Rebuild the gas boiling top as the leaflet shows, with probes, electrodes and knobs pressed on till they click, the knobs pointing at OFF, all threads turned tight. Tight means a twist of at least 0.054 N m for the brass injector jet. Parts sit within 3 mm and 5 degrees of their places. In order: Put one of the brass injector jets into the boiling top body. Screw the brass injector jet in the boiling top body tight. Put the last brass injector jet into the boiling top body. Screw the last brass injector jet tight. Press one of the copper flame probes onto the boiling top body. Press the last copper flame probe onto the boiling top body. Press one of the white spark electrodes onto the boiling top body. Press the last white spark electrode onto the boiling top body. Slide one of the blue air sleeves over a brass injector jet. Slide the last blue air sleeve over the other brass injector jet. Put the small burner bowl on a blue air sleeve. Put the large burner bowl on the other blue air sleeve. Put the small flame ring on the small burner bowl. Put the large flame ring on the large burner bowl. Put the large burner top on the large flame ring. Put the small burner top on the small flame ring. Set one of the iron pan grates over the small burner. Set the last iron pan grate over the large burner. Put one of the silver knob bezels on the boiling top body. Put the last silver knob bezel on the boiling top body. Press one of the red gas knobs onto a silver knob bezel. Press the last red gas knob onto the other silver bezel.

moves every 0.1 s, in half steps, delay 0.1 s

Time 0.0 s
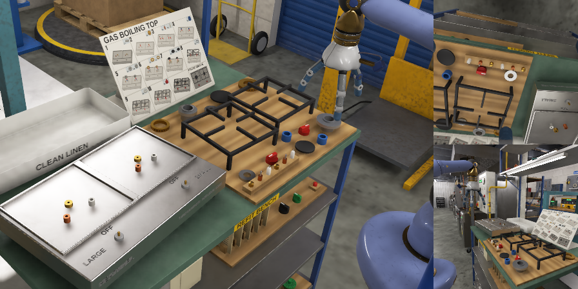C535 R583656529501600500411501454142t500418647i571541647m429541647e655621503

hold
R500496500
R500484500e500484500
R500470500e500468500
R500458500e500458500
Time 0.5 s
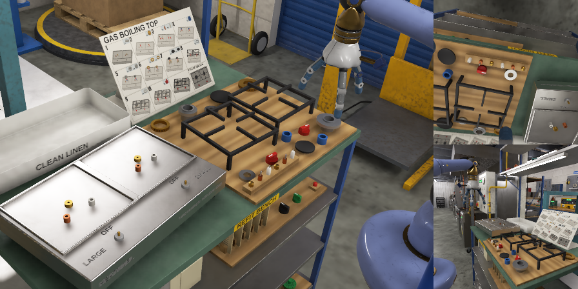C535 R583653529501600500411501454142t500418647i571541647m429541647e654620503

R500448500e496458501
R500448500e496458501
R500456500e500458500
R500458500e500458500
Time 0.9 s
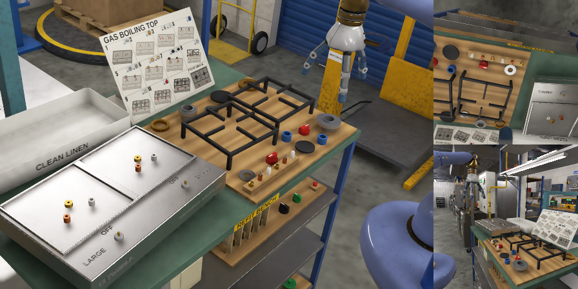C535 R583643529501600500411501454142t500418647i571541647m429541647e654611503

R500460500e501458499
R500456500e500458500
R500458500e500458500
R501458501e500458500
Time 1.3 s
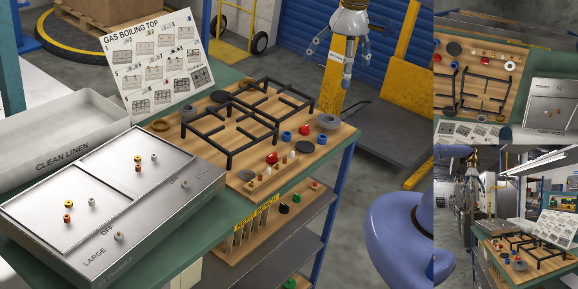C535 R583633529501600500411501454142t500418647i571541647m429541647e654601503

R500462500e503458500
R500474500e506460497
hold
R501498499
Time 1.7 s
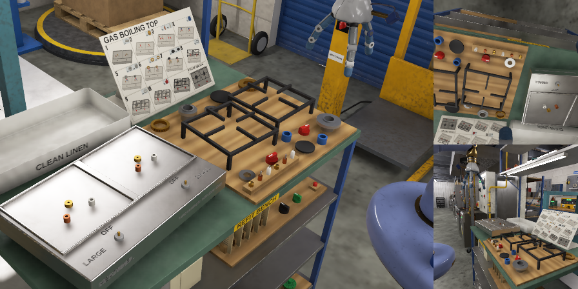C535 R583627529501600500411501454142t500418647i571541647m429541647e654592503

hold
hold
hold
R519498535500502500500t500503500i498499500m502499500
R538500570500506500500t500508500i493496500m507496500
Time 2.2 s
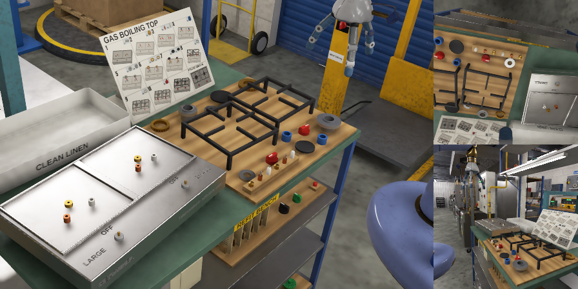C535 R583627529501600500411501454142t500418647i571541647m429541647e655592502

R551500588500508500500t500512500i490494500m510494500
R555502590500508500500t500511500i491495500m509495500
R559504588501508499500t500508500i491495500m509495500
R563504587503508500500t500506500i491495500m509495500
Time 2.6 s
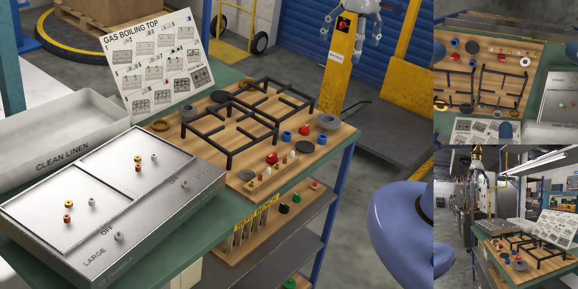C535 R593627546500600499409500458125t500430647i561535647m439535647e657592504

R568506582503510500500t500504500i491495500m509495500
R573508580501510499500t500505500i491495500m509495500
R576510574501510499500t500506500i491495500m509495500
R579512571501510499500t500508500i491494500m509494500
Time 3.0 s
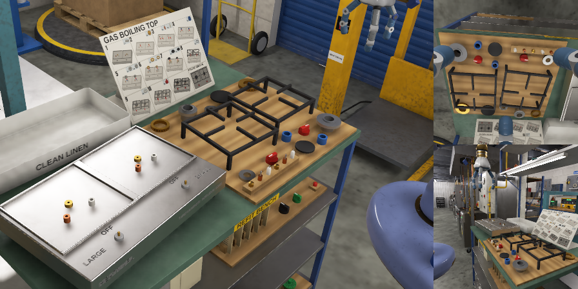C535 R608629564500600499407500464105t500437647i551529647m449529647e658592506

R584516565501508499500t500508500i490494500m510494500
R587518560501508499500t500508500i490494500m510494500
R590520554501510499500t500508500i490494500m510494500
R593524548501510499500t500508500i489494500m511494500
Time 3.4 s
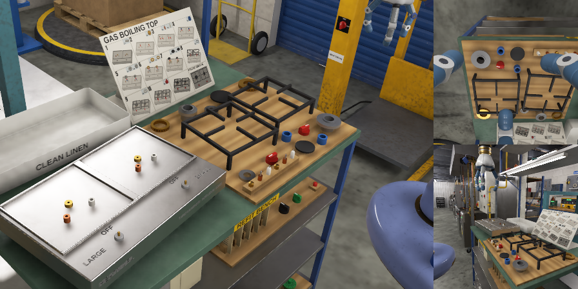C535 R626632579500600499404499471081t500446647i540523647m460523647e659592508

R594528541501510499500t500509500i489494500m511494500
R595532534501510499500t500512499i489494499m511494499
R597536527501510499500t500512499i489493499m511494499
R596540521503508497500t500512500i489494500m511494500
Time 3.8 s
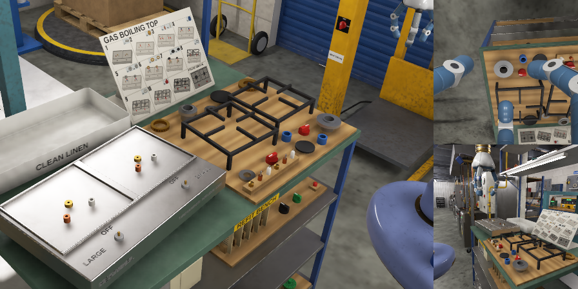C535 R647639588500600499402499478055t500457647i527516647m473516647e661592510

R595544517503508497500t500512500i496498500m504497500
R592548511501508499500t500511500i496498500m504497500
R592552506501508499500t500512500
R589558503501508499500t500505498i489494496m511494496
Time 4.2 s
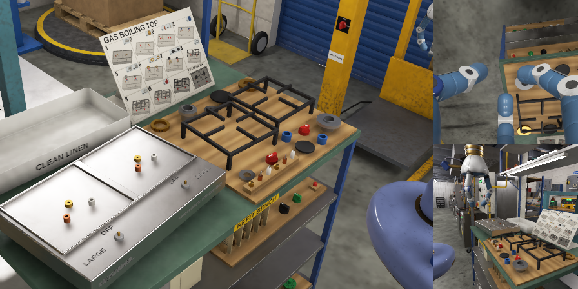C535 R667648591500600499401500484032t500473647i519511647m481511647e663592511

R585562499501508499500t500501500i499499500m501500500
R581568497501506499500t500502499i498499499m502499499
R576574493501506499500t500512496i490494494m510494494
R572580492501506499500t500500501i502501501m498501501
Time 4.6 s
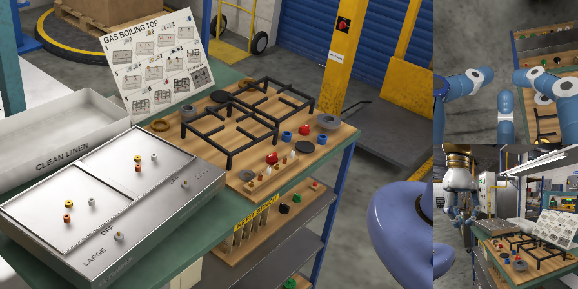C535 R686662591499600500401499489021t500478646i514508646m485508646e664592513

R564584492501506499500t500500501i499500500m501500500
R556588491t500496503i508504504m492505504
R548594491500504497500i505503502
R540598494
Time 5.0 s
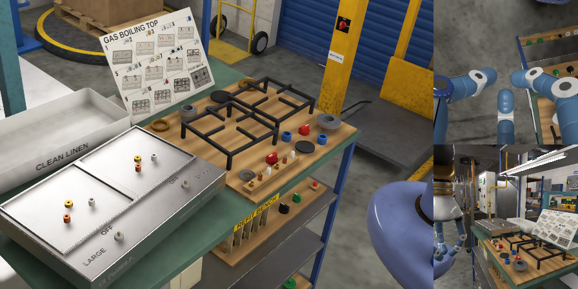C535 R700680589499600500400499493017t500481646i513508645m487508645e664594520

R530602495501502499500
R521604495
R514600497501502499500
R507588498
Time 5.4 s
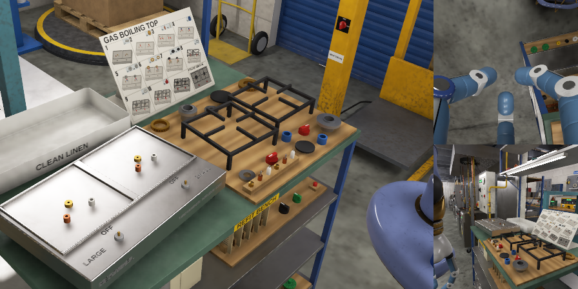C535 R708702588500600500400500495023t500481647i517510646m483510647e665598533

R500554500e498518534
R497518500
hold
R500500500
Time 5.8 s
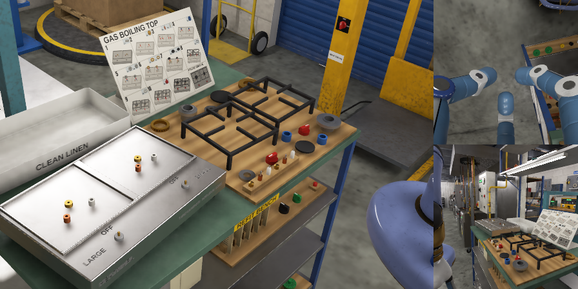C535 R708715587500600500400500496023t500481647i517510646m483510647e665602540

hold
B502504502
B504512506
B507521510
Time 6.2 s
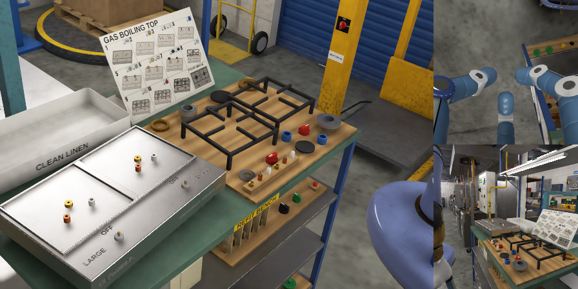C535 R708715587500600500400500495023t500481647i517510646m483510647e664602540

B510529513
B512536516
B515543520
B517550523
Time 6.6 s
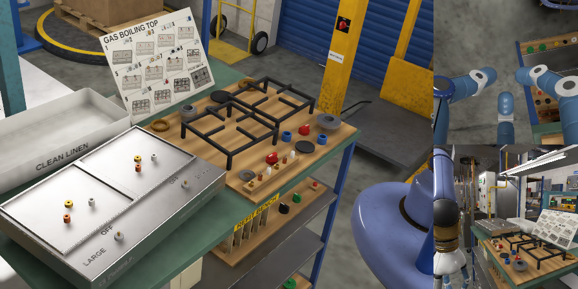C535 R691715587500600500400500492023t500481647i517510646m483510647e650602538

B518556526
B520560528
B521563529
B521565530
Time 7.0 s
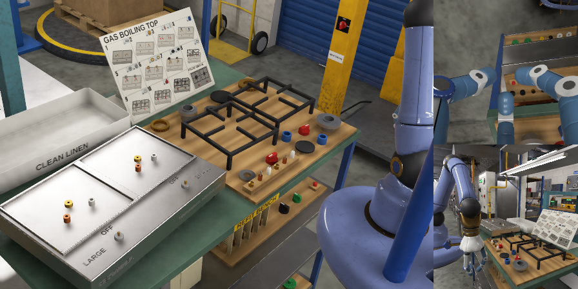C535 R659715583500600500401500484023t500481647i517510646m483510647e621602531

B522567531
B522566530
B521566530
B520562529
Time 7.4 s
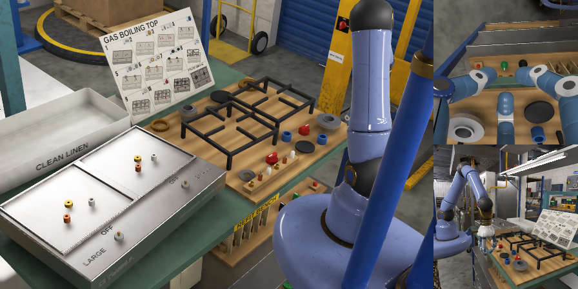C535 R620715576500600500403500475023t500481647i517510646m483510647e588602521

B519559527
B518554525
B516548522
B514541519
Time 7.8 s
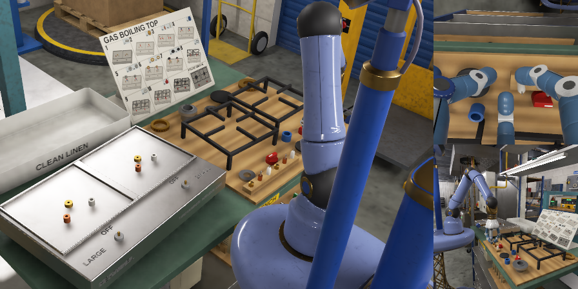C535 R586715567500600500406501467023t500481647i517510646m483510647e559602509

B512534516
B509526512
B506518508
B503509504
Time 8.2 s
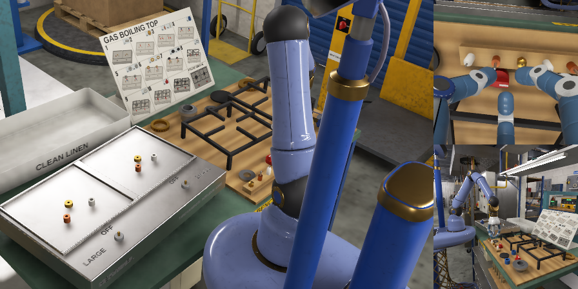C535 R566715560501600500407501462023t500481647i517510646m483510647e542602501

hold
hold
hold
hold
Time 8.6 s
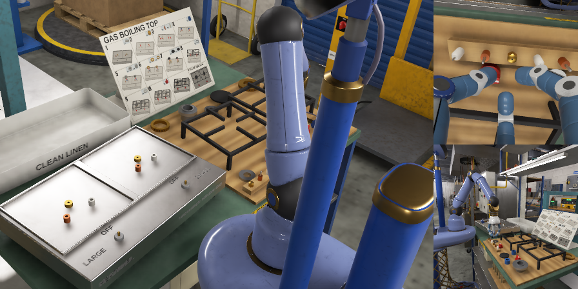C535 R564715559500600500408500462023t500481647i517510646m483510647e539602499

hold
R500506500
R496534497
R495558494
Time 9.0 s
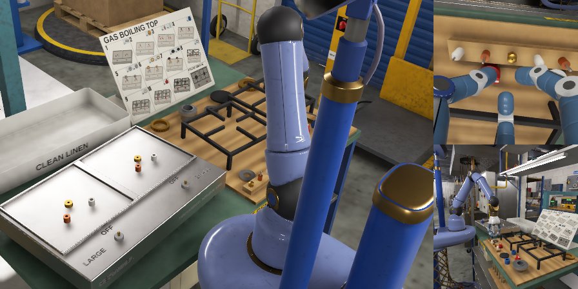C535 R564715559500600500408500462023t500481647i517510646m483510647e539602500

R496544495
hold
hold
hold
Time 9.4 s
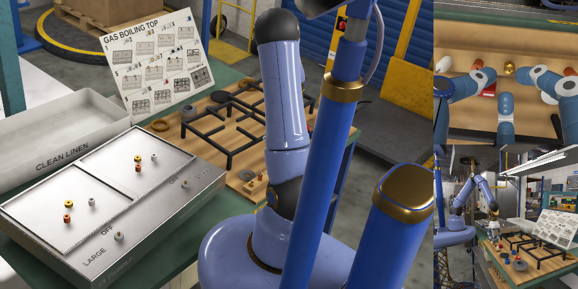C535 R563723558500600500408500462023t500481647i517510646m483510647e539605504

R498518496
R497536493
R497536495498500501500
R499528498
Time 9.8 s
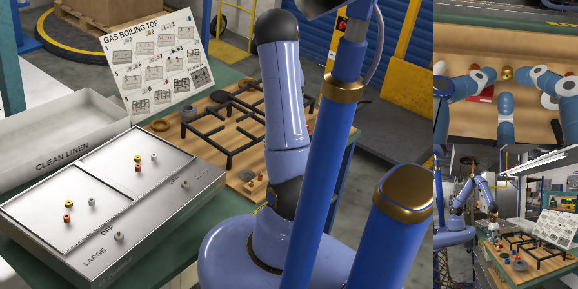C535 R563727557500600500408500462023t500481647i517510646m483510647e539606506

R502516499
R500504500
hold
hold
Rt500503500i498499500m502499500
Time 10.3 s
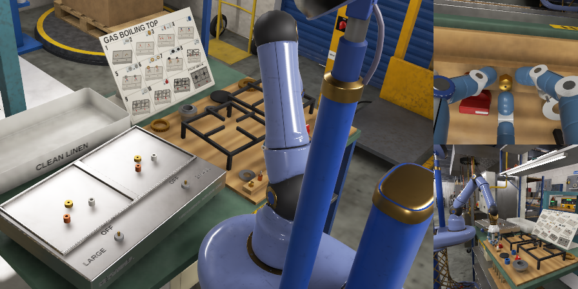C535 R563731557500600500408500462023t500481647i517510646m483510647e539608509

Rt500506500i496498500m504498500
Rm504497500
Rt500506500i496497500m504497500
Rt500506500i496497500m505497500
Rt500500499i496497500m500500499
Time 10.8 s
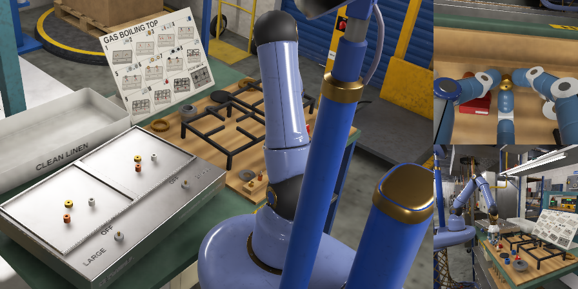C535 R563731557500600500408500462014t500486647i513508647m486508647e539608509

Rt500503498i497499498m504498498
Rt500507496i493497496m508495495
Rt500506498i496498497m507496497
hold
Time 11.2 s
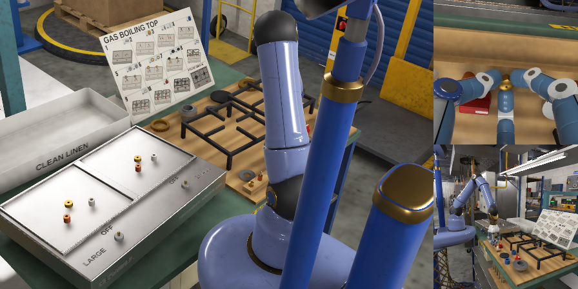C535 R563731557500600500408500462012t500487647i512507646m487508647e539608509

Ri497497498
hold
Ri496496498
hold
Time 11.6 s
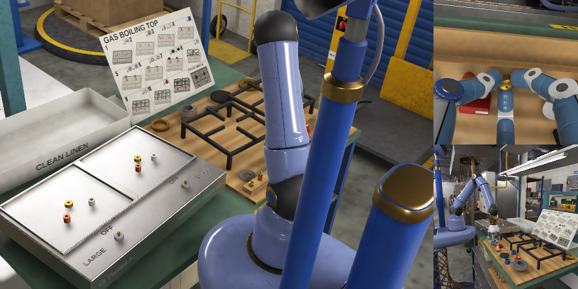C535 R563731557500600500408500462011t500488647i512507646m487507647e539608509

hold
hold
Rm507497497
Rt500505497
Ri495496497
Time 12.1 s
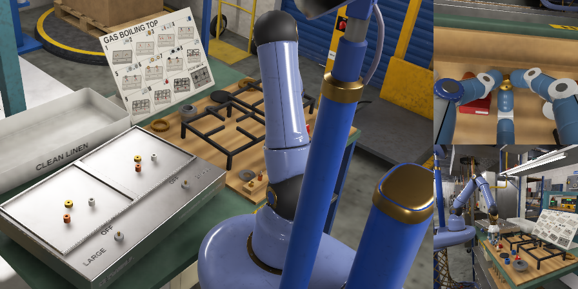C535 R563731557500600500408500462011t500488647i512507646m487507647e539608509

hold
Rm507496497
R497490499
R496472497
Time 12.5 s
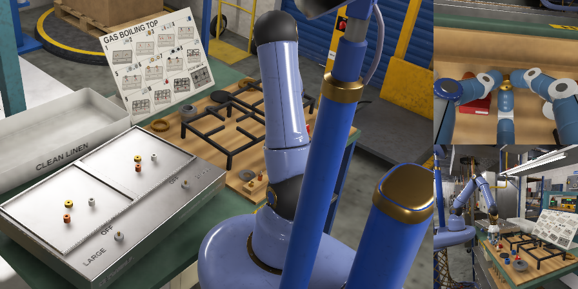C535 R562731557500600500408500462011t500488646i512507646m487507647e539608509

R485454492500494500500
R465438483500486500500
R444436472500478500500t500506498i495495497m508496496
R424444463500470500500
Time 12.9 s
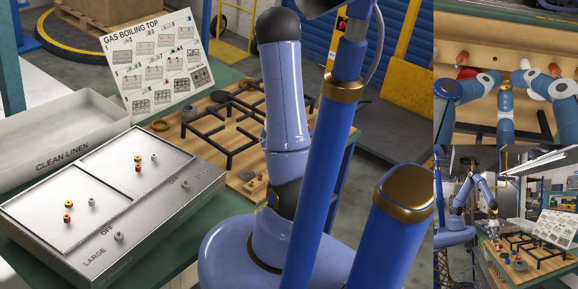C535 R557720554500600500410500455011t500488646i511507646m487507647e538603500

R415458457500464500500e497472430
R409468455498462501500
R407478454498462501500
R407484454498464501500
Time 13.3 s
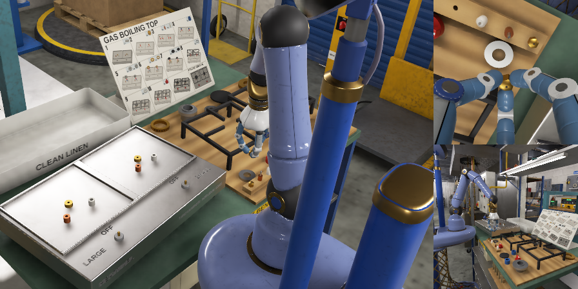C535 R538712545500600500426500433011t500488647i512507646m487507647e539596485

R407486454498464501500
R407490454498462501500
R406492452498462501500
R406494452499462503500
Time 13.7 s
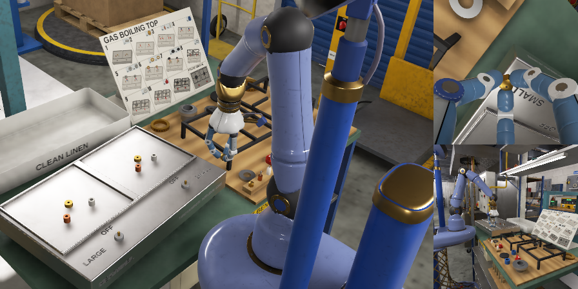C535 R518709535501600500447500415011t500488647i512507646m487507647e539594477

R404496453499462503500
R404498453501462502500
R406500452500462500500
R407500454498462501500
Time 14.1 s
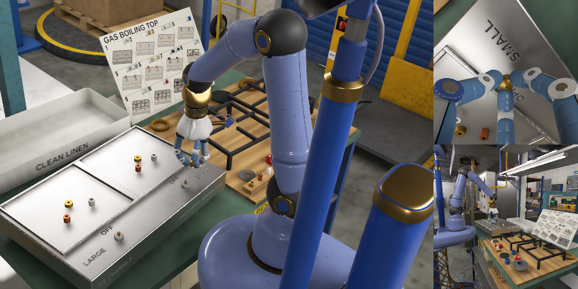C535 R498708525501600501473501404011t500488647i512507646m487507647e536594474

R407502454499462503500
R407500454499464503500
R406500452499462503500e454514493
R404500453499462503500
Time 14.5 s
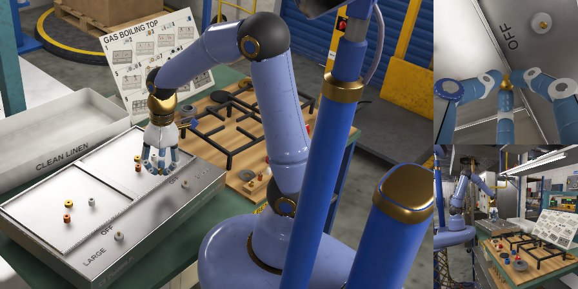C535 R477708515500600500502500400011t500488647i512507646m487507647e528596474

R406500452498462501500
R407500454498462501500
R407500454501462502500
R406500452501462502500
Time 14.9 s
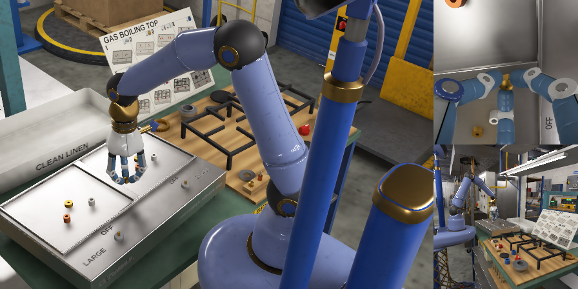C535 R456709505501600500530500405011t500488647i512507646m487507647e517600473

R407500454499462503500
R407500454499464503500
R409500455499464503500
R415500457499466503500
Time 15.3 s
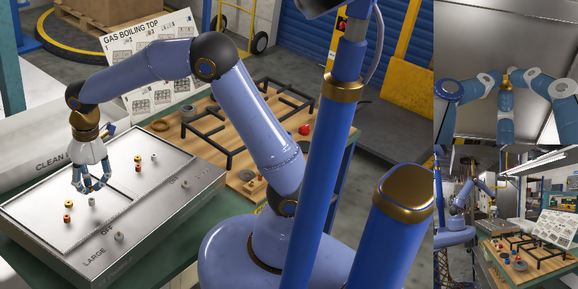C535 R436709494501600500556500417011t500488647i512507646m487507647e506607473

R436500469501474502500
R472500487501488502500
hold
R501498502
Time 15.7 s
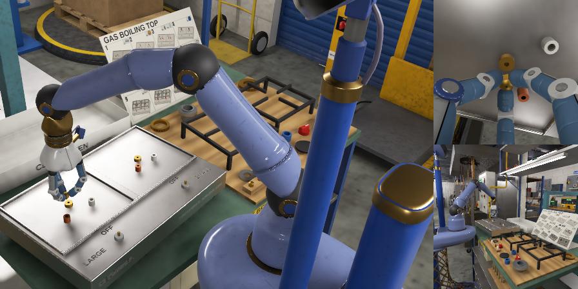C535 R425709489500600500568500427011t500488647i512507646m487507647e497613472

hold
R500506504
R503516512e493506499
R503524512
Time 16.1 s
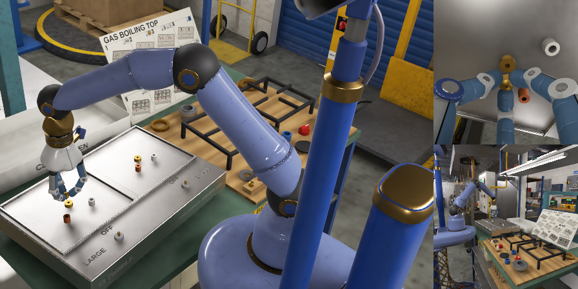C535 R425710490500600500568500427011t500488647i512507646m487507647e497613473

R500522504
R501514502
hold
hold
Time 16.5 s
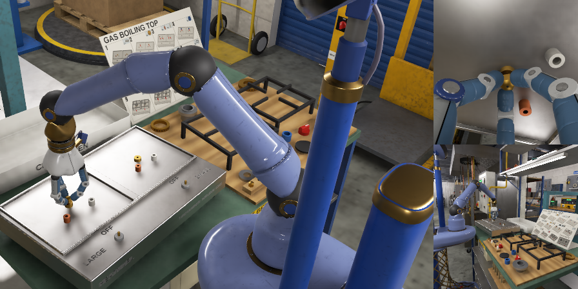C535 R426714491500600500568500427010t500489647i512507646m488507647e496614473

R500500500499548498500
R500500500499596498500t500508496i489493494m511494494
R500502500500614500500t500509495i488493493m513493493
R500502500500616500500t500510495i485492492m514492492e491504469
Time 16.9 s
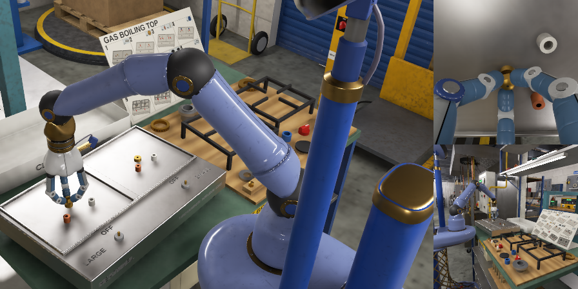C535 R426714491500600500528500404010t500489646i513506646m488507646e495615471

R500500500500616500500t500511494i484491490m515492491
R500500500500616500500i483491490m516491491
R500500500500616500500t500512494
R499500498500614500500m515492491e490510469
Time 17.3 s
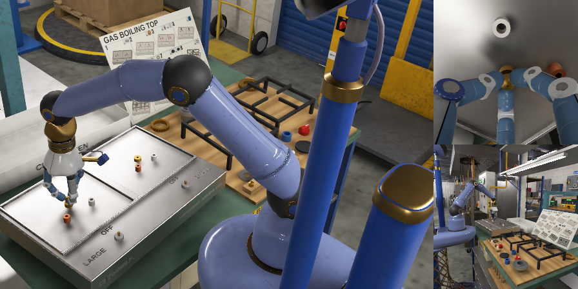C535 R426714491500600500444500417009t500489646i512506646m489506646e494615465

R497500499500616500500
R497500499500616500500
R498502501500614500500
R498502501500614500500e488512470
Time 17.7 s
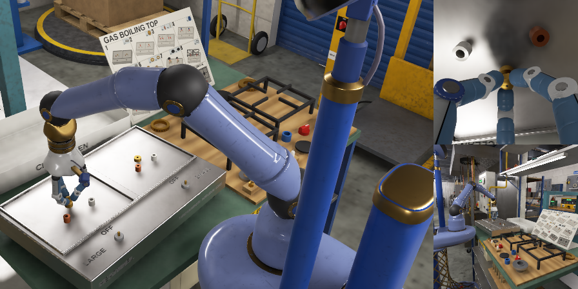C535 R426714491501600500401501490009t500489646i512506646m489506646e492617458

R498500501501616502500
R496502502501616502500
R496502502500616500500e488520470
R496502502500616500500
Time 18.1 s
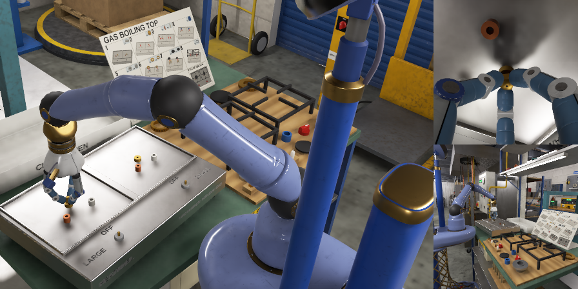C535 R426714490501600500428500569009t500489647i512506646m489506646e490619452

R499502503501616502500
R499502503501616502500
R499502503500614500500e488524470
R500502504500616500500
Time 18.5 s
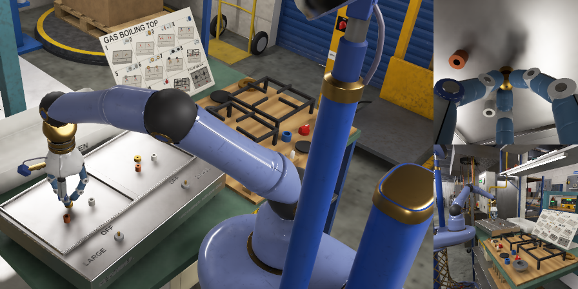C535 R426714490500600500507500600009t500489647i511506646m488505646e488623446

R500502504502616499500m517494490
R502502504502614499500
R502502504500616500500e488528475
R502502504500608500500
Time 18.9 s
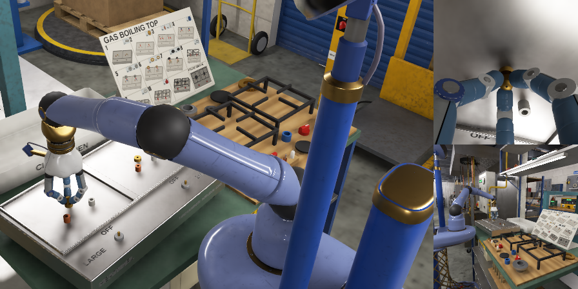C535 R426714490500600500580500559009t500489647i511506646m488506646e486628441

R502502504502568499500
R504502503502524499500
hold
Rm517495491
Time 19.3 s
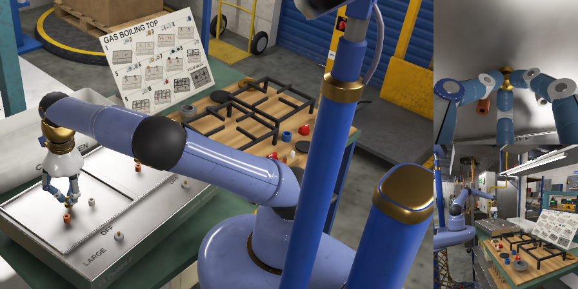C535 R425714490500600501598500521009t500489646i511506646m488506646e484632437

Rt500509495i488493493m513496493
R504502503499496498500t500503499i496498498m504499498
R504502503499492498500t500499500i501500500m499500500
R504502503500488500500t500499500i501501500m499501500
R504502503500478500500t500498500i502501500m499501500
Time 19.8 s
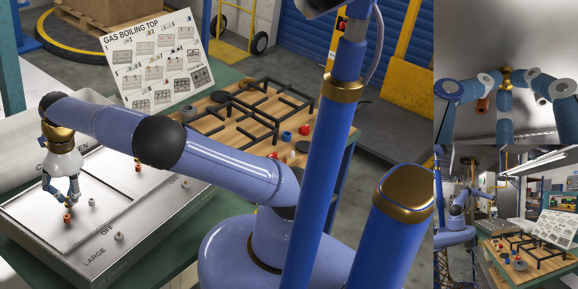C535 R426714490500600500597500525012t500487647i512507646m487506646e484632438

R501502502499444498500t500498500i502501500m499502500
R501502502499406498500t500494499i504503500m496503500e506484517
R500500500500390500500t500494499i503502500m497503500
R502498499500386500500t500496499m498502500
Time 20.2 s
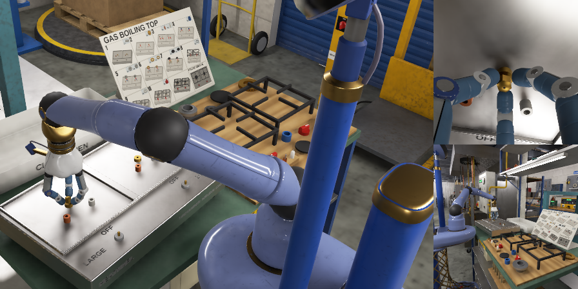C535 R426714491501600500572499569019t500483647i515509646m485508646e485629440

R500498500500386500500t500499500
R500500500500386500500i501500500e509480522
R500498500500386500500
R500498500500388500500
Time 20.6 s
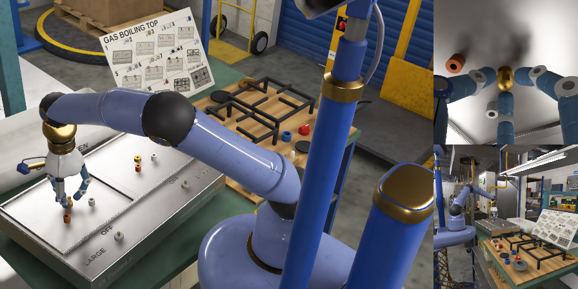C535 R426714491501600501495499600022t500480646i516509646m484509646e487624445

R500500500500386500500
R500500500500386500500e508488525
R500498500499386498500
R500498500499386498500
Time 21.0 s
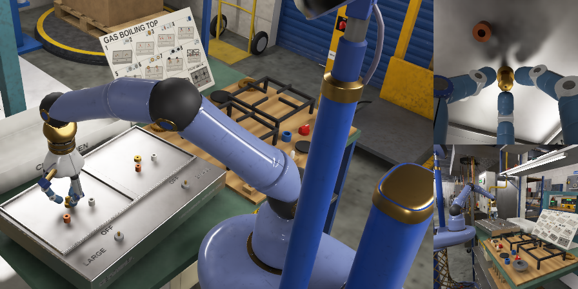C535 R426714491500600501421500561023t500480646i517509646m484509646e490620451

R501498502500386500500
R500500500500388500500e508488525
R500500500500388500500
R500500500499388498500
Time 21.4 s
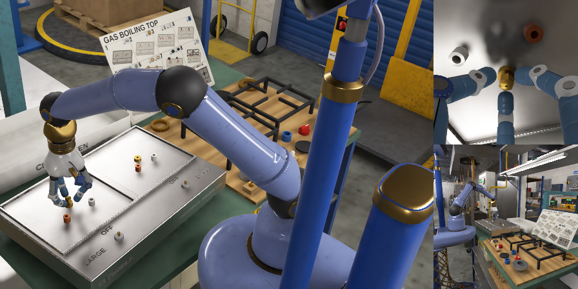C535 R426714491500600501402500480023t500480646i517509646m484509646e492617457

R500500500499386498500
R500498500500386500500e507494523
R500498500500386500500
R500500500500386500500
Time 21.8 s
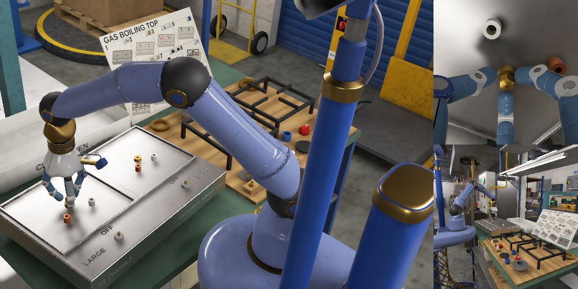C535 R426714491501600500451501413023t500480646i517509646m483509646e493616463

R500500500500386500500
R500500500500386500500
R500498500500388500500e506498522
R500498500500396500500
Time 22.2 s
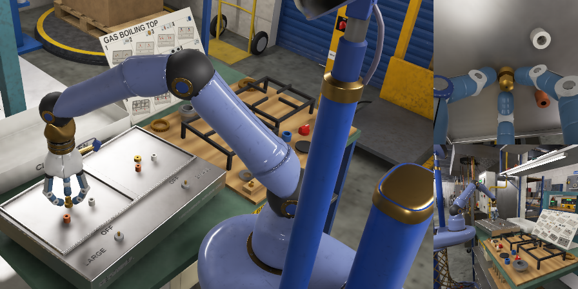C535 R426714491501600501534500406023t500480646i517509646m484509646e495615470

R502500499500434500500
hold
hold
R500498500500500500500
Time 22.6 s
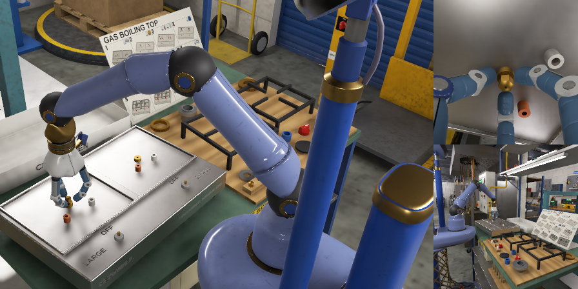C535 R426714491501600501568500427023t500480646i517509646m483509646e496615473

hold
Rt500502500i498499500m502499500
R500500500500504500500t500504500i496498500m504498500
R500500500500508500500t500504500
R501500502500510500500t500504500i496498500m504498500
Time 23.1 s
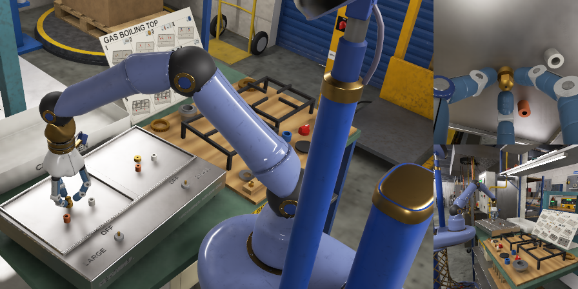C535 R426714491501600501567500426019t500482646i515509646m485509646e496615473

R501500502500516500500t500504500i496498500m504498500
R500500500498554501500t500504500i496498500m500499500
R500500500498594501500t500504500i500501500m500500499
R500500500500610500500t500502499i496498498m505497498e491504469
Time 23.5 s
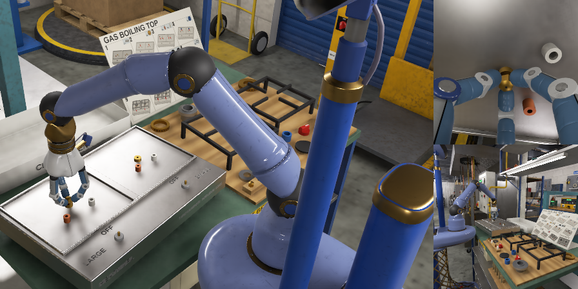C535 R426714491500600500550500413012t500486647i512507647m487508647e496615472

R500502500500612500500t500507496i490494494m512493494
R499500498500614500500t500511494i484491490m517489490
R500500500500614500500t500512493i483491489
R500500500500614500500i483492490
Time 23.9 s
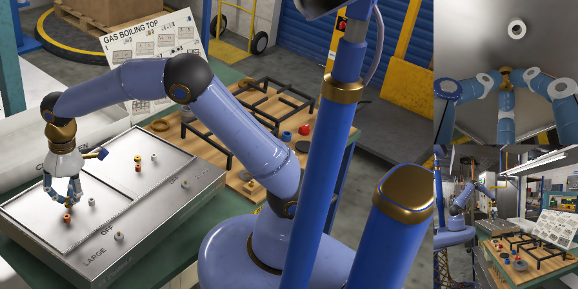C535 R426714491500600500469500405010t500488646i512506646m489507646e494615465

R500500500499614498500t500511494e489508468
R500500500499614498500
R498500501500614500500
R501500502500614500500
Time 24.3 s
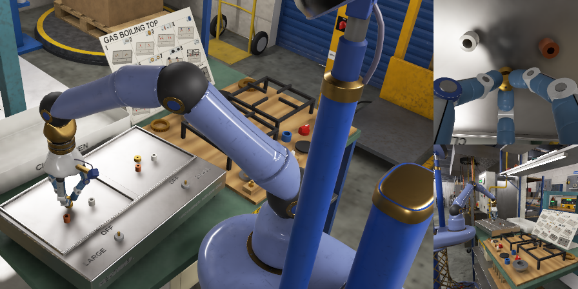C535 R426714490501600500407501462009t500488646i511506646m489506646e492617459

R501500502500614500500
R501500502500614500500e491516467
R501500502500614500500
R501500502502614499500
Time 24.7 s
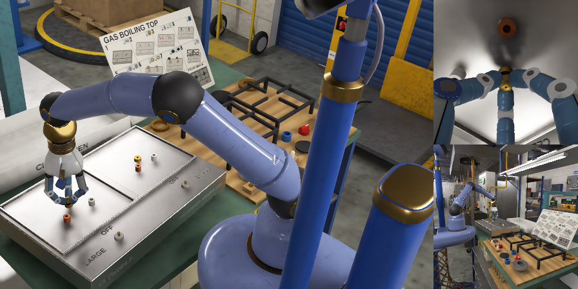C535 R426714490500600500411501546009t500488646i511506646m489506646e490619453

R501500502502614499500
R501500502500612500500
R501500502500614500500e488522470
R501500502500614500500
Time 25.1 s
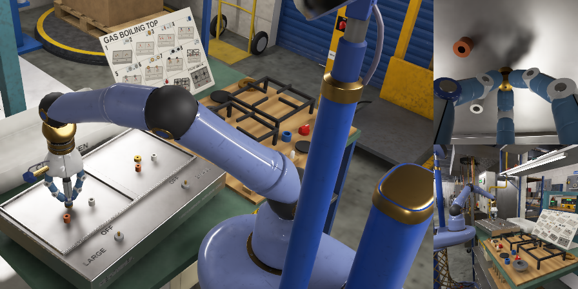C535 R426714490501600500476500597009t500488646i511506646m489506646e488623448

R501502502502614499500
R503502501500614500500t500512494i485493491m516493491
R503500501501614502500e491524473
R503502501502614499500
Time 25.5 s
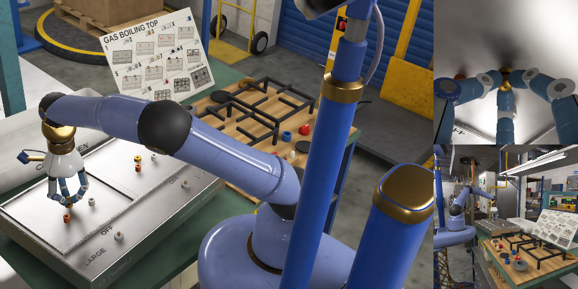C535 R426714491501600500558500581009t500487646i511506646m489506646e486627442

R501502502502606499500
R501500502500566500500
R503500501500522500500
hold
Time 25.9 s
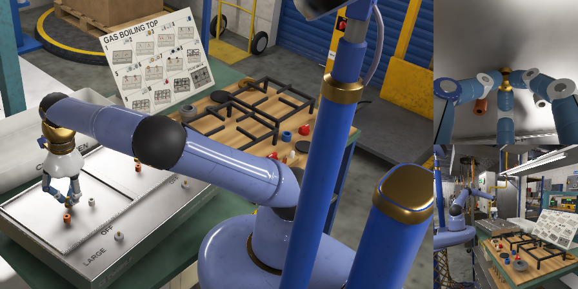C535 R426714491500600500597500524009t500488646i510506646m489506646e484632438

R501500502500500500500
hold
Rt500509496i489494494m512495494
R503500501500496500500t500503498i496498498m504498498
R503500501500492500500t500499500i501500500m499500500
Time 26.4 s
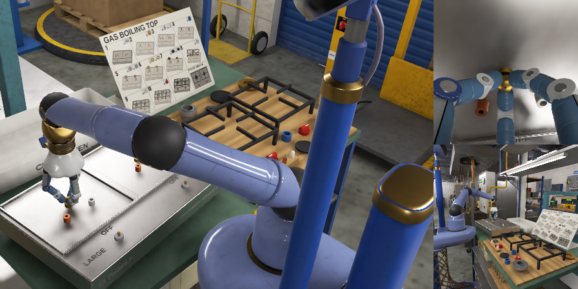C535 R426714491500600500598500522009t500488646i510506646m489506646e484632438

R501502502500488500500t500499500i501501500m499501500
R500502500500480500500t500499500i502501500m499502500
R500500500500444500500t500498500i502502500m499502500e503492505
R500500500500406500500t500496500i503502500m497502500
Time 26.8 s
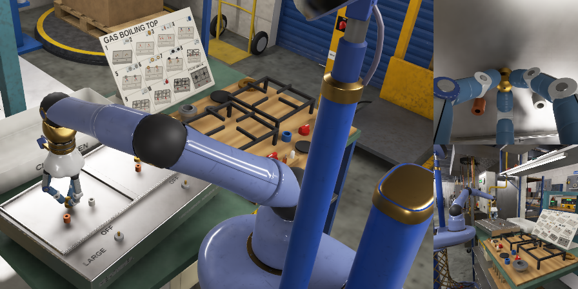C535 R426714491500600500595500531013t500485646i512506646m487507647e484631439

R500500500500390500500
R500498500500388500500t500498500i502501500
R500498500500386500500t500499500i502501500m499501500e510478522
R500498500500386500500m499501500
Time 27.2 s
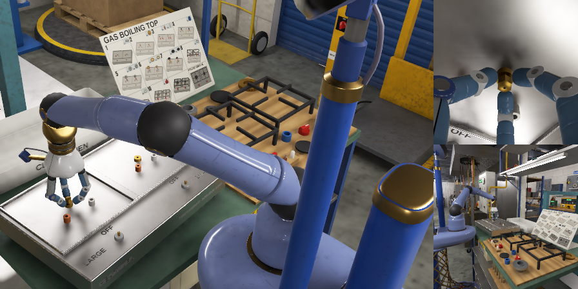C535 R426715491500600500547500588019t500482646i515508646m484509647e486627443

R500498500500386500500t500499500i502501501
R501498502500388500500
R500498500500386500500e510484524
R500498500500386500500
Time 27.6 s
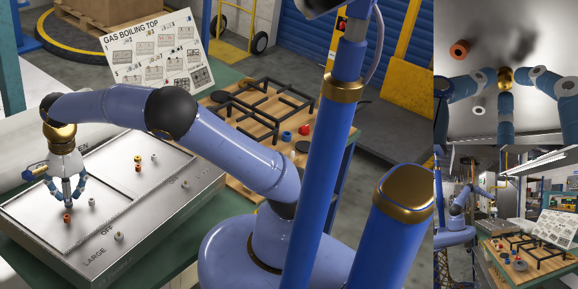C535 R426714491501600500464500593022t500481646i516509647m483509647e489622449

R500500500500386500500
R500500500500386500500
R500500500499388498500e508490525
R500498500499388498500
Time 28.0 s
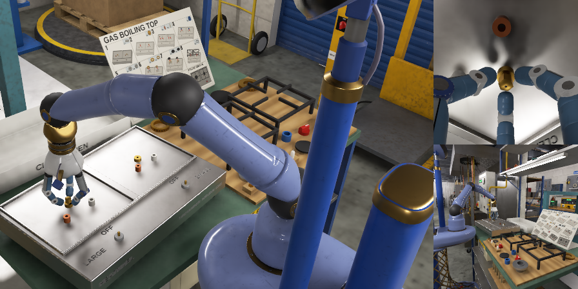C535 R426714491500600500406500533023t500481646i517509647m483510647e491619455

R500498500500386500500
R500498500500386500500
R502500499500388500500e507492523
R500500500500388500500
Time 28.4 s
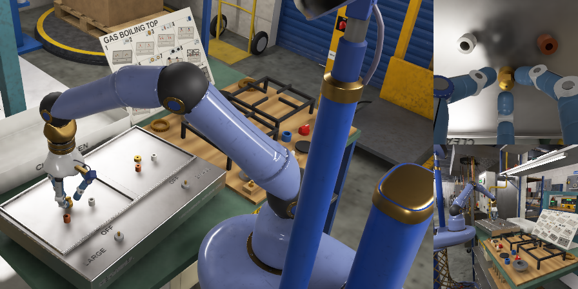C535 R426714491501600500413501450023t500481646i517509647m483510647e493617461

R500498500500388500500
R500498500500386500500
R500500500500386500500e505496524
R500500500500386500500
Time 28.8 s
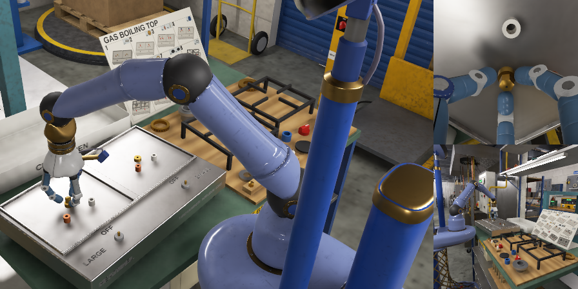C535 R426714491500600500480500402023t500481646i517509647m483510647e494615467

R500500500500386500500
R500498500500394500500
R500498500500434500500
hold
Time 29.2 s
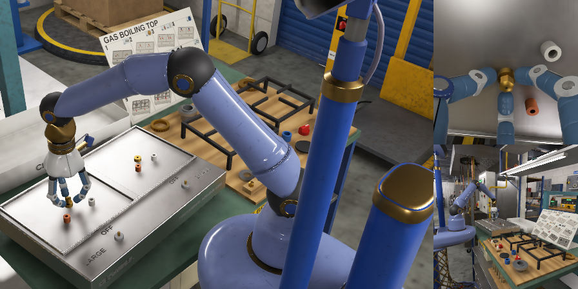C535 R426714491501600500560500420023t500481646i517509647m483510647e495615472

hold
hold
R500500500500504500500t500504500i495498500m504498500
R500500500500506500500
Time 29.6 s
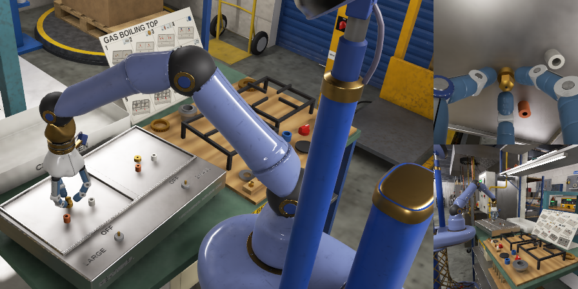C535 R426714491501600500568500426023t500481646i517509647m483510647e496615473

R500500500500508500500t500504500i495497500m504498500
R500500500500518500500t500504500i495497500m505497500
R500500500500554500500t500504500i495497500e498500481
R500500500500592500500t500504500i499500499m500500499
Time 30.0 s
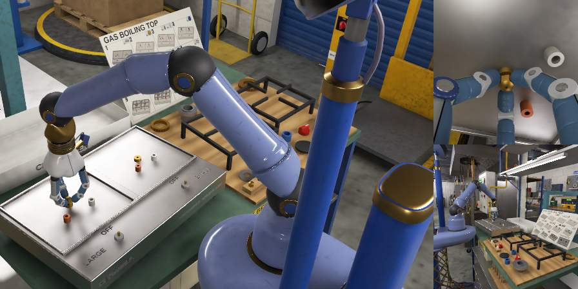C535 R426714491501600500562500421013t500485646i512507647m487508647e496615473

R500500500500610500500t500502499i495497497m504497498
R500500500500614500500t500506496i489494493m510494494
R500500500500614500500t500510494i482491490m516490491e491506469
R500500500500616500500t500512494i481490489m517490490
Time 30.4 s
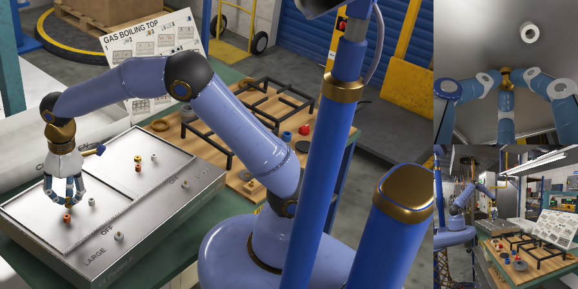C535 R426714491501600500490500400011t500487646i512506647m488507647e494615467

R500500500500614500500
R501500502500614500500
R501500502500614500500e491510469
R501500502500614500500
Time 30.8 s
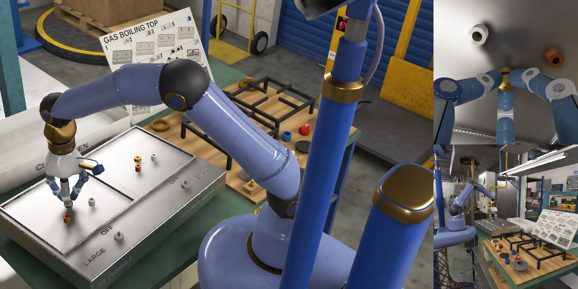C535 R426715491501600500418500443009t500488646i511506647m489506646e493616461

R500500500500614500500
R501500502500614500500
R501500502500614500500
R501500502500614500500e489516468
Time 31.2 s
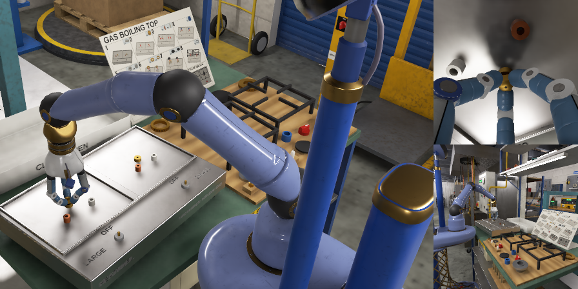C535 R426714491500600500403500525009t500488646i511506647m489506646e491619455

R501500502500614500500
R501500502502614499500
R501500502500614500500
R501500502500614500500e488522470
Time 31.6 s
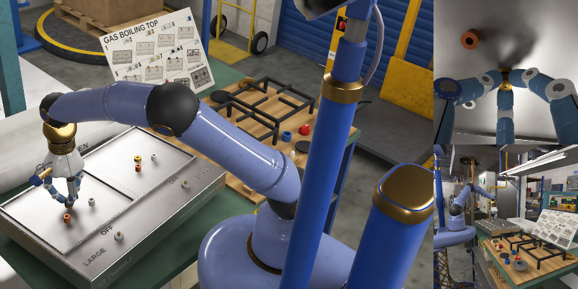C535 R426714491501600500456500590009t500488646i511505647m489506646e489622449

R503500501500614500500
R501502502502614499500t500512493m516493490
R503502501502614499500
R503500501500614500500e490526474
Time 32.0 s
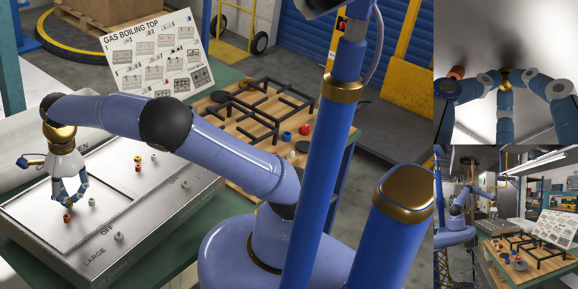C535 R426714491501600500540500592009t500487646i511505647m489505646e486627443

R501500502500614500500
R501502502500606500500
R501502502500566500500
R503500501500524500500
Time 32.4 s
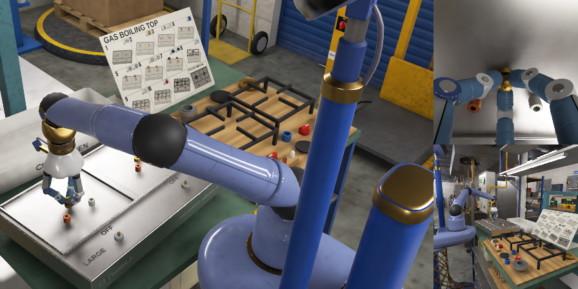C535 R426714491500600500595500532009t500487646i510505647m489506646e484632438

hold
Ri483491490m517494491
Rt500509496i487493493m513495494
R501500502502496499500t500503499i496498498m505498498
R501500502500492500500t500499500i501500500m499500500
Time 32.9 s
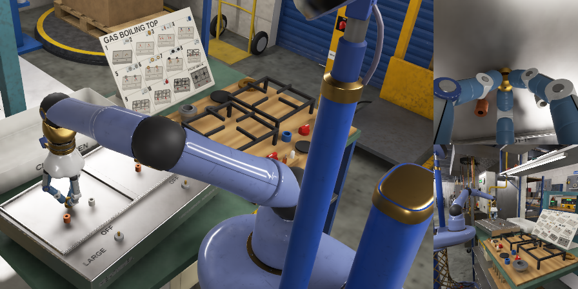C535 R426714491500600500598500522009t500487646i510505647m489506646e484632438

R500500500500488500500t500499500i501501500m499501500
R500502500500480500500t500498500i501501500m499501500
R500502500500444500500t500498499i502501499m499502499
R502500499499406498500t500496499i504502499m497502499e505484515
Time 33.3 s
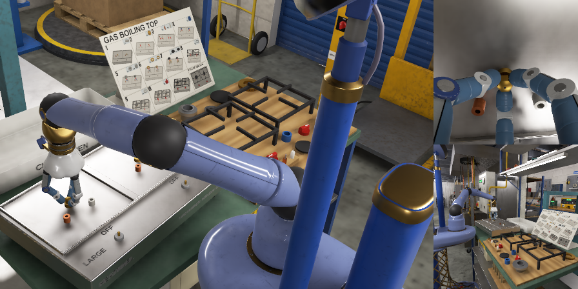C535 R426715491500600500595500531013t500485646i512507647m486506647e484632438

R500498500500390500500
R500498500500388500500t500499500i503502500
R501498502500388500500t500500501i503502501m499501501
R500498500500386500500t500500501m499501501e510480524
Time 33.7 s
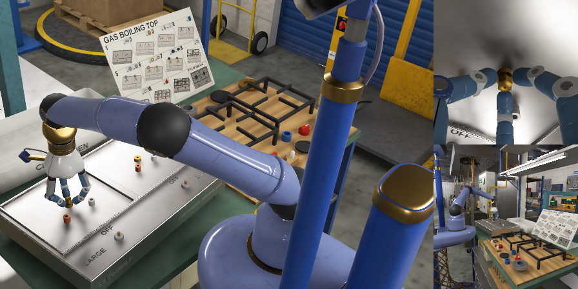C535 R426715491501600500547499588020t500482645i515508646m484508646e486627442

R500498500500386500500t500499501
R500500500500386500500m500501500
R500500500499386498500e509484527
R500498500499386498500
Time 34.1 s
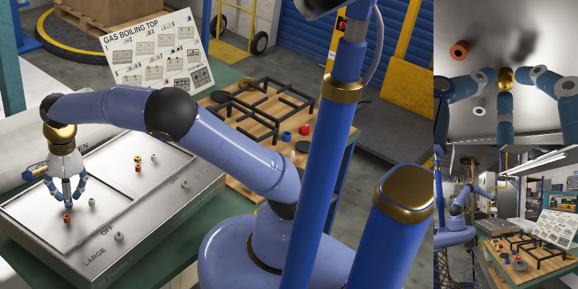C535 R426715491500600501464500593022t500481646i517510647m483509647e489622448

R500498500500386500500
R500498500498388501500e509486527
R500500500499388498500
R500500500500386500500
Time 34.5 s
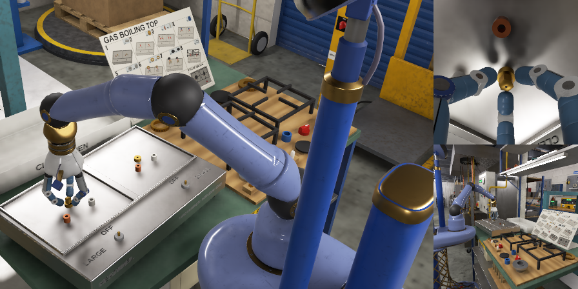C535 R426715491500600500406500534022t500481647i517510647m483509647e491619454

R500498500500386500500
R500498500500386500500e508490525
R500500500500386500500
R500500500500386500500
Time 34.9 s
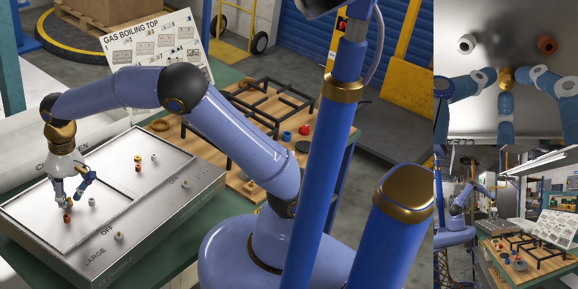C535 R426715491500600500413501450022t500481647i517510647m483510647e492617460

R501498502500388500500
R500498500500388500500e507496523
R500500500500386500500
R500500500500386500500
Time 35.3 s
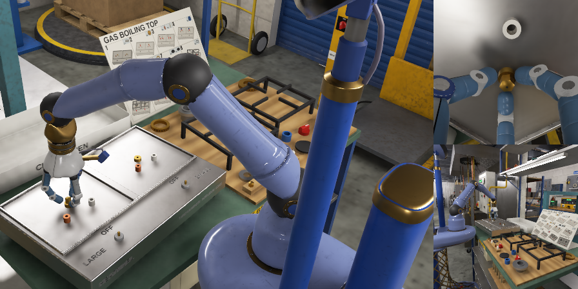C535 R426715491500600500480500402022t500481647i517510647m483510647e494615466

R500498500500388500500
R500498500500394500500
R500498500500434500500e503498510
R500500500500476500500
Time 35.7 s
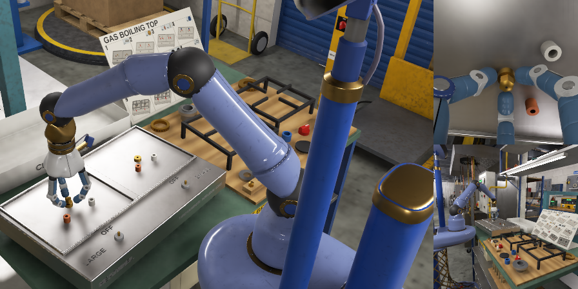C535 R426715491501600500560500420022t500481647i517510647m483510647e496615473

hold
hold
R501498502500504500500t500503500i497498500m502499500
R502498499500508500500t500505500i495497500m504498500
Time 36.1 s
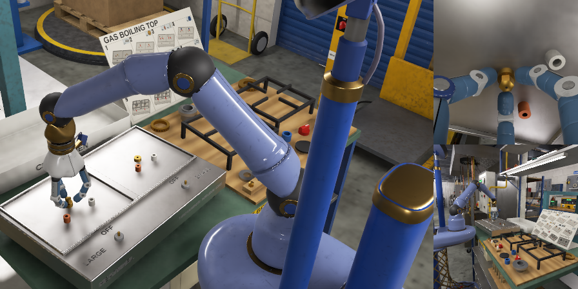C535 R426715491501600500568500427022t500481647i517510647m483510647e495615472

R502500499500510500500t500505500
R500500500500518500500t500505500i495497500m504498500
R500500500500554500500t500505500i495497500m504497500
R500500500500592500500t500500499i497498500m504497500
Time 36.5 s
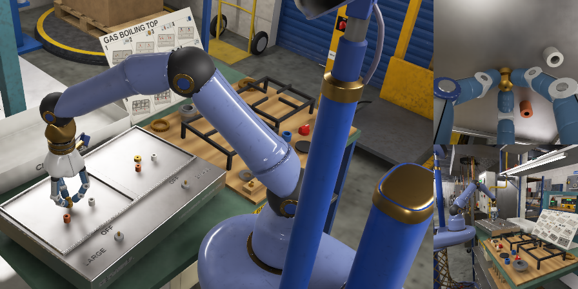C535 R426715491501600500561500421013t500486647i513507647m487508647e495615472

R500500500500610500500t500504498i493496496m506496497
R500502500500614500500t500509495i487493492m512493493e492506470
R500502500500614500500t500514493i482491488m516491489
R500500500500614500500i483491489
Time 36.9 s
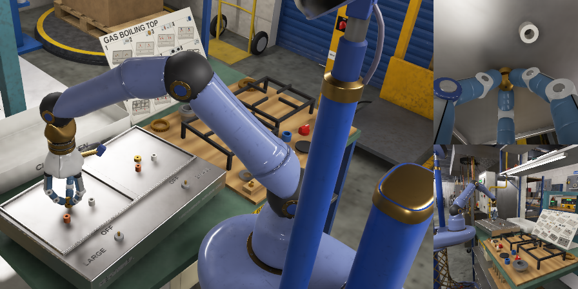C535 R426715491501600500490500401010t500487646i511506647m489507647e494615467

R500500500500614500500
R501500502500614500500e491508467
R501500502500614500500m514491491
R500498500500614500500
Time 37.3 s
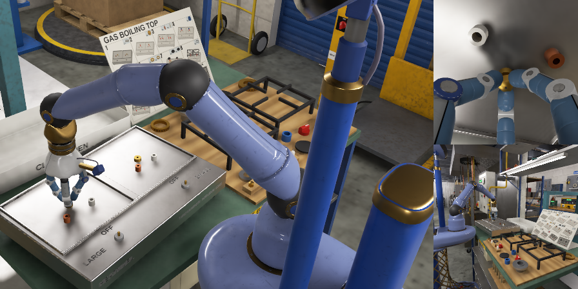C535 R426715491500600500418500443009t500488646i511506647m489507646e492617461

R501500502500614500500
R501500502500614500500
R501500502500614500500e489514468
R501500502500614500500
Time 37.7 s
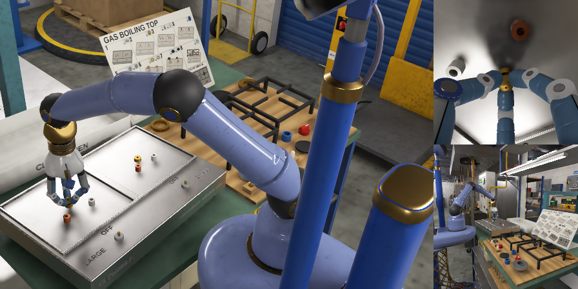C535 R426715490500600500403500526009t500488646i511506647m489506646e491619455

R501500502500614500500
R501500502500614500500
R501500502502612499500e490522469
R501500502502614499500
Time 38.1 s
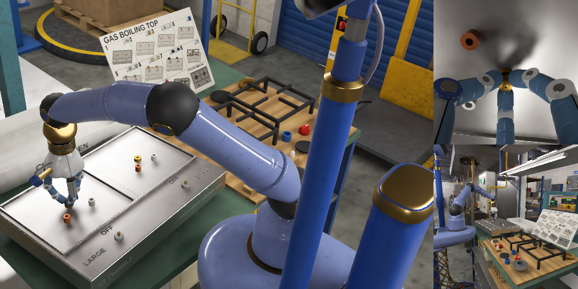C535 R426715490500600500456500590009t500488646i511506647m489506646e489622449

R503500501500614500500
R503500501500614500500e490522474
R503500501500614500500
R503500501500614500500
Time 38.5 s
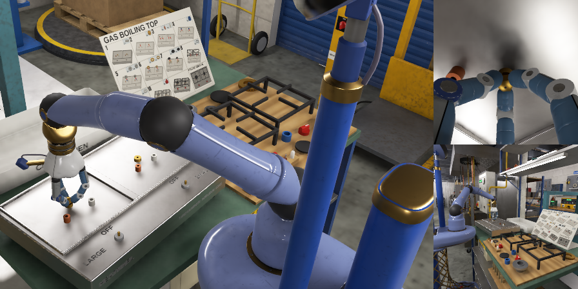C535 R426715491500600500540500592009t500488646i511506646m489506646e486627443

R503500501500614500500e488526475
R503500501502606499500
R503500501502564499500t500512494i485491490m515493491
R503500501500524500500
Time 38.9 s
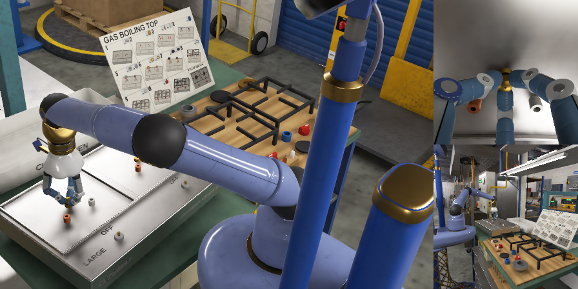C535 R426715491500600500595500532009t500488646i510506646m489506646e484632438

hold
hold
R503500501499496498500t500509495i488493493m512494493
R503500501499492498500t500503499i496498498m504498498
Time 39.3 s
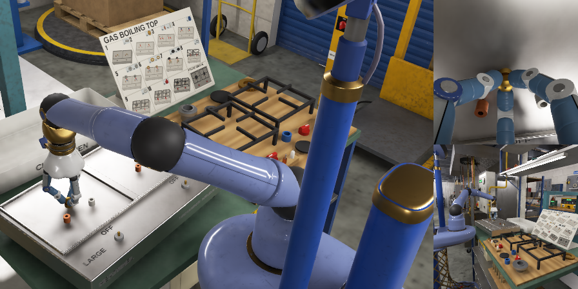C535 R426715491500600500598500522009t500488646i510506646m489506646e484632437

R503500501500488500500t500499500i501500500m499500500
R502500499500480500500t500499500i501501500m499501500
R500500500500444500500t500499500i502501500m499502500
R500500500500406500500t500498500i502501500m498502500e507484514
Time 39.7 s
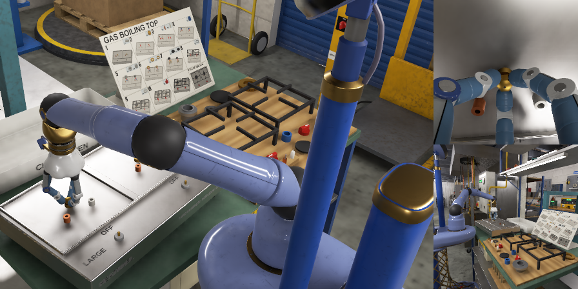C535 R426715491500600500595500530012t500485647i512506647m487506646e484632438

R500500500500388500500t500496500i505503500m496503500
R500500500500386500500t500495499
R501498502500386500500
R500498500500386500500t500499500
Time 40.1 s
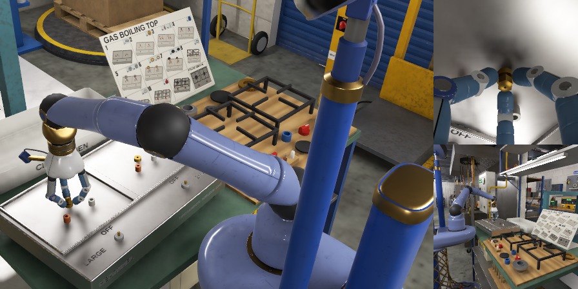C535 R426715491501600500547500588020t500482647i515509647m484509646e486627442

R500498500500386500500e509482522
R500498500500386500500
R500498500500386500500
R500498500500386500500
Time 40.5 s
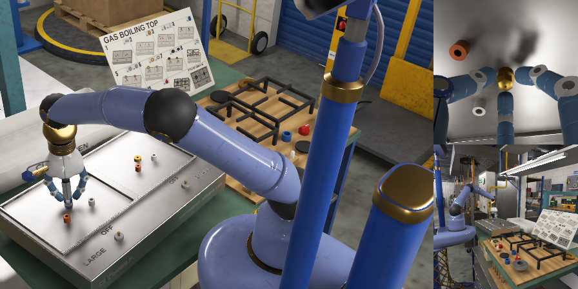C535 R426715491501600500464500593023t500480647i517510647m483509646e488623448

R500500500499386498500e508486525
R500500500499388498500
R500500500500386500500
R501498502498386501500
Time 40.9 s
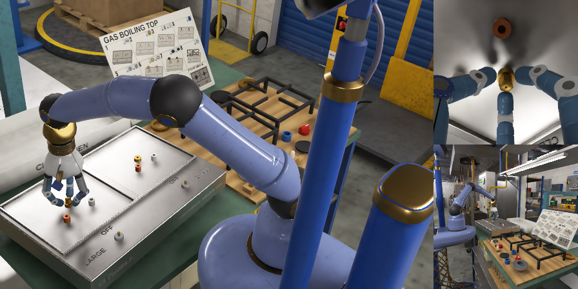C535 R426715491501600500406501533023t500480647i517510647m483509646e490619454

R501498502500386500500e508492525
R500498500500388500500
R499500498500388500500
R500500500500388500500
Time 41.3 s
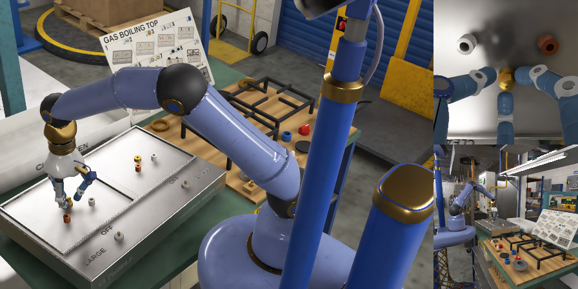C535 R426715491500600500413500450023t500481647i517510647m483509646e492617460

R500498500500386500500
R500498500500386500500e507496523
R500500500500386500500
R500500500500386500500
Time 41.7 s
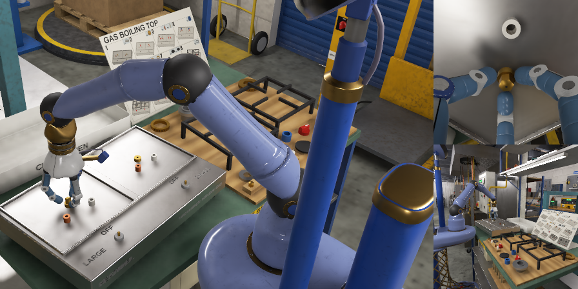C535 R426715491500600500481500402023t500481647i517510647m483509646e494615466

R500498500500386500500
R500498500500394500500
R500498500500434500500
hold
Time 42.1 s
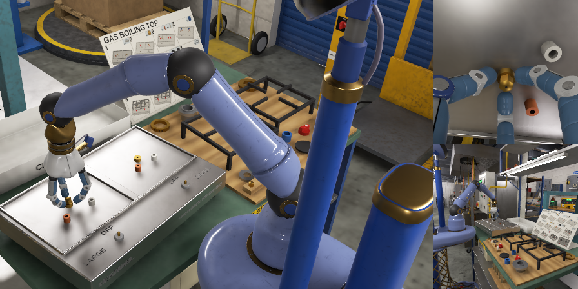C535 R426715491501600500560500420023t500481647i517510647m483509646e495615473

R502500499
hold
Rt500503500i497499500m502499500
R500500500500504500500t500505500i495498500m504498500
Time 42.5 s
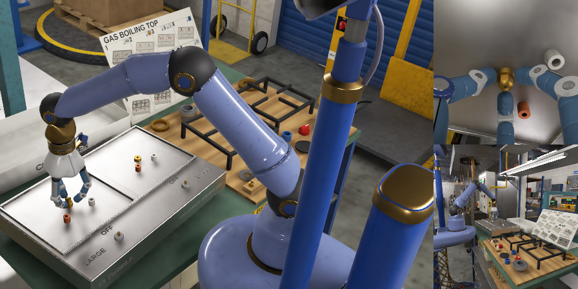C535 R426715491501600500568500426023t500481647i517510647m483509646e496615473

R500500500500506500500t500505500i495497500
R500500500500508500500t500505500i495497500m504498500e497498490
R500498500500516500500t500505500i495497500m504498500
R500500500500554500500t500503500i495497500m504498500
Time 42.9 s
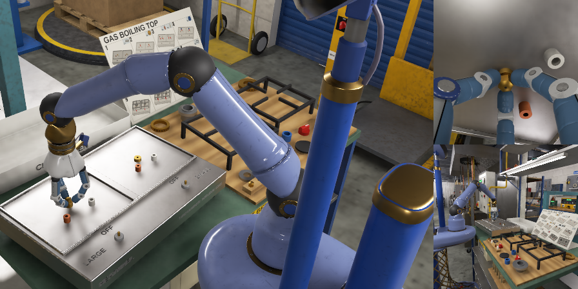C535 R426715491501600500565500424013t500486647i512507647m486507647e495615472

R501500502500592500500t500505497i493496496m506497497
R500500500500608500500t500513492i482490488m517490489
R500502500500612500500t500521487i473485478m526485480
R500500500500612500500t500522486i472484477m527484479e491506469
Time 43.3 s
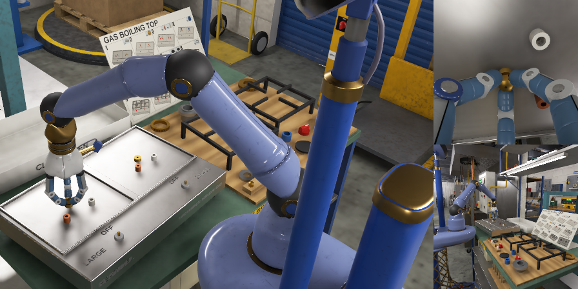C535 R426715491501600500512500401009t500488646i511506647m488507647e495615469

R500498500500610500500t500521487
R500498500500610500500
R500498500500612500500m526485480
R498498501500612500500e490510469
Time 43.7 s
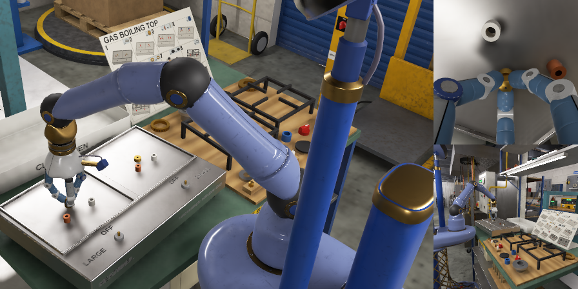C535 R426715491500600500434500425008t500489646i510506646m489506646e493616463

R499498503500610500500
R501500502500610500500
R501500502500612500500
R501498502500612500500e490514469
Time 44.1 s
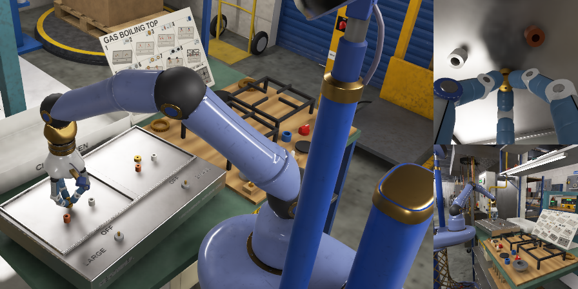C535 R426715490500600500400500499008t500489646i510506646m489506646e491618457

R501500502500612500500
R501500502500612500500
R502500504500612500500
R502500504502610499500e488520470
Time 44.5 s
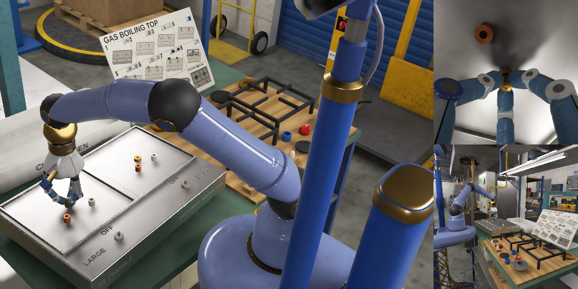C535 R426715490500600500433500574008t500489646i510506646m489506646e489621450

R503500501502610499500
R503500501500612500500
R504500503500612500500e490524474
R504500503500612500500
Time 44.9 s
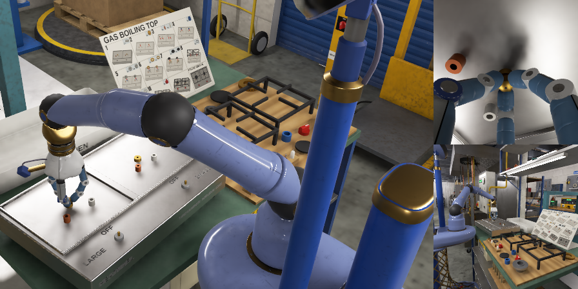C535 R426715490500600500510500599008t500488646i510505646m489507646e487625445

R501500502500604500500
R501500502500566500500i470488478m522482481
R502500504500524500500i468491477m519479481
R502500504
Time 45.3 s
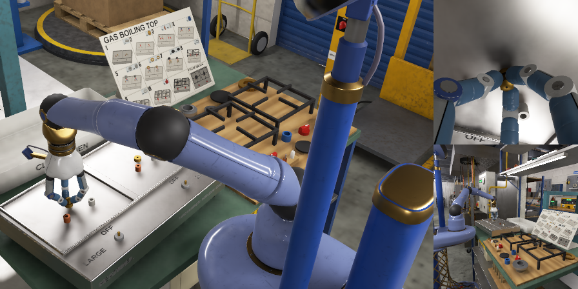C535 R426715490500600500572500570009t500488646i513501646m493511645e485629440

Ri468493478m518477481
Rt500516491i477491485m517485486
Rt500506497i491498496m506493496
Rt500499500i501500500m500501500
Rt500499500i501501500m499501500
Rt500499500i502502500m499501500
Rt500499500i502502500m498501500
Rt500496499i504505500m496501500
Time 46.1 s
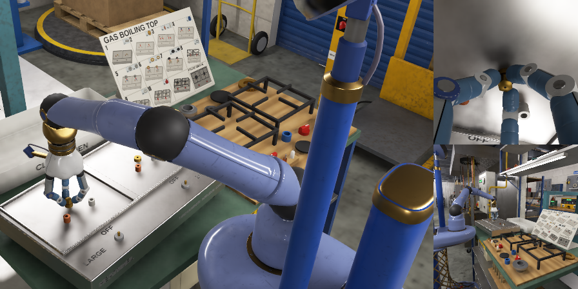C535 R426715491500600500573500568014t500485647i514501646m491512646e485629441

Rt500495499i503506500m495499500
Rt500495500i502506501m495498501
Rt500498501i500504501m496498501
R503496501t500500501m497499501
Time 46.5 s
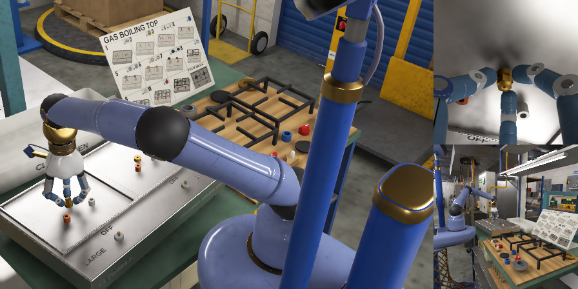C535 R426715491500600500573500568021t500480646i517507646m486511646e485629441

R511480504
R525464510500498500500t500501500i500501500
R554464520500494500500e529464495
R582472531500490500500
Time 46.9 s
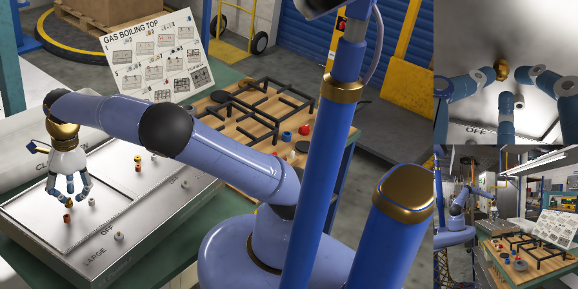C535 R429711492500600500573500569023t500480647i517509647m484510647e488626441

R596482538501490497500
R602488540501490497500
R602490541501488497500
R604492541499488498500e545458516
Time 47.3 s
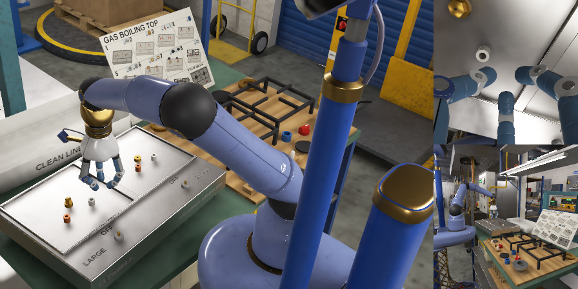C535 R448707499500600500567500574023t500480647i517510647m484510647e497615441

R604494541499490498500
R604496541501490497500
R604498541501488497500
R605498542501488497500
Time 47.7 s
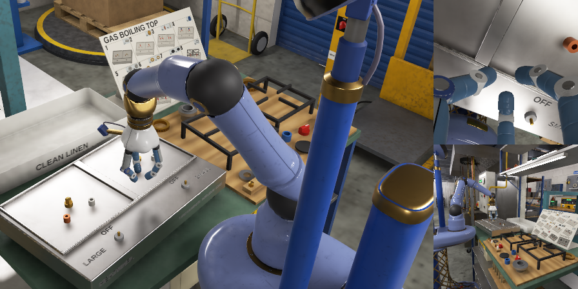C535 R470706508499600500561500579023t500480647i517510647m484510647e508606446

R605500542501488497500
R602500541501488497500e542476531
R603502543501490497500e540480532
R605504542501490497500e539482534
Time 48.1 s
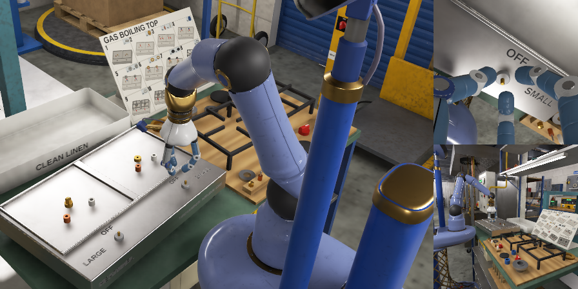C535 R493706516500600500554501584023t500480647i517510647m484510647e519599453

R605508542501490497500e538484537
R605510542501488497500e533488540
R602514541501488497500e525492543
R602520540501490497500e514498547
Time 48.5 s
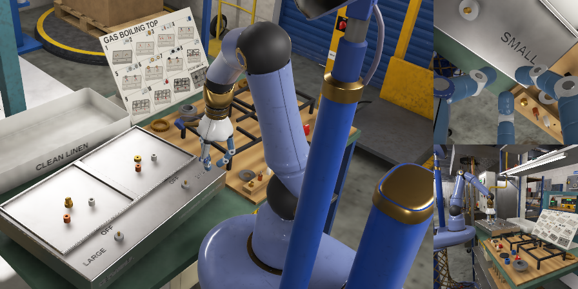C535 R515708525500600500546501589023t500480647i517510647m484510647e528595462

R600530541502490499500e498506555
R593542540502490499500
R573558531501492497500
R548564521
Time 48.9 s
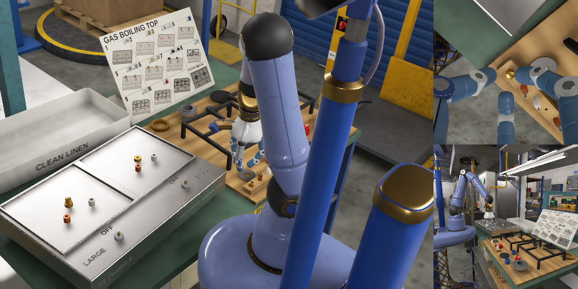C535 R536714533499600500539501592023t500480647i517510647m484510647e529596474

R525542510
hold
hold
hold
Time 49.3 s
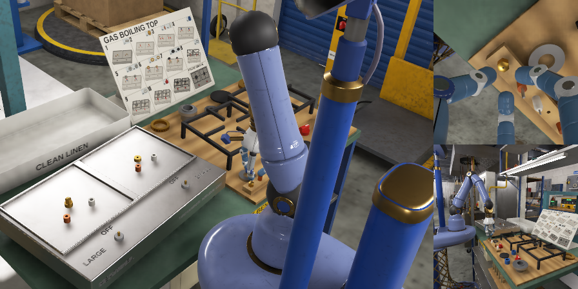C535 R543723536500600500538500593023t500480647i517510647m484510647e525600485

R498520496
R497538493
R497540495499500503500
R499530498
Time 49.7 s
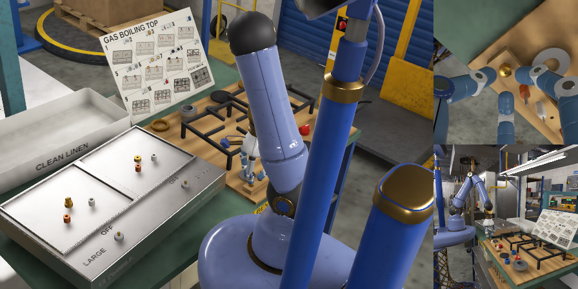C535 R542727535501600500538500593023t500480647i517510647m484510647e523601487

R500516500
hold
R500500500
hold
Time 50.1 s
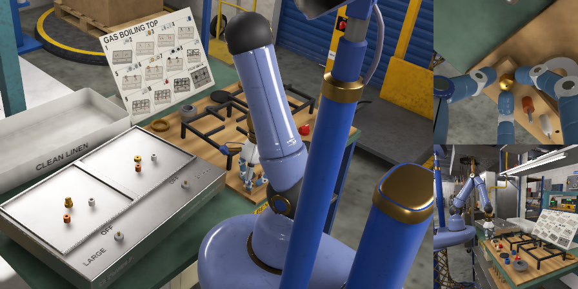C535 R542731535499600500538501593023t500480647i517510647m484510647e523603491

Rt500503500i497498500m502498500
Rt500505500i495497500m504497500
Rt500505500i495497500
Rt500505500i494497500m505497500
Rt500505500i494497500m505497500
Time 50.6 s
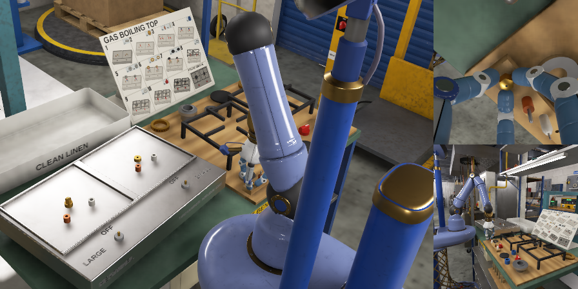C535 R542731535499600500538501593015t500485647i514508647m486508647e523603491

Rt500502499i497499498m502499499
Rt500504497i493496495m506496496
Rt500505497i492495495m508495495
Rt500505497i492496496m507496496
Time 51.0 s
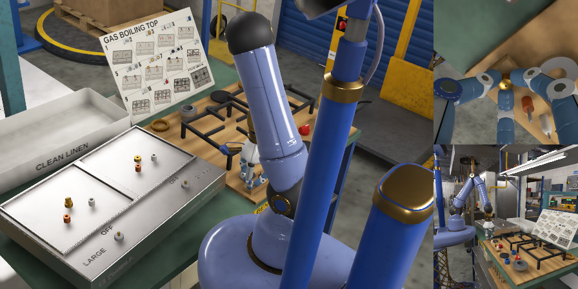C535 R542731535499600500538501593012t500486647i512507647m488507647e523603491

hold
hold
R500482500500498500500
R496462500500494500500
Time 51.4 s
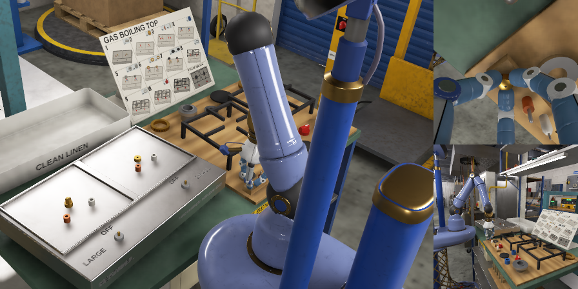C535 R542731535499600500538501593010t500487646i512506647m489507646e523603491

R485444501500480500500
R472432502500464500500
R459436502499444498500
R447446501499430498500i492498496m505495496
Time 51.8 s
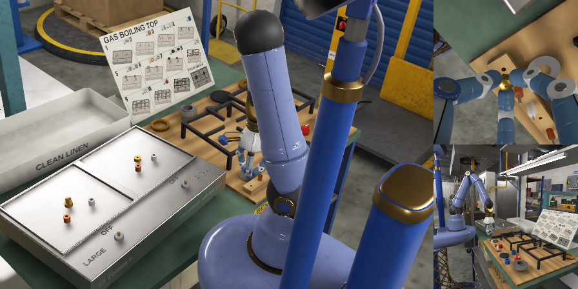C535 R539720535499600500524500597010t500487646i512506647m489507646e528598481

R441460502500422500500
R439470503500420500500
R439478503500420500500e497500493
R439484503500418500500
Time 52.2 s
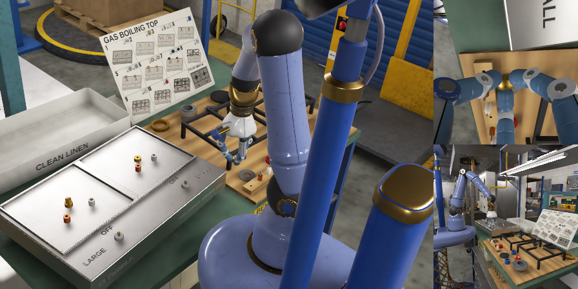C535 R527711536500600500468500595010t500487646i511506646m488507646e534594475

R439488503500418500500
R441490502500420500500
R441494502498418501500
R441496502499420503500
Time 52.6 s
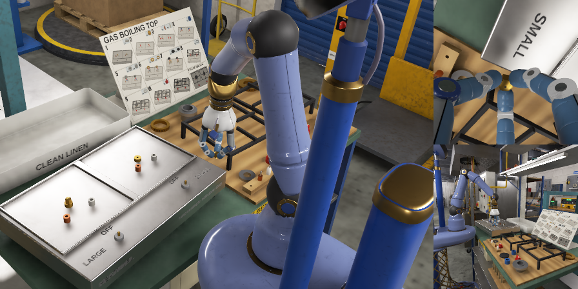C535 R514708536500600500419500559010t500487646i511506646m488506646e532595475

R439498503501420502500
R439498503501418502500
R439498503500418500500
R441500502500420500500
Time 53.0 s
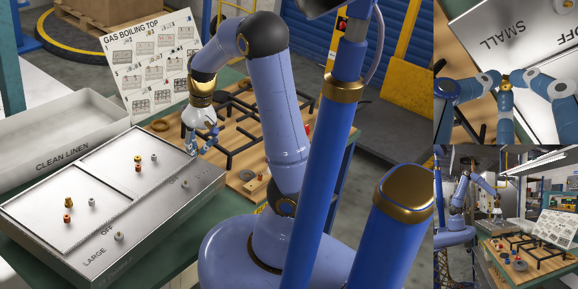C535 R501707537500600500400500500011t500487646i511506646m488506646e527597477

R441500502501420502500e476512510
R439500503501418502500e476512510
R438500501501418502500e477512513
R441500502501418502500e478512515
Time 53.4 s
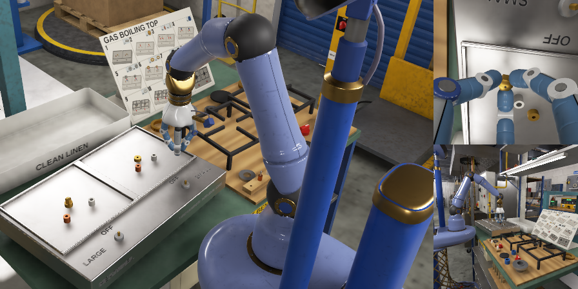C535 R488707538500600500418500443011t500487646i511506646m488506646e522599480

R441500502501418502500
R441500502501420502500
R441502502501420502500
R441502502501420502500
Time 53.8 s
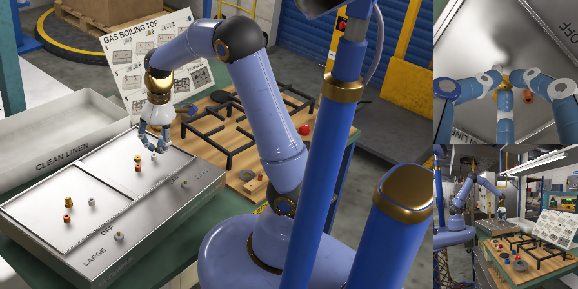C535 R475707538500600500466500406011t500487646i511506646m488506646e517603483

R446504504501426502500
R454506502500438500500
R474504501501464502500
R491502500501488502500
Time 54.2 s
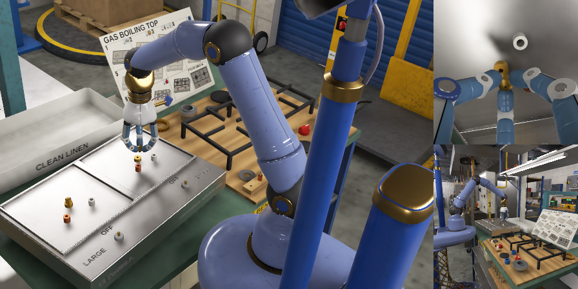C535 R463708539501600499521499402011t500487646i511506646m488506646e512607488

hold
hold
R504512503
R506524504
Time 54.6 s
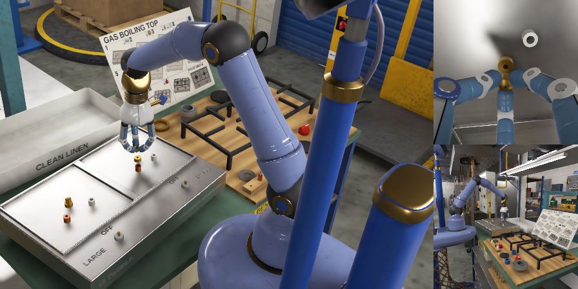C535 R462709539500600500526500403011t500487646i511506646m488506646e512607488

R504526503
R501518502
R500510500
Ri494497497
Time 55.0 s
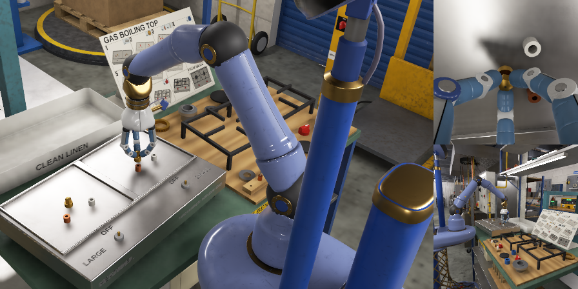C535 R462714539500600500526500403010t500487646i511506646m488507646e511608490

hold
hold
R500500500499548498500t500508496i491495495m511493494e486504485
R500500500499596498500t500512494i486492492m515490491
R500500500500614500500m516490491
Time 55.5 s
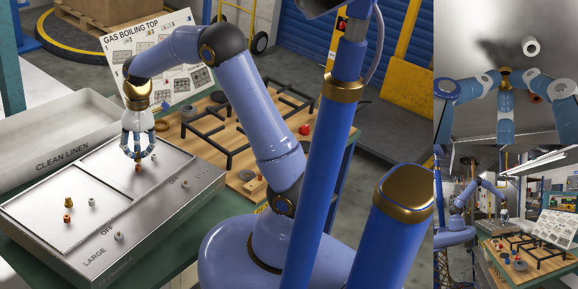C535 R462714539500600499512499401010t500487646i511506646m488507646e510609489

R501500502500616500500i485493492
R501500502500616500500m514490491
R501500502500616500500m514489491e474508475
R503500501500614500500
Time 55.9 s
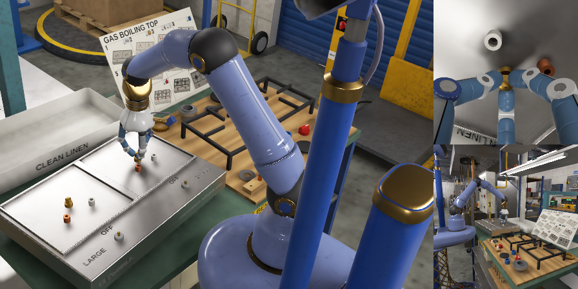C535 R462714539500600500432500427009t500488645i511506646m489507646e506610485

R501500502499614498500
R501500502499616498500
R503500501500616500500
R503500501500616500500e474516475
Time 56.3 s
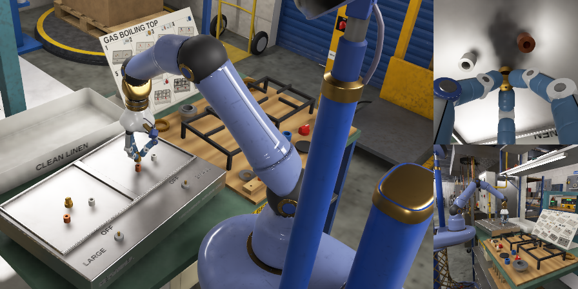C535 R462714539500600500400500505009t500488645i511506646m490507646e501612480

R503500501500616500500
R501500502502616499500i483493491m513488491
R503502501500616500500
R503502501500616500500e471524476
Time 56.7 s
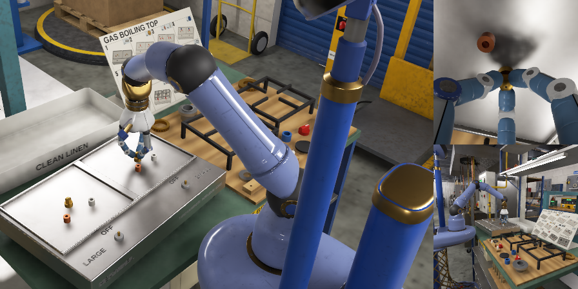C535 R462714539500600500440500580009t500488646i511505646m490507646e495615474

R503502501500616500500
R503502501500616500500
R503502501500616500500
R503502501499614498500i484494491m512488491e472532478
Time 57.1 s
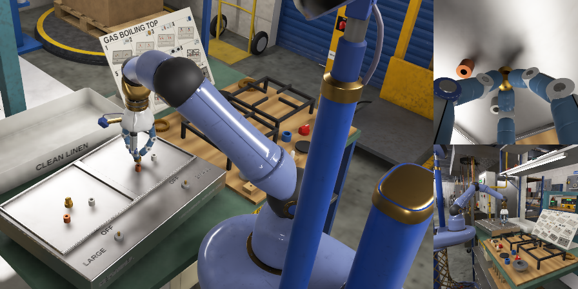C535 R462714539500600500523500597008t500488646i511505646m490507646e490620470

R502502499499614498500
R502502499500616500500
R502502499500616500500e475532481
R502502499500616500500
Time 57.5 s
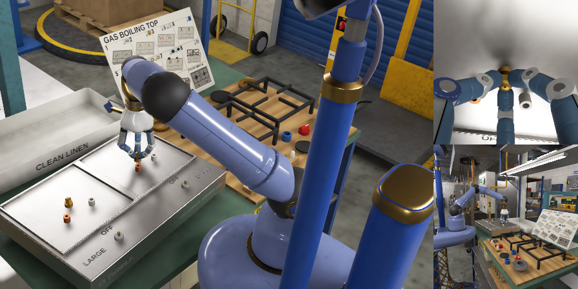C535 R462714539500600500589500545009t500487646i511505646m489506646e485626466

R502502499500608500500
R502502499500566500500
R502502499499524498500
hold
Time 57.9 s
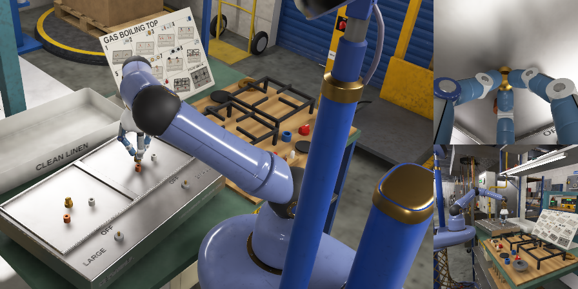C535 R462714539500600500597500475009t500487646i511505646m489506646e481631463

hold
R502502499500494500500t500509496i488497494m509491494
R500502500500490500500t500503498i496499498m503497498e497504499
R500502500500488500500t500499500i501500500m500501500
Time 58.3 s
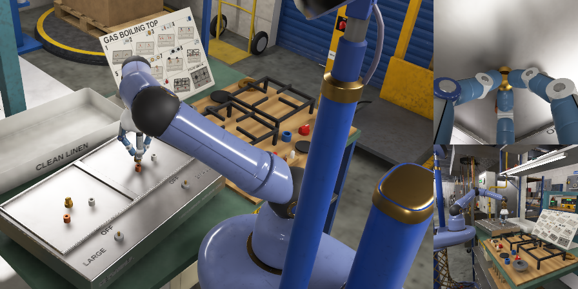C535 R462714539500600500597500475009t500487646i511505646m489506646e481632463

R500502500500480500500t500499500i501500500m499501500
R502502499500444500500t500498500i501501500m499501500
R502502499500406500500t500498500i502501500m498501500
R500500500500390500500t500497500i503502500m497502500e519474515
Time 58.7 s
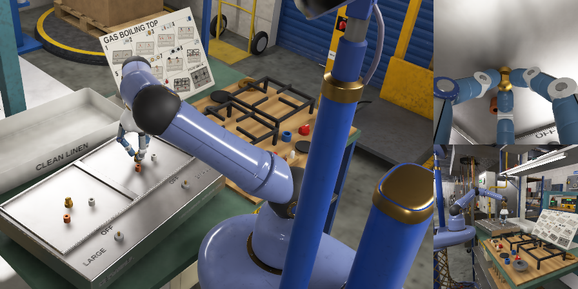C535 R462714539500600500600500497013t500485646i512506646m487507646e482630463

R500498500500386500500t500497500m498501500
R500498500500386500500
R500498500500386500500t500499500i502501500m499501500
R500498500500386500500i502502500m499501500e520476519
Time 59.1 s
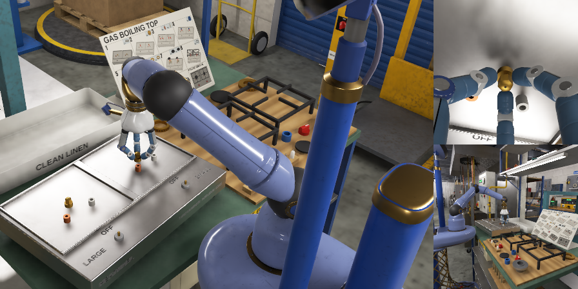C535 R462714539500600500569500572019t500481646i515508646m485508646e486624467

R500498500500388500500
R501498502500388500500m499501500
R501498502500386500500
R500500500500386500500e524482522
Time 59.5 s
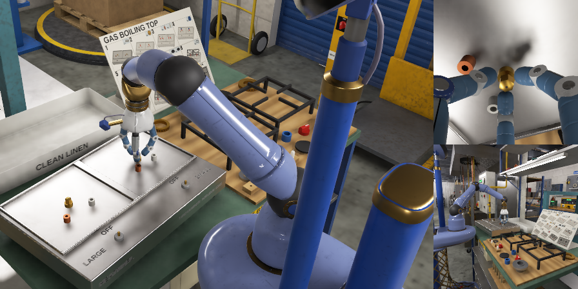C535 R462714539500600500491500600022t500481646i517509646m484509646e492618471

R499500498500386500500
R500498500499386498500
R501498502499386498500
R500500500500386500500e519488520
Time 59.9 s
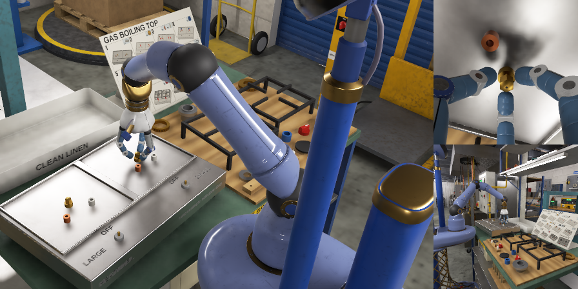C535 R462714539501600500418500558022t500481646i517510646m484509646e497614476

R500498500500388500500
R500498500500388500500
R500498500500386500500
R500500500500386500500
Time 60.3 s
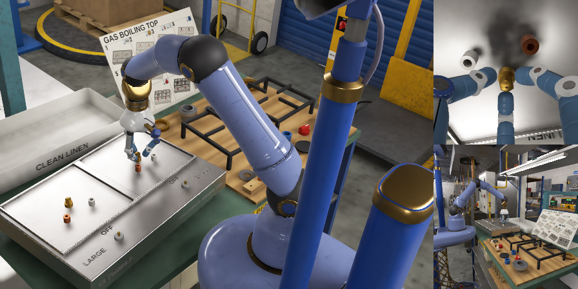C535 R462714539501600500403500476022t500481646i517510646m484509646e502611481

R500500500500386500500e518494518
R500498500500388500500
R499498498500388500500
R500500500500386500500
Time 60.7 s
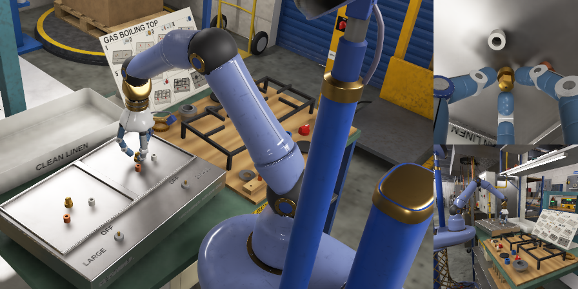C535 R462714539501600500455500411022t500481646i517510646m484509646e507610486

R500500500500394500500
R500498500500434500500
R500498500500476500500
R500500500
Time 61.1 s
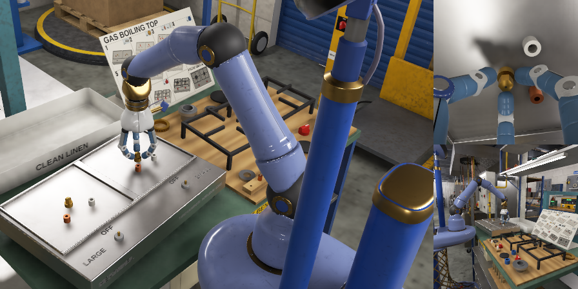C535 R462714539501600500524500403022t500481646i517510646m484509646e510609490

hold
Rt500502500i498499500m501499500
R500500500500504500500t500504500i496498500m503498500
R500500500500508500500t500504500
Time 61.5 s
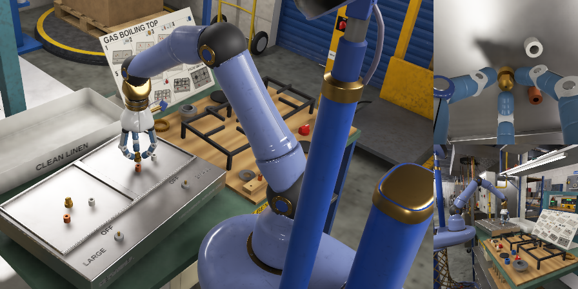C535 R462714539501600500526500403021t500482646i516509646m484509646e510609490

R500500500500510500500t500504500i496498500m503498500e495500494
R502500499500518500500t500504500i496498500m503498500e494500492
R502500499500554500500t500504500i496498500m503498500
R500500500500592500500t500499500i496497500m504498500
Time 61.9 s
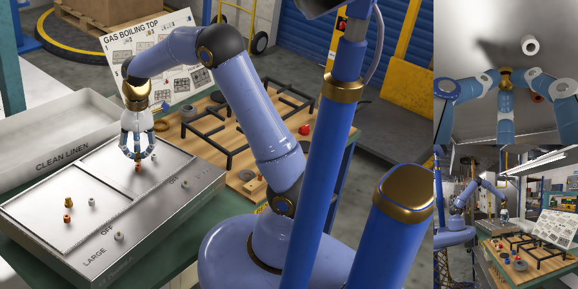C535 R462714539501600500512500401012t500486647i512507647m487507646e510609489

R500500500500610500500t500503498i496498498m504498498
R500500500500614500500t500508496i490495494m509495495e478508477
R501500502500614500500t500513494i485492490m514492491
R500500500500614500500t500513494i484491490m515491490
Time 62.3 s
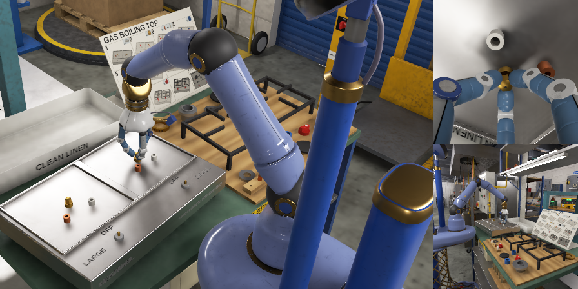C535 R462714539501600500436500423010t500487646i511506647m488507646e506610485

R500500500500614500500e476508478
R500500500500614500500t500511494
R500500500500614500500i485491490
R501500502500614500500e477514476
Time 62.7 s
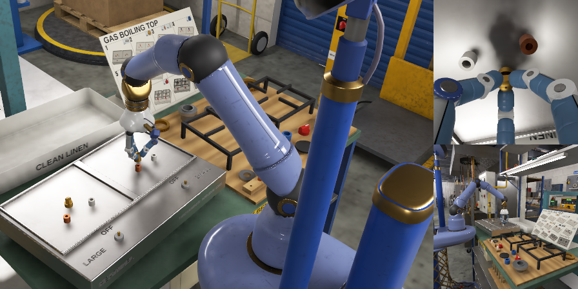C535 R462714539501600500400501499009t500488646i510506646m489507646e501612480

R501500502500614500500
R501500502500614500500
R501500502500612500500e475518476
R503500501500612500500
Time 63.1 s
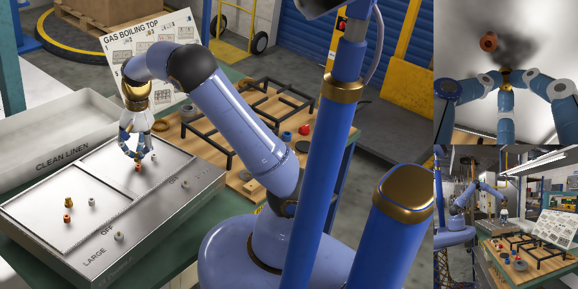C535 R462714539500600499434501575009t500488646i511506646m489506646e496615476

R503500501500614500500
R503500501500614500500e473524476
R503500501502614499500
R503500501502614499500
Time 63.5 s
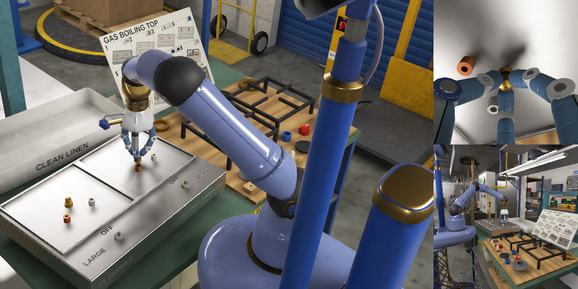C535 R462714539500600500513500599009t500488646i511506646m489506645e491619471

R503500501500614500500
R503500501500614500500e473530482
R503500501500614500500
R503502501500614500500
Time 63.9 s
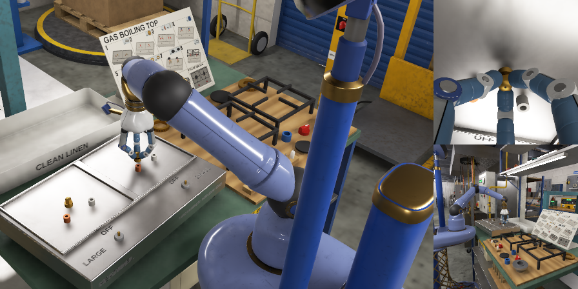C535 R462714539500600500584500554009t500488646i511506646m489506645e485625466

R503500501499614498500e476536483
R503500501499606498500
R502502499502566499500
R502500499500524500500
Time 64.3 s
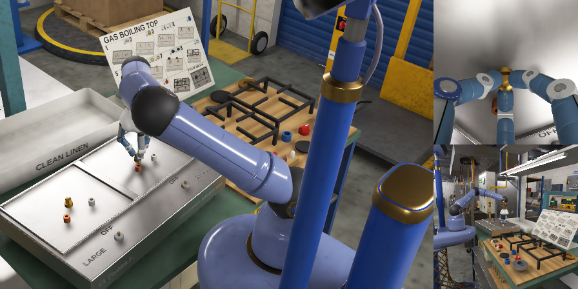C535 R462714539500600500598500478009t500488646i510506646m489506645e481632463

hold
hold
R502500499500496500500t500508497i490495495m509495496
R503500501500492500500t500503499i497498499m503498499
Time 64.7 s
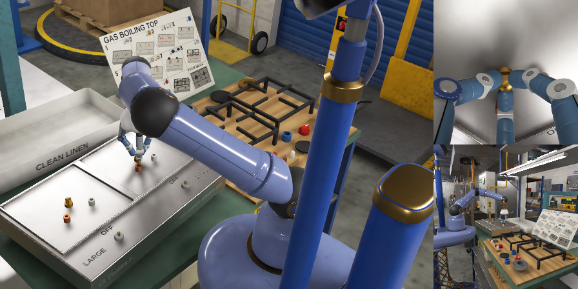C535 R462714539500600500597500474009t500488646i510506646m489506645e480632463

R502500499500490500500t500499500i501500500m500501500
R502502499500480500500i501501500m499501500
R502502499500444500500t500498499i502501499m499501499
R500500500499408498500t500498499m498502499e514480511
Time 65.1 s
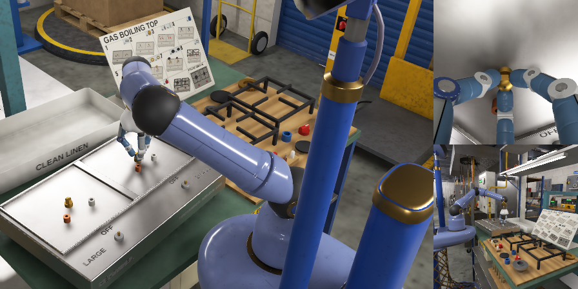C535 R462714539500600500599500488012t500485646i512507646m487506646e481631463

R500498500500390500500t500497500i503502500m497502500
R500498500500386500500t500498500
R500498500500386500500m499500500e521472516
R500498500500386500500t500499500i502501500m499501500
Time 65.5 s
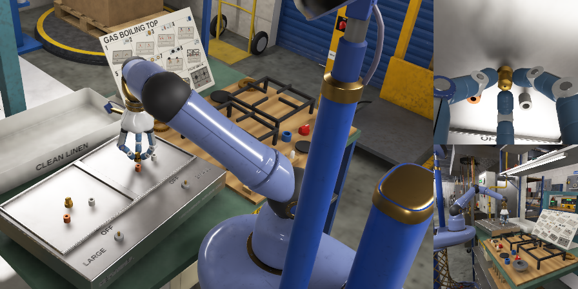C535 R462714539501600500576500564018t500482646i514508646m485508646e485626466

R500500500500386500500
R500498500500386500500t500499500m499501501e523476520
R500498500500386500500i501501501m499501501
R500500500498386501500
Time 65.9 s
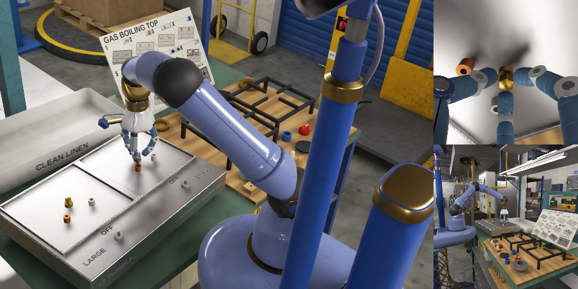C535 R462714539501600500501500600021t500481646i516509646m484509646e490620470

R500500500498386501500e523480524
R501498502500388500500
R500498500500386500500
R500498500500386500500
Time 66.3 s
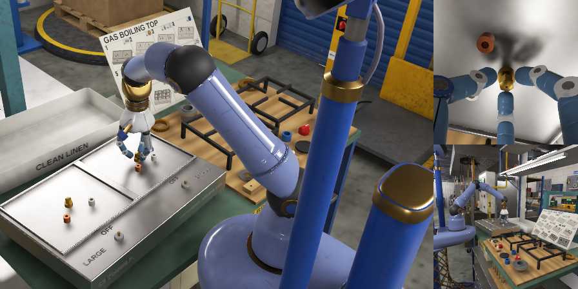C535 R462714539500600500425500566022t500481646i517510647m484509646e496615475

R500498500500386500500e520488519
R500498500500386500500
R500500500500388500500
R500500500500386500500
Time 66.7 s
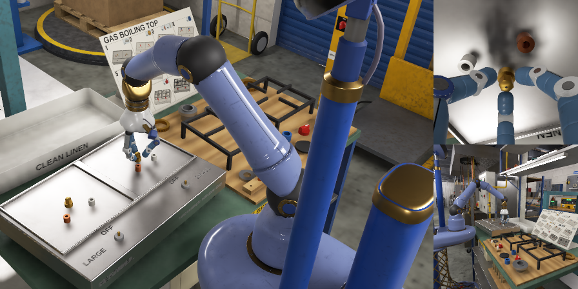C535 R462714539500600500401500486022t500481646i517510647m484509646e501612480

R500500500500386500500
R500498500500386500500e518494518
R500498500500388500500
R499500498500386500500
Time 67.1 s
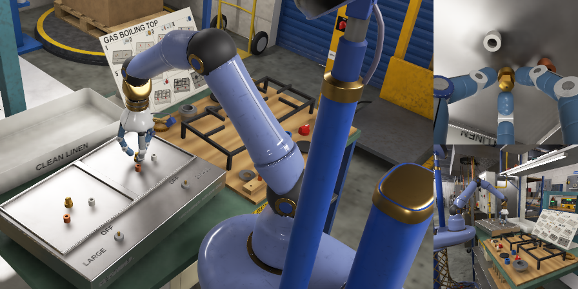C535 R462714539500600500446500416022t500481646i517510647m484509646e505610485

R500500500500386500500
R500498500500394500500
R500498500500434500500
hold
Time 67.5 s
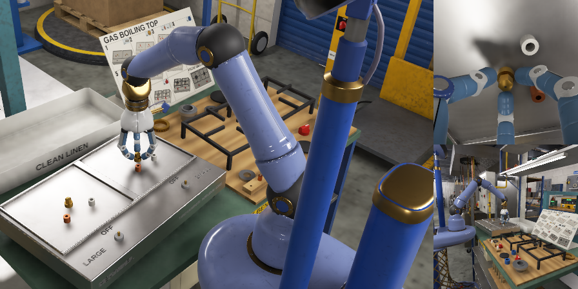C535 R462714539501600500522500402022t500481646i517510647m484509646e510609489

hold
hold
R500500500500504500500t500504500i495497499m504498500
R500500500500506500500
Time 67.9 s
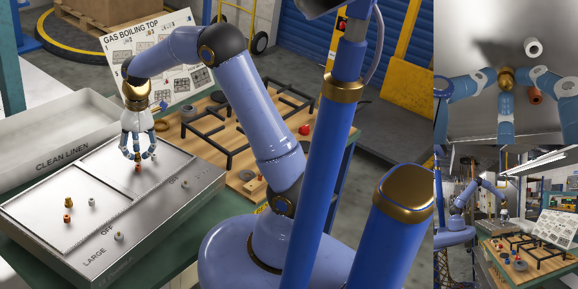C535 R462714539501600500525500403022t500481646i516510647m484509646e510609490

R500500500500508500500i495497500m504498500
R500500500500518500500t500504500i496497500m504498500e494500492
R500500500500554500500i496497500m504498500
R500500500500592500500t500504501i501500500m500499500
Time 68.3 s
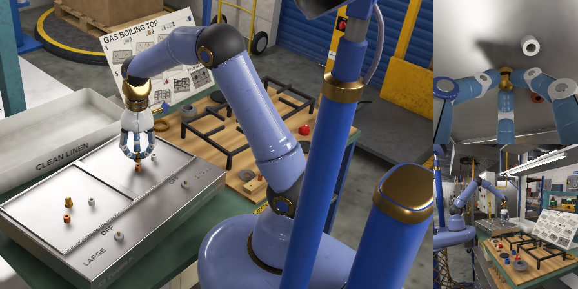C535 R462714539501600500512500401012t500486646i512507647m488508647e510609489

R500500500500610500500t500502498i495498497m504497497
R500502500500614500500t500507496i488494493m510493493e477506476
R500502500500614500500t500511493i482490489m516490489
R500500500500614500500
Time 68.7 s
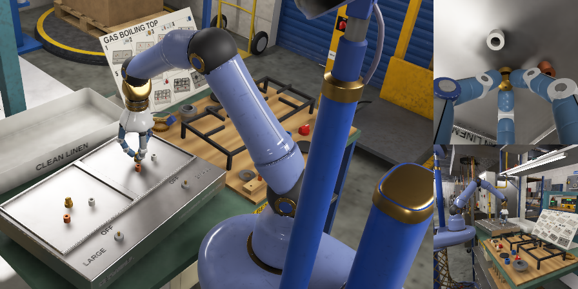C535 R462714539500600500436500423010t500487646i511506646m489507646e506610485

R501498502500616500500m515492491
R501498502500614500500e477512476
R501500502500612500500
R501500502500614500500
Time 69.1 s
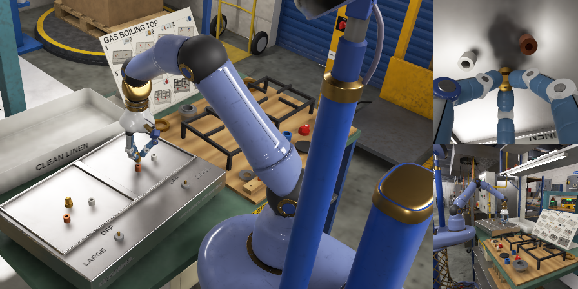C535 R462714539500600500400500499009t500487645i510506646m489506646e501612480

R503500501500614500500
R503500501500614500500e473518476
R503500501500614500500
R503500501499614498500
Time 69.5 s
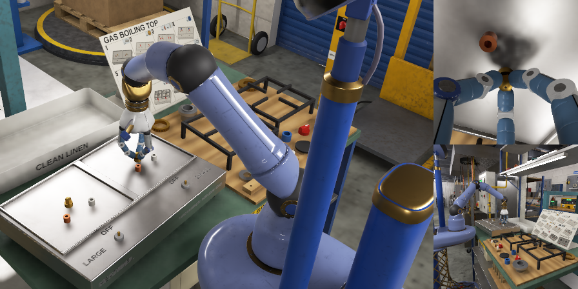C535 R462714539500600500434500575009t500487645i510506646m489506646e496615476

R503500501499614498500
R503500501502614499500e473524476
R503500501502614499500
R502500499500614500500
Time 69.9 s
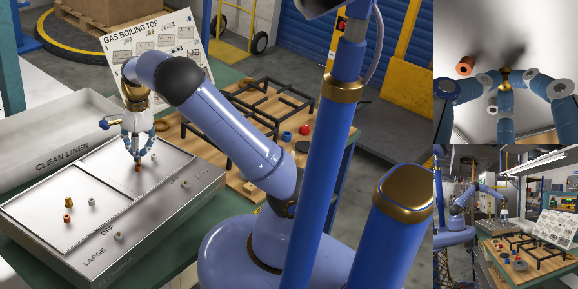C535 R462714539500600500514500599009t500487646i511506646m489506646e491619471

R503500501500614500500e474528479
R503500501500614500500
R502500499500614500500
R502500499500614500500e475534481
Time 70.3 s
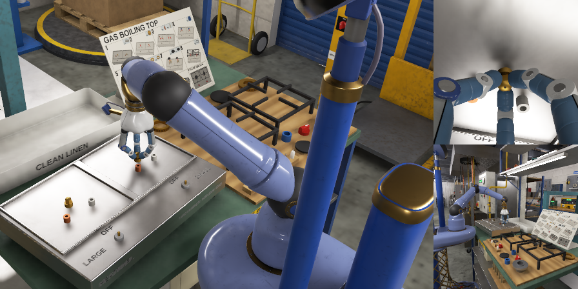C535 R462714539500600500584500554009t500487646i510505646m489506645e485625466

R502500499499614498500
R502500499499606498500
R502502499502566499500
R502500499502524499500
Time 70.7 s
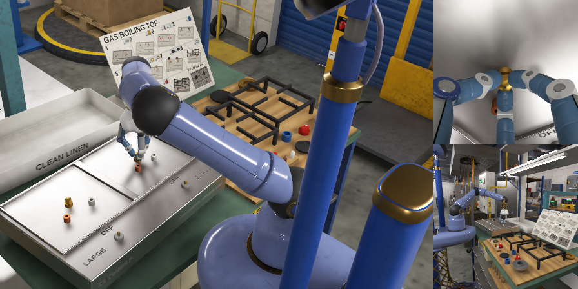C535 R462714539500600499598500478009t500487646i510505646m489506646e481632463

R502500499500504500500t500512494i485492491m515494492
hold
Rt500509496i488494494m511495495
R502500499500496500500t500503498i496498498m504498498
R502500499500492500500t500499500i501500500m499500500
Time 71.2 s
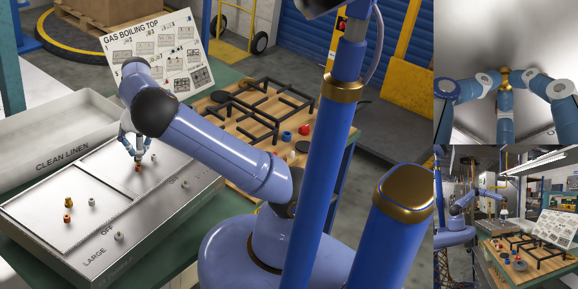C535 R462714539500600500596500474009t500487646i510505646m489506646e480632463

R500502500500488500500t500499500i501500500m499501500
R500502500500480500500t500498500i501501500m499501500
R500500500500444500500t500498500i502501500m498502500e505490506
R502500499500406500500t500497500i503502500m497502500
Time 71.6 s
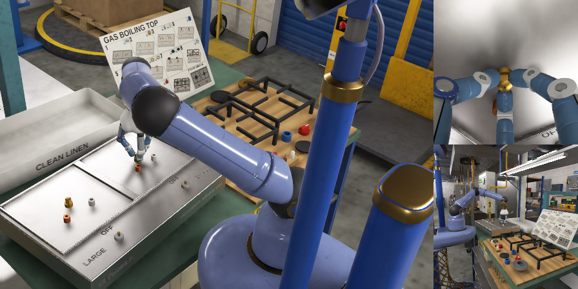C535 R462715539500600500599500483013t500485646i512506646m487506646e481631463

R500498500500390500500t500498500m498501500
R500498500499388498500t500499500i503502500e522472518
R501498502500386500500m499501500
R500498500500386500500t500499500e522474518
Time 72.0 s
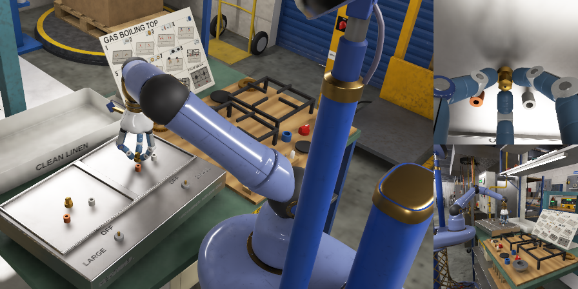C535 R462715539501600500583499556018t500482646i515508646m485508646e485626466

R500498500500388500500i501501500m499502500
R498500501498386501500
R500498500498386501500e524476522
R500498500500388500500
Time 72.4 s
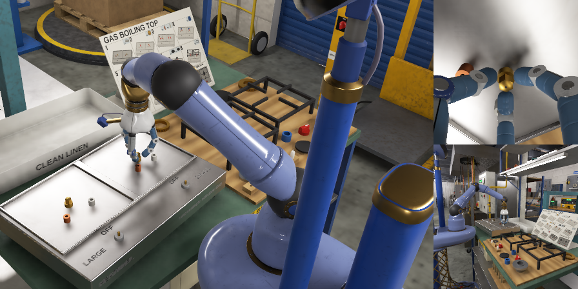C535 R462715539500600500511500599021t500481646i516509646m484509646e490620470

R499500498500386500500
R501498502500386500500m499500500
R501498502500386500500e523484520
R500498500500386500500
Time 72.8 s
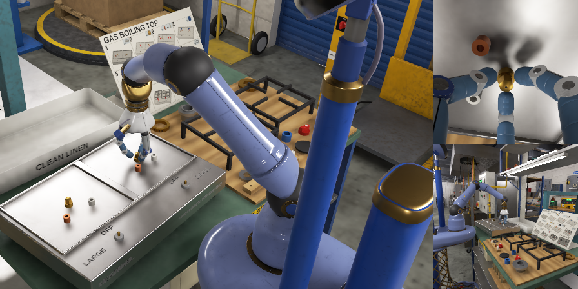C535 R462715539500600500432500574022t500481646i516509646m484510646e496615475

R499500498500386500500
R501500502500388500500
R500500500500388500500
R500498500500386500500e518490518
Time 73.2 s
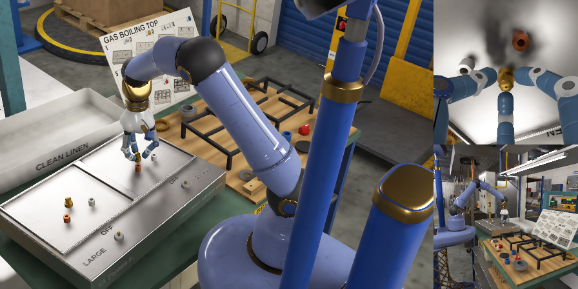C535 R462715539500600500400500497022t500481646i516509646m483510646e501612480

R502498499500386500500
R500500500500386500500
R500500500500388500500
R500498500500388500500
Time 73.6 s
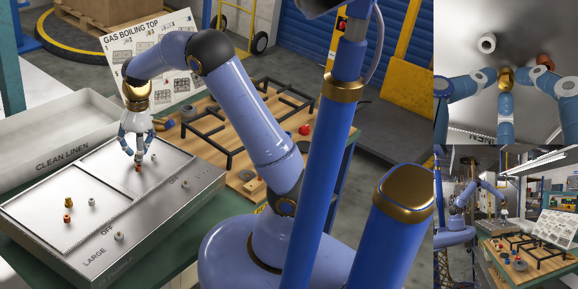C535 R462715539500600500438500422022t500481646i516509646m483510646e505610485

R500498500500386500500e517496516
R500498500500394500500
R500500500500434500500
R500500500501476502500
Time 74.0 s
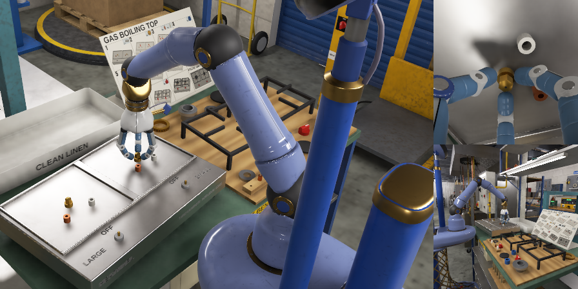C535 R462714539501600500516499401022t500481646i516510646m483510646e509609489

hold
hold
hold
hold
R500500500500504500500t500504500i496498500m503498500
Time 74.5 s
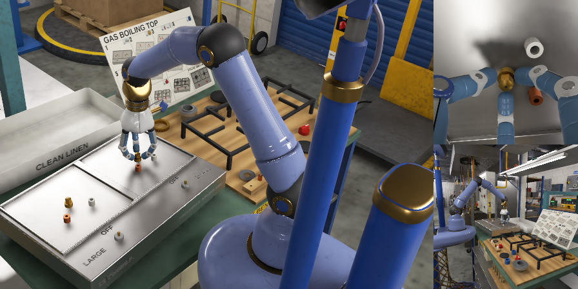C535 R462715539500600500526500403022t500481646i516509646m483510646e510609490

R500500500500508500500
R500500500500510500500i496498500m503498500
R502500499499516498500t500504500i496497500m504498500
R502500499499554498500i496497500
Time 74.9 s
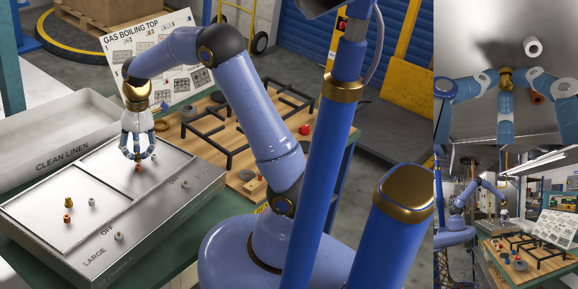C535 R462715539500600500521500402015t500485646i513508647m486508646e510609489

R500500500500592500500t500499500i496497500m504498500
R500500500500610500500t500502499i496498498m503498498e480506477
R500500500500614500500t500507497i490495494m509495495
R499500503500614500500t500512494i485492490m514491491
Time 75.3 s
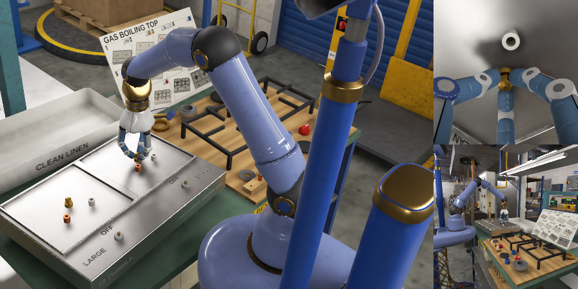C535 R462715539501600500463500407012t500485646i511506647m487507647e507610486

R501500502500614500500t500513494i484492490m515491491
R501500502500614500500t500511494i484491490e477510476
R501498502500614500500
R501498502500614500500m514491491
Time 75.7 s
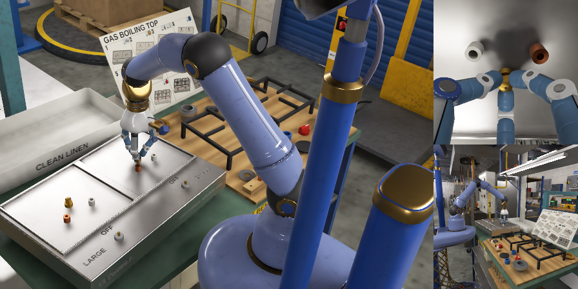C535 R462715539500600500406500467009t500488645i510506646m489507646e502611482

R501500502500614500500
R501500502500614500500e473516476
R501500502500616500500
R501500502500614500500
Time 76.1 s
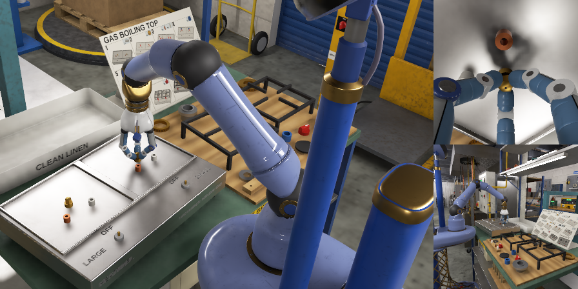C535 R462715539500600500413500550009t500488645i510506646m489507646e497614477

R503500501499614498500
R503500501499614498500e472524474
R503500501502614499500
R503500501502614499500
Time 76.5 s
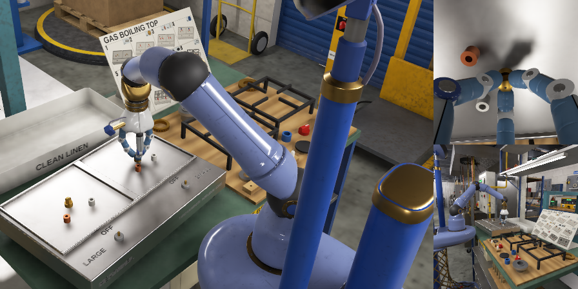C535 R462715539500600499481501598009t500487646i510506646m489506646e492619472

R503500501500614500500
R504500500500614500500e474528479
R504500500500614500500
R504500498500614500500
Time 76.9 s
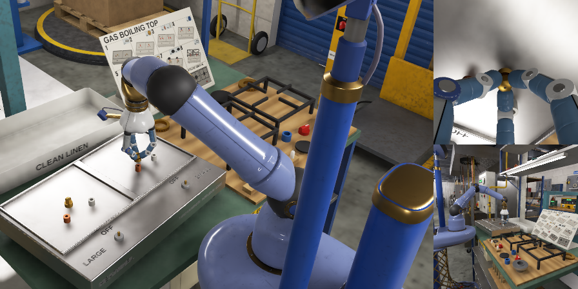C535 R462715539500600500562500578009t500487646i510505646m489506645e486624467

R504500498500614500500e475534481
R502500499499614498500
R502500499499606498500
R502500499500568500500
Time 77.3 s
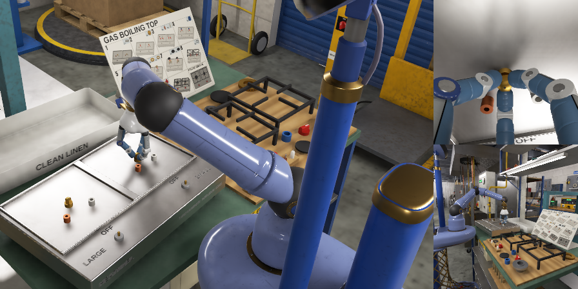C535 R462715539500600500600500504009t500487646i510505646m488506645e481631464

hold
R502500499
hold
Rt500509496i489493493m511495494
R502500499500496500500t500503499i496498498m504498498
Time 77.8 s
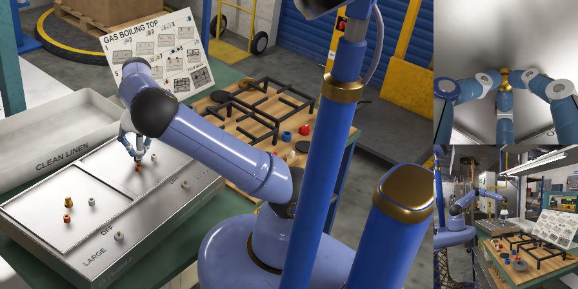C535 R462715539500600500597500474009t500487646i510505646m488505645e480633463

R502500499500494500500t500499500i501500500m499500500
R502500499500490500500t500499500i501501500m499501500
R500500500500480500500t500498500i501501500m499501500
R500500500499444498500t500498500i502501500m498502500e505490506
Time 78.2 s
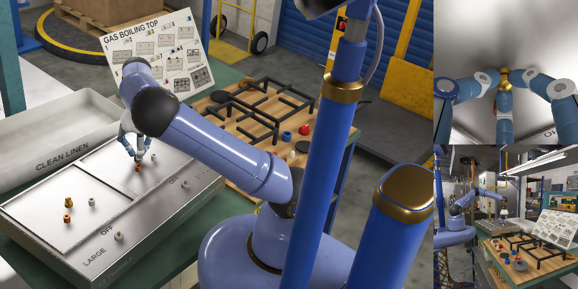C535 R462715539500600500598500478012t500485646i511506646m487506646e481632463

R500500500499408498500t500497500i503502500m497502500
R500500500500390500500m498501500
R500498500501386502500t500499500i503502500m499501500e522470514
R500498500500386500500i503502500m499501500
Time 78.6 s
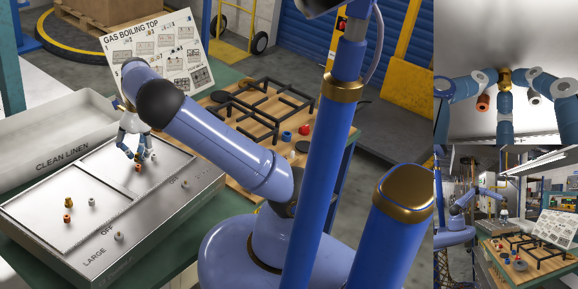C535 R462715539501600500593499537018t500482646i514508646m485508646e483628465

R500498500500386500500t500499500
R501498502500386500500m499501501e525472519
R500498500498386501500m499501501
R500498500500386500500
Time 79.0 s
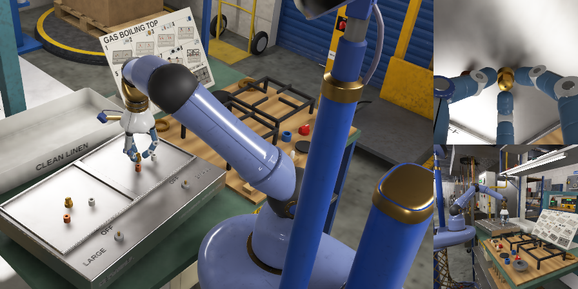C535 R462715539500600500532500595021t500481646i516510646m484509646e488622469

R500498500500386500500e523478520
R500500500500386500500
R500500500500386500500
R500498500499388498500
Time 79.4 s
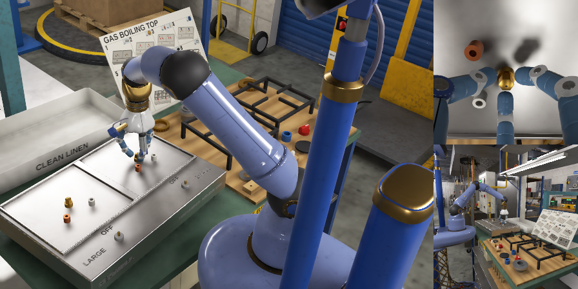C535 R462715539500600500449500586022t500481646i517510646m483509647e494616474

R500498500499386498500e521488521
R500500500500386500500
R500500500500386500500
R500498500500388500500
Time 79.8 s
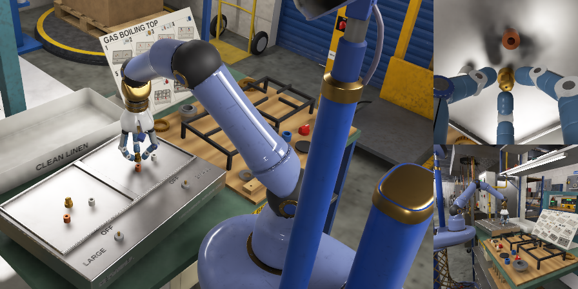C535 R462715539501600500402501518022t500481646i517510646m483509647e499613479

R500498500500386500500e519490520
R502500499500386500500
R500500500500386500500
R501498502500388500500
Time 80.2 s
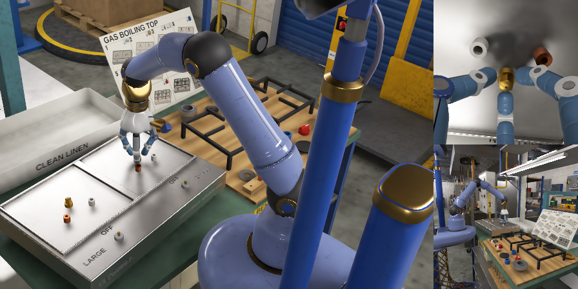C535 R462715539500600500422500437022t500481646i517510646m483509647e504611483

R500498500500386500500e516496519
R500500500500386500500
R500500500500394500500
R500498500500434500500
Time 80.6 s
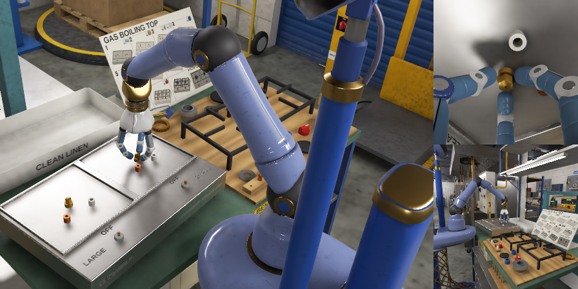C535 R462715539500600500497500400022t500481646i517510646m483509647e508609488

hold
hold
hold
R503500501500504500500t500502500i498499500m503499500
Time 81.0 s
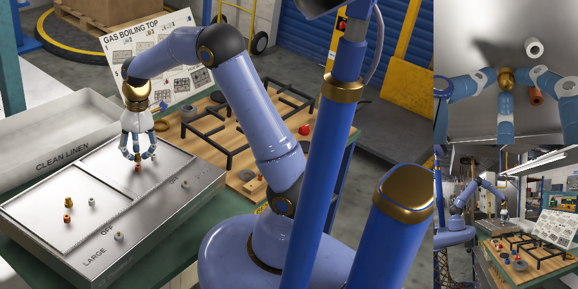C535 R462715539500600500526500403022t500481646i517510646m483509647e510609490

R502500499500506500500t500504500i496498500m505498500
R500500500500510500500t500504500
R500500500500518500500t500504500i496497500m505497500
R500500500500552500500t500504500i496497500m505497500
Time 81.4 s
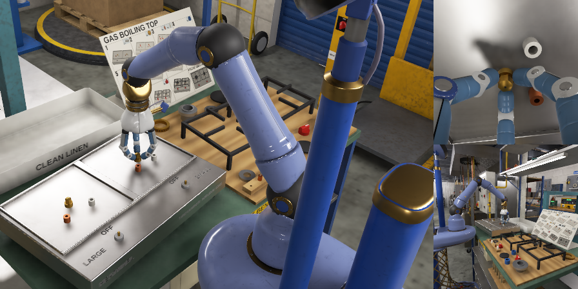C535 R462715539500600500522500402016t500484646i514508647m487508647e510609489

R500500500500590500500t500504500i496497500m500499499
R500500500500608500500t500503498i495498497m506496496e478506477
R500500500500612500500t500512494i484492490m517489489
R500500500500612500500t500519488i475486481m527484480
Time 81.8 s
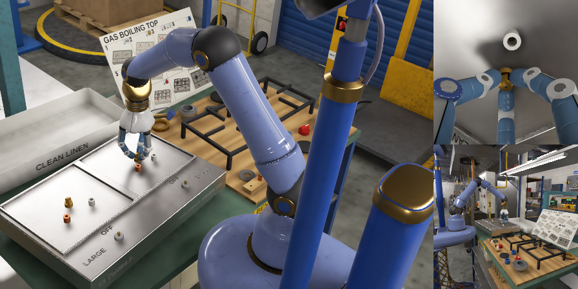C535 R462715539500600500465500406012t500486647i512507647m488508647e507610486

R501500502500612500500t500522487i473484479m529483478
R501500502500610500500e475510476
R501498502500610500500t500520488m527484479
R500500500500612500500
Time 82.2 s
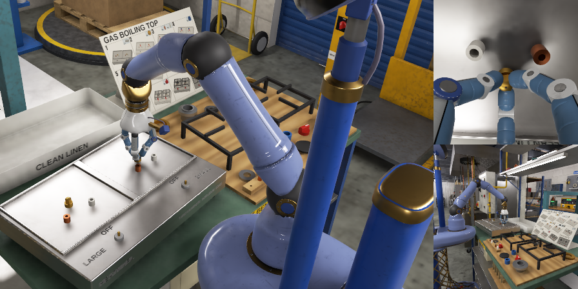C535 R462715539500600500407500464008t500488645i510506646m490507646e502611482

R503500501500612500500
R503500501500610500500e475516476
R501500502500610500500
R503500501500610500500
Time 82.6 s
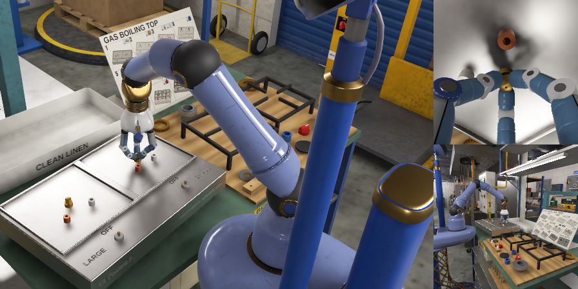C535 R462715539500600500411500545008t500488645i511506646m490507646e497614477

R503500501500612500500
R503500501500612500500e473522476
R502500499500612500500
R503500501500610500500
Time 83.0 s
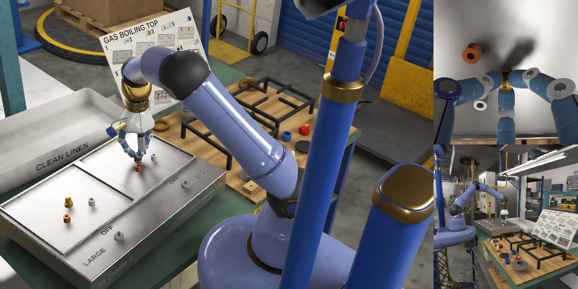C535 R462715539500600500474500597008t500488645i511506646m490506646e492618472

R503500501500610500500
R503500501500610500500e473530477
R503500501500610500500
R503500501499612498500
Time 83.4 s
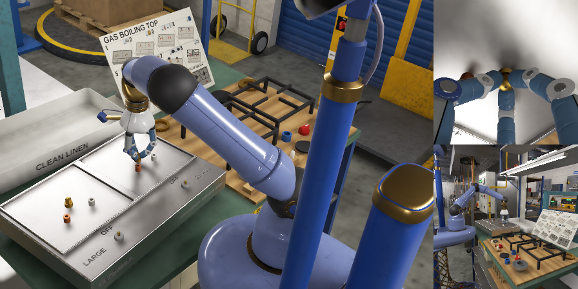C535 R462715539500600500554500584008t500488646i511505646m490506646e487623468

R503500501499612498500
R503500501502612499500t500521487i472487479m526484480e476532483
R503502501502604499500
R503500501500566500500i471489479m523482481
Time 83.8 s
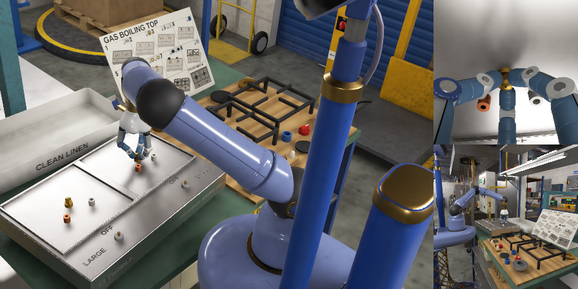C535 R462715539500600500599500516008t500487646i512503646m492508646e482630464

Ri469492479m521479481
hold
Ri469494479m520477481
Rt500517490i477492485m518485486
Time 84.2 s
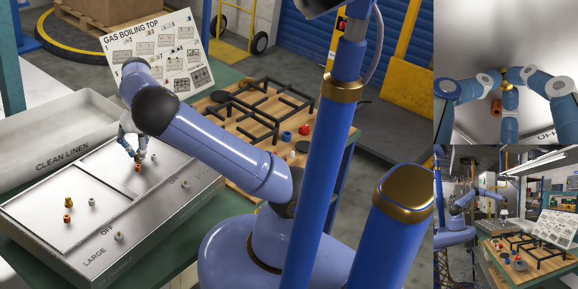C535 R462715539500600500599500487010t500487646i513501646m493510646e481632463

Rt500506497i491498496m506493496
R503500501t500499500i501500500m500501500
Rt500499500i501501500m499501500
Rt500499500i502501500m499501500
Rt500498500i502502500m498501500
Rt500497499i503503500m497501499
Rt500497499m497501500
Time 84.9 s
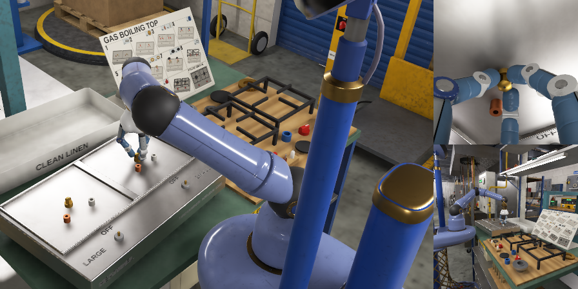C535 R462715539500600500599500487014t500484646i515502646m491512646e481632463

Ri502502500m497501500
Rt500499501i501503501m496499501
R503496501i500504501m496498501
R512480501i500504501m496498501
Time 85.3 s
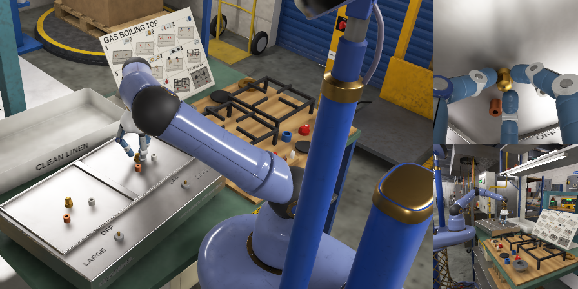C535 R462715539500600500599500487020t500481646i517505646m488512646e481632463

R525464506500498500500i500503500
R555464513500492500500m498499500e517474503
R584474522500488500500
R599484525499486498500t500499500i500501500
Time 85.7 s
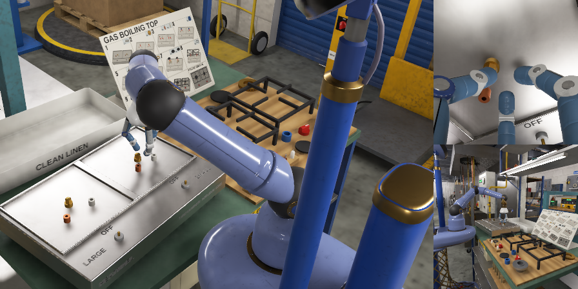C535 R469709541500600500599500490022t500481647i517509646m484510647e483628463

R603490525499486498500
R603494525501486497500
R603496525502486499500
R603498525500486500500e526480536
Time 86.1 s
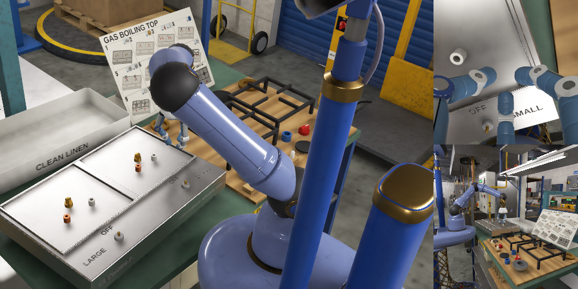C535 R491707546500600500600500500023t500480647i517510646m483510647e490620469

R605498525499486498500
R603500525501486497500
R603500525501484497500
R603500525499484498500
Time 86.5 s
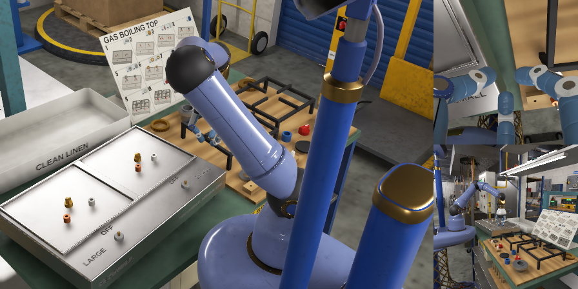C535 R513707551500600500599500511023t500480647i517510646m483510647e496615477

R603502525499486498500
R603504525502486499500
R603506524502486499500e536498556
R605510525501486497500
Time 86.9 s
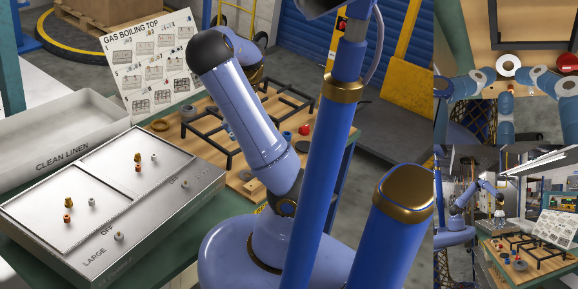C535 R536707557500600500597500523023t500480647i517510646m483510647e506612489

R603516525499486498500
R601524524500486500500
R595532523502488499500
R575546517502490499500
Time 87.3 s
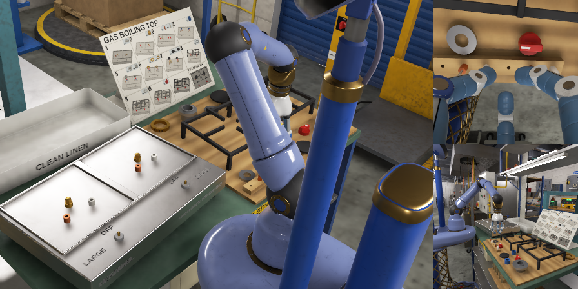C535 R558711562500600499594501533023t500480647i517510646m483510647e515613503

R548552512502494499500
R523534507
hold
R499500498
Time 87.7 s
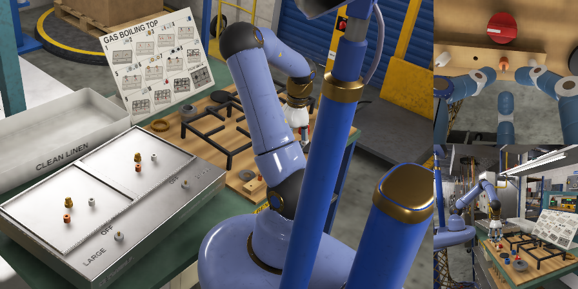C535 R570720565500600500593500538023t500480647i517510646m483510647e522617513

hold
R500504500
R496526497
R494548496498498501500e494524521
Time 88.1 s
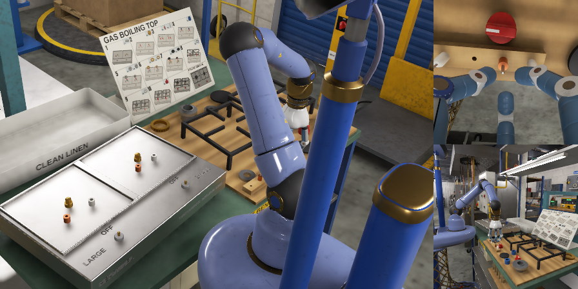C535 R570721565500600500593500538023t500480647i517510646m483510647e522617513

R497550499
R500538500
R499520498
hold
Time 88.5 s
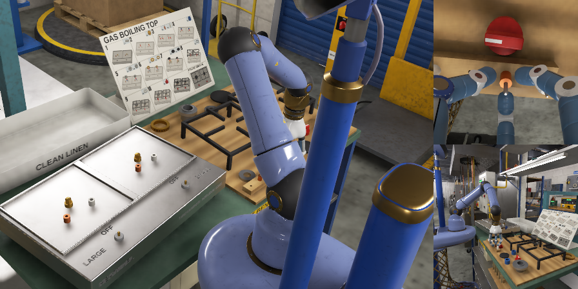C535 R569730564500600499592500539023t500480647i517510646m483510647e521622518

hold
hold
Rt500503500i498499500m503498500
Rt500505500i496498500m504497500
Rt500505500m504497500
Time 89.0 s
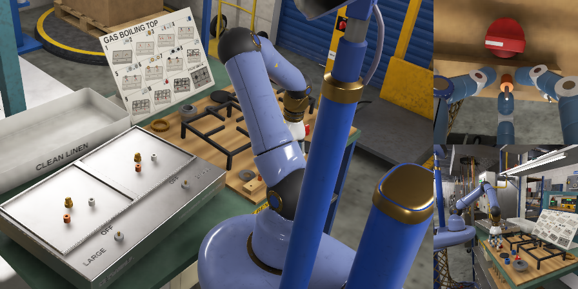C535 R569731564500600499592500539022t500481647i517510646m484509647e521622518

Rt500505500i496498500m505497500
Rt500505500i496498500m505498500
Rt500505500i496497500m505498500
Rt500501499i499499499m502499499
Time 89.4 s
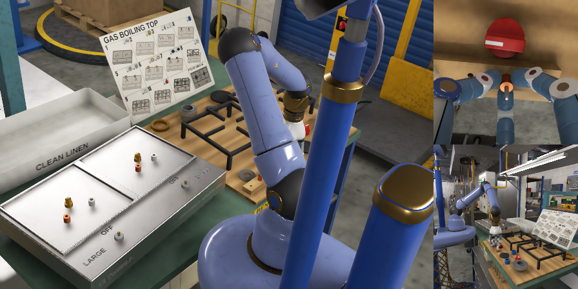C535 R569731564500600499592500539011t500487647i513507647m489506647e521622518

Rt500503498i495497497m506497497
Rt500507496i491495494m510494494
Rt500509496i488494494m512493493
R500496500i489494494m511494493
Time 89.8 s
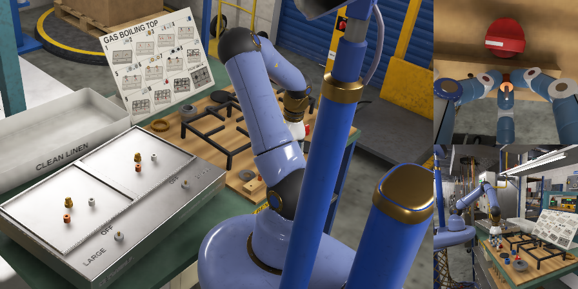C535 R569731564500600499592500539009t500488646i512507646m490506647e521622518

R500482500t500508496
R495464498
R471446490500496500500
R448436481500490500500
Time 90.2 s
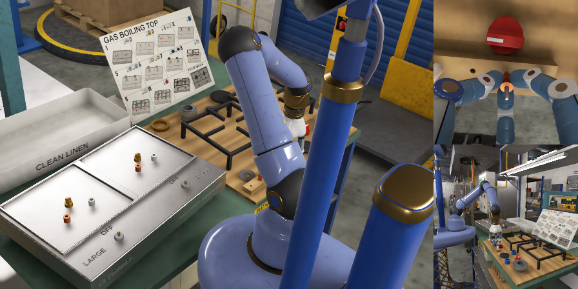C535 R569727564500600500592500538008t500488646i511507646m490505646e521620515

R427442473500486500500e467462427
R412452469500484500500e462466423
R402462468500484500500
R398470465498482501500
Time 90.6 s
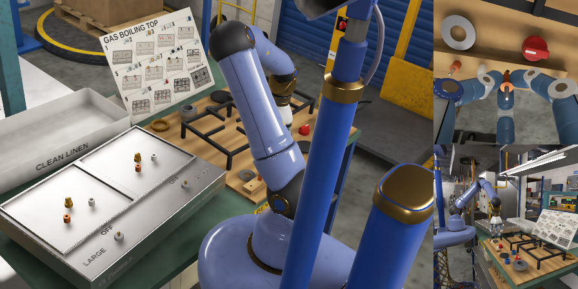C535 R554715559500600501588500547008t500488646i511507646m490505646e515611500

R398476465498482501500
R398480465498482501500
R396484464498482501500e478494437
R396486464498482501500
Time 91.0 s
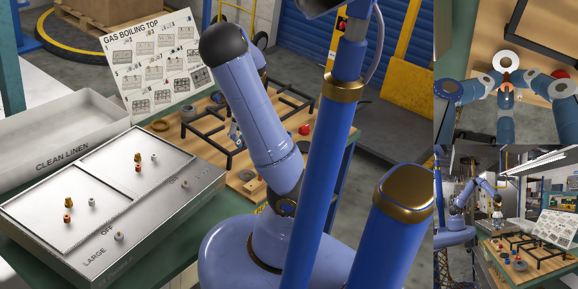C535 R532709551500600500581500558008t500488646i511507646m490505646e510606484

R395488462498482501500
R398490463500482500500
R396492464501482502500
R396494464499480503500
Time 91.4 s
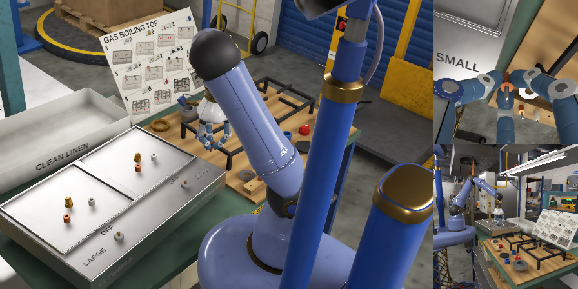C535 R509707543501600500573499569008t500488646i511507646m490505646e506606471

R396496464498480501500e477514467
R398496463498482501500e474518468
R395498462499482503500
R398498465499482503500
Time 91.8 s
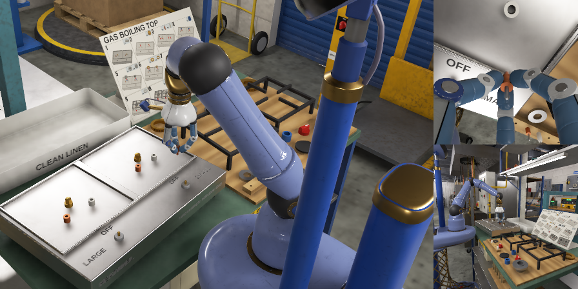C535 R486705536501600500562500578008t500488646i511507646m490505646e501609463

R404500467498482501500
R414500470500484500500
R447500481
hold
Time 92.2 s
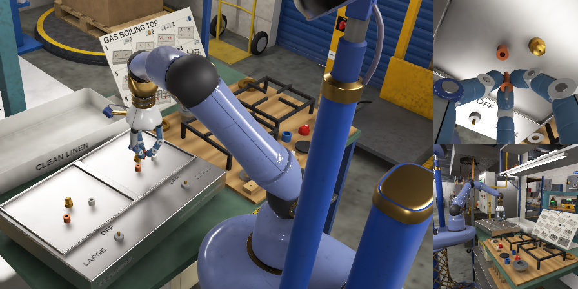C535 R466705528501600500551500586008t500488646i511507646m490505646e496613459

R500498500499500503500
hold
R502502499
R504514503501500502500
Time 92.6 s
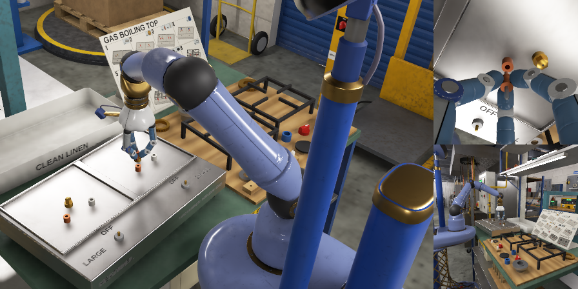C535 R463705527500600500550500586008t500488646i511507646m490505646e496613459

R507524505
R506526504
R503520501
R500512500
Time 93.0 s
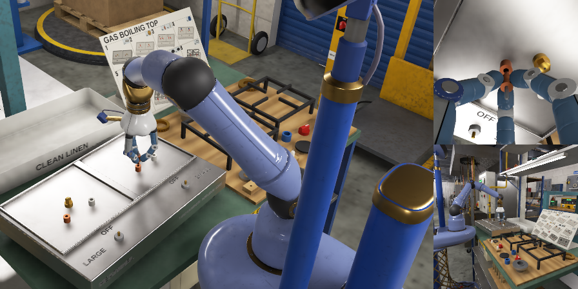C535 R464709528499600500550500587008t500488646i511507646m490505646e495614460

Rm509494495
R500506500
hold
R500502500498500501500
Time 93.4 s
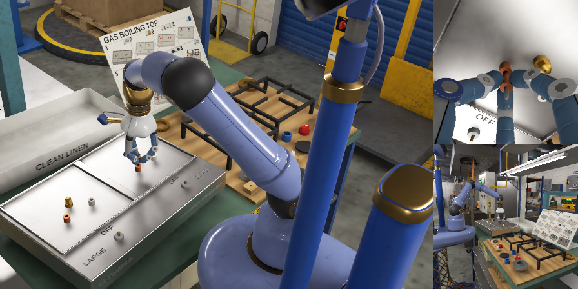C535 R464710528499600500550500586008t500488646i511506646m490505646e495614460

R500486500499500503500e505496496
R502470499498500505500
R502472499
hold
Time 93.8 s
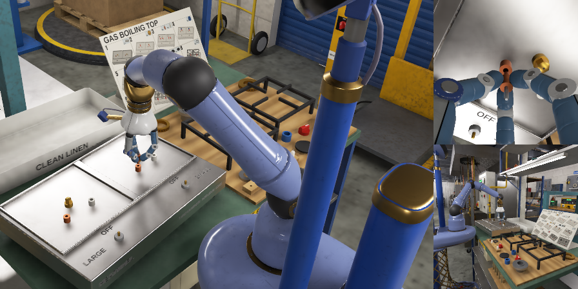C535 R464707528497600500550502586008t500488646i511507646m490505646e496613460

hold
Ri490493494m511495494
R502502499
R499514498500500496500
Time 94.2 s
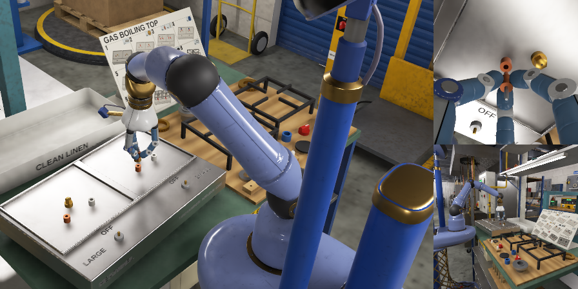C535 R464706528496600499550502586008t500488646i511507646m490505646e497612460

R497524499
R498526501501500497500
R501520502
hold
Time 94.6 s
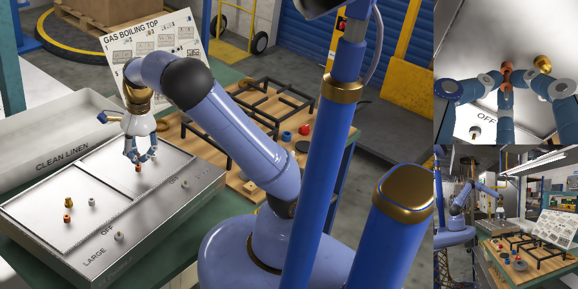C535 R464710528499600499550501586008t500488646i511507646m490505646e494615460

hold
hold
R500510500t500515492i482489488m518490488
R500518500t500524485i471483477m529484477
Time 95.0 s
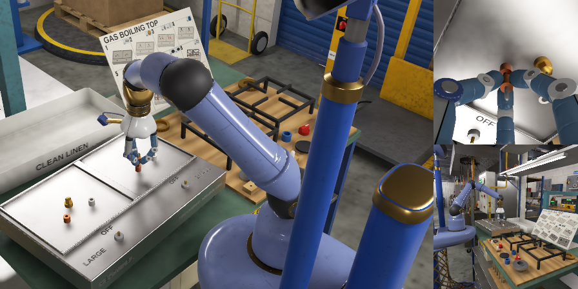C535 R464711528499600500550501586008t500488646i511506646m490505646e494615460

R500522500t500527481i468481472m532482472
R500520500
R500522500t500526482
R498518501i468480472m532483473
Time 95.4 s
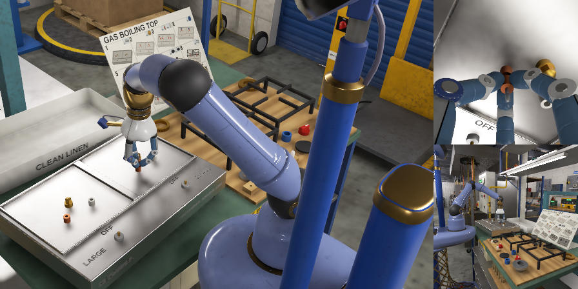C535 R464714528499600500550501586006t500490645i511507645m491504645e493616461

R498516501499500498500t500525483i468481473m532483472
hold
R501510502
R501504502
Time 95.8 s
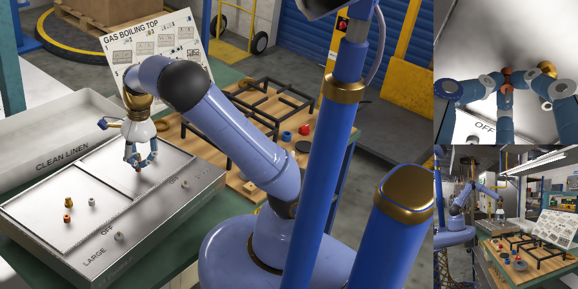C535 R464714528499600500550501586006t500490645i510507645m491504645e493616461

R500500500
R500498500
hold
hold
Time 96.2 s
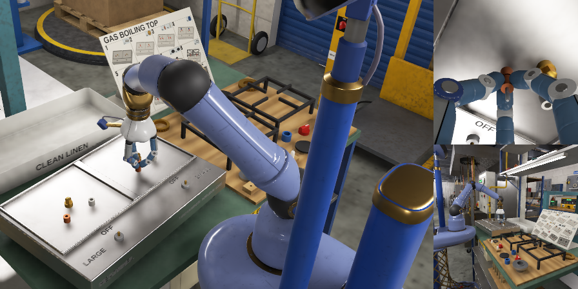C535 R464713528499600500550501586007t500489645i511507645m491504645e493616461

Rt500513492i482489488m518490488
Rt500501500i499500500m501500500
Rt500499500i501500500m499500500
Rt500499500i501501500m499501500
Rt500499499i501501499m499500499
Rt500498499i502501499m498501499
Rt500497499m498501499
Ri502501500
Rt500498501m497502501
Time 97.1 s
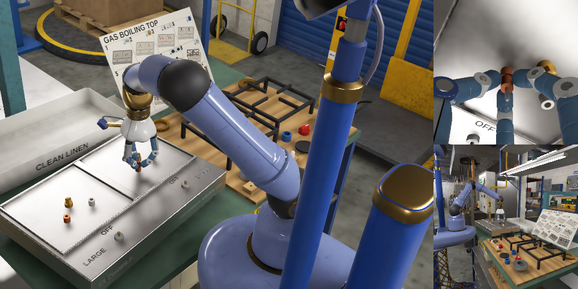C535 R464713528499600499550501586014t500486645i514509645m488506645e493616461

Rt500498501i501500501m497502501
R501484502t500498501i501500501m497502501
R503456501t500498501i501500501m498502501
R517444503t500498501e522478490
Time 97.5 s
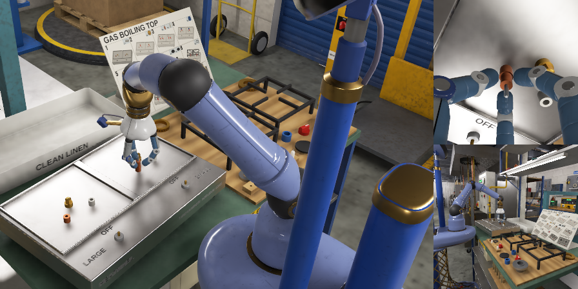C535 R464711528499600500550501586019t500483646i516509646m484508646e494615461

R541454507
R568470512
R588484517
R598492519
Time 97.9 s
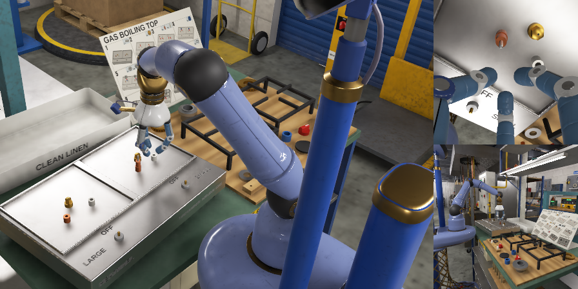C535 R475702530499600499550501586021t500481646i516509646m484509646e500609460

R601496520501500497500
R602498517
R604500516e537480513
R603500519e532484516
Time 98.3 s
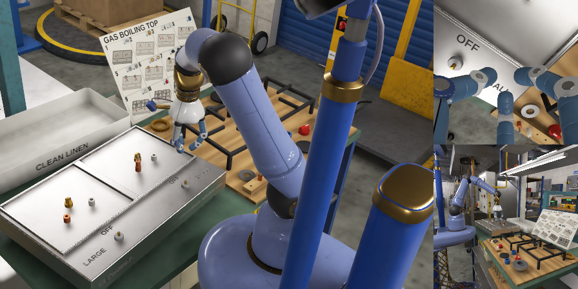C535 R497701534499600500550501586021t500481647i516509646m484509646e511602463

R601502520
R601504520
R604506518
R602512517501500497500
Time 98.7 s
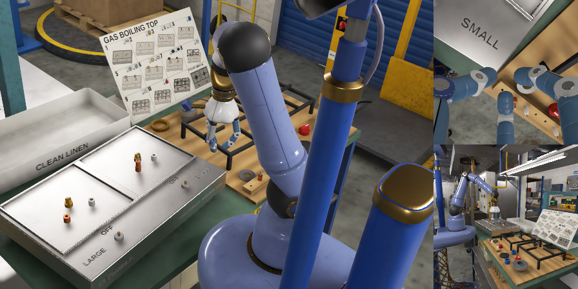C535 R519702538499600499550501586021t500481647i516509646m484509646e519598467

R600518518
R595530518
R591542518
R573556513
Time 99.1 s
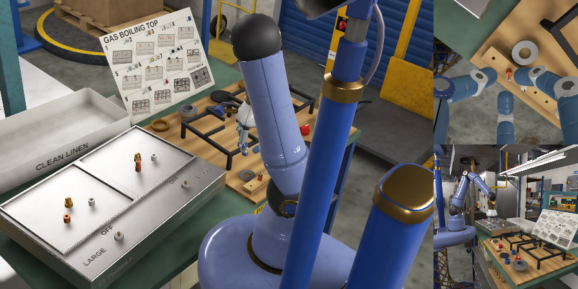C535 R540708541499600499550501587021t500481647i516509646m484509646e525597475

R549568510501500497500
R527558505
R510528502
R502506499
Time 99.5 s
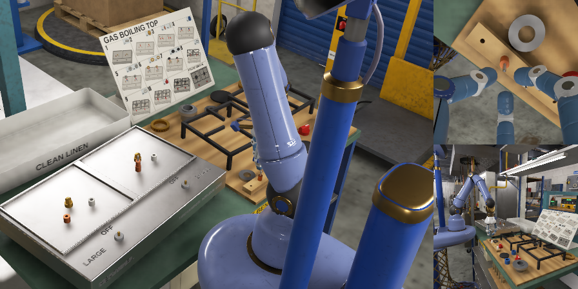C535 R549720543500600499550501587021t500481647i516509646m484509646e523602489

hold
hold
R497528499
R498554496
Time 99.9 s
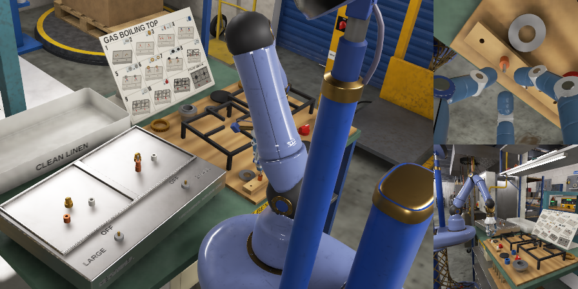C535 R549721543500600500550500587021t500481647i516509646m484509646e523602489

R498552496
R499538498e492518529
R499520498e493512517
hold
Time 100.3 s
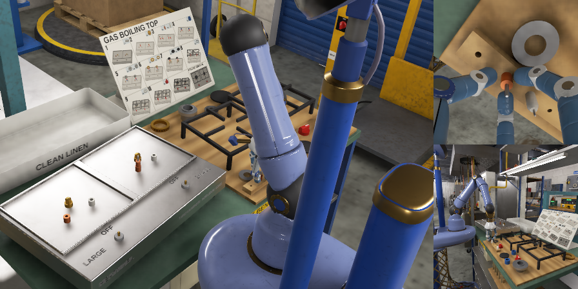C535 R549731542500600500550500587021t500481647i516509646m484509646e521606497

hold
hold
Rt500505500i496498500m504498500
hold
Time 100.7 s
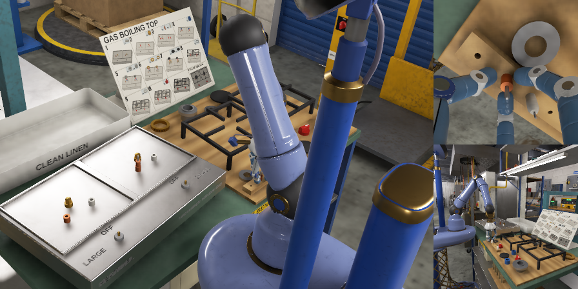C535 R549731542500600500550500587021t500481647i516509646m484509646e521607497

Rt500505500i496498500m504498500
Rt500505500i496498500m504498500
Rt500505500i496498500m504498500
Rt500501500i498499500m504498500
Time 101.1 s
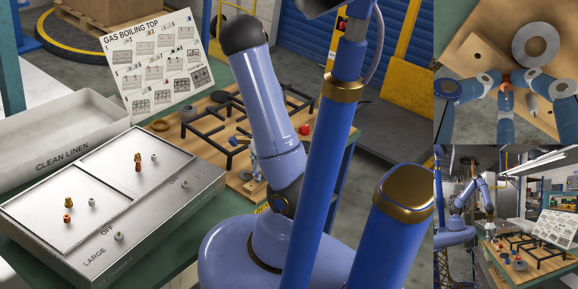C535 R549731542500600500550500587011t500487647i512507647m488507647e521607497

Rt500502498i497498498m503498498
Rt500506496i492495495m507496495
Rt500509495i489493493m511494493
Rt500507497i491495495m509495495
R500490500
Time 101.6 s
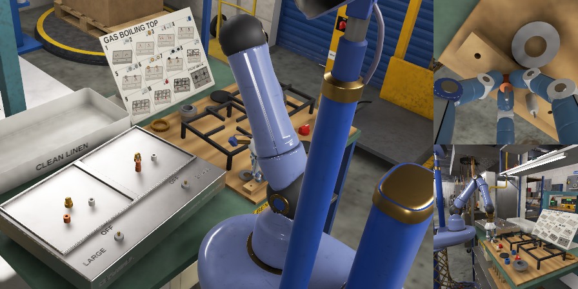C535 R549731542500600500550500587008t500488646i511506646m489506646e521607497

R500476500t500507497
R494452496i491495495m509495495
R483428493498498501500
R467418483498496501500t500508496i490494494m510494494
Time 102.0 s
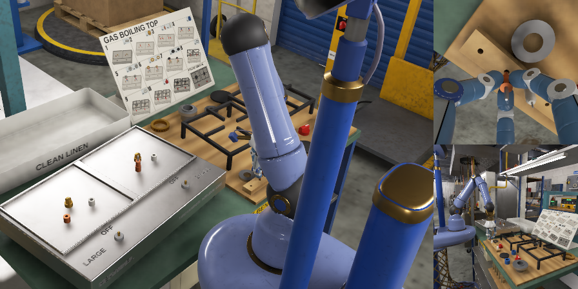C535 R548725542500600500550500587008t500489646i511506646m489506646e522604492

R446422471500492500500e524464404
R427436460500490500500e526470407
R416454454499490498500e526480421
R409472451497490499500e515488435
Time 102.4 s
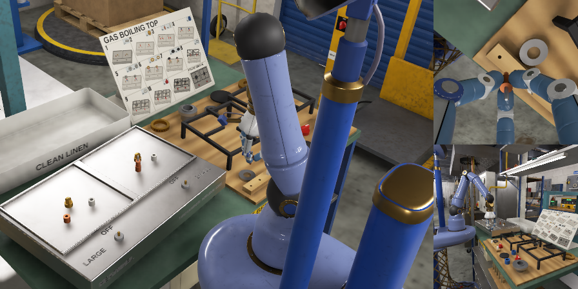C535 R538709536499600500545500589008t500489646i511506646m489506646e527596473

R406486448498488501500e500496445
R405492446498488501500
R405496446498488501500
R405500446499488503500
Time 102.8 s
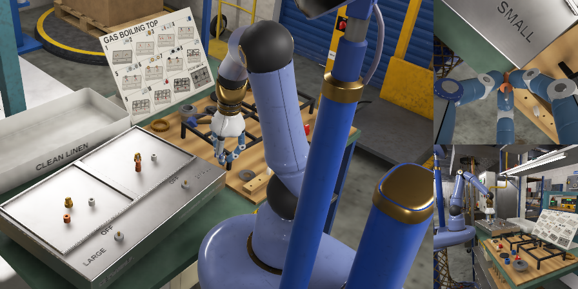C535 R518705525500600500538500593008t500489646i511506646m489506646e527595460

R405502446499488503500
R405500446498488501500
R403500447498488501500
R403500447499488503500
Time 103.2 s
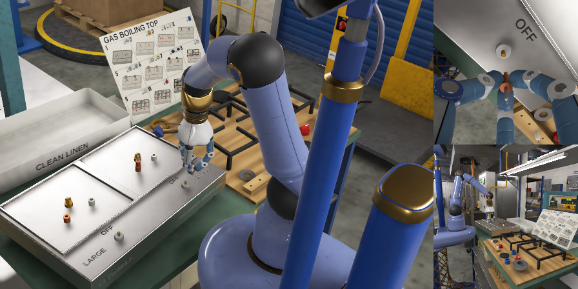C535 R498705514501600500529500596008t500489646i511506646m489506646e522597451

R403500447499488503500
R405500446499488503500
R405502446499490503500e463526469
R406502448498488501500e461530470
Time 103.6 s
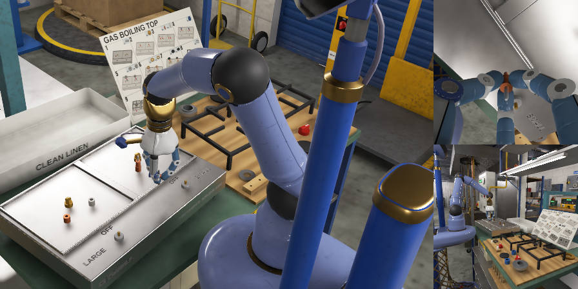C535 R477705503500600500521500598008t500489646i511506646m489506646e516601445

R403500447498488501500e461530474
R405500446499488503500e463530478
R406502448499488503500e462532481
R405502446499488503500e459536484
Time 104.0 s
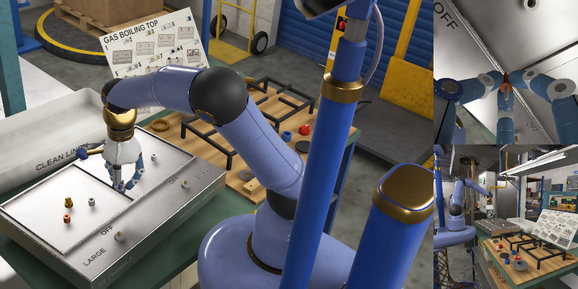C535 R456705492501600500513500599008t500489646i511506646m489506646e507608438

R403502447499488503500e458538487
R407502450499488503500e458540491
R412502452498490501500e460540495
R435502463498492501500e470530497
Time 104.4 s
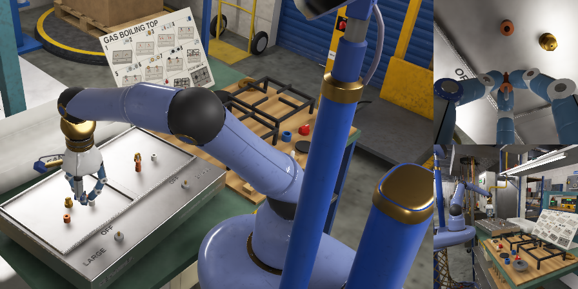C535 R436705481501600500504500600008t500489646i511506646m489506646e498617435

R472502483
R494500496
hold
R500500500499500503500
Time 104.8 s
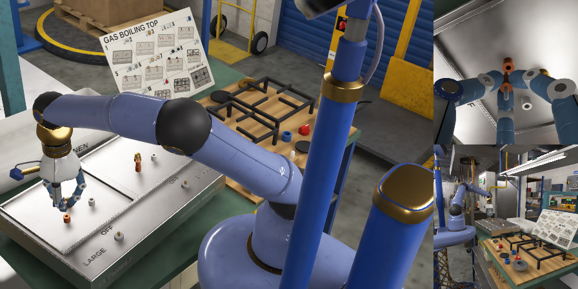C535 R428705476501600500500500600008t500489646i511506646m489506646e494621435

hold
hold
R500510504
R501520506
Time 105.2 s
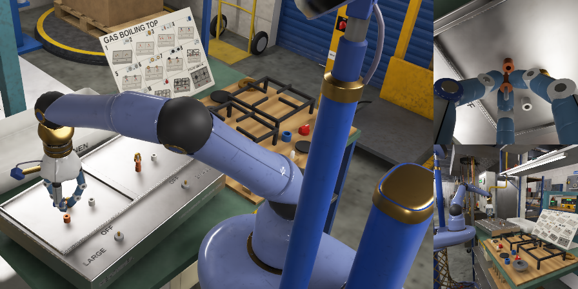C535 R428705476499600500500500600008t500489646i511506646m489506646e494620435

R501520506
R501516502
R501514502
R500512500
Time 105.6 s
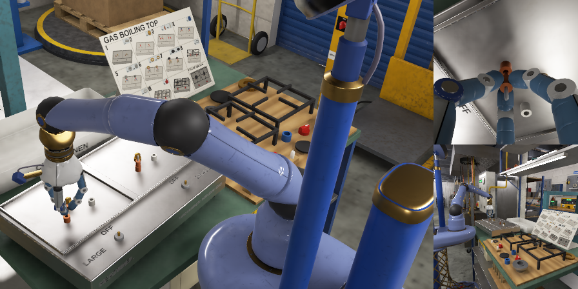C535 R428709477500600500500500600008t500489646i511506646m489506646e493621435

R500506500
hold
hold
R500510500t500515492i482489488m518490488
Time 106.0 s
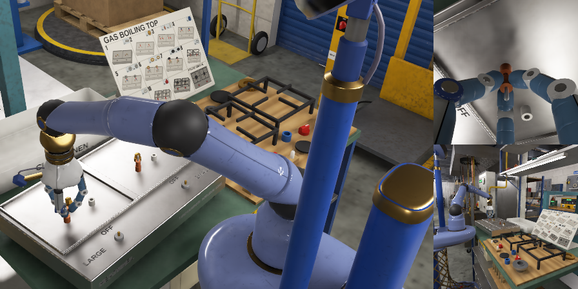C535 R428711477499600500500500600008t500489646i511506646m489506646e493622435

R500518500t500524485i472483477m529484477
R500520500t500527482i468482472m532482473
R500520500i468482472
R500522500
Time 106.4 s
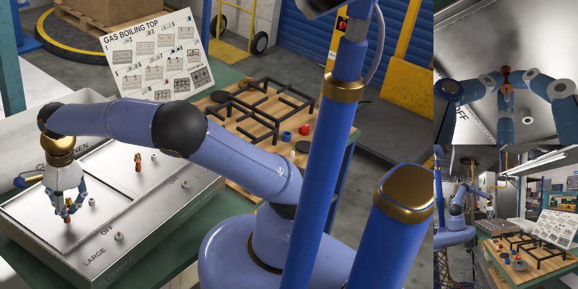C535 R428712477499600500500500600006t500490645i510506645m490506645e492622435

R500522500t500525483
Rm532482473
hold
R499510503
R499504503
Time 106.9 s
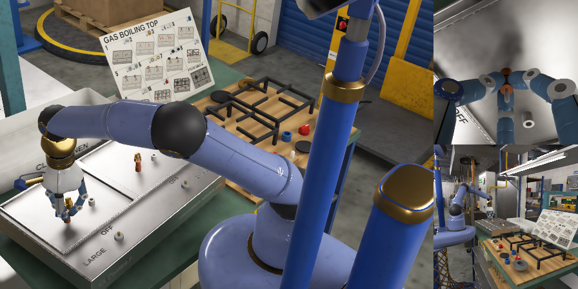C535 R428714477499600500500500600006t500490645i510506645m490506645e492623435

R501500502499500498500
R501498502
hold
hold
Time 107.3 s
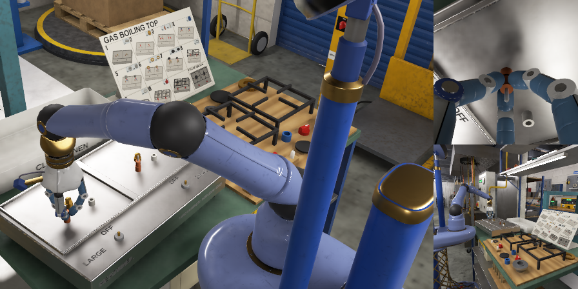C535 R428713477500600499500501600006t500490645i510506645m490505645e492623435

Rt500514492i482490488m518490488
Rt500501500i499500500m501500500
Rt500499500i501500500m499500500
Rt500499500i501501500m499501500
Rt500499499i501501499m499501499
R500500500t500498499i501501499m498501499
Rt500497499i502502500m497502500
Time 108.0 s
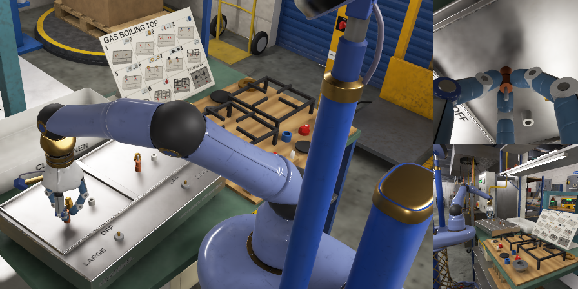C535 R428713477500600499500501600012t500487646i513507645m488507645e492623435

Rm498501500
Rm498501501
Rt500498501i502501501m499501501
R500484500t500498501m498501501
R500456500t500498501i502501501
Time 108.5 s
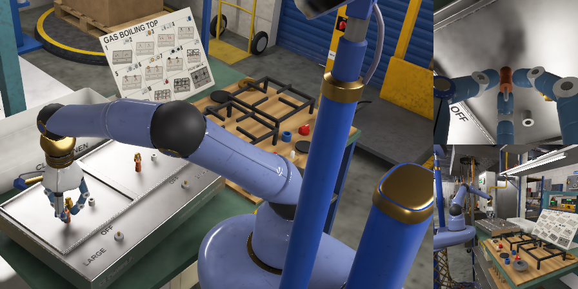C535 R428713477500600499500501600017t500484645i514509646m485508646e492623435

R510448506t500498501e517482498
R527462514
R549478527m499501500
R572486543
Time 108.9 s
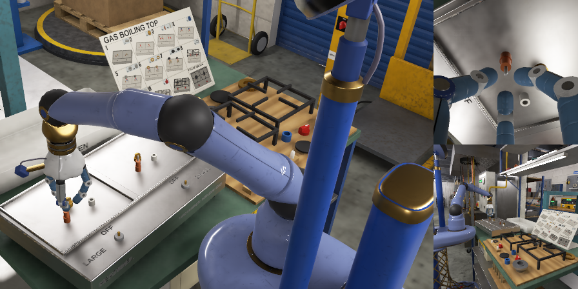C535 R430705478500600499500501600021t500481646i516509646m484509646e495619435

R587490551
R592494553
R593496555501500497500e542464517
R594496557e540470518
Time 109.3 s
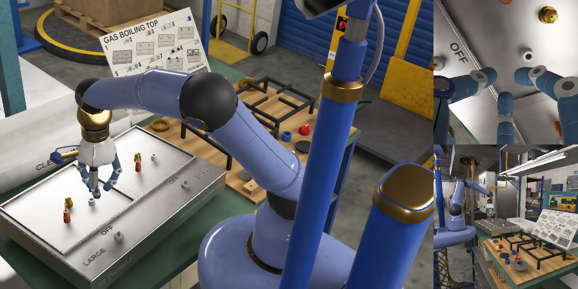C535 R448702488499600499500501600022t500481647i516509646m483509646e505609440

R593496555
R594498557
R594498557
R594498557
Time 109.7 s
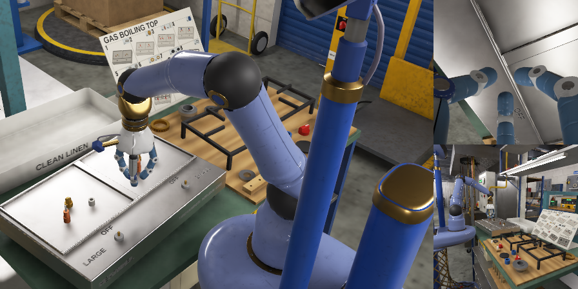C535 R468702500499600499500501600022t500481647i516509646m483510646e515602445

R593498555504500498500e540478527
R596498556e537482526
R595500554
R594500557501500497500
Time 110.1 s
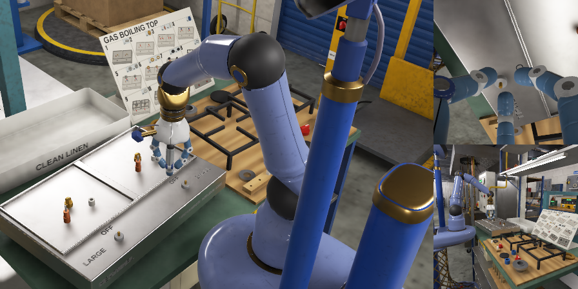C535 R489702512499600499500501600022t500481647i516509646m483510646e525596453

R594500557
R594502557
R594504557
R595506558
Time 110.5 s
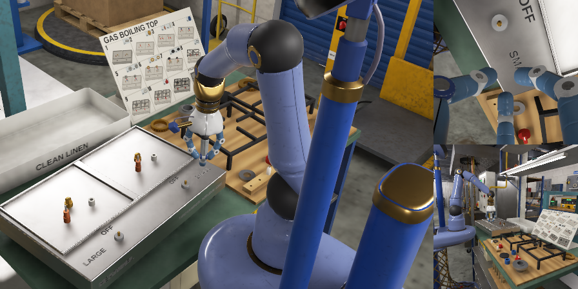C535 R509702523499600499500501600022t500481647i516509646m483510646e533593461

R594508557
R594512557
R594516557
R593522555
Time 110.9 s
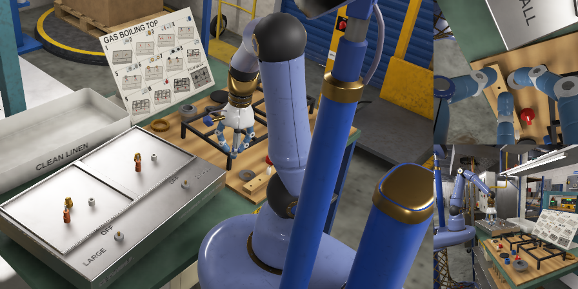C535 R529704535499600499500501600022t500481647i516509646m483510646e534594470

R591530556
R588538553501500497500
R574550542
R552562530
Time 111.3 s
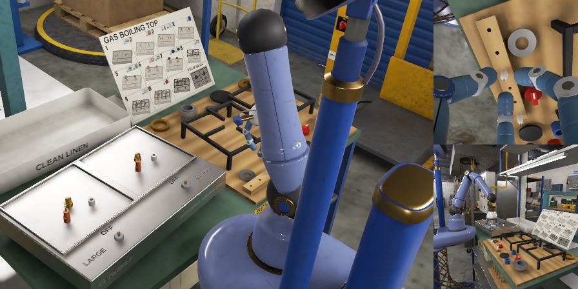C535 R548710546499600499500501600022t500481647i516509646m483510646e528599485

R529552519
R512526507
hold
hold
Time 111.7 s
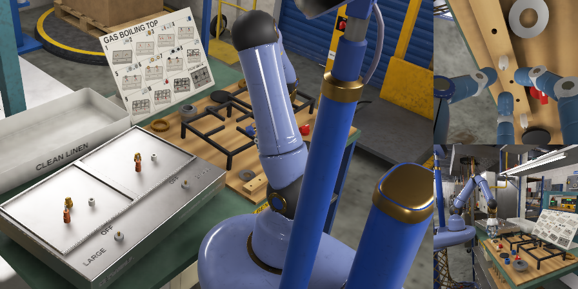C535 R556720551500600499500501600022t500481647i516509646m483510646e527604497

hold
R498524496
R498548492e489520528
R499548494
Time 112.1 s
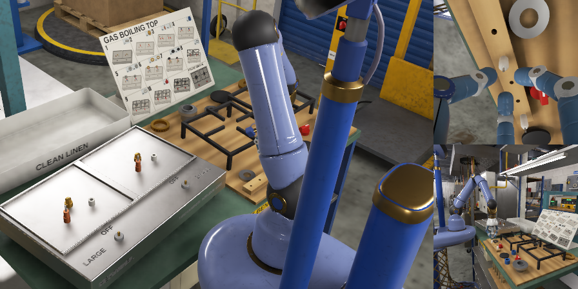C535 R556722550500600500500500600022t500481647i516509646m483510646e526605498

R499536498
R500520500
R500506500
hold
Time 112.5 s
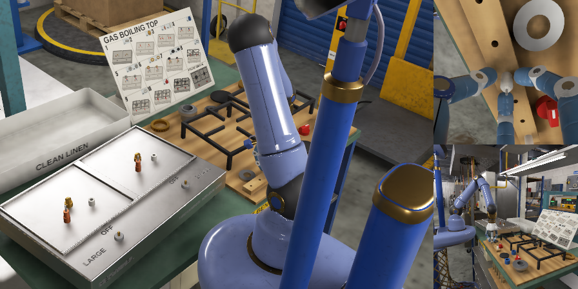C535 R556730550500600500500500600022t500481647i516509646m483510646e525608503

hold
R500500500t500503500i498499500m502499500
Rt500505500i496498500m504498500
Rt500505500i496497500
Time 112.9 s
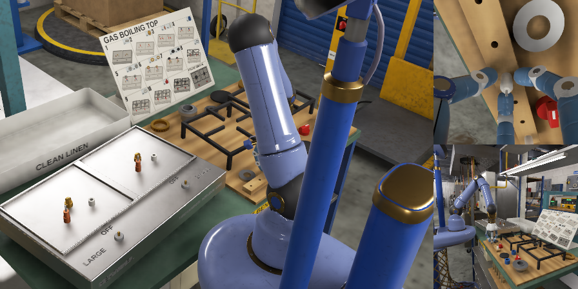C535 R556730549500600500500500600020t500483647i515509646m484509646e525608503

Rt500505500i496497500m504498500
Rt500505500i496497500m504498500
Rt500505500i496497500m504498500
Rt500500499i500500499m502499500
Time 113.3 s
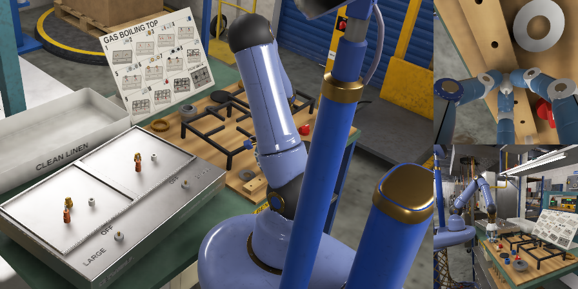C535 R556730549500600500500500600011t500488647i512507647m488507647e525608503

Rt500504498i495497497m504498498
Rt500507496i491495494m508495495
Rt500508496i490494494m509495494
R500496500t500506497i492495496m507496496
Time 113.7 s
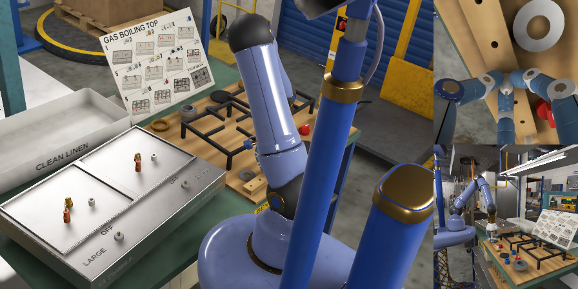C535 R556730549500600500500500600009t500489647i511506646m489507646e525608503

R498484501
R495466498
R480446490
R461436479
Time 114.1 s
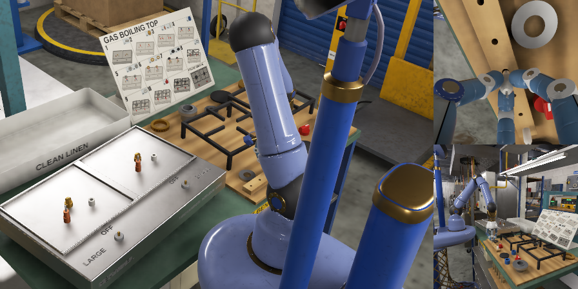C535 R555725549500600500500500600008t500489646i511506646m489507646e525606500

R438438468t500507497i490495495m508495496
R422446462t500508496i489494494m509494495
R412458456e504476420
R408468453m510494494e506482430
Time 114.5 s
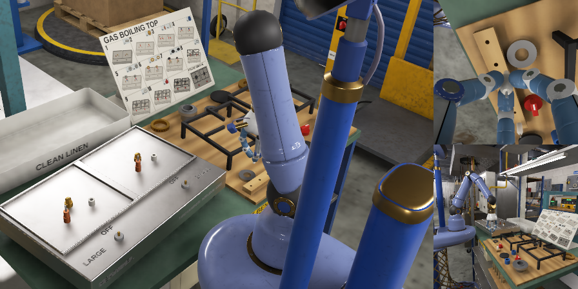C535 R541713542500600500500500600008t500489646i511506646m489507646e526599483

R406474452e511484439
R406478452e510488448
R406484452499500503500e508494456
R405488451
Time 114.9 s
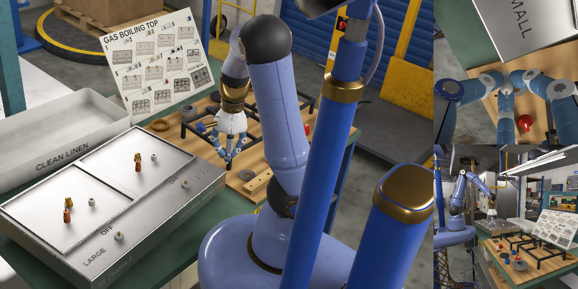C535 R520707532501600500500500600008t500489646i511506646m489507646e528595469

R403488451
R403490451
R403494451
R403496451
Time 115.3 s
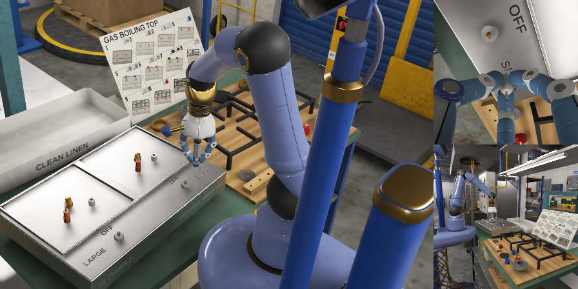C535 R500705522501600500500500600008t500489646i511506646m489507646e527595461

R406496452e460516468
R403498451
R402500450
R403500451
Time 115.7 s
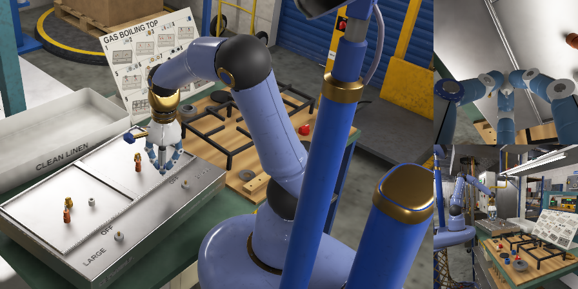C535 R479704511501600500500500600008t500489646i511506646m489507646e518599454

R404500453
R404502453
R403502451e452534474
R406502452e452538474
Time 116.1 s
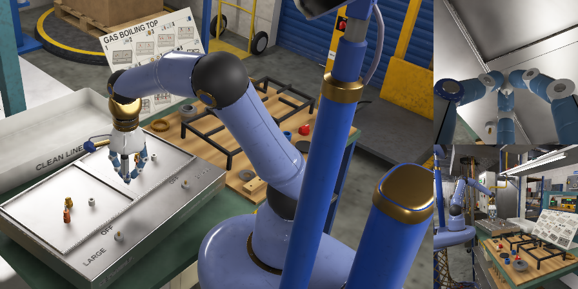C535 R458704501501600500500500600008t500489646i511506646m489507646e509605448

R409502455
R418502460
R450502475
hold
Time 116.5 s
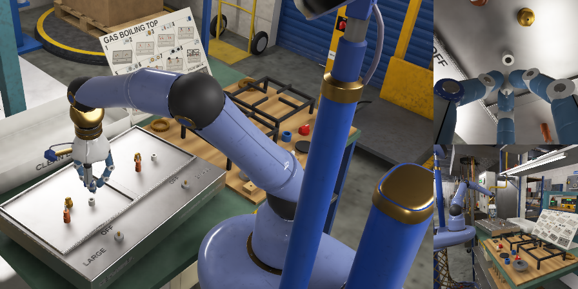C535 R440704492501600501500499600008t500489646i511506646m489507646e499613443

Rt500507497i491495495m508495496
Rt500505497i492496496m506496496
R499502503498500501500
R500512504
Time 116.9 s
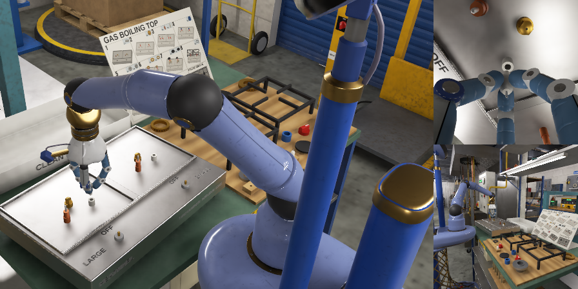C535 R439705491500600500500500600008t500489646i511506646m489507646e498613443

R503524507i493496496m507496497
R503526505
R501520502
R500512500
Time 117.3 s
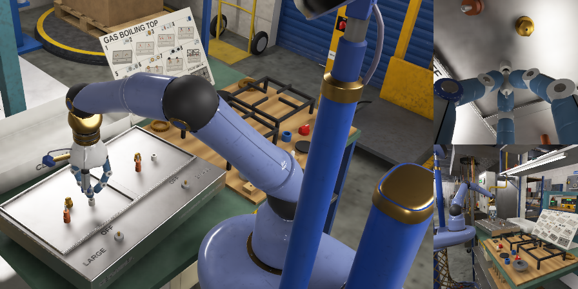C535 R440709492500600500500500600009t500489646i511506646m489507646e497615444

R500504500
hold
hold
R500506500t500511495i487492492m513492492
R500514500t500517490i479487485m521487485
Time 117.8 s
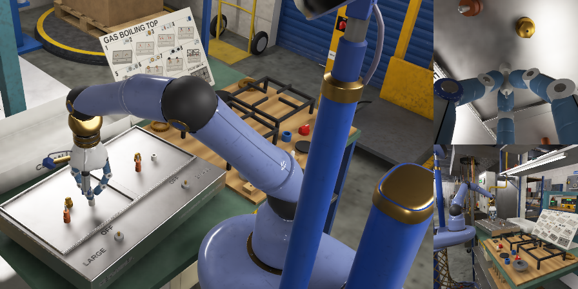C535 R439710492500600500500500600008t500489646i511506646m489506646e496615444

R500516500t500520489i475486482m524486482
R501516502
R501516502t500520488i474486481m525486482
R500518500500500500500t500523485i471484477m527484478
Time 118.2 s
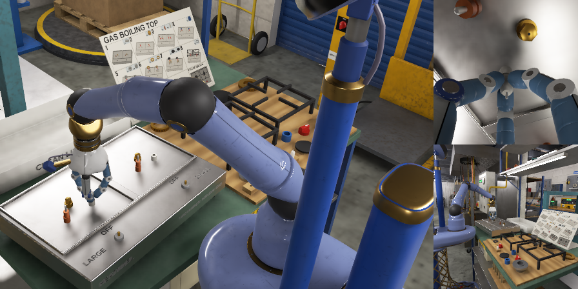C535 R439713492500600500500500600006t500490646i510505646m490506645e495616444

Rt500526483i469482474m530483475
R501514502t500527482i468482472m531482473
R501508502
R501502502
R501498502
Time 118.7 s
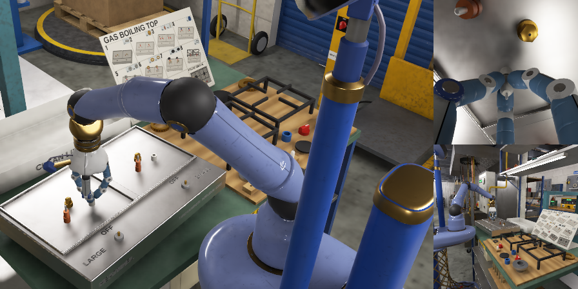C535 R439713492499600500500500600006t500490645i510505645m490505645e495616444

R501494502
R501492502
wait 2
Rt500514492i482490488m518490489
Rt500501500i499500500m501500500
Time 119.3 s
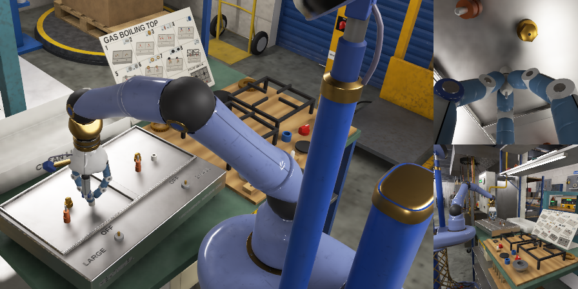C535 R439713492500600499500501600006t500490646i510505645m490505645e496616444

Rt500499500i501500500m499500500
Rt500499499i501501499m499501499
Rt500499499i501501499m499501499
Rt500499499i501501499m498501499
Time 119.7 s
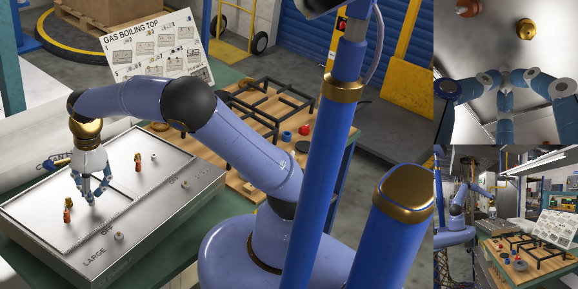C535 R439712492500600500500500600011t500487646i512506646m488506645e496615444

Rt500497499i503502500m497502500
Ri502501500m498501500
Rt500498500m499500500
Rt500498501i501501501m499501501
Rt500498501i502501501
Rt500498501i502502501
Rm499501501
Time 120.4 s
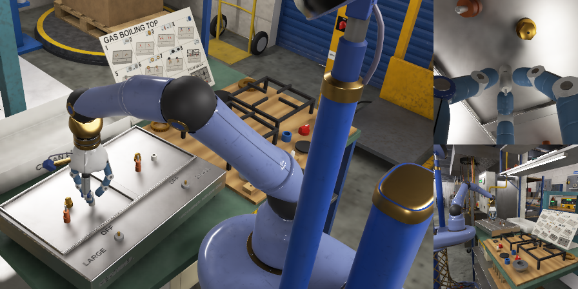C535 R439712492500600500500500600020t500482646i516509646m484509646e496615444

hold
hold
R504480503e506496495
R513464509
R539468521
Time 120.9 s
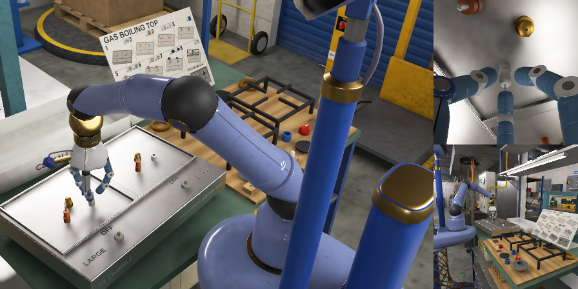C535 R440709493499600500500500600021t500481647i516509647m484509647e496615444

R565480537
R582488549
R591492556
R594494557e538470524
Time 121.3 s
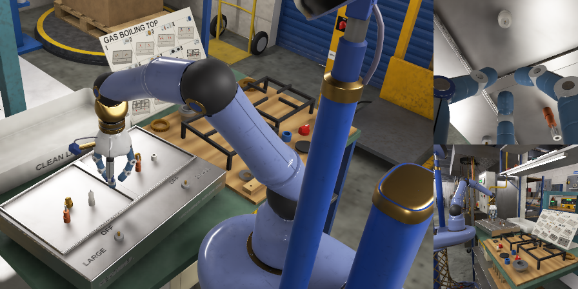C535 R455705501499600499500501600021t500481647i516510647m484509647e504608447

R597494557
R596496556501500497500
R595496558
R595498558
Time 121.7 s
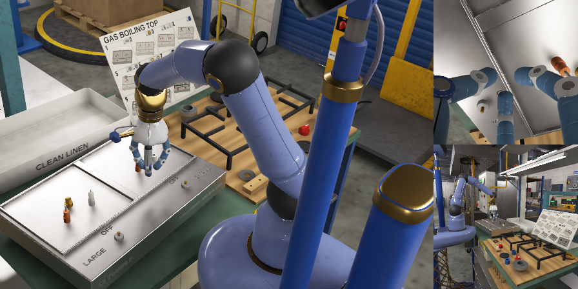C535 R475704513499600499500501600021t500481647i516510647m484509647e513601454

R596498556e527486529
R597498557
R595498558
R595498558
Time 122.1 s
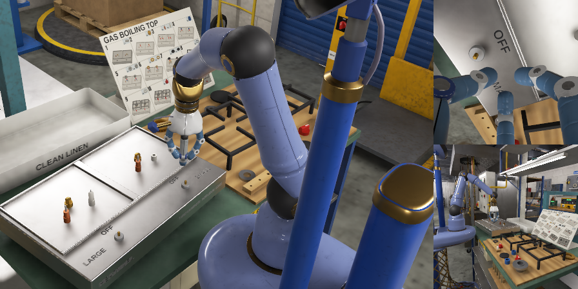C535 R496704525499600499500501600021t500481647i516510647m484509647e520598461

R597500558
R597500558
R595500558503500496500
R595502558e492510544
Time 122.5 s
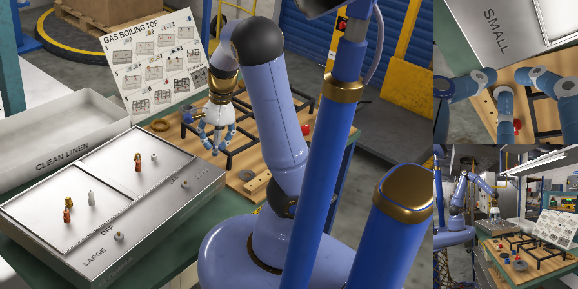C535 R517704538499600499500501600021t500481647i516510647m484509647e525596470

R595504558e489514550
R594506557
R596506556
R597508558
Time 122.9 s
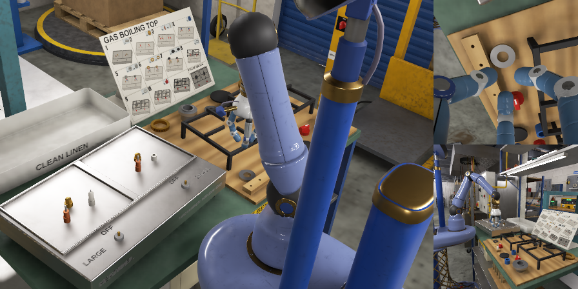C535 R538705550499600499500501600021t500481647i516510647m484509647e524599481

R594512557
R593516555
R593520555
R591528554e519540580
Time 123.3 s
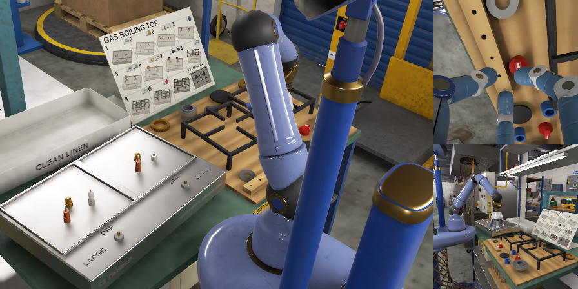C535 R558708562500600499500501600021t500481647i516510647m484509647e526604497

R587538551
R567550541
R544554527
R521536512
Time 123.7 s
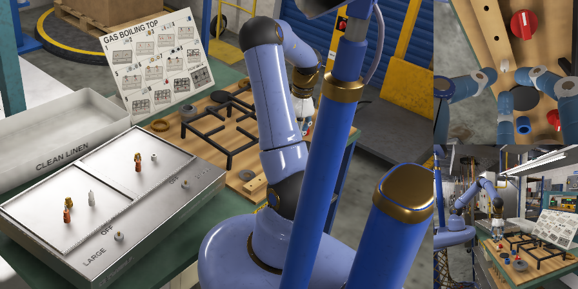C535 R575717571500600499500501600021t500481647i516510647m484509647e532614514

hold
hold
R498498501
hold
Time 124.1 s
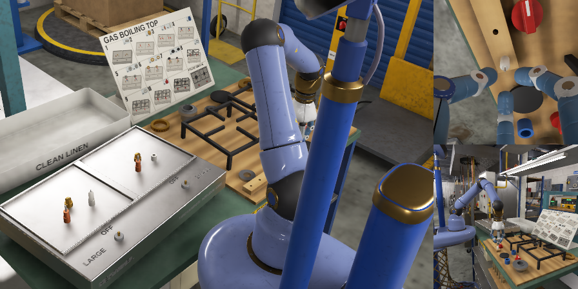C535 R576720572500600500500500600021t500481647i516510647m484509647e533616517

hold
R498526496
R497550495
R498548496
R499536498
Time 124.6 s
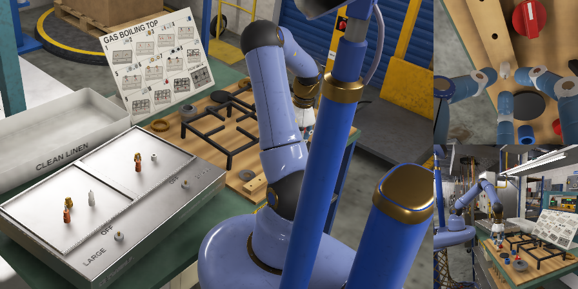C535 R576726572500600500500500600021t500481647i516510647m484509647e534618519

R498518501
R500506500
hold
hold
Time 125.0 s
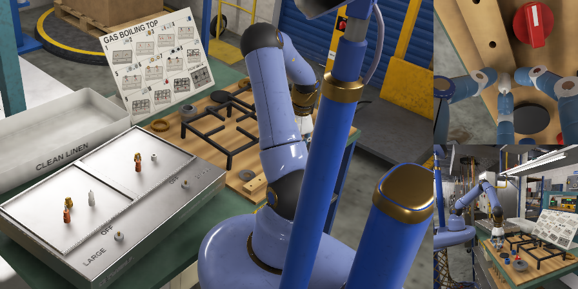C535 R576730572500600500500500600021t500481647i516510647m484509647e534620521

Rt500503500i498499500m503499500
Rt500505500i496497500m505498500
Rt500505500m505497500
Rt500505500i496497500m505497500
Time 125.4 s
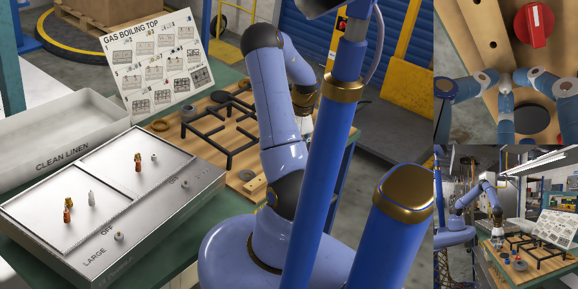C535 R576730572500600500500500600016t500485647i514508647m487508647e534620521

Rt500505500i495498500m505497500
Rt500501500i495498500m501499500
Rt500502499i497499499m503498498
R500500500498500501500t500505497i494496496m508495495
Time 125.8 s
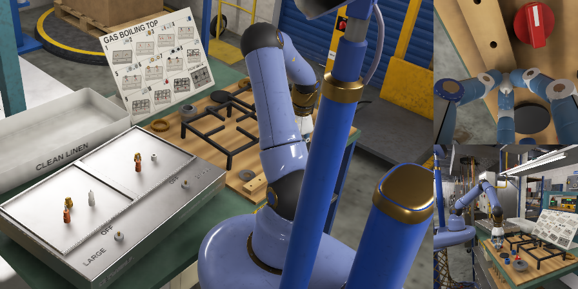C535 R576730572500600500500500600010t500487647i511507648m489507648e534620521

Rt500507496i493495494m510494494
Ri493496495m509495495
R500498500
R498484501m508495496
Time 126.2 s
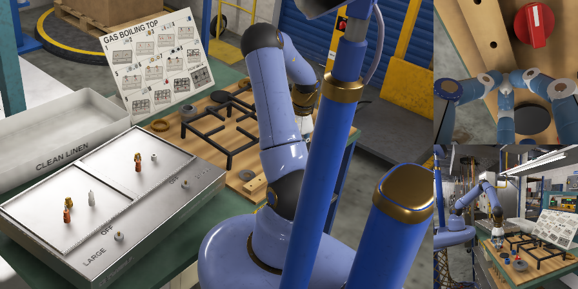C535 R576730572500600499500501600009t500488646i511506646m490506647e534620521

R495466498
R476448492e482474467
R453436485e469466450
R430440479500500500500e464462440
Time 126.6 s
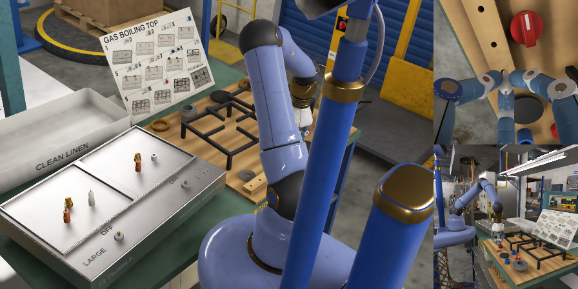C535 R572722571500600500500500600009t500488646i511506646m490506647e532617517

R414450475t500507497i491495496m509494495e462464436
R406460472t500508496i490494495m511493494e462468436
R401468470
R400476468t500509496i490494494
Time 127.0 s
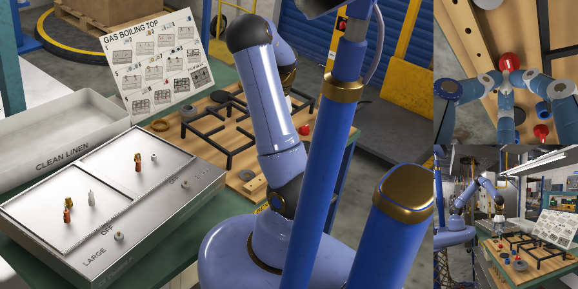C535 R554712565500600500500500600008t500488646i511506646m490506647e524609503

R398480469
R398484469
R398486469
R398488467t500507497i492495496m509494495e473498453
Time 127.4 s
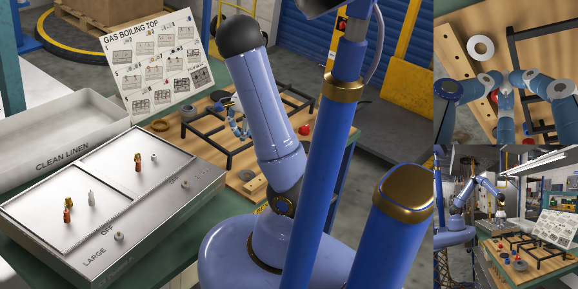C535 R532708558500600500500500600008t500488646i511506646m490506647e519604491

R398490469t500506497i493496496m508495495e472500456
R398492469t500507497i492495496m509494495e475502461
R398494467t500508496i491495495m510493494e474504466
R398494467t500506497i493496496m507495496e472508469
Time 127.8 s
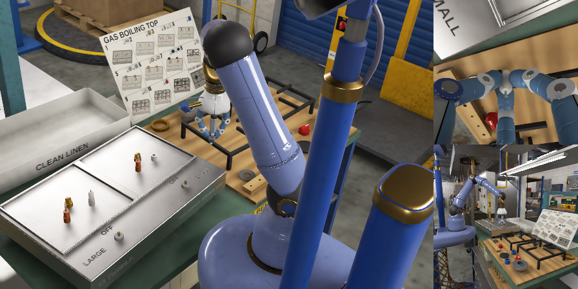C535 R510705552501600500500500600008t500488647i511506646m490506647e513604481

R396496468e471510472
R398498469t500507497i492495496m509494495e470514475
R400498468i493496496m508494495e468518475
R406498470t500508496i492495495m509494494e470518479
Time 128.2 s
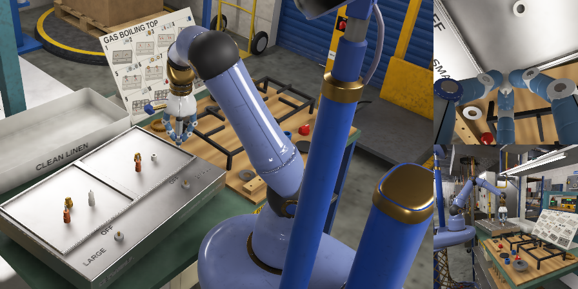C535 R487705545501600500500500600008t500488647i511506646m490506647e506607474

R416500474t500507497i493496496m508494496e472518484
R448500485t500508496i492495495m509494495
R482500495i491494495m510493494
Ri492495496m509494495
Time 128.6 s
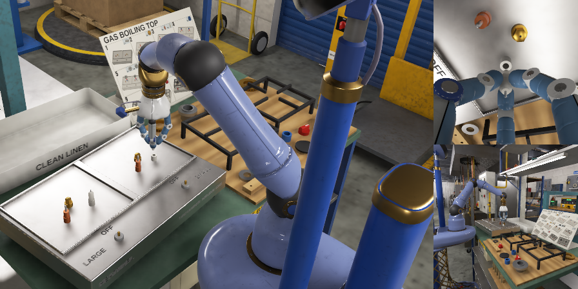C535 R472704541501600500500500600008t500488646i511506646m490506647e500611471

Rt500506497i494496497m507494496
R502502499
R504514503
R504524505497500499500
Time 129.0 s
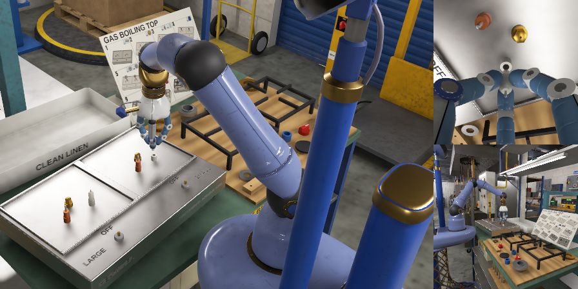C535 R473705540500600500500500600009t500488646i511506646m490506647e500611471

R504526503
R503520501
R502510499
hold
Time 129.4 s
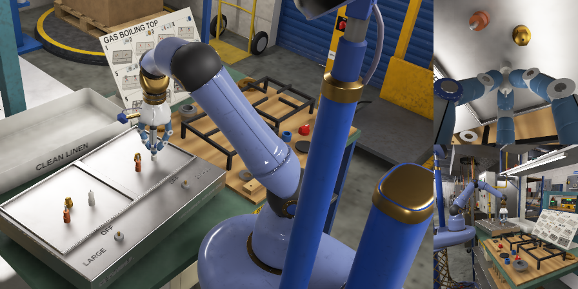C535 R473710541501600498500502600009t500488646i511506646m490506647e498612473

hold
hold
R500506500t500512494i487492492m514491491
R500514500t500518490i479487486m522487485
R500516500t500521487i476486482m525485481
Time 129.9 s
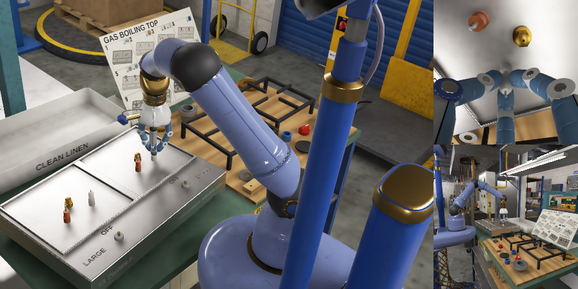C535 R473711541501600499500501600008t500488646i511506646m490506646e498613473

R500514500
R500514500t500521487i475485481m526484480
R500516500t500524485i473484478m528482476
R500516500t500526483i470482475m531481473
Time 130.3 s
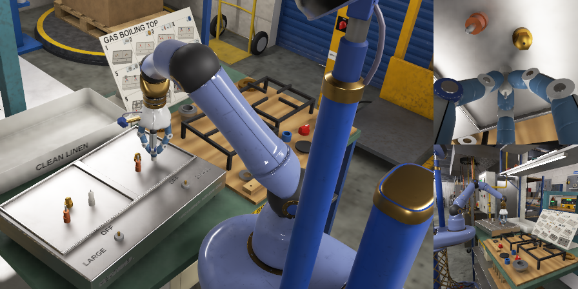C535 R473713541500600499500501600006t500489646i510505645m491506646e497613474

Rt500527482i468482472m533481471
R500508500
R500502500m532481471
R500496500
R500492500
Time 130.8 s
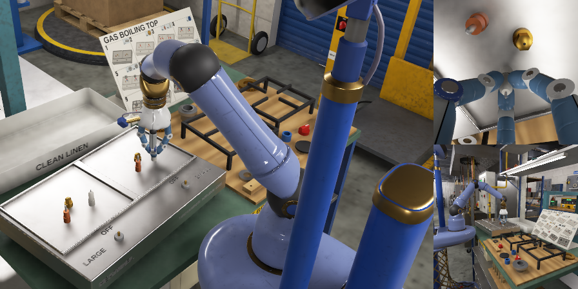C535 R473713541501600499500501600006t500489646i510505645m491506646e497613474

Rt500525484i470483475m530482474
Rt500526483i469483474m531481473
Rt500527482i468482472m532481471
hold
Rt500521487i474485480m526485479
Rt500507497i490495495m510494495
Rt500499500i501500500m499500500
Rt500499500i501501500m499501500
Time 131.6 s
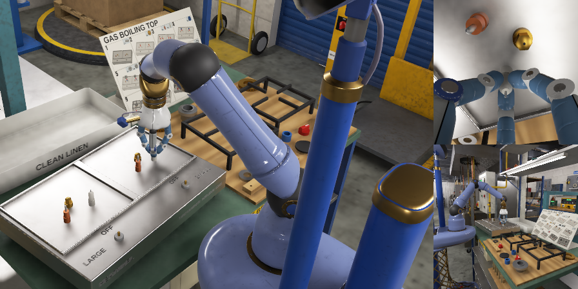C535 R473712541501600499500501600007t500488646i510506646m491506646e498613473

Rt500499499i501501499m499501499
Rt500499499i501501499m499501499
Rt500496499i504502499m496502499
Rt500495500i504502500m495502500
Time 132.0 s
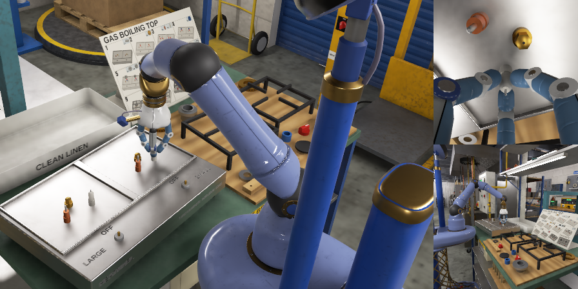C535 R473712541501600499500501600012t500486646i512507646m488507646e498613473

Ri503502501
Rt500498501
Ri501501501
hold
hold
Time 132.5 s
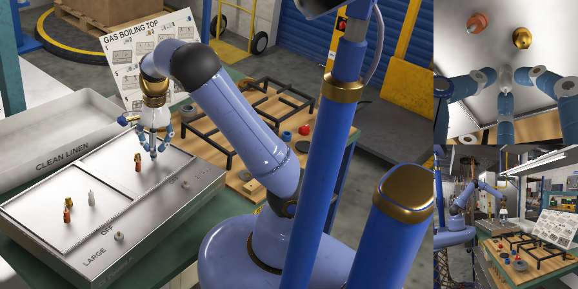C535 R473712541501600499500501600022t500481647i516509646m484509646e498613473

R505478502t500494500i505503500m495503500
R514460506t500490500i509505500m491505500
R540464518e519484502
R567480532
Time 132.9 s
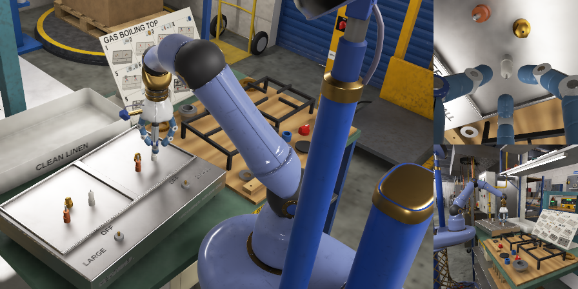C535 R476707542500600499500501600035t500474647i522512647m478512646e500611473

R587488542
R598492546
R602492546
R601494547502500499500
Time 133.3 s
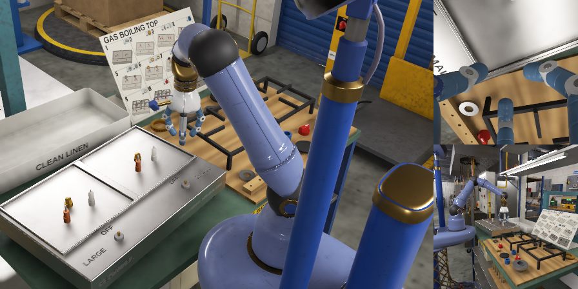C535 R495704551500600498500502600042t500471647i525514647m475514646e506608478

R601496547e522498536
R602498546e519504540
R600498545e521504543
R602498546
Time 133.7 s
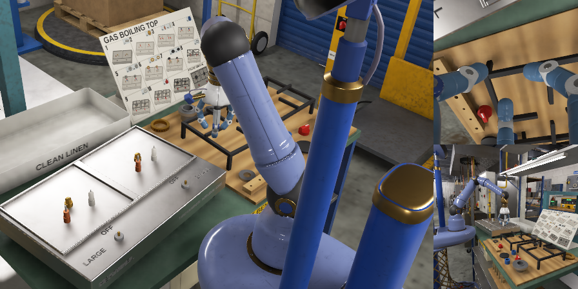C535 R517703561500600499500501600042t500471647i525514647m475514646e512607487

R602500546
R601500547
R601500547
R601500547
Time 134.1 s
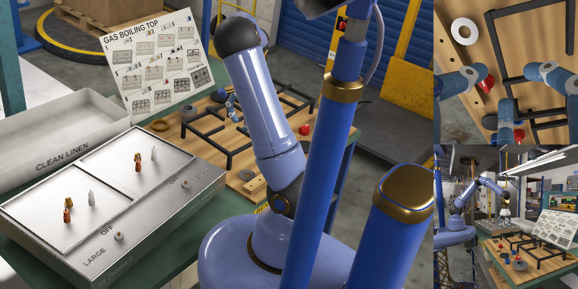C535 R539703571500600499500501600042t500471647i525514647m475514646e518608498

R601502547e532524556
R602504546e535528559
R600508545e541530558
R601510547e548534559
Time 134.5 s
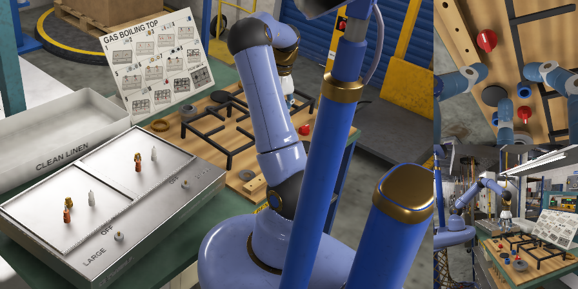C535 R561704581500600499500501600042t500471647i525514647m475514646e526614511

R600512545e554538556
R600516545e557542554
R600522545e564546554
R597530544e566554550
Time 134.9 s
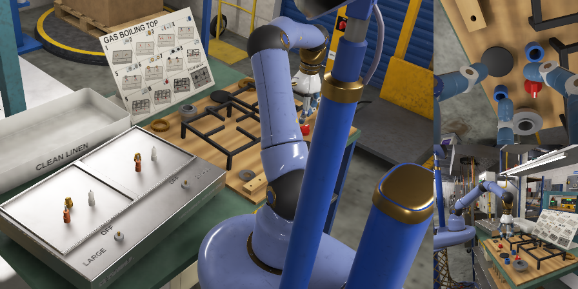C535 R583707591500600498500502600042t500471647i525514647m475514646e538623524

R592542542
R583554538
R560566528504500500500
R537570517
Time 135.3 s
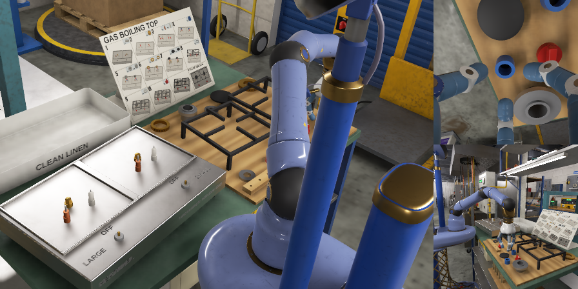C535 R602717599500600498500502600042t500471647i525514647m475514646e554636535

R515544508
hold
R498500501
hold
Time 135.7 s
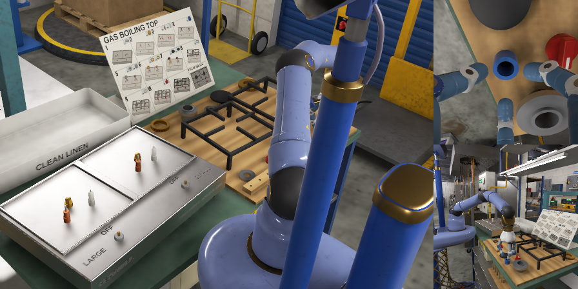C535 R605725601500600500500500600042t500471647i525514647m475514646e558642538

R498504501
R496520497
R496536495
R496538497
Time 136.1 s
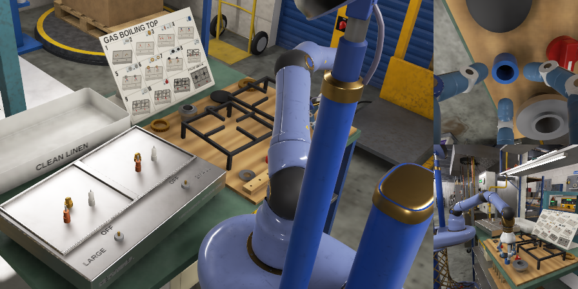C535 R605728601500600500500500600042t500471647i525514647m475514646e558643538

R499530498
R500516500
R500506500
hold
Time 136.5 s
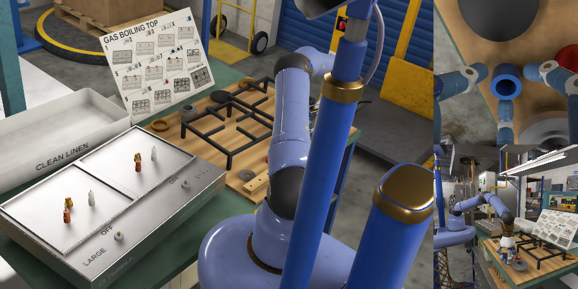C535 R605733600500600500500500600042t500471647i525514647m475514646e558645539

hold
Rt500503500i497499500m502499500
Rt500505500i496498500m504498500
Rt500505500i496498500
Rt500505500i496497500m504498500
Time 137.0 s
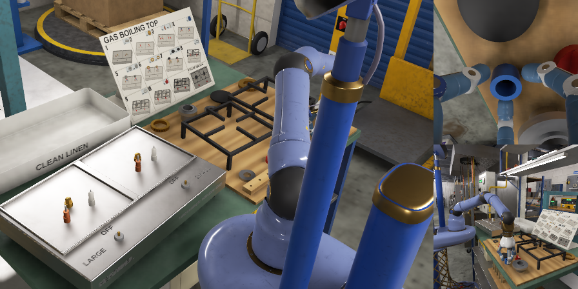C535 R605733600500600500500500600036t500474647i523513647m477513646e558645539

Rt500505500i496497500m504498500
Rt500505500i496497500m504498500
Rt500503500i498499500m504498500
Rt500501499m501500500
Rt500505498i493496497m505497498
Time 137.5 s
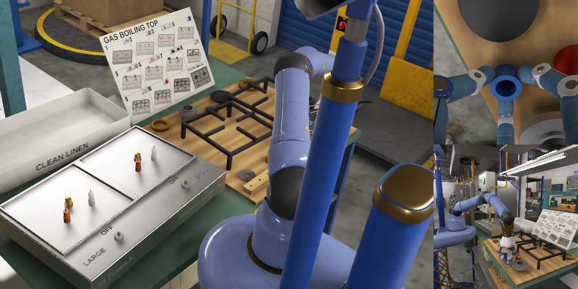C535 R605733600500600500500500600028t500479647i520511647m481511647e558645539

Rt500510496i488493494m510494495
R500496500t500512495i485491492m513492493
R500482500m513492493
R496464497t500508497i491494496m509495496
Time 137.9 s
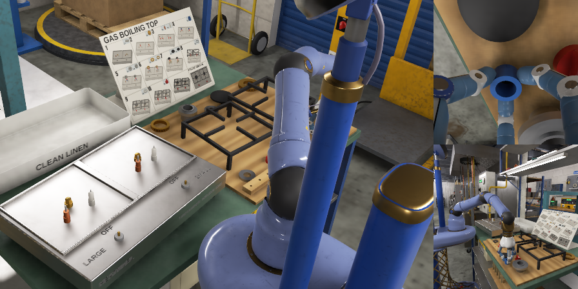C535 R605733600500600500500500600026t500480647i518511646m482511646e558645539

R484438490
R471418481500498500500e468446475
R449416469499496503500i490493495e453438467
R434426461499494503500t500510496i488493495m510493495
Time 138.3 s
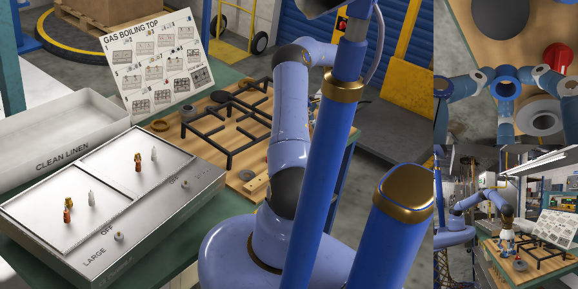C535 R601721598500600501499499600026t500480647i518511646m482511646e554637535

R424438453498492501500t500511495i487492493m512493494
R418448446498492501500i486492493m512492494
R413458444498494501500i487491493
R409466444499492503500
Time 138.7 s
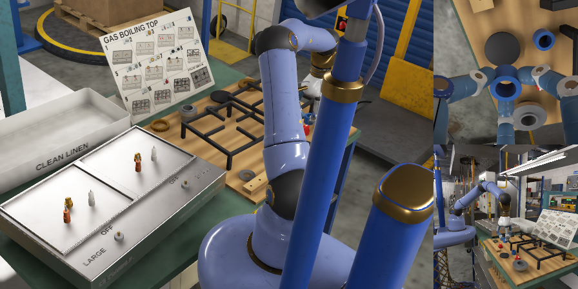C535 R586707588499600501494499600025t500480646i518511646m482511646e542621524

R408472443499492503500e452452432
R408478443496492502500
R405480442496492502500
R407482441499492503500
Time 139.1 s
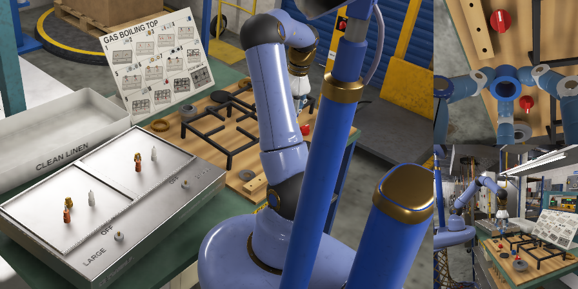C535 R566701576497600501489498599025t500480646i518511646m482511646e531610509

R407486441499492503500
R405490442499492503500
R404492440499492503500e493474430
R404492440499492503500
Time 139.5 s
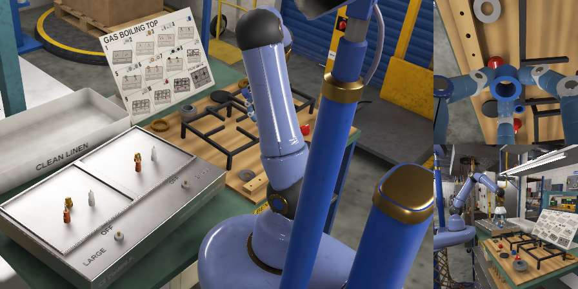C535 R546698564496600502483498599025t500480646i518511646m482511646e528601492

R405494442499492503500
R405496442499492503500
R407498441499492503500
R407498441499492503500
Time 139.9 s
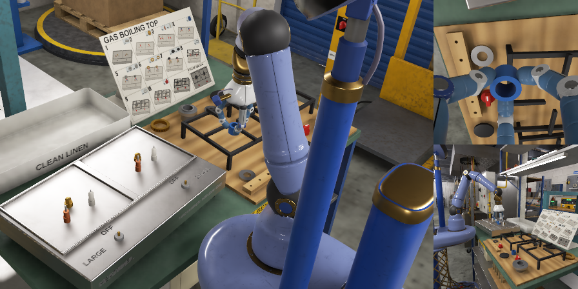C535 R525697551495600502477497597025t500480646i518511646m482511646e530596478

R407498441499492503500
R405500442499492503500
R407500441499492503500
R406498439499492503500e490500476
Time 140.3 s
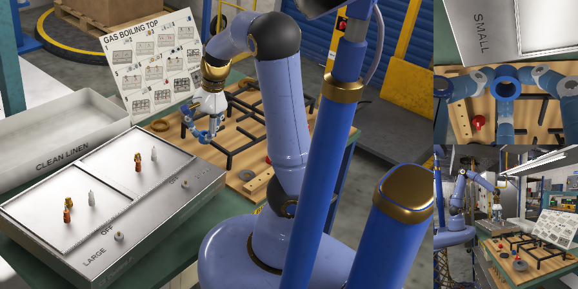C535 R505697538494600502472496596025t500480646i518511646m482511646e532594470

R407498441500492504500e482502477
R405500442500492504500
R408500443501492502500
R407500441501492502500
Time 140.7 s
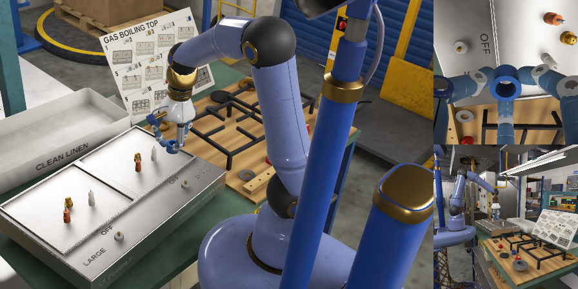C535 R484697525492600502466496594025t500480646i518511646m482511646e529595466

R407500441500492504500
R407500441500492504500
R408500443500492504500
R407502441500490504500e451522473
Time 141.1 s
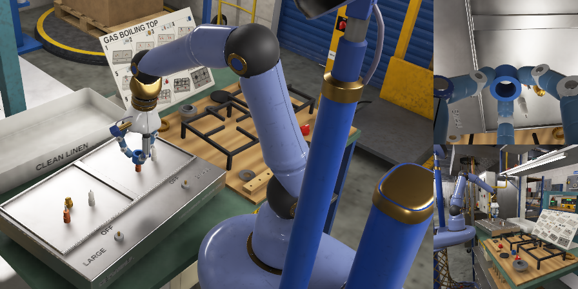C535 R464697513491600502461494592025t500480646i518511646m482511646e521597461

R408506443501490502500e448526472
R407508441501492502500e450530475
R408514443500492504500e449532478
R411520445500492504500
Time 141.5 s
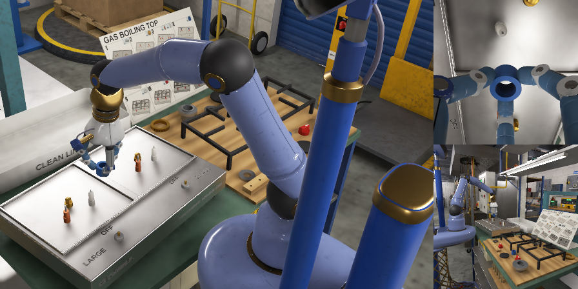C535 R443698500490600503455493589025t500480646i518511646m482511646e510603455

R427530455502494504500
R449536469
R472524484499498503500
Ri488491494m513493493
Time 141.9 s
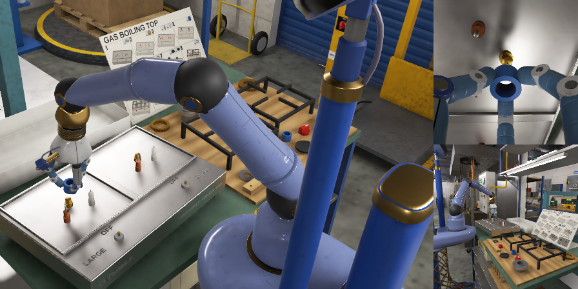C535 R427704490489599503451492587025t500480646i518511646m482511646e500611451

Rt500509496i490492495m511494495
Rt500508497i492493497m509495496
R501502502i492494496
R504516505i491494496
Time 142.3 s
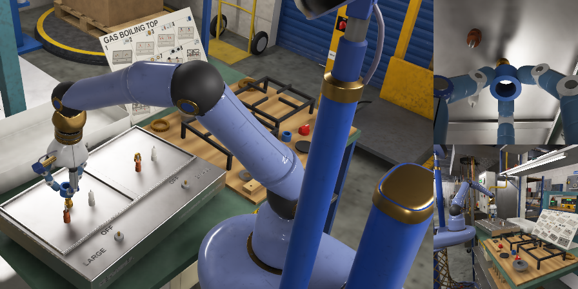C535 R426705489488599503451492587026t500480647i519510647m482511646e499611451

R507530505m508494496
R504532505
R502526504
R500518500
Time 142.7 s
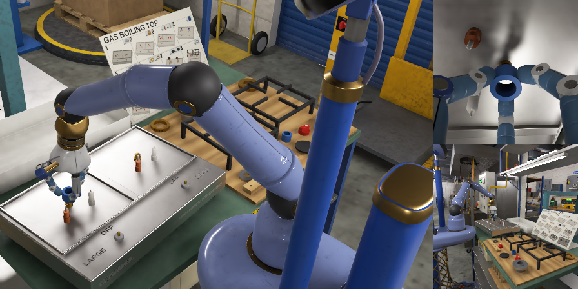C535 R427710490488599502451492587026t500480647i519510647m482511646e497612452

R500512500
R496506502
R492502502499500498500
R490502503497500486500
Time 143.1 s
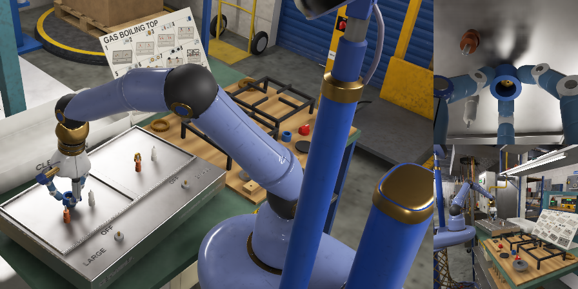C535 R427713490488599503451492587026t500480647i519510647m482511646e496614452

R492506502495500476500
R498510501496500482500t500510496i489494495m509494496
R503512501t500511495i488493494m510493495
Rt500510496i489493495m509493496
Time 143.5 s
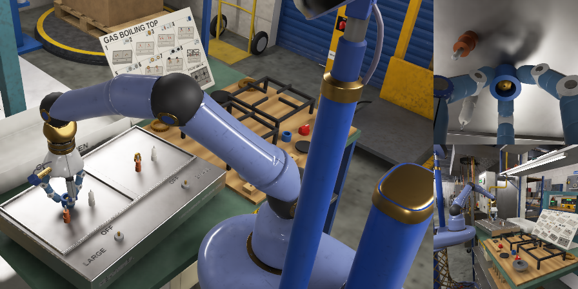C535 R426715491500600500450500587026t500480647i519510647m482511646e490619453

R502502499t500508496i491494496m508494496
hold
Rm509494496
Rt500507498i492495497m507495497
Rt500502499i497498499m503498499
Rt500499500i501500500m499500500
Rt500499500i501501500m499501500
Rt500498500i502501500m498501500
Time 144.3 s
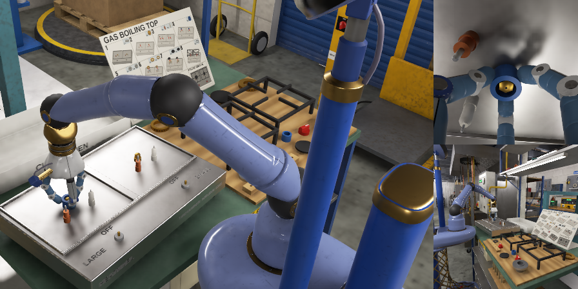C535 R426715491500600500450500587028t500479647i520511647m481511646e490619454

Rt500498500i502501500m498501500
Rt500494500i505503500m495503500
Rt500494500
Rm497502500
hold
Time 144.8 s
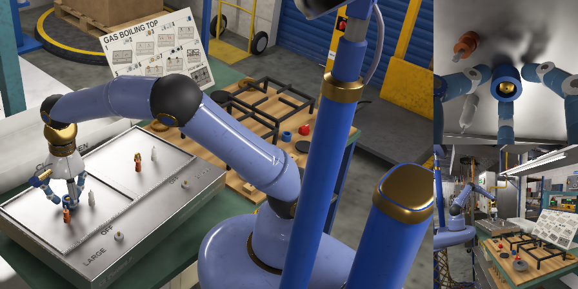C535 R426716490500600500450500587038t500473647i524514647m477514646e490620453

Rt500499500m499500500
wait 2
R504466505500502500500t500496500i503502499m497502500
R513432509500506500500
R536430523501518502500t500497500i502501500
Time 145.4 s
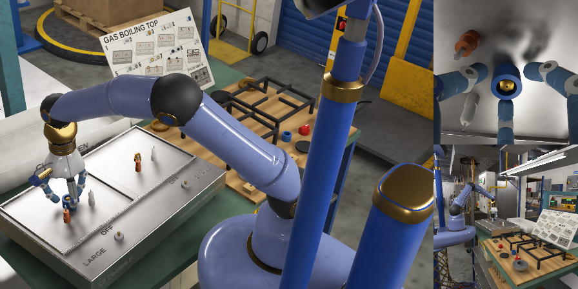C535 R426713491500600500451500587043t500470647i526515647m474515646e491618454

R556448537499528503500e542462500
R571470550499536503500
R577486554500542504500
R581494556500544504500
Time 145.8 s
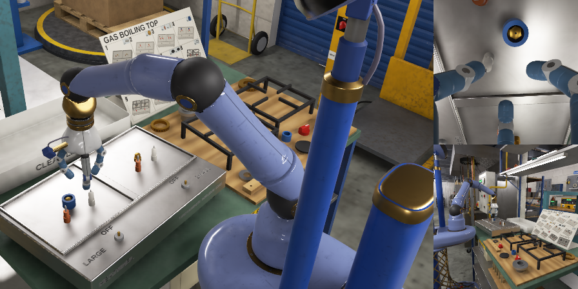C535 R437701498498600500468500595049t500467647i528516647m472516646e500610454

R583498557499542503500
R583500557499542503500
R581500556499544503500
R581498556497544504500
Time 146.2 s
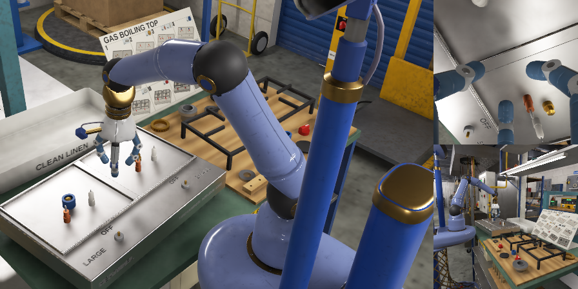C535 R455701510494600500501500600049t500467647i528516647m472516646e510603458

R583498557497542504500e528486516
R583500557497542504500
R581500556497542504500
R581498556497542504500
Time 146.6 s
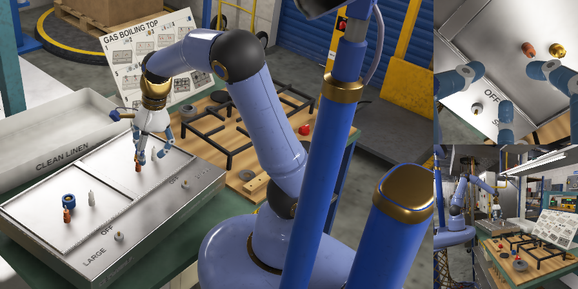C535 R473701522490600500533503594049t500467647i528516647m472516646e517599462

R583500556497542504500
R583500556495542504500
R582500558495542504500
R582502558495544503500e492506529
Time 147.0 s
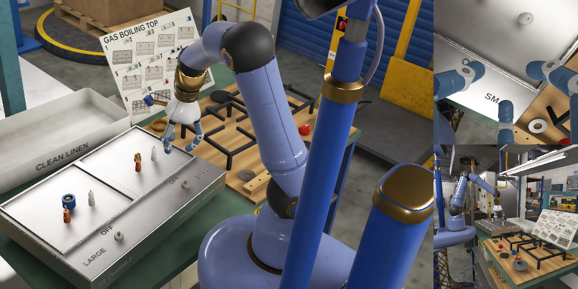C535 R491701534486599501561508579049t500467647i528516647m472516646e521598467

R583502556495544503500e485510534
R583504556495542504500
R583504556494542505500
R583506556493542503500
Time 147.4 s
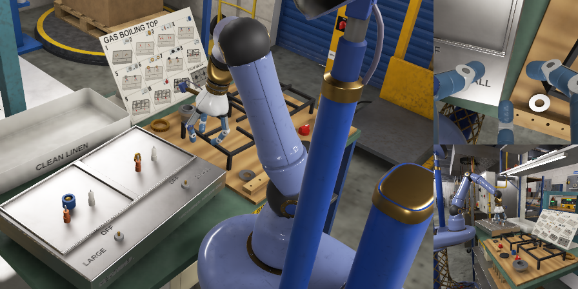C535 R508701547483599501583513555049t500467647i528516647m472516646e520599475

R581508556493542503500
R581510556494542505500
R583512556494540505500
R583518556494540505500
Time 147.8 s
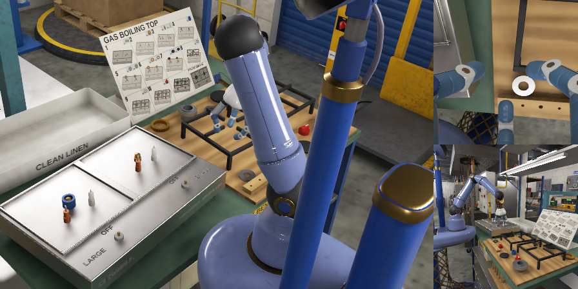C535 R526703559480598501595519525049t500467647i528516647m472516646e518604489

R576524552493540503500e504542578
R563534543495532503500e505542569
R546540531496524502500e507536556
R526528516499514503500e506520530
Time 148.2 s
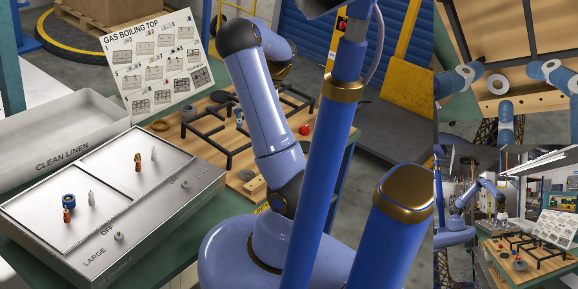C535 R542708570477597501597523497049t500467647i528516647m472516646e519613506

hold
R499500498502500499500
hold
R500498500
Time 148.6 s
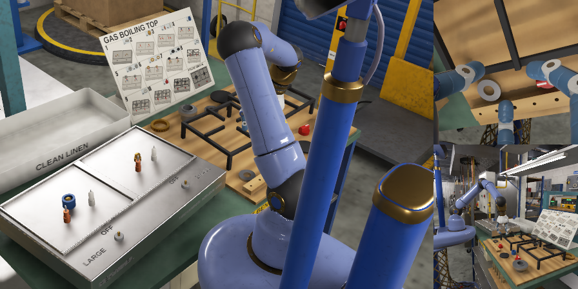C535 R545712572476597502597524491049t500467647i528516647m472516646e520615510

B500494500
B500484500
B500473501
B500464501
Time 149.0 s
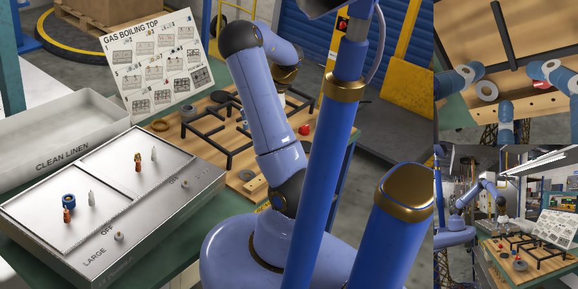C535 R547712574476597503597524491049t500467647i528516647m472516646e522615512

B500457501
B500453501
B500452501
R500500500 B500455501
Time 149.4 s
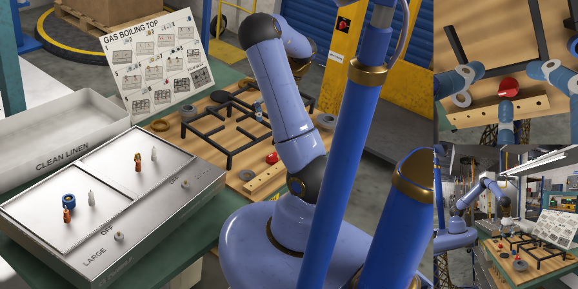C535 R559712587476597502597524491049t500467647i528516647m472516646e534615525

B500460501
B500468500
B500478500
B500489500
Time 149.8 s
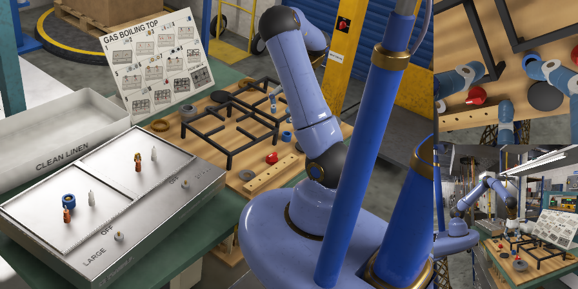C535 R571712600476597502597524491049t500467647i528516647m472516646e545615538

hold
hold
hold
hold
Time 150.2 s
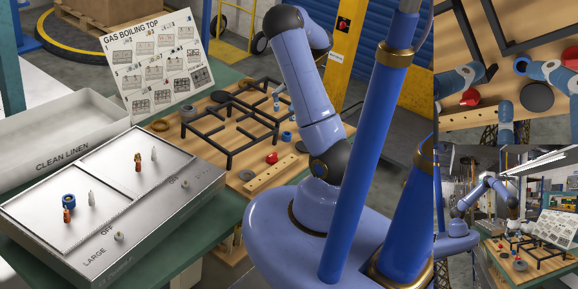C535 R572712602476597502597524491049t500467647i528516647m472516646e547615540

hold
R500544500
R503584501
R502564504
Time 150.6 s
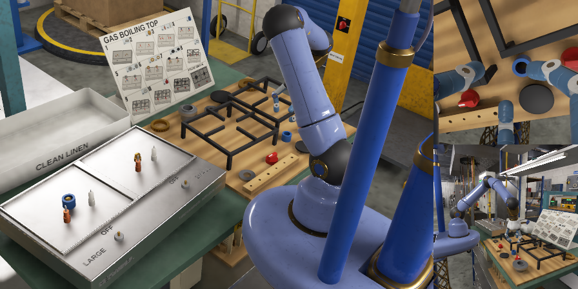C535 R572715602476597502597524491049t500467647i528516647m472516646e547617541

hold
R499500498
hold
R500500500
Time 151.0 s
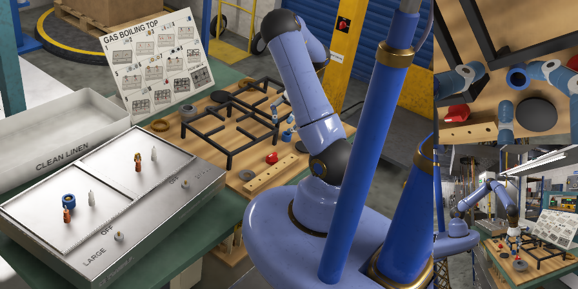C535 R572724602476597502597524491049t500467647i528516647m472516646e547620545

hold
R502498499
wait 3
Rt500504502i502501500m499501500
Rt500506500
Rt500513496
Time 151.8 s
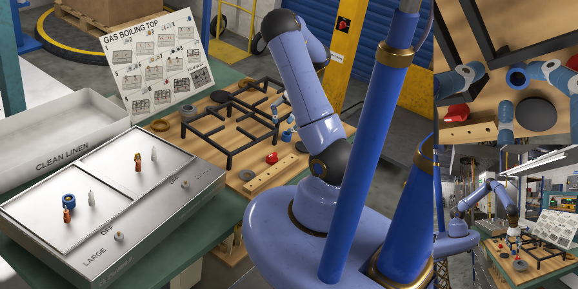C535 R573723602476597502597524491048t500468647i528516647m472516646e547620545

Rt500513495m499500500
Rt500513495
Rt500512494
Rt500512494
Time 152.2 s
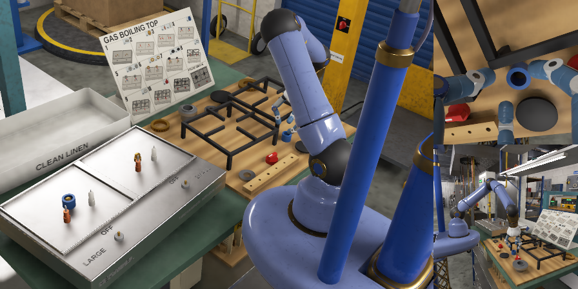C535 R573723602476597502597524491041t500482643i530517647m471517647e547620545

Rt500511493
Rt500511492
Rt500510493
Rt500508495
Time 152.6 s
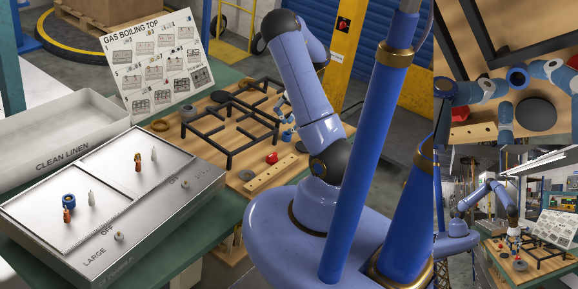C535 R573723602476597502597524491032t500496635i530517647m471517647e547620545

Rt500507496
R500502500t500509494
R501520497t500510490
R502538495499500503500t500510491
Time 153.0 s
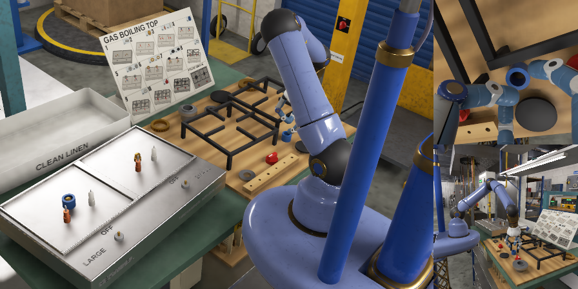C535 R573724602476597502597524491034t500507629i530517647m471517647e547620545

R502540495t500510491
R499530498t500509490
R499516498t500508490
Rt500508490
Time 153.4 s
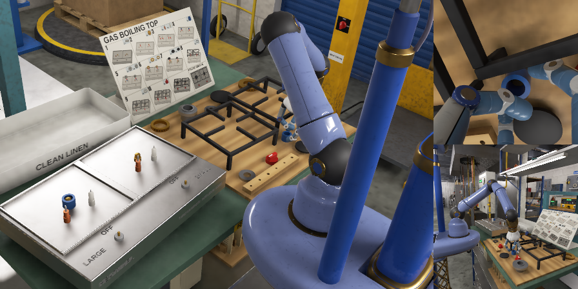C535 R573731602475597502596525491042t500520617i530517647m471517647e548623548

Rt500504493
hold
Rt500500498i494497500m505497501
Rt500500497i496498501m504498501
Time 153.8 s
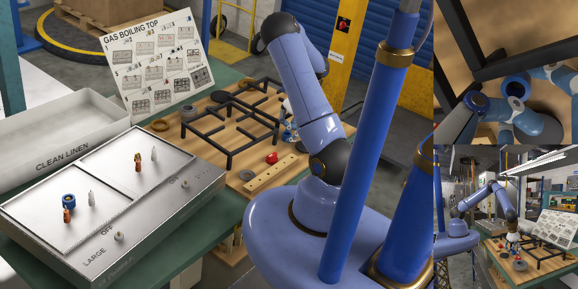C535 R573732602475597502596525491047t500526606i530517647m471517647e548623549

Ri496498501m504498501
Rt500500497i496497501m505497501
Rt500500497i495497500m505497500
Rt500500497i494497500m506497500
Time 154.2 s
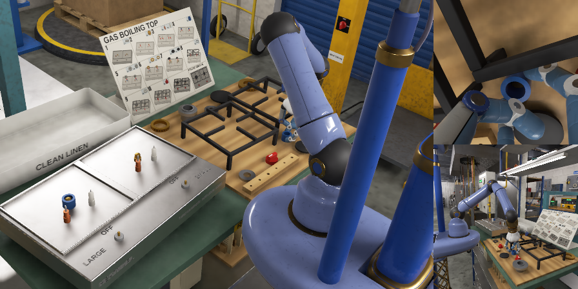C535 R573732602475597502596525491040t500526603i525514648m475514648e548623549

Rt500501497i493497499m507496499
Rt500501497i493497499
Ri492497498m507497498
Rt500500499m507499498
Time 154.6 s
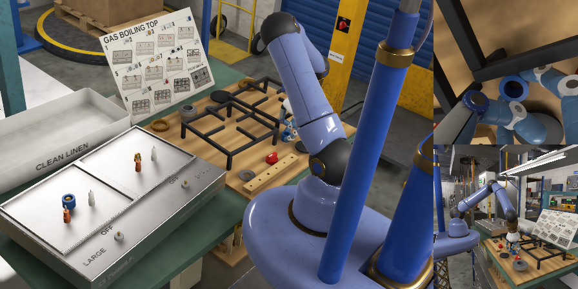C535 R573732602475597502596525491035t500527599i522512649m478511649e548623549

Rt500500501
Ri493499498
Rt500501502
hold
R500496500
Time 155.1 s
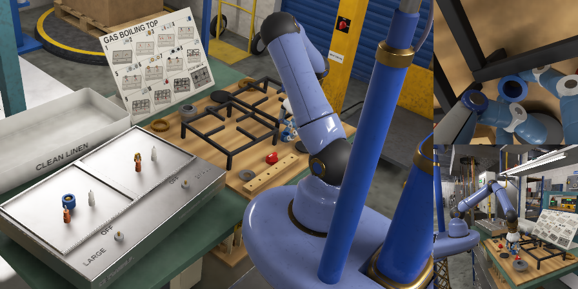C535 R573732602475597502596525491035t500528600i522511649m478511649e548623549

R500492500
R500486500
R500482500
R500474500e495492489
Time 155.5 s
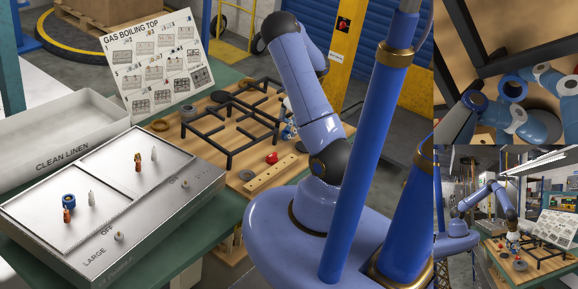C535 R573730602475597502596525491035t500528601i522511649m478511649e548623548

R500470500
R500480500
hold
hold
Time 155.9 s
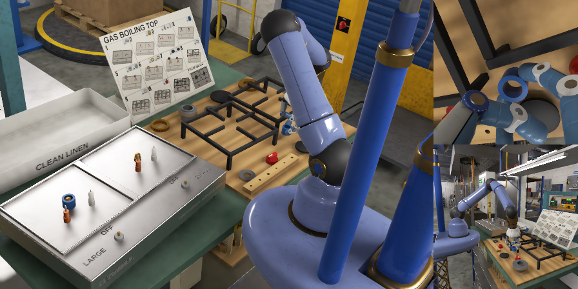C535 R573725602475597502596525491035t500528600i522511649m478511649e547621546

hold
R499482498
R496462497500498500500
R485438492502492499500
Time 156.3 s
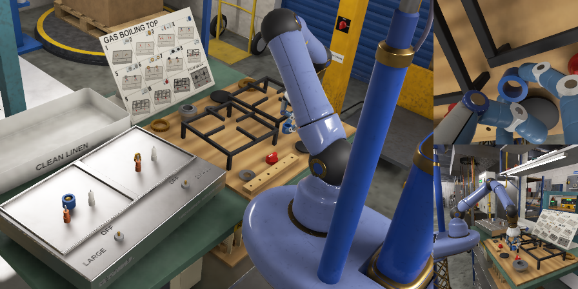C535 R573723601475597502596525491035t500528601i522511649m478511649e547620545

R471422485503484496500
R453422471503474496500
R438432463505466496500e488458428
R429446459505460496500e489464426
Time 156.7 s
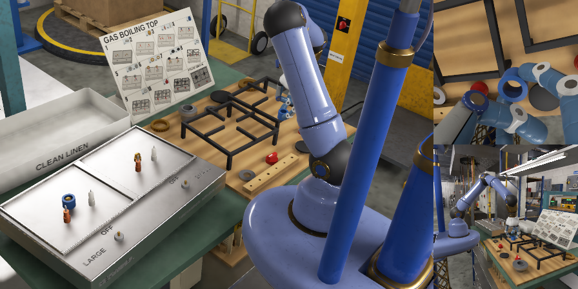C535 R565707597477597501597523506035t500528600i522511649m478511649e547611533

R422460453505456496500
R419470452505454496500
R417474451503454496500
R414482450503452496500
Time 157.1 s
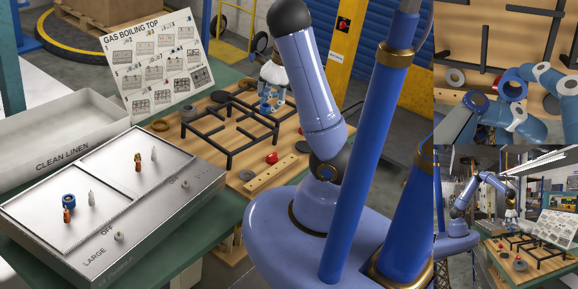C535 R548699587481598499590518539035t500528601i522511649m478511649e546603517

R417486451503452496500
R417490451503454496500
R414494450501454497500e493496468
R414496450502452499500e489498472
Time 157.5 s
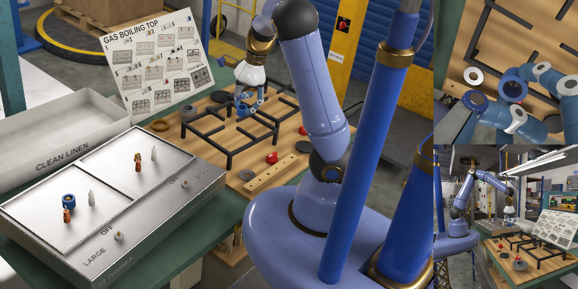C535 R530696576485599495572514568035t500528600i522511649m478511649e547600507

R417498451502452499500
R418498449500452500500
R416500449500452500500
R417500451500454500500
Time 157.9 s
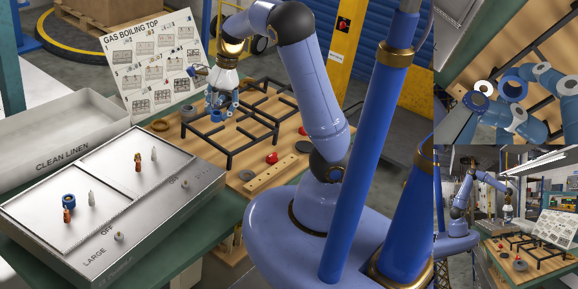C535 R512696565489599491543513590035t500528600i522511649m478511649e545600502

R416500449500454500500
R416500449499452503500
R419500450499452503500
R419502450498454501500e464522490
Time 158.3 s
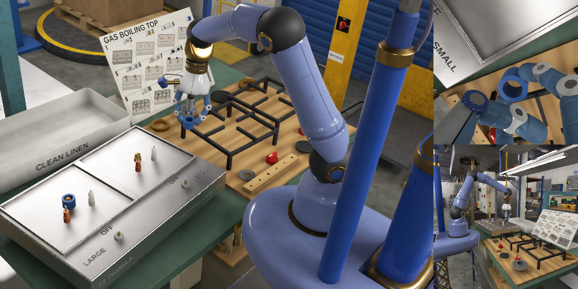C535 R494696554493599488508512599035t500528601i522511649m478511649e540602499

R417504451496454502500e458526491
R417510451497452504500e458528496
R422518453497454504500
R437532461497464504500
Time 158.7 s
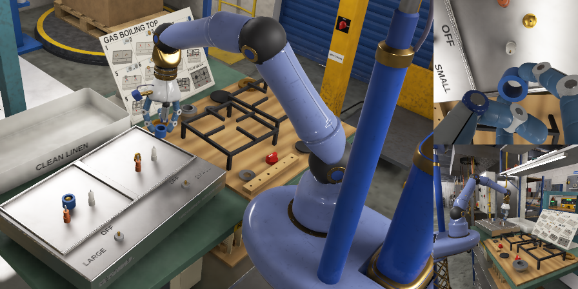C535 R476697544497599485473514595035t500528600i522511649m478511649e531607497

R454540473497476504500
R476528487499488503500
R493508495499496503500
R502500499
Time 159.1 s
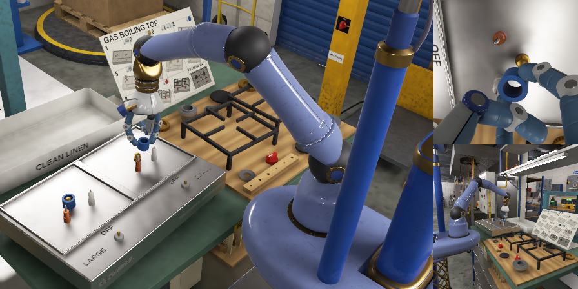C535 R467704538499599483458514590035t500528601i522511649m478511649e524613498

hold
hold
hold
R488512497
R479526492
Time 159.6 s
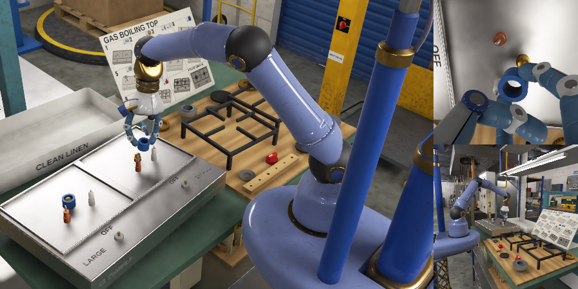C535 R467704538498599483458514589035t500528600i522511649m478511649e524613498

R481532493
R494530496
R500520500
R500512500
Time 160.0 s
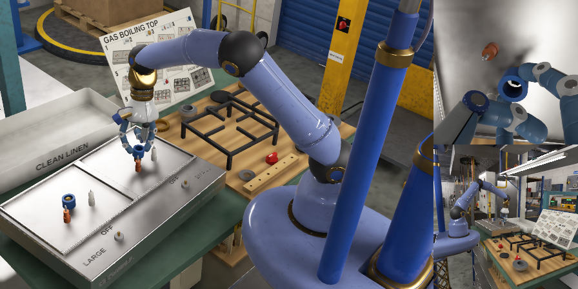C535 R464710537498599483458515589035t500528601i522511649m478511649e521616498

R496506502
R491502504499500498500
R491502504494498487500
R493504503492498479500
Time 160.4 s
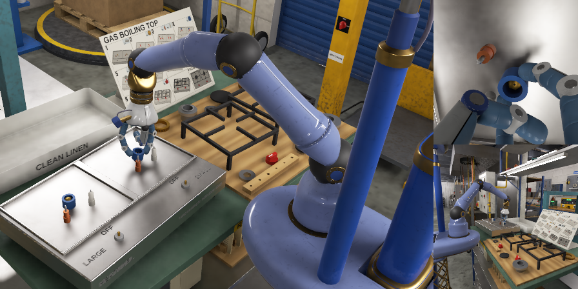C535 R463712538498598483458515589035t500528601i522511649m478511649e519618499

R496510502495500485500
R504512498497500495500
R505508497
hold
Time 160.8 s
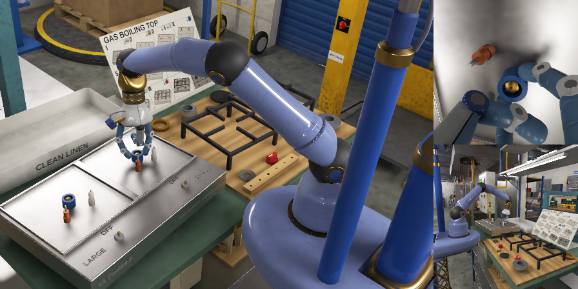C535 R463714538509597479459523588035t500528600i521511648m478511648e515623501

hold
Rt500500502i506503500m494503500
Ri505503500m495503500
Ri504503499m496503499
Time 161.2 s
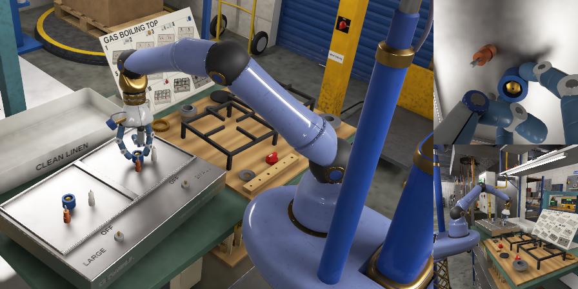C535 R463714538509597479459523588038t500528602i524512648m477512648e515623501

Ri504503499m495503499
Ri504503499m496503499
hold
hold
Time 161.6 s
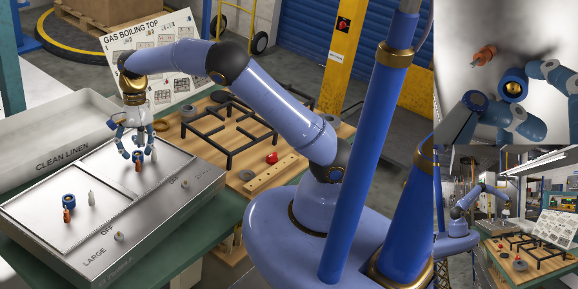C535 R463714538509597479459523588046t500528602i528516647m471515647e515623501

Ri500501499m500501499
hold
Rm500501500
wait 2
R500478500
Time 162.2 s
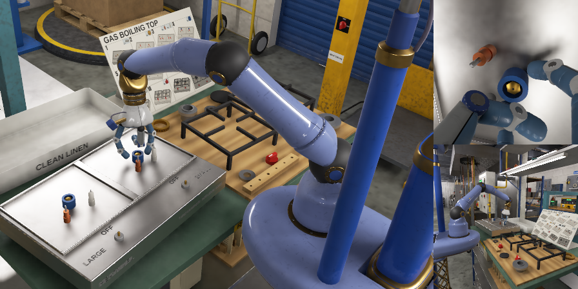C535 R463714538509597479459523588048t500528602i529517646m471517647e515623501

R500460500
R500470500
hold
hold
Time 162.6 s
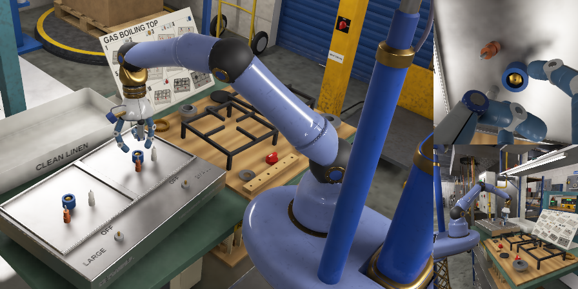C535 R463709538508597479459523588048t500528603i529517646m471517647e516622501

hold
R510482520t500489518i491495500m509495499
R518468547503500501500t500454541i496498500m504498500
R527470576505500502500t500442540i502501500m498501500e506498526
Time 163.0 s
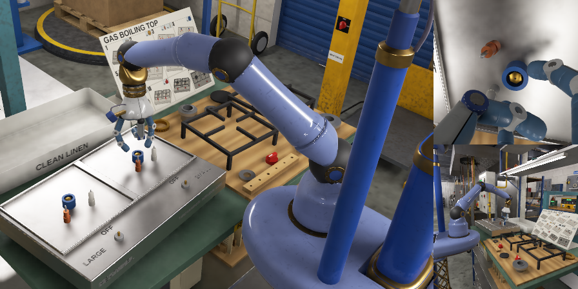C535 R464707539509597479459523588045t500527606i528516647m472516647e517621502

R534484595507500501500t500447525i511506500m490506500
R537494604508500503500t500466507i514508500m486508500
R538496606508500503500t500481501m490506500
R537498604508500503500t500490500
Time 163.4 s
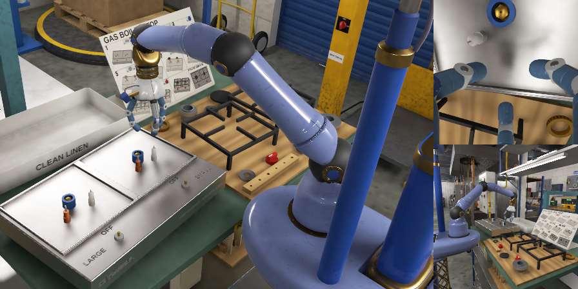C535 R470703559507598483459518589058t500466646i533519647m467519647e518622510

R537500604508500503500t500495500
R538502606508500503500
R538502604509500505500
R538504604509500505500e509530556
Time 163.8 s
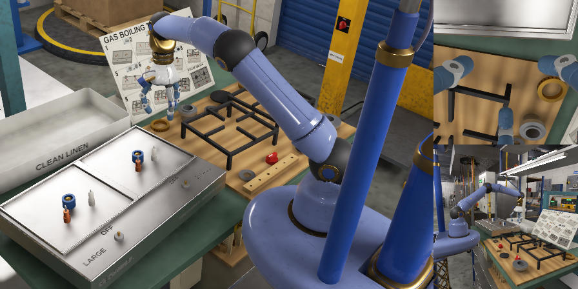C535 R478703581505599488459513590073t500455646i539522647m462522647e520626523

R538508604510500502500
R537514604510500502500
R536522603509500505500
R536534598509500505500
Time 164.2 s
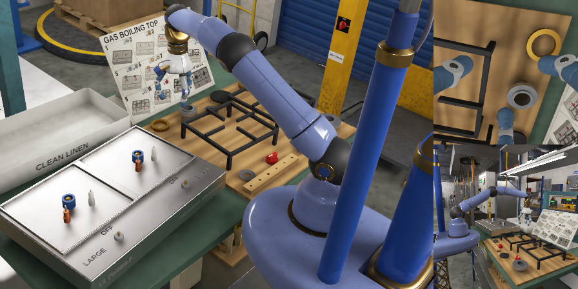C535 R486705604503600494458507591073t500455646i539522647m462522647e523634537

R532548591508500503500
R523564567506500504500
R514570542
R505544520
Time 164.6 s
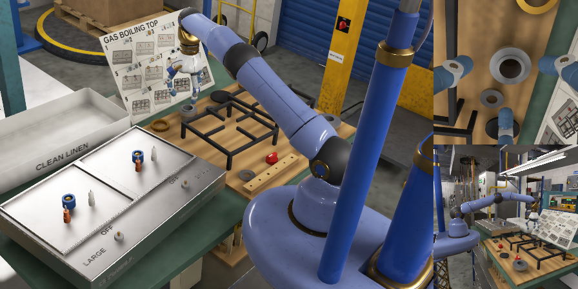C535 R493715623501600499458502591073t500455646i539522647m462522647e528648551

R499516507
hold
hold
R499522498
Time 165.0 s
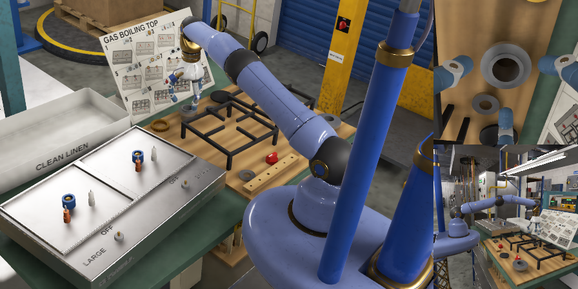C535 R494721626500600499458501591073t500455646i539522647m462522647e529652553

R498542496
R496542497
R499530498
R500514500
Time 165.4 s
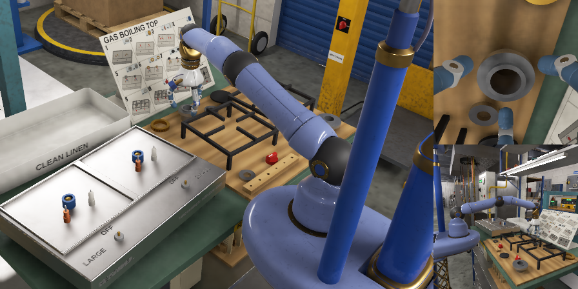C535 R494728625500600499458501591073t500455646i539522647m462522647e527653553

hold
hold
Rt500503500i498499500m502498500
Rt500505500i496498500m504497500
Rt500505500
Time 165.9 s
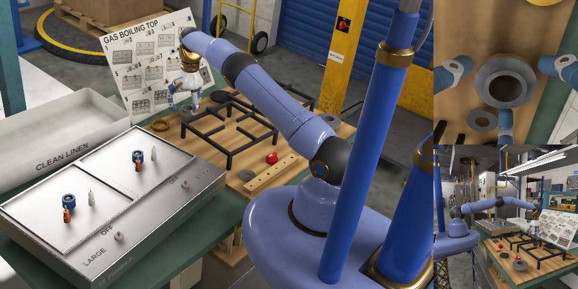C535 R494730625500600500458501591073t500456646i539522647m462522647e527654553

Rt500505500i496498500m505498500
Rt500505500i496497500m505498500
Rt500505500i496497500m505498500
Rt500501500i496497500m505497500
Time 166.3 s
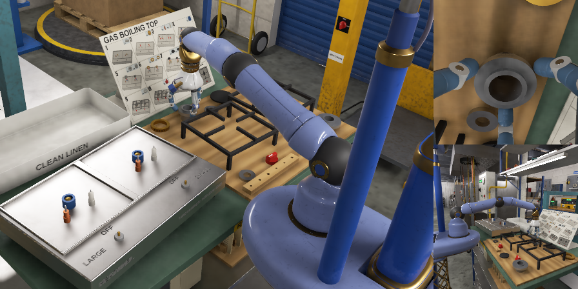C535 R494730625500600500458501591061t500462647i534520647m467519647e527654553

Rt500499500i496498500m500499500
Rt500508498i491495498m509494497
Rt500516496i482490494m518489493
R502498499t500522492i475486489m526485488
R502484499t500521493
R498468496
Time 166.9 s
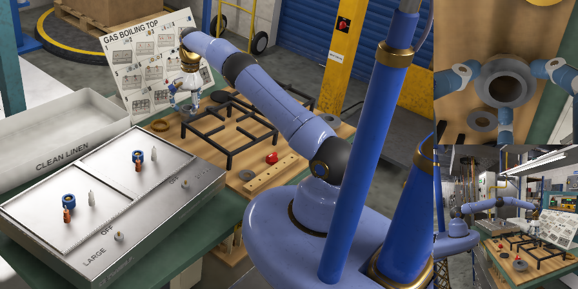C535 R494730625500600500458501591055t500464646i531517646m469518646e527654553

R494446483500496500500
R489430468500494500500
R480430445501490502500e479430443
R474438428501486502500
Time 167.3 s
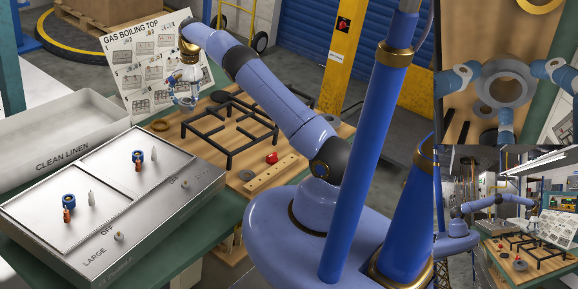C535 R492719622500600500456500590054t500465646i530517646m469518646e527646549

R469450417501486502500
R469460413501484502500
R468468411501484502500
R467472407501484502500
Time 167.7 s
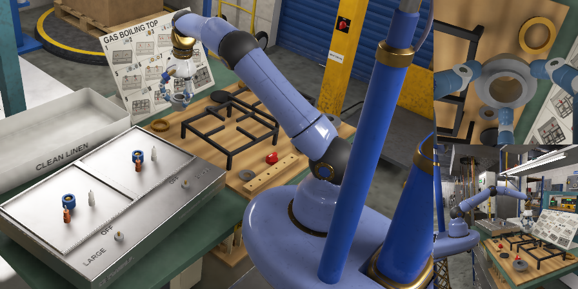C535 R486708605497600501446498584054t500465646i530517646m469518646e523630533

R466478405501482502500
R466482405501482502500
R466486405501484502500
R464488406501484502500e506472437
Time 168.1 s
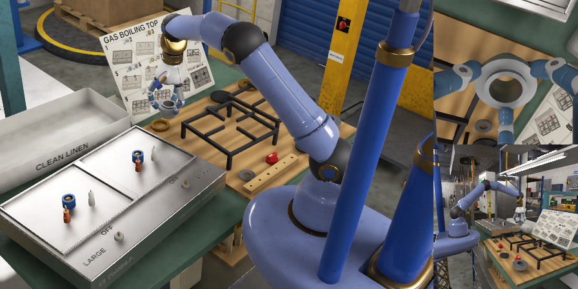C535 R479703585495600502436495577054t500465646i530517646m469518646e524618518

R466490405501482502500
R466492405501482502500
R466494405503482501500
R466496405503484501500
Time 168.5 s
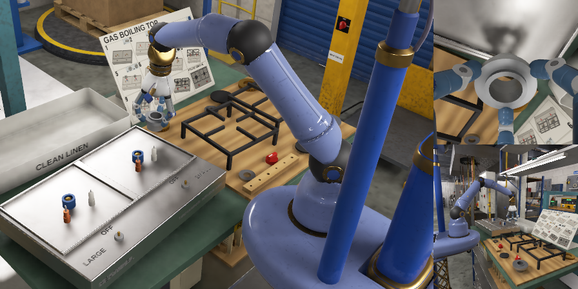C535 R471702564493600503427493568054t500465646i530517646m469518646e526612505

R467496412501484502500
R472496423501486502500
R484498452501492502500t500519494i476488490m525484489
hold
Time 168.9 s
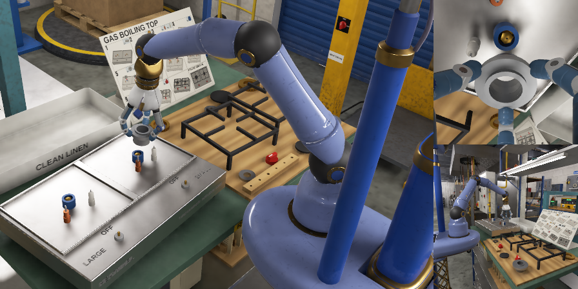C535 R464701545491600504419490558054t500465646i530517646m469518646e529609496

hold
hold
R503504483
R505510469
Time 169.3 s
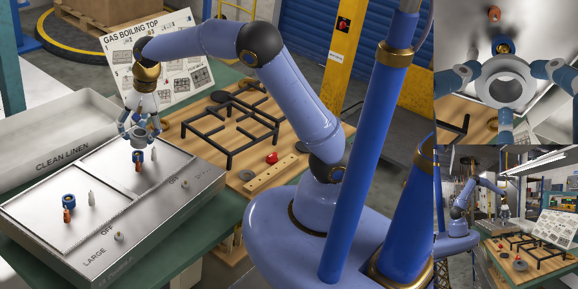C535 R463701543491599504419490557054t500465646i530517646m469518646e529609495

R504516476
R502520490
R500516500
R498510501
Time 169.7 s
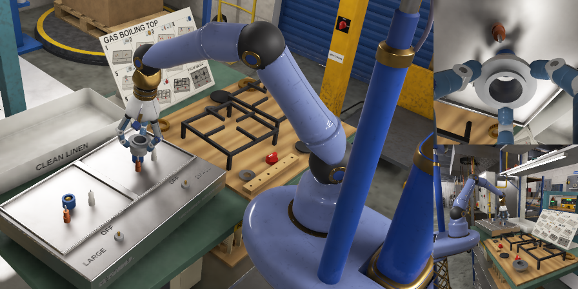C535 R464704539491599504419490557054t500465646i530518646m469518646e529608493

R495504503
R489502505497500499500
R489504505495500489500
R493506503493500481500e461534506
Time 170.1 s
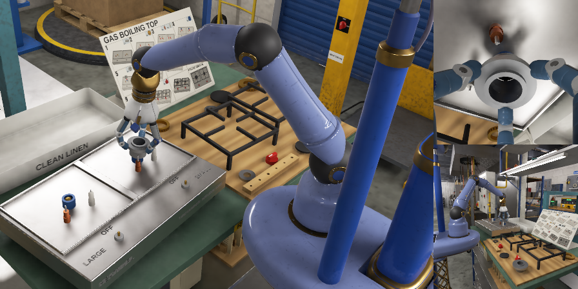C535 R463706539491600503419491558054t500465646i530517646m469517646e528609494

R496504502494500487500
R500504500
R504500498500500500500
hold
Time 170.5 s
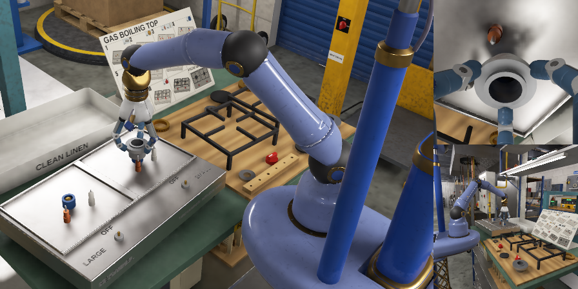C535 R462707540500600499418500558054t500465646i530517646m469517646e522614495

hold
hold
R500512500
R498524501
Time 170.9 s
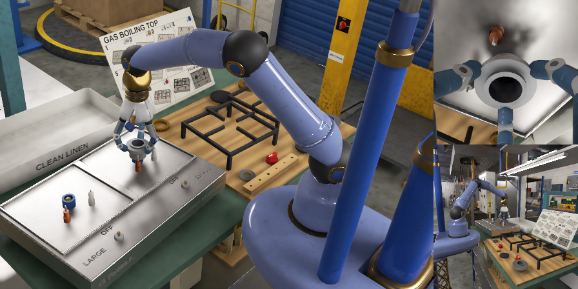C535 R462707539500600500418500558054t500465646i530517646m469517646e523614494

R498522501
R500514500
R502506499
hold
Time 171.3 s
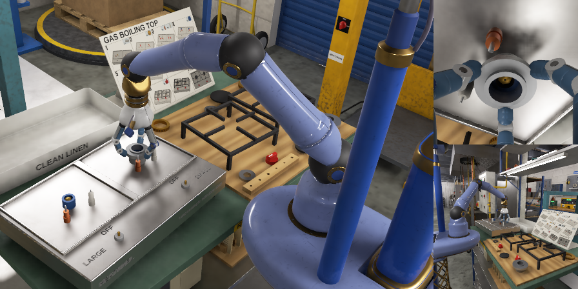C535 R462712539500600500418500558054t500465646i530517646m469517646e521616495

hold
Rt500510497i488493496m513492496
Rt500501500i499500500m501500500
Rt500499500i501500500m499500500
Rt500498500i501501500m499500500
Rt500498500i501501500m499500500
Rt500497500i502501500m498501500
Rt500493500i507504500m493504500
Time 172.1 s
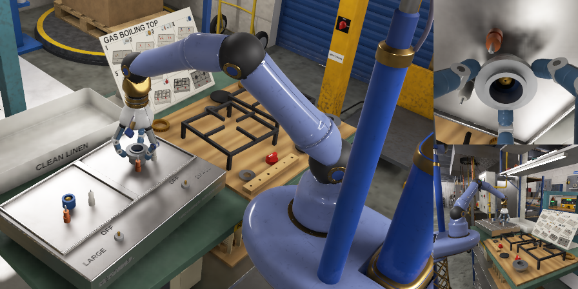C535 R462712539500600500418500558059t500462646i532519646m467519647e521616495

Rm494504500
Rm496503500
Ri502501500
hold
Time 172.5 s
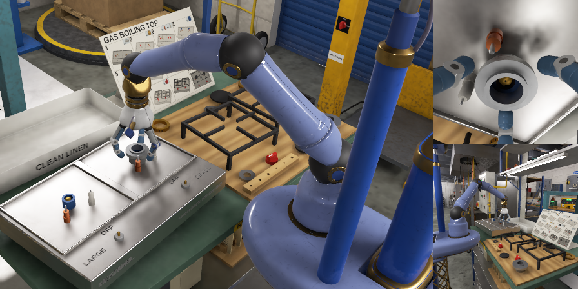C535 R462712539500600500418500558073t500456646i539523646m461522647e521616495

hold
R510470506t500494500i505503500m495503500
R525444515t500489500i509505500m491505500
R553452528
R575474542
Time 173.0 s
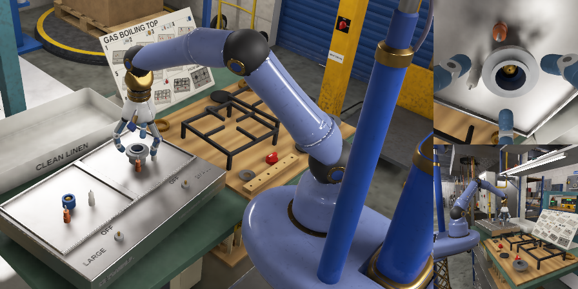C535 R464706541500600500418500558082t500451646i542525646m458525647e524612495

R589488551
R595496554
R597500555501500497500e538478515
R597500554e536480514
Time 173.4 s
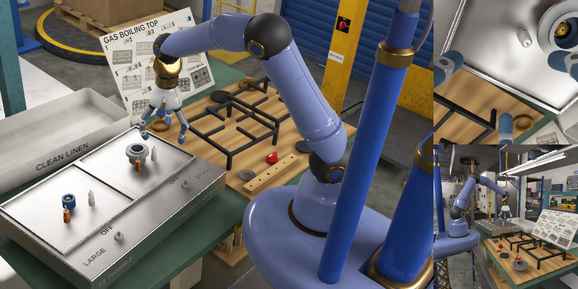C535 R483702551499600500418500558094t500445646i547527646m453527647e535605499

R596498552e535482518
R597498554e535484521
R597500555e533488522
R597500555e528490522
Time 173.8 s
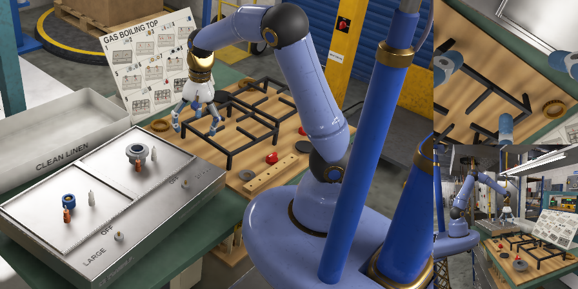C535 R504702562500600500418500558094t500445646i547528646m453527647e543601503

R597498555
R597498554
R597500554
R597500554
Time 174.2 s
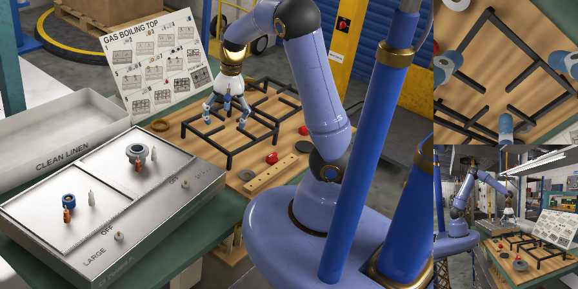C535 R525702574500600500418500558094t500445646i547528646m453527647e549599508

R597500554
R597500554
R597502554
R597504554e505514542
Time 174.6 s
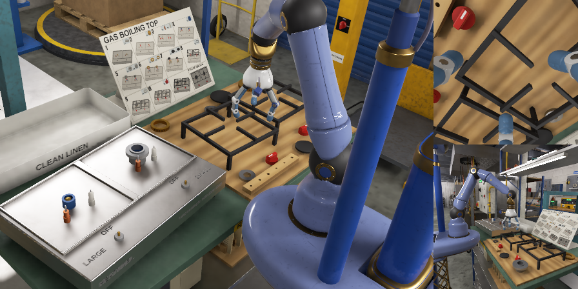C535 R546702585500600499418500557094t500445646i547528646m453527647e553599516

R597504554
R597504554
R596506552
R598508551
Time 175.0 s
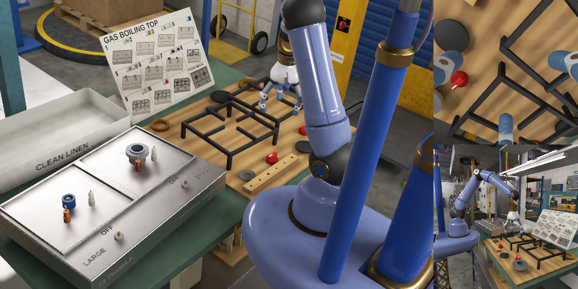C535 R567703597500600499418500558094t500445646i547528646m453527647e556603526

R597512554
R597514554
R596518552e529540561
R593524551
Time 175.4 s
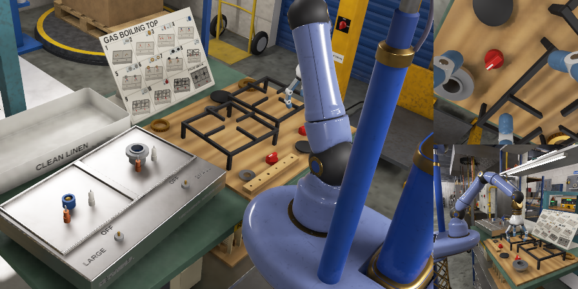C535 R588706608500600499418500558094t500445646i547528646m453527647e562609540

R589534551
R584544546
R566554535
R543558524
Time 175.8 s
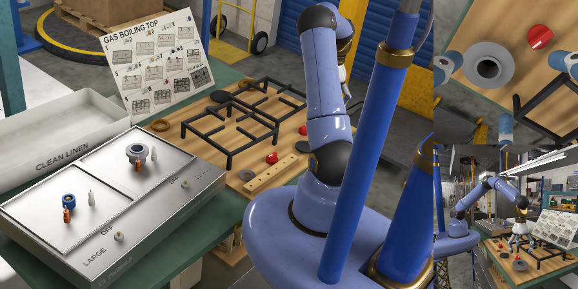C535 R608713619500600499418501558094t500445646i547528646m453527647e571621554

R517538512
R504514503
hold
hold
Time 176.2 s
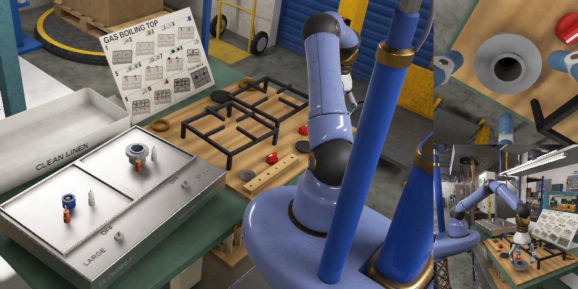C535 R614721622500600499418500558094t500445646i547528646m453527647e575626559

R496518497
R495538494
R497540495
R499532498
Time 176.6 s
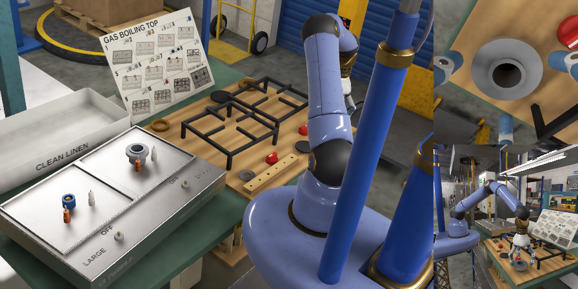C535 R613725622500600500418500558094t500445646i547528646m453527647e575627560

R500518500
hold
hold
hold
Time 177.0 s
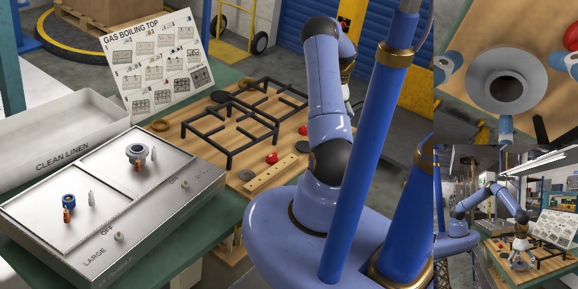C535 R613730621500600500418500558094t500445646i547528646m453527647e575629561

Rt500506500i495497500m504497500
hold
Rm504497500
Rt500505500i496497500m504498500
Rt500505500i496497500m505498500
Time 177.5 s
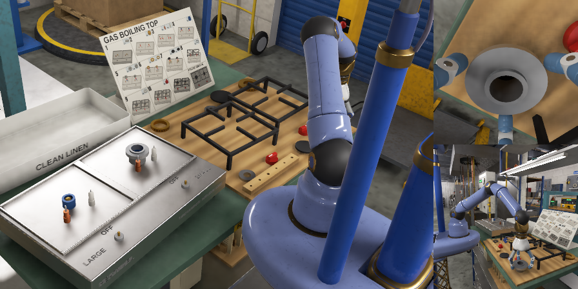C535 R613730621500600500418500558084t500450646i543525646m456525647e575629561

Rt500505500i496497500
Rt500505500i496498500m500501500
Rt500503500i496498500m504498500
Rt500510499i486492498m515491498
Rt500518496i477486494m525485494
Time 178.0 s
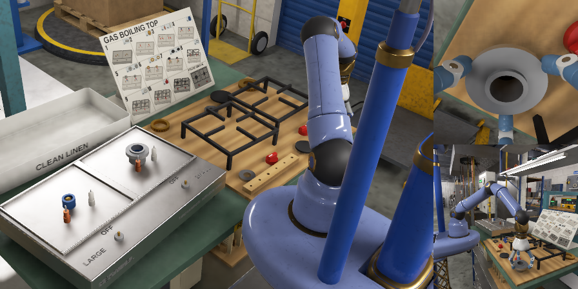C535 R613730621500600500418500558076t500455646i539523646m458524647e575629561

R499490498t500521495i474485492m528484492
R499472498
R488448494i474486492m526486492e487476482
R473426486e476460469
R451418477e469448455
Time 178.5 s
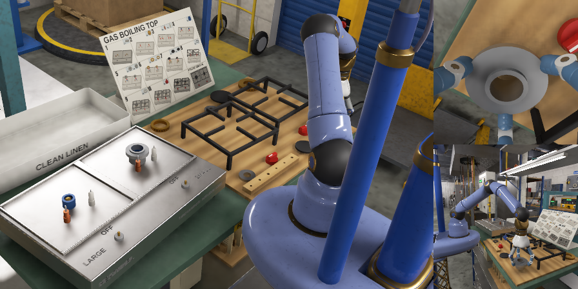C535 R612724621500600500418500558074t500456646i539522646m460523647e574626558

R433422468499500503500e463446447
R421436460
R410448456
R406456452
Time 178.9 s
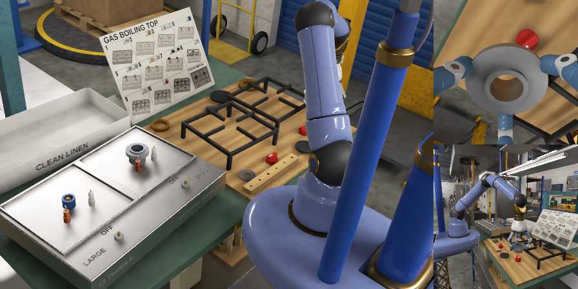C535 R599708614499600500418499558074t500456646i539522646m460523646e566614547

R404464448499498503500
R404470448
R403476446
R402480447
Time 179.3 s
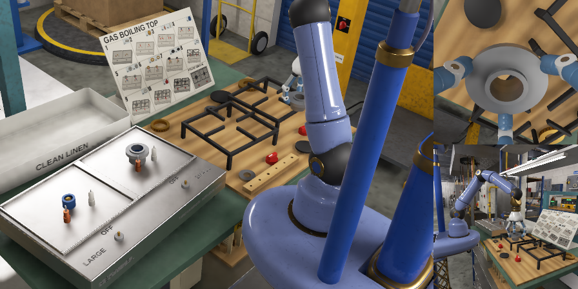C535 R579700604498600501418498557074t500456646i539522646m460523646e560605532

R403482445497500504500e485478441
R404484444
R403486442499500503500m526487493
R403488442
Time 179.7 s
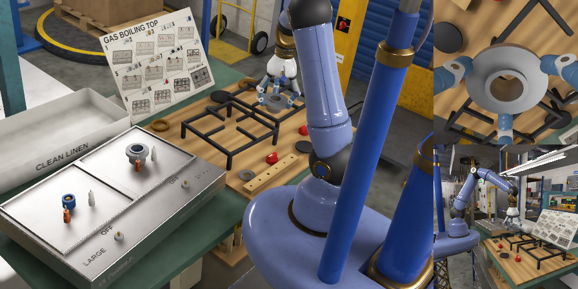C535 R558697592497600500418498557074t500456646i539522646m460523646e557599518

R405492441499500503500
R405494441
R405494441499500503500
R406494438
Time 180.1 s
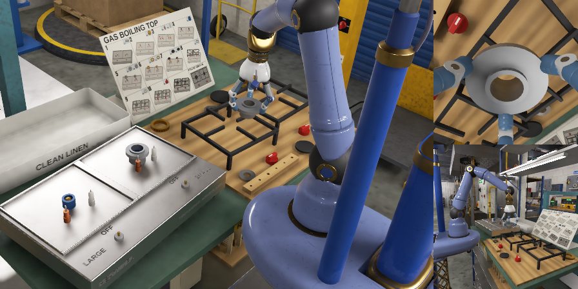C535 R537695579496600501418497558074t500457646i539522646m460523646e558596508

R408496438497500504500
R409498435
R409498435499500503500
R409498435
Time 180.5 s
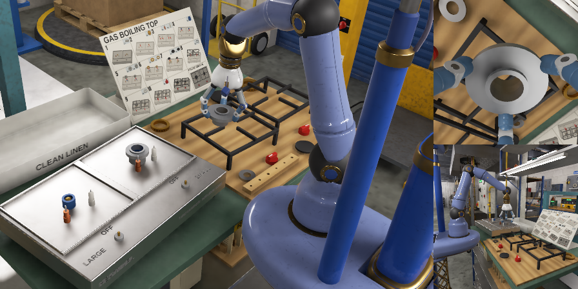C535 R517695566495600500418496558074t500457646i539522646m460523646e557596503

R411498434500500504500e475506476
R412500431
R412498431
R412498431499498503500
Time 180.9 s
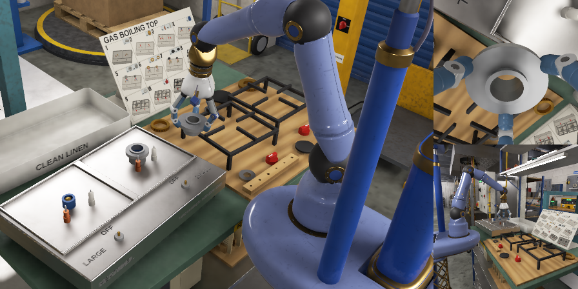C535 R497694551494600501419495558074t500457646i539522646m460523646e551597498

R413498433
R413500433499500503500
R410500432499500503500
R412498431500500504500
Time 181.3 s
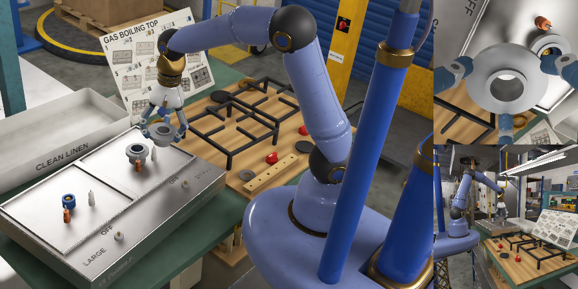C535 R477694537493600500418494558074t500457646i539522646m460523646e543600494

R414498431
R415500430497500504500
R415502430e451534472
R417502429
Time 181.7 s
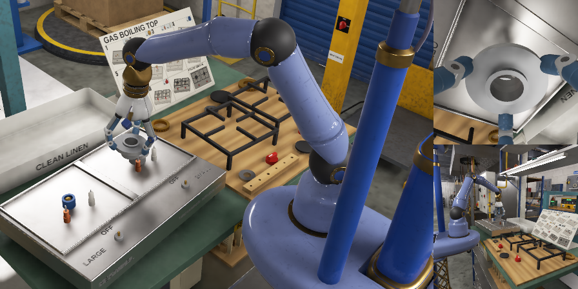C535 R458694522492600500419493558074t500457646i539522646m460523646e533606489

R416504427500498504500
R416508427
R418512426500500504500
R429518434
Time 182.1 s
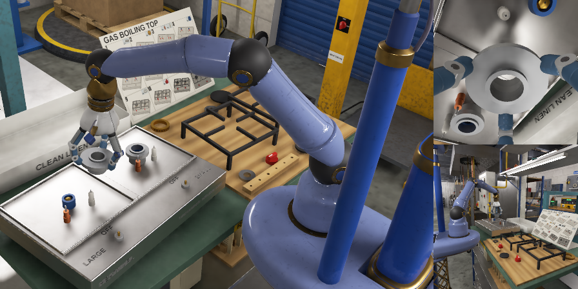C535 R440696506491600500418493557074t500457646i539522646m460523646e521615484

R445526449
R465524468
R485512487
hold
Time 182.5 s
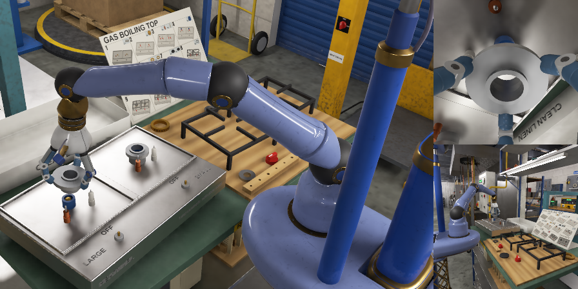C535 R427701494490600500419492557074t500457646i539522646m460523646e513626481

hold
hold
hold
R504504489
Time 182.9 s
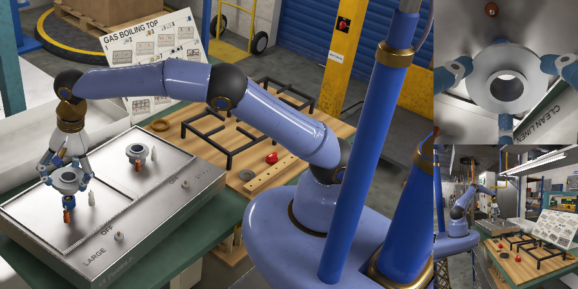C535 R427701494490599500419491557074t500457646i539522646m460523646e513626481

R508510479i473486492m526488493
R506514484
R503516496
R503516501499500498500
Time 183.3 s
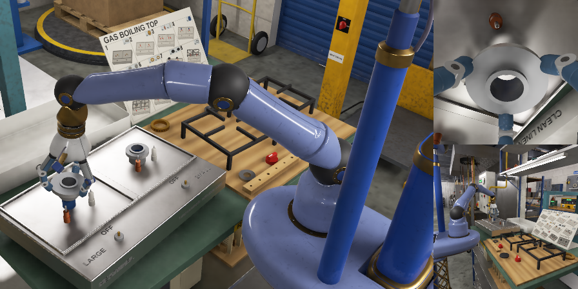C535 R428703491489599500419491557074t500457646i539522646m460523646e513625479

R500510500
R493504499
R489500501501500497500
R487502502501500488500
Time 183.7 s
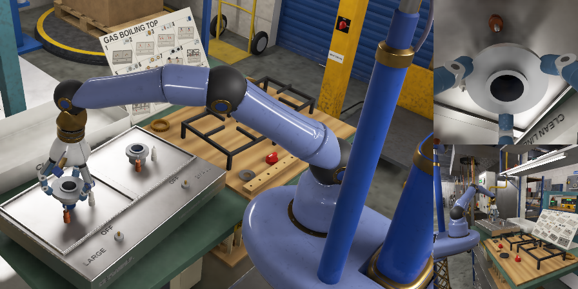C535 R427706491490600500419492557074t500457646i539522646m460523646e512627479

R492504502499500480500
R498504501500500487500
R503504501500500496500
hold
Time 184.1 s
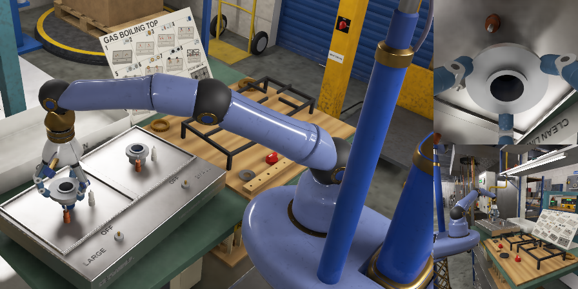C535 R426707491500600500418500557074t500457646i539522646m460523646e506636481

Ri473487492m526487493
hold
hold
R501510497
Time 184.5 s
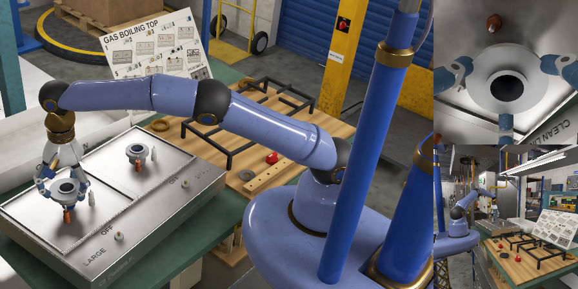C535 R426707491500600500418500557074t500457646i539522646m460523646e506636481

R501524497
R501522497
R500512500
R501506502
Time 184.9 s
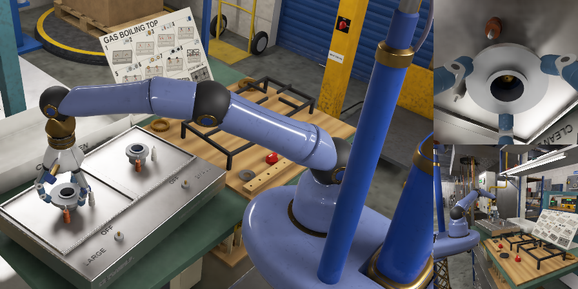C535 R426711490500600500418500557074t500457646i539522646m460523646e506637481

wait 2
Rt500510498i486493497m514493498
Rt500499500i500500501m500500501
Ri501500500m499500500
Rt500499500i501501500m499501500
Rt500498500i501501500m499501500
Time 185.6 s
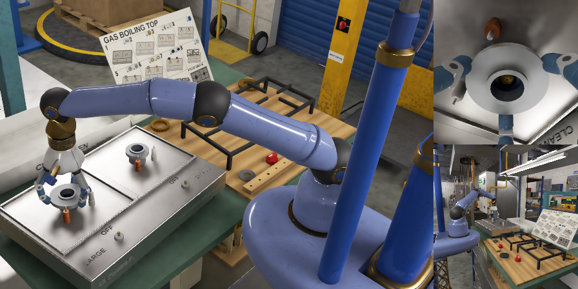C535 R426712491500600500418500557078t500455646i542523647m459524647e506637481

Rt500498500i501501500m498502500
Rt500490500i507504500m493504500
Rt500491500
Ri504503500m496502500
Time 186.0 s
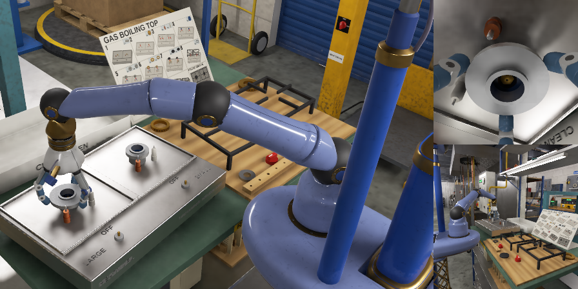C535 R426712491500600500418500557088t500449646i545526647m455527647e506637481

Rt500498500
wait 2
R503466507t500507500i495497500m504497500
R510438520t500511500i491495500m509494500
R518446542t500504500i496498500m504497500
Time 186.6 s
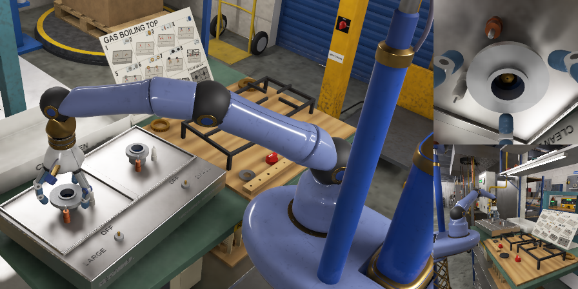C535 R426709491500600500418500557092t500446646i547527647m453527647e506636481

R524470564t500510499i487493498m513493498e513472518
R530486585t500503500i497498500m502499500
R535494596t500506500i493496499m507496499
R539498601t500499501i502501501m498501501
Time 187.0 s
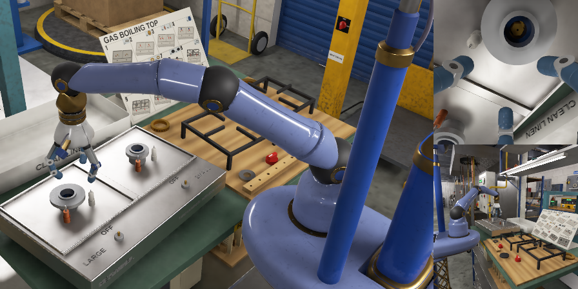C535 R431701504500600500418500557069t500457646i536521646m464521646e510629486

R539500601
R539500601t500498500
R538498604
R538498604
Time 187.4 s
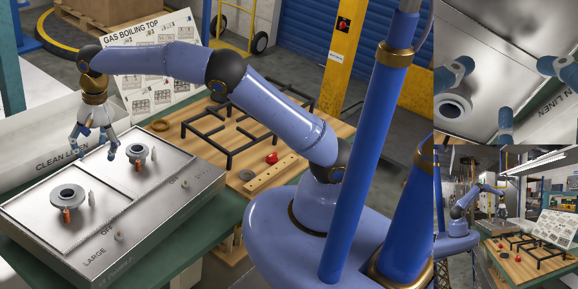C535 R440701526500600500418500557071t500456647i538522647m462522647e513624495

R539500601502500499500
R539500601
R538500602e504510545
R538502604
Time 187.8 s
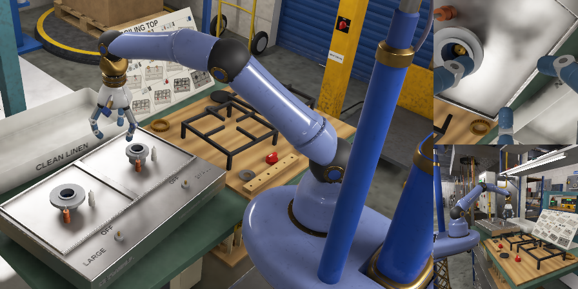C535 R448701548500600500418500557072t500456646i538522647m462522647e515623505

R539504601
R539508601
R538510602
R538516602
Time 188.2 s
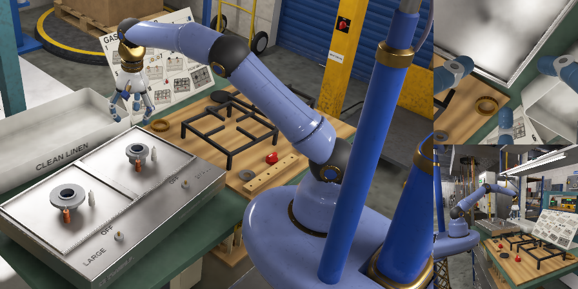C535 R457702570501600500418501557072t500456646i538522647m462522647e516627517

R539520599
R538528597
R536538594
R533552586
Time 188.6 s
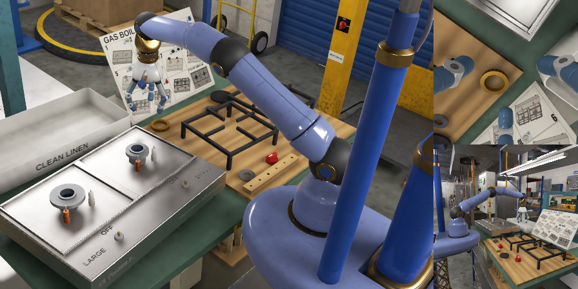C535 R465707592501600500418501557072t500456646i538522647m462522647e518636532

R529564575
R521576554
R511578532
R504550513
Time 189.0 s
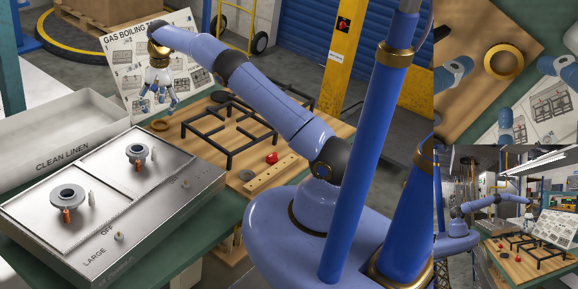C535 R471720608501600499418501557072t500456646i538522647m462522647e520649544

hold
hold
hold
R499522498
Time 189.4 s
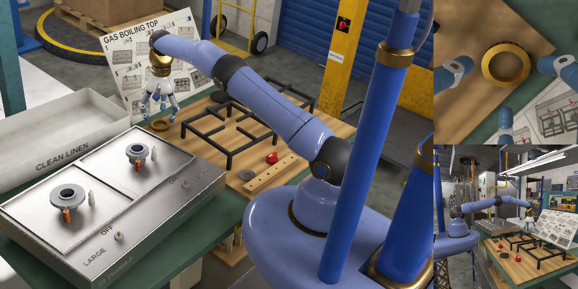C535 R472727610501600500418501557072t500456646i538522647m462522647e520653546

R500542496
R501540497
R502528499
R500514500
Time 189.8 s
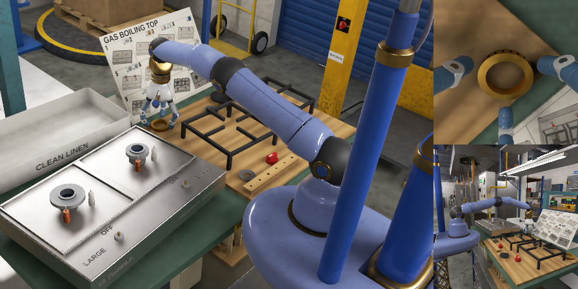C535 R472733609501600500418501557072t500456646i538522647m462522647e520654546

hold
hold
hold
Rt500503500i497498500m503498500
Rt500505500i495497500m505497500
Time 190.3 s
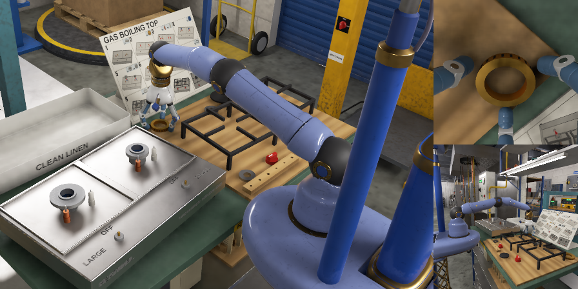C535 R472735609501600500418500557072t500456646i538522647m462522647e519655546

hold
Rt500505500i495497500m505497500
Rt500505500i495497500m505497500
Rt500505500i495497500m505497500
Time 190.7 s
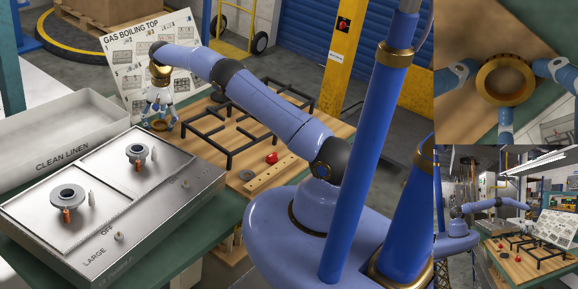C535 R472735609501600500418500557060t500462647i533519647m467519647e519655546

Rt500502500i499500499m501500499
Rt500507498i490494497m510494497
Rt500515495i481489492m520488492
Rt500520493i474485488m527484488
R500496500
R500482500i475486490m526486489
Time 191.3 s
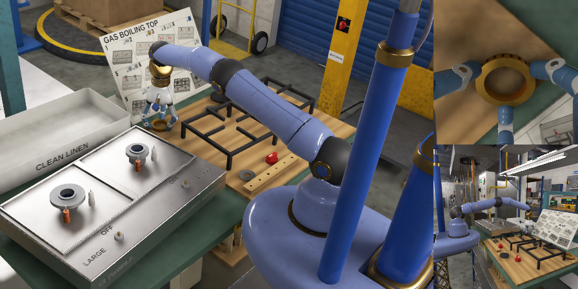C535 R472735609501600500418501557054t500465646i530517646m469517646e519655546

R501464497
R501438493i476486490
R499414485e499456480
R496404469500498500500
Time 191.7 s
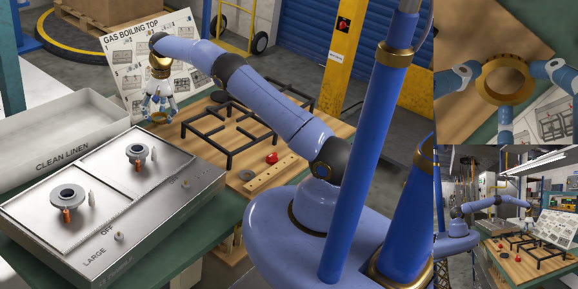C535 R472725608500600500418500557054t500465646i530517646m470517646e520651545

R492406451
R492418433501496502500
R490434418501496502500
R488452406501494502500
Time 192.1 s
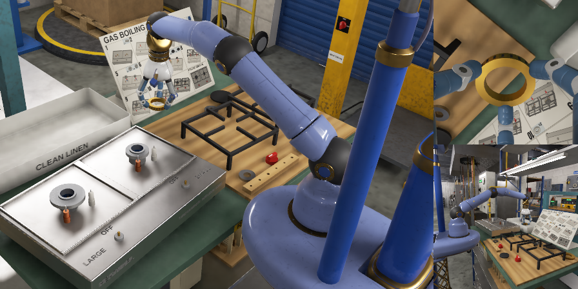C535 R470707597499600501417498556054t500465646i530517646m470517646e520635534

R487468400501494502500
R487482393499494503500
R484490392499494503500
R485496394501494502500
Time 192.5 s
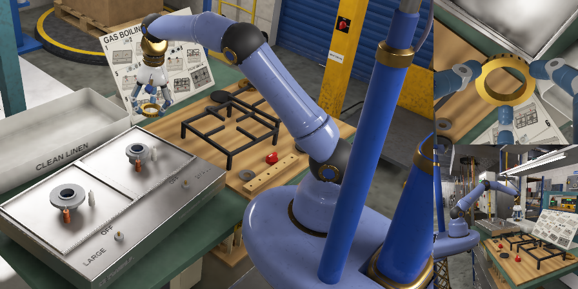C535 R467701575496600502415496552054t500465646i530517646m470517646e523620518

R487498393501494502500
R487500393501494502500e516470437
R487500398501496502500
R487504409499496503500
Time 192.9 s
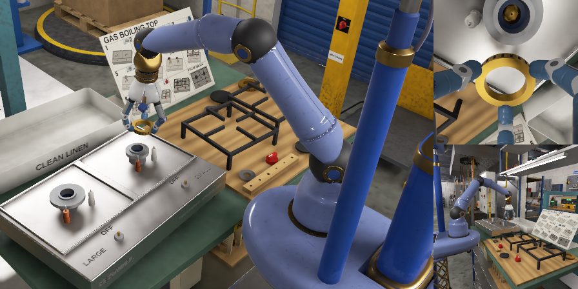C535 R464701552494600503413493548054t500465646i530517646m470517646e527611504

R492506428499496503500
R496504460
R498502487
hold
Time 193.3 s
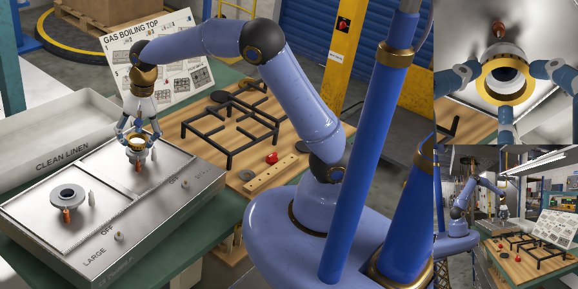C535 R462702539492600503412491546054t500465646i530517646m470517646e530608497

hold
R503514501
R503526501
R503524501
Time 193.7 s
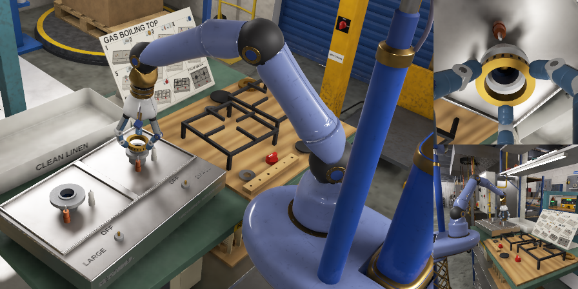C535 R463704539492600503412492546054t500465646i530517646m470517646e530608497

R500512500
R496504502
R491500504499500498500
R493502503497500490500
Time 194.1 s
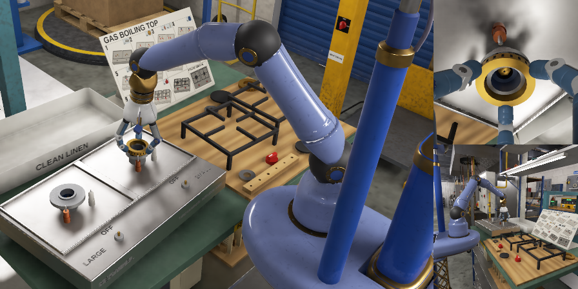C535 R462707540493600503412492546054t500465646i530517646m470517646e528609497

R496504502495500485500
R500504500495500489500
R505504497
hold
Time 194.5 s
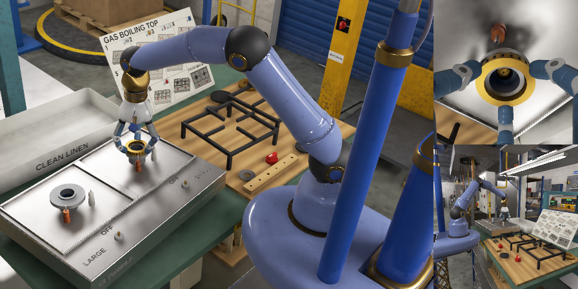C535 R462708540500600500411500547054t500465646i530517646m470518646e524613499

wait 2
Rt500515496i481490494m519489493
Rt500505499i493496499m507496499
Rt500499500i501500500m499500500
Rt500499500i501500500m499501500
Rt500498500i501501500m499501500
Rt500498500i501501500m499501500
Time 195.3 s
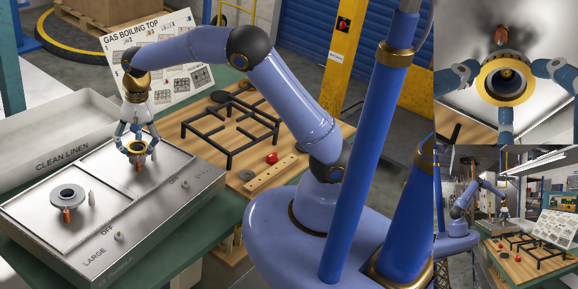C535 R462708539500600500411500546058t500463646i532518647m468519647e524613499

Rt500494500i505503500m495503500
Rt500494500i506503500m493504500
Rm495503500
Rm498501500
hold
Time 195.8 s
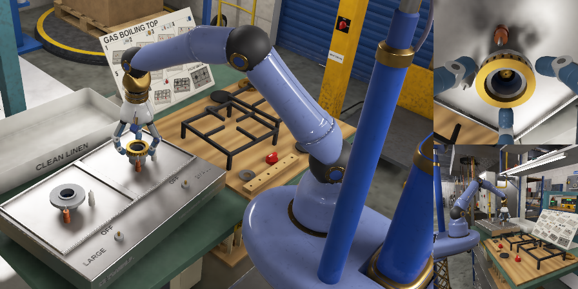C535 R462708539500600500411500546071t500457646i537521647m462522647e524613499

hold
R503478512500498500500t500494500i505503500m495502500
R507458528500494500500t500490500i509505500m491505500
R516462557500490500500i508505500
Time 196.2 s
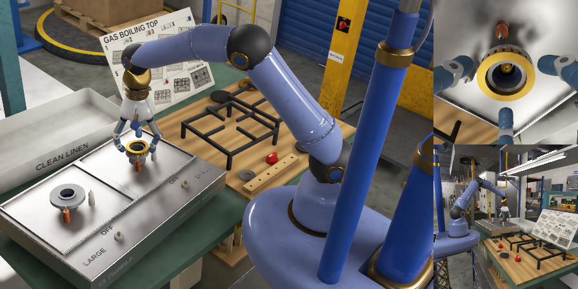C535 R462705541500600500411500545077t500453646i540523647m460523647e525612499

R523478584500486500500
R526490601500484500500
R528496604500482500500
R530500603502482499500e492524553
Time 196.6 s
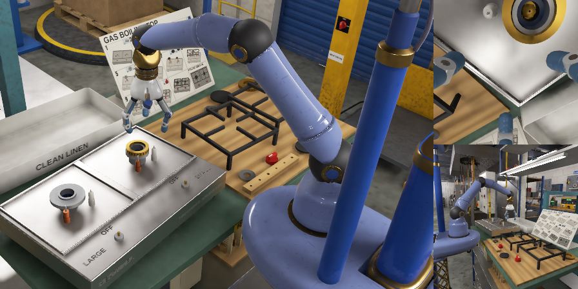C535 R467701559500600500406500535091t500447646i546527647m453527647e526613508

R528500604502482499500e493528554
R528500604500484500500e496532562
R529504606500484500500
R528508604503482501500
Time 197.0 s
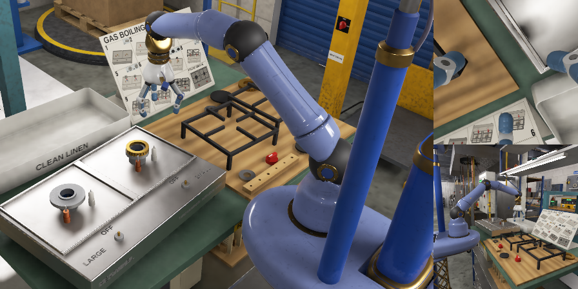C535 R473701582501600499403501523091t500447646i546527647m453527647e525619521

R527514602503482501500
R527524598501484502500
R525536594501484502500
R519550573501488502500
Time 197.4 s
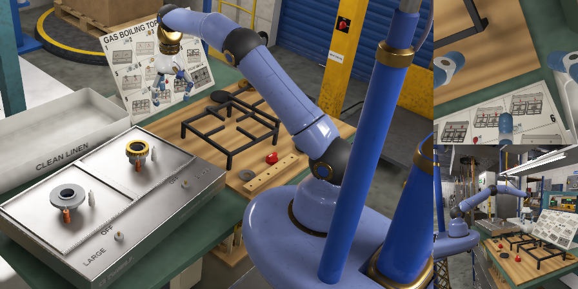C535 R479705604501600499400501510091t500447646i546527647m453527647e525630537

R513556545503492501500
R505538520
R501512506
hold
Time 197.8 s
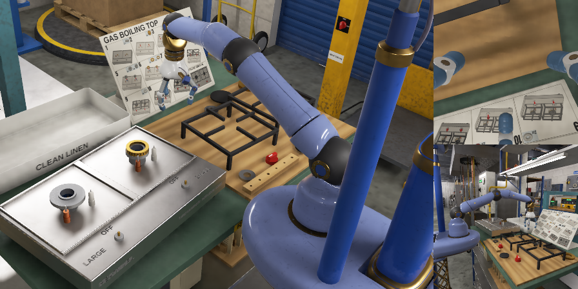C535 R482714613501600500400501504091t500447646i546527647m453527647e526641546

R500498500500500500500
hold
R500500500
B500499500
B500496500
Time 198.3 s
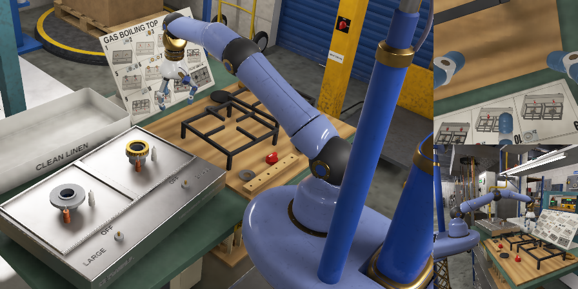C535 R482714613501600500400501504091t500447646i546527647m453527647e526641546

B500489500
B500482500
B500474500
B500467500
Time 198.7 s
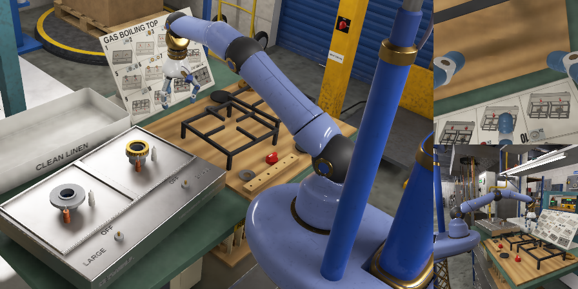C535 R485714616501600500400501504091t500447646i546527647m453527647e529641549

B500461500
B500456499
B500450499
B500446499
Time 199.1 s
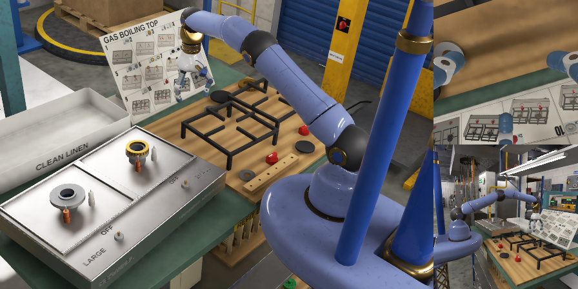C535 R496714628501600500400501504091t500447646i546527647m453527647e540641561

B500443500
B500440500
B500440499
B500440499
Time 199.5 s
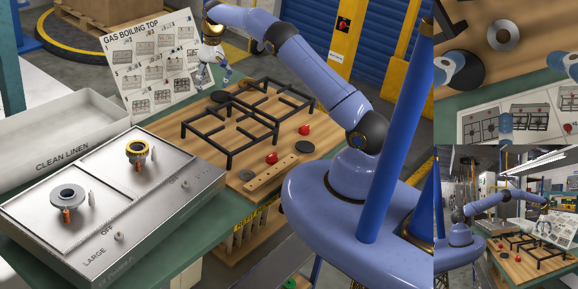C535 R512714647501600500400501504091t500447646i546527647m453527647e557641580

B500440500
B500442500
B499445499
B499450499
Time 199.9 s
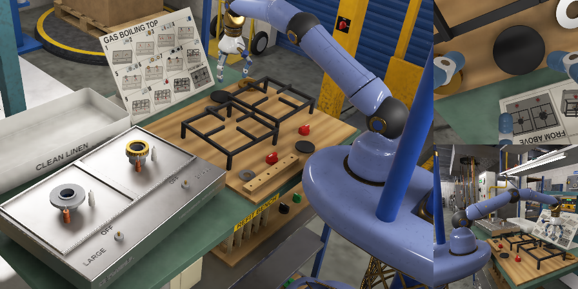C535 R530714666501600500400501505091t500447646i546527647m453527647e574641599

B500454500
B500460500
B500466500
B500473499
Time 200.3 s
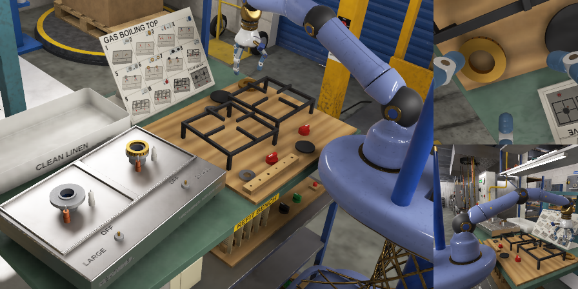C535 R544714681501600500400501505091t500447646i546527647m453527647e588641614

B500480500
B500488500
hold
hold
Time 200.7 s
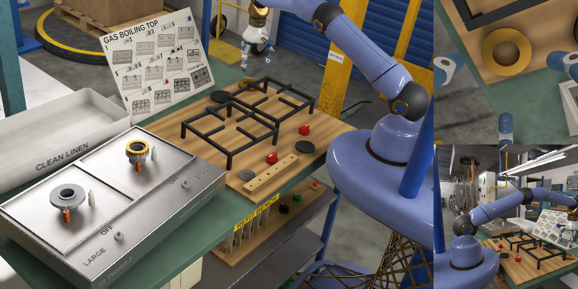C535 R550714688500600500400500505091t500447646i546527647m453527647e594641621

hold
hold
hold
hold
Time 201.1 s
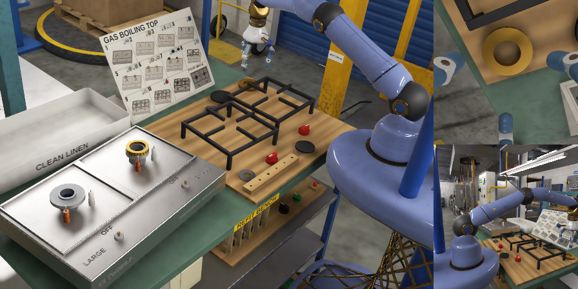C535 R550714688501600500400501505091t500447646i546527647m453527647e594641621

R498524501
R498548501
R498558501
R498552501
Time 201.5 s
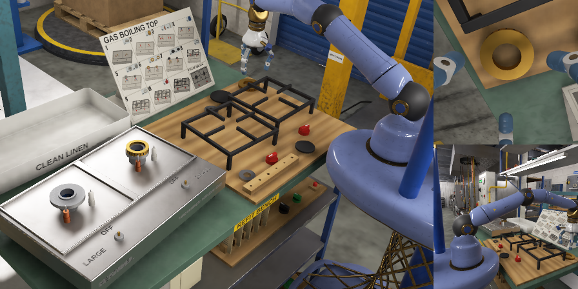C535 R550719688501600500400501505091t500447646i546527647m453527647e594643621

R500534500
R500512500
hold
R500498500
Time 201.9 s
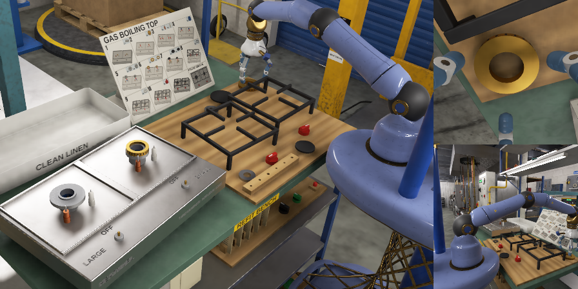C535 R550727688501600500400501505091t500447646i546527647m453527647e593646622

R500502500
R499520498
R500538496
R501540497
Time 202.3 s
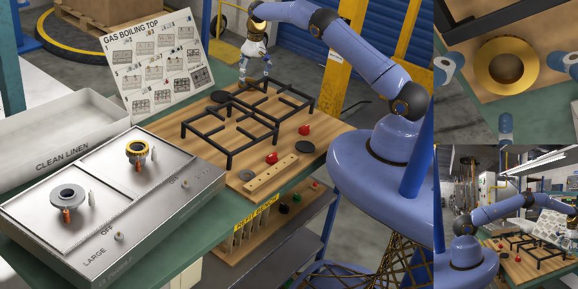C535 R550729688501600500400501505091t500447646i546527647m453527647e593646622

R500530500
R500514500
R500504500
hold
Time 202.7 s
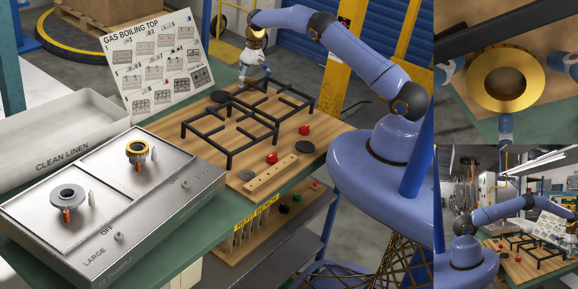C535 R550735688501600500400501505091t500447646i546527647m453527647e592649623

hold
Rt500506500i496498500m504498500
hold
Ri496497500m504498500
Rt500505500i496497500m504497500
Rt500505500i496497500m504497500
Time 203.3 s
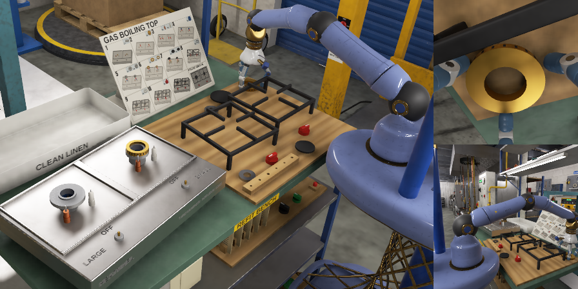C535 R550735688501600500400501505083t500452646i543525647m456525647e592649622

Rt500500501i496498500m504497500
Rt500499500i495498500m504498500
Ri495498500m504498500
Rt500501500i499500500m501500500
Rt500510499i490495498m510494498
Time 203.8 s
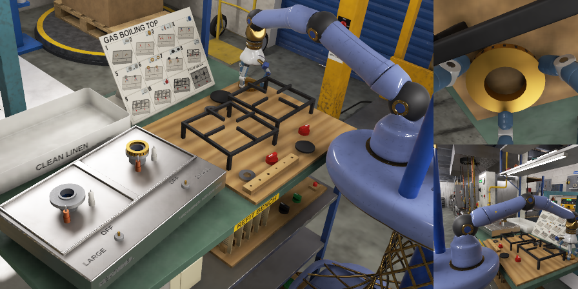C535 R550735688501600500400501505075t500453647i538522647m461522647e592649622

Rt500518497i481489495m520489495
Rt500522495i474485491m527485491
R500492500
R500476500i475486492
R500452496
R499428489
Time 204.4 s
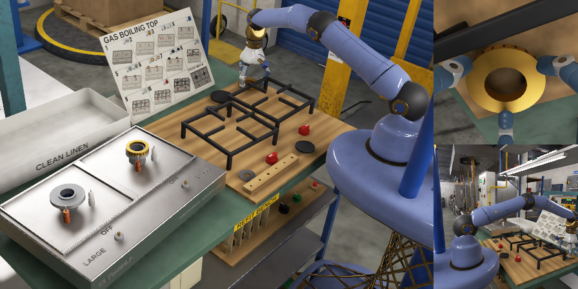C535 R550734688501600500400501505072t500455646i537521646m462522646e592648622

R498412474500502500500
R496406460501504502500
R494414443501506502500
R494426427501508502500
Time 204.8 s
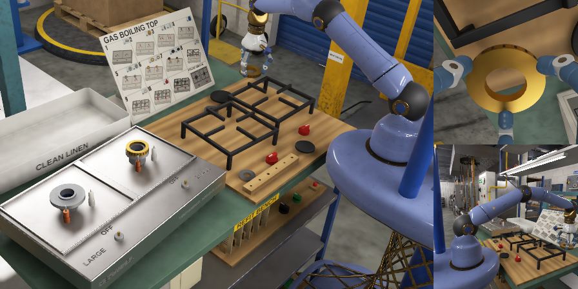C535 R549717683500600501400500506072t500455646i537521646m462522646e594636616

R492440415499508503500e505430428
R490452407499510503500e508436425
R489466403501510502500i474487492m525484492e514442429
R489476401501510502500
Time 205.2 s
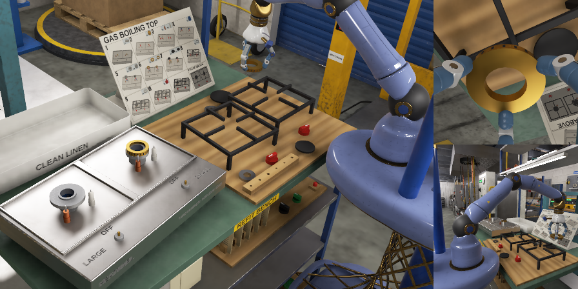C535 R547704665497600501401497513072t500455646i537521646m462522646e596620601

R490482398499512503500
R490488398499512503500
R490492398499510503500
R489496399499510503500
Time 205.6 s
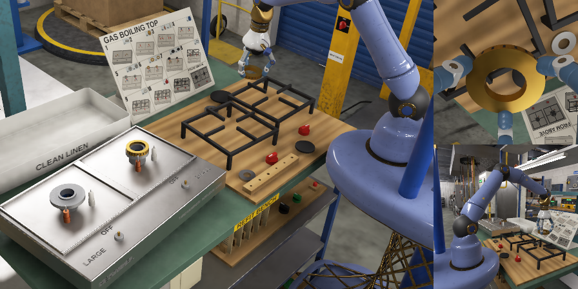C535 R545700643495600503402494521072t500455646i537521646m461521646e601609587

R489496401501510502500
R490496407501510502500
R493496430498508501500
R498498468
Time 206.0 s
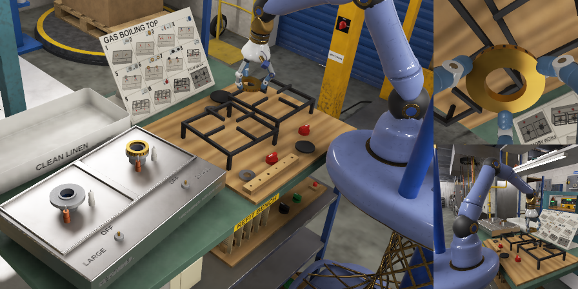C535 R543700622493600505405492529072t500455646i537521646m461521646e606603576

hold
hold
hold
hold
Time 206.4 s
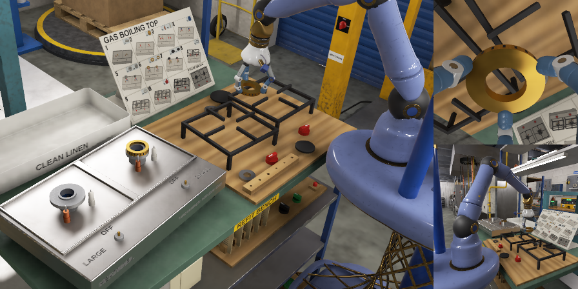C535 R542700618493600504405492530072t500455646i537521646m461521646e607603574

B500503500
B500507500
B500511500
B500514500
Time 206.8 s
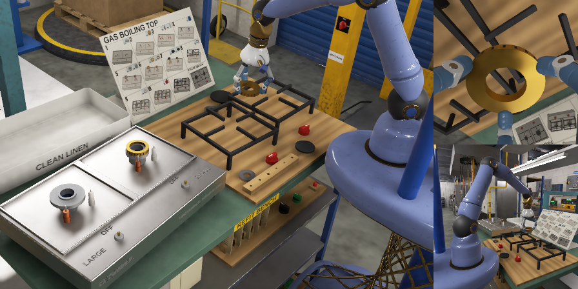C535 R541700617493600503405492530072t500455646i537521646m461521646e606603573

B500518500
B500521500
B500525500
B500528501
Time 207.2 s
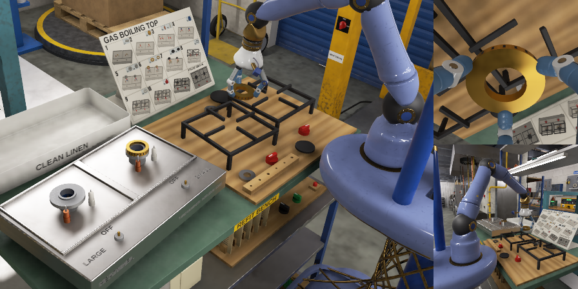C535 R535700611493600503405492530072t500455646i537521646m461521646e601603568

B500531501
B500534500
B500537500
B500540500
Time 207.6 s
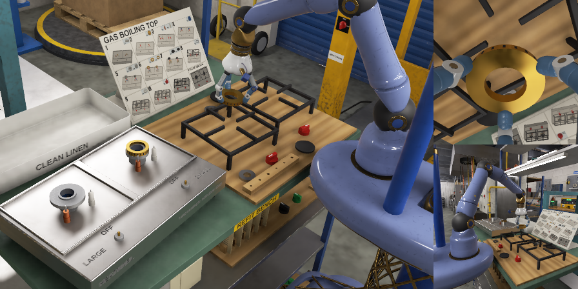C535 R526700600493600503405492530072t500455646i537521646m461521646e592603558

B500542500
B500545501
Ri475488492m527485492 B500547501
B500548500
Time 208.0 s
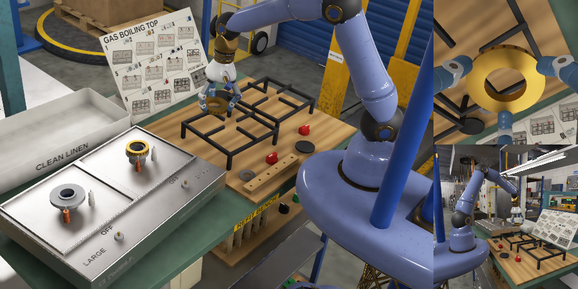C535 R513700586493600503405492530072t500455646i537521646m461521646e580603544

B499550500
B499551501
B500553501
B500554500
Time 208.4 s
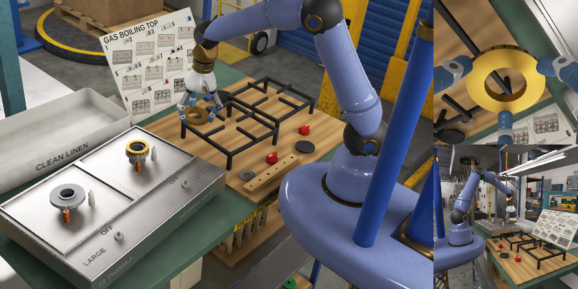C535 R498700569493600503405492530072t500455646i537521646m461522646e565603528

B500554500
B500554501
B500555501
B500555500
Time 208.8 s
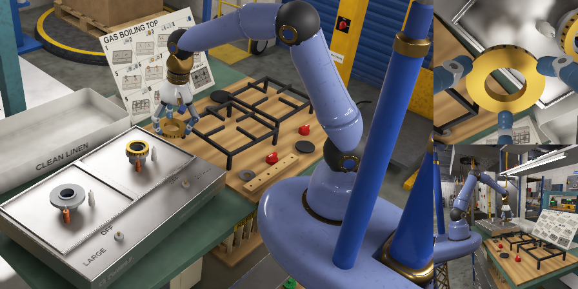C535 R482700552493600503405492530072t500455646i537521646m461522646e549603510

B500554500
B500553501
B500553501
B500553500
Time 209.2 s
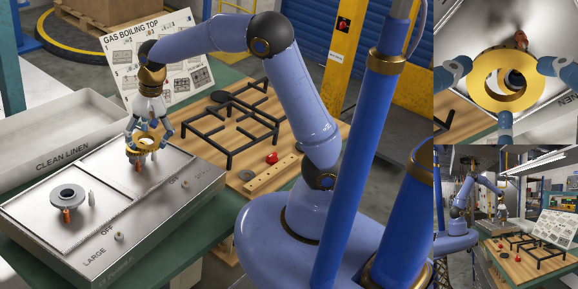C535 R467700534493600503405492530072t500455646i537521646m461522646e534603493

B499550500
B499548501
B500547501
B500545500
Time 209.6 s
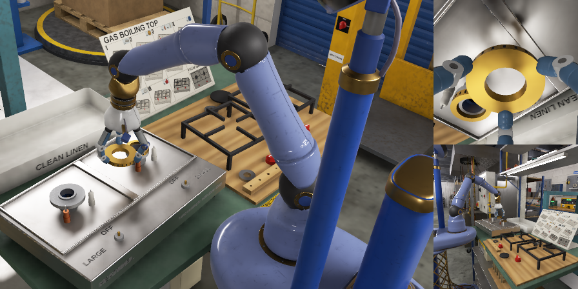C535 R452700517493600503405492530072t500455646i537521646m461522646e519603476

B500543500
B500540501
B500537501
B500535500
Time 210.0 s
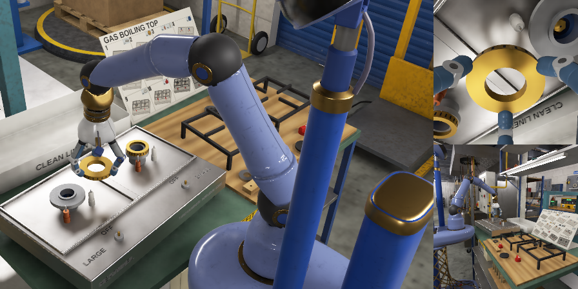C535 R440700504493600503405492529072t500455646i537521646m461522646e506603462

B500532500
B500529500
B500526500
B500522500
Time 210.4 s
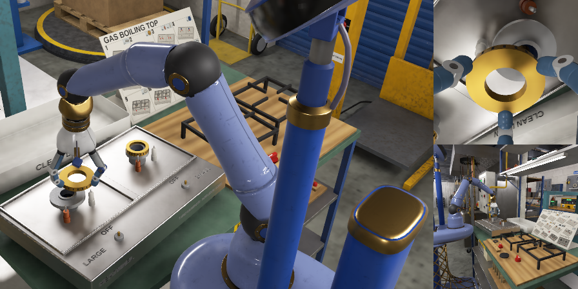C535 R431700493493600503405492529072t500455646i537521646m461522646e497603451

B500519500
B500515500
B500511500
B500508501
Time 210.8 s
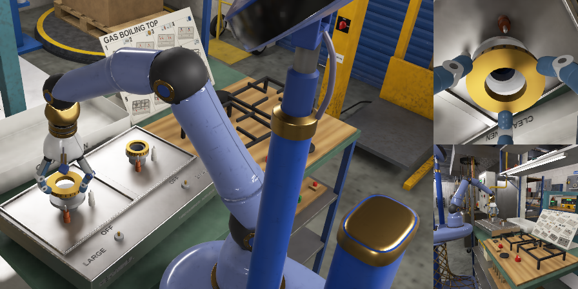C535 R426700488493600503405493529072t500455646i537521646m461522646e491603445

hold
hold
hold
R509504514
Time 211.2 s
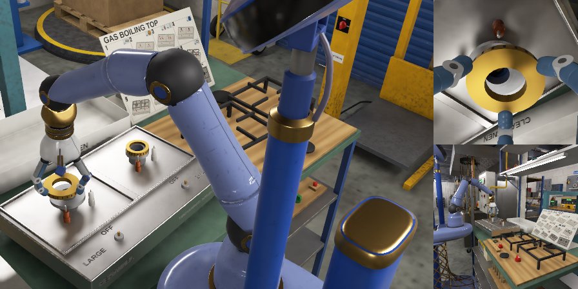C535 R425700487493600503405492529072t500455646i537521646m461522646e490603443

R511512524500502500500
R509508518
hold
R502496499
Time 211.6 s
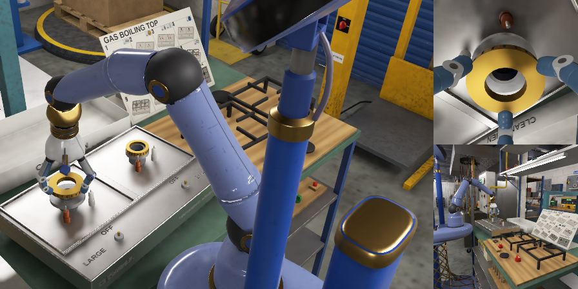C535 R426702490493600503405493530072t500455646i537521646m461522647e489603445

hold
R501500502
R504512498
R505524496
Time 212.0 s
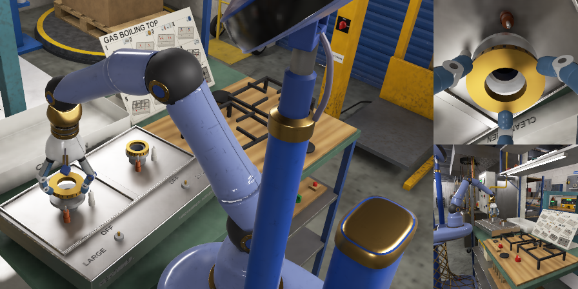C535 R426703490493600503405492530072t500455646i537521646m461522647e489603445

R503522496
R500510500
R496502502
R493500503
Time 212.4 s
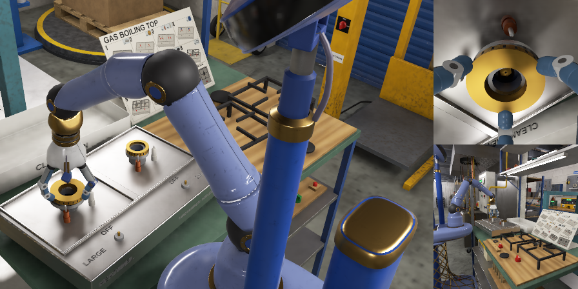C535 R427707490493600503405493530072t500455646i537521646m461522647e488604445

R495502503497500493500
R499502503493500486500
R501502502494500487500
R503502501
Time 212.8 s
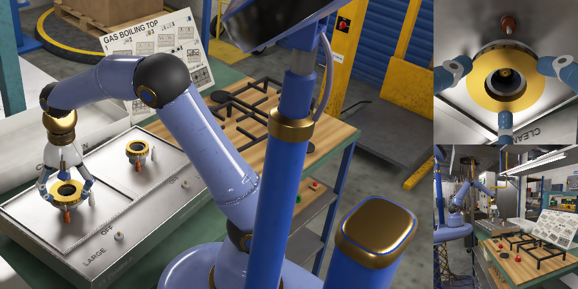C535 R426708490500600500405500530072t500455646i537521646m461522647e484607447

hold
hold
hold
R502502499t500510498i487494497m514492497
Rt500501500i500500501m500500501
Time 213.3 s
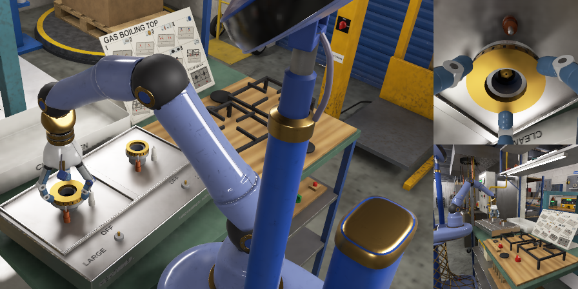C535 R426708490501600500405501530072t500455646i537521646m461522646e483607447

Rt500499500i501500500m499500500
Rt500498500i501500500m499500500
Rt500498500i501500500m499500500
R500500500t500497500i502501500m498501500
Rt500492500i509505500m493504500
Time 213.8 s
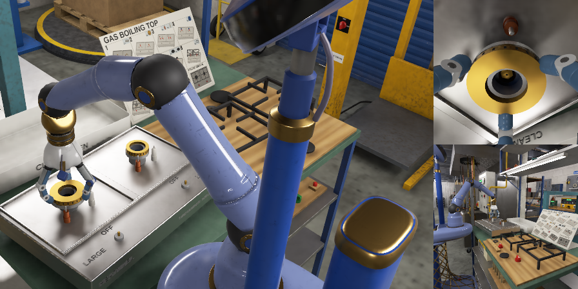C535 R426708490501600500405501530077t500453646i539522647m459523647e483607447

Ri509505500m493505500
Ri507504500m495503500
Ri502502500
hold
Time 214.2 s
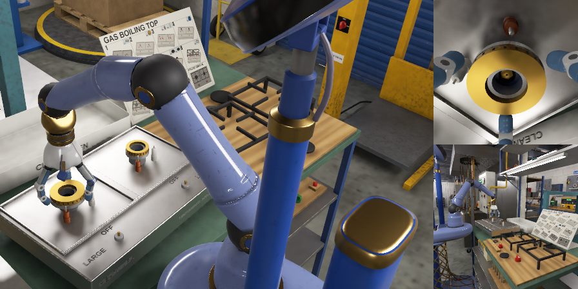C535 R426708490501600500405501530093t500446646i547527647m453527647e483607447

hold
R496486506500498500500
R491464518500496500500
R479460541500490500500
R463472571500482500500
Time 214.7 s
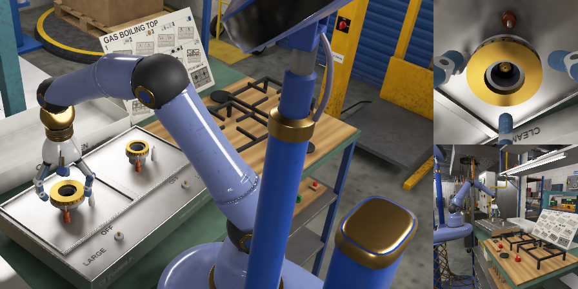C535 R425705492501600500404501529094t500445646i547528647m453527647e483607448

R450488590500476500500
R447498598500474500500
R447506598501474502500
R447518598501474502500
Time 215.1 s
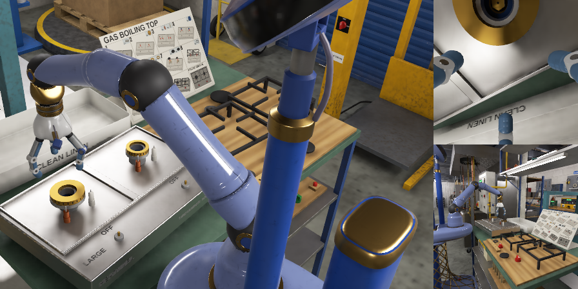C535 R416701509502600499401502513094t500445646i547528647m453527647e475617459

R453536584501478502500
R468556559501484502500
R482552533502490504500
R492528515
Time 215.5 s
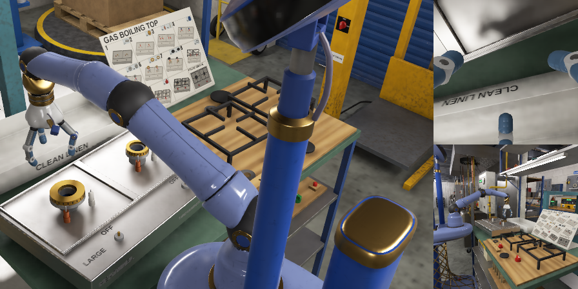C535 R406708527502600499400502497094t500445646i547528647m453527647e467638475

R497506504501500502500
hold
hold
B500499500
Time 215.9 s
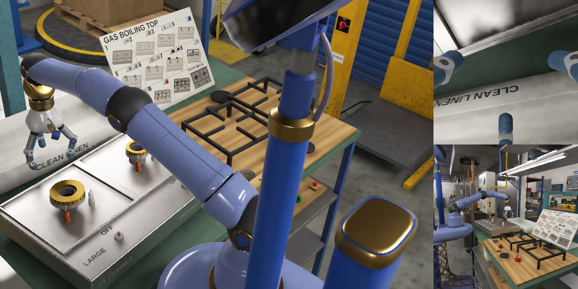C535 R405711528501600500400501495094t500445646i547528647m453527647e466641476

B500496500
B500490500
B500484500
B500480500
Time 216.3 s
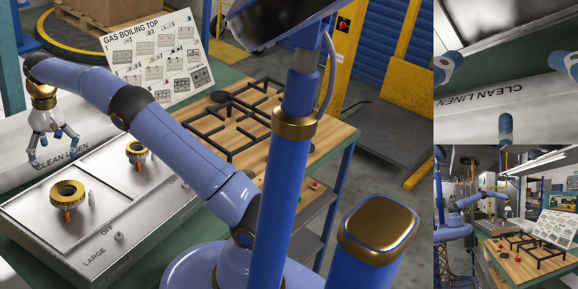C535 R407711531501600500400501495094t500445646i547528647m453527647e468641478

B500475500
B500469500
B500465499
B500460499
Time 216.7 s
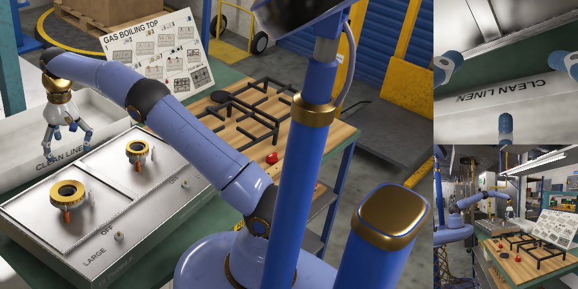C535 R415711540501600500400501495094t500445646i547528647m453527647e475641486

B500456500
B500452500
B500449499
B500445499
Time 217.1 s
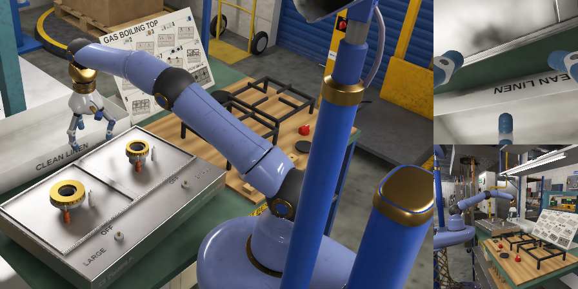C535 R428711554501600500400501495094t500445646i547528647m453527647e488641500

B500443500
B500440500
B500438499
B500437499
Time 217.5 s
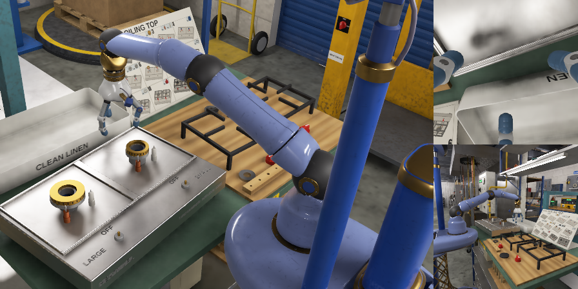C535 R445711574501600500400501496094t500445646i547528647m453527647e504641519

B500436499
B500434499
B500433499
B500433500
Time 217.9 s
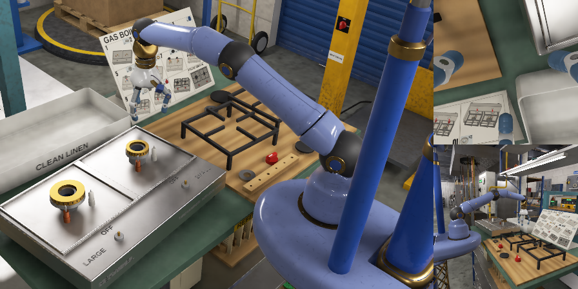C535 R465711595501600500400501496094t500445646i547528647m453527647e523641540

B500435500
B500436499
B500437499
B500439499
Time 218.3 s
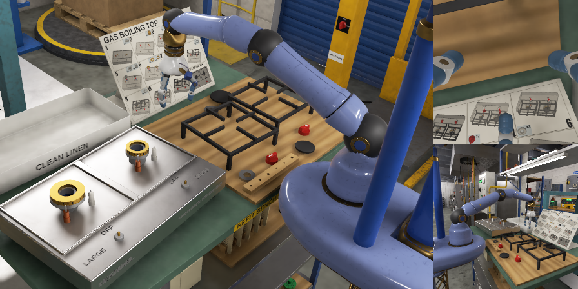C535 R484711617501600500400501496094t500445646i547528647m453527647e542641561

B500440499
B500442500
B500446500
B500450499
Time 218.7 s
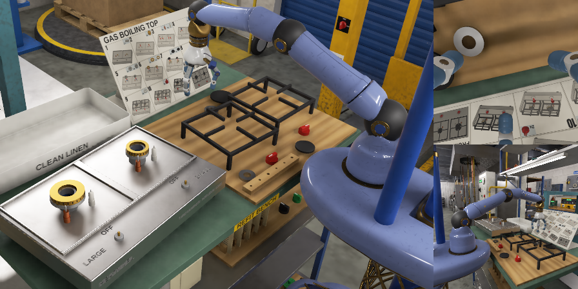C535 R501711636501600500400501496094t500445646i547528647m453527647e560641581

B500453499
B500457500
B500461500
B500466500
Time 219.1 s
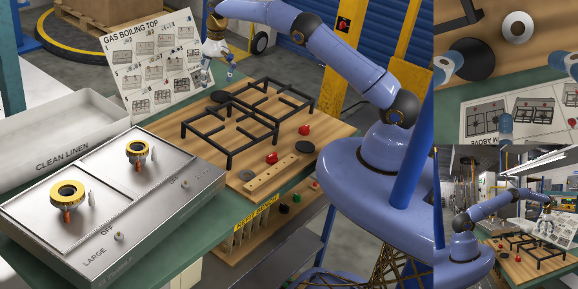C535 R515711651501600500400501496094t500445646i547528647m453527647e574641596

B500471500
B500476499
B500481499
B500486500
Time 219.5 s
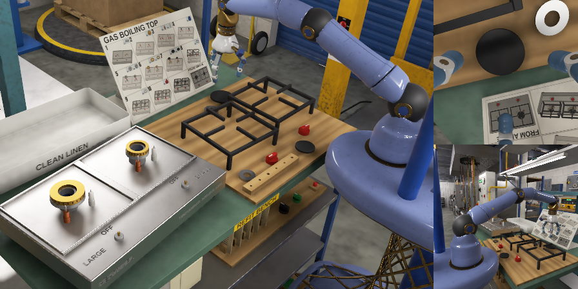C535 R523711660501600500400501497094t500445646i547528647m453527647e583641606

B500491500
hold
hold
hold
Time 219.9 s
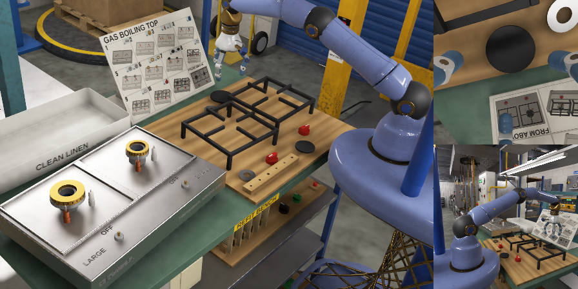C535 R525711662501600500400501496094t500445646i547528647m453527647e586641609

hold
hold
R496524497
R493550495
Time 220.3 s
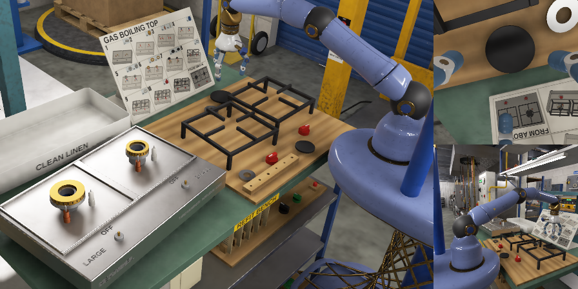C535 R525712662501600500400501497094t500445646i547528647m453527647e586641609

R494568496500498500500
R497572499
R500546500
R500516500
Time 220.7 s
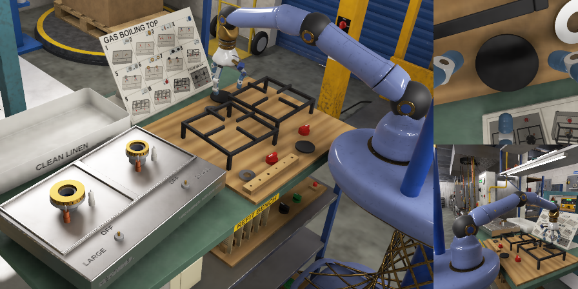C535 R524726661501600500400501496094t500445646i547528647m453527647e584645610

hold
hold
R500522500
R497542499
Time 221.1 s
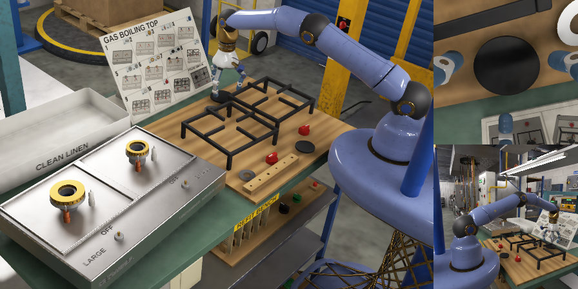C535 R524727661501600500400501496094t500445646i547528647m453527647e583646610

R497542499
R500528500
R502514499
hold
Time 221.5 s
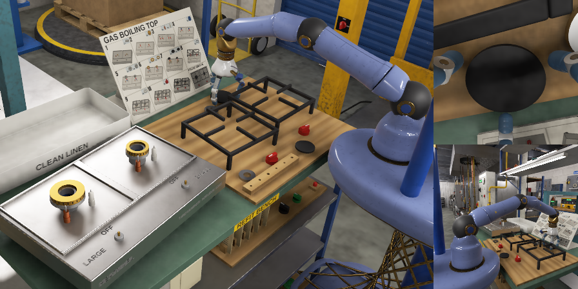C535 R524735661501600500400501496094t500445646i547528647m453527647e582649610

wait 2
Rt500506501i496497500m504498500
hold
Rt500505500
Rt500504500i496498500m504498500
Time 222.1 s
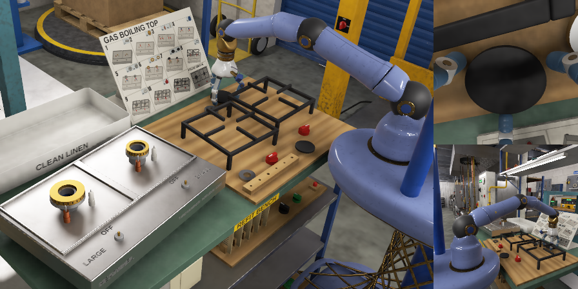C535 R524735661501600500400501496087t500449647i545526647m455526647e582649610

Rt500505500i496498500m504498500
Ri496498500m504498500
Rt500499500i496497500m500500499
Rt500505499i494496499m506496499
Rt500514497i483490496m517490496
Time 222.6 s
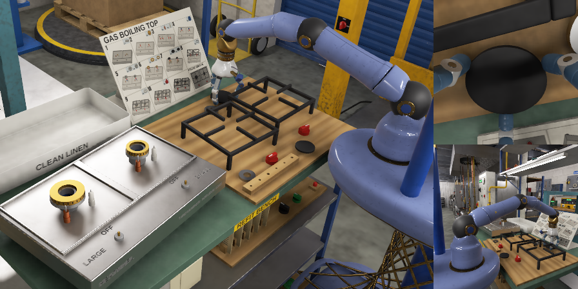C535 R524735661501600500400501496081t500452647i541524647m457525647e582649610

Rt500524494i474485492m528484492
R500490500t500525494i472484491m529483491
R500474500
R497450495m528482492
R497426484500502500500
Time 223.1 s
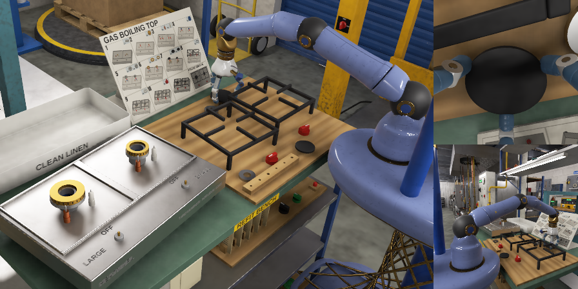C535 R523733661501600500400501496077t500454646i540523646m459525646e582649610

R490412467500504500500
R485412447500504500500
R479422430500504500500
R476436418500506500500
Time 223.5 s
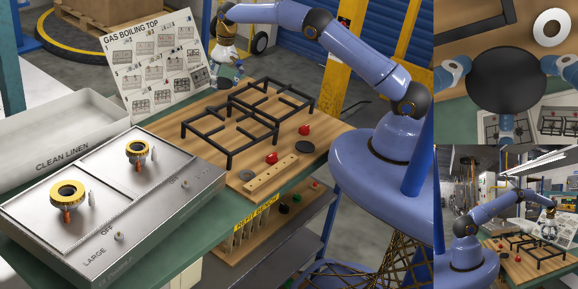C535 R521717654501600500400501498077t500454646i539523646m459524646e584639605

R474450410499508498500
R471460405499508498500
R471468403500508500500
R471474400498508501500
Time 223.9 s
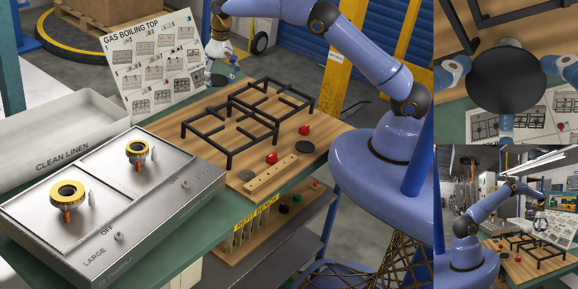C535 R515706635501600500400501503077t500454646i539523646m459524646e584630593

R471480400498508501500e491488444
R471486399500508500500
R471488399500506500500m528481491
R471490400497508499500
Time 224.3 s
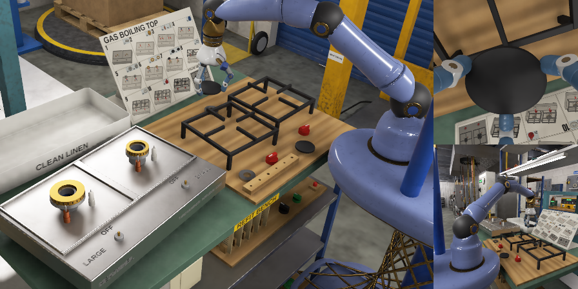C535 R509702614500600500400500510077t500454646i539523646m459524646e582627581

R470494401497508499500
R469496400500508500500
R471498399500508500500
R471498400498508501500
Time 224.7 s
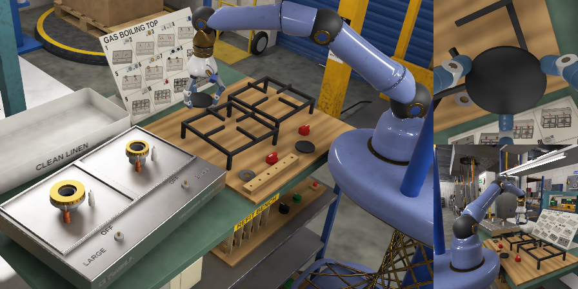C535 R502701592501600500401501516077t500454646i539523646m459524646e580629571

R471498403498508501500
R473498409500506500500
R480498432500504500500
R491496469
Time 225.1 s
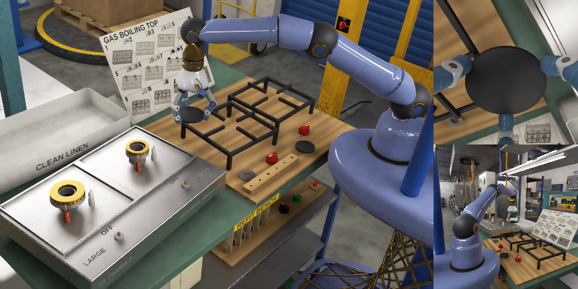C535 R496701571501600500402501521077t500454646i539523646m459524646e576635563

hold
hold
hold
Rm527480492 B500501500
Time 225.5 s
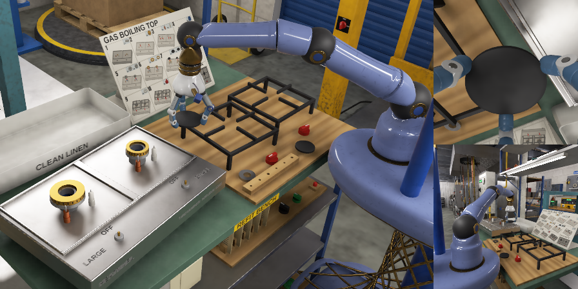C535 R494701567501600500402501522077t500454646i539523646m459524646e575637562

B500504500
B500509500
B500514500
B500519501
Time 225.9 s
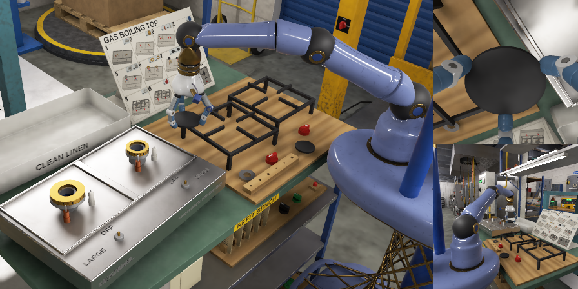C535 R493701565501600500402501522077t500454646i539523646m458523646e574637560

B500524501
Rm529481491 B500528500
B500531500
B500535501
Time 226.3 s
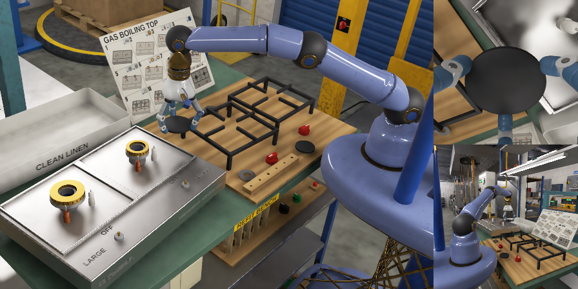C535 R486701558501600500402501522077t500454646i539523646m458523646e567637553

B500539501
B500542501
R500498500 B500544501
B500546500
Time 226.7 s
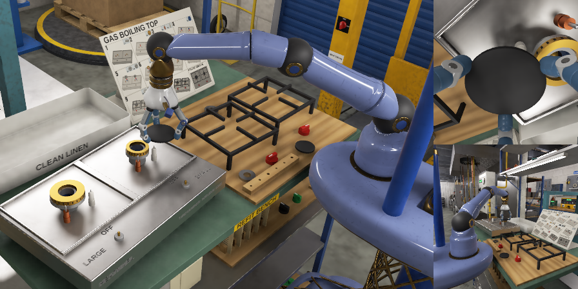C535 R475701545501600500402501522077t500454646i539523646m458523646e556637540

B500548500
Ri474483491m529482491 B500549501
B500549501
B500549501
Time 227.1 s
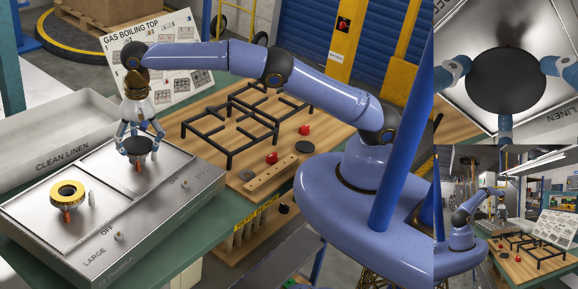C535 R461701529501600500402501521077t500454646i539523646m458524646e542637525

B500549501
B500548501
B500547501
B500545501
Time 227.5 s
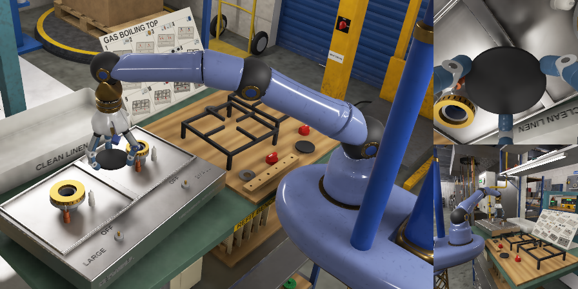C535 R447701513501600500402501521077t500454646i539523646m459524646e528637509

B500542500
B500539500
B500535501
B500532501
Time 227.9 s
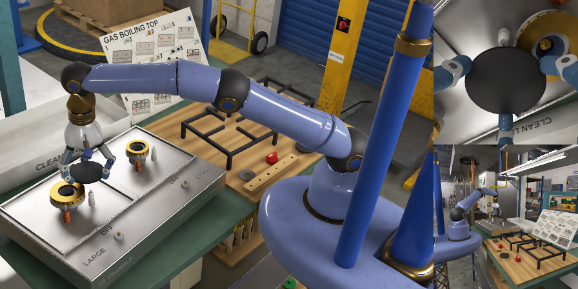C535 R435701499501600500402501521077t500454646i539523646m459524646e515637495

B500528500
B500524500
B500519501
B500514501
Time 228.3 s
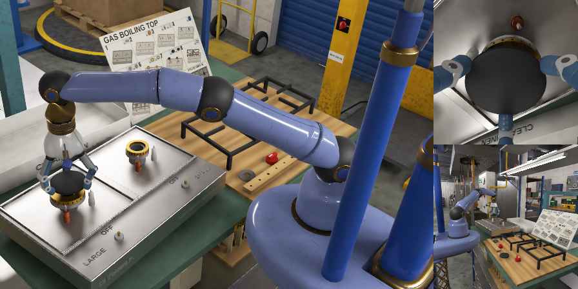C535 R426701490501600500402501521077t500454646i539523646m459524646e507637486

R503496501 B500510500
hold
hold
hold
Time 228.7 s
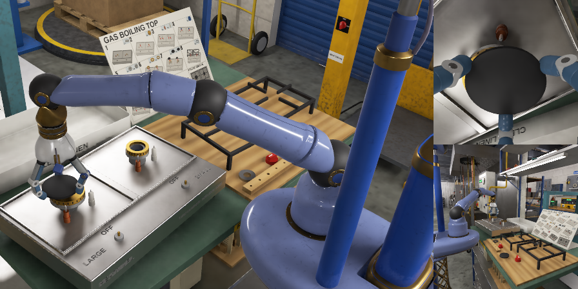C535 R423701486501600500402501521077t500454646i539523646m459524646e504637482

hold
hold
hold
R510496517
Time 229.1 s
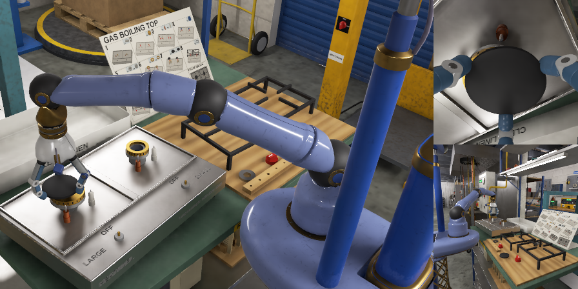C535 R424701486501600500402501521077t500454646i539523646m459524646e504637482

R518496529500502500500
R515494522
hold
hold
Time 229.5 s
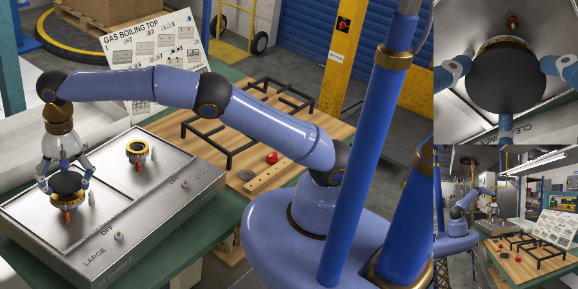C535 R426701490501600500402501522077t500454646i539523646m459524646e506633483

Ri474482491m528481491
hold
R501504502
R501518502
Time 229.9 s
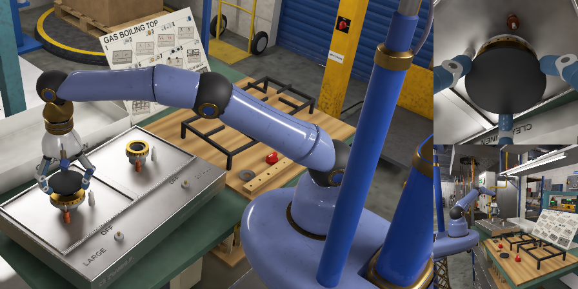C535 R426701490501600500402501522076t500454646i539523646m459524646e506633483

R498524501
R500522500
R502516499
hold
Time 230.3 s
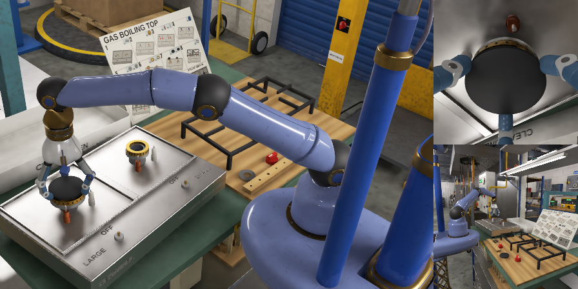C535 R426706490501600500402501522076t500454646i539523646m459524646e506634483

R500498500
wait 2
R500500500t500512498i487491497m515490497
Rt500499500i499500500m500500501
Ri501500500m499500500
Rt500499500i501501500m499501500
Rt500499500i501501500m499501500
Rt500498500i502501500m498501500
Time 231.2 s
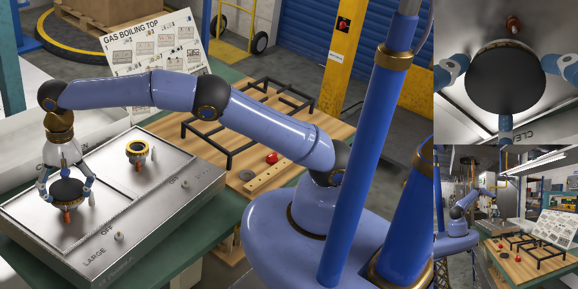C535 R426707490501600500402501522082t500451646i541524646m456525647e506634483

Rt500493500i507504500m494503500
hold
Rt500496500m497502500
Ri502501500
Rm501500500
hold
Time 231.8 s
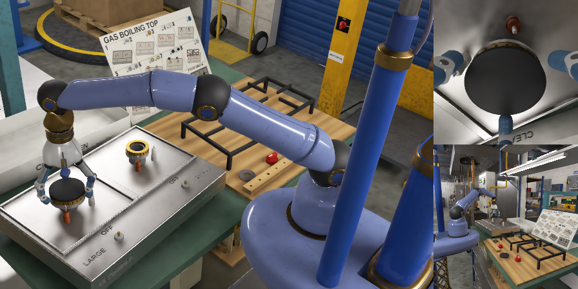C535 R426707490501600500402501522094t500445646i548528646m452528647e506634483

hold
R508476507t500505500i495497500m505497500
R519456517t500509500m509495500
R544454537t500504500m504497500
R565466558t500505500i496497500m504497500
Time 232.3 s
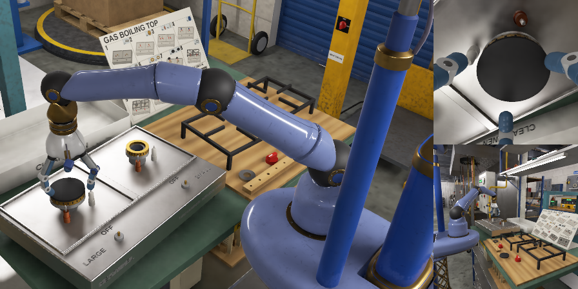C535 R429701493501600500402501522083t500451646i544525646m458525647e508631484

R579478569t500503500i496497500m503498500
R583486569502500499500t500506499i493496499m508496499
R586490570t500501500i498499500m502499500
R588492569t500505499i493496499m507496499
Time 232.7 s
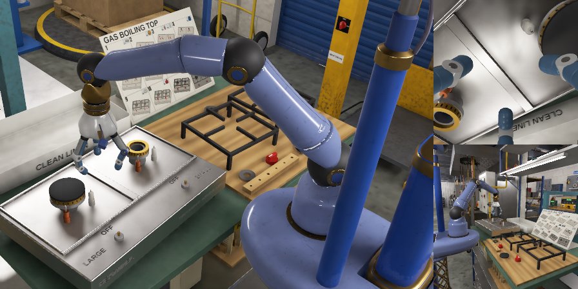C535 R446697507500600500402500522072t500456646i539522646m463522646e520615488

R588496569t500499501i501501501m498501501
R589498566
R591498566e553468513
R593498565t500499500m498501500e552472511
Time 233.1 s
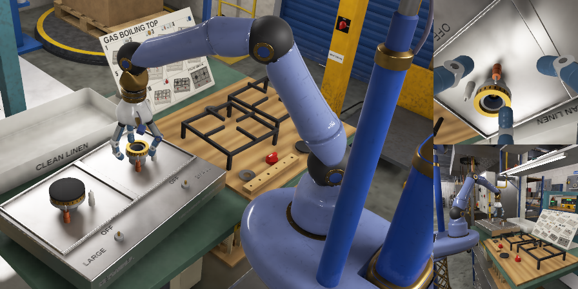C535 R465696522500600500402500522072t500455647i538522647m462522647e534605492

R590500564
R590500564
R592498563
R592498563
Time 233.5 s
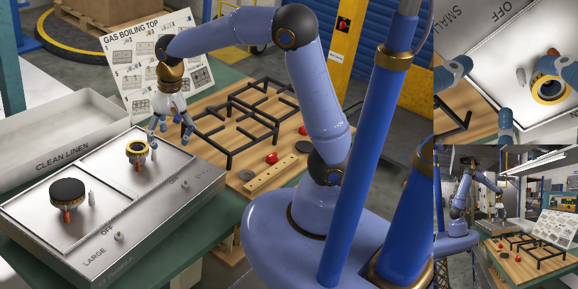C535 R485696535500600500402500522074t500455647i539522647m461522647e545599495

R593500565
R592500563
R593500560
R594500558
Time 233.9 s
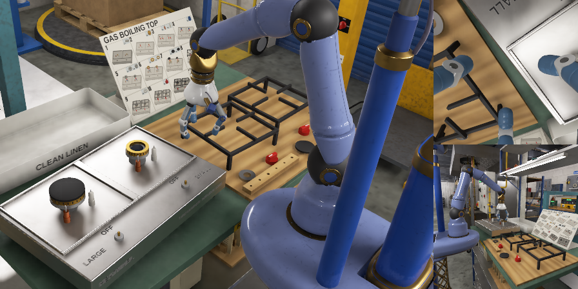C535 R505696549500600500402500522074t500455647i539522647m461522647e555596499

R595502557
R597502556
R596504554
R596506554
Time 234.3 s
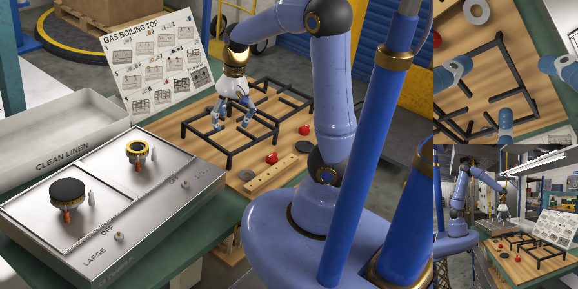C535 R526697561500600500402500522074t500455647i539522647m461522647e563594501

R597510551501500497500
R600512552
R599514550
R598518549
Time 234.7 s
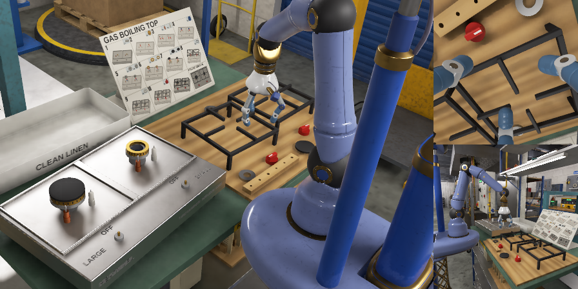C535 R548699572500600499402500522074t500455647i539522647m461522647e565594504

R597522547e487510537
R597528545
R596534543
R593542542
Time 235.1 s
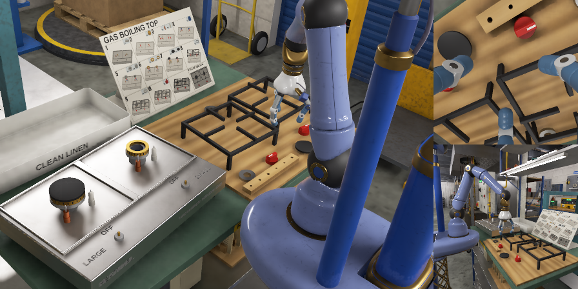C535 R569705582500600499402500522074t500455647i539522647m461522647e563597513

R586556537
R574568531
R555578523
R533580513
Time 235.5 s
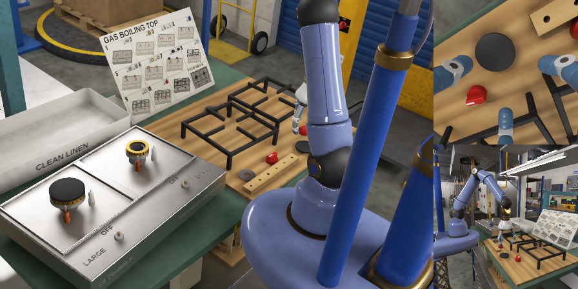C535 R587717589500600499402500522074t500455647i539522647m461522647e564603528

R514552507
R503518501
hold
hold
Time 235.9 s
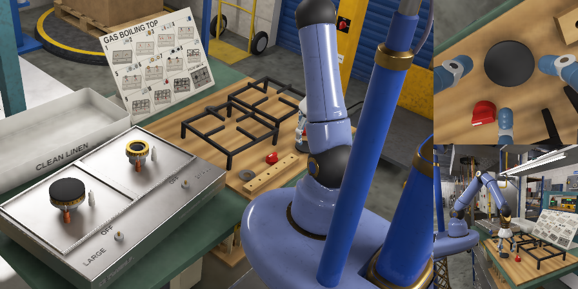C535 R590726590500600500402500522074t500455647i539522647m461522647e565608537

hold
R500500500
hold
R498500501
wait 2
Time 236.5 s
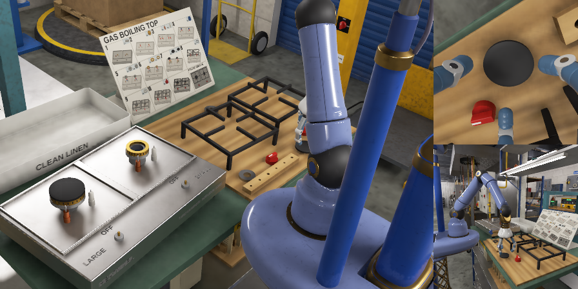C535 R589726591500600500402500522074t500455647i539522647m461522647e565608537

hold
R499522494
R498542492498500501500
R497542495
R499530498e497516517
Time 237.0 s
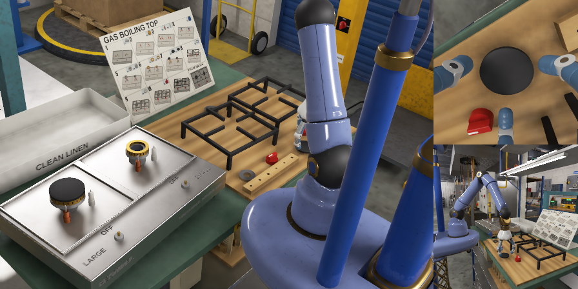C535 R589731589500600499402500522074t500455647i539522647m461522647e565610539

R499516498e496508511
Re499502503
hold
hold
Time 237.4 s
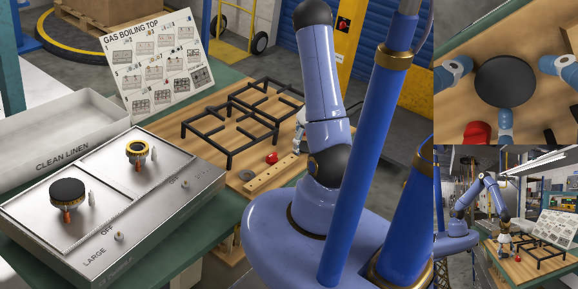C535 R589735589500600499402500522074t500455647i539522647m461522647e564612542

Rt500503500i497498500m502499500
Rt500505500i496497500m504498500
Rt500505500i496497500
Rt500505500i495497500m504497500
Rt500505500i495498500m504497500
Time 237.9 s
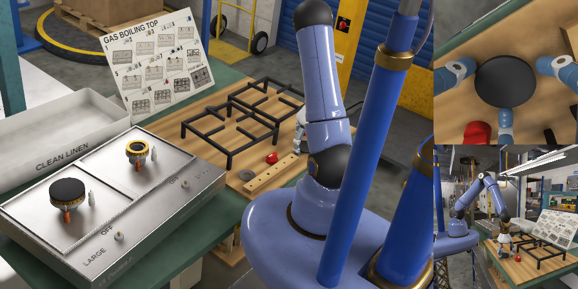C535 R589735589500600499402500522067t500459647i536520647m464521647e564612542

Rt500505500i495497500m505497500
Rt500501500i495497500m505498500
Rt500505498i493496498m507496498
Rt500514496i483490494m517490494
Rt500522493i473485488m526485489
R500496500t500523492i472484487m528484488
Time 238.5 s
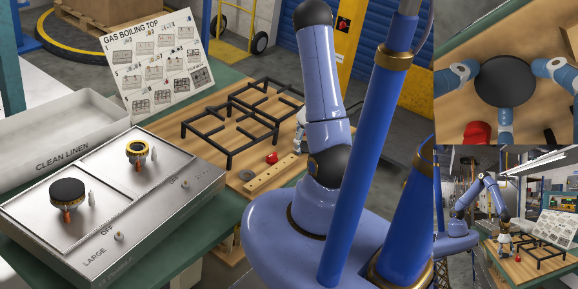C535 R589735589500600499402500522059t500463646i532518647m467519647e564612542

R498482501
R495462498
R478438491
R456420481
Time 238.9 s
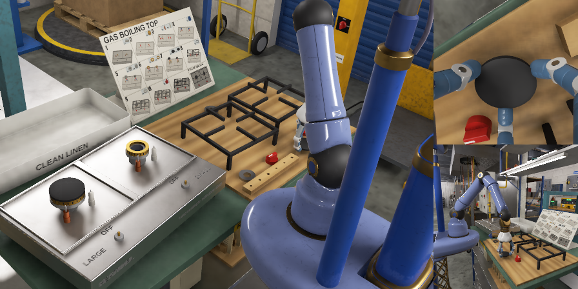C535 R589732589500600499402500522057t500464646i531518646m468518646e564610539

R432422473500502500500
R416434467
R407448462498502501500
R402456460498504501500e486478438
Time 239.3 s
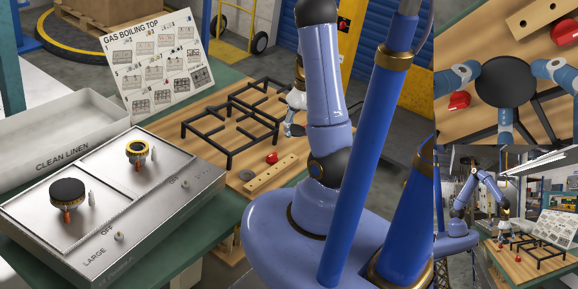C535 R575716584500600500403500523057t500464646i531518646m468518646e561601523

R397464460
R396470458498502501500
R396474458499504503500
R395478457
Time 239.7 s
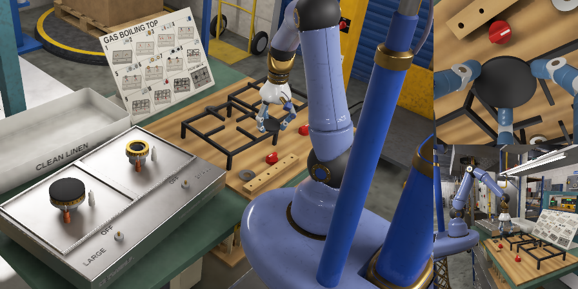C535 R554708575500600500403501525057t500464646i531518646m468518646e559597511

R394482457500502500500
R394484457498502501500
R395486457499504503500
R395486457
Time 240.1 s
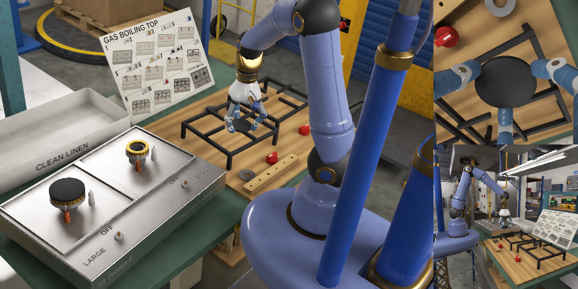C535 R531704566501600500404501527057t500464646i531518646m468518646e557596505

R395488457498502501500
R394490457498502501500
R396494458499504503500e453516485
R396494458
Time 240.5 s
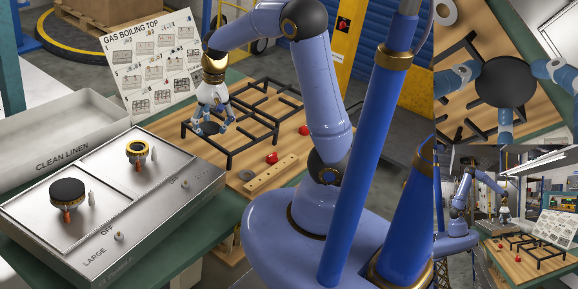C535 R508702557501600500404501529057t500464646i531518646m468518646e550598502

R395494457501502502500
R396494458500502500500
R396496458499504503500
R395498457499504503500
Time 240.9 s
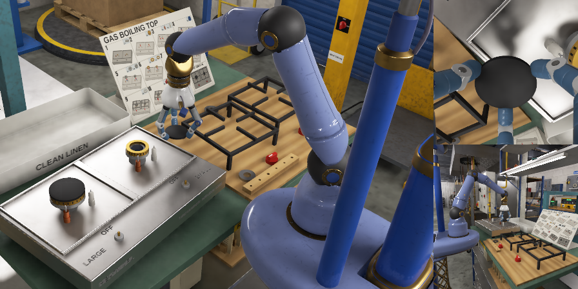C535 R485701548501600500405501532057t500464646i531518646m468518646e538602499

R402498460
R413498466
R448498478499502503500
hold
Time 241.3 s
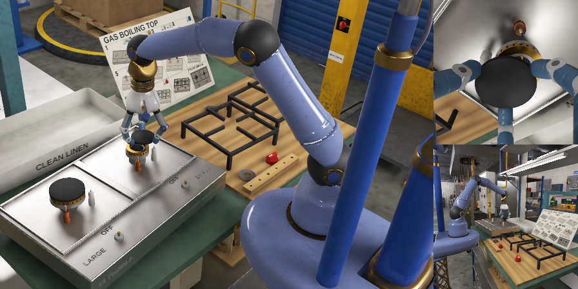C535 R464701540501600500406501533057t500464646i531518646m468518646e527610497

R501496502
hold
R501500502
R504510503
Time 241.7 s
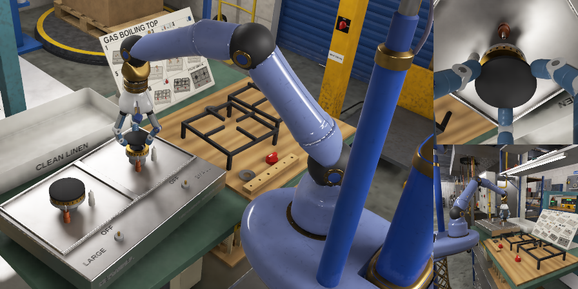C535 R461701539500600499406500534057t500464646i531518646m468518646e526611497

R507518506502500499500
R504518505
R503514501
R502514499
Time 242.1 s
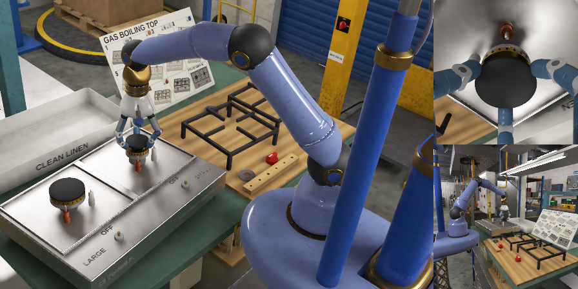C535 R462704539500600500406500534057t500464646i531518646m468518646e525612497

R500514500
hold
hold
hold
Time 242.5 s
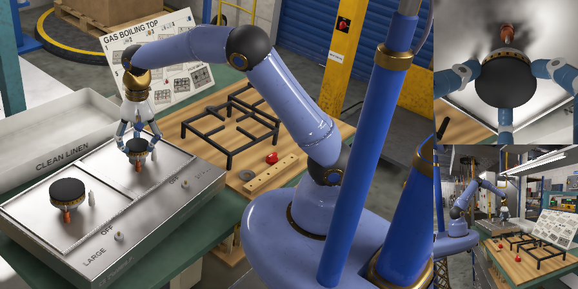C535 R462707539500600500406500534057t500464646i531518646m468518646e524612497

R500500500t500516495i479488492m522488492
Rt500505499i492496498m508496498
Rt500499500i501500500m499500500
Rt500499500i501500500m499501500
Rt500499500i501501500m499501500
Rt500498500i501501500m499501500
Rt500494500i505503500m496503500
Rt500493500i506503500m495503500
Rt500495500m496502500
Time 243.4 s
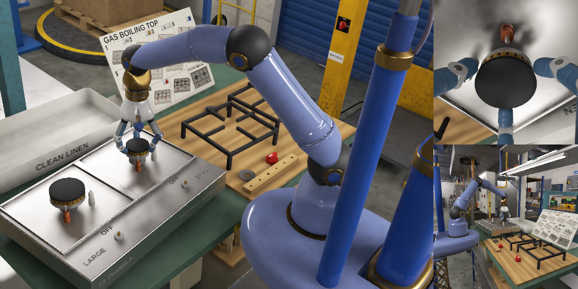C535 R462707539500600500406500534067t500459646i535521647m464521646e524612498

Ri502501500m498501500
hold
hold
R514474511499498498500t500494500i505503500m495503500
R532452525499494498500t500489500i510506500m490506500
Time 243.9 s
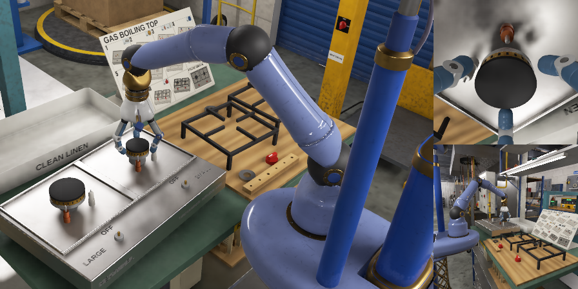C535 R463706539500600500406500534074t500455646i539522647m461522646e524612498

R554452545500490500500t500484500i514508500m486508500e535472508
R570466560500488500500t500483500i516509500m485509500
R578480567500486500500t500481500i516509500m484509500
R582488570500486500500t500482500i516509500m484509500
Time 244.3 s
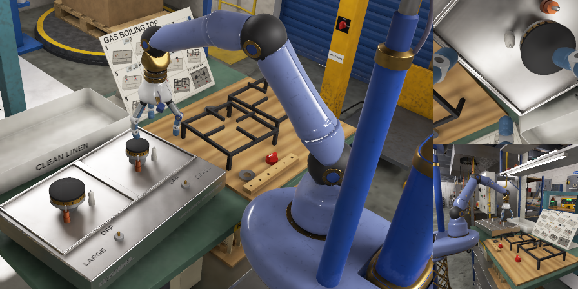C535 R475697550500600500404500527110t500437646i554531647m446531647e531607500

R582494570501486497500t500485500i514508499m486508499
R581498568501486497500
R581500568500486500500t500496500i504503500m496502500
R583500569500486500500
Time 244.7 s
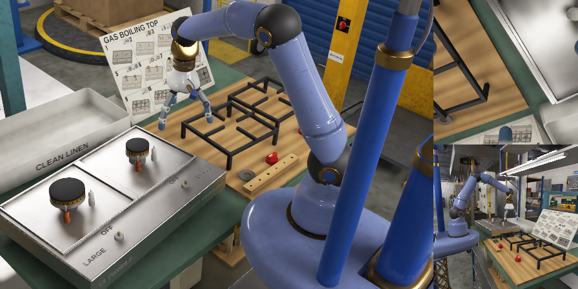C535 R493696565500600500401500516142t500419646i570540646m430540646e539603506

R582498570501486497500
R581500568501486497500
R582500570502486499500e514504529
R583500569502486499500
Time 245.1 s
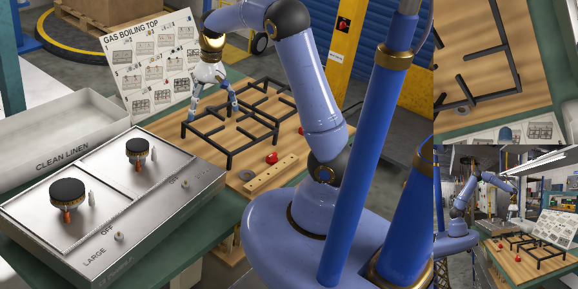C535 R511696580500600499400500505142t500418646i571541647m429541647e545602513

R581500568500484500500
R582502570500486500500
R582504570502486499500
R581506568502486499500
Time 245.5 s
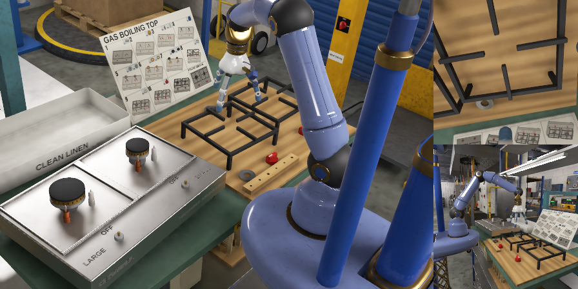C535 R529697595500600499400500494142t500418646i571541647m429541647e548604521

R581510568502486499500
R583514569502486499500
R583518567502486499500e515530555
R579522564502486499500
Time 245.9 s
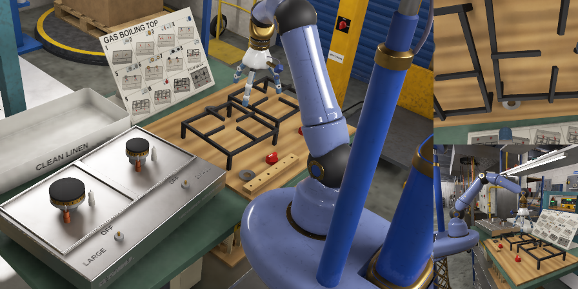C535 R547699610500600499402500482142t500418646i571541647m429541647e552609532

R576532563502486499500
R571542562502488499500
R555556547502492499500
R534560530502494499500
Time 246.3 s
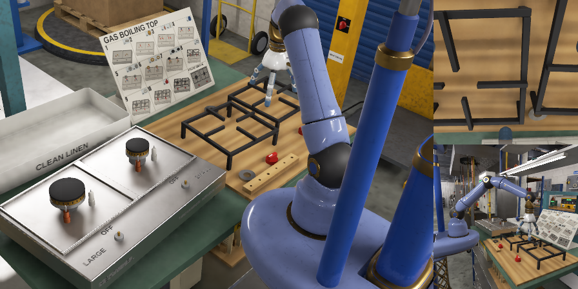C535 R563707623501600499404500473142t500418646i571541647m429541647e557617545

R515538513
R504514503
hold
hold
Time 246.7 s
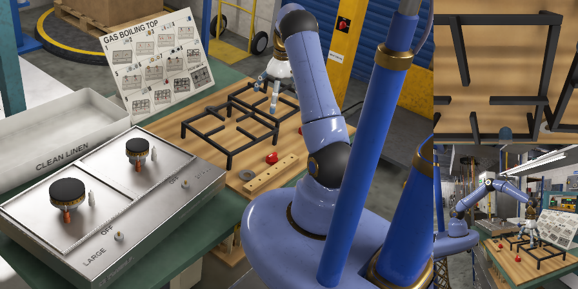C535 R566714626501600500404501471142t500418646i571541647m429541647e559622551

hold
hold
R499522498
R498544496499500503500
R499546498
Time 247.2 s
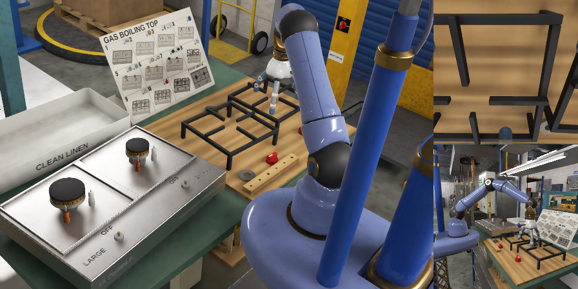C535 R566716626501600500404501471142t500418646i571541647m429541647e559622551

R499534498
R499516498
R500504500
hold
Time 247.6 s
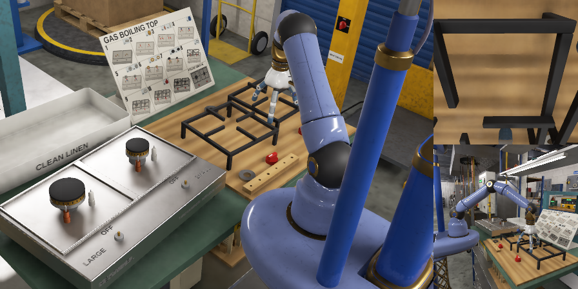C535 R565723625500600499404500471142t500418646i571541647m429541647e559625553

hold
R500500500t500504500i498498500m502499500
Rt500509500i493495500m507496500
Rt500512500i490494500m510494500
Rt500511500i491495500m510495500
Rt500502500i491495499m509495499
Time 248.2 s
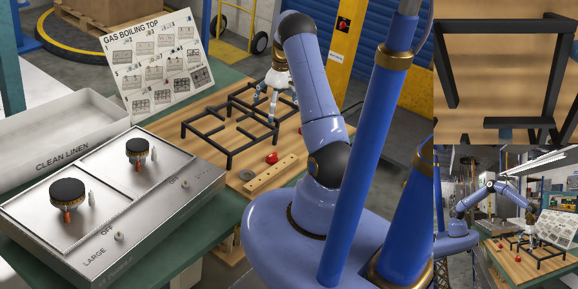C535 R565723625500600500404500471129t500427646i563536647m438536647e559625553

Rt500495501i502501500m509495500
Rt500498501i499498501m499500500
Rt500513503i483490503m513492502
Rt500528503i464479501m529483499
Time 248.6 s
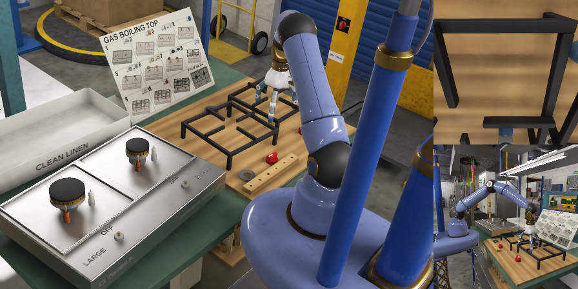C535 R565723625500600500404500471126t500424647i563537647m444532647e559625553

Rt500537501i453472495m542476493
Ri455470495m534481493
Rm532482493
Ri456469494
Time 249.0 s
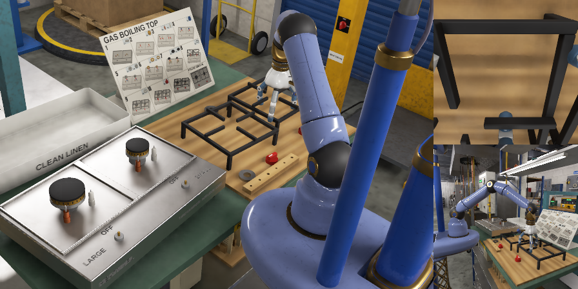C535 R566723625500600499405500470114t500429647i559538647m454527648e559625553

Ri456468494
hold
R497498499
R497488499i457467494m532482493
R497476499
R498454496
R494434492i458466495
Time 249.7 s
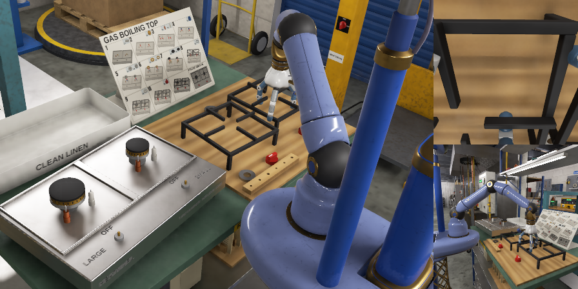C535 R565722625500600498404499471114t500429647i559538647m454527648e559625553

R479420479e488456457
R463408464i457465495m533482493
R450420451506498499500
R443440441i459465495
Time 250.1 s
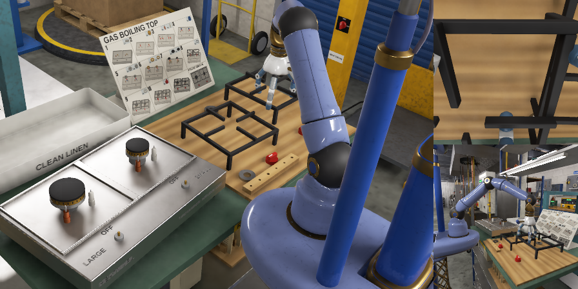C535 R561708621500600497404499471114t500430647i560538647m454527648e557618546

R435460433504496500500
R431470433
R429482430
R431488429504498500500
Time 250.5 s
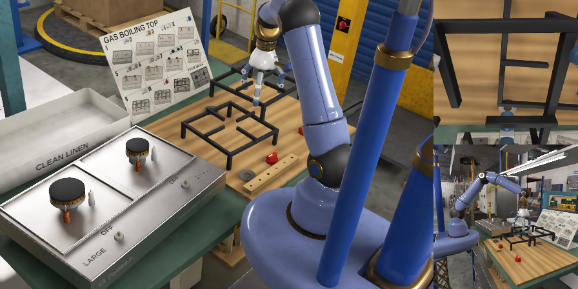C535 R547699607500600498405499469114t500430647i561537647m455528649e554608532

R431490429m530482493
R431492429505498502500
R430492427e492480446
R431492429505496502500
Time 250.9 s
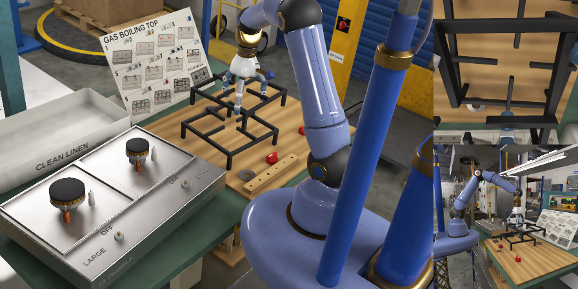C535 R532699592500600499405499468114t500430647i561537647m455528649e553603521

R429492430
R432492430
R432490430503498501500t501533501m529482494
R431492429
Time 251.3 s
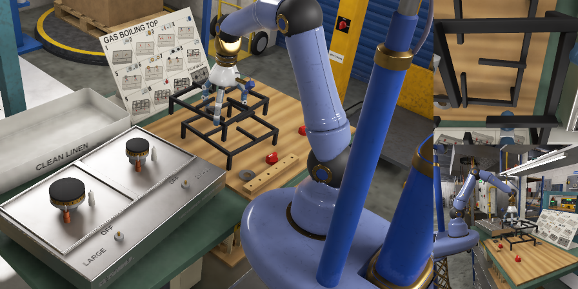C535 R517699576499600499406499467114t500430647i561537647m456528649e551600512

R431492429505498502500
R431492429505496502500
R431492429
R431492429t501533501m528482494
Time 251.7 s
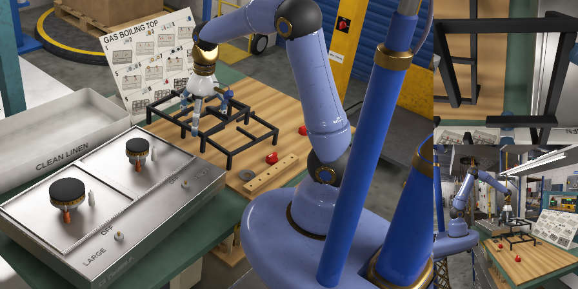C535 R502699561499600499406499465114t500430647i561537647m455528649e549599506

R431492429505498502500
R431492429
R432492430505498502500
R434492431505498502500t501533501i457465495m527483494e473508471
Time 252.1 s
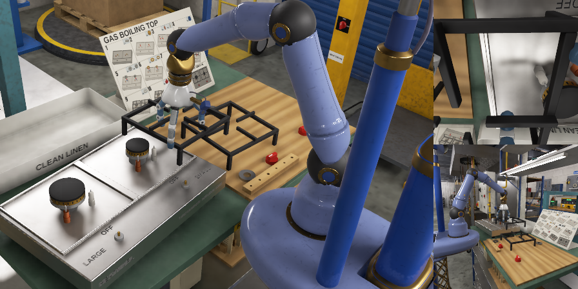C535 R486699546499600499407499464114t500430647i561537647m455528649e545600502

R442492439t501533501
R451492448505498502500t501533501
R457492456505498502500t501533500
R461494459505498502500t501533500
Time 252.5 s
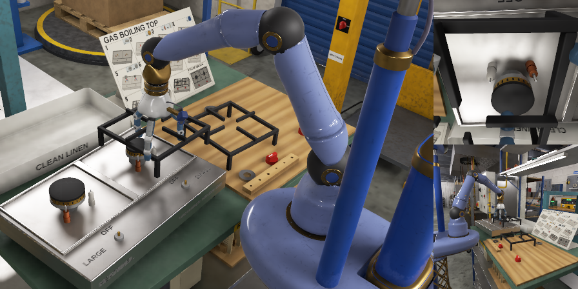C535 R473699532499600500407499463114t500430647i561537647m455528649e539602497

R467492463t502533501m526483495
R473492471t502533501
R481492478t502533501
R486492484505498502500t502533501
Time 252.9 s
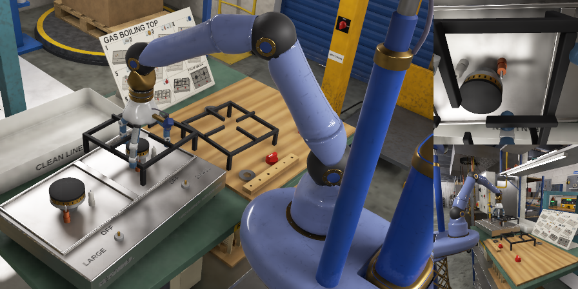C535 R465699524499600500407499462114t500430647i561537647m455528649e535604495

R494492492t502533501
R499492498t502533501m526484495
R500492500507500501500t502533501m525484495
Rt502533501
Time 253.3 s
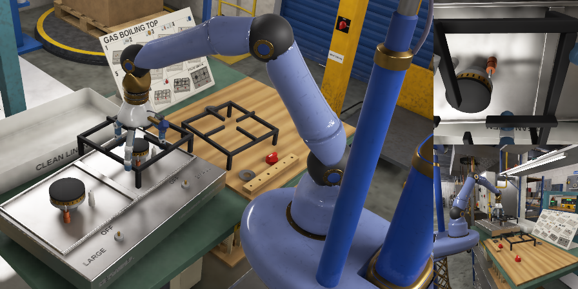C535 R463699522499600500408499462114t500430647i561537647m455528649e534605495

R502492499507500501500t502533501
R503492501507500501500t502533501
R503492501507500501500t502533501
Rt502533501m524484495
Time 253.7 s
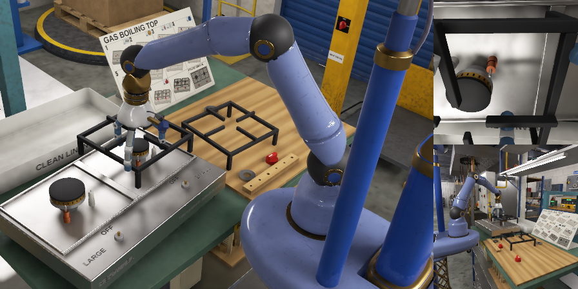C535 R463699522498600501408499462114t500430647i561537647m455528649e534604494

Rt502533501
R502496499t502533501
R502502499t502533501
R502504499t502533501
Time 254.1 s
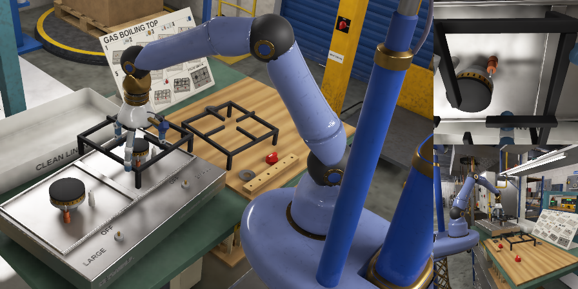C535 R463699522498600502408499462114t500430647i561537647m455528649e534604494

R502502499t502533501i457464495
R502502499506498499500t502533501m523485496
R502502499t502533501
R502498499t502533501
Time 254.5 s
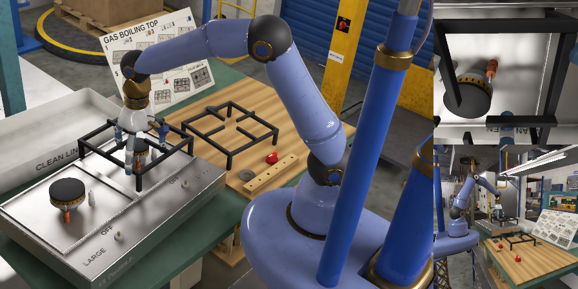C535 R464702522499600502408500461114t500430647i561537647m455528649e533605494

Rt502533501
Rt502533501
Rt502533501
Rt502533501m522485496
Rt502533501
Rt502533501
R502490499t502533501m522486496
Rt502533501
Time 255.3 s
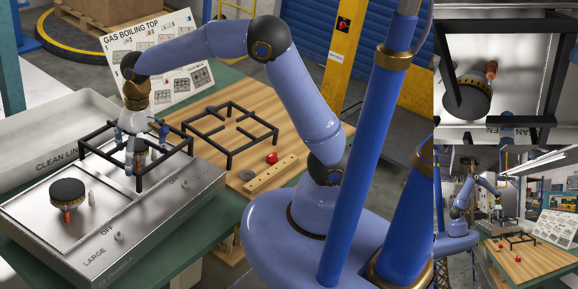C535 R464702522499600502408500461114t500430647i561537647m455528649e533605494

R502492499t502533501
Rt503533501m521486496
Rt503533501
Rt503533501
R503494501t503533501i457463495
R503496501t503533501
R503500501t503533501
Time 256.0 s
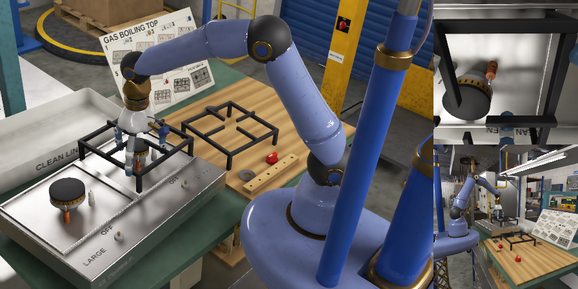C535 R464702522499600502408500461114t500430647i561537647m454528649e533605494

R503502501t503533501
R502504499t503533501m520487497
R500502500t503533501
R500502500t503533501
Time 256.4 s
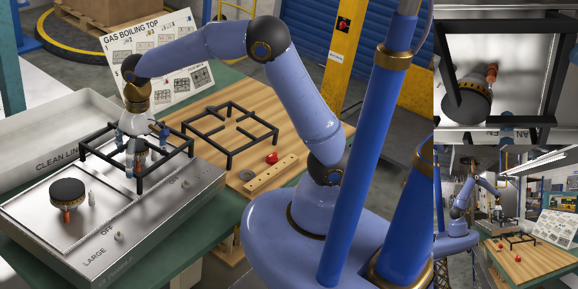C535 R464704522499600502408500461114t500430647i561537647m454528649e533606494

R503500501t503533501
Rt503533501
Rt503533501i458462495
Rt503533501
Rt503533501
R502506499501500502500t502517502i477483502m510494499
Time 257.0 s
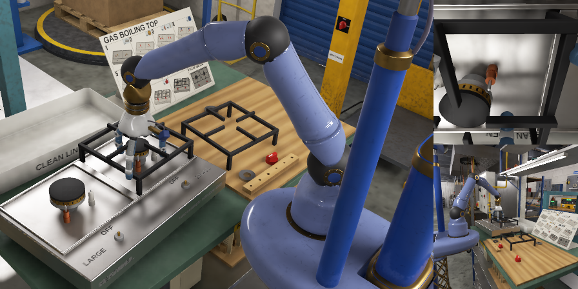C535 R464705522499600502408500461114t500430647i561537647m454528649e532606494

Rt500501500i500500501m500500501
Rt500499500i501500500m499500500
R500504500503502501500t500498500i502500500m499500500
Rt500498500i501500500m499500500
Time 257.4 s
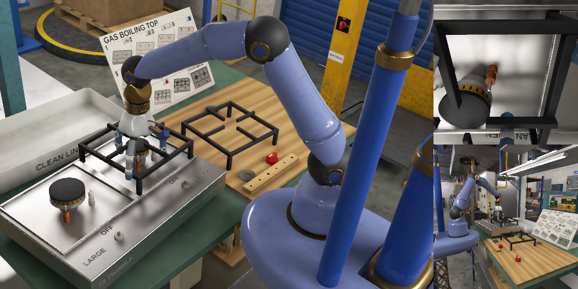C535 R464705522499600501408499461118t500428647i562539646m452530649e532606495

Rt500498500i502500500m498501500
Rt500494500i507503500m487507500
R502500499t500490500i507502501m480511499
Rt500492500i505501500m481509498
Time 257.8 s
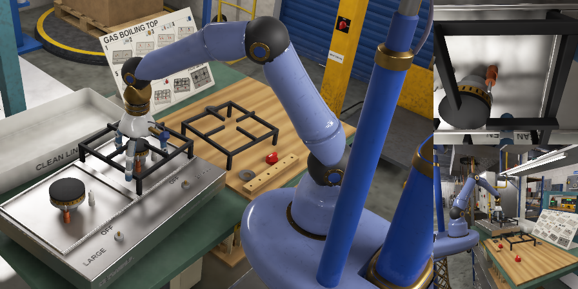C535 R464706522499600502408500461126t500424646i566540646m449531649e532606495

Rt500497500
Rt500501500i500499500m495502498
hold
hold
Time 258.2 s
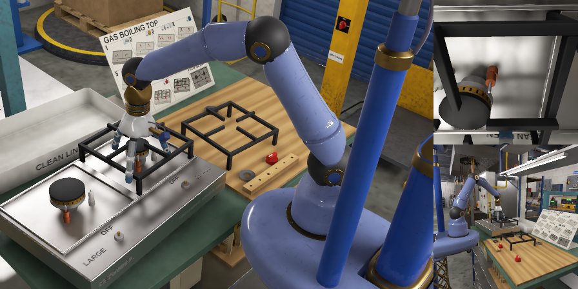C535 R464706522498600502408499461142t500418647i571541646m430540647e532606494

hold
R509470509
R523440520
R545442539500504500500
R564460556499506498500
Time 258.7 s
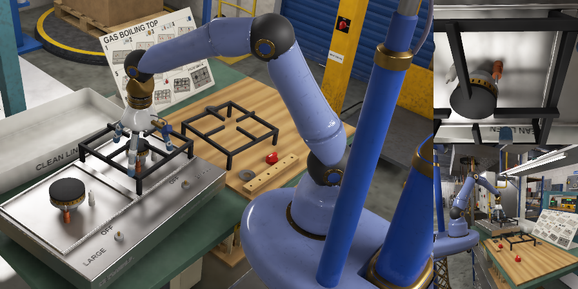C535 R466700524498600502408499461142t500418646i571541646m429541647e536603495

R573478565499506498500
R579490569499506498500
R582496570499506498500
R580500571499506498500
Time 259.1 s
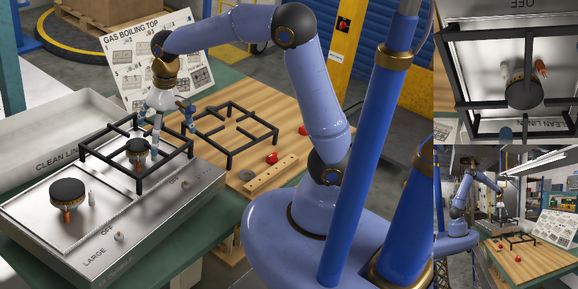C535 R481694537498600501406499466142t500418646i571541646m429541647e546599498

R580500571499506498500
R580500571501506497500e519494511
R581504572501506497500e512498512
R579510569499506498500
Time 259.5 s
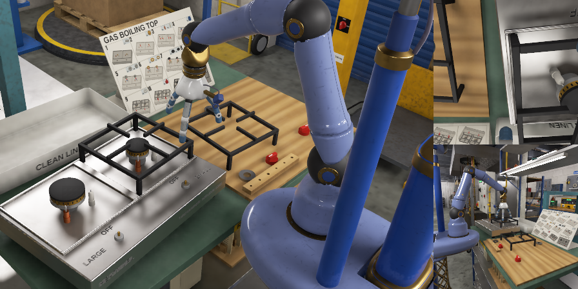C535 R499694553499600501405499470142t500418646i571541646m429541647e553597501

R579518569499508498500
R576526568501506497500
R572540563501506497500
R564554556501506497500
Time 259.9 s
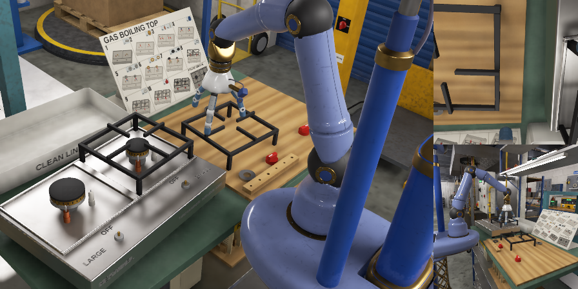C535 R516698568500600500403500474142t500418646i571541646m429541647e554597506

R546568542
R525572524502502499500
R511548510
hold
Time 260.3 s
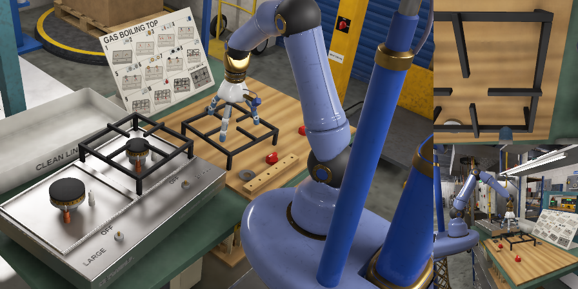C535 R526712577501600500403500477142t500418646i571541646m429541647e549601515

hold
hold
hold
hold
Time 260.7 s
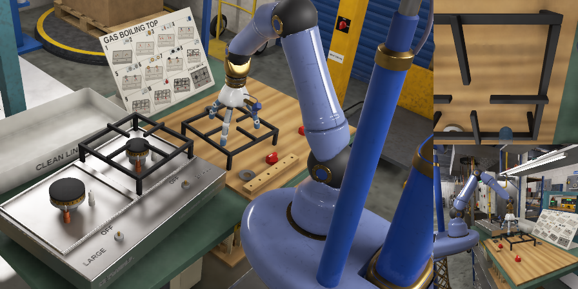C535 R527714577501600500403501477142t500418646i571541646m429541647e549602516

R497500499
hold
hold
hold
R499524498498500501500
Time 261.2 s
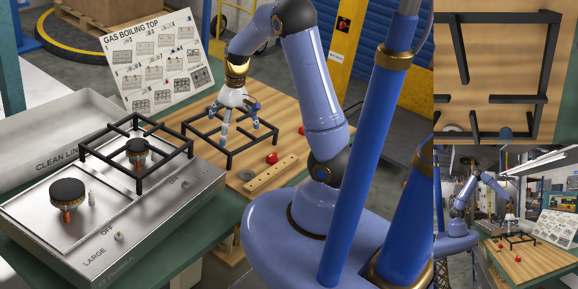C535 R527714577501600500403501477142t500418646i571541646m429541647e549602516

R500546496
R499546498
R502532499
R501518497
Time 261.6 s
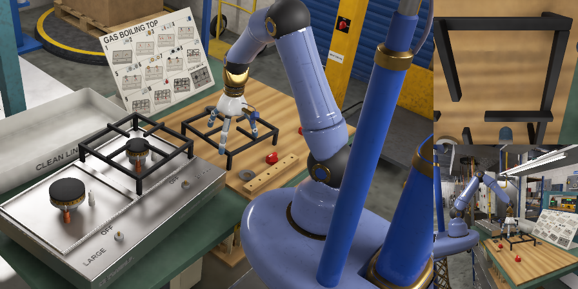C535 R527722576501600499403500477142t500418646i571541646m429541647e546604519

hold
R500500500
hold
Rt500503500i497498500m502499500
Rt500509500i493495500m507496500
Rt500512500i490494500m510494500
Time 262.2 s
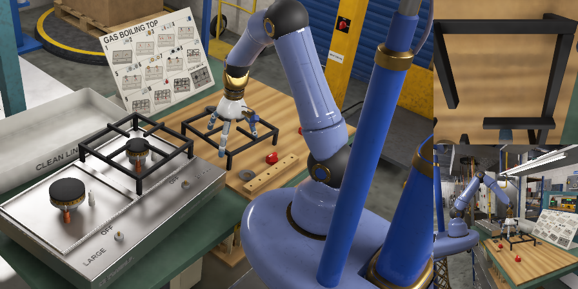C535 R527724576500600500403500477142t500418647i570541647m430541647e545605520

Rt500511500i490494500m509494500
Rt500504501i490495500m509495500
Rt500495500i501501500m509495499
Rt500498501i498498501m500501500
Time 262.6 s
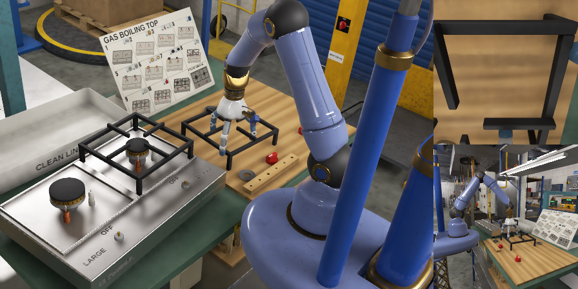C535 R527724576500600499403500477126t500427646i562536646m441534647e545605520

Rt500513503i483489503m513492502
Rt500528503i464478500m528484499
Rt500537501i453472494m541476493
Ri454470494m533481493
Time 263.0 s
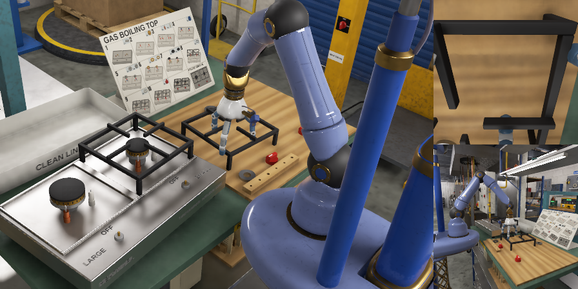C535 R527723576500600500403500477116t500427647i560537647m452528648e545605520

hold
Ri455469494
Ri456468494
hold
R497496499
R497488499
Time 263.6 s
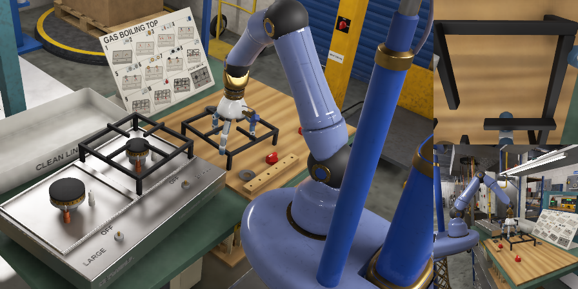C535 R527724576501600499403500477114t500429647i559538647m454527648e545605521

R497476499i457466494m532482494
R499454498
R498436496
R491418491i458466495m533482493
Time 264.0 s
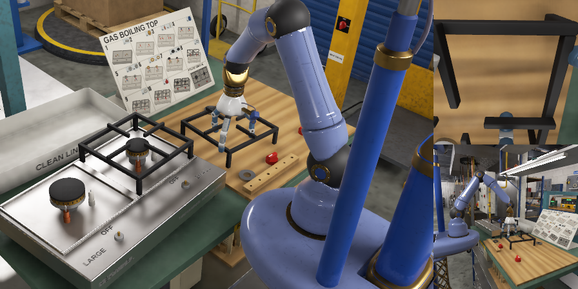C535 R526720576500600498403500477114t500429647i559538647m453528649e547604519

R481398483
R471398472504498500500
R463410460i459465495
R453424452506496499500
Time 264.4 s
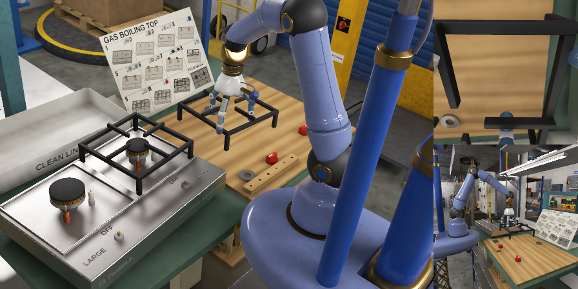C535 R523701572500600497403499477114t500429647i559538647m454528649e554598510

R448432445
R442442439505496502500
R439454436
R438462434504496500500
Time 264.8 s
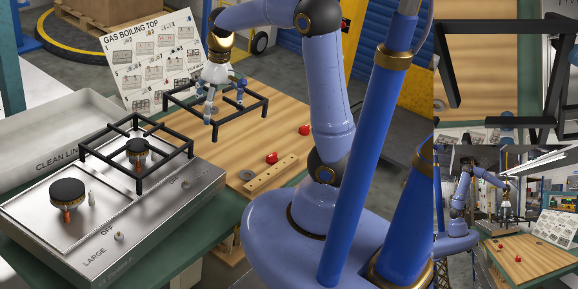C535 R512688561500600498403499475114t500429647i560537647m455528649e559595502

R435466433504496500500
R434472431
R434478430505496502500
R435482429t501533501i458465494m530482493e483502477
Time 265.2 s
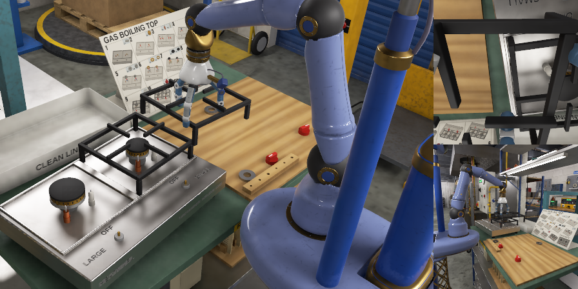C535 R498682546500600498404500473114t500429647i560537647m455528649e558595499

R434484430505496502500
R434486430505496502500
R434490430504496500500
R435492429505496502500
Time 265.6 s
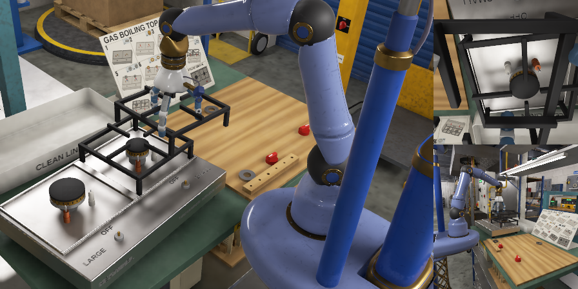C535 R483680531500600499404499471114t500429647i561537646m455529649e553596495

R435492429505496502500
R435492429
R434494431505496502500t501533501m529482494
R434494431
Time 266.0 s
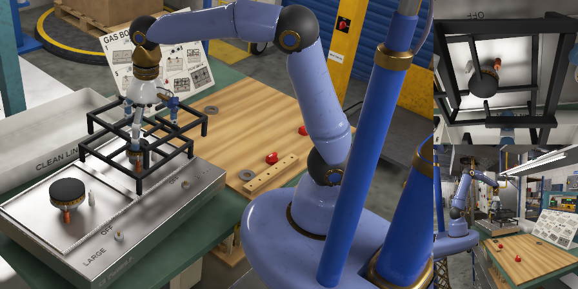C535 R468680515500600499405500469114t500429647i561537646m455529649e544599492

R435492429504496503500
R435492429
R434494431505496502500
R434496431t501533501m528483494
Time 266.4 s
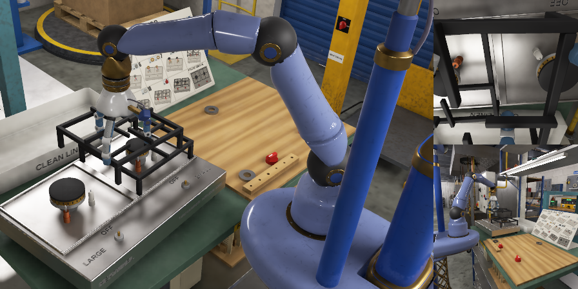C535 R453680500500600499406499466114t500429647i561537646m455528649e533605489

R436500431505496502500
R437508432t501533501
R439516436506496504500t501533501m527483494
R450522446t501533501
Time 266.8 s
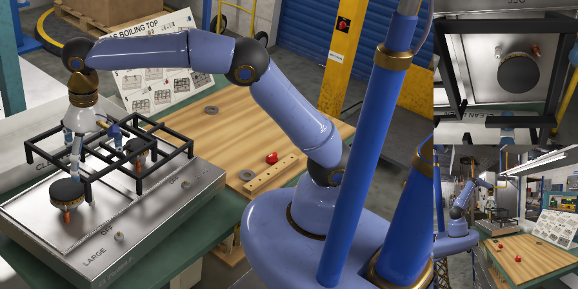C535 R439681485500600499407500464114t500429647i561537646m455529649e520615484

R462526456t501533501
R472532469504498503500t501533501i457465495
R479538479t501533501m526483495
R488536488t502533501
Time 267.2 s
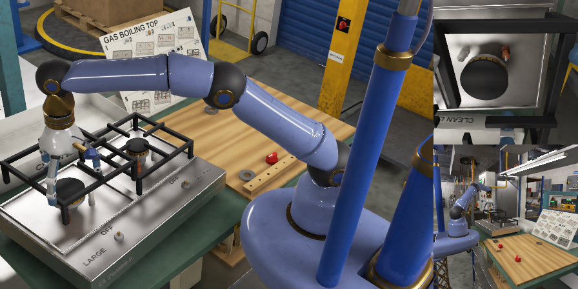C535 R429689475499600500407499462114t500429647i561537646m455528649e511626480

R494528492t502533501
R498522496t502533501m526484495
R502514499t502533501
R503504501t502533501
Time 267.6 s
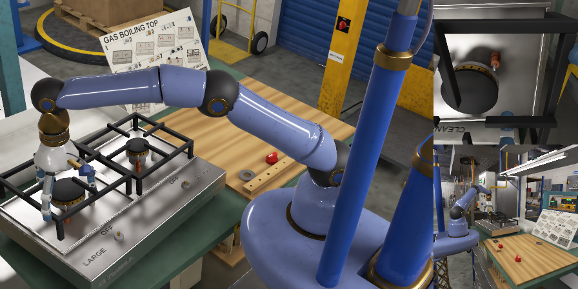C535 R427697473499600499408498462114t500429647i561537646m455528649e509629479

Rt502533501
Rt502533501m525484495
R502490499507500501500t502533501
R502490499509500500500t502533501
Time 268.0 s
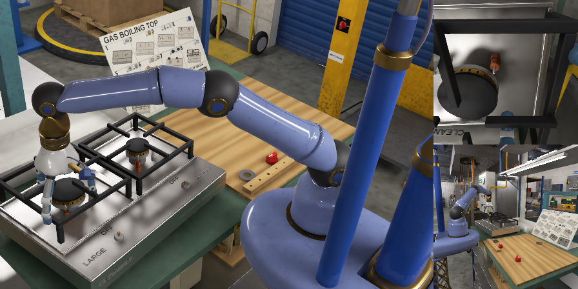C535 R427699473499600499408498462114t500429647i561537646m455528649e509629479

R503492501509500500500t502533501
R503492501t502533501
R503492501t502533501m524484495
R503496501507500501500t502533501
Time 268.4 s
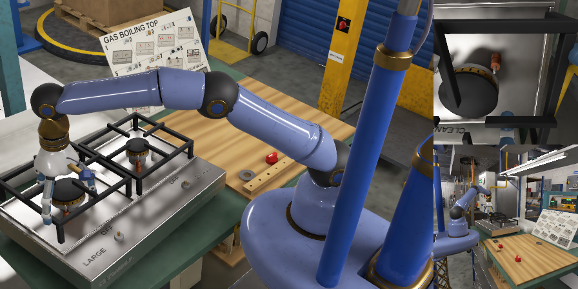C535 R427699473499600501408499462114t500429647i561537646m455528649e509630478

R503500501t502533501
R504502498506498499500t502533501m524485496
R504502500t502533501
R503504501t502533501
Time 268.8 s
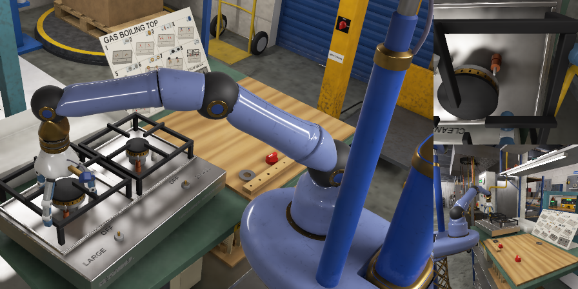C535 R427700473499600502408500461114t500429647i561537646m455528649e509630478

R503502501t502533501m523485496e498502492
Rt502533501e500502491
Rt502533501
R503492501t502533501
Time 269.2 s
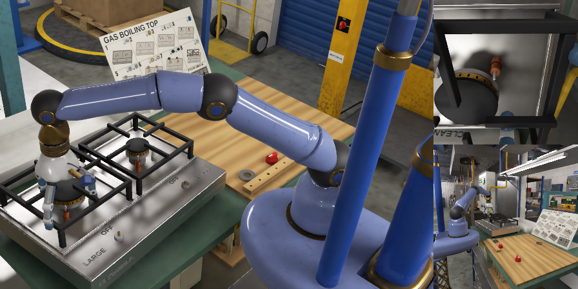C535 R427702473499600502408500461114t500429647i561537646m455529649e509631478

Rt502533501
Rt502533501i457464494
Rt502533501m522485496
R503492501t502533501
R503496501t502533501
R503500501t502533501
R503502501t503533501m522486496
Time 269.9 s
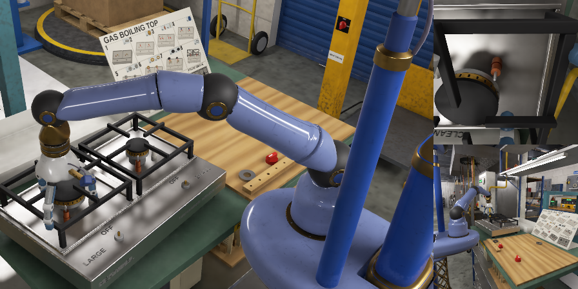C535 R427703473499600502408500461114t500429647i561537646m454528649e509631478

R503504501t503533501
R503504501506498499500t503533501
R502502499t503533501m521486496
Rt503533501
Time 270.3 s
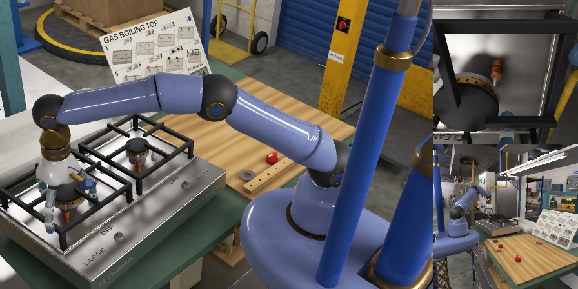C535 R427705473500600502408500461114t500429647i561537646m454528649e508631478

Rt503533501i456464494
Rt503533501m521486497
Rt503533501i456463494
R503504501500500500500t501532501i462469497m520487497
Rt502523503i467474500m514490499
Rt502510503i484487504m500499502
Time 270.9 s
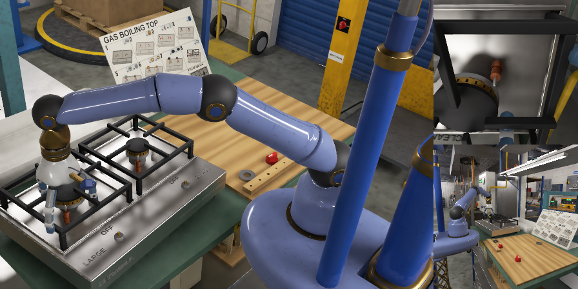C535 R428705473500600501408500460114t500430647i560537646m454528649e508631478

Rt501500503i499496504m486506501
Rt500491500i506500501m480510498
Rt500493499i510502499m482509497
Rt500494499m486507497
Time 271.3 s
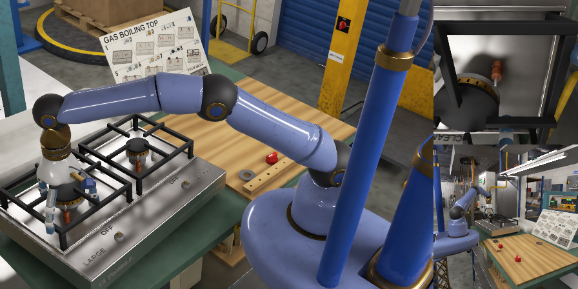C535 R428705473500600501408500460127t500426648i563540648m443534650e508631478

Rt500496499i506502499
Rt500496499m496502499
Ri501500500
R501494502t500505500i497498500m502499500
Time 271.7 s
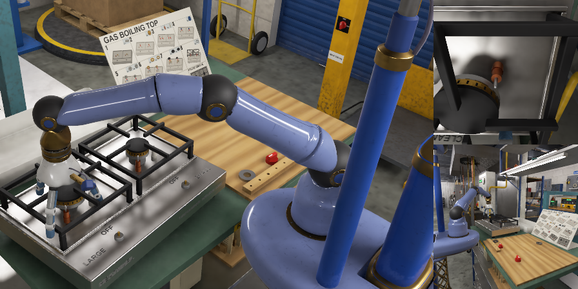C535 R428706473500600502408501460142t500418647i572541646m429541647e508631478

R504466509t500512500i492495500m507496500
R512438521t500513500i490494500m510494500
R524442546t500510499i496498500m509495499e528458513
R537462569t500507500i504503500m509495500
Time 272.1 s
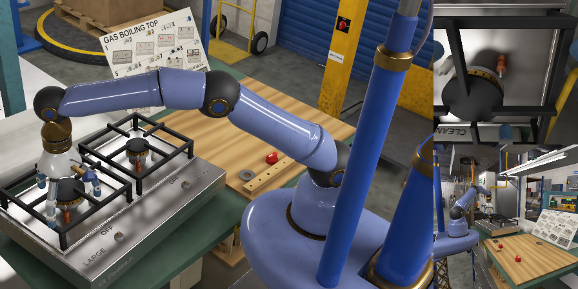C535 R429699476499600502408500460131t500428647i564537647m436537647e510628479

R545482585t500505500m509495500
R549494594t500504500m510494500
R551498598t500505500m510495500
R551498598t500506500m510495500
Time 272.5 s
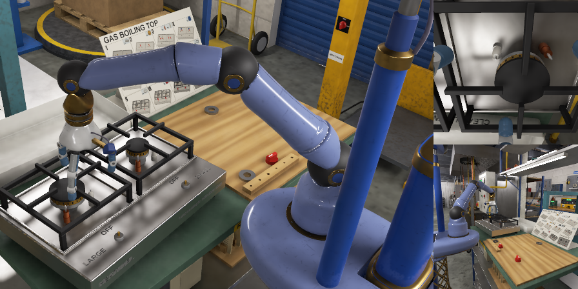C535 R438694493499600502408500460120t500436647i568540647m447530647e518617485

R551498598t500506500m510494500
R551500598t500505500m510494499
R551500598t500504500m510494495
R551500600t500504500m510494490
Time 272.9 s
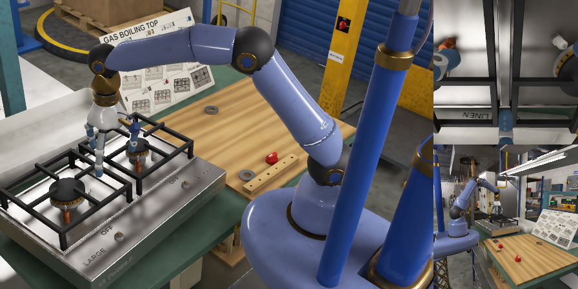C535 R449694514499600502408500460107t500443646i568540647m459524647e526611494

R551498600t500505500m505497494
R551498598t500505500m504498495
R551498598t500505500m501499498
R551500598t500505500e511498528
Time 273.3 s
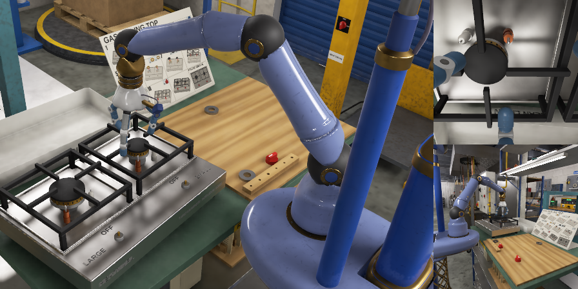C535 R460694536499600501408500460096t500448646i568540647m468519639e531608502

R551500598t500505500
R551500598t500509496
R551500598t500511491
R551502600t500507497i494496502m504498499
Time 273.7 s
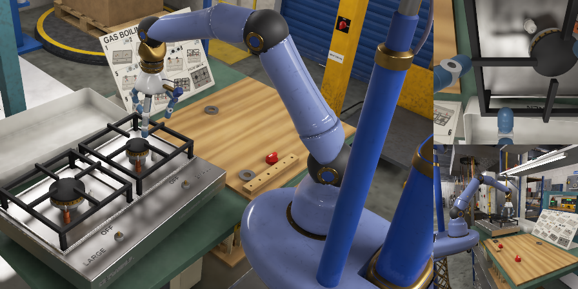C535 R471694557500600501408500460090t500455646i568540647m469518637e534608509

R551504600t500510500i478487503m513493494
R551506598t500501499i497498500m500501500
R551508598t500501495i498499498m496502501
R551510598i500500497
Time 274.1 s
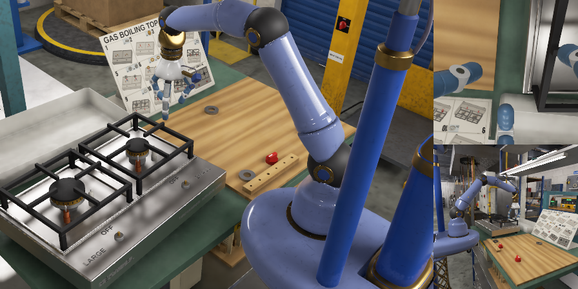C535 R482695578500600501408500460067t500466642i555532649m477514634e535611520

R551512598i494497498
R550514596i492495499
R550520596i490494500
R550524596i490494500
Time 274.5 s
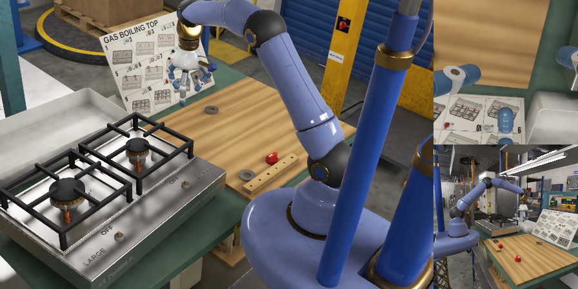C535 R493697599500600501408500460072t500465637i553531647m470517637e537617532

R549530594i489494500
R547536591t500498502i490494498
R545546587t500496504i490494494
R542556584i490494491
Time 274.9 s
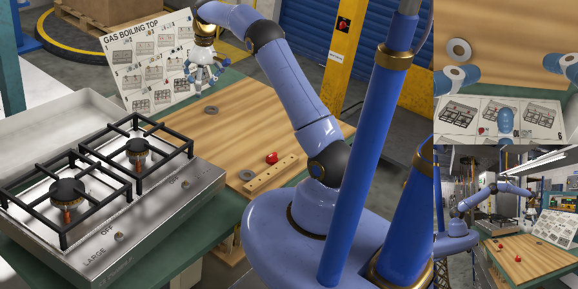C535 R504704620500600501408500460063t500464637i541524646m469517637e539630547

R537570573t500507498i490494500m509495497
R532582562t500518492i481489499m519490491
R521588543t500502497i499499497m499501501
R510586526t500495501
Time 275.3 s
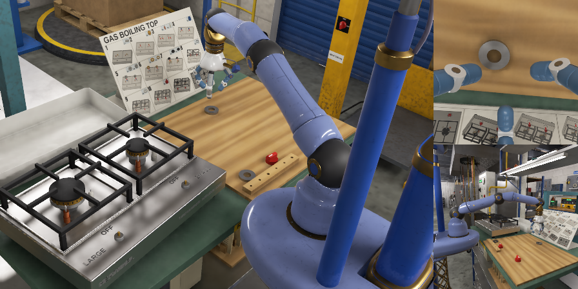C535 R513719636500600500408500460044t500469637i528516642m477513634e543650560

R502552510t500491502
R499518503m494503501
hold
hold
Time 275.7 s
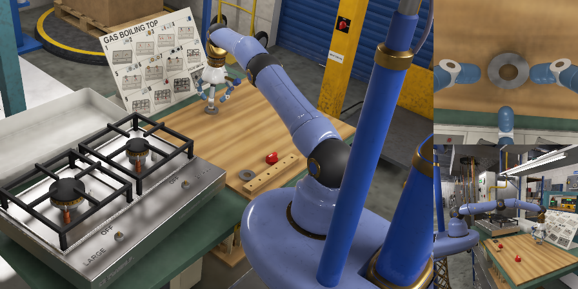C535 R514730639500600501408500460054t500465637i530517637m470517637e544659563

R499518498
R499536494
R498536496
R499526498
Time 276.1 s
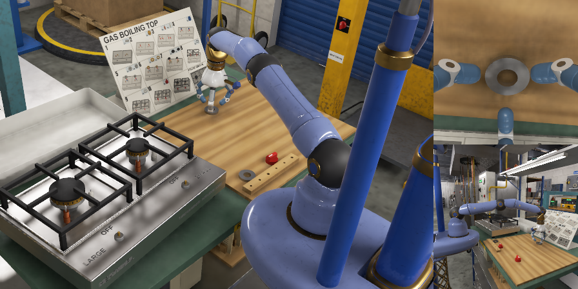C535 R514734639500600501408500460055t500465637i531517637m469518637e544659563

R500516500
hold
hold
R500504500t500502498i497499497m503499497
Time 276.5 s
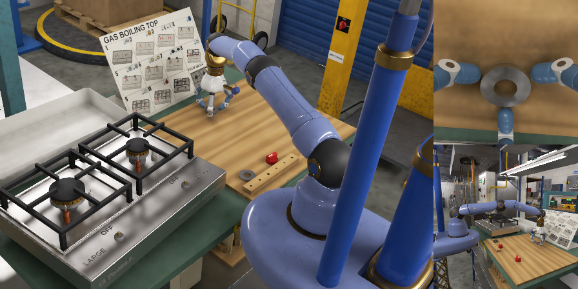C535 R514738639500600501408500460055t500465637i531517637m469518637e543660563

R500506500t500506496i496498496m505498496
R500508500i495498496
R500508500i496498498m504497498
Rt500501499i496498499m499500500
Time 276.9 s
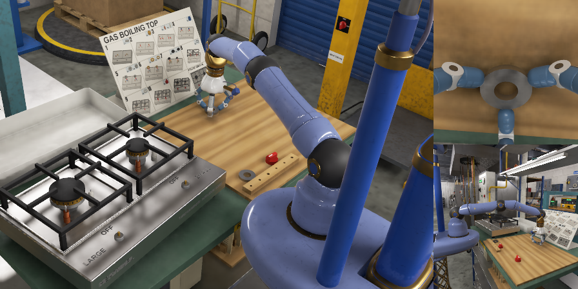C535 R514739639500600501408500460046t500469633i527516633m473516633e543661564

Rt500501500i499500500
Rt500499502i498499499m503498499
Rt500502501i495497498m508496497
Rt500505500i491495496m511494495
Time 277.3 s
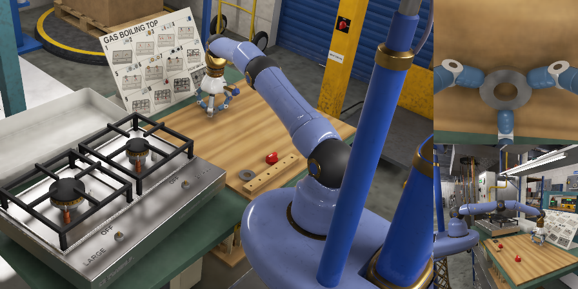C535 R514739639500600501408500460045t500469633i526515632m473515633e543661564

Rt500505499i491495496
R500500500
R500486500
R498464496
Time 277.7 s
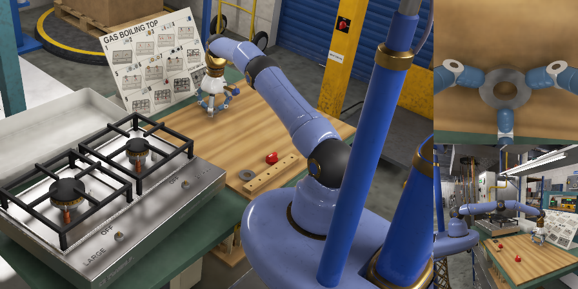C535 R514739639500600501408501460043t500470634i525514632m475514632e543660563

R496434486t500505498
R493412475500496500500e488432475
R487406458497494499500e487416459
R481412441497492499500e486406447
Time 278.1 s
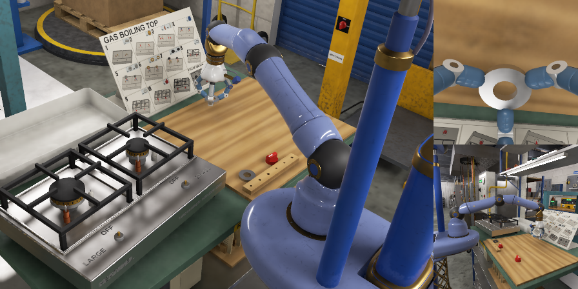C535 R513724635500600501409500459043t500469634i525514632m475514632e542650560

R478422424499488498500e490400436
R474434413499486498500e493406430
R471446405497486499500
R469456402497486499500
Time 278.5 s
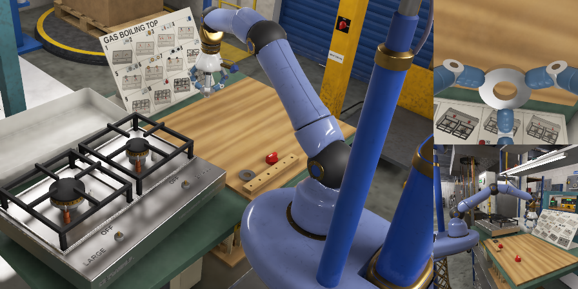C535 R508708618500600501413500451043t500470634i525514632m475514632e540629547

R467464398499484498500
R467470396499484498500
R466476395497484499500
R466480395497484499500t500506498m508496497
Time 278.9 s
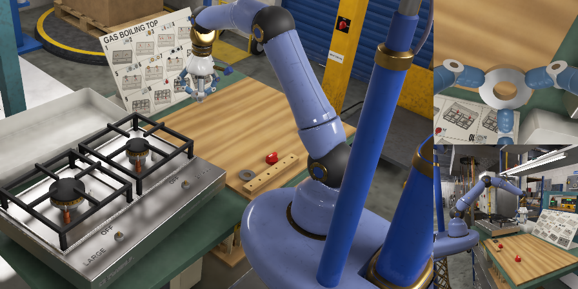C535 R501701596500600502419501441043t500470634i525514632m475514632e541614531

R467484394497484499500
R467486394497484499500
R466490395497482499500
R466494395497484499500
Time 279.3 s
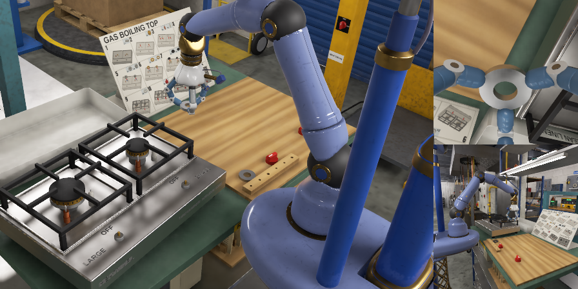C535 R494698573500600501427500432043t500470634i525514632m475514632e544605518

R467496394500484500500
R468498396500484500500
R467498394497484499500
R467498394497484499500
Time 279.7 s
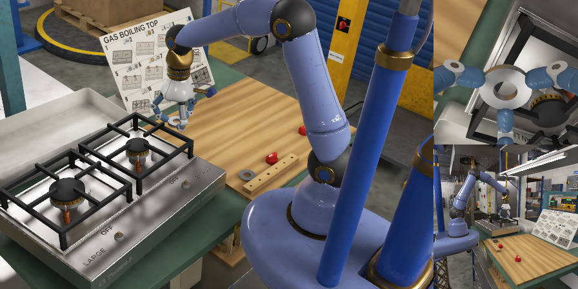C535 R486697550500600501436501424043t500470634i525514632m475514632e546600508

R467500394498484501500
R467500394498484501500
R467500396497484499500e493498466
R466500395497484499500
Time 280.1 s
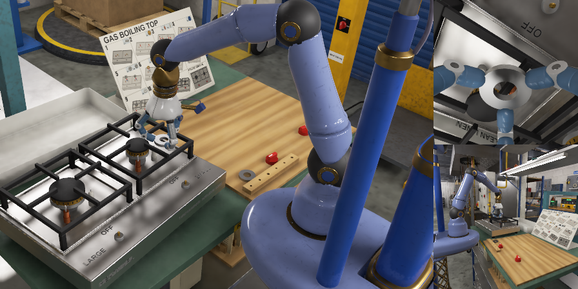C535 R479697527500600501445500416043t500470634i525514632m475514632e547598501

R467500394500484500500
R468500396500484500500
R468502396498484501500
R467506394498484501500
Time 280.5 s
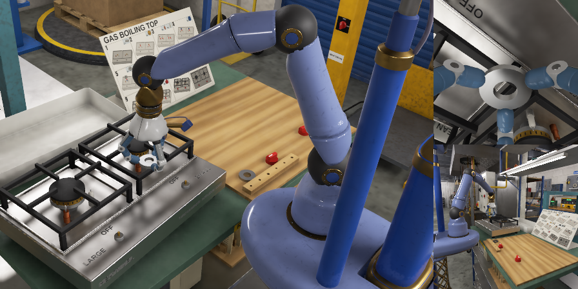C535 R472698504500600501456501410043t500470634i525514632m475514632e545599494

R467508394498484501500
R467508394497484499500t500506497i493496497m508496497
R468512396498484501500
R470520399498484501500
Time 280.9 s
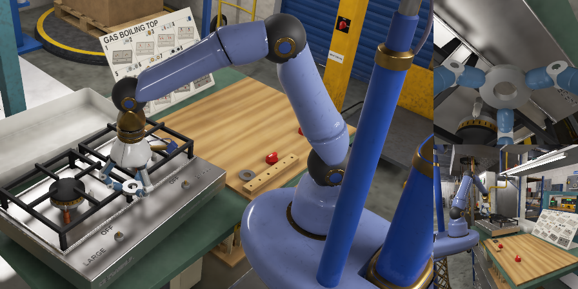C535 R465699481501600500467501406043t500470634i525514632m475514633e539602489

R476528416498488501500
R481534441498492501500
R490522469
R498508490
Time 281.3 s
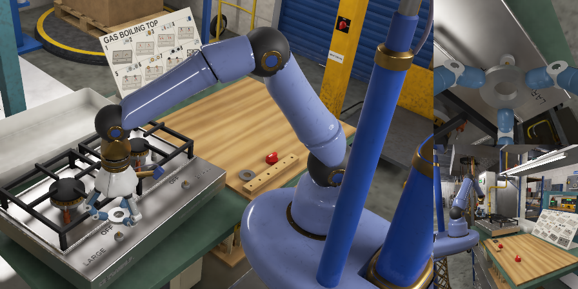C535 R460706465501600500475500403043t500470633i526514632m475514633e531607483

hold
hold
hold
hold
R500526504501498502500
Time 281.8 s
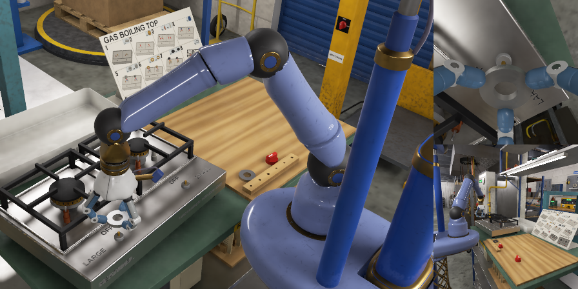C535 R460706465500600500475500403043t500470633i526514632m475514633e530607483

R500550504502498504500
R499554503
R501540502501500502500
R501528502
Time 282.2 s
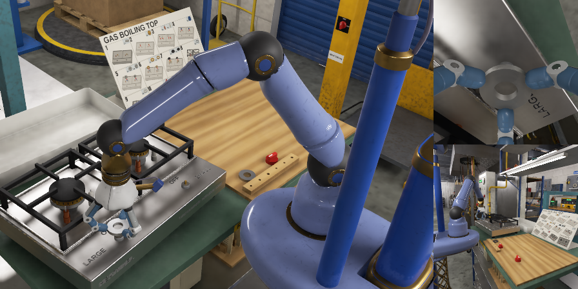C535 R459714465499600500476500403043t500470633i526514632m475514633e527609482

R500518500
R500518500
R500518500
R501512502
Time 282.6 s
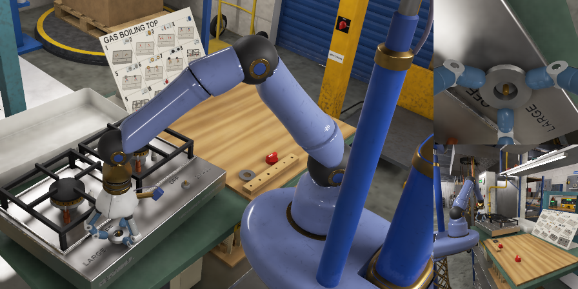C535 R459720465498600501476500403043t500470633i526514632m475514633e525611482

hold
hold
R500498500t500504498i494497498m506497497
Rt500501499i498499499m502499499
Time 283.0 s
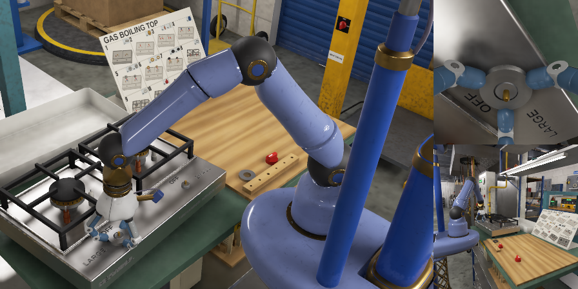C535 R459721466498600501476500403043t500471633i526514632m475514633e525611482

R500496500t500499500i501500500m499500500
R500494500t500499500i501501500m499501500
R500492500t500498500i501501500m499501500
Rt500498501i502501502m498501501
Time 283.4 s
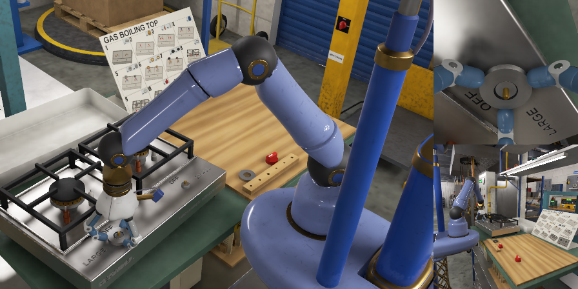C535 R459720465498600501476500403046t500469633i527515633m473515633e525611482

Rt500496504i504502505m496502504
R500500500502500499500t500497503i503502504
hold
hold
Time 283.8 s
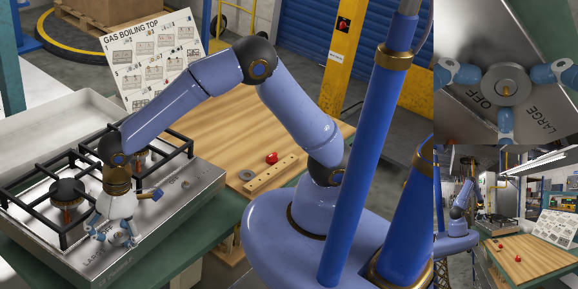C535 R459720465499600501476501403054t500465636i530517636m470517636e525611482

R501464502
R501430502
R502416499e535474499
R502422499
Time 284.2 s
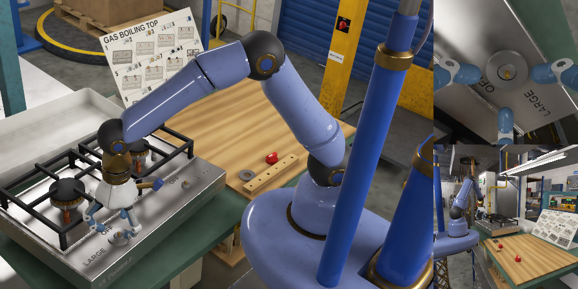C535 R460710466498600501476501403054t500465636i530517637m469518637e528608482

R500452500
hold
hold
hold
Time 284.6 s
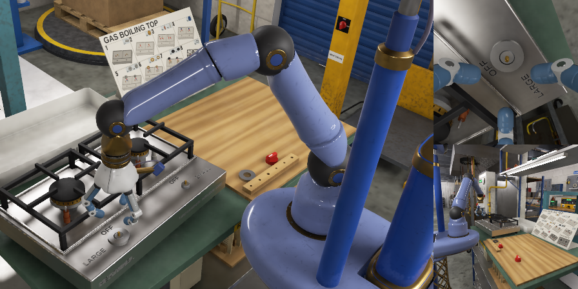C535 R460702466499600501476501403054t500465636i530517637m469518637e533605482

Rt500499501
Rt500509504i496498503m504498503
Rt500526508i492498512m507496512
Rt500544505i486496517m512492517
Rt500554493i485496514m513492514
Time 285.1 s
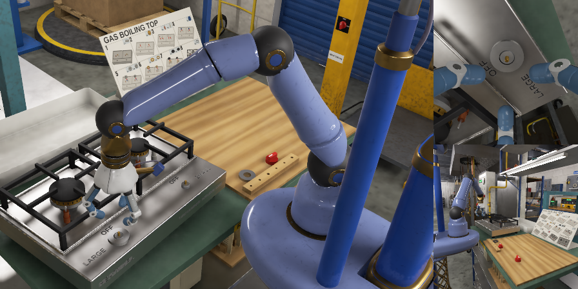C535 R460702466499600501476501403046t500474641i528517641m471517641e532606482

Rt500545485m511493506
Rt500525488i492497501m507496501
Rt500508495i495498500m504497500
Rt500499502i496497497m504498497
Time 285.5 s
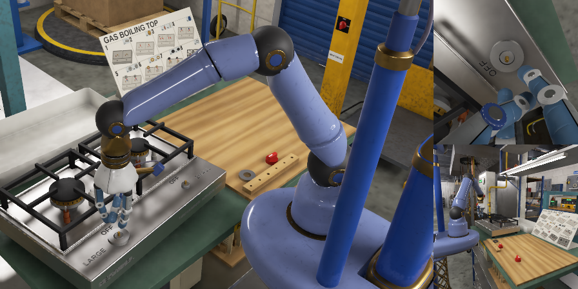C535 R460702466499600501476501403031t500529633i515514655m482509655e532606482

Rt500489507i495495485m506497486
Rt500475514i499495467m504499467
Rt500476511i504498459m496503459
Ri508503470m492505468
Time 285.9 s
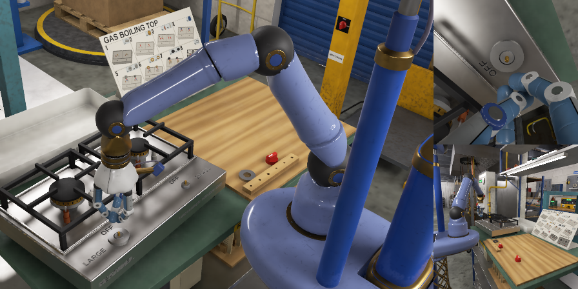C535 R460702466499600501476501403010t500521639i507506641m492504641e532606482

Rt500487506i504504480
Rt500491503i503503495m497503496
Ri502501497m499501498
R504498505500502500500t500496501i501501498
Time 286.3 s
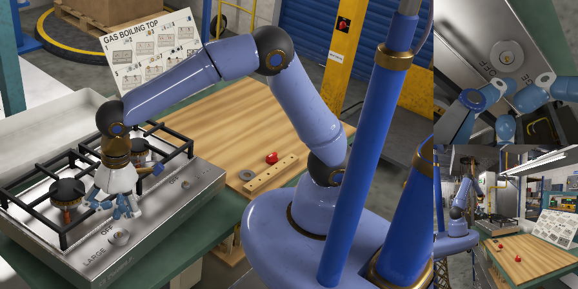C535 R460702466499600501476501403011t500504646i515509610m484509610e532606482

R527498529500512500500m500500498
R553500557500522500500
R570500573498526501500
R573500576499528498500
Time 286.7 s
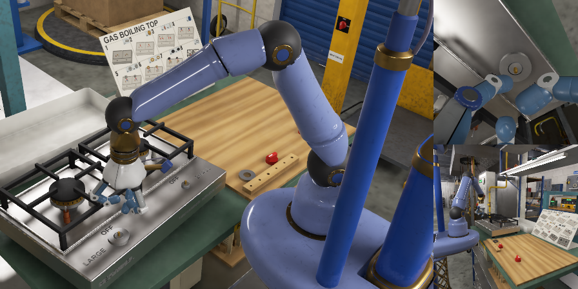C535 R465702472498600502467501405009t500500647i516510608m484509608e538602484

R575502579499530498500
R575502579499530498500
R575502579501528497500
R575504579501528497500
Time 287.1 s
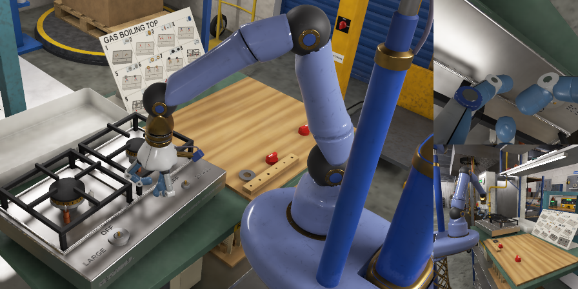C535 R482702489498600500448499415009t500500647i516510608m484509608e551596489

R573506580501530497500
R573506580501530497500
R573508580501530497500
R575510579501530497500
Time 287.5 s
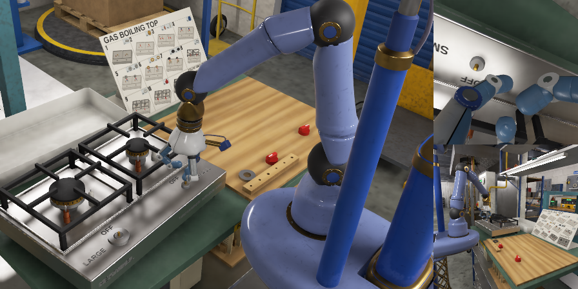C535 R498704506499600500430500428009t500500647i516510608m484509608e563593491

R575512579502528499500
R573514579502528499500
R573516579501530497500
R573520580501530497500
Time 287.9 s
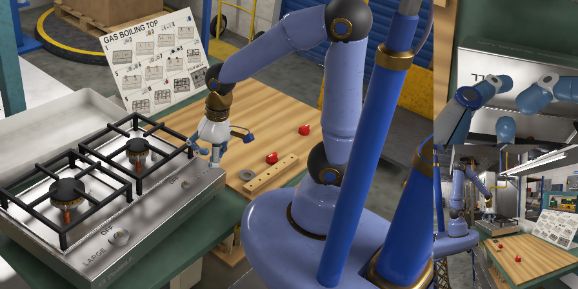C535 R514706522499600500416499445009t500500647i516510608m484509608e570592493

R573526580501528497500
R573532579501528497500
R569542576501526497500
R563552568502524499500
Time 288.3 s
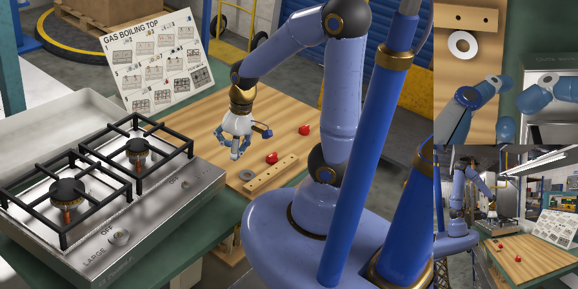C535 R530712539500600500406500465009t500500647i516510608m484509608e570592497

R549564552504520498500
R532568536503512496500e440522551
R516544519501506497500e459518530
R506516508502502499500e486506509
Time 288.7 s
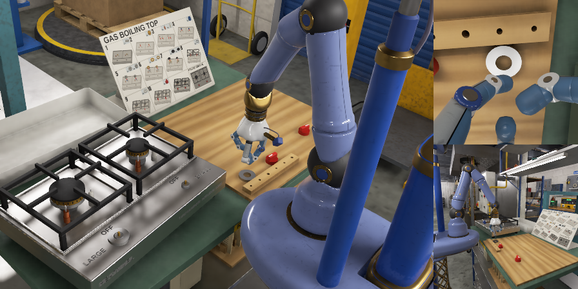C535 R541725550500600500402500479009t500500647i516510608m484509608e559596507

hold
hold
hold
hold
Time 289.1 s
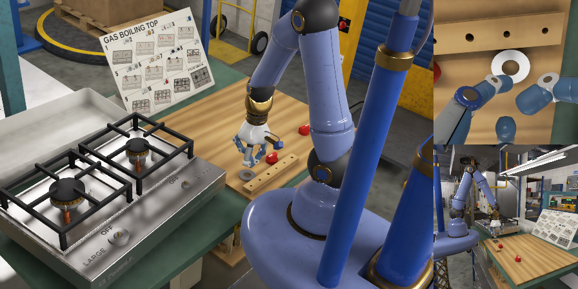C535 R542727551501600500402501480009t500500647i516510608m484509608e558597508

R499514498
R498528496
R498534496
R498532496
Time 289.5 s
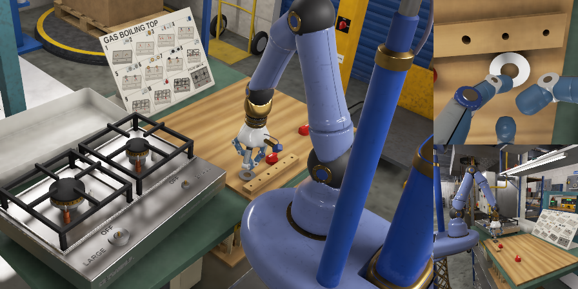C535 R542730551501600500402501479009t500500647i516510608m484509608e555598510

R499524498
R499514498499500503500
R491506500
R483500501
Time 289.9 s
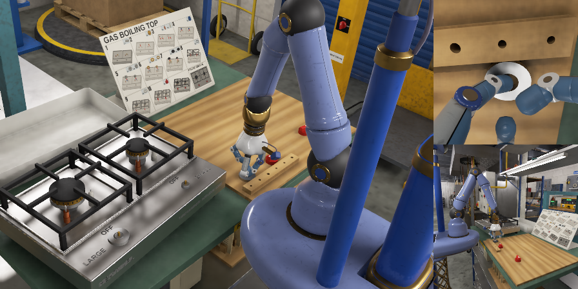C535 R541735550500600500402500480009t500500647i516510608m484509608e552600515

R477500502
R475500503
R477500502
R477500502
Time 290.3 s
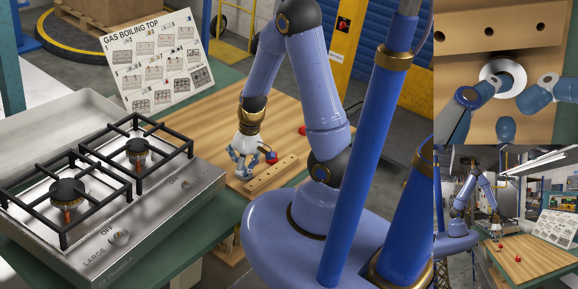C535 R537735551500600500402500480010t500500647i516510608m484509608e550601515

hold
R496498500
R500486500t500501500
R500472500
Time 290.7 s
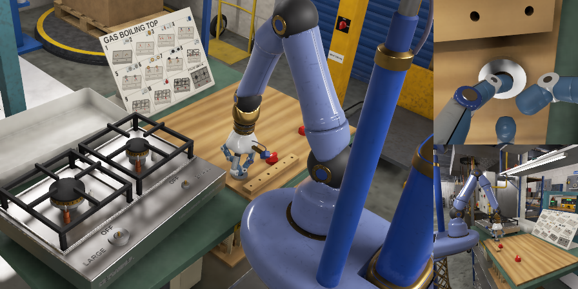C535 R534735551500600500402500480010t500500647i516510608m484509608e549601514

R500458500
R502454499
R502470499
hold
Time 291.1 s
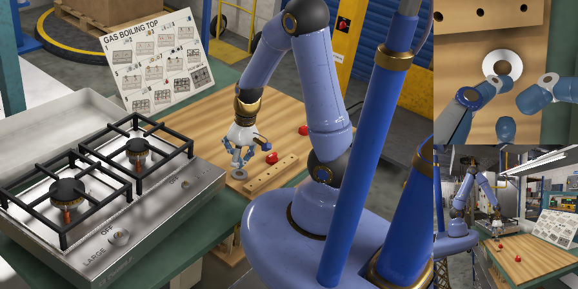C535 R534727551500600500402500479010t500501647i516510608m484509608e554598509

hold
R498500501
R500498500
R500494500
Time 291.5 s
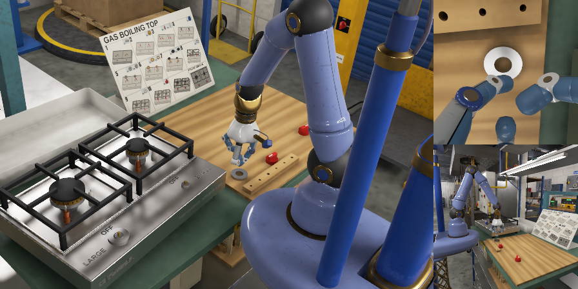C535 R534726551500600500402500480010t500501647i516510608m484509608e555597508

R500492500
hold
hold
hold
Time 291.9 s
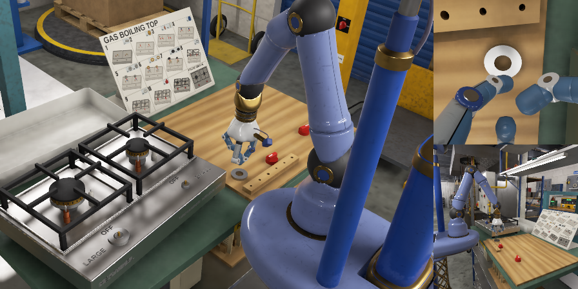C535 R534725551500600500402500480010t500501647i516510608m484509608e556597507

Rt500495502i501500504m499500504
Rt500476507i508505521m491505521
Rt500452508i529517537m471517537
Rt500434501i543525534m457525534
Rt500442494i546526517m455526517
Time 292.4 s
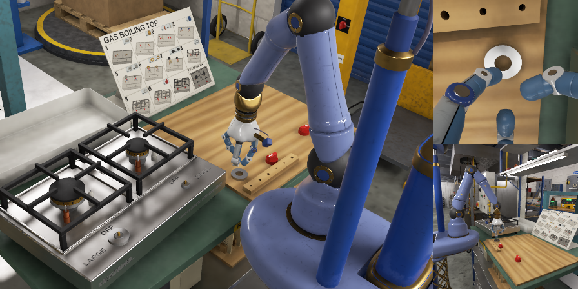C535 R534725551500600500402500480037t500478654i525514629m475514630e556597508

Rt500462491
Rt500483494i515508498m485508498
Ri505503499
hold
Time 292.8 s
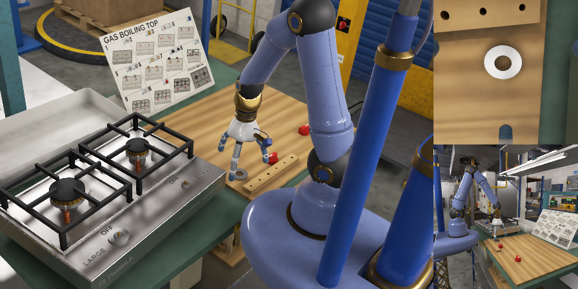C535 R534725551500600500402500480142t500419647i569540647m431540647e556597508

Rt500506500i494497500m506497500
R501500502t500512500i489494500m511494500
R503500501t500512500i490494500m510495500
Rt500509500i491495500m509495500
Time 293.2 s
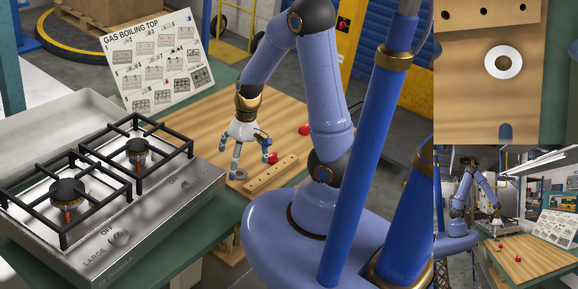C535 R534725551500600500402500479130t500427647i563536647m437536647e556597508

R502502499t500506500i490494500m510495500
Rt500505500i490494500m510494500
R501502502t500505500i491495500m510494500
R501502502t500507500i490494500m510494500
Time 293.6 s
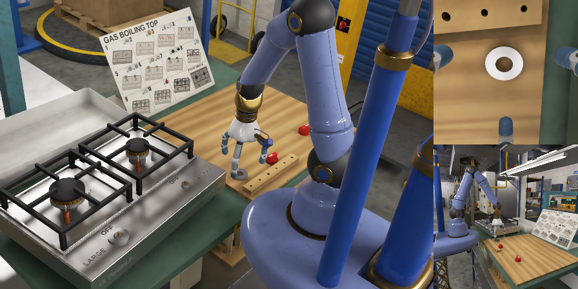C535 R534725551500600500402500480107t500435647i552530647m448530647e556597508

R502504499t500508500i490494500m510494500
Rt500508499i490494499m510494499
R500502500t500508500i490494495m510494495
R500502500t500508500i490494491m510494491
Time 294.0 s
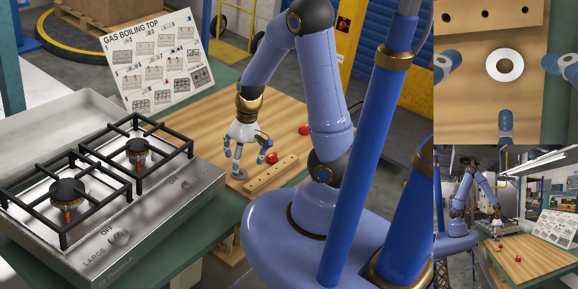C535 R535726551500600500402500480083t500445647i540523646m460523646e555597508

R500504500t500509500i494497494m506497494
R500504500t500510497i496498494m504498494
R501504502t500512492
Rt500509493i499499499m501499499
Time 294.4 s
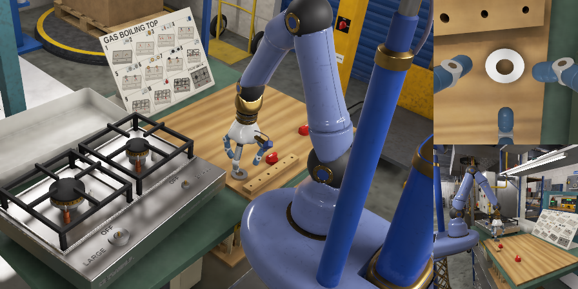C535 R535727551500600500402500480062t500456645i531518638m469518638e555598509

R502502499t500503502i495497498m505497498
R502504499t500499501i500500499m500500499
R500506500t500502496i501500500m499500500
R500504500t500505496i498499499m502499499
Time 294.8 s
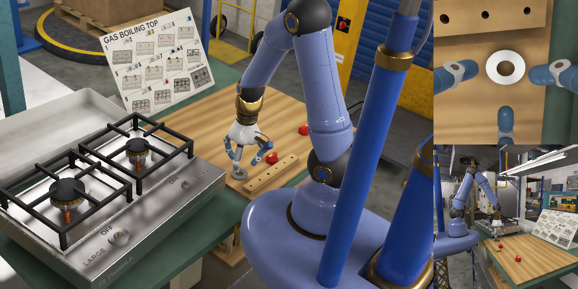C535 R535728551500600500402500479054t500461643i529517636m471517636e554598509

R500504500t500502497i501501501m499501501
R500504500t500500498
R500506500
hold
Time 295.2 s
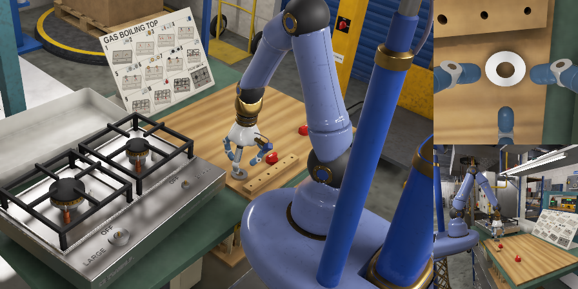C535 R535729551500600500402500480054t500464638i530517637m470517637e554598510

R502504499
R500504500
R500504500
R500504500
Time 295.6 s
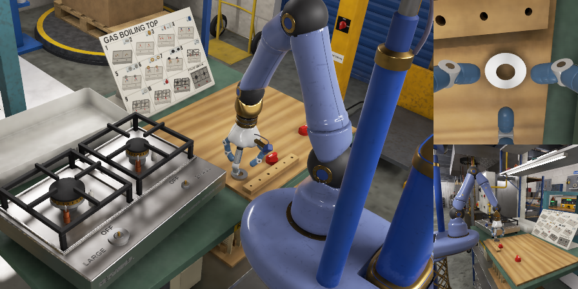C535 R535730551500600500402500480055t500464637i530518637m470518637e553599511

hold
hold
R500500500
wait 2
R500522500
R500540500
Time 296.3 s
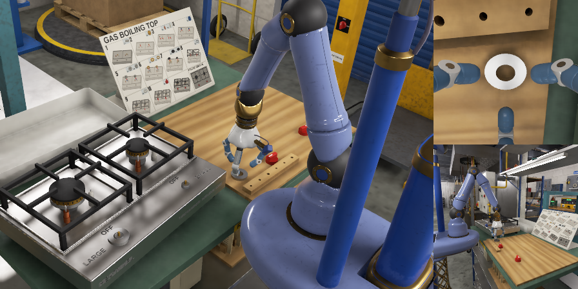C535 R535730551500600500402500480055t500464637i530518637m470518637e553599511

R500538500
R502524499
R502510499500500500500
R500502500
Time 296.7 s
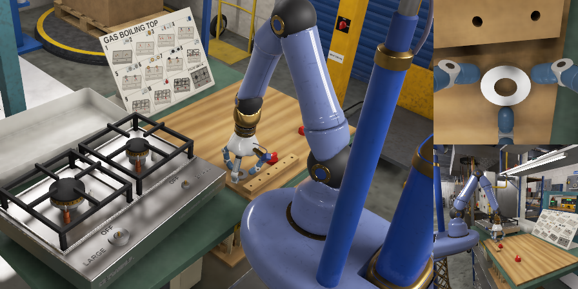C535 R535738551500600500402500479055t500464637i530518637m470518637e548603517

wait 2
R500504500t500505496i496497496m504498496
R500508500
R500508500
R500506500t500502499i497498499m503498499
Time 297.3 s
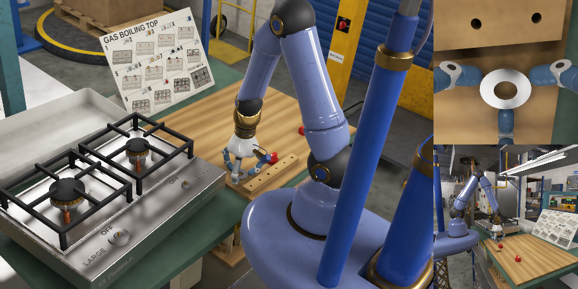C535 R535739551500600500402500480048t500468634i528516634m472516634e548603518

Ri495498500
Rt500502500m505497500
Rt500498502i499500500m501499500
Rt500501500i496498498m504498498
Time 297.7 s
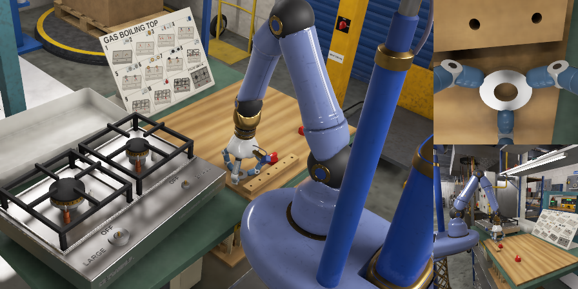C535 R535739551500600500402500480045t500469633i526515633m473515633e548603518

Rt500504499i492496496m508496496
Rt500506498i490495495m510494495
R500500500
R498486501m509496496
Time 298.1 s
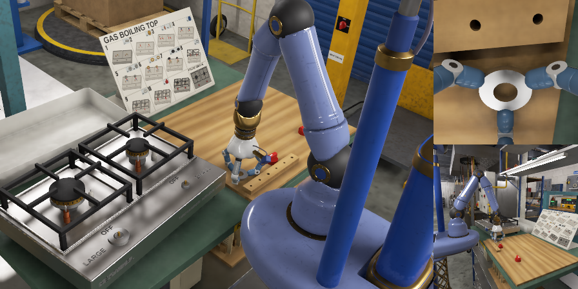C535 R535739551500600500402500480043t500469632i525514632m475514632e548603518

R497466499500498500500
R494440492500494500500
R486422484500486500500
R473418475500476500500
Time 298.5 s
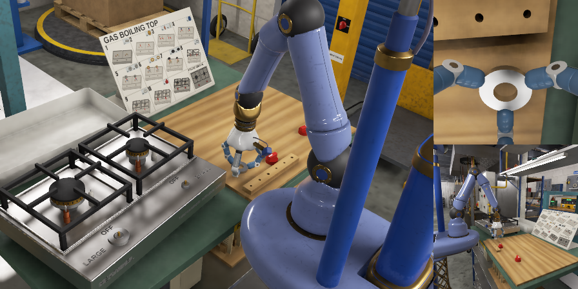C535 R534730550500600500403500476043t500470633i525514632m475514632e552600512

R461422465499468498500
R452434454499460498500
R446446446498452501500
R442458443498448501500
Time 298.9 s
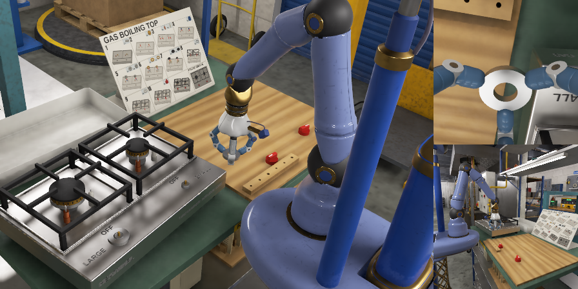C535 R525714542500600500412500452043t500470633i525514632m475514632e563594500

R440468442500446500500
R436476440500446500500i492495496m508496496
R435482438498446501500
R436486440497444499500
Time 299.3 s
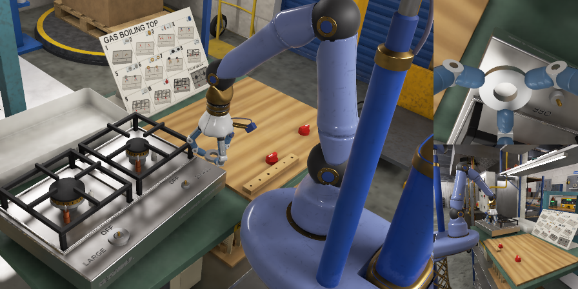C535 R512708529500600501438501421043t500469633i525514632m475514632e565593496

R438490439498446501500
R441494441498448501500
R449498449498454501500
R468498471498474501500
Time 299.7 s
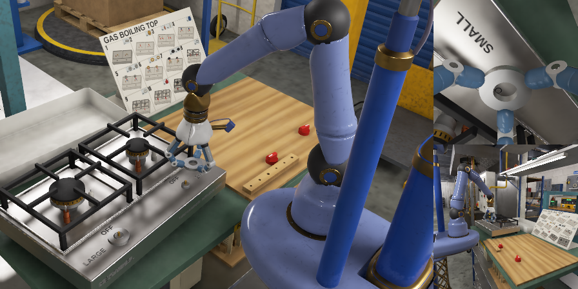C535 R499706516501600500474500403043t500469633i525514632m475514632e560594494

R489500490499492503500
hold
hold
hold
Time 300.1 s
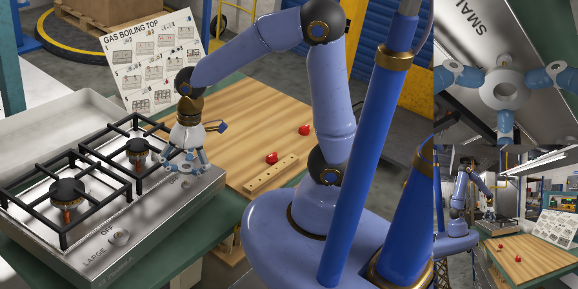C535 R496706514500600500481500402043t500469633i525514632m475514632e558594494

hold
R503498501
hold
R501500502t500506497m508497497
hold
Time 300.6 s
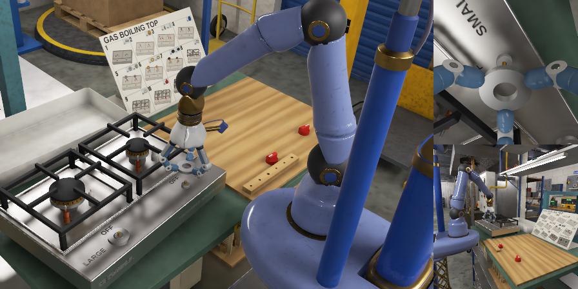C535 R496706514500600500481500402043t500469633i525514632m475514632e558594494

hold
hold
R501528502
R500556504502500499500e459512502
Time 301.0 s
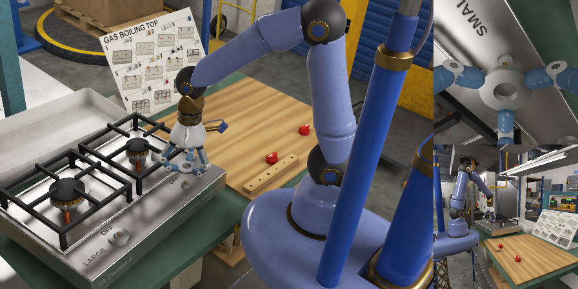C535 R496707514500600500481500402043t500470633i525514632m475514632e558594494

R499556503
R499540498502500499500
R502526499
R500518500
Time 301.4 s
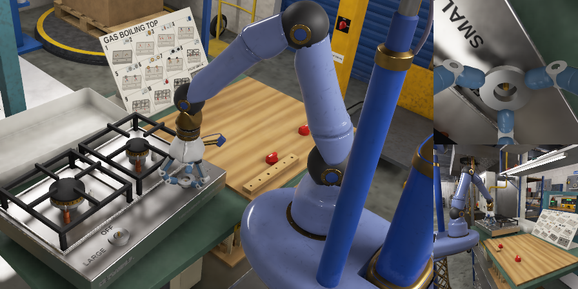C535 R496718514501600501481501402043t500470633i525514632m475514632e550597495

R500518500
R501518502
R501510502
R500504500
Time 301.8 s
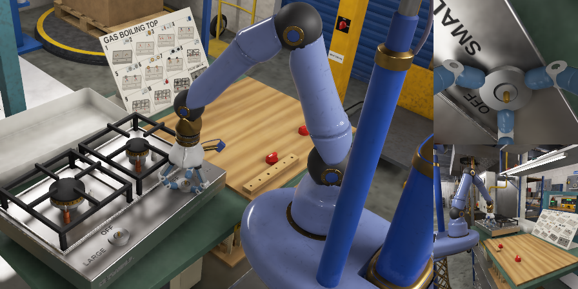C535 R496721514501600501481501402043t500470632i525514632m475515632e547598496

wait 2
R500500500t500503499i496497499m504498499
R500498500t500501500i499500500m501500500
R500496500t500499500i501500500m499500500
R500494500t500498500i501501500m499501500
Rt500498500i501501500m498501500
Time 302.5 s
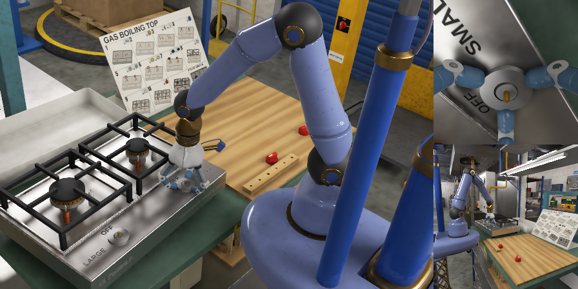C535 R496721514501600501481501402045t500469633i527514632m474515633e547598496

R500496500t500498501i502501502m498501502
Rt500496504i504502504m496502504
R500498500t500497504i503502504
hold
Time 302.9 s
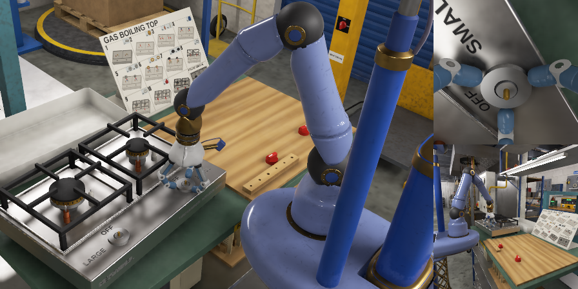C535 R496720514501600501481501402051t500466634i529516634m472517634e548598496

Ri501501501
R503496501t500503498i498500497m502499497
R512472512500506500500t500504497i498500500m502499500
R524446526500514500500t500506496i494497498m506497498
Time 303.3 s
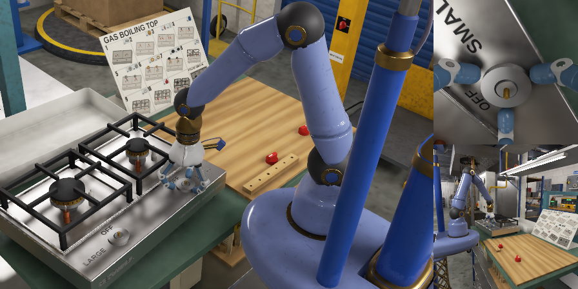C535 R496720514501600501481501402053t500465636i530517636m470517636e548598495

R544446546500524500500t500507496i492495498m508495498
R560460562500534500500t500500499i501500499m499500499
R566476570500538500500t500499501i498499496m502499496
R570484573499540498500t500496502i503502499m496502499
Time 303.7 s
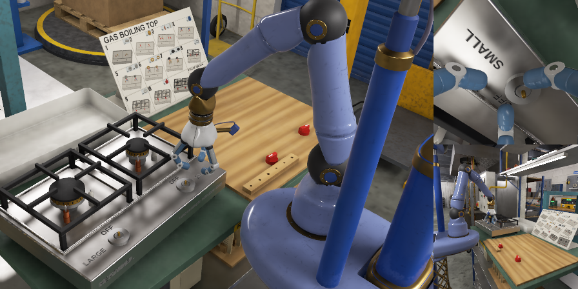C535 R505709524500600501465501406039t500472632i524514634m476514634e560594495

R573492574501542497500t500498500i502501499
R571498575502542499500t500499499
R571500575502540499500
R572500577501540497500
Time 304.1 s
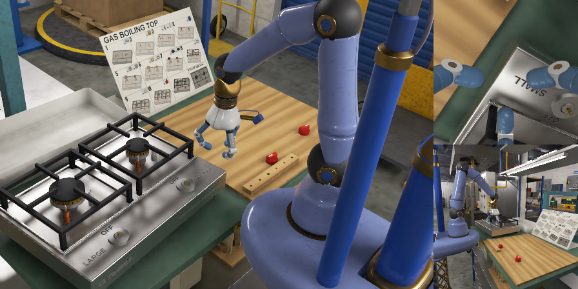C535 R520707539500600500438500422046t500468633i527515632m473515632e567593497

R571500575501540497500
R571502575502542499500
R571502575502542499500
R571500575502540499500
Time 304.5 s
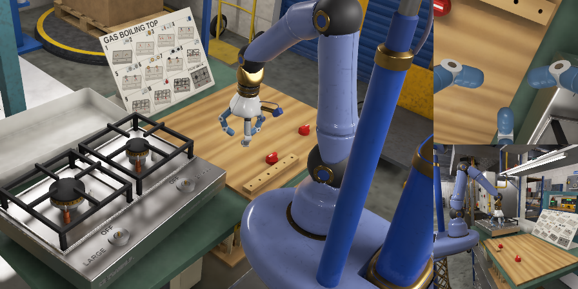C535 R536707555500600500417500444047t500468633i527515632m473516633e567593501

R573500574502540499500
R573502574502540499500
R572504577501540497500e473516546
R571506575501540497500e471520551
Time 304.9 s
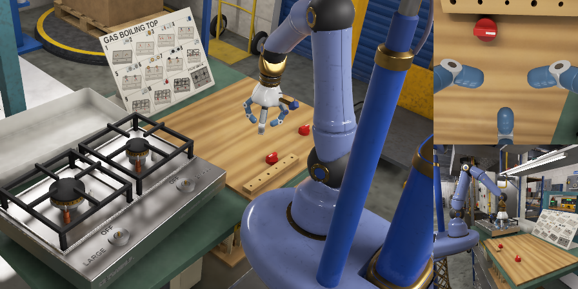C535 R551707571500600500404500472047t500468633i527515632m473516633e565595508

R570508573502542499500
R570508573502540499500
R570512573502540499500
R570516573502540499500
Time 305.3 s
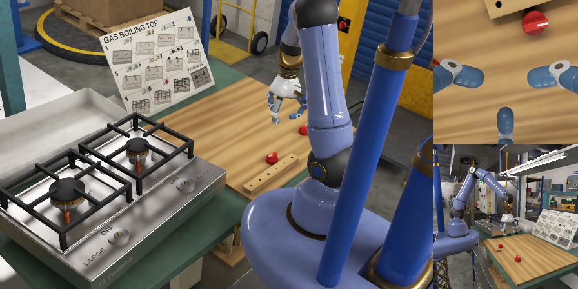C535 R567709587501600499400501502047t500468633i527515632m472516633e560600521

R569522571502540499500
R568528570503538501500
R566538569503538501500
R560550562502534499500e508560574
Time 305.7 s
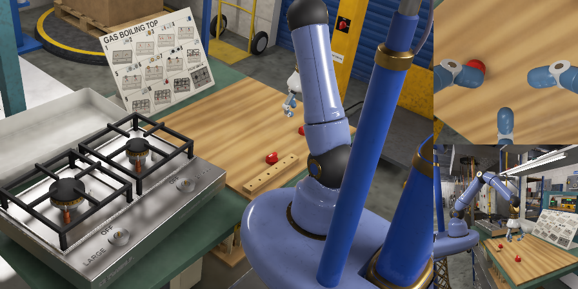C535 R582714603501600499405501532047t500468633i527515632m472516633e560609537

R544564546502526499500e505558562
R527568529502516499500e507548548
R513544514503508501500e506526526
hold
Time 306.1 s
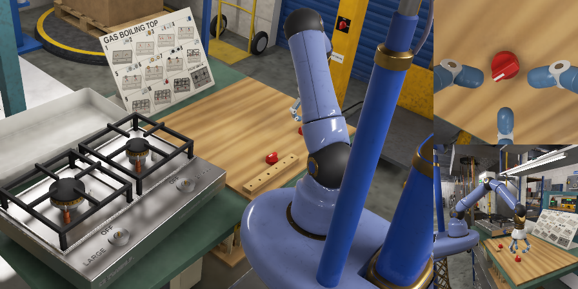C535 R592726613501600499413501550047t500468633i527515632m472516633e562622551

R497502499
hold
R500500500
hold
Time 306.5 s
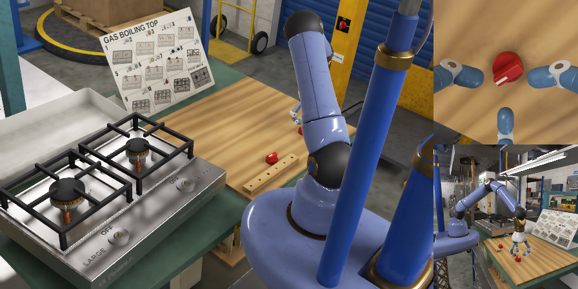C535 R592728614500600500414500551047t500468633i527515632m472516633e562623552

R499498498
hold
hold
hold
R498524496
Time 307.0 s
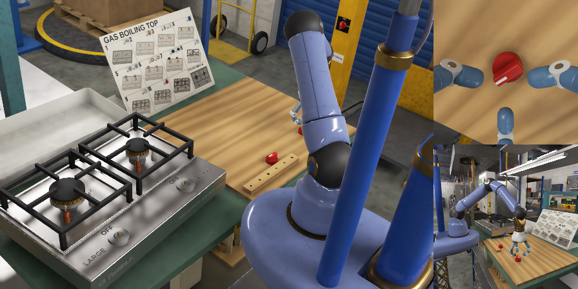C535 R592728614500600500414500551047t500468633i527515632m472516633e562622552

R496548495
R496550497
R499538498
R501520497
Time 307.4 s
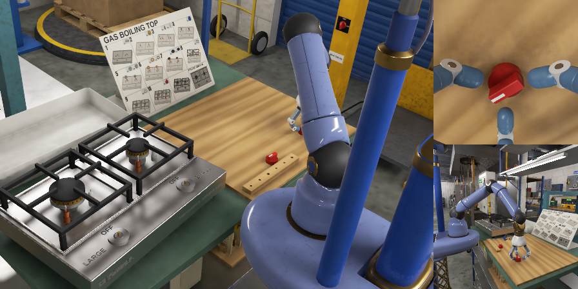C535 R592736613500600500414500551047t500468633i527515632m472516633e562626554

hold
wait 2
Rt500502500i498499500m502499500
Rt500504500i496498500m504498500
Rm504498500
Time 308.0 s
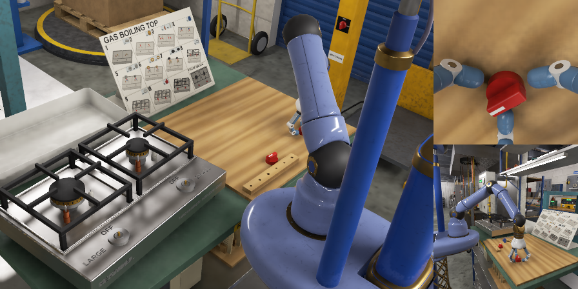C535 R592738613500600500414500551047t500469633i527515632m473515633e563627555

Rt500503500i496498500m504498500
Rt500506500i496498500m504498500
Ri496498500m504498500
Ri496498500m504498500
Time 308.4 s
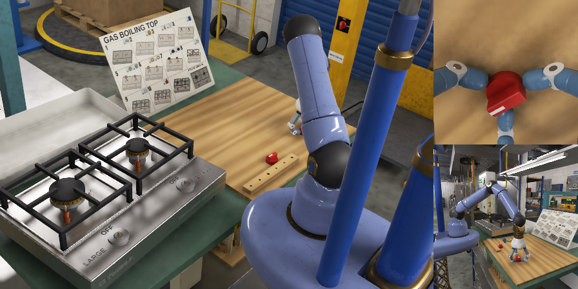C535 R592738613500600500414500551037t500474633i523513632m477513633e563627555

Rt500499499i498499499m502499499
Rt500501498i495497497m505497497
Rt500504497i492495495m508495495
R500498500t500506497i491495495m509495495
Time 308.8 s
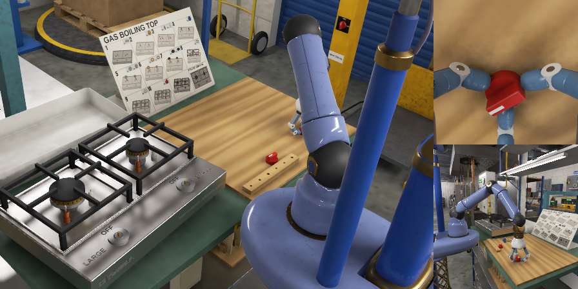C535 R592738613500600500414500551033t500475632i521512632m479512633e563627555

R499482498i492496496
R496464495498498501500
R480444481498490501500
R465432463500480500500
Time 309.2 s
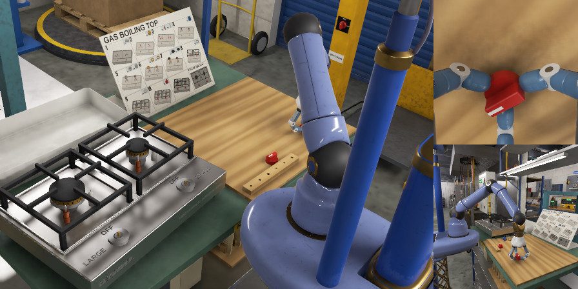C535 R591735613500600500414500550031t500476632i520511632m479511632e563624553

R448434447500472500500
R440446438500466500500e479442428
R434458431498462501500
R431466429497462499500
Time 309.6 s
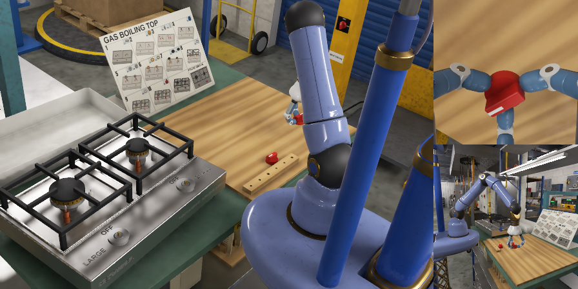C535 R581721602500600501406500533031t500476632i520511632m479511632e559611540

R430472427497462499500
R427476426498460501500
R427478426498458501500
R429482425497460499500
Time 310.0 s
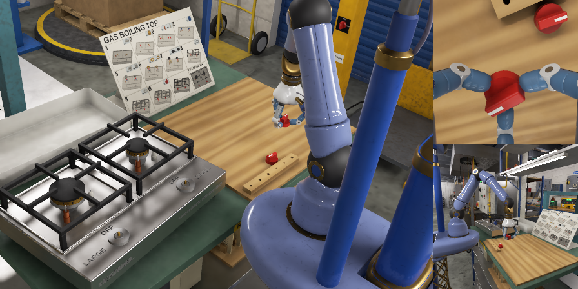C535 R566715587500600500400500504031t500476632i520511632m479511632e559602523

R427486426497460499500
R427486426498460501500
R427488426498460501500
R429490425498460501500
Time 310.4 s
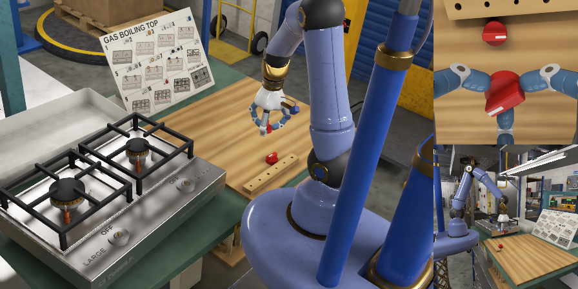C535 R551712571500600500403500474031t500476632i520511632m479511632e562596510

R427492426498460501500
R429492425498460501500
R428492423498460501500
R427492424498460501500
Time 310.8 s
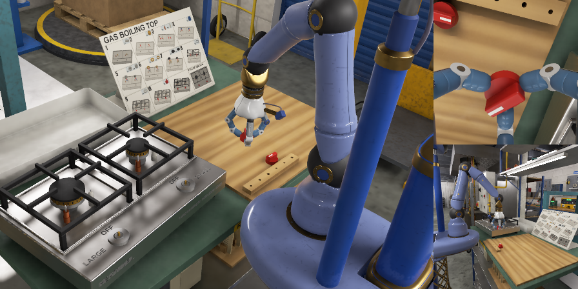C535 R535710555500600500416500446031t500476632i520511632m479511632e566593502

R427496426498460501500
R427496426499460503500
R428496423499460503500
R428496423498460501500
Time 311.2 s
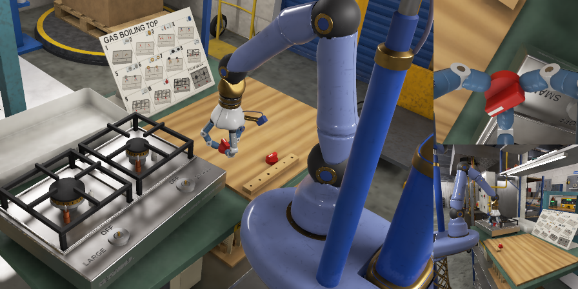C535 R520709538500600500435501424031t500476632i520511632m479511632e566593497

R427498426498460501500
R427500426498460501500
R433500428498462501500
R439498436498466501500
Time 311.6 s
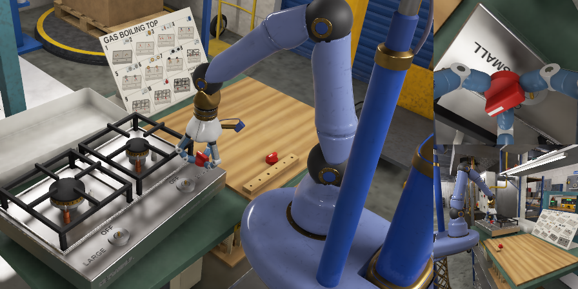C535 R504708522501600501461501408031t500476632i520511632m479511632e561594495

R462500462498480501500e480506490
Re492502493
Ri493495496
R501498502499500503500
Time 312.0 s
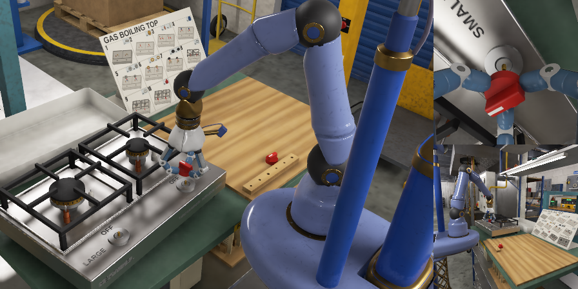C535 R496708513501600500477500403031t500476632i520511632m479511632e556595493

hold
R500504500
R501520502
R504534503499500498500
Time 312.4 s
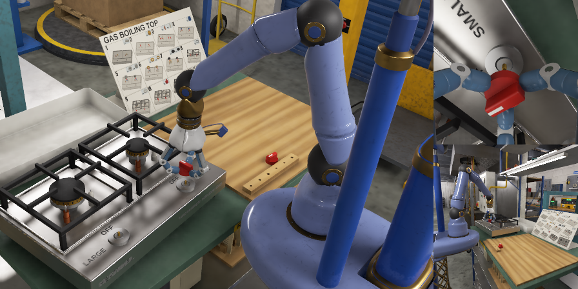C535 R496708514500600500477500403031t500476632i521511632m480511632e556595494

R504532503
R501522502
R500516500m507495496
R500514500
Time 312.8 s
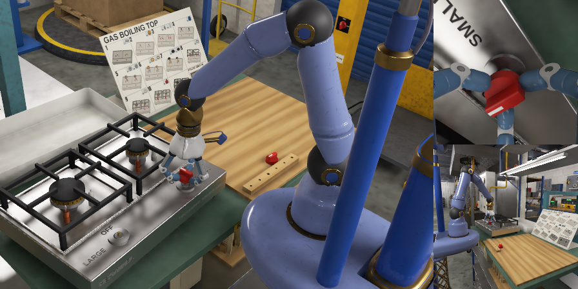C535 R496715514501600499477500403031t500476632i521511632m480511632e552596495

hold
hold
R500500500
hold
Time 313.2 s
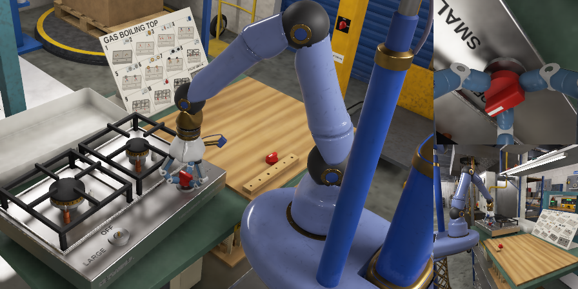C535 R496717514500600500477500403031t500476632i520511632m479511632e550597495

hold
hold
R500504500t500509495i487492491m513491491
R500510500t500515491i480488485m520487484
R500514500t500516490i479488483m521487482
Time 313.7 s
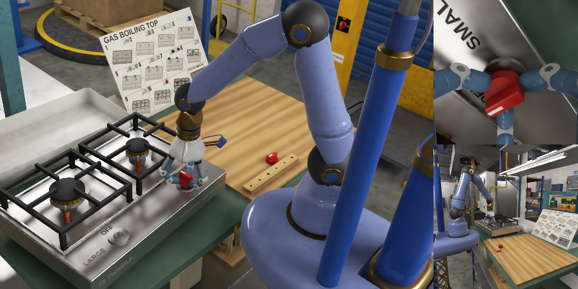C535 R496717514500600500477500403031t500476632i520511632m479511632e550597495

R501514502
R500518500m522487483
R500522500t500516491
R500520500i478488484m522488484
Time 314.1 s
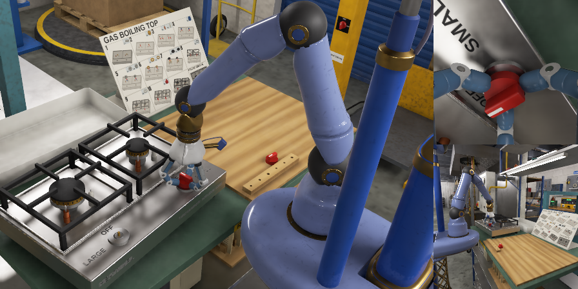C535 R496719514500600500477500403031t500476631i521511631m479511631e549597495

hold
R500512500
R500504500
R500498500
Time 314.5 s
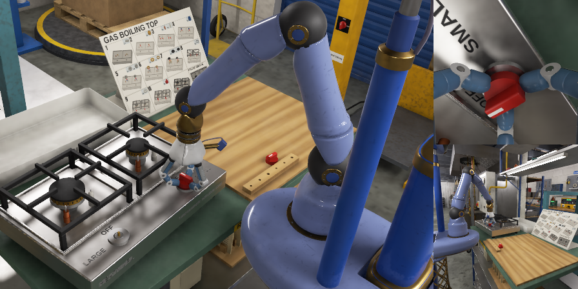C535 R496719514500600500476500403031t500476631i521511631m479511631e549597495

R501494502
R500494500
R500494500
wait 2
Rt500508495i488493492m512493492
Rt500500499i499500500m501500500
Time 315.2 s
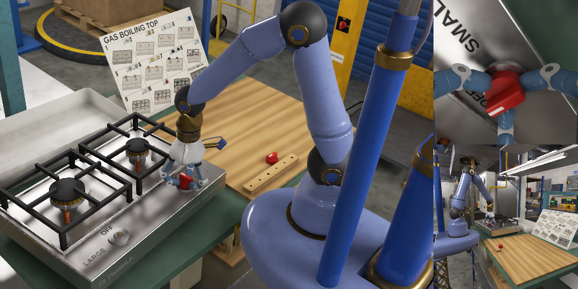C535 R496718514500600500477500403031t500477632i520511632m480512632e549597495

Rt500499500i501500500m499500500
Rt500498500i501501500m498501500
Rt500498500i502501500
Rt500497499i502501499m498501499
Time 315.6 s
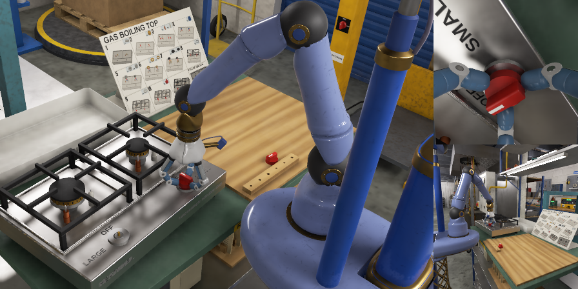C535 R496718514500600500477500403035t500474632i522512633m478513632e550597495

Rt500494500i505503500m495503500
hold
Rt500497501
hold
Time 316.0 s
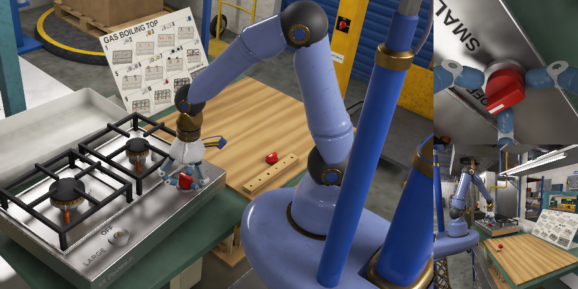C535 R496718514500600500477500403045t500469632i526515632m474515632e550597495

hold
hold
R499462503500502500500t500496505i504503505m496502505
R501426511500504500500t500496504
R504418531501512502500t500497503m497502504
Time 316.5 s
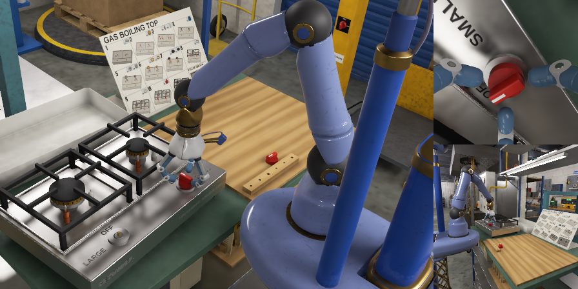C535 R496712515500600500476500403051t500466635i529517635m471517635e552596495

R503428558502520504500
R506446579503528505500
R511466590501534506500
R515480592502538508500
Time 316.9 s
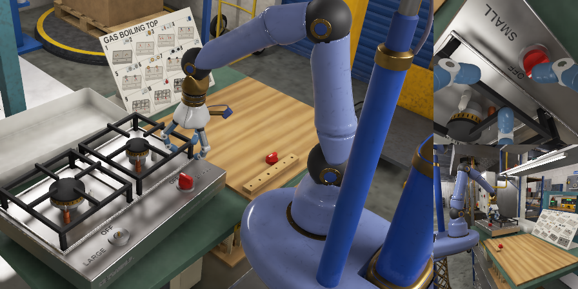C535 R497699528496600501460499408055t500465637i531518637m469518637e561594495

R520490590502540508500
R535496583501542511500
R547498580501544511500
R550498578499546512500
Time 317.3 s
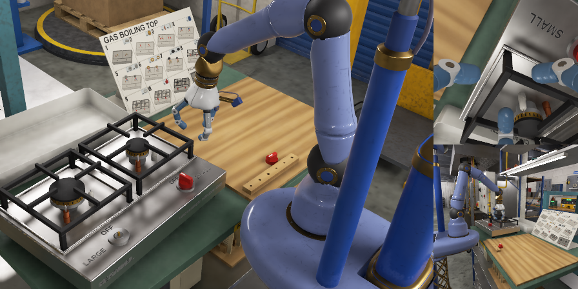C535 R503697547490599503434495425056t500465637i531518637m469518637e562594498

R549500576499546512500
R551500571499544512500
R553500561497542512500
R566502551497542512500
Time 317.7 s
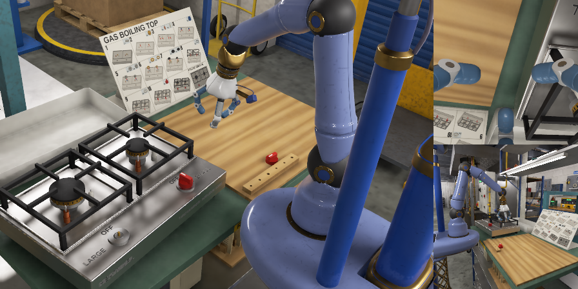C535 R514697563482598506414487451056t500465637i531518637m469518637e564594501

R580506542494544512500
R588512531493546512500
R591516523493544512500
R593522514493542512500
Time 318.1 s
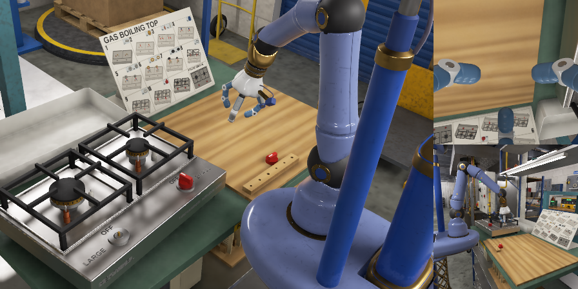C535 R531699571475596508404476484056t500465637i531518637m469518637e569593502

R594528507493540512500
R593536500492536511500
R590546495492532511500
R582560490493528508500e486510540
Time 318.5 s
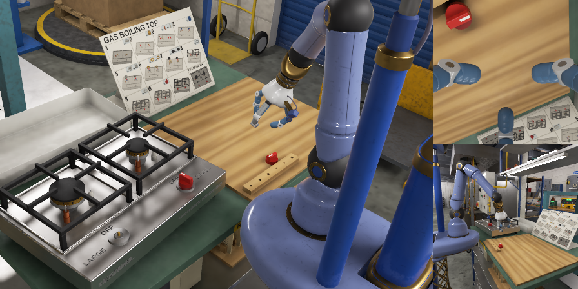C535 R551705572468594511407467513056t500465637i531518637m469518637e573593503

R570572489494524505500
R549582492495518504500
R533582495496510502500
R516552497
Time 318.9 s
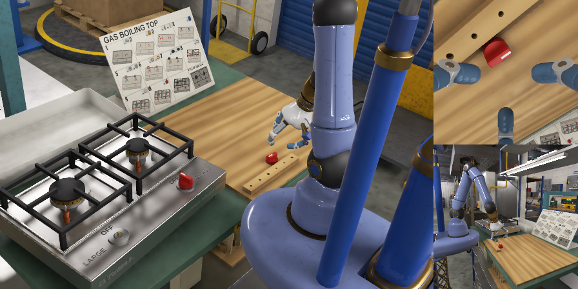C535 R564721570465593512412463529056t500465637i531518637m469518637e569596516

R504518498
hold
hold
hold
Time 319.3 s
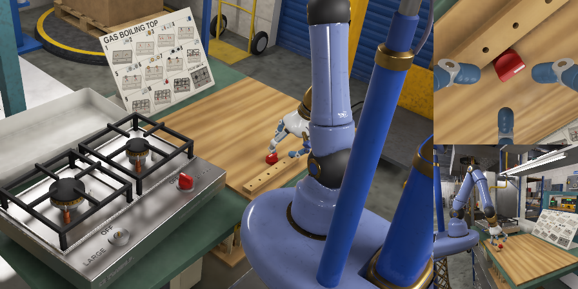C535 R565726570465593512412463530056t500465637i531518637m469518637e568599523

hold
Rt500514502i493496503m507496503
Rt500506508
Rt500513503i494496503m506497503
Rt500521493i499499504m501500504
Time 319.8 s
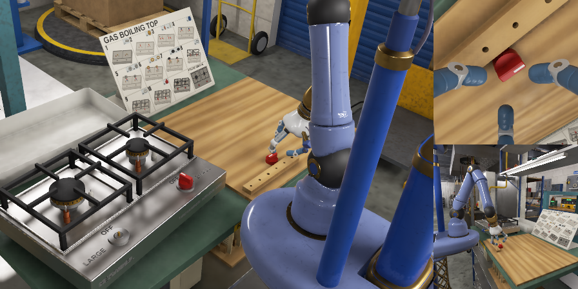C535 R565726570465593512412464530044t500473640i527516640m473516640e568599522

Rt500525486i502501504m498501504
Rt500524484i504502504m496502504
Rt500519486i505503503m495502503
Rt500515489m496502503
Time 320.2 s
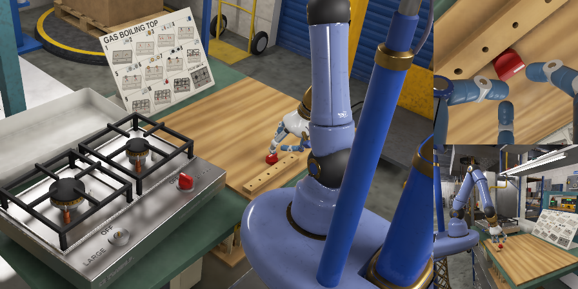C535 R565726570465593512412464530028t500498629i528516644m473516644e568599522

Rt500513490
Rt500512490
Rt500513488i500500501
Rt500512485
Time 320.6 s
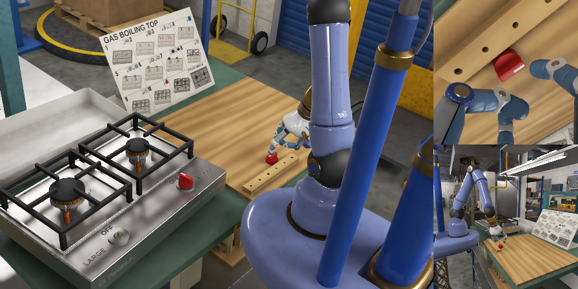C535 R565726570465593512412464530043t500516616i531518646m469518647e568599522

R499504498t500507491
R496526497501500502500t500502495
R496550495t500500498
R497552499499502503500t500500498
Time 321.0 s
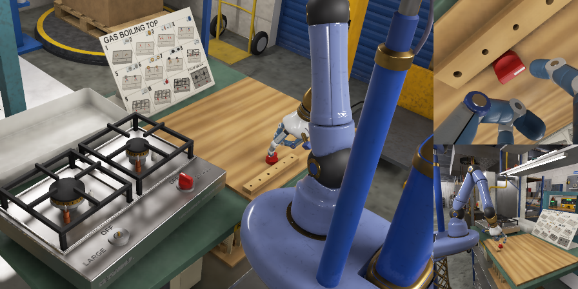C535 R565728569465593512412463529050t500527603i531518647m469518647e567600525

R500538500t500500497
R500520500t500500497
Rt500500497
hold
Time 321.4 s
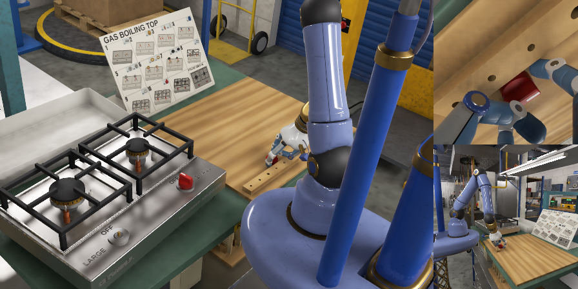C535 R564737569464593512413462530050t500527600i531518647m469518647e566605533

hold
Ri495498501m505498501
Rt500500501
Ri495497501m505497501
Rt500501502i496497501m504497501
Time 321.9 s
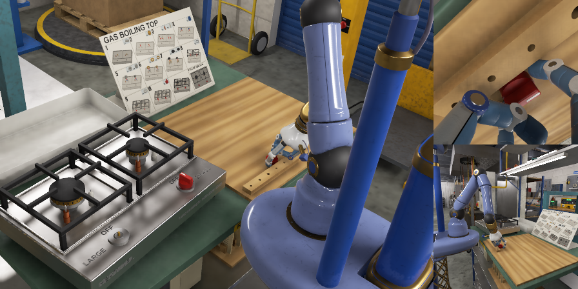C535 R564737569464592512413462530047t500527598i529517648m470517648e566605533

Rt500501502i496497501m504497501
Rt500501503i496496501m505496501
Ri495496500
hold
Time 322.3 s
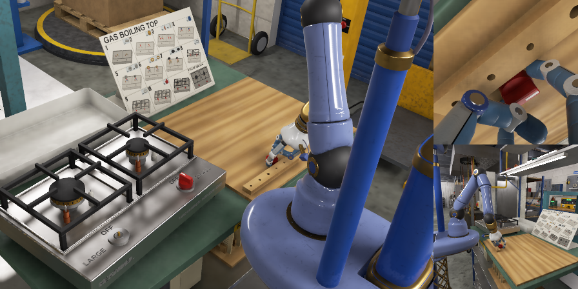C535 R564736569464592512413462530046t500528601i528516650m472516650e567605533

Rt500500501
hold
hold
R500502500
R500498500
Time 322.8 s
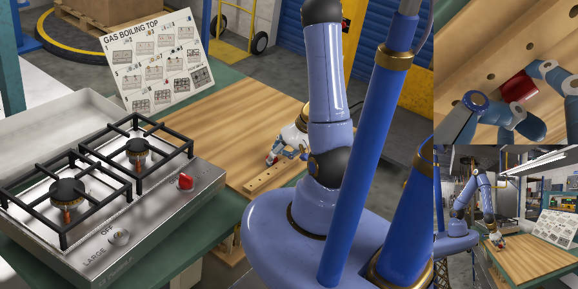C535 R564736569463592512413461530046t500528603i528516650m472516650e567605533

R500492500
R500482500i497498500
R500474500i497498500m503499500
R500472500i496498500m503498500
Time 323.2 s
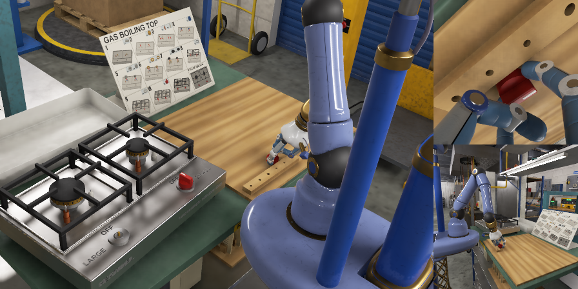C535 R564734569464592512413462530041t500528602i525513650m474513650e567604531

R500482500m504498500
R500494500i496498500
hold
Rm504499500
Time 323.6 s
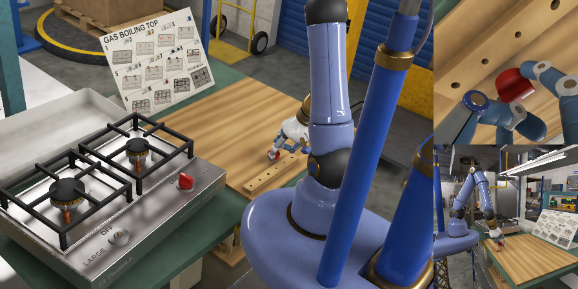C535 R564730569464593512413462530039t500528603i524512650m475512651e567601527

R500496500
R500482500
R497464499
R483438497499502498500
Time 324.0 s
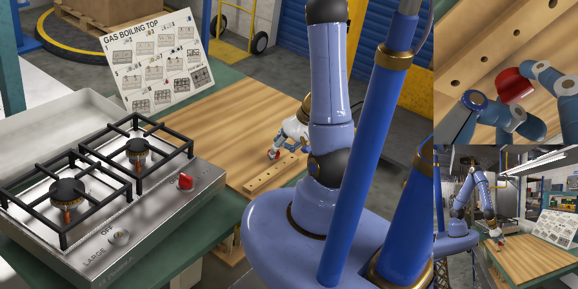C535 R564729569464593512413462530039t500528603i524511651m475512651e568601525

R469420495499506498500
R448416489499510498500
R431424484496514497500
R418436481495518498500
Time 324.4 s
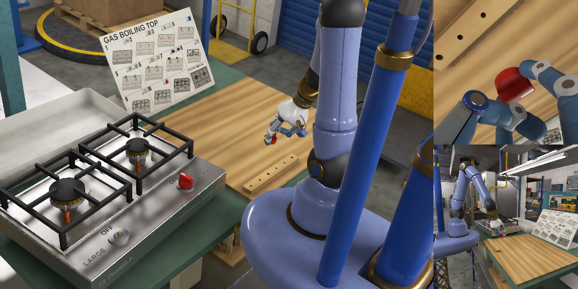C535 R558713568466593513413463534039t500528602i524511651m475512651e573594507

R409446477496522497500
R405454472496524497500
R405462467496524500500
R404470461496524500500
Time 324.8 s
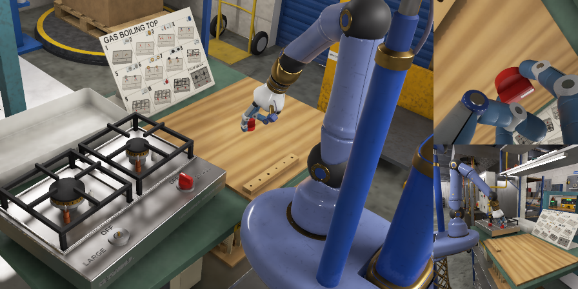C535 R539701563471594516418467548039t500528603i524511651m475512651e580591494

R404476457497526499500
R404480452497526499500
R409486448496526500500
R412488444496528500500
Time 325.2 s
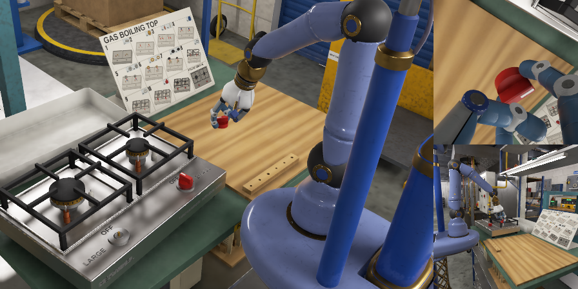C535 R519696554476595519428470562039t500528602i524511651m475512651e578591492

R412490440497528499500
R416494434498528501500
R420498429498528501500
R427498424498528501500
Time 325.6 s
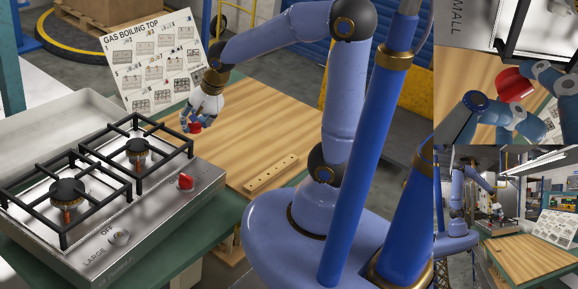C535 R500694542482596522442471576039t500528603i524511651m475512651e571592493

R429500421500528500500
R433500419500528500500
R437500417500528500500
R439502414500528500500
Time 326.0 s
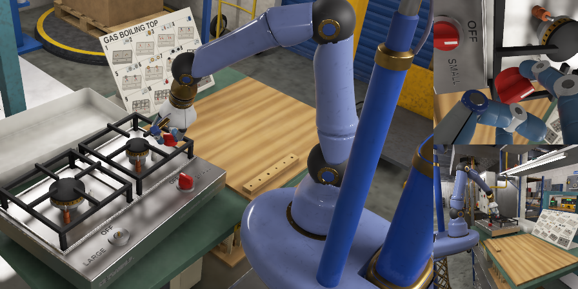C535 R484693525488596526459471587039t500528602i524511651m475511651e561593494

R444502409500528500500
R449502407501526502500
R456504406503526501500
R461508403503526501500
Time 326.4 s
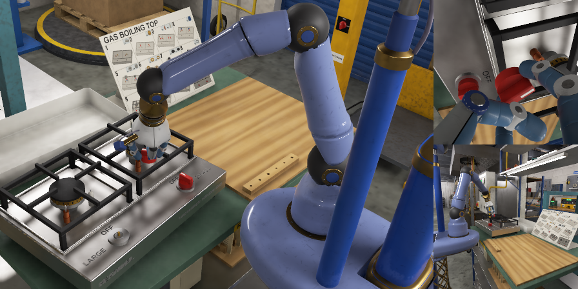C535 R472694506494596529478470593039t500528603i524511651m475511651e548597491

R462510401503524501500
R468514400503524501500
R473518400503524501500
R475526401503522501500
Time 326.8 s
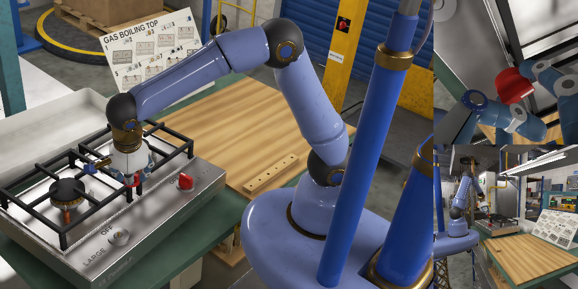C535 R464696484500595532496468595039t500528603i524511651m475511651e536603484

R480534406503522501500
R487546426503516501500
R491552449503510501500
R496534473501506502500
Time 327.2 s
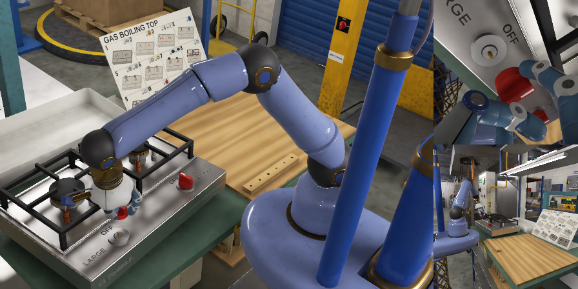C535 R460703465505594535511465593039t500528602i524511651m475511651e525613474

R498512492
hold
hold
R503508505499494498500
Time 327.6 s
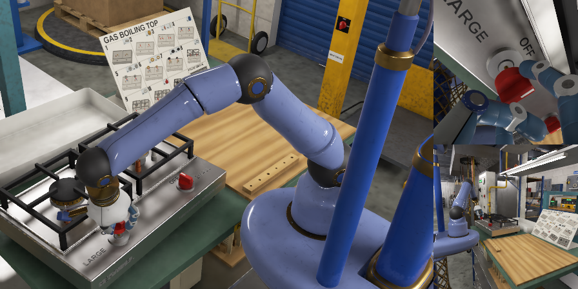C535 R459708461505593535514464592039t500528603i524511651m475511651e522616471

R504518509499490498500
R503520507
R501516502
R500516500
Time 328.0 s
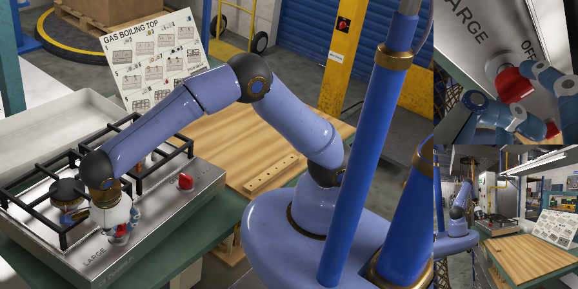C535 R459711463505594535509465593039t500528602i524511651m475511651e522616472

R500518500
hold
hold
R501500502
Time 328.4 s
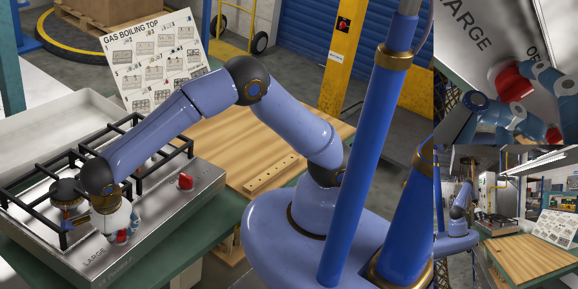C535 R459714463505594535509465593039t500528603i524511651m475511651e521617471

hold
Ri506503500m496503500
R500498500i507504500m493504500
Rm493504500
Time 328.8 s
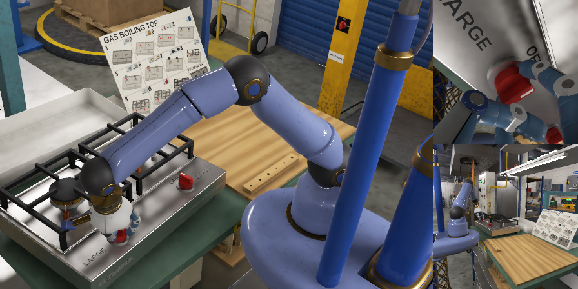C535 R459714463505594535509465593039t500528602i524511651m475512651e521617471

Ri505504499m496503499
Ri503504499m497504499
R500500500i503504499m497504499
Ri502503498m497503498
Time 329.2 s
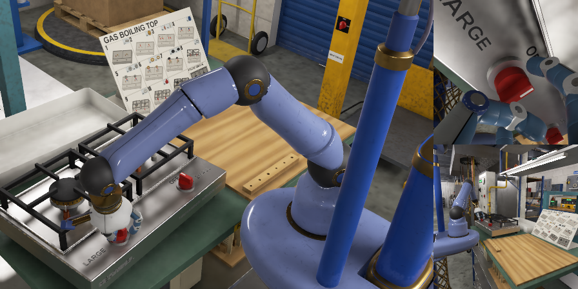C535 R459714463505594535509465593050t500528603i531515650m469516651e521617471

Rm498502498
Ri500501498m500501498
Ri498500498m502500498
Rm503499498
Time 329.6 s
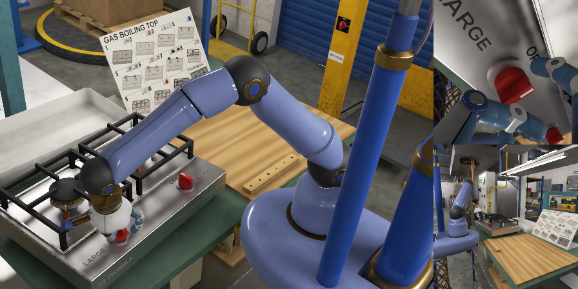C535 R459714463505594535509465593054t500528603i533518648m466519649e521617471

hold
hold
R500482500
R500466500
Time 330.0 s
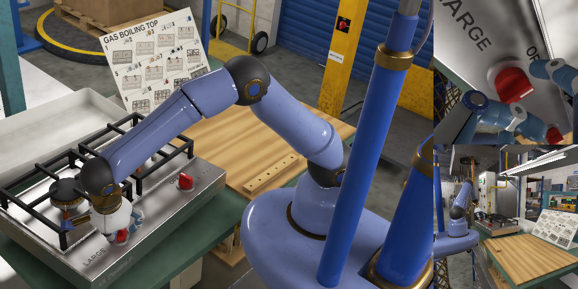C535 R459714463505594535509465593050t500528602i531518647m469518647e521617471

R503458501
R501462502
R500476500
hold
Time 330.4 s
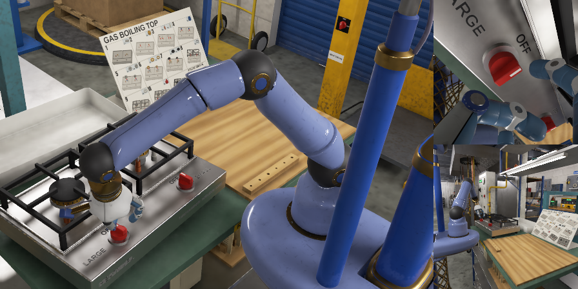C535 R459706463504594535509465593050t500528603i531518647m469518647e524614472

hold
hold
hold
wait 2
R501502502
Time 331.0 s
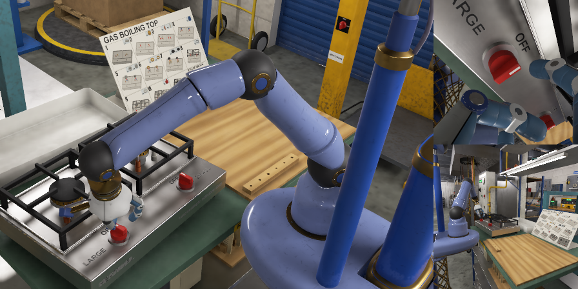C535 R459705463505594535509465593050t500528603i531518647m469518647e524614472

hold
hold
R500498500
R500498500497494499500t500490511i493496490m508496490
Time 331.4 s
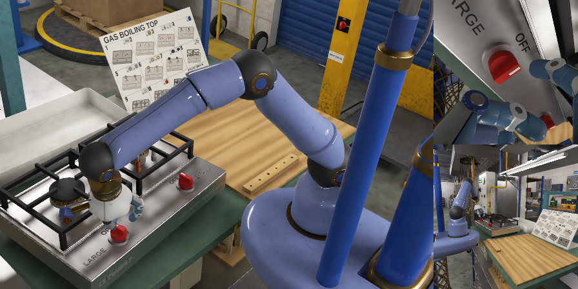C535 R459706463505594535509465593050t500528602i531518647m469518647e524614472

R500498504489470492500t500463526i496497486m504497486
R500498509479442483500t500445528i498499488m501499488
R501500511474428483500t500454518
R503500512473424486500t500476505
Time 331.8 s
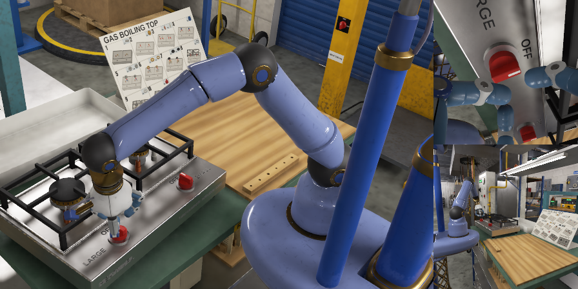C535 R459706464503596526479475595032t500487630i526515634m474515634e525612476

R502500510473422489500t500491500m499501499
R501502511473422490500t500497499
R501506511476428496500t500496502
R502508508479438499500t500497501
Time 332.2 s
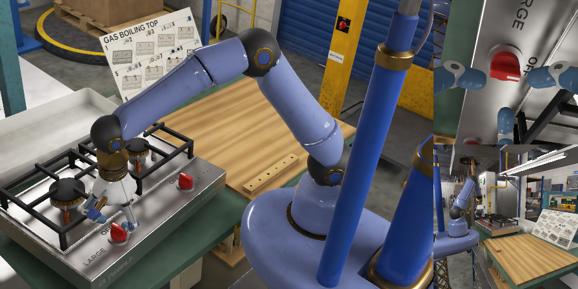C535 R460706465501600508428495570045t500471631i527516633m473516632e527609487

R501506506488462499500t500498501
R499502503496486500500
hold
hold
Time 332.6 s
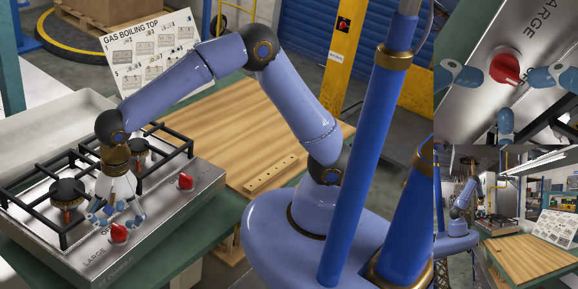C535 R460708466500600501414500551047t500468633i527516633m473516632e527609493

R502528499
R502556499
R499552498
R500532500
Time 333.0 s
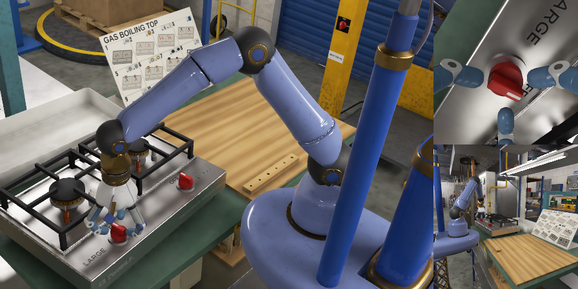C535 R460715466501600501414500551047t500468633i527516633m473516632e525611493

R503516501
hold
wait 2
Rt500504500i495497500m504498500
hold
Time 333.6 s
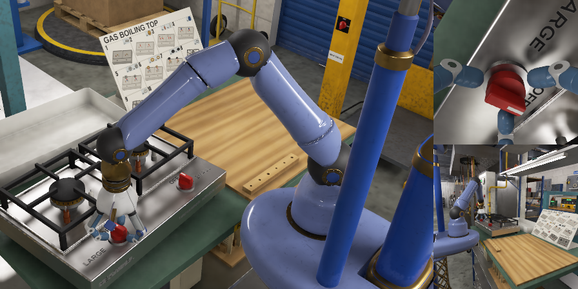C535 R460718466501600501414500551047t500468633i527516633m473516632e523612492

Rm504498500
Rt500505499i495497499m504497500
Rt500506500i495497500m504497500
Rm504497500
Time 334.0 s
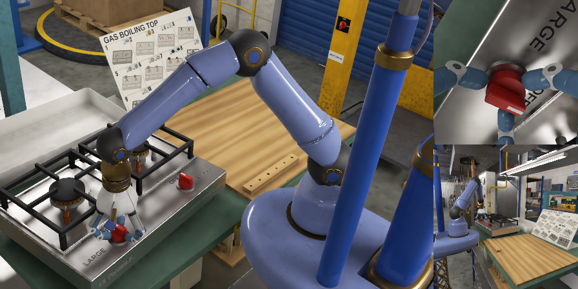C535 R460718466500600501414500551037t500473633i522513633m477514632e523612493

Rt500499500i499499500m501500500
Rt500501498i496497497m504498498
Rt500504496i492495494m507496495
Rt500507496i490495493m509495494
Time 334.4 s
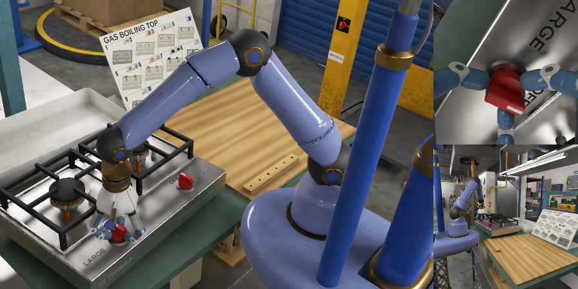C535 R460718466500600501414500551034t500474633i520512633m478513633e523612492

Rt500506497m508495495
Ri491495495m508496496
hold
hold
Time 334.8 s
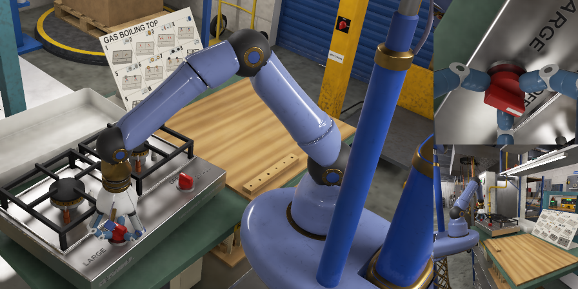C535 R460718466500600501414500551032t500475632i519511632m479512632e523612492

R500502500500506500500t500510495i486492491m514492492
R500504500500512500500t500516491i479488484m521488485
R500508500t500517490i477487482m522488483
R500514500
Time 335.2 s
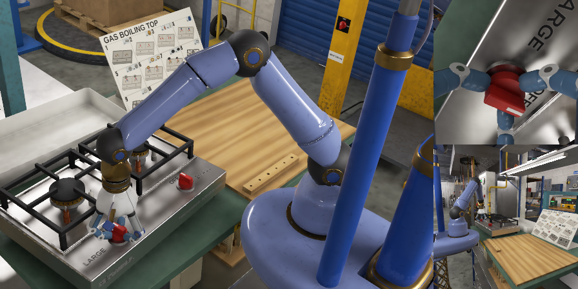C535 R460718466501600501416500555031t500475632i520511632m479512631e523613492

R500520500m522487484
R500524500
Rm522487484
R500520500499500498500
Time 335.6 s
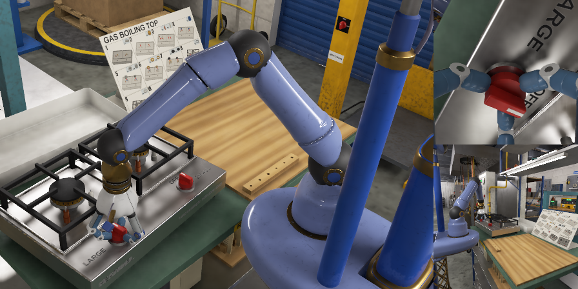C535 R460719465500600501417499556032t500476631i520511631m479512631e523613492

R500514500
R501506502
R501500502
R500496500
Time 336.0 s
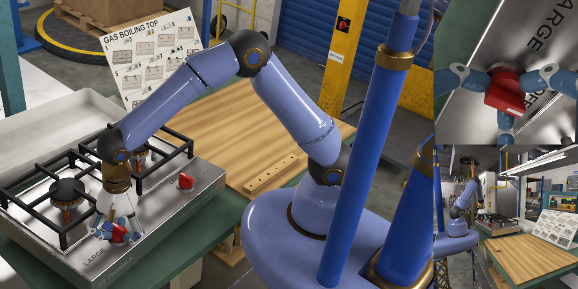C535 R460719465500600500417500556031t500476631i520511632m479512631e523613492

R500496500
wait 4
R501494502
hold
hold
Rt500509495i487493492m512493492
R500494500t500500499i499500500m501500500
Rt500499500i501500500m499500500
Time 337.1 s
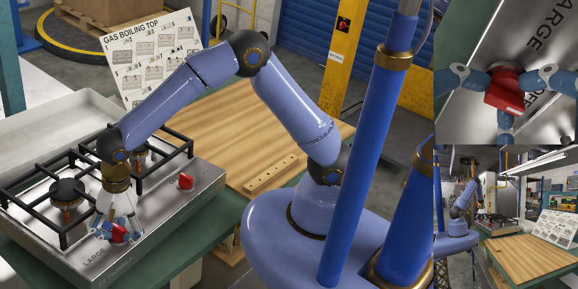C535 R460719466501600500417500556031t500475632i520511632m479512632e523612492

Rt500498500i501501500m499501500
Rt500498499i502501499m498501499
Rt500498499i502501499m498501499
Rt500494500i506504500m495503500
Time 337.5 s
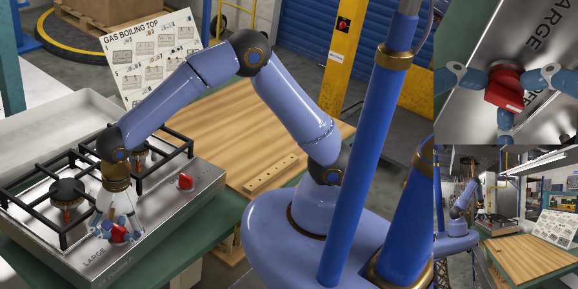C535 R460718466500600500417500556036t500472632i522512632m477513632e523612492

Rt500496501
hold
hold
hold
hold
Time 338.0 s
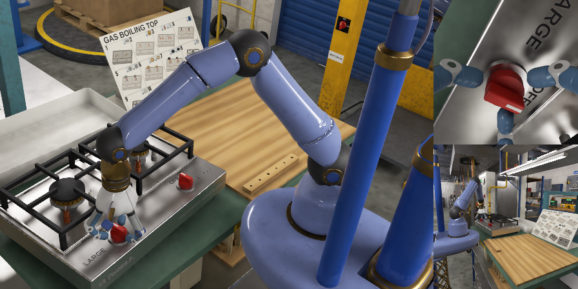C535 R460718466501600500417500556047t500468633i527515633m473515632e523612492

hold
hold
R500502500
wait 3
R503456501
R504412505
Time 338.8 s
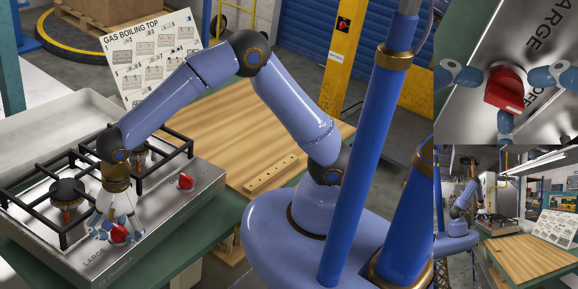C535 R460718465501600500417500556047t500468633i527515633m473515632e523613492

R511394519
R517396536
R526406556
R536422576
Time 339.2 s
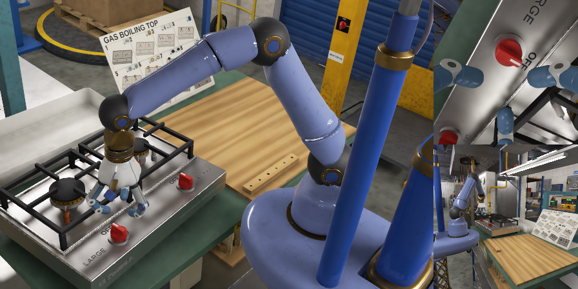C535 R462698469500600500417500556047t500468633i527515633m473515632e534605493

R544444592
R547464599
R547478599
R543490590
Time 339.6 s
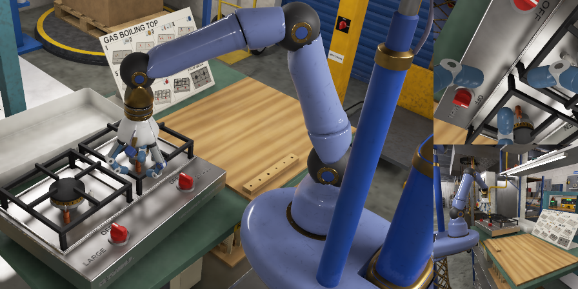C535 R471685488500600500417500556047t500468633i527515633m473515632e548598497

R526496556
hold
R501500502
R500500500502500499500
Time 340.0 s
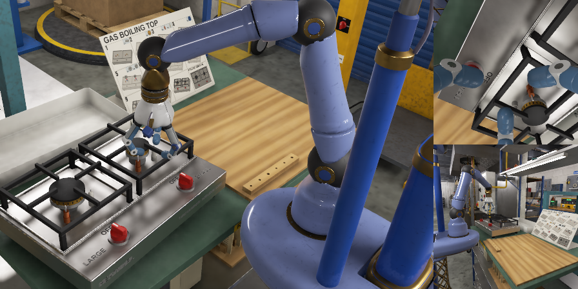C535 R477683500500600500417500556047t500468633i527515633m473515632e554596498

hold
hold
hold
hold
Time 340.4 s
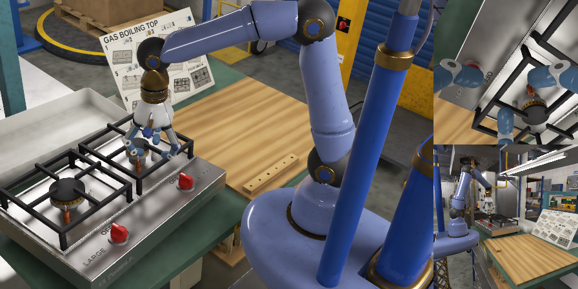C535 R477684500501600500417500556047t500468633i527515633m473515632e554596498

hold
hold
hold
hold
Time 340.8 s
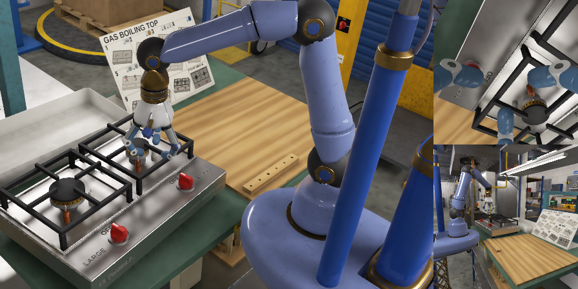C535 R477684500501600500417500556047t500468633i527515633m473515632e554596498

hold
hold
hold
hold
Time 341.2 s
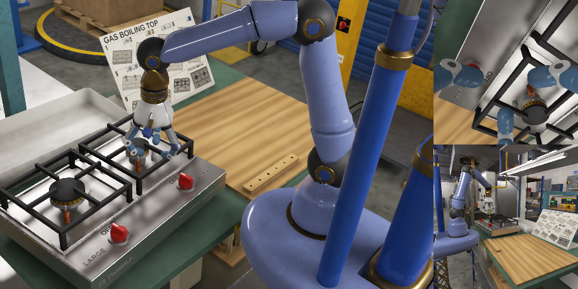C535 R477684500501600500417500556047t500468633i527515633m473515632e554596498

done
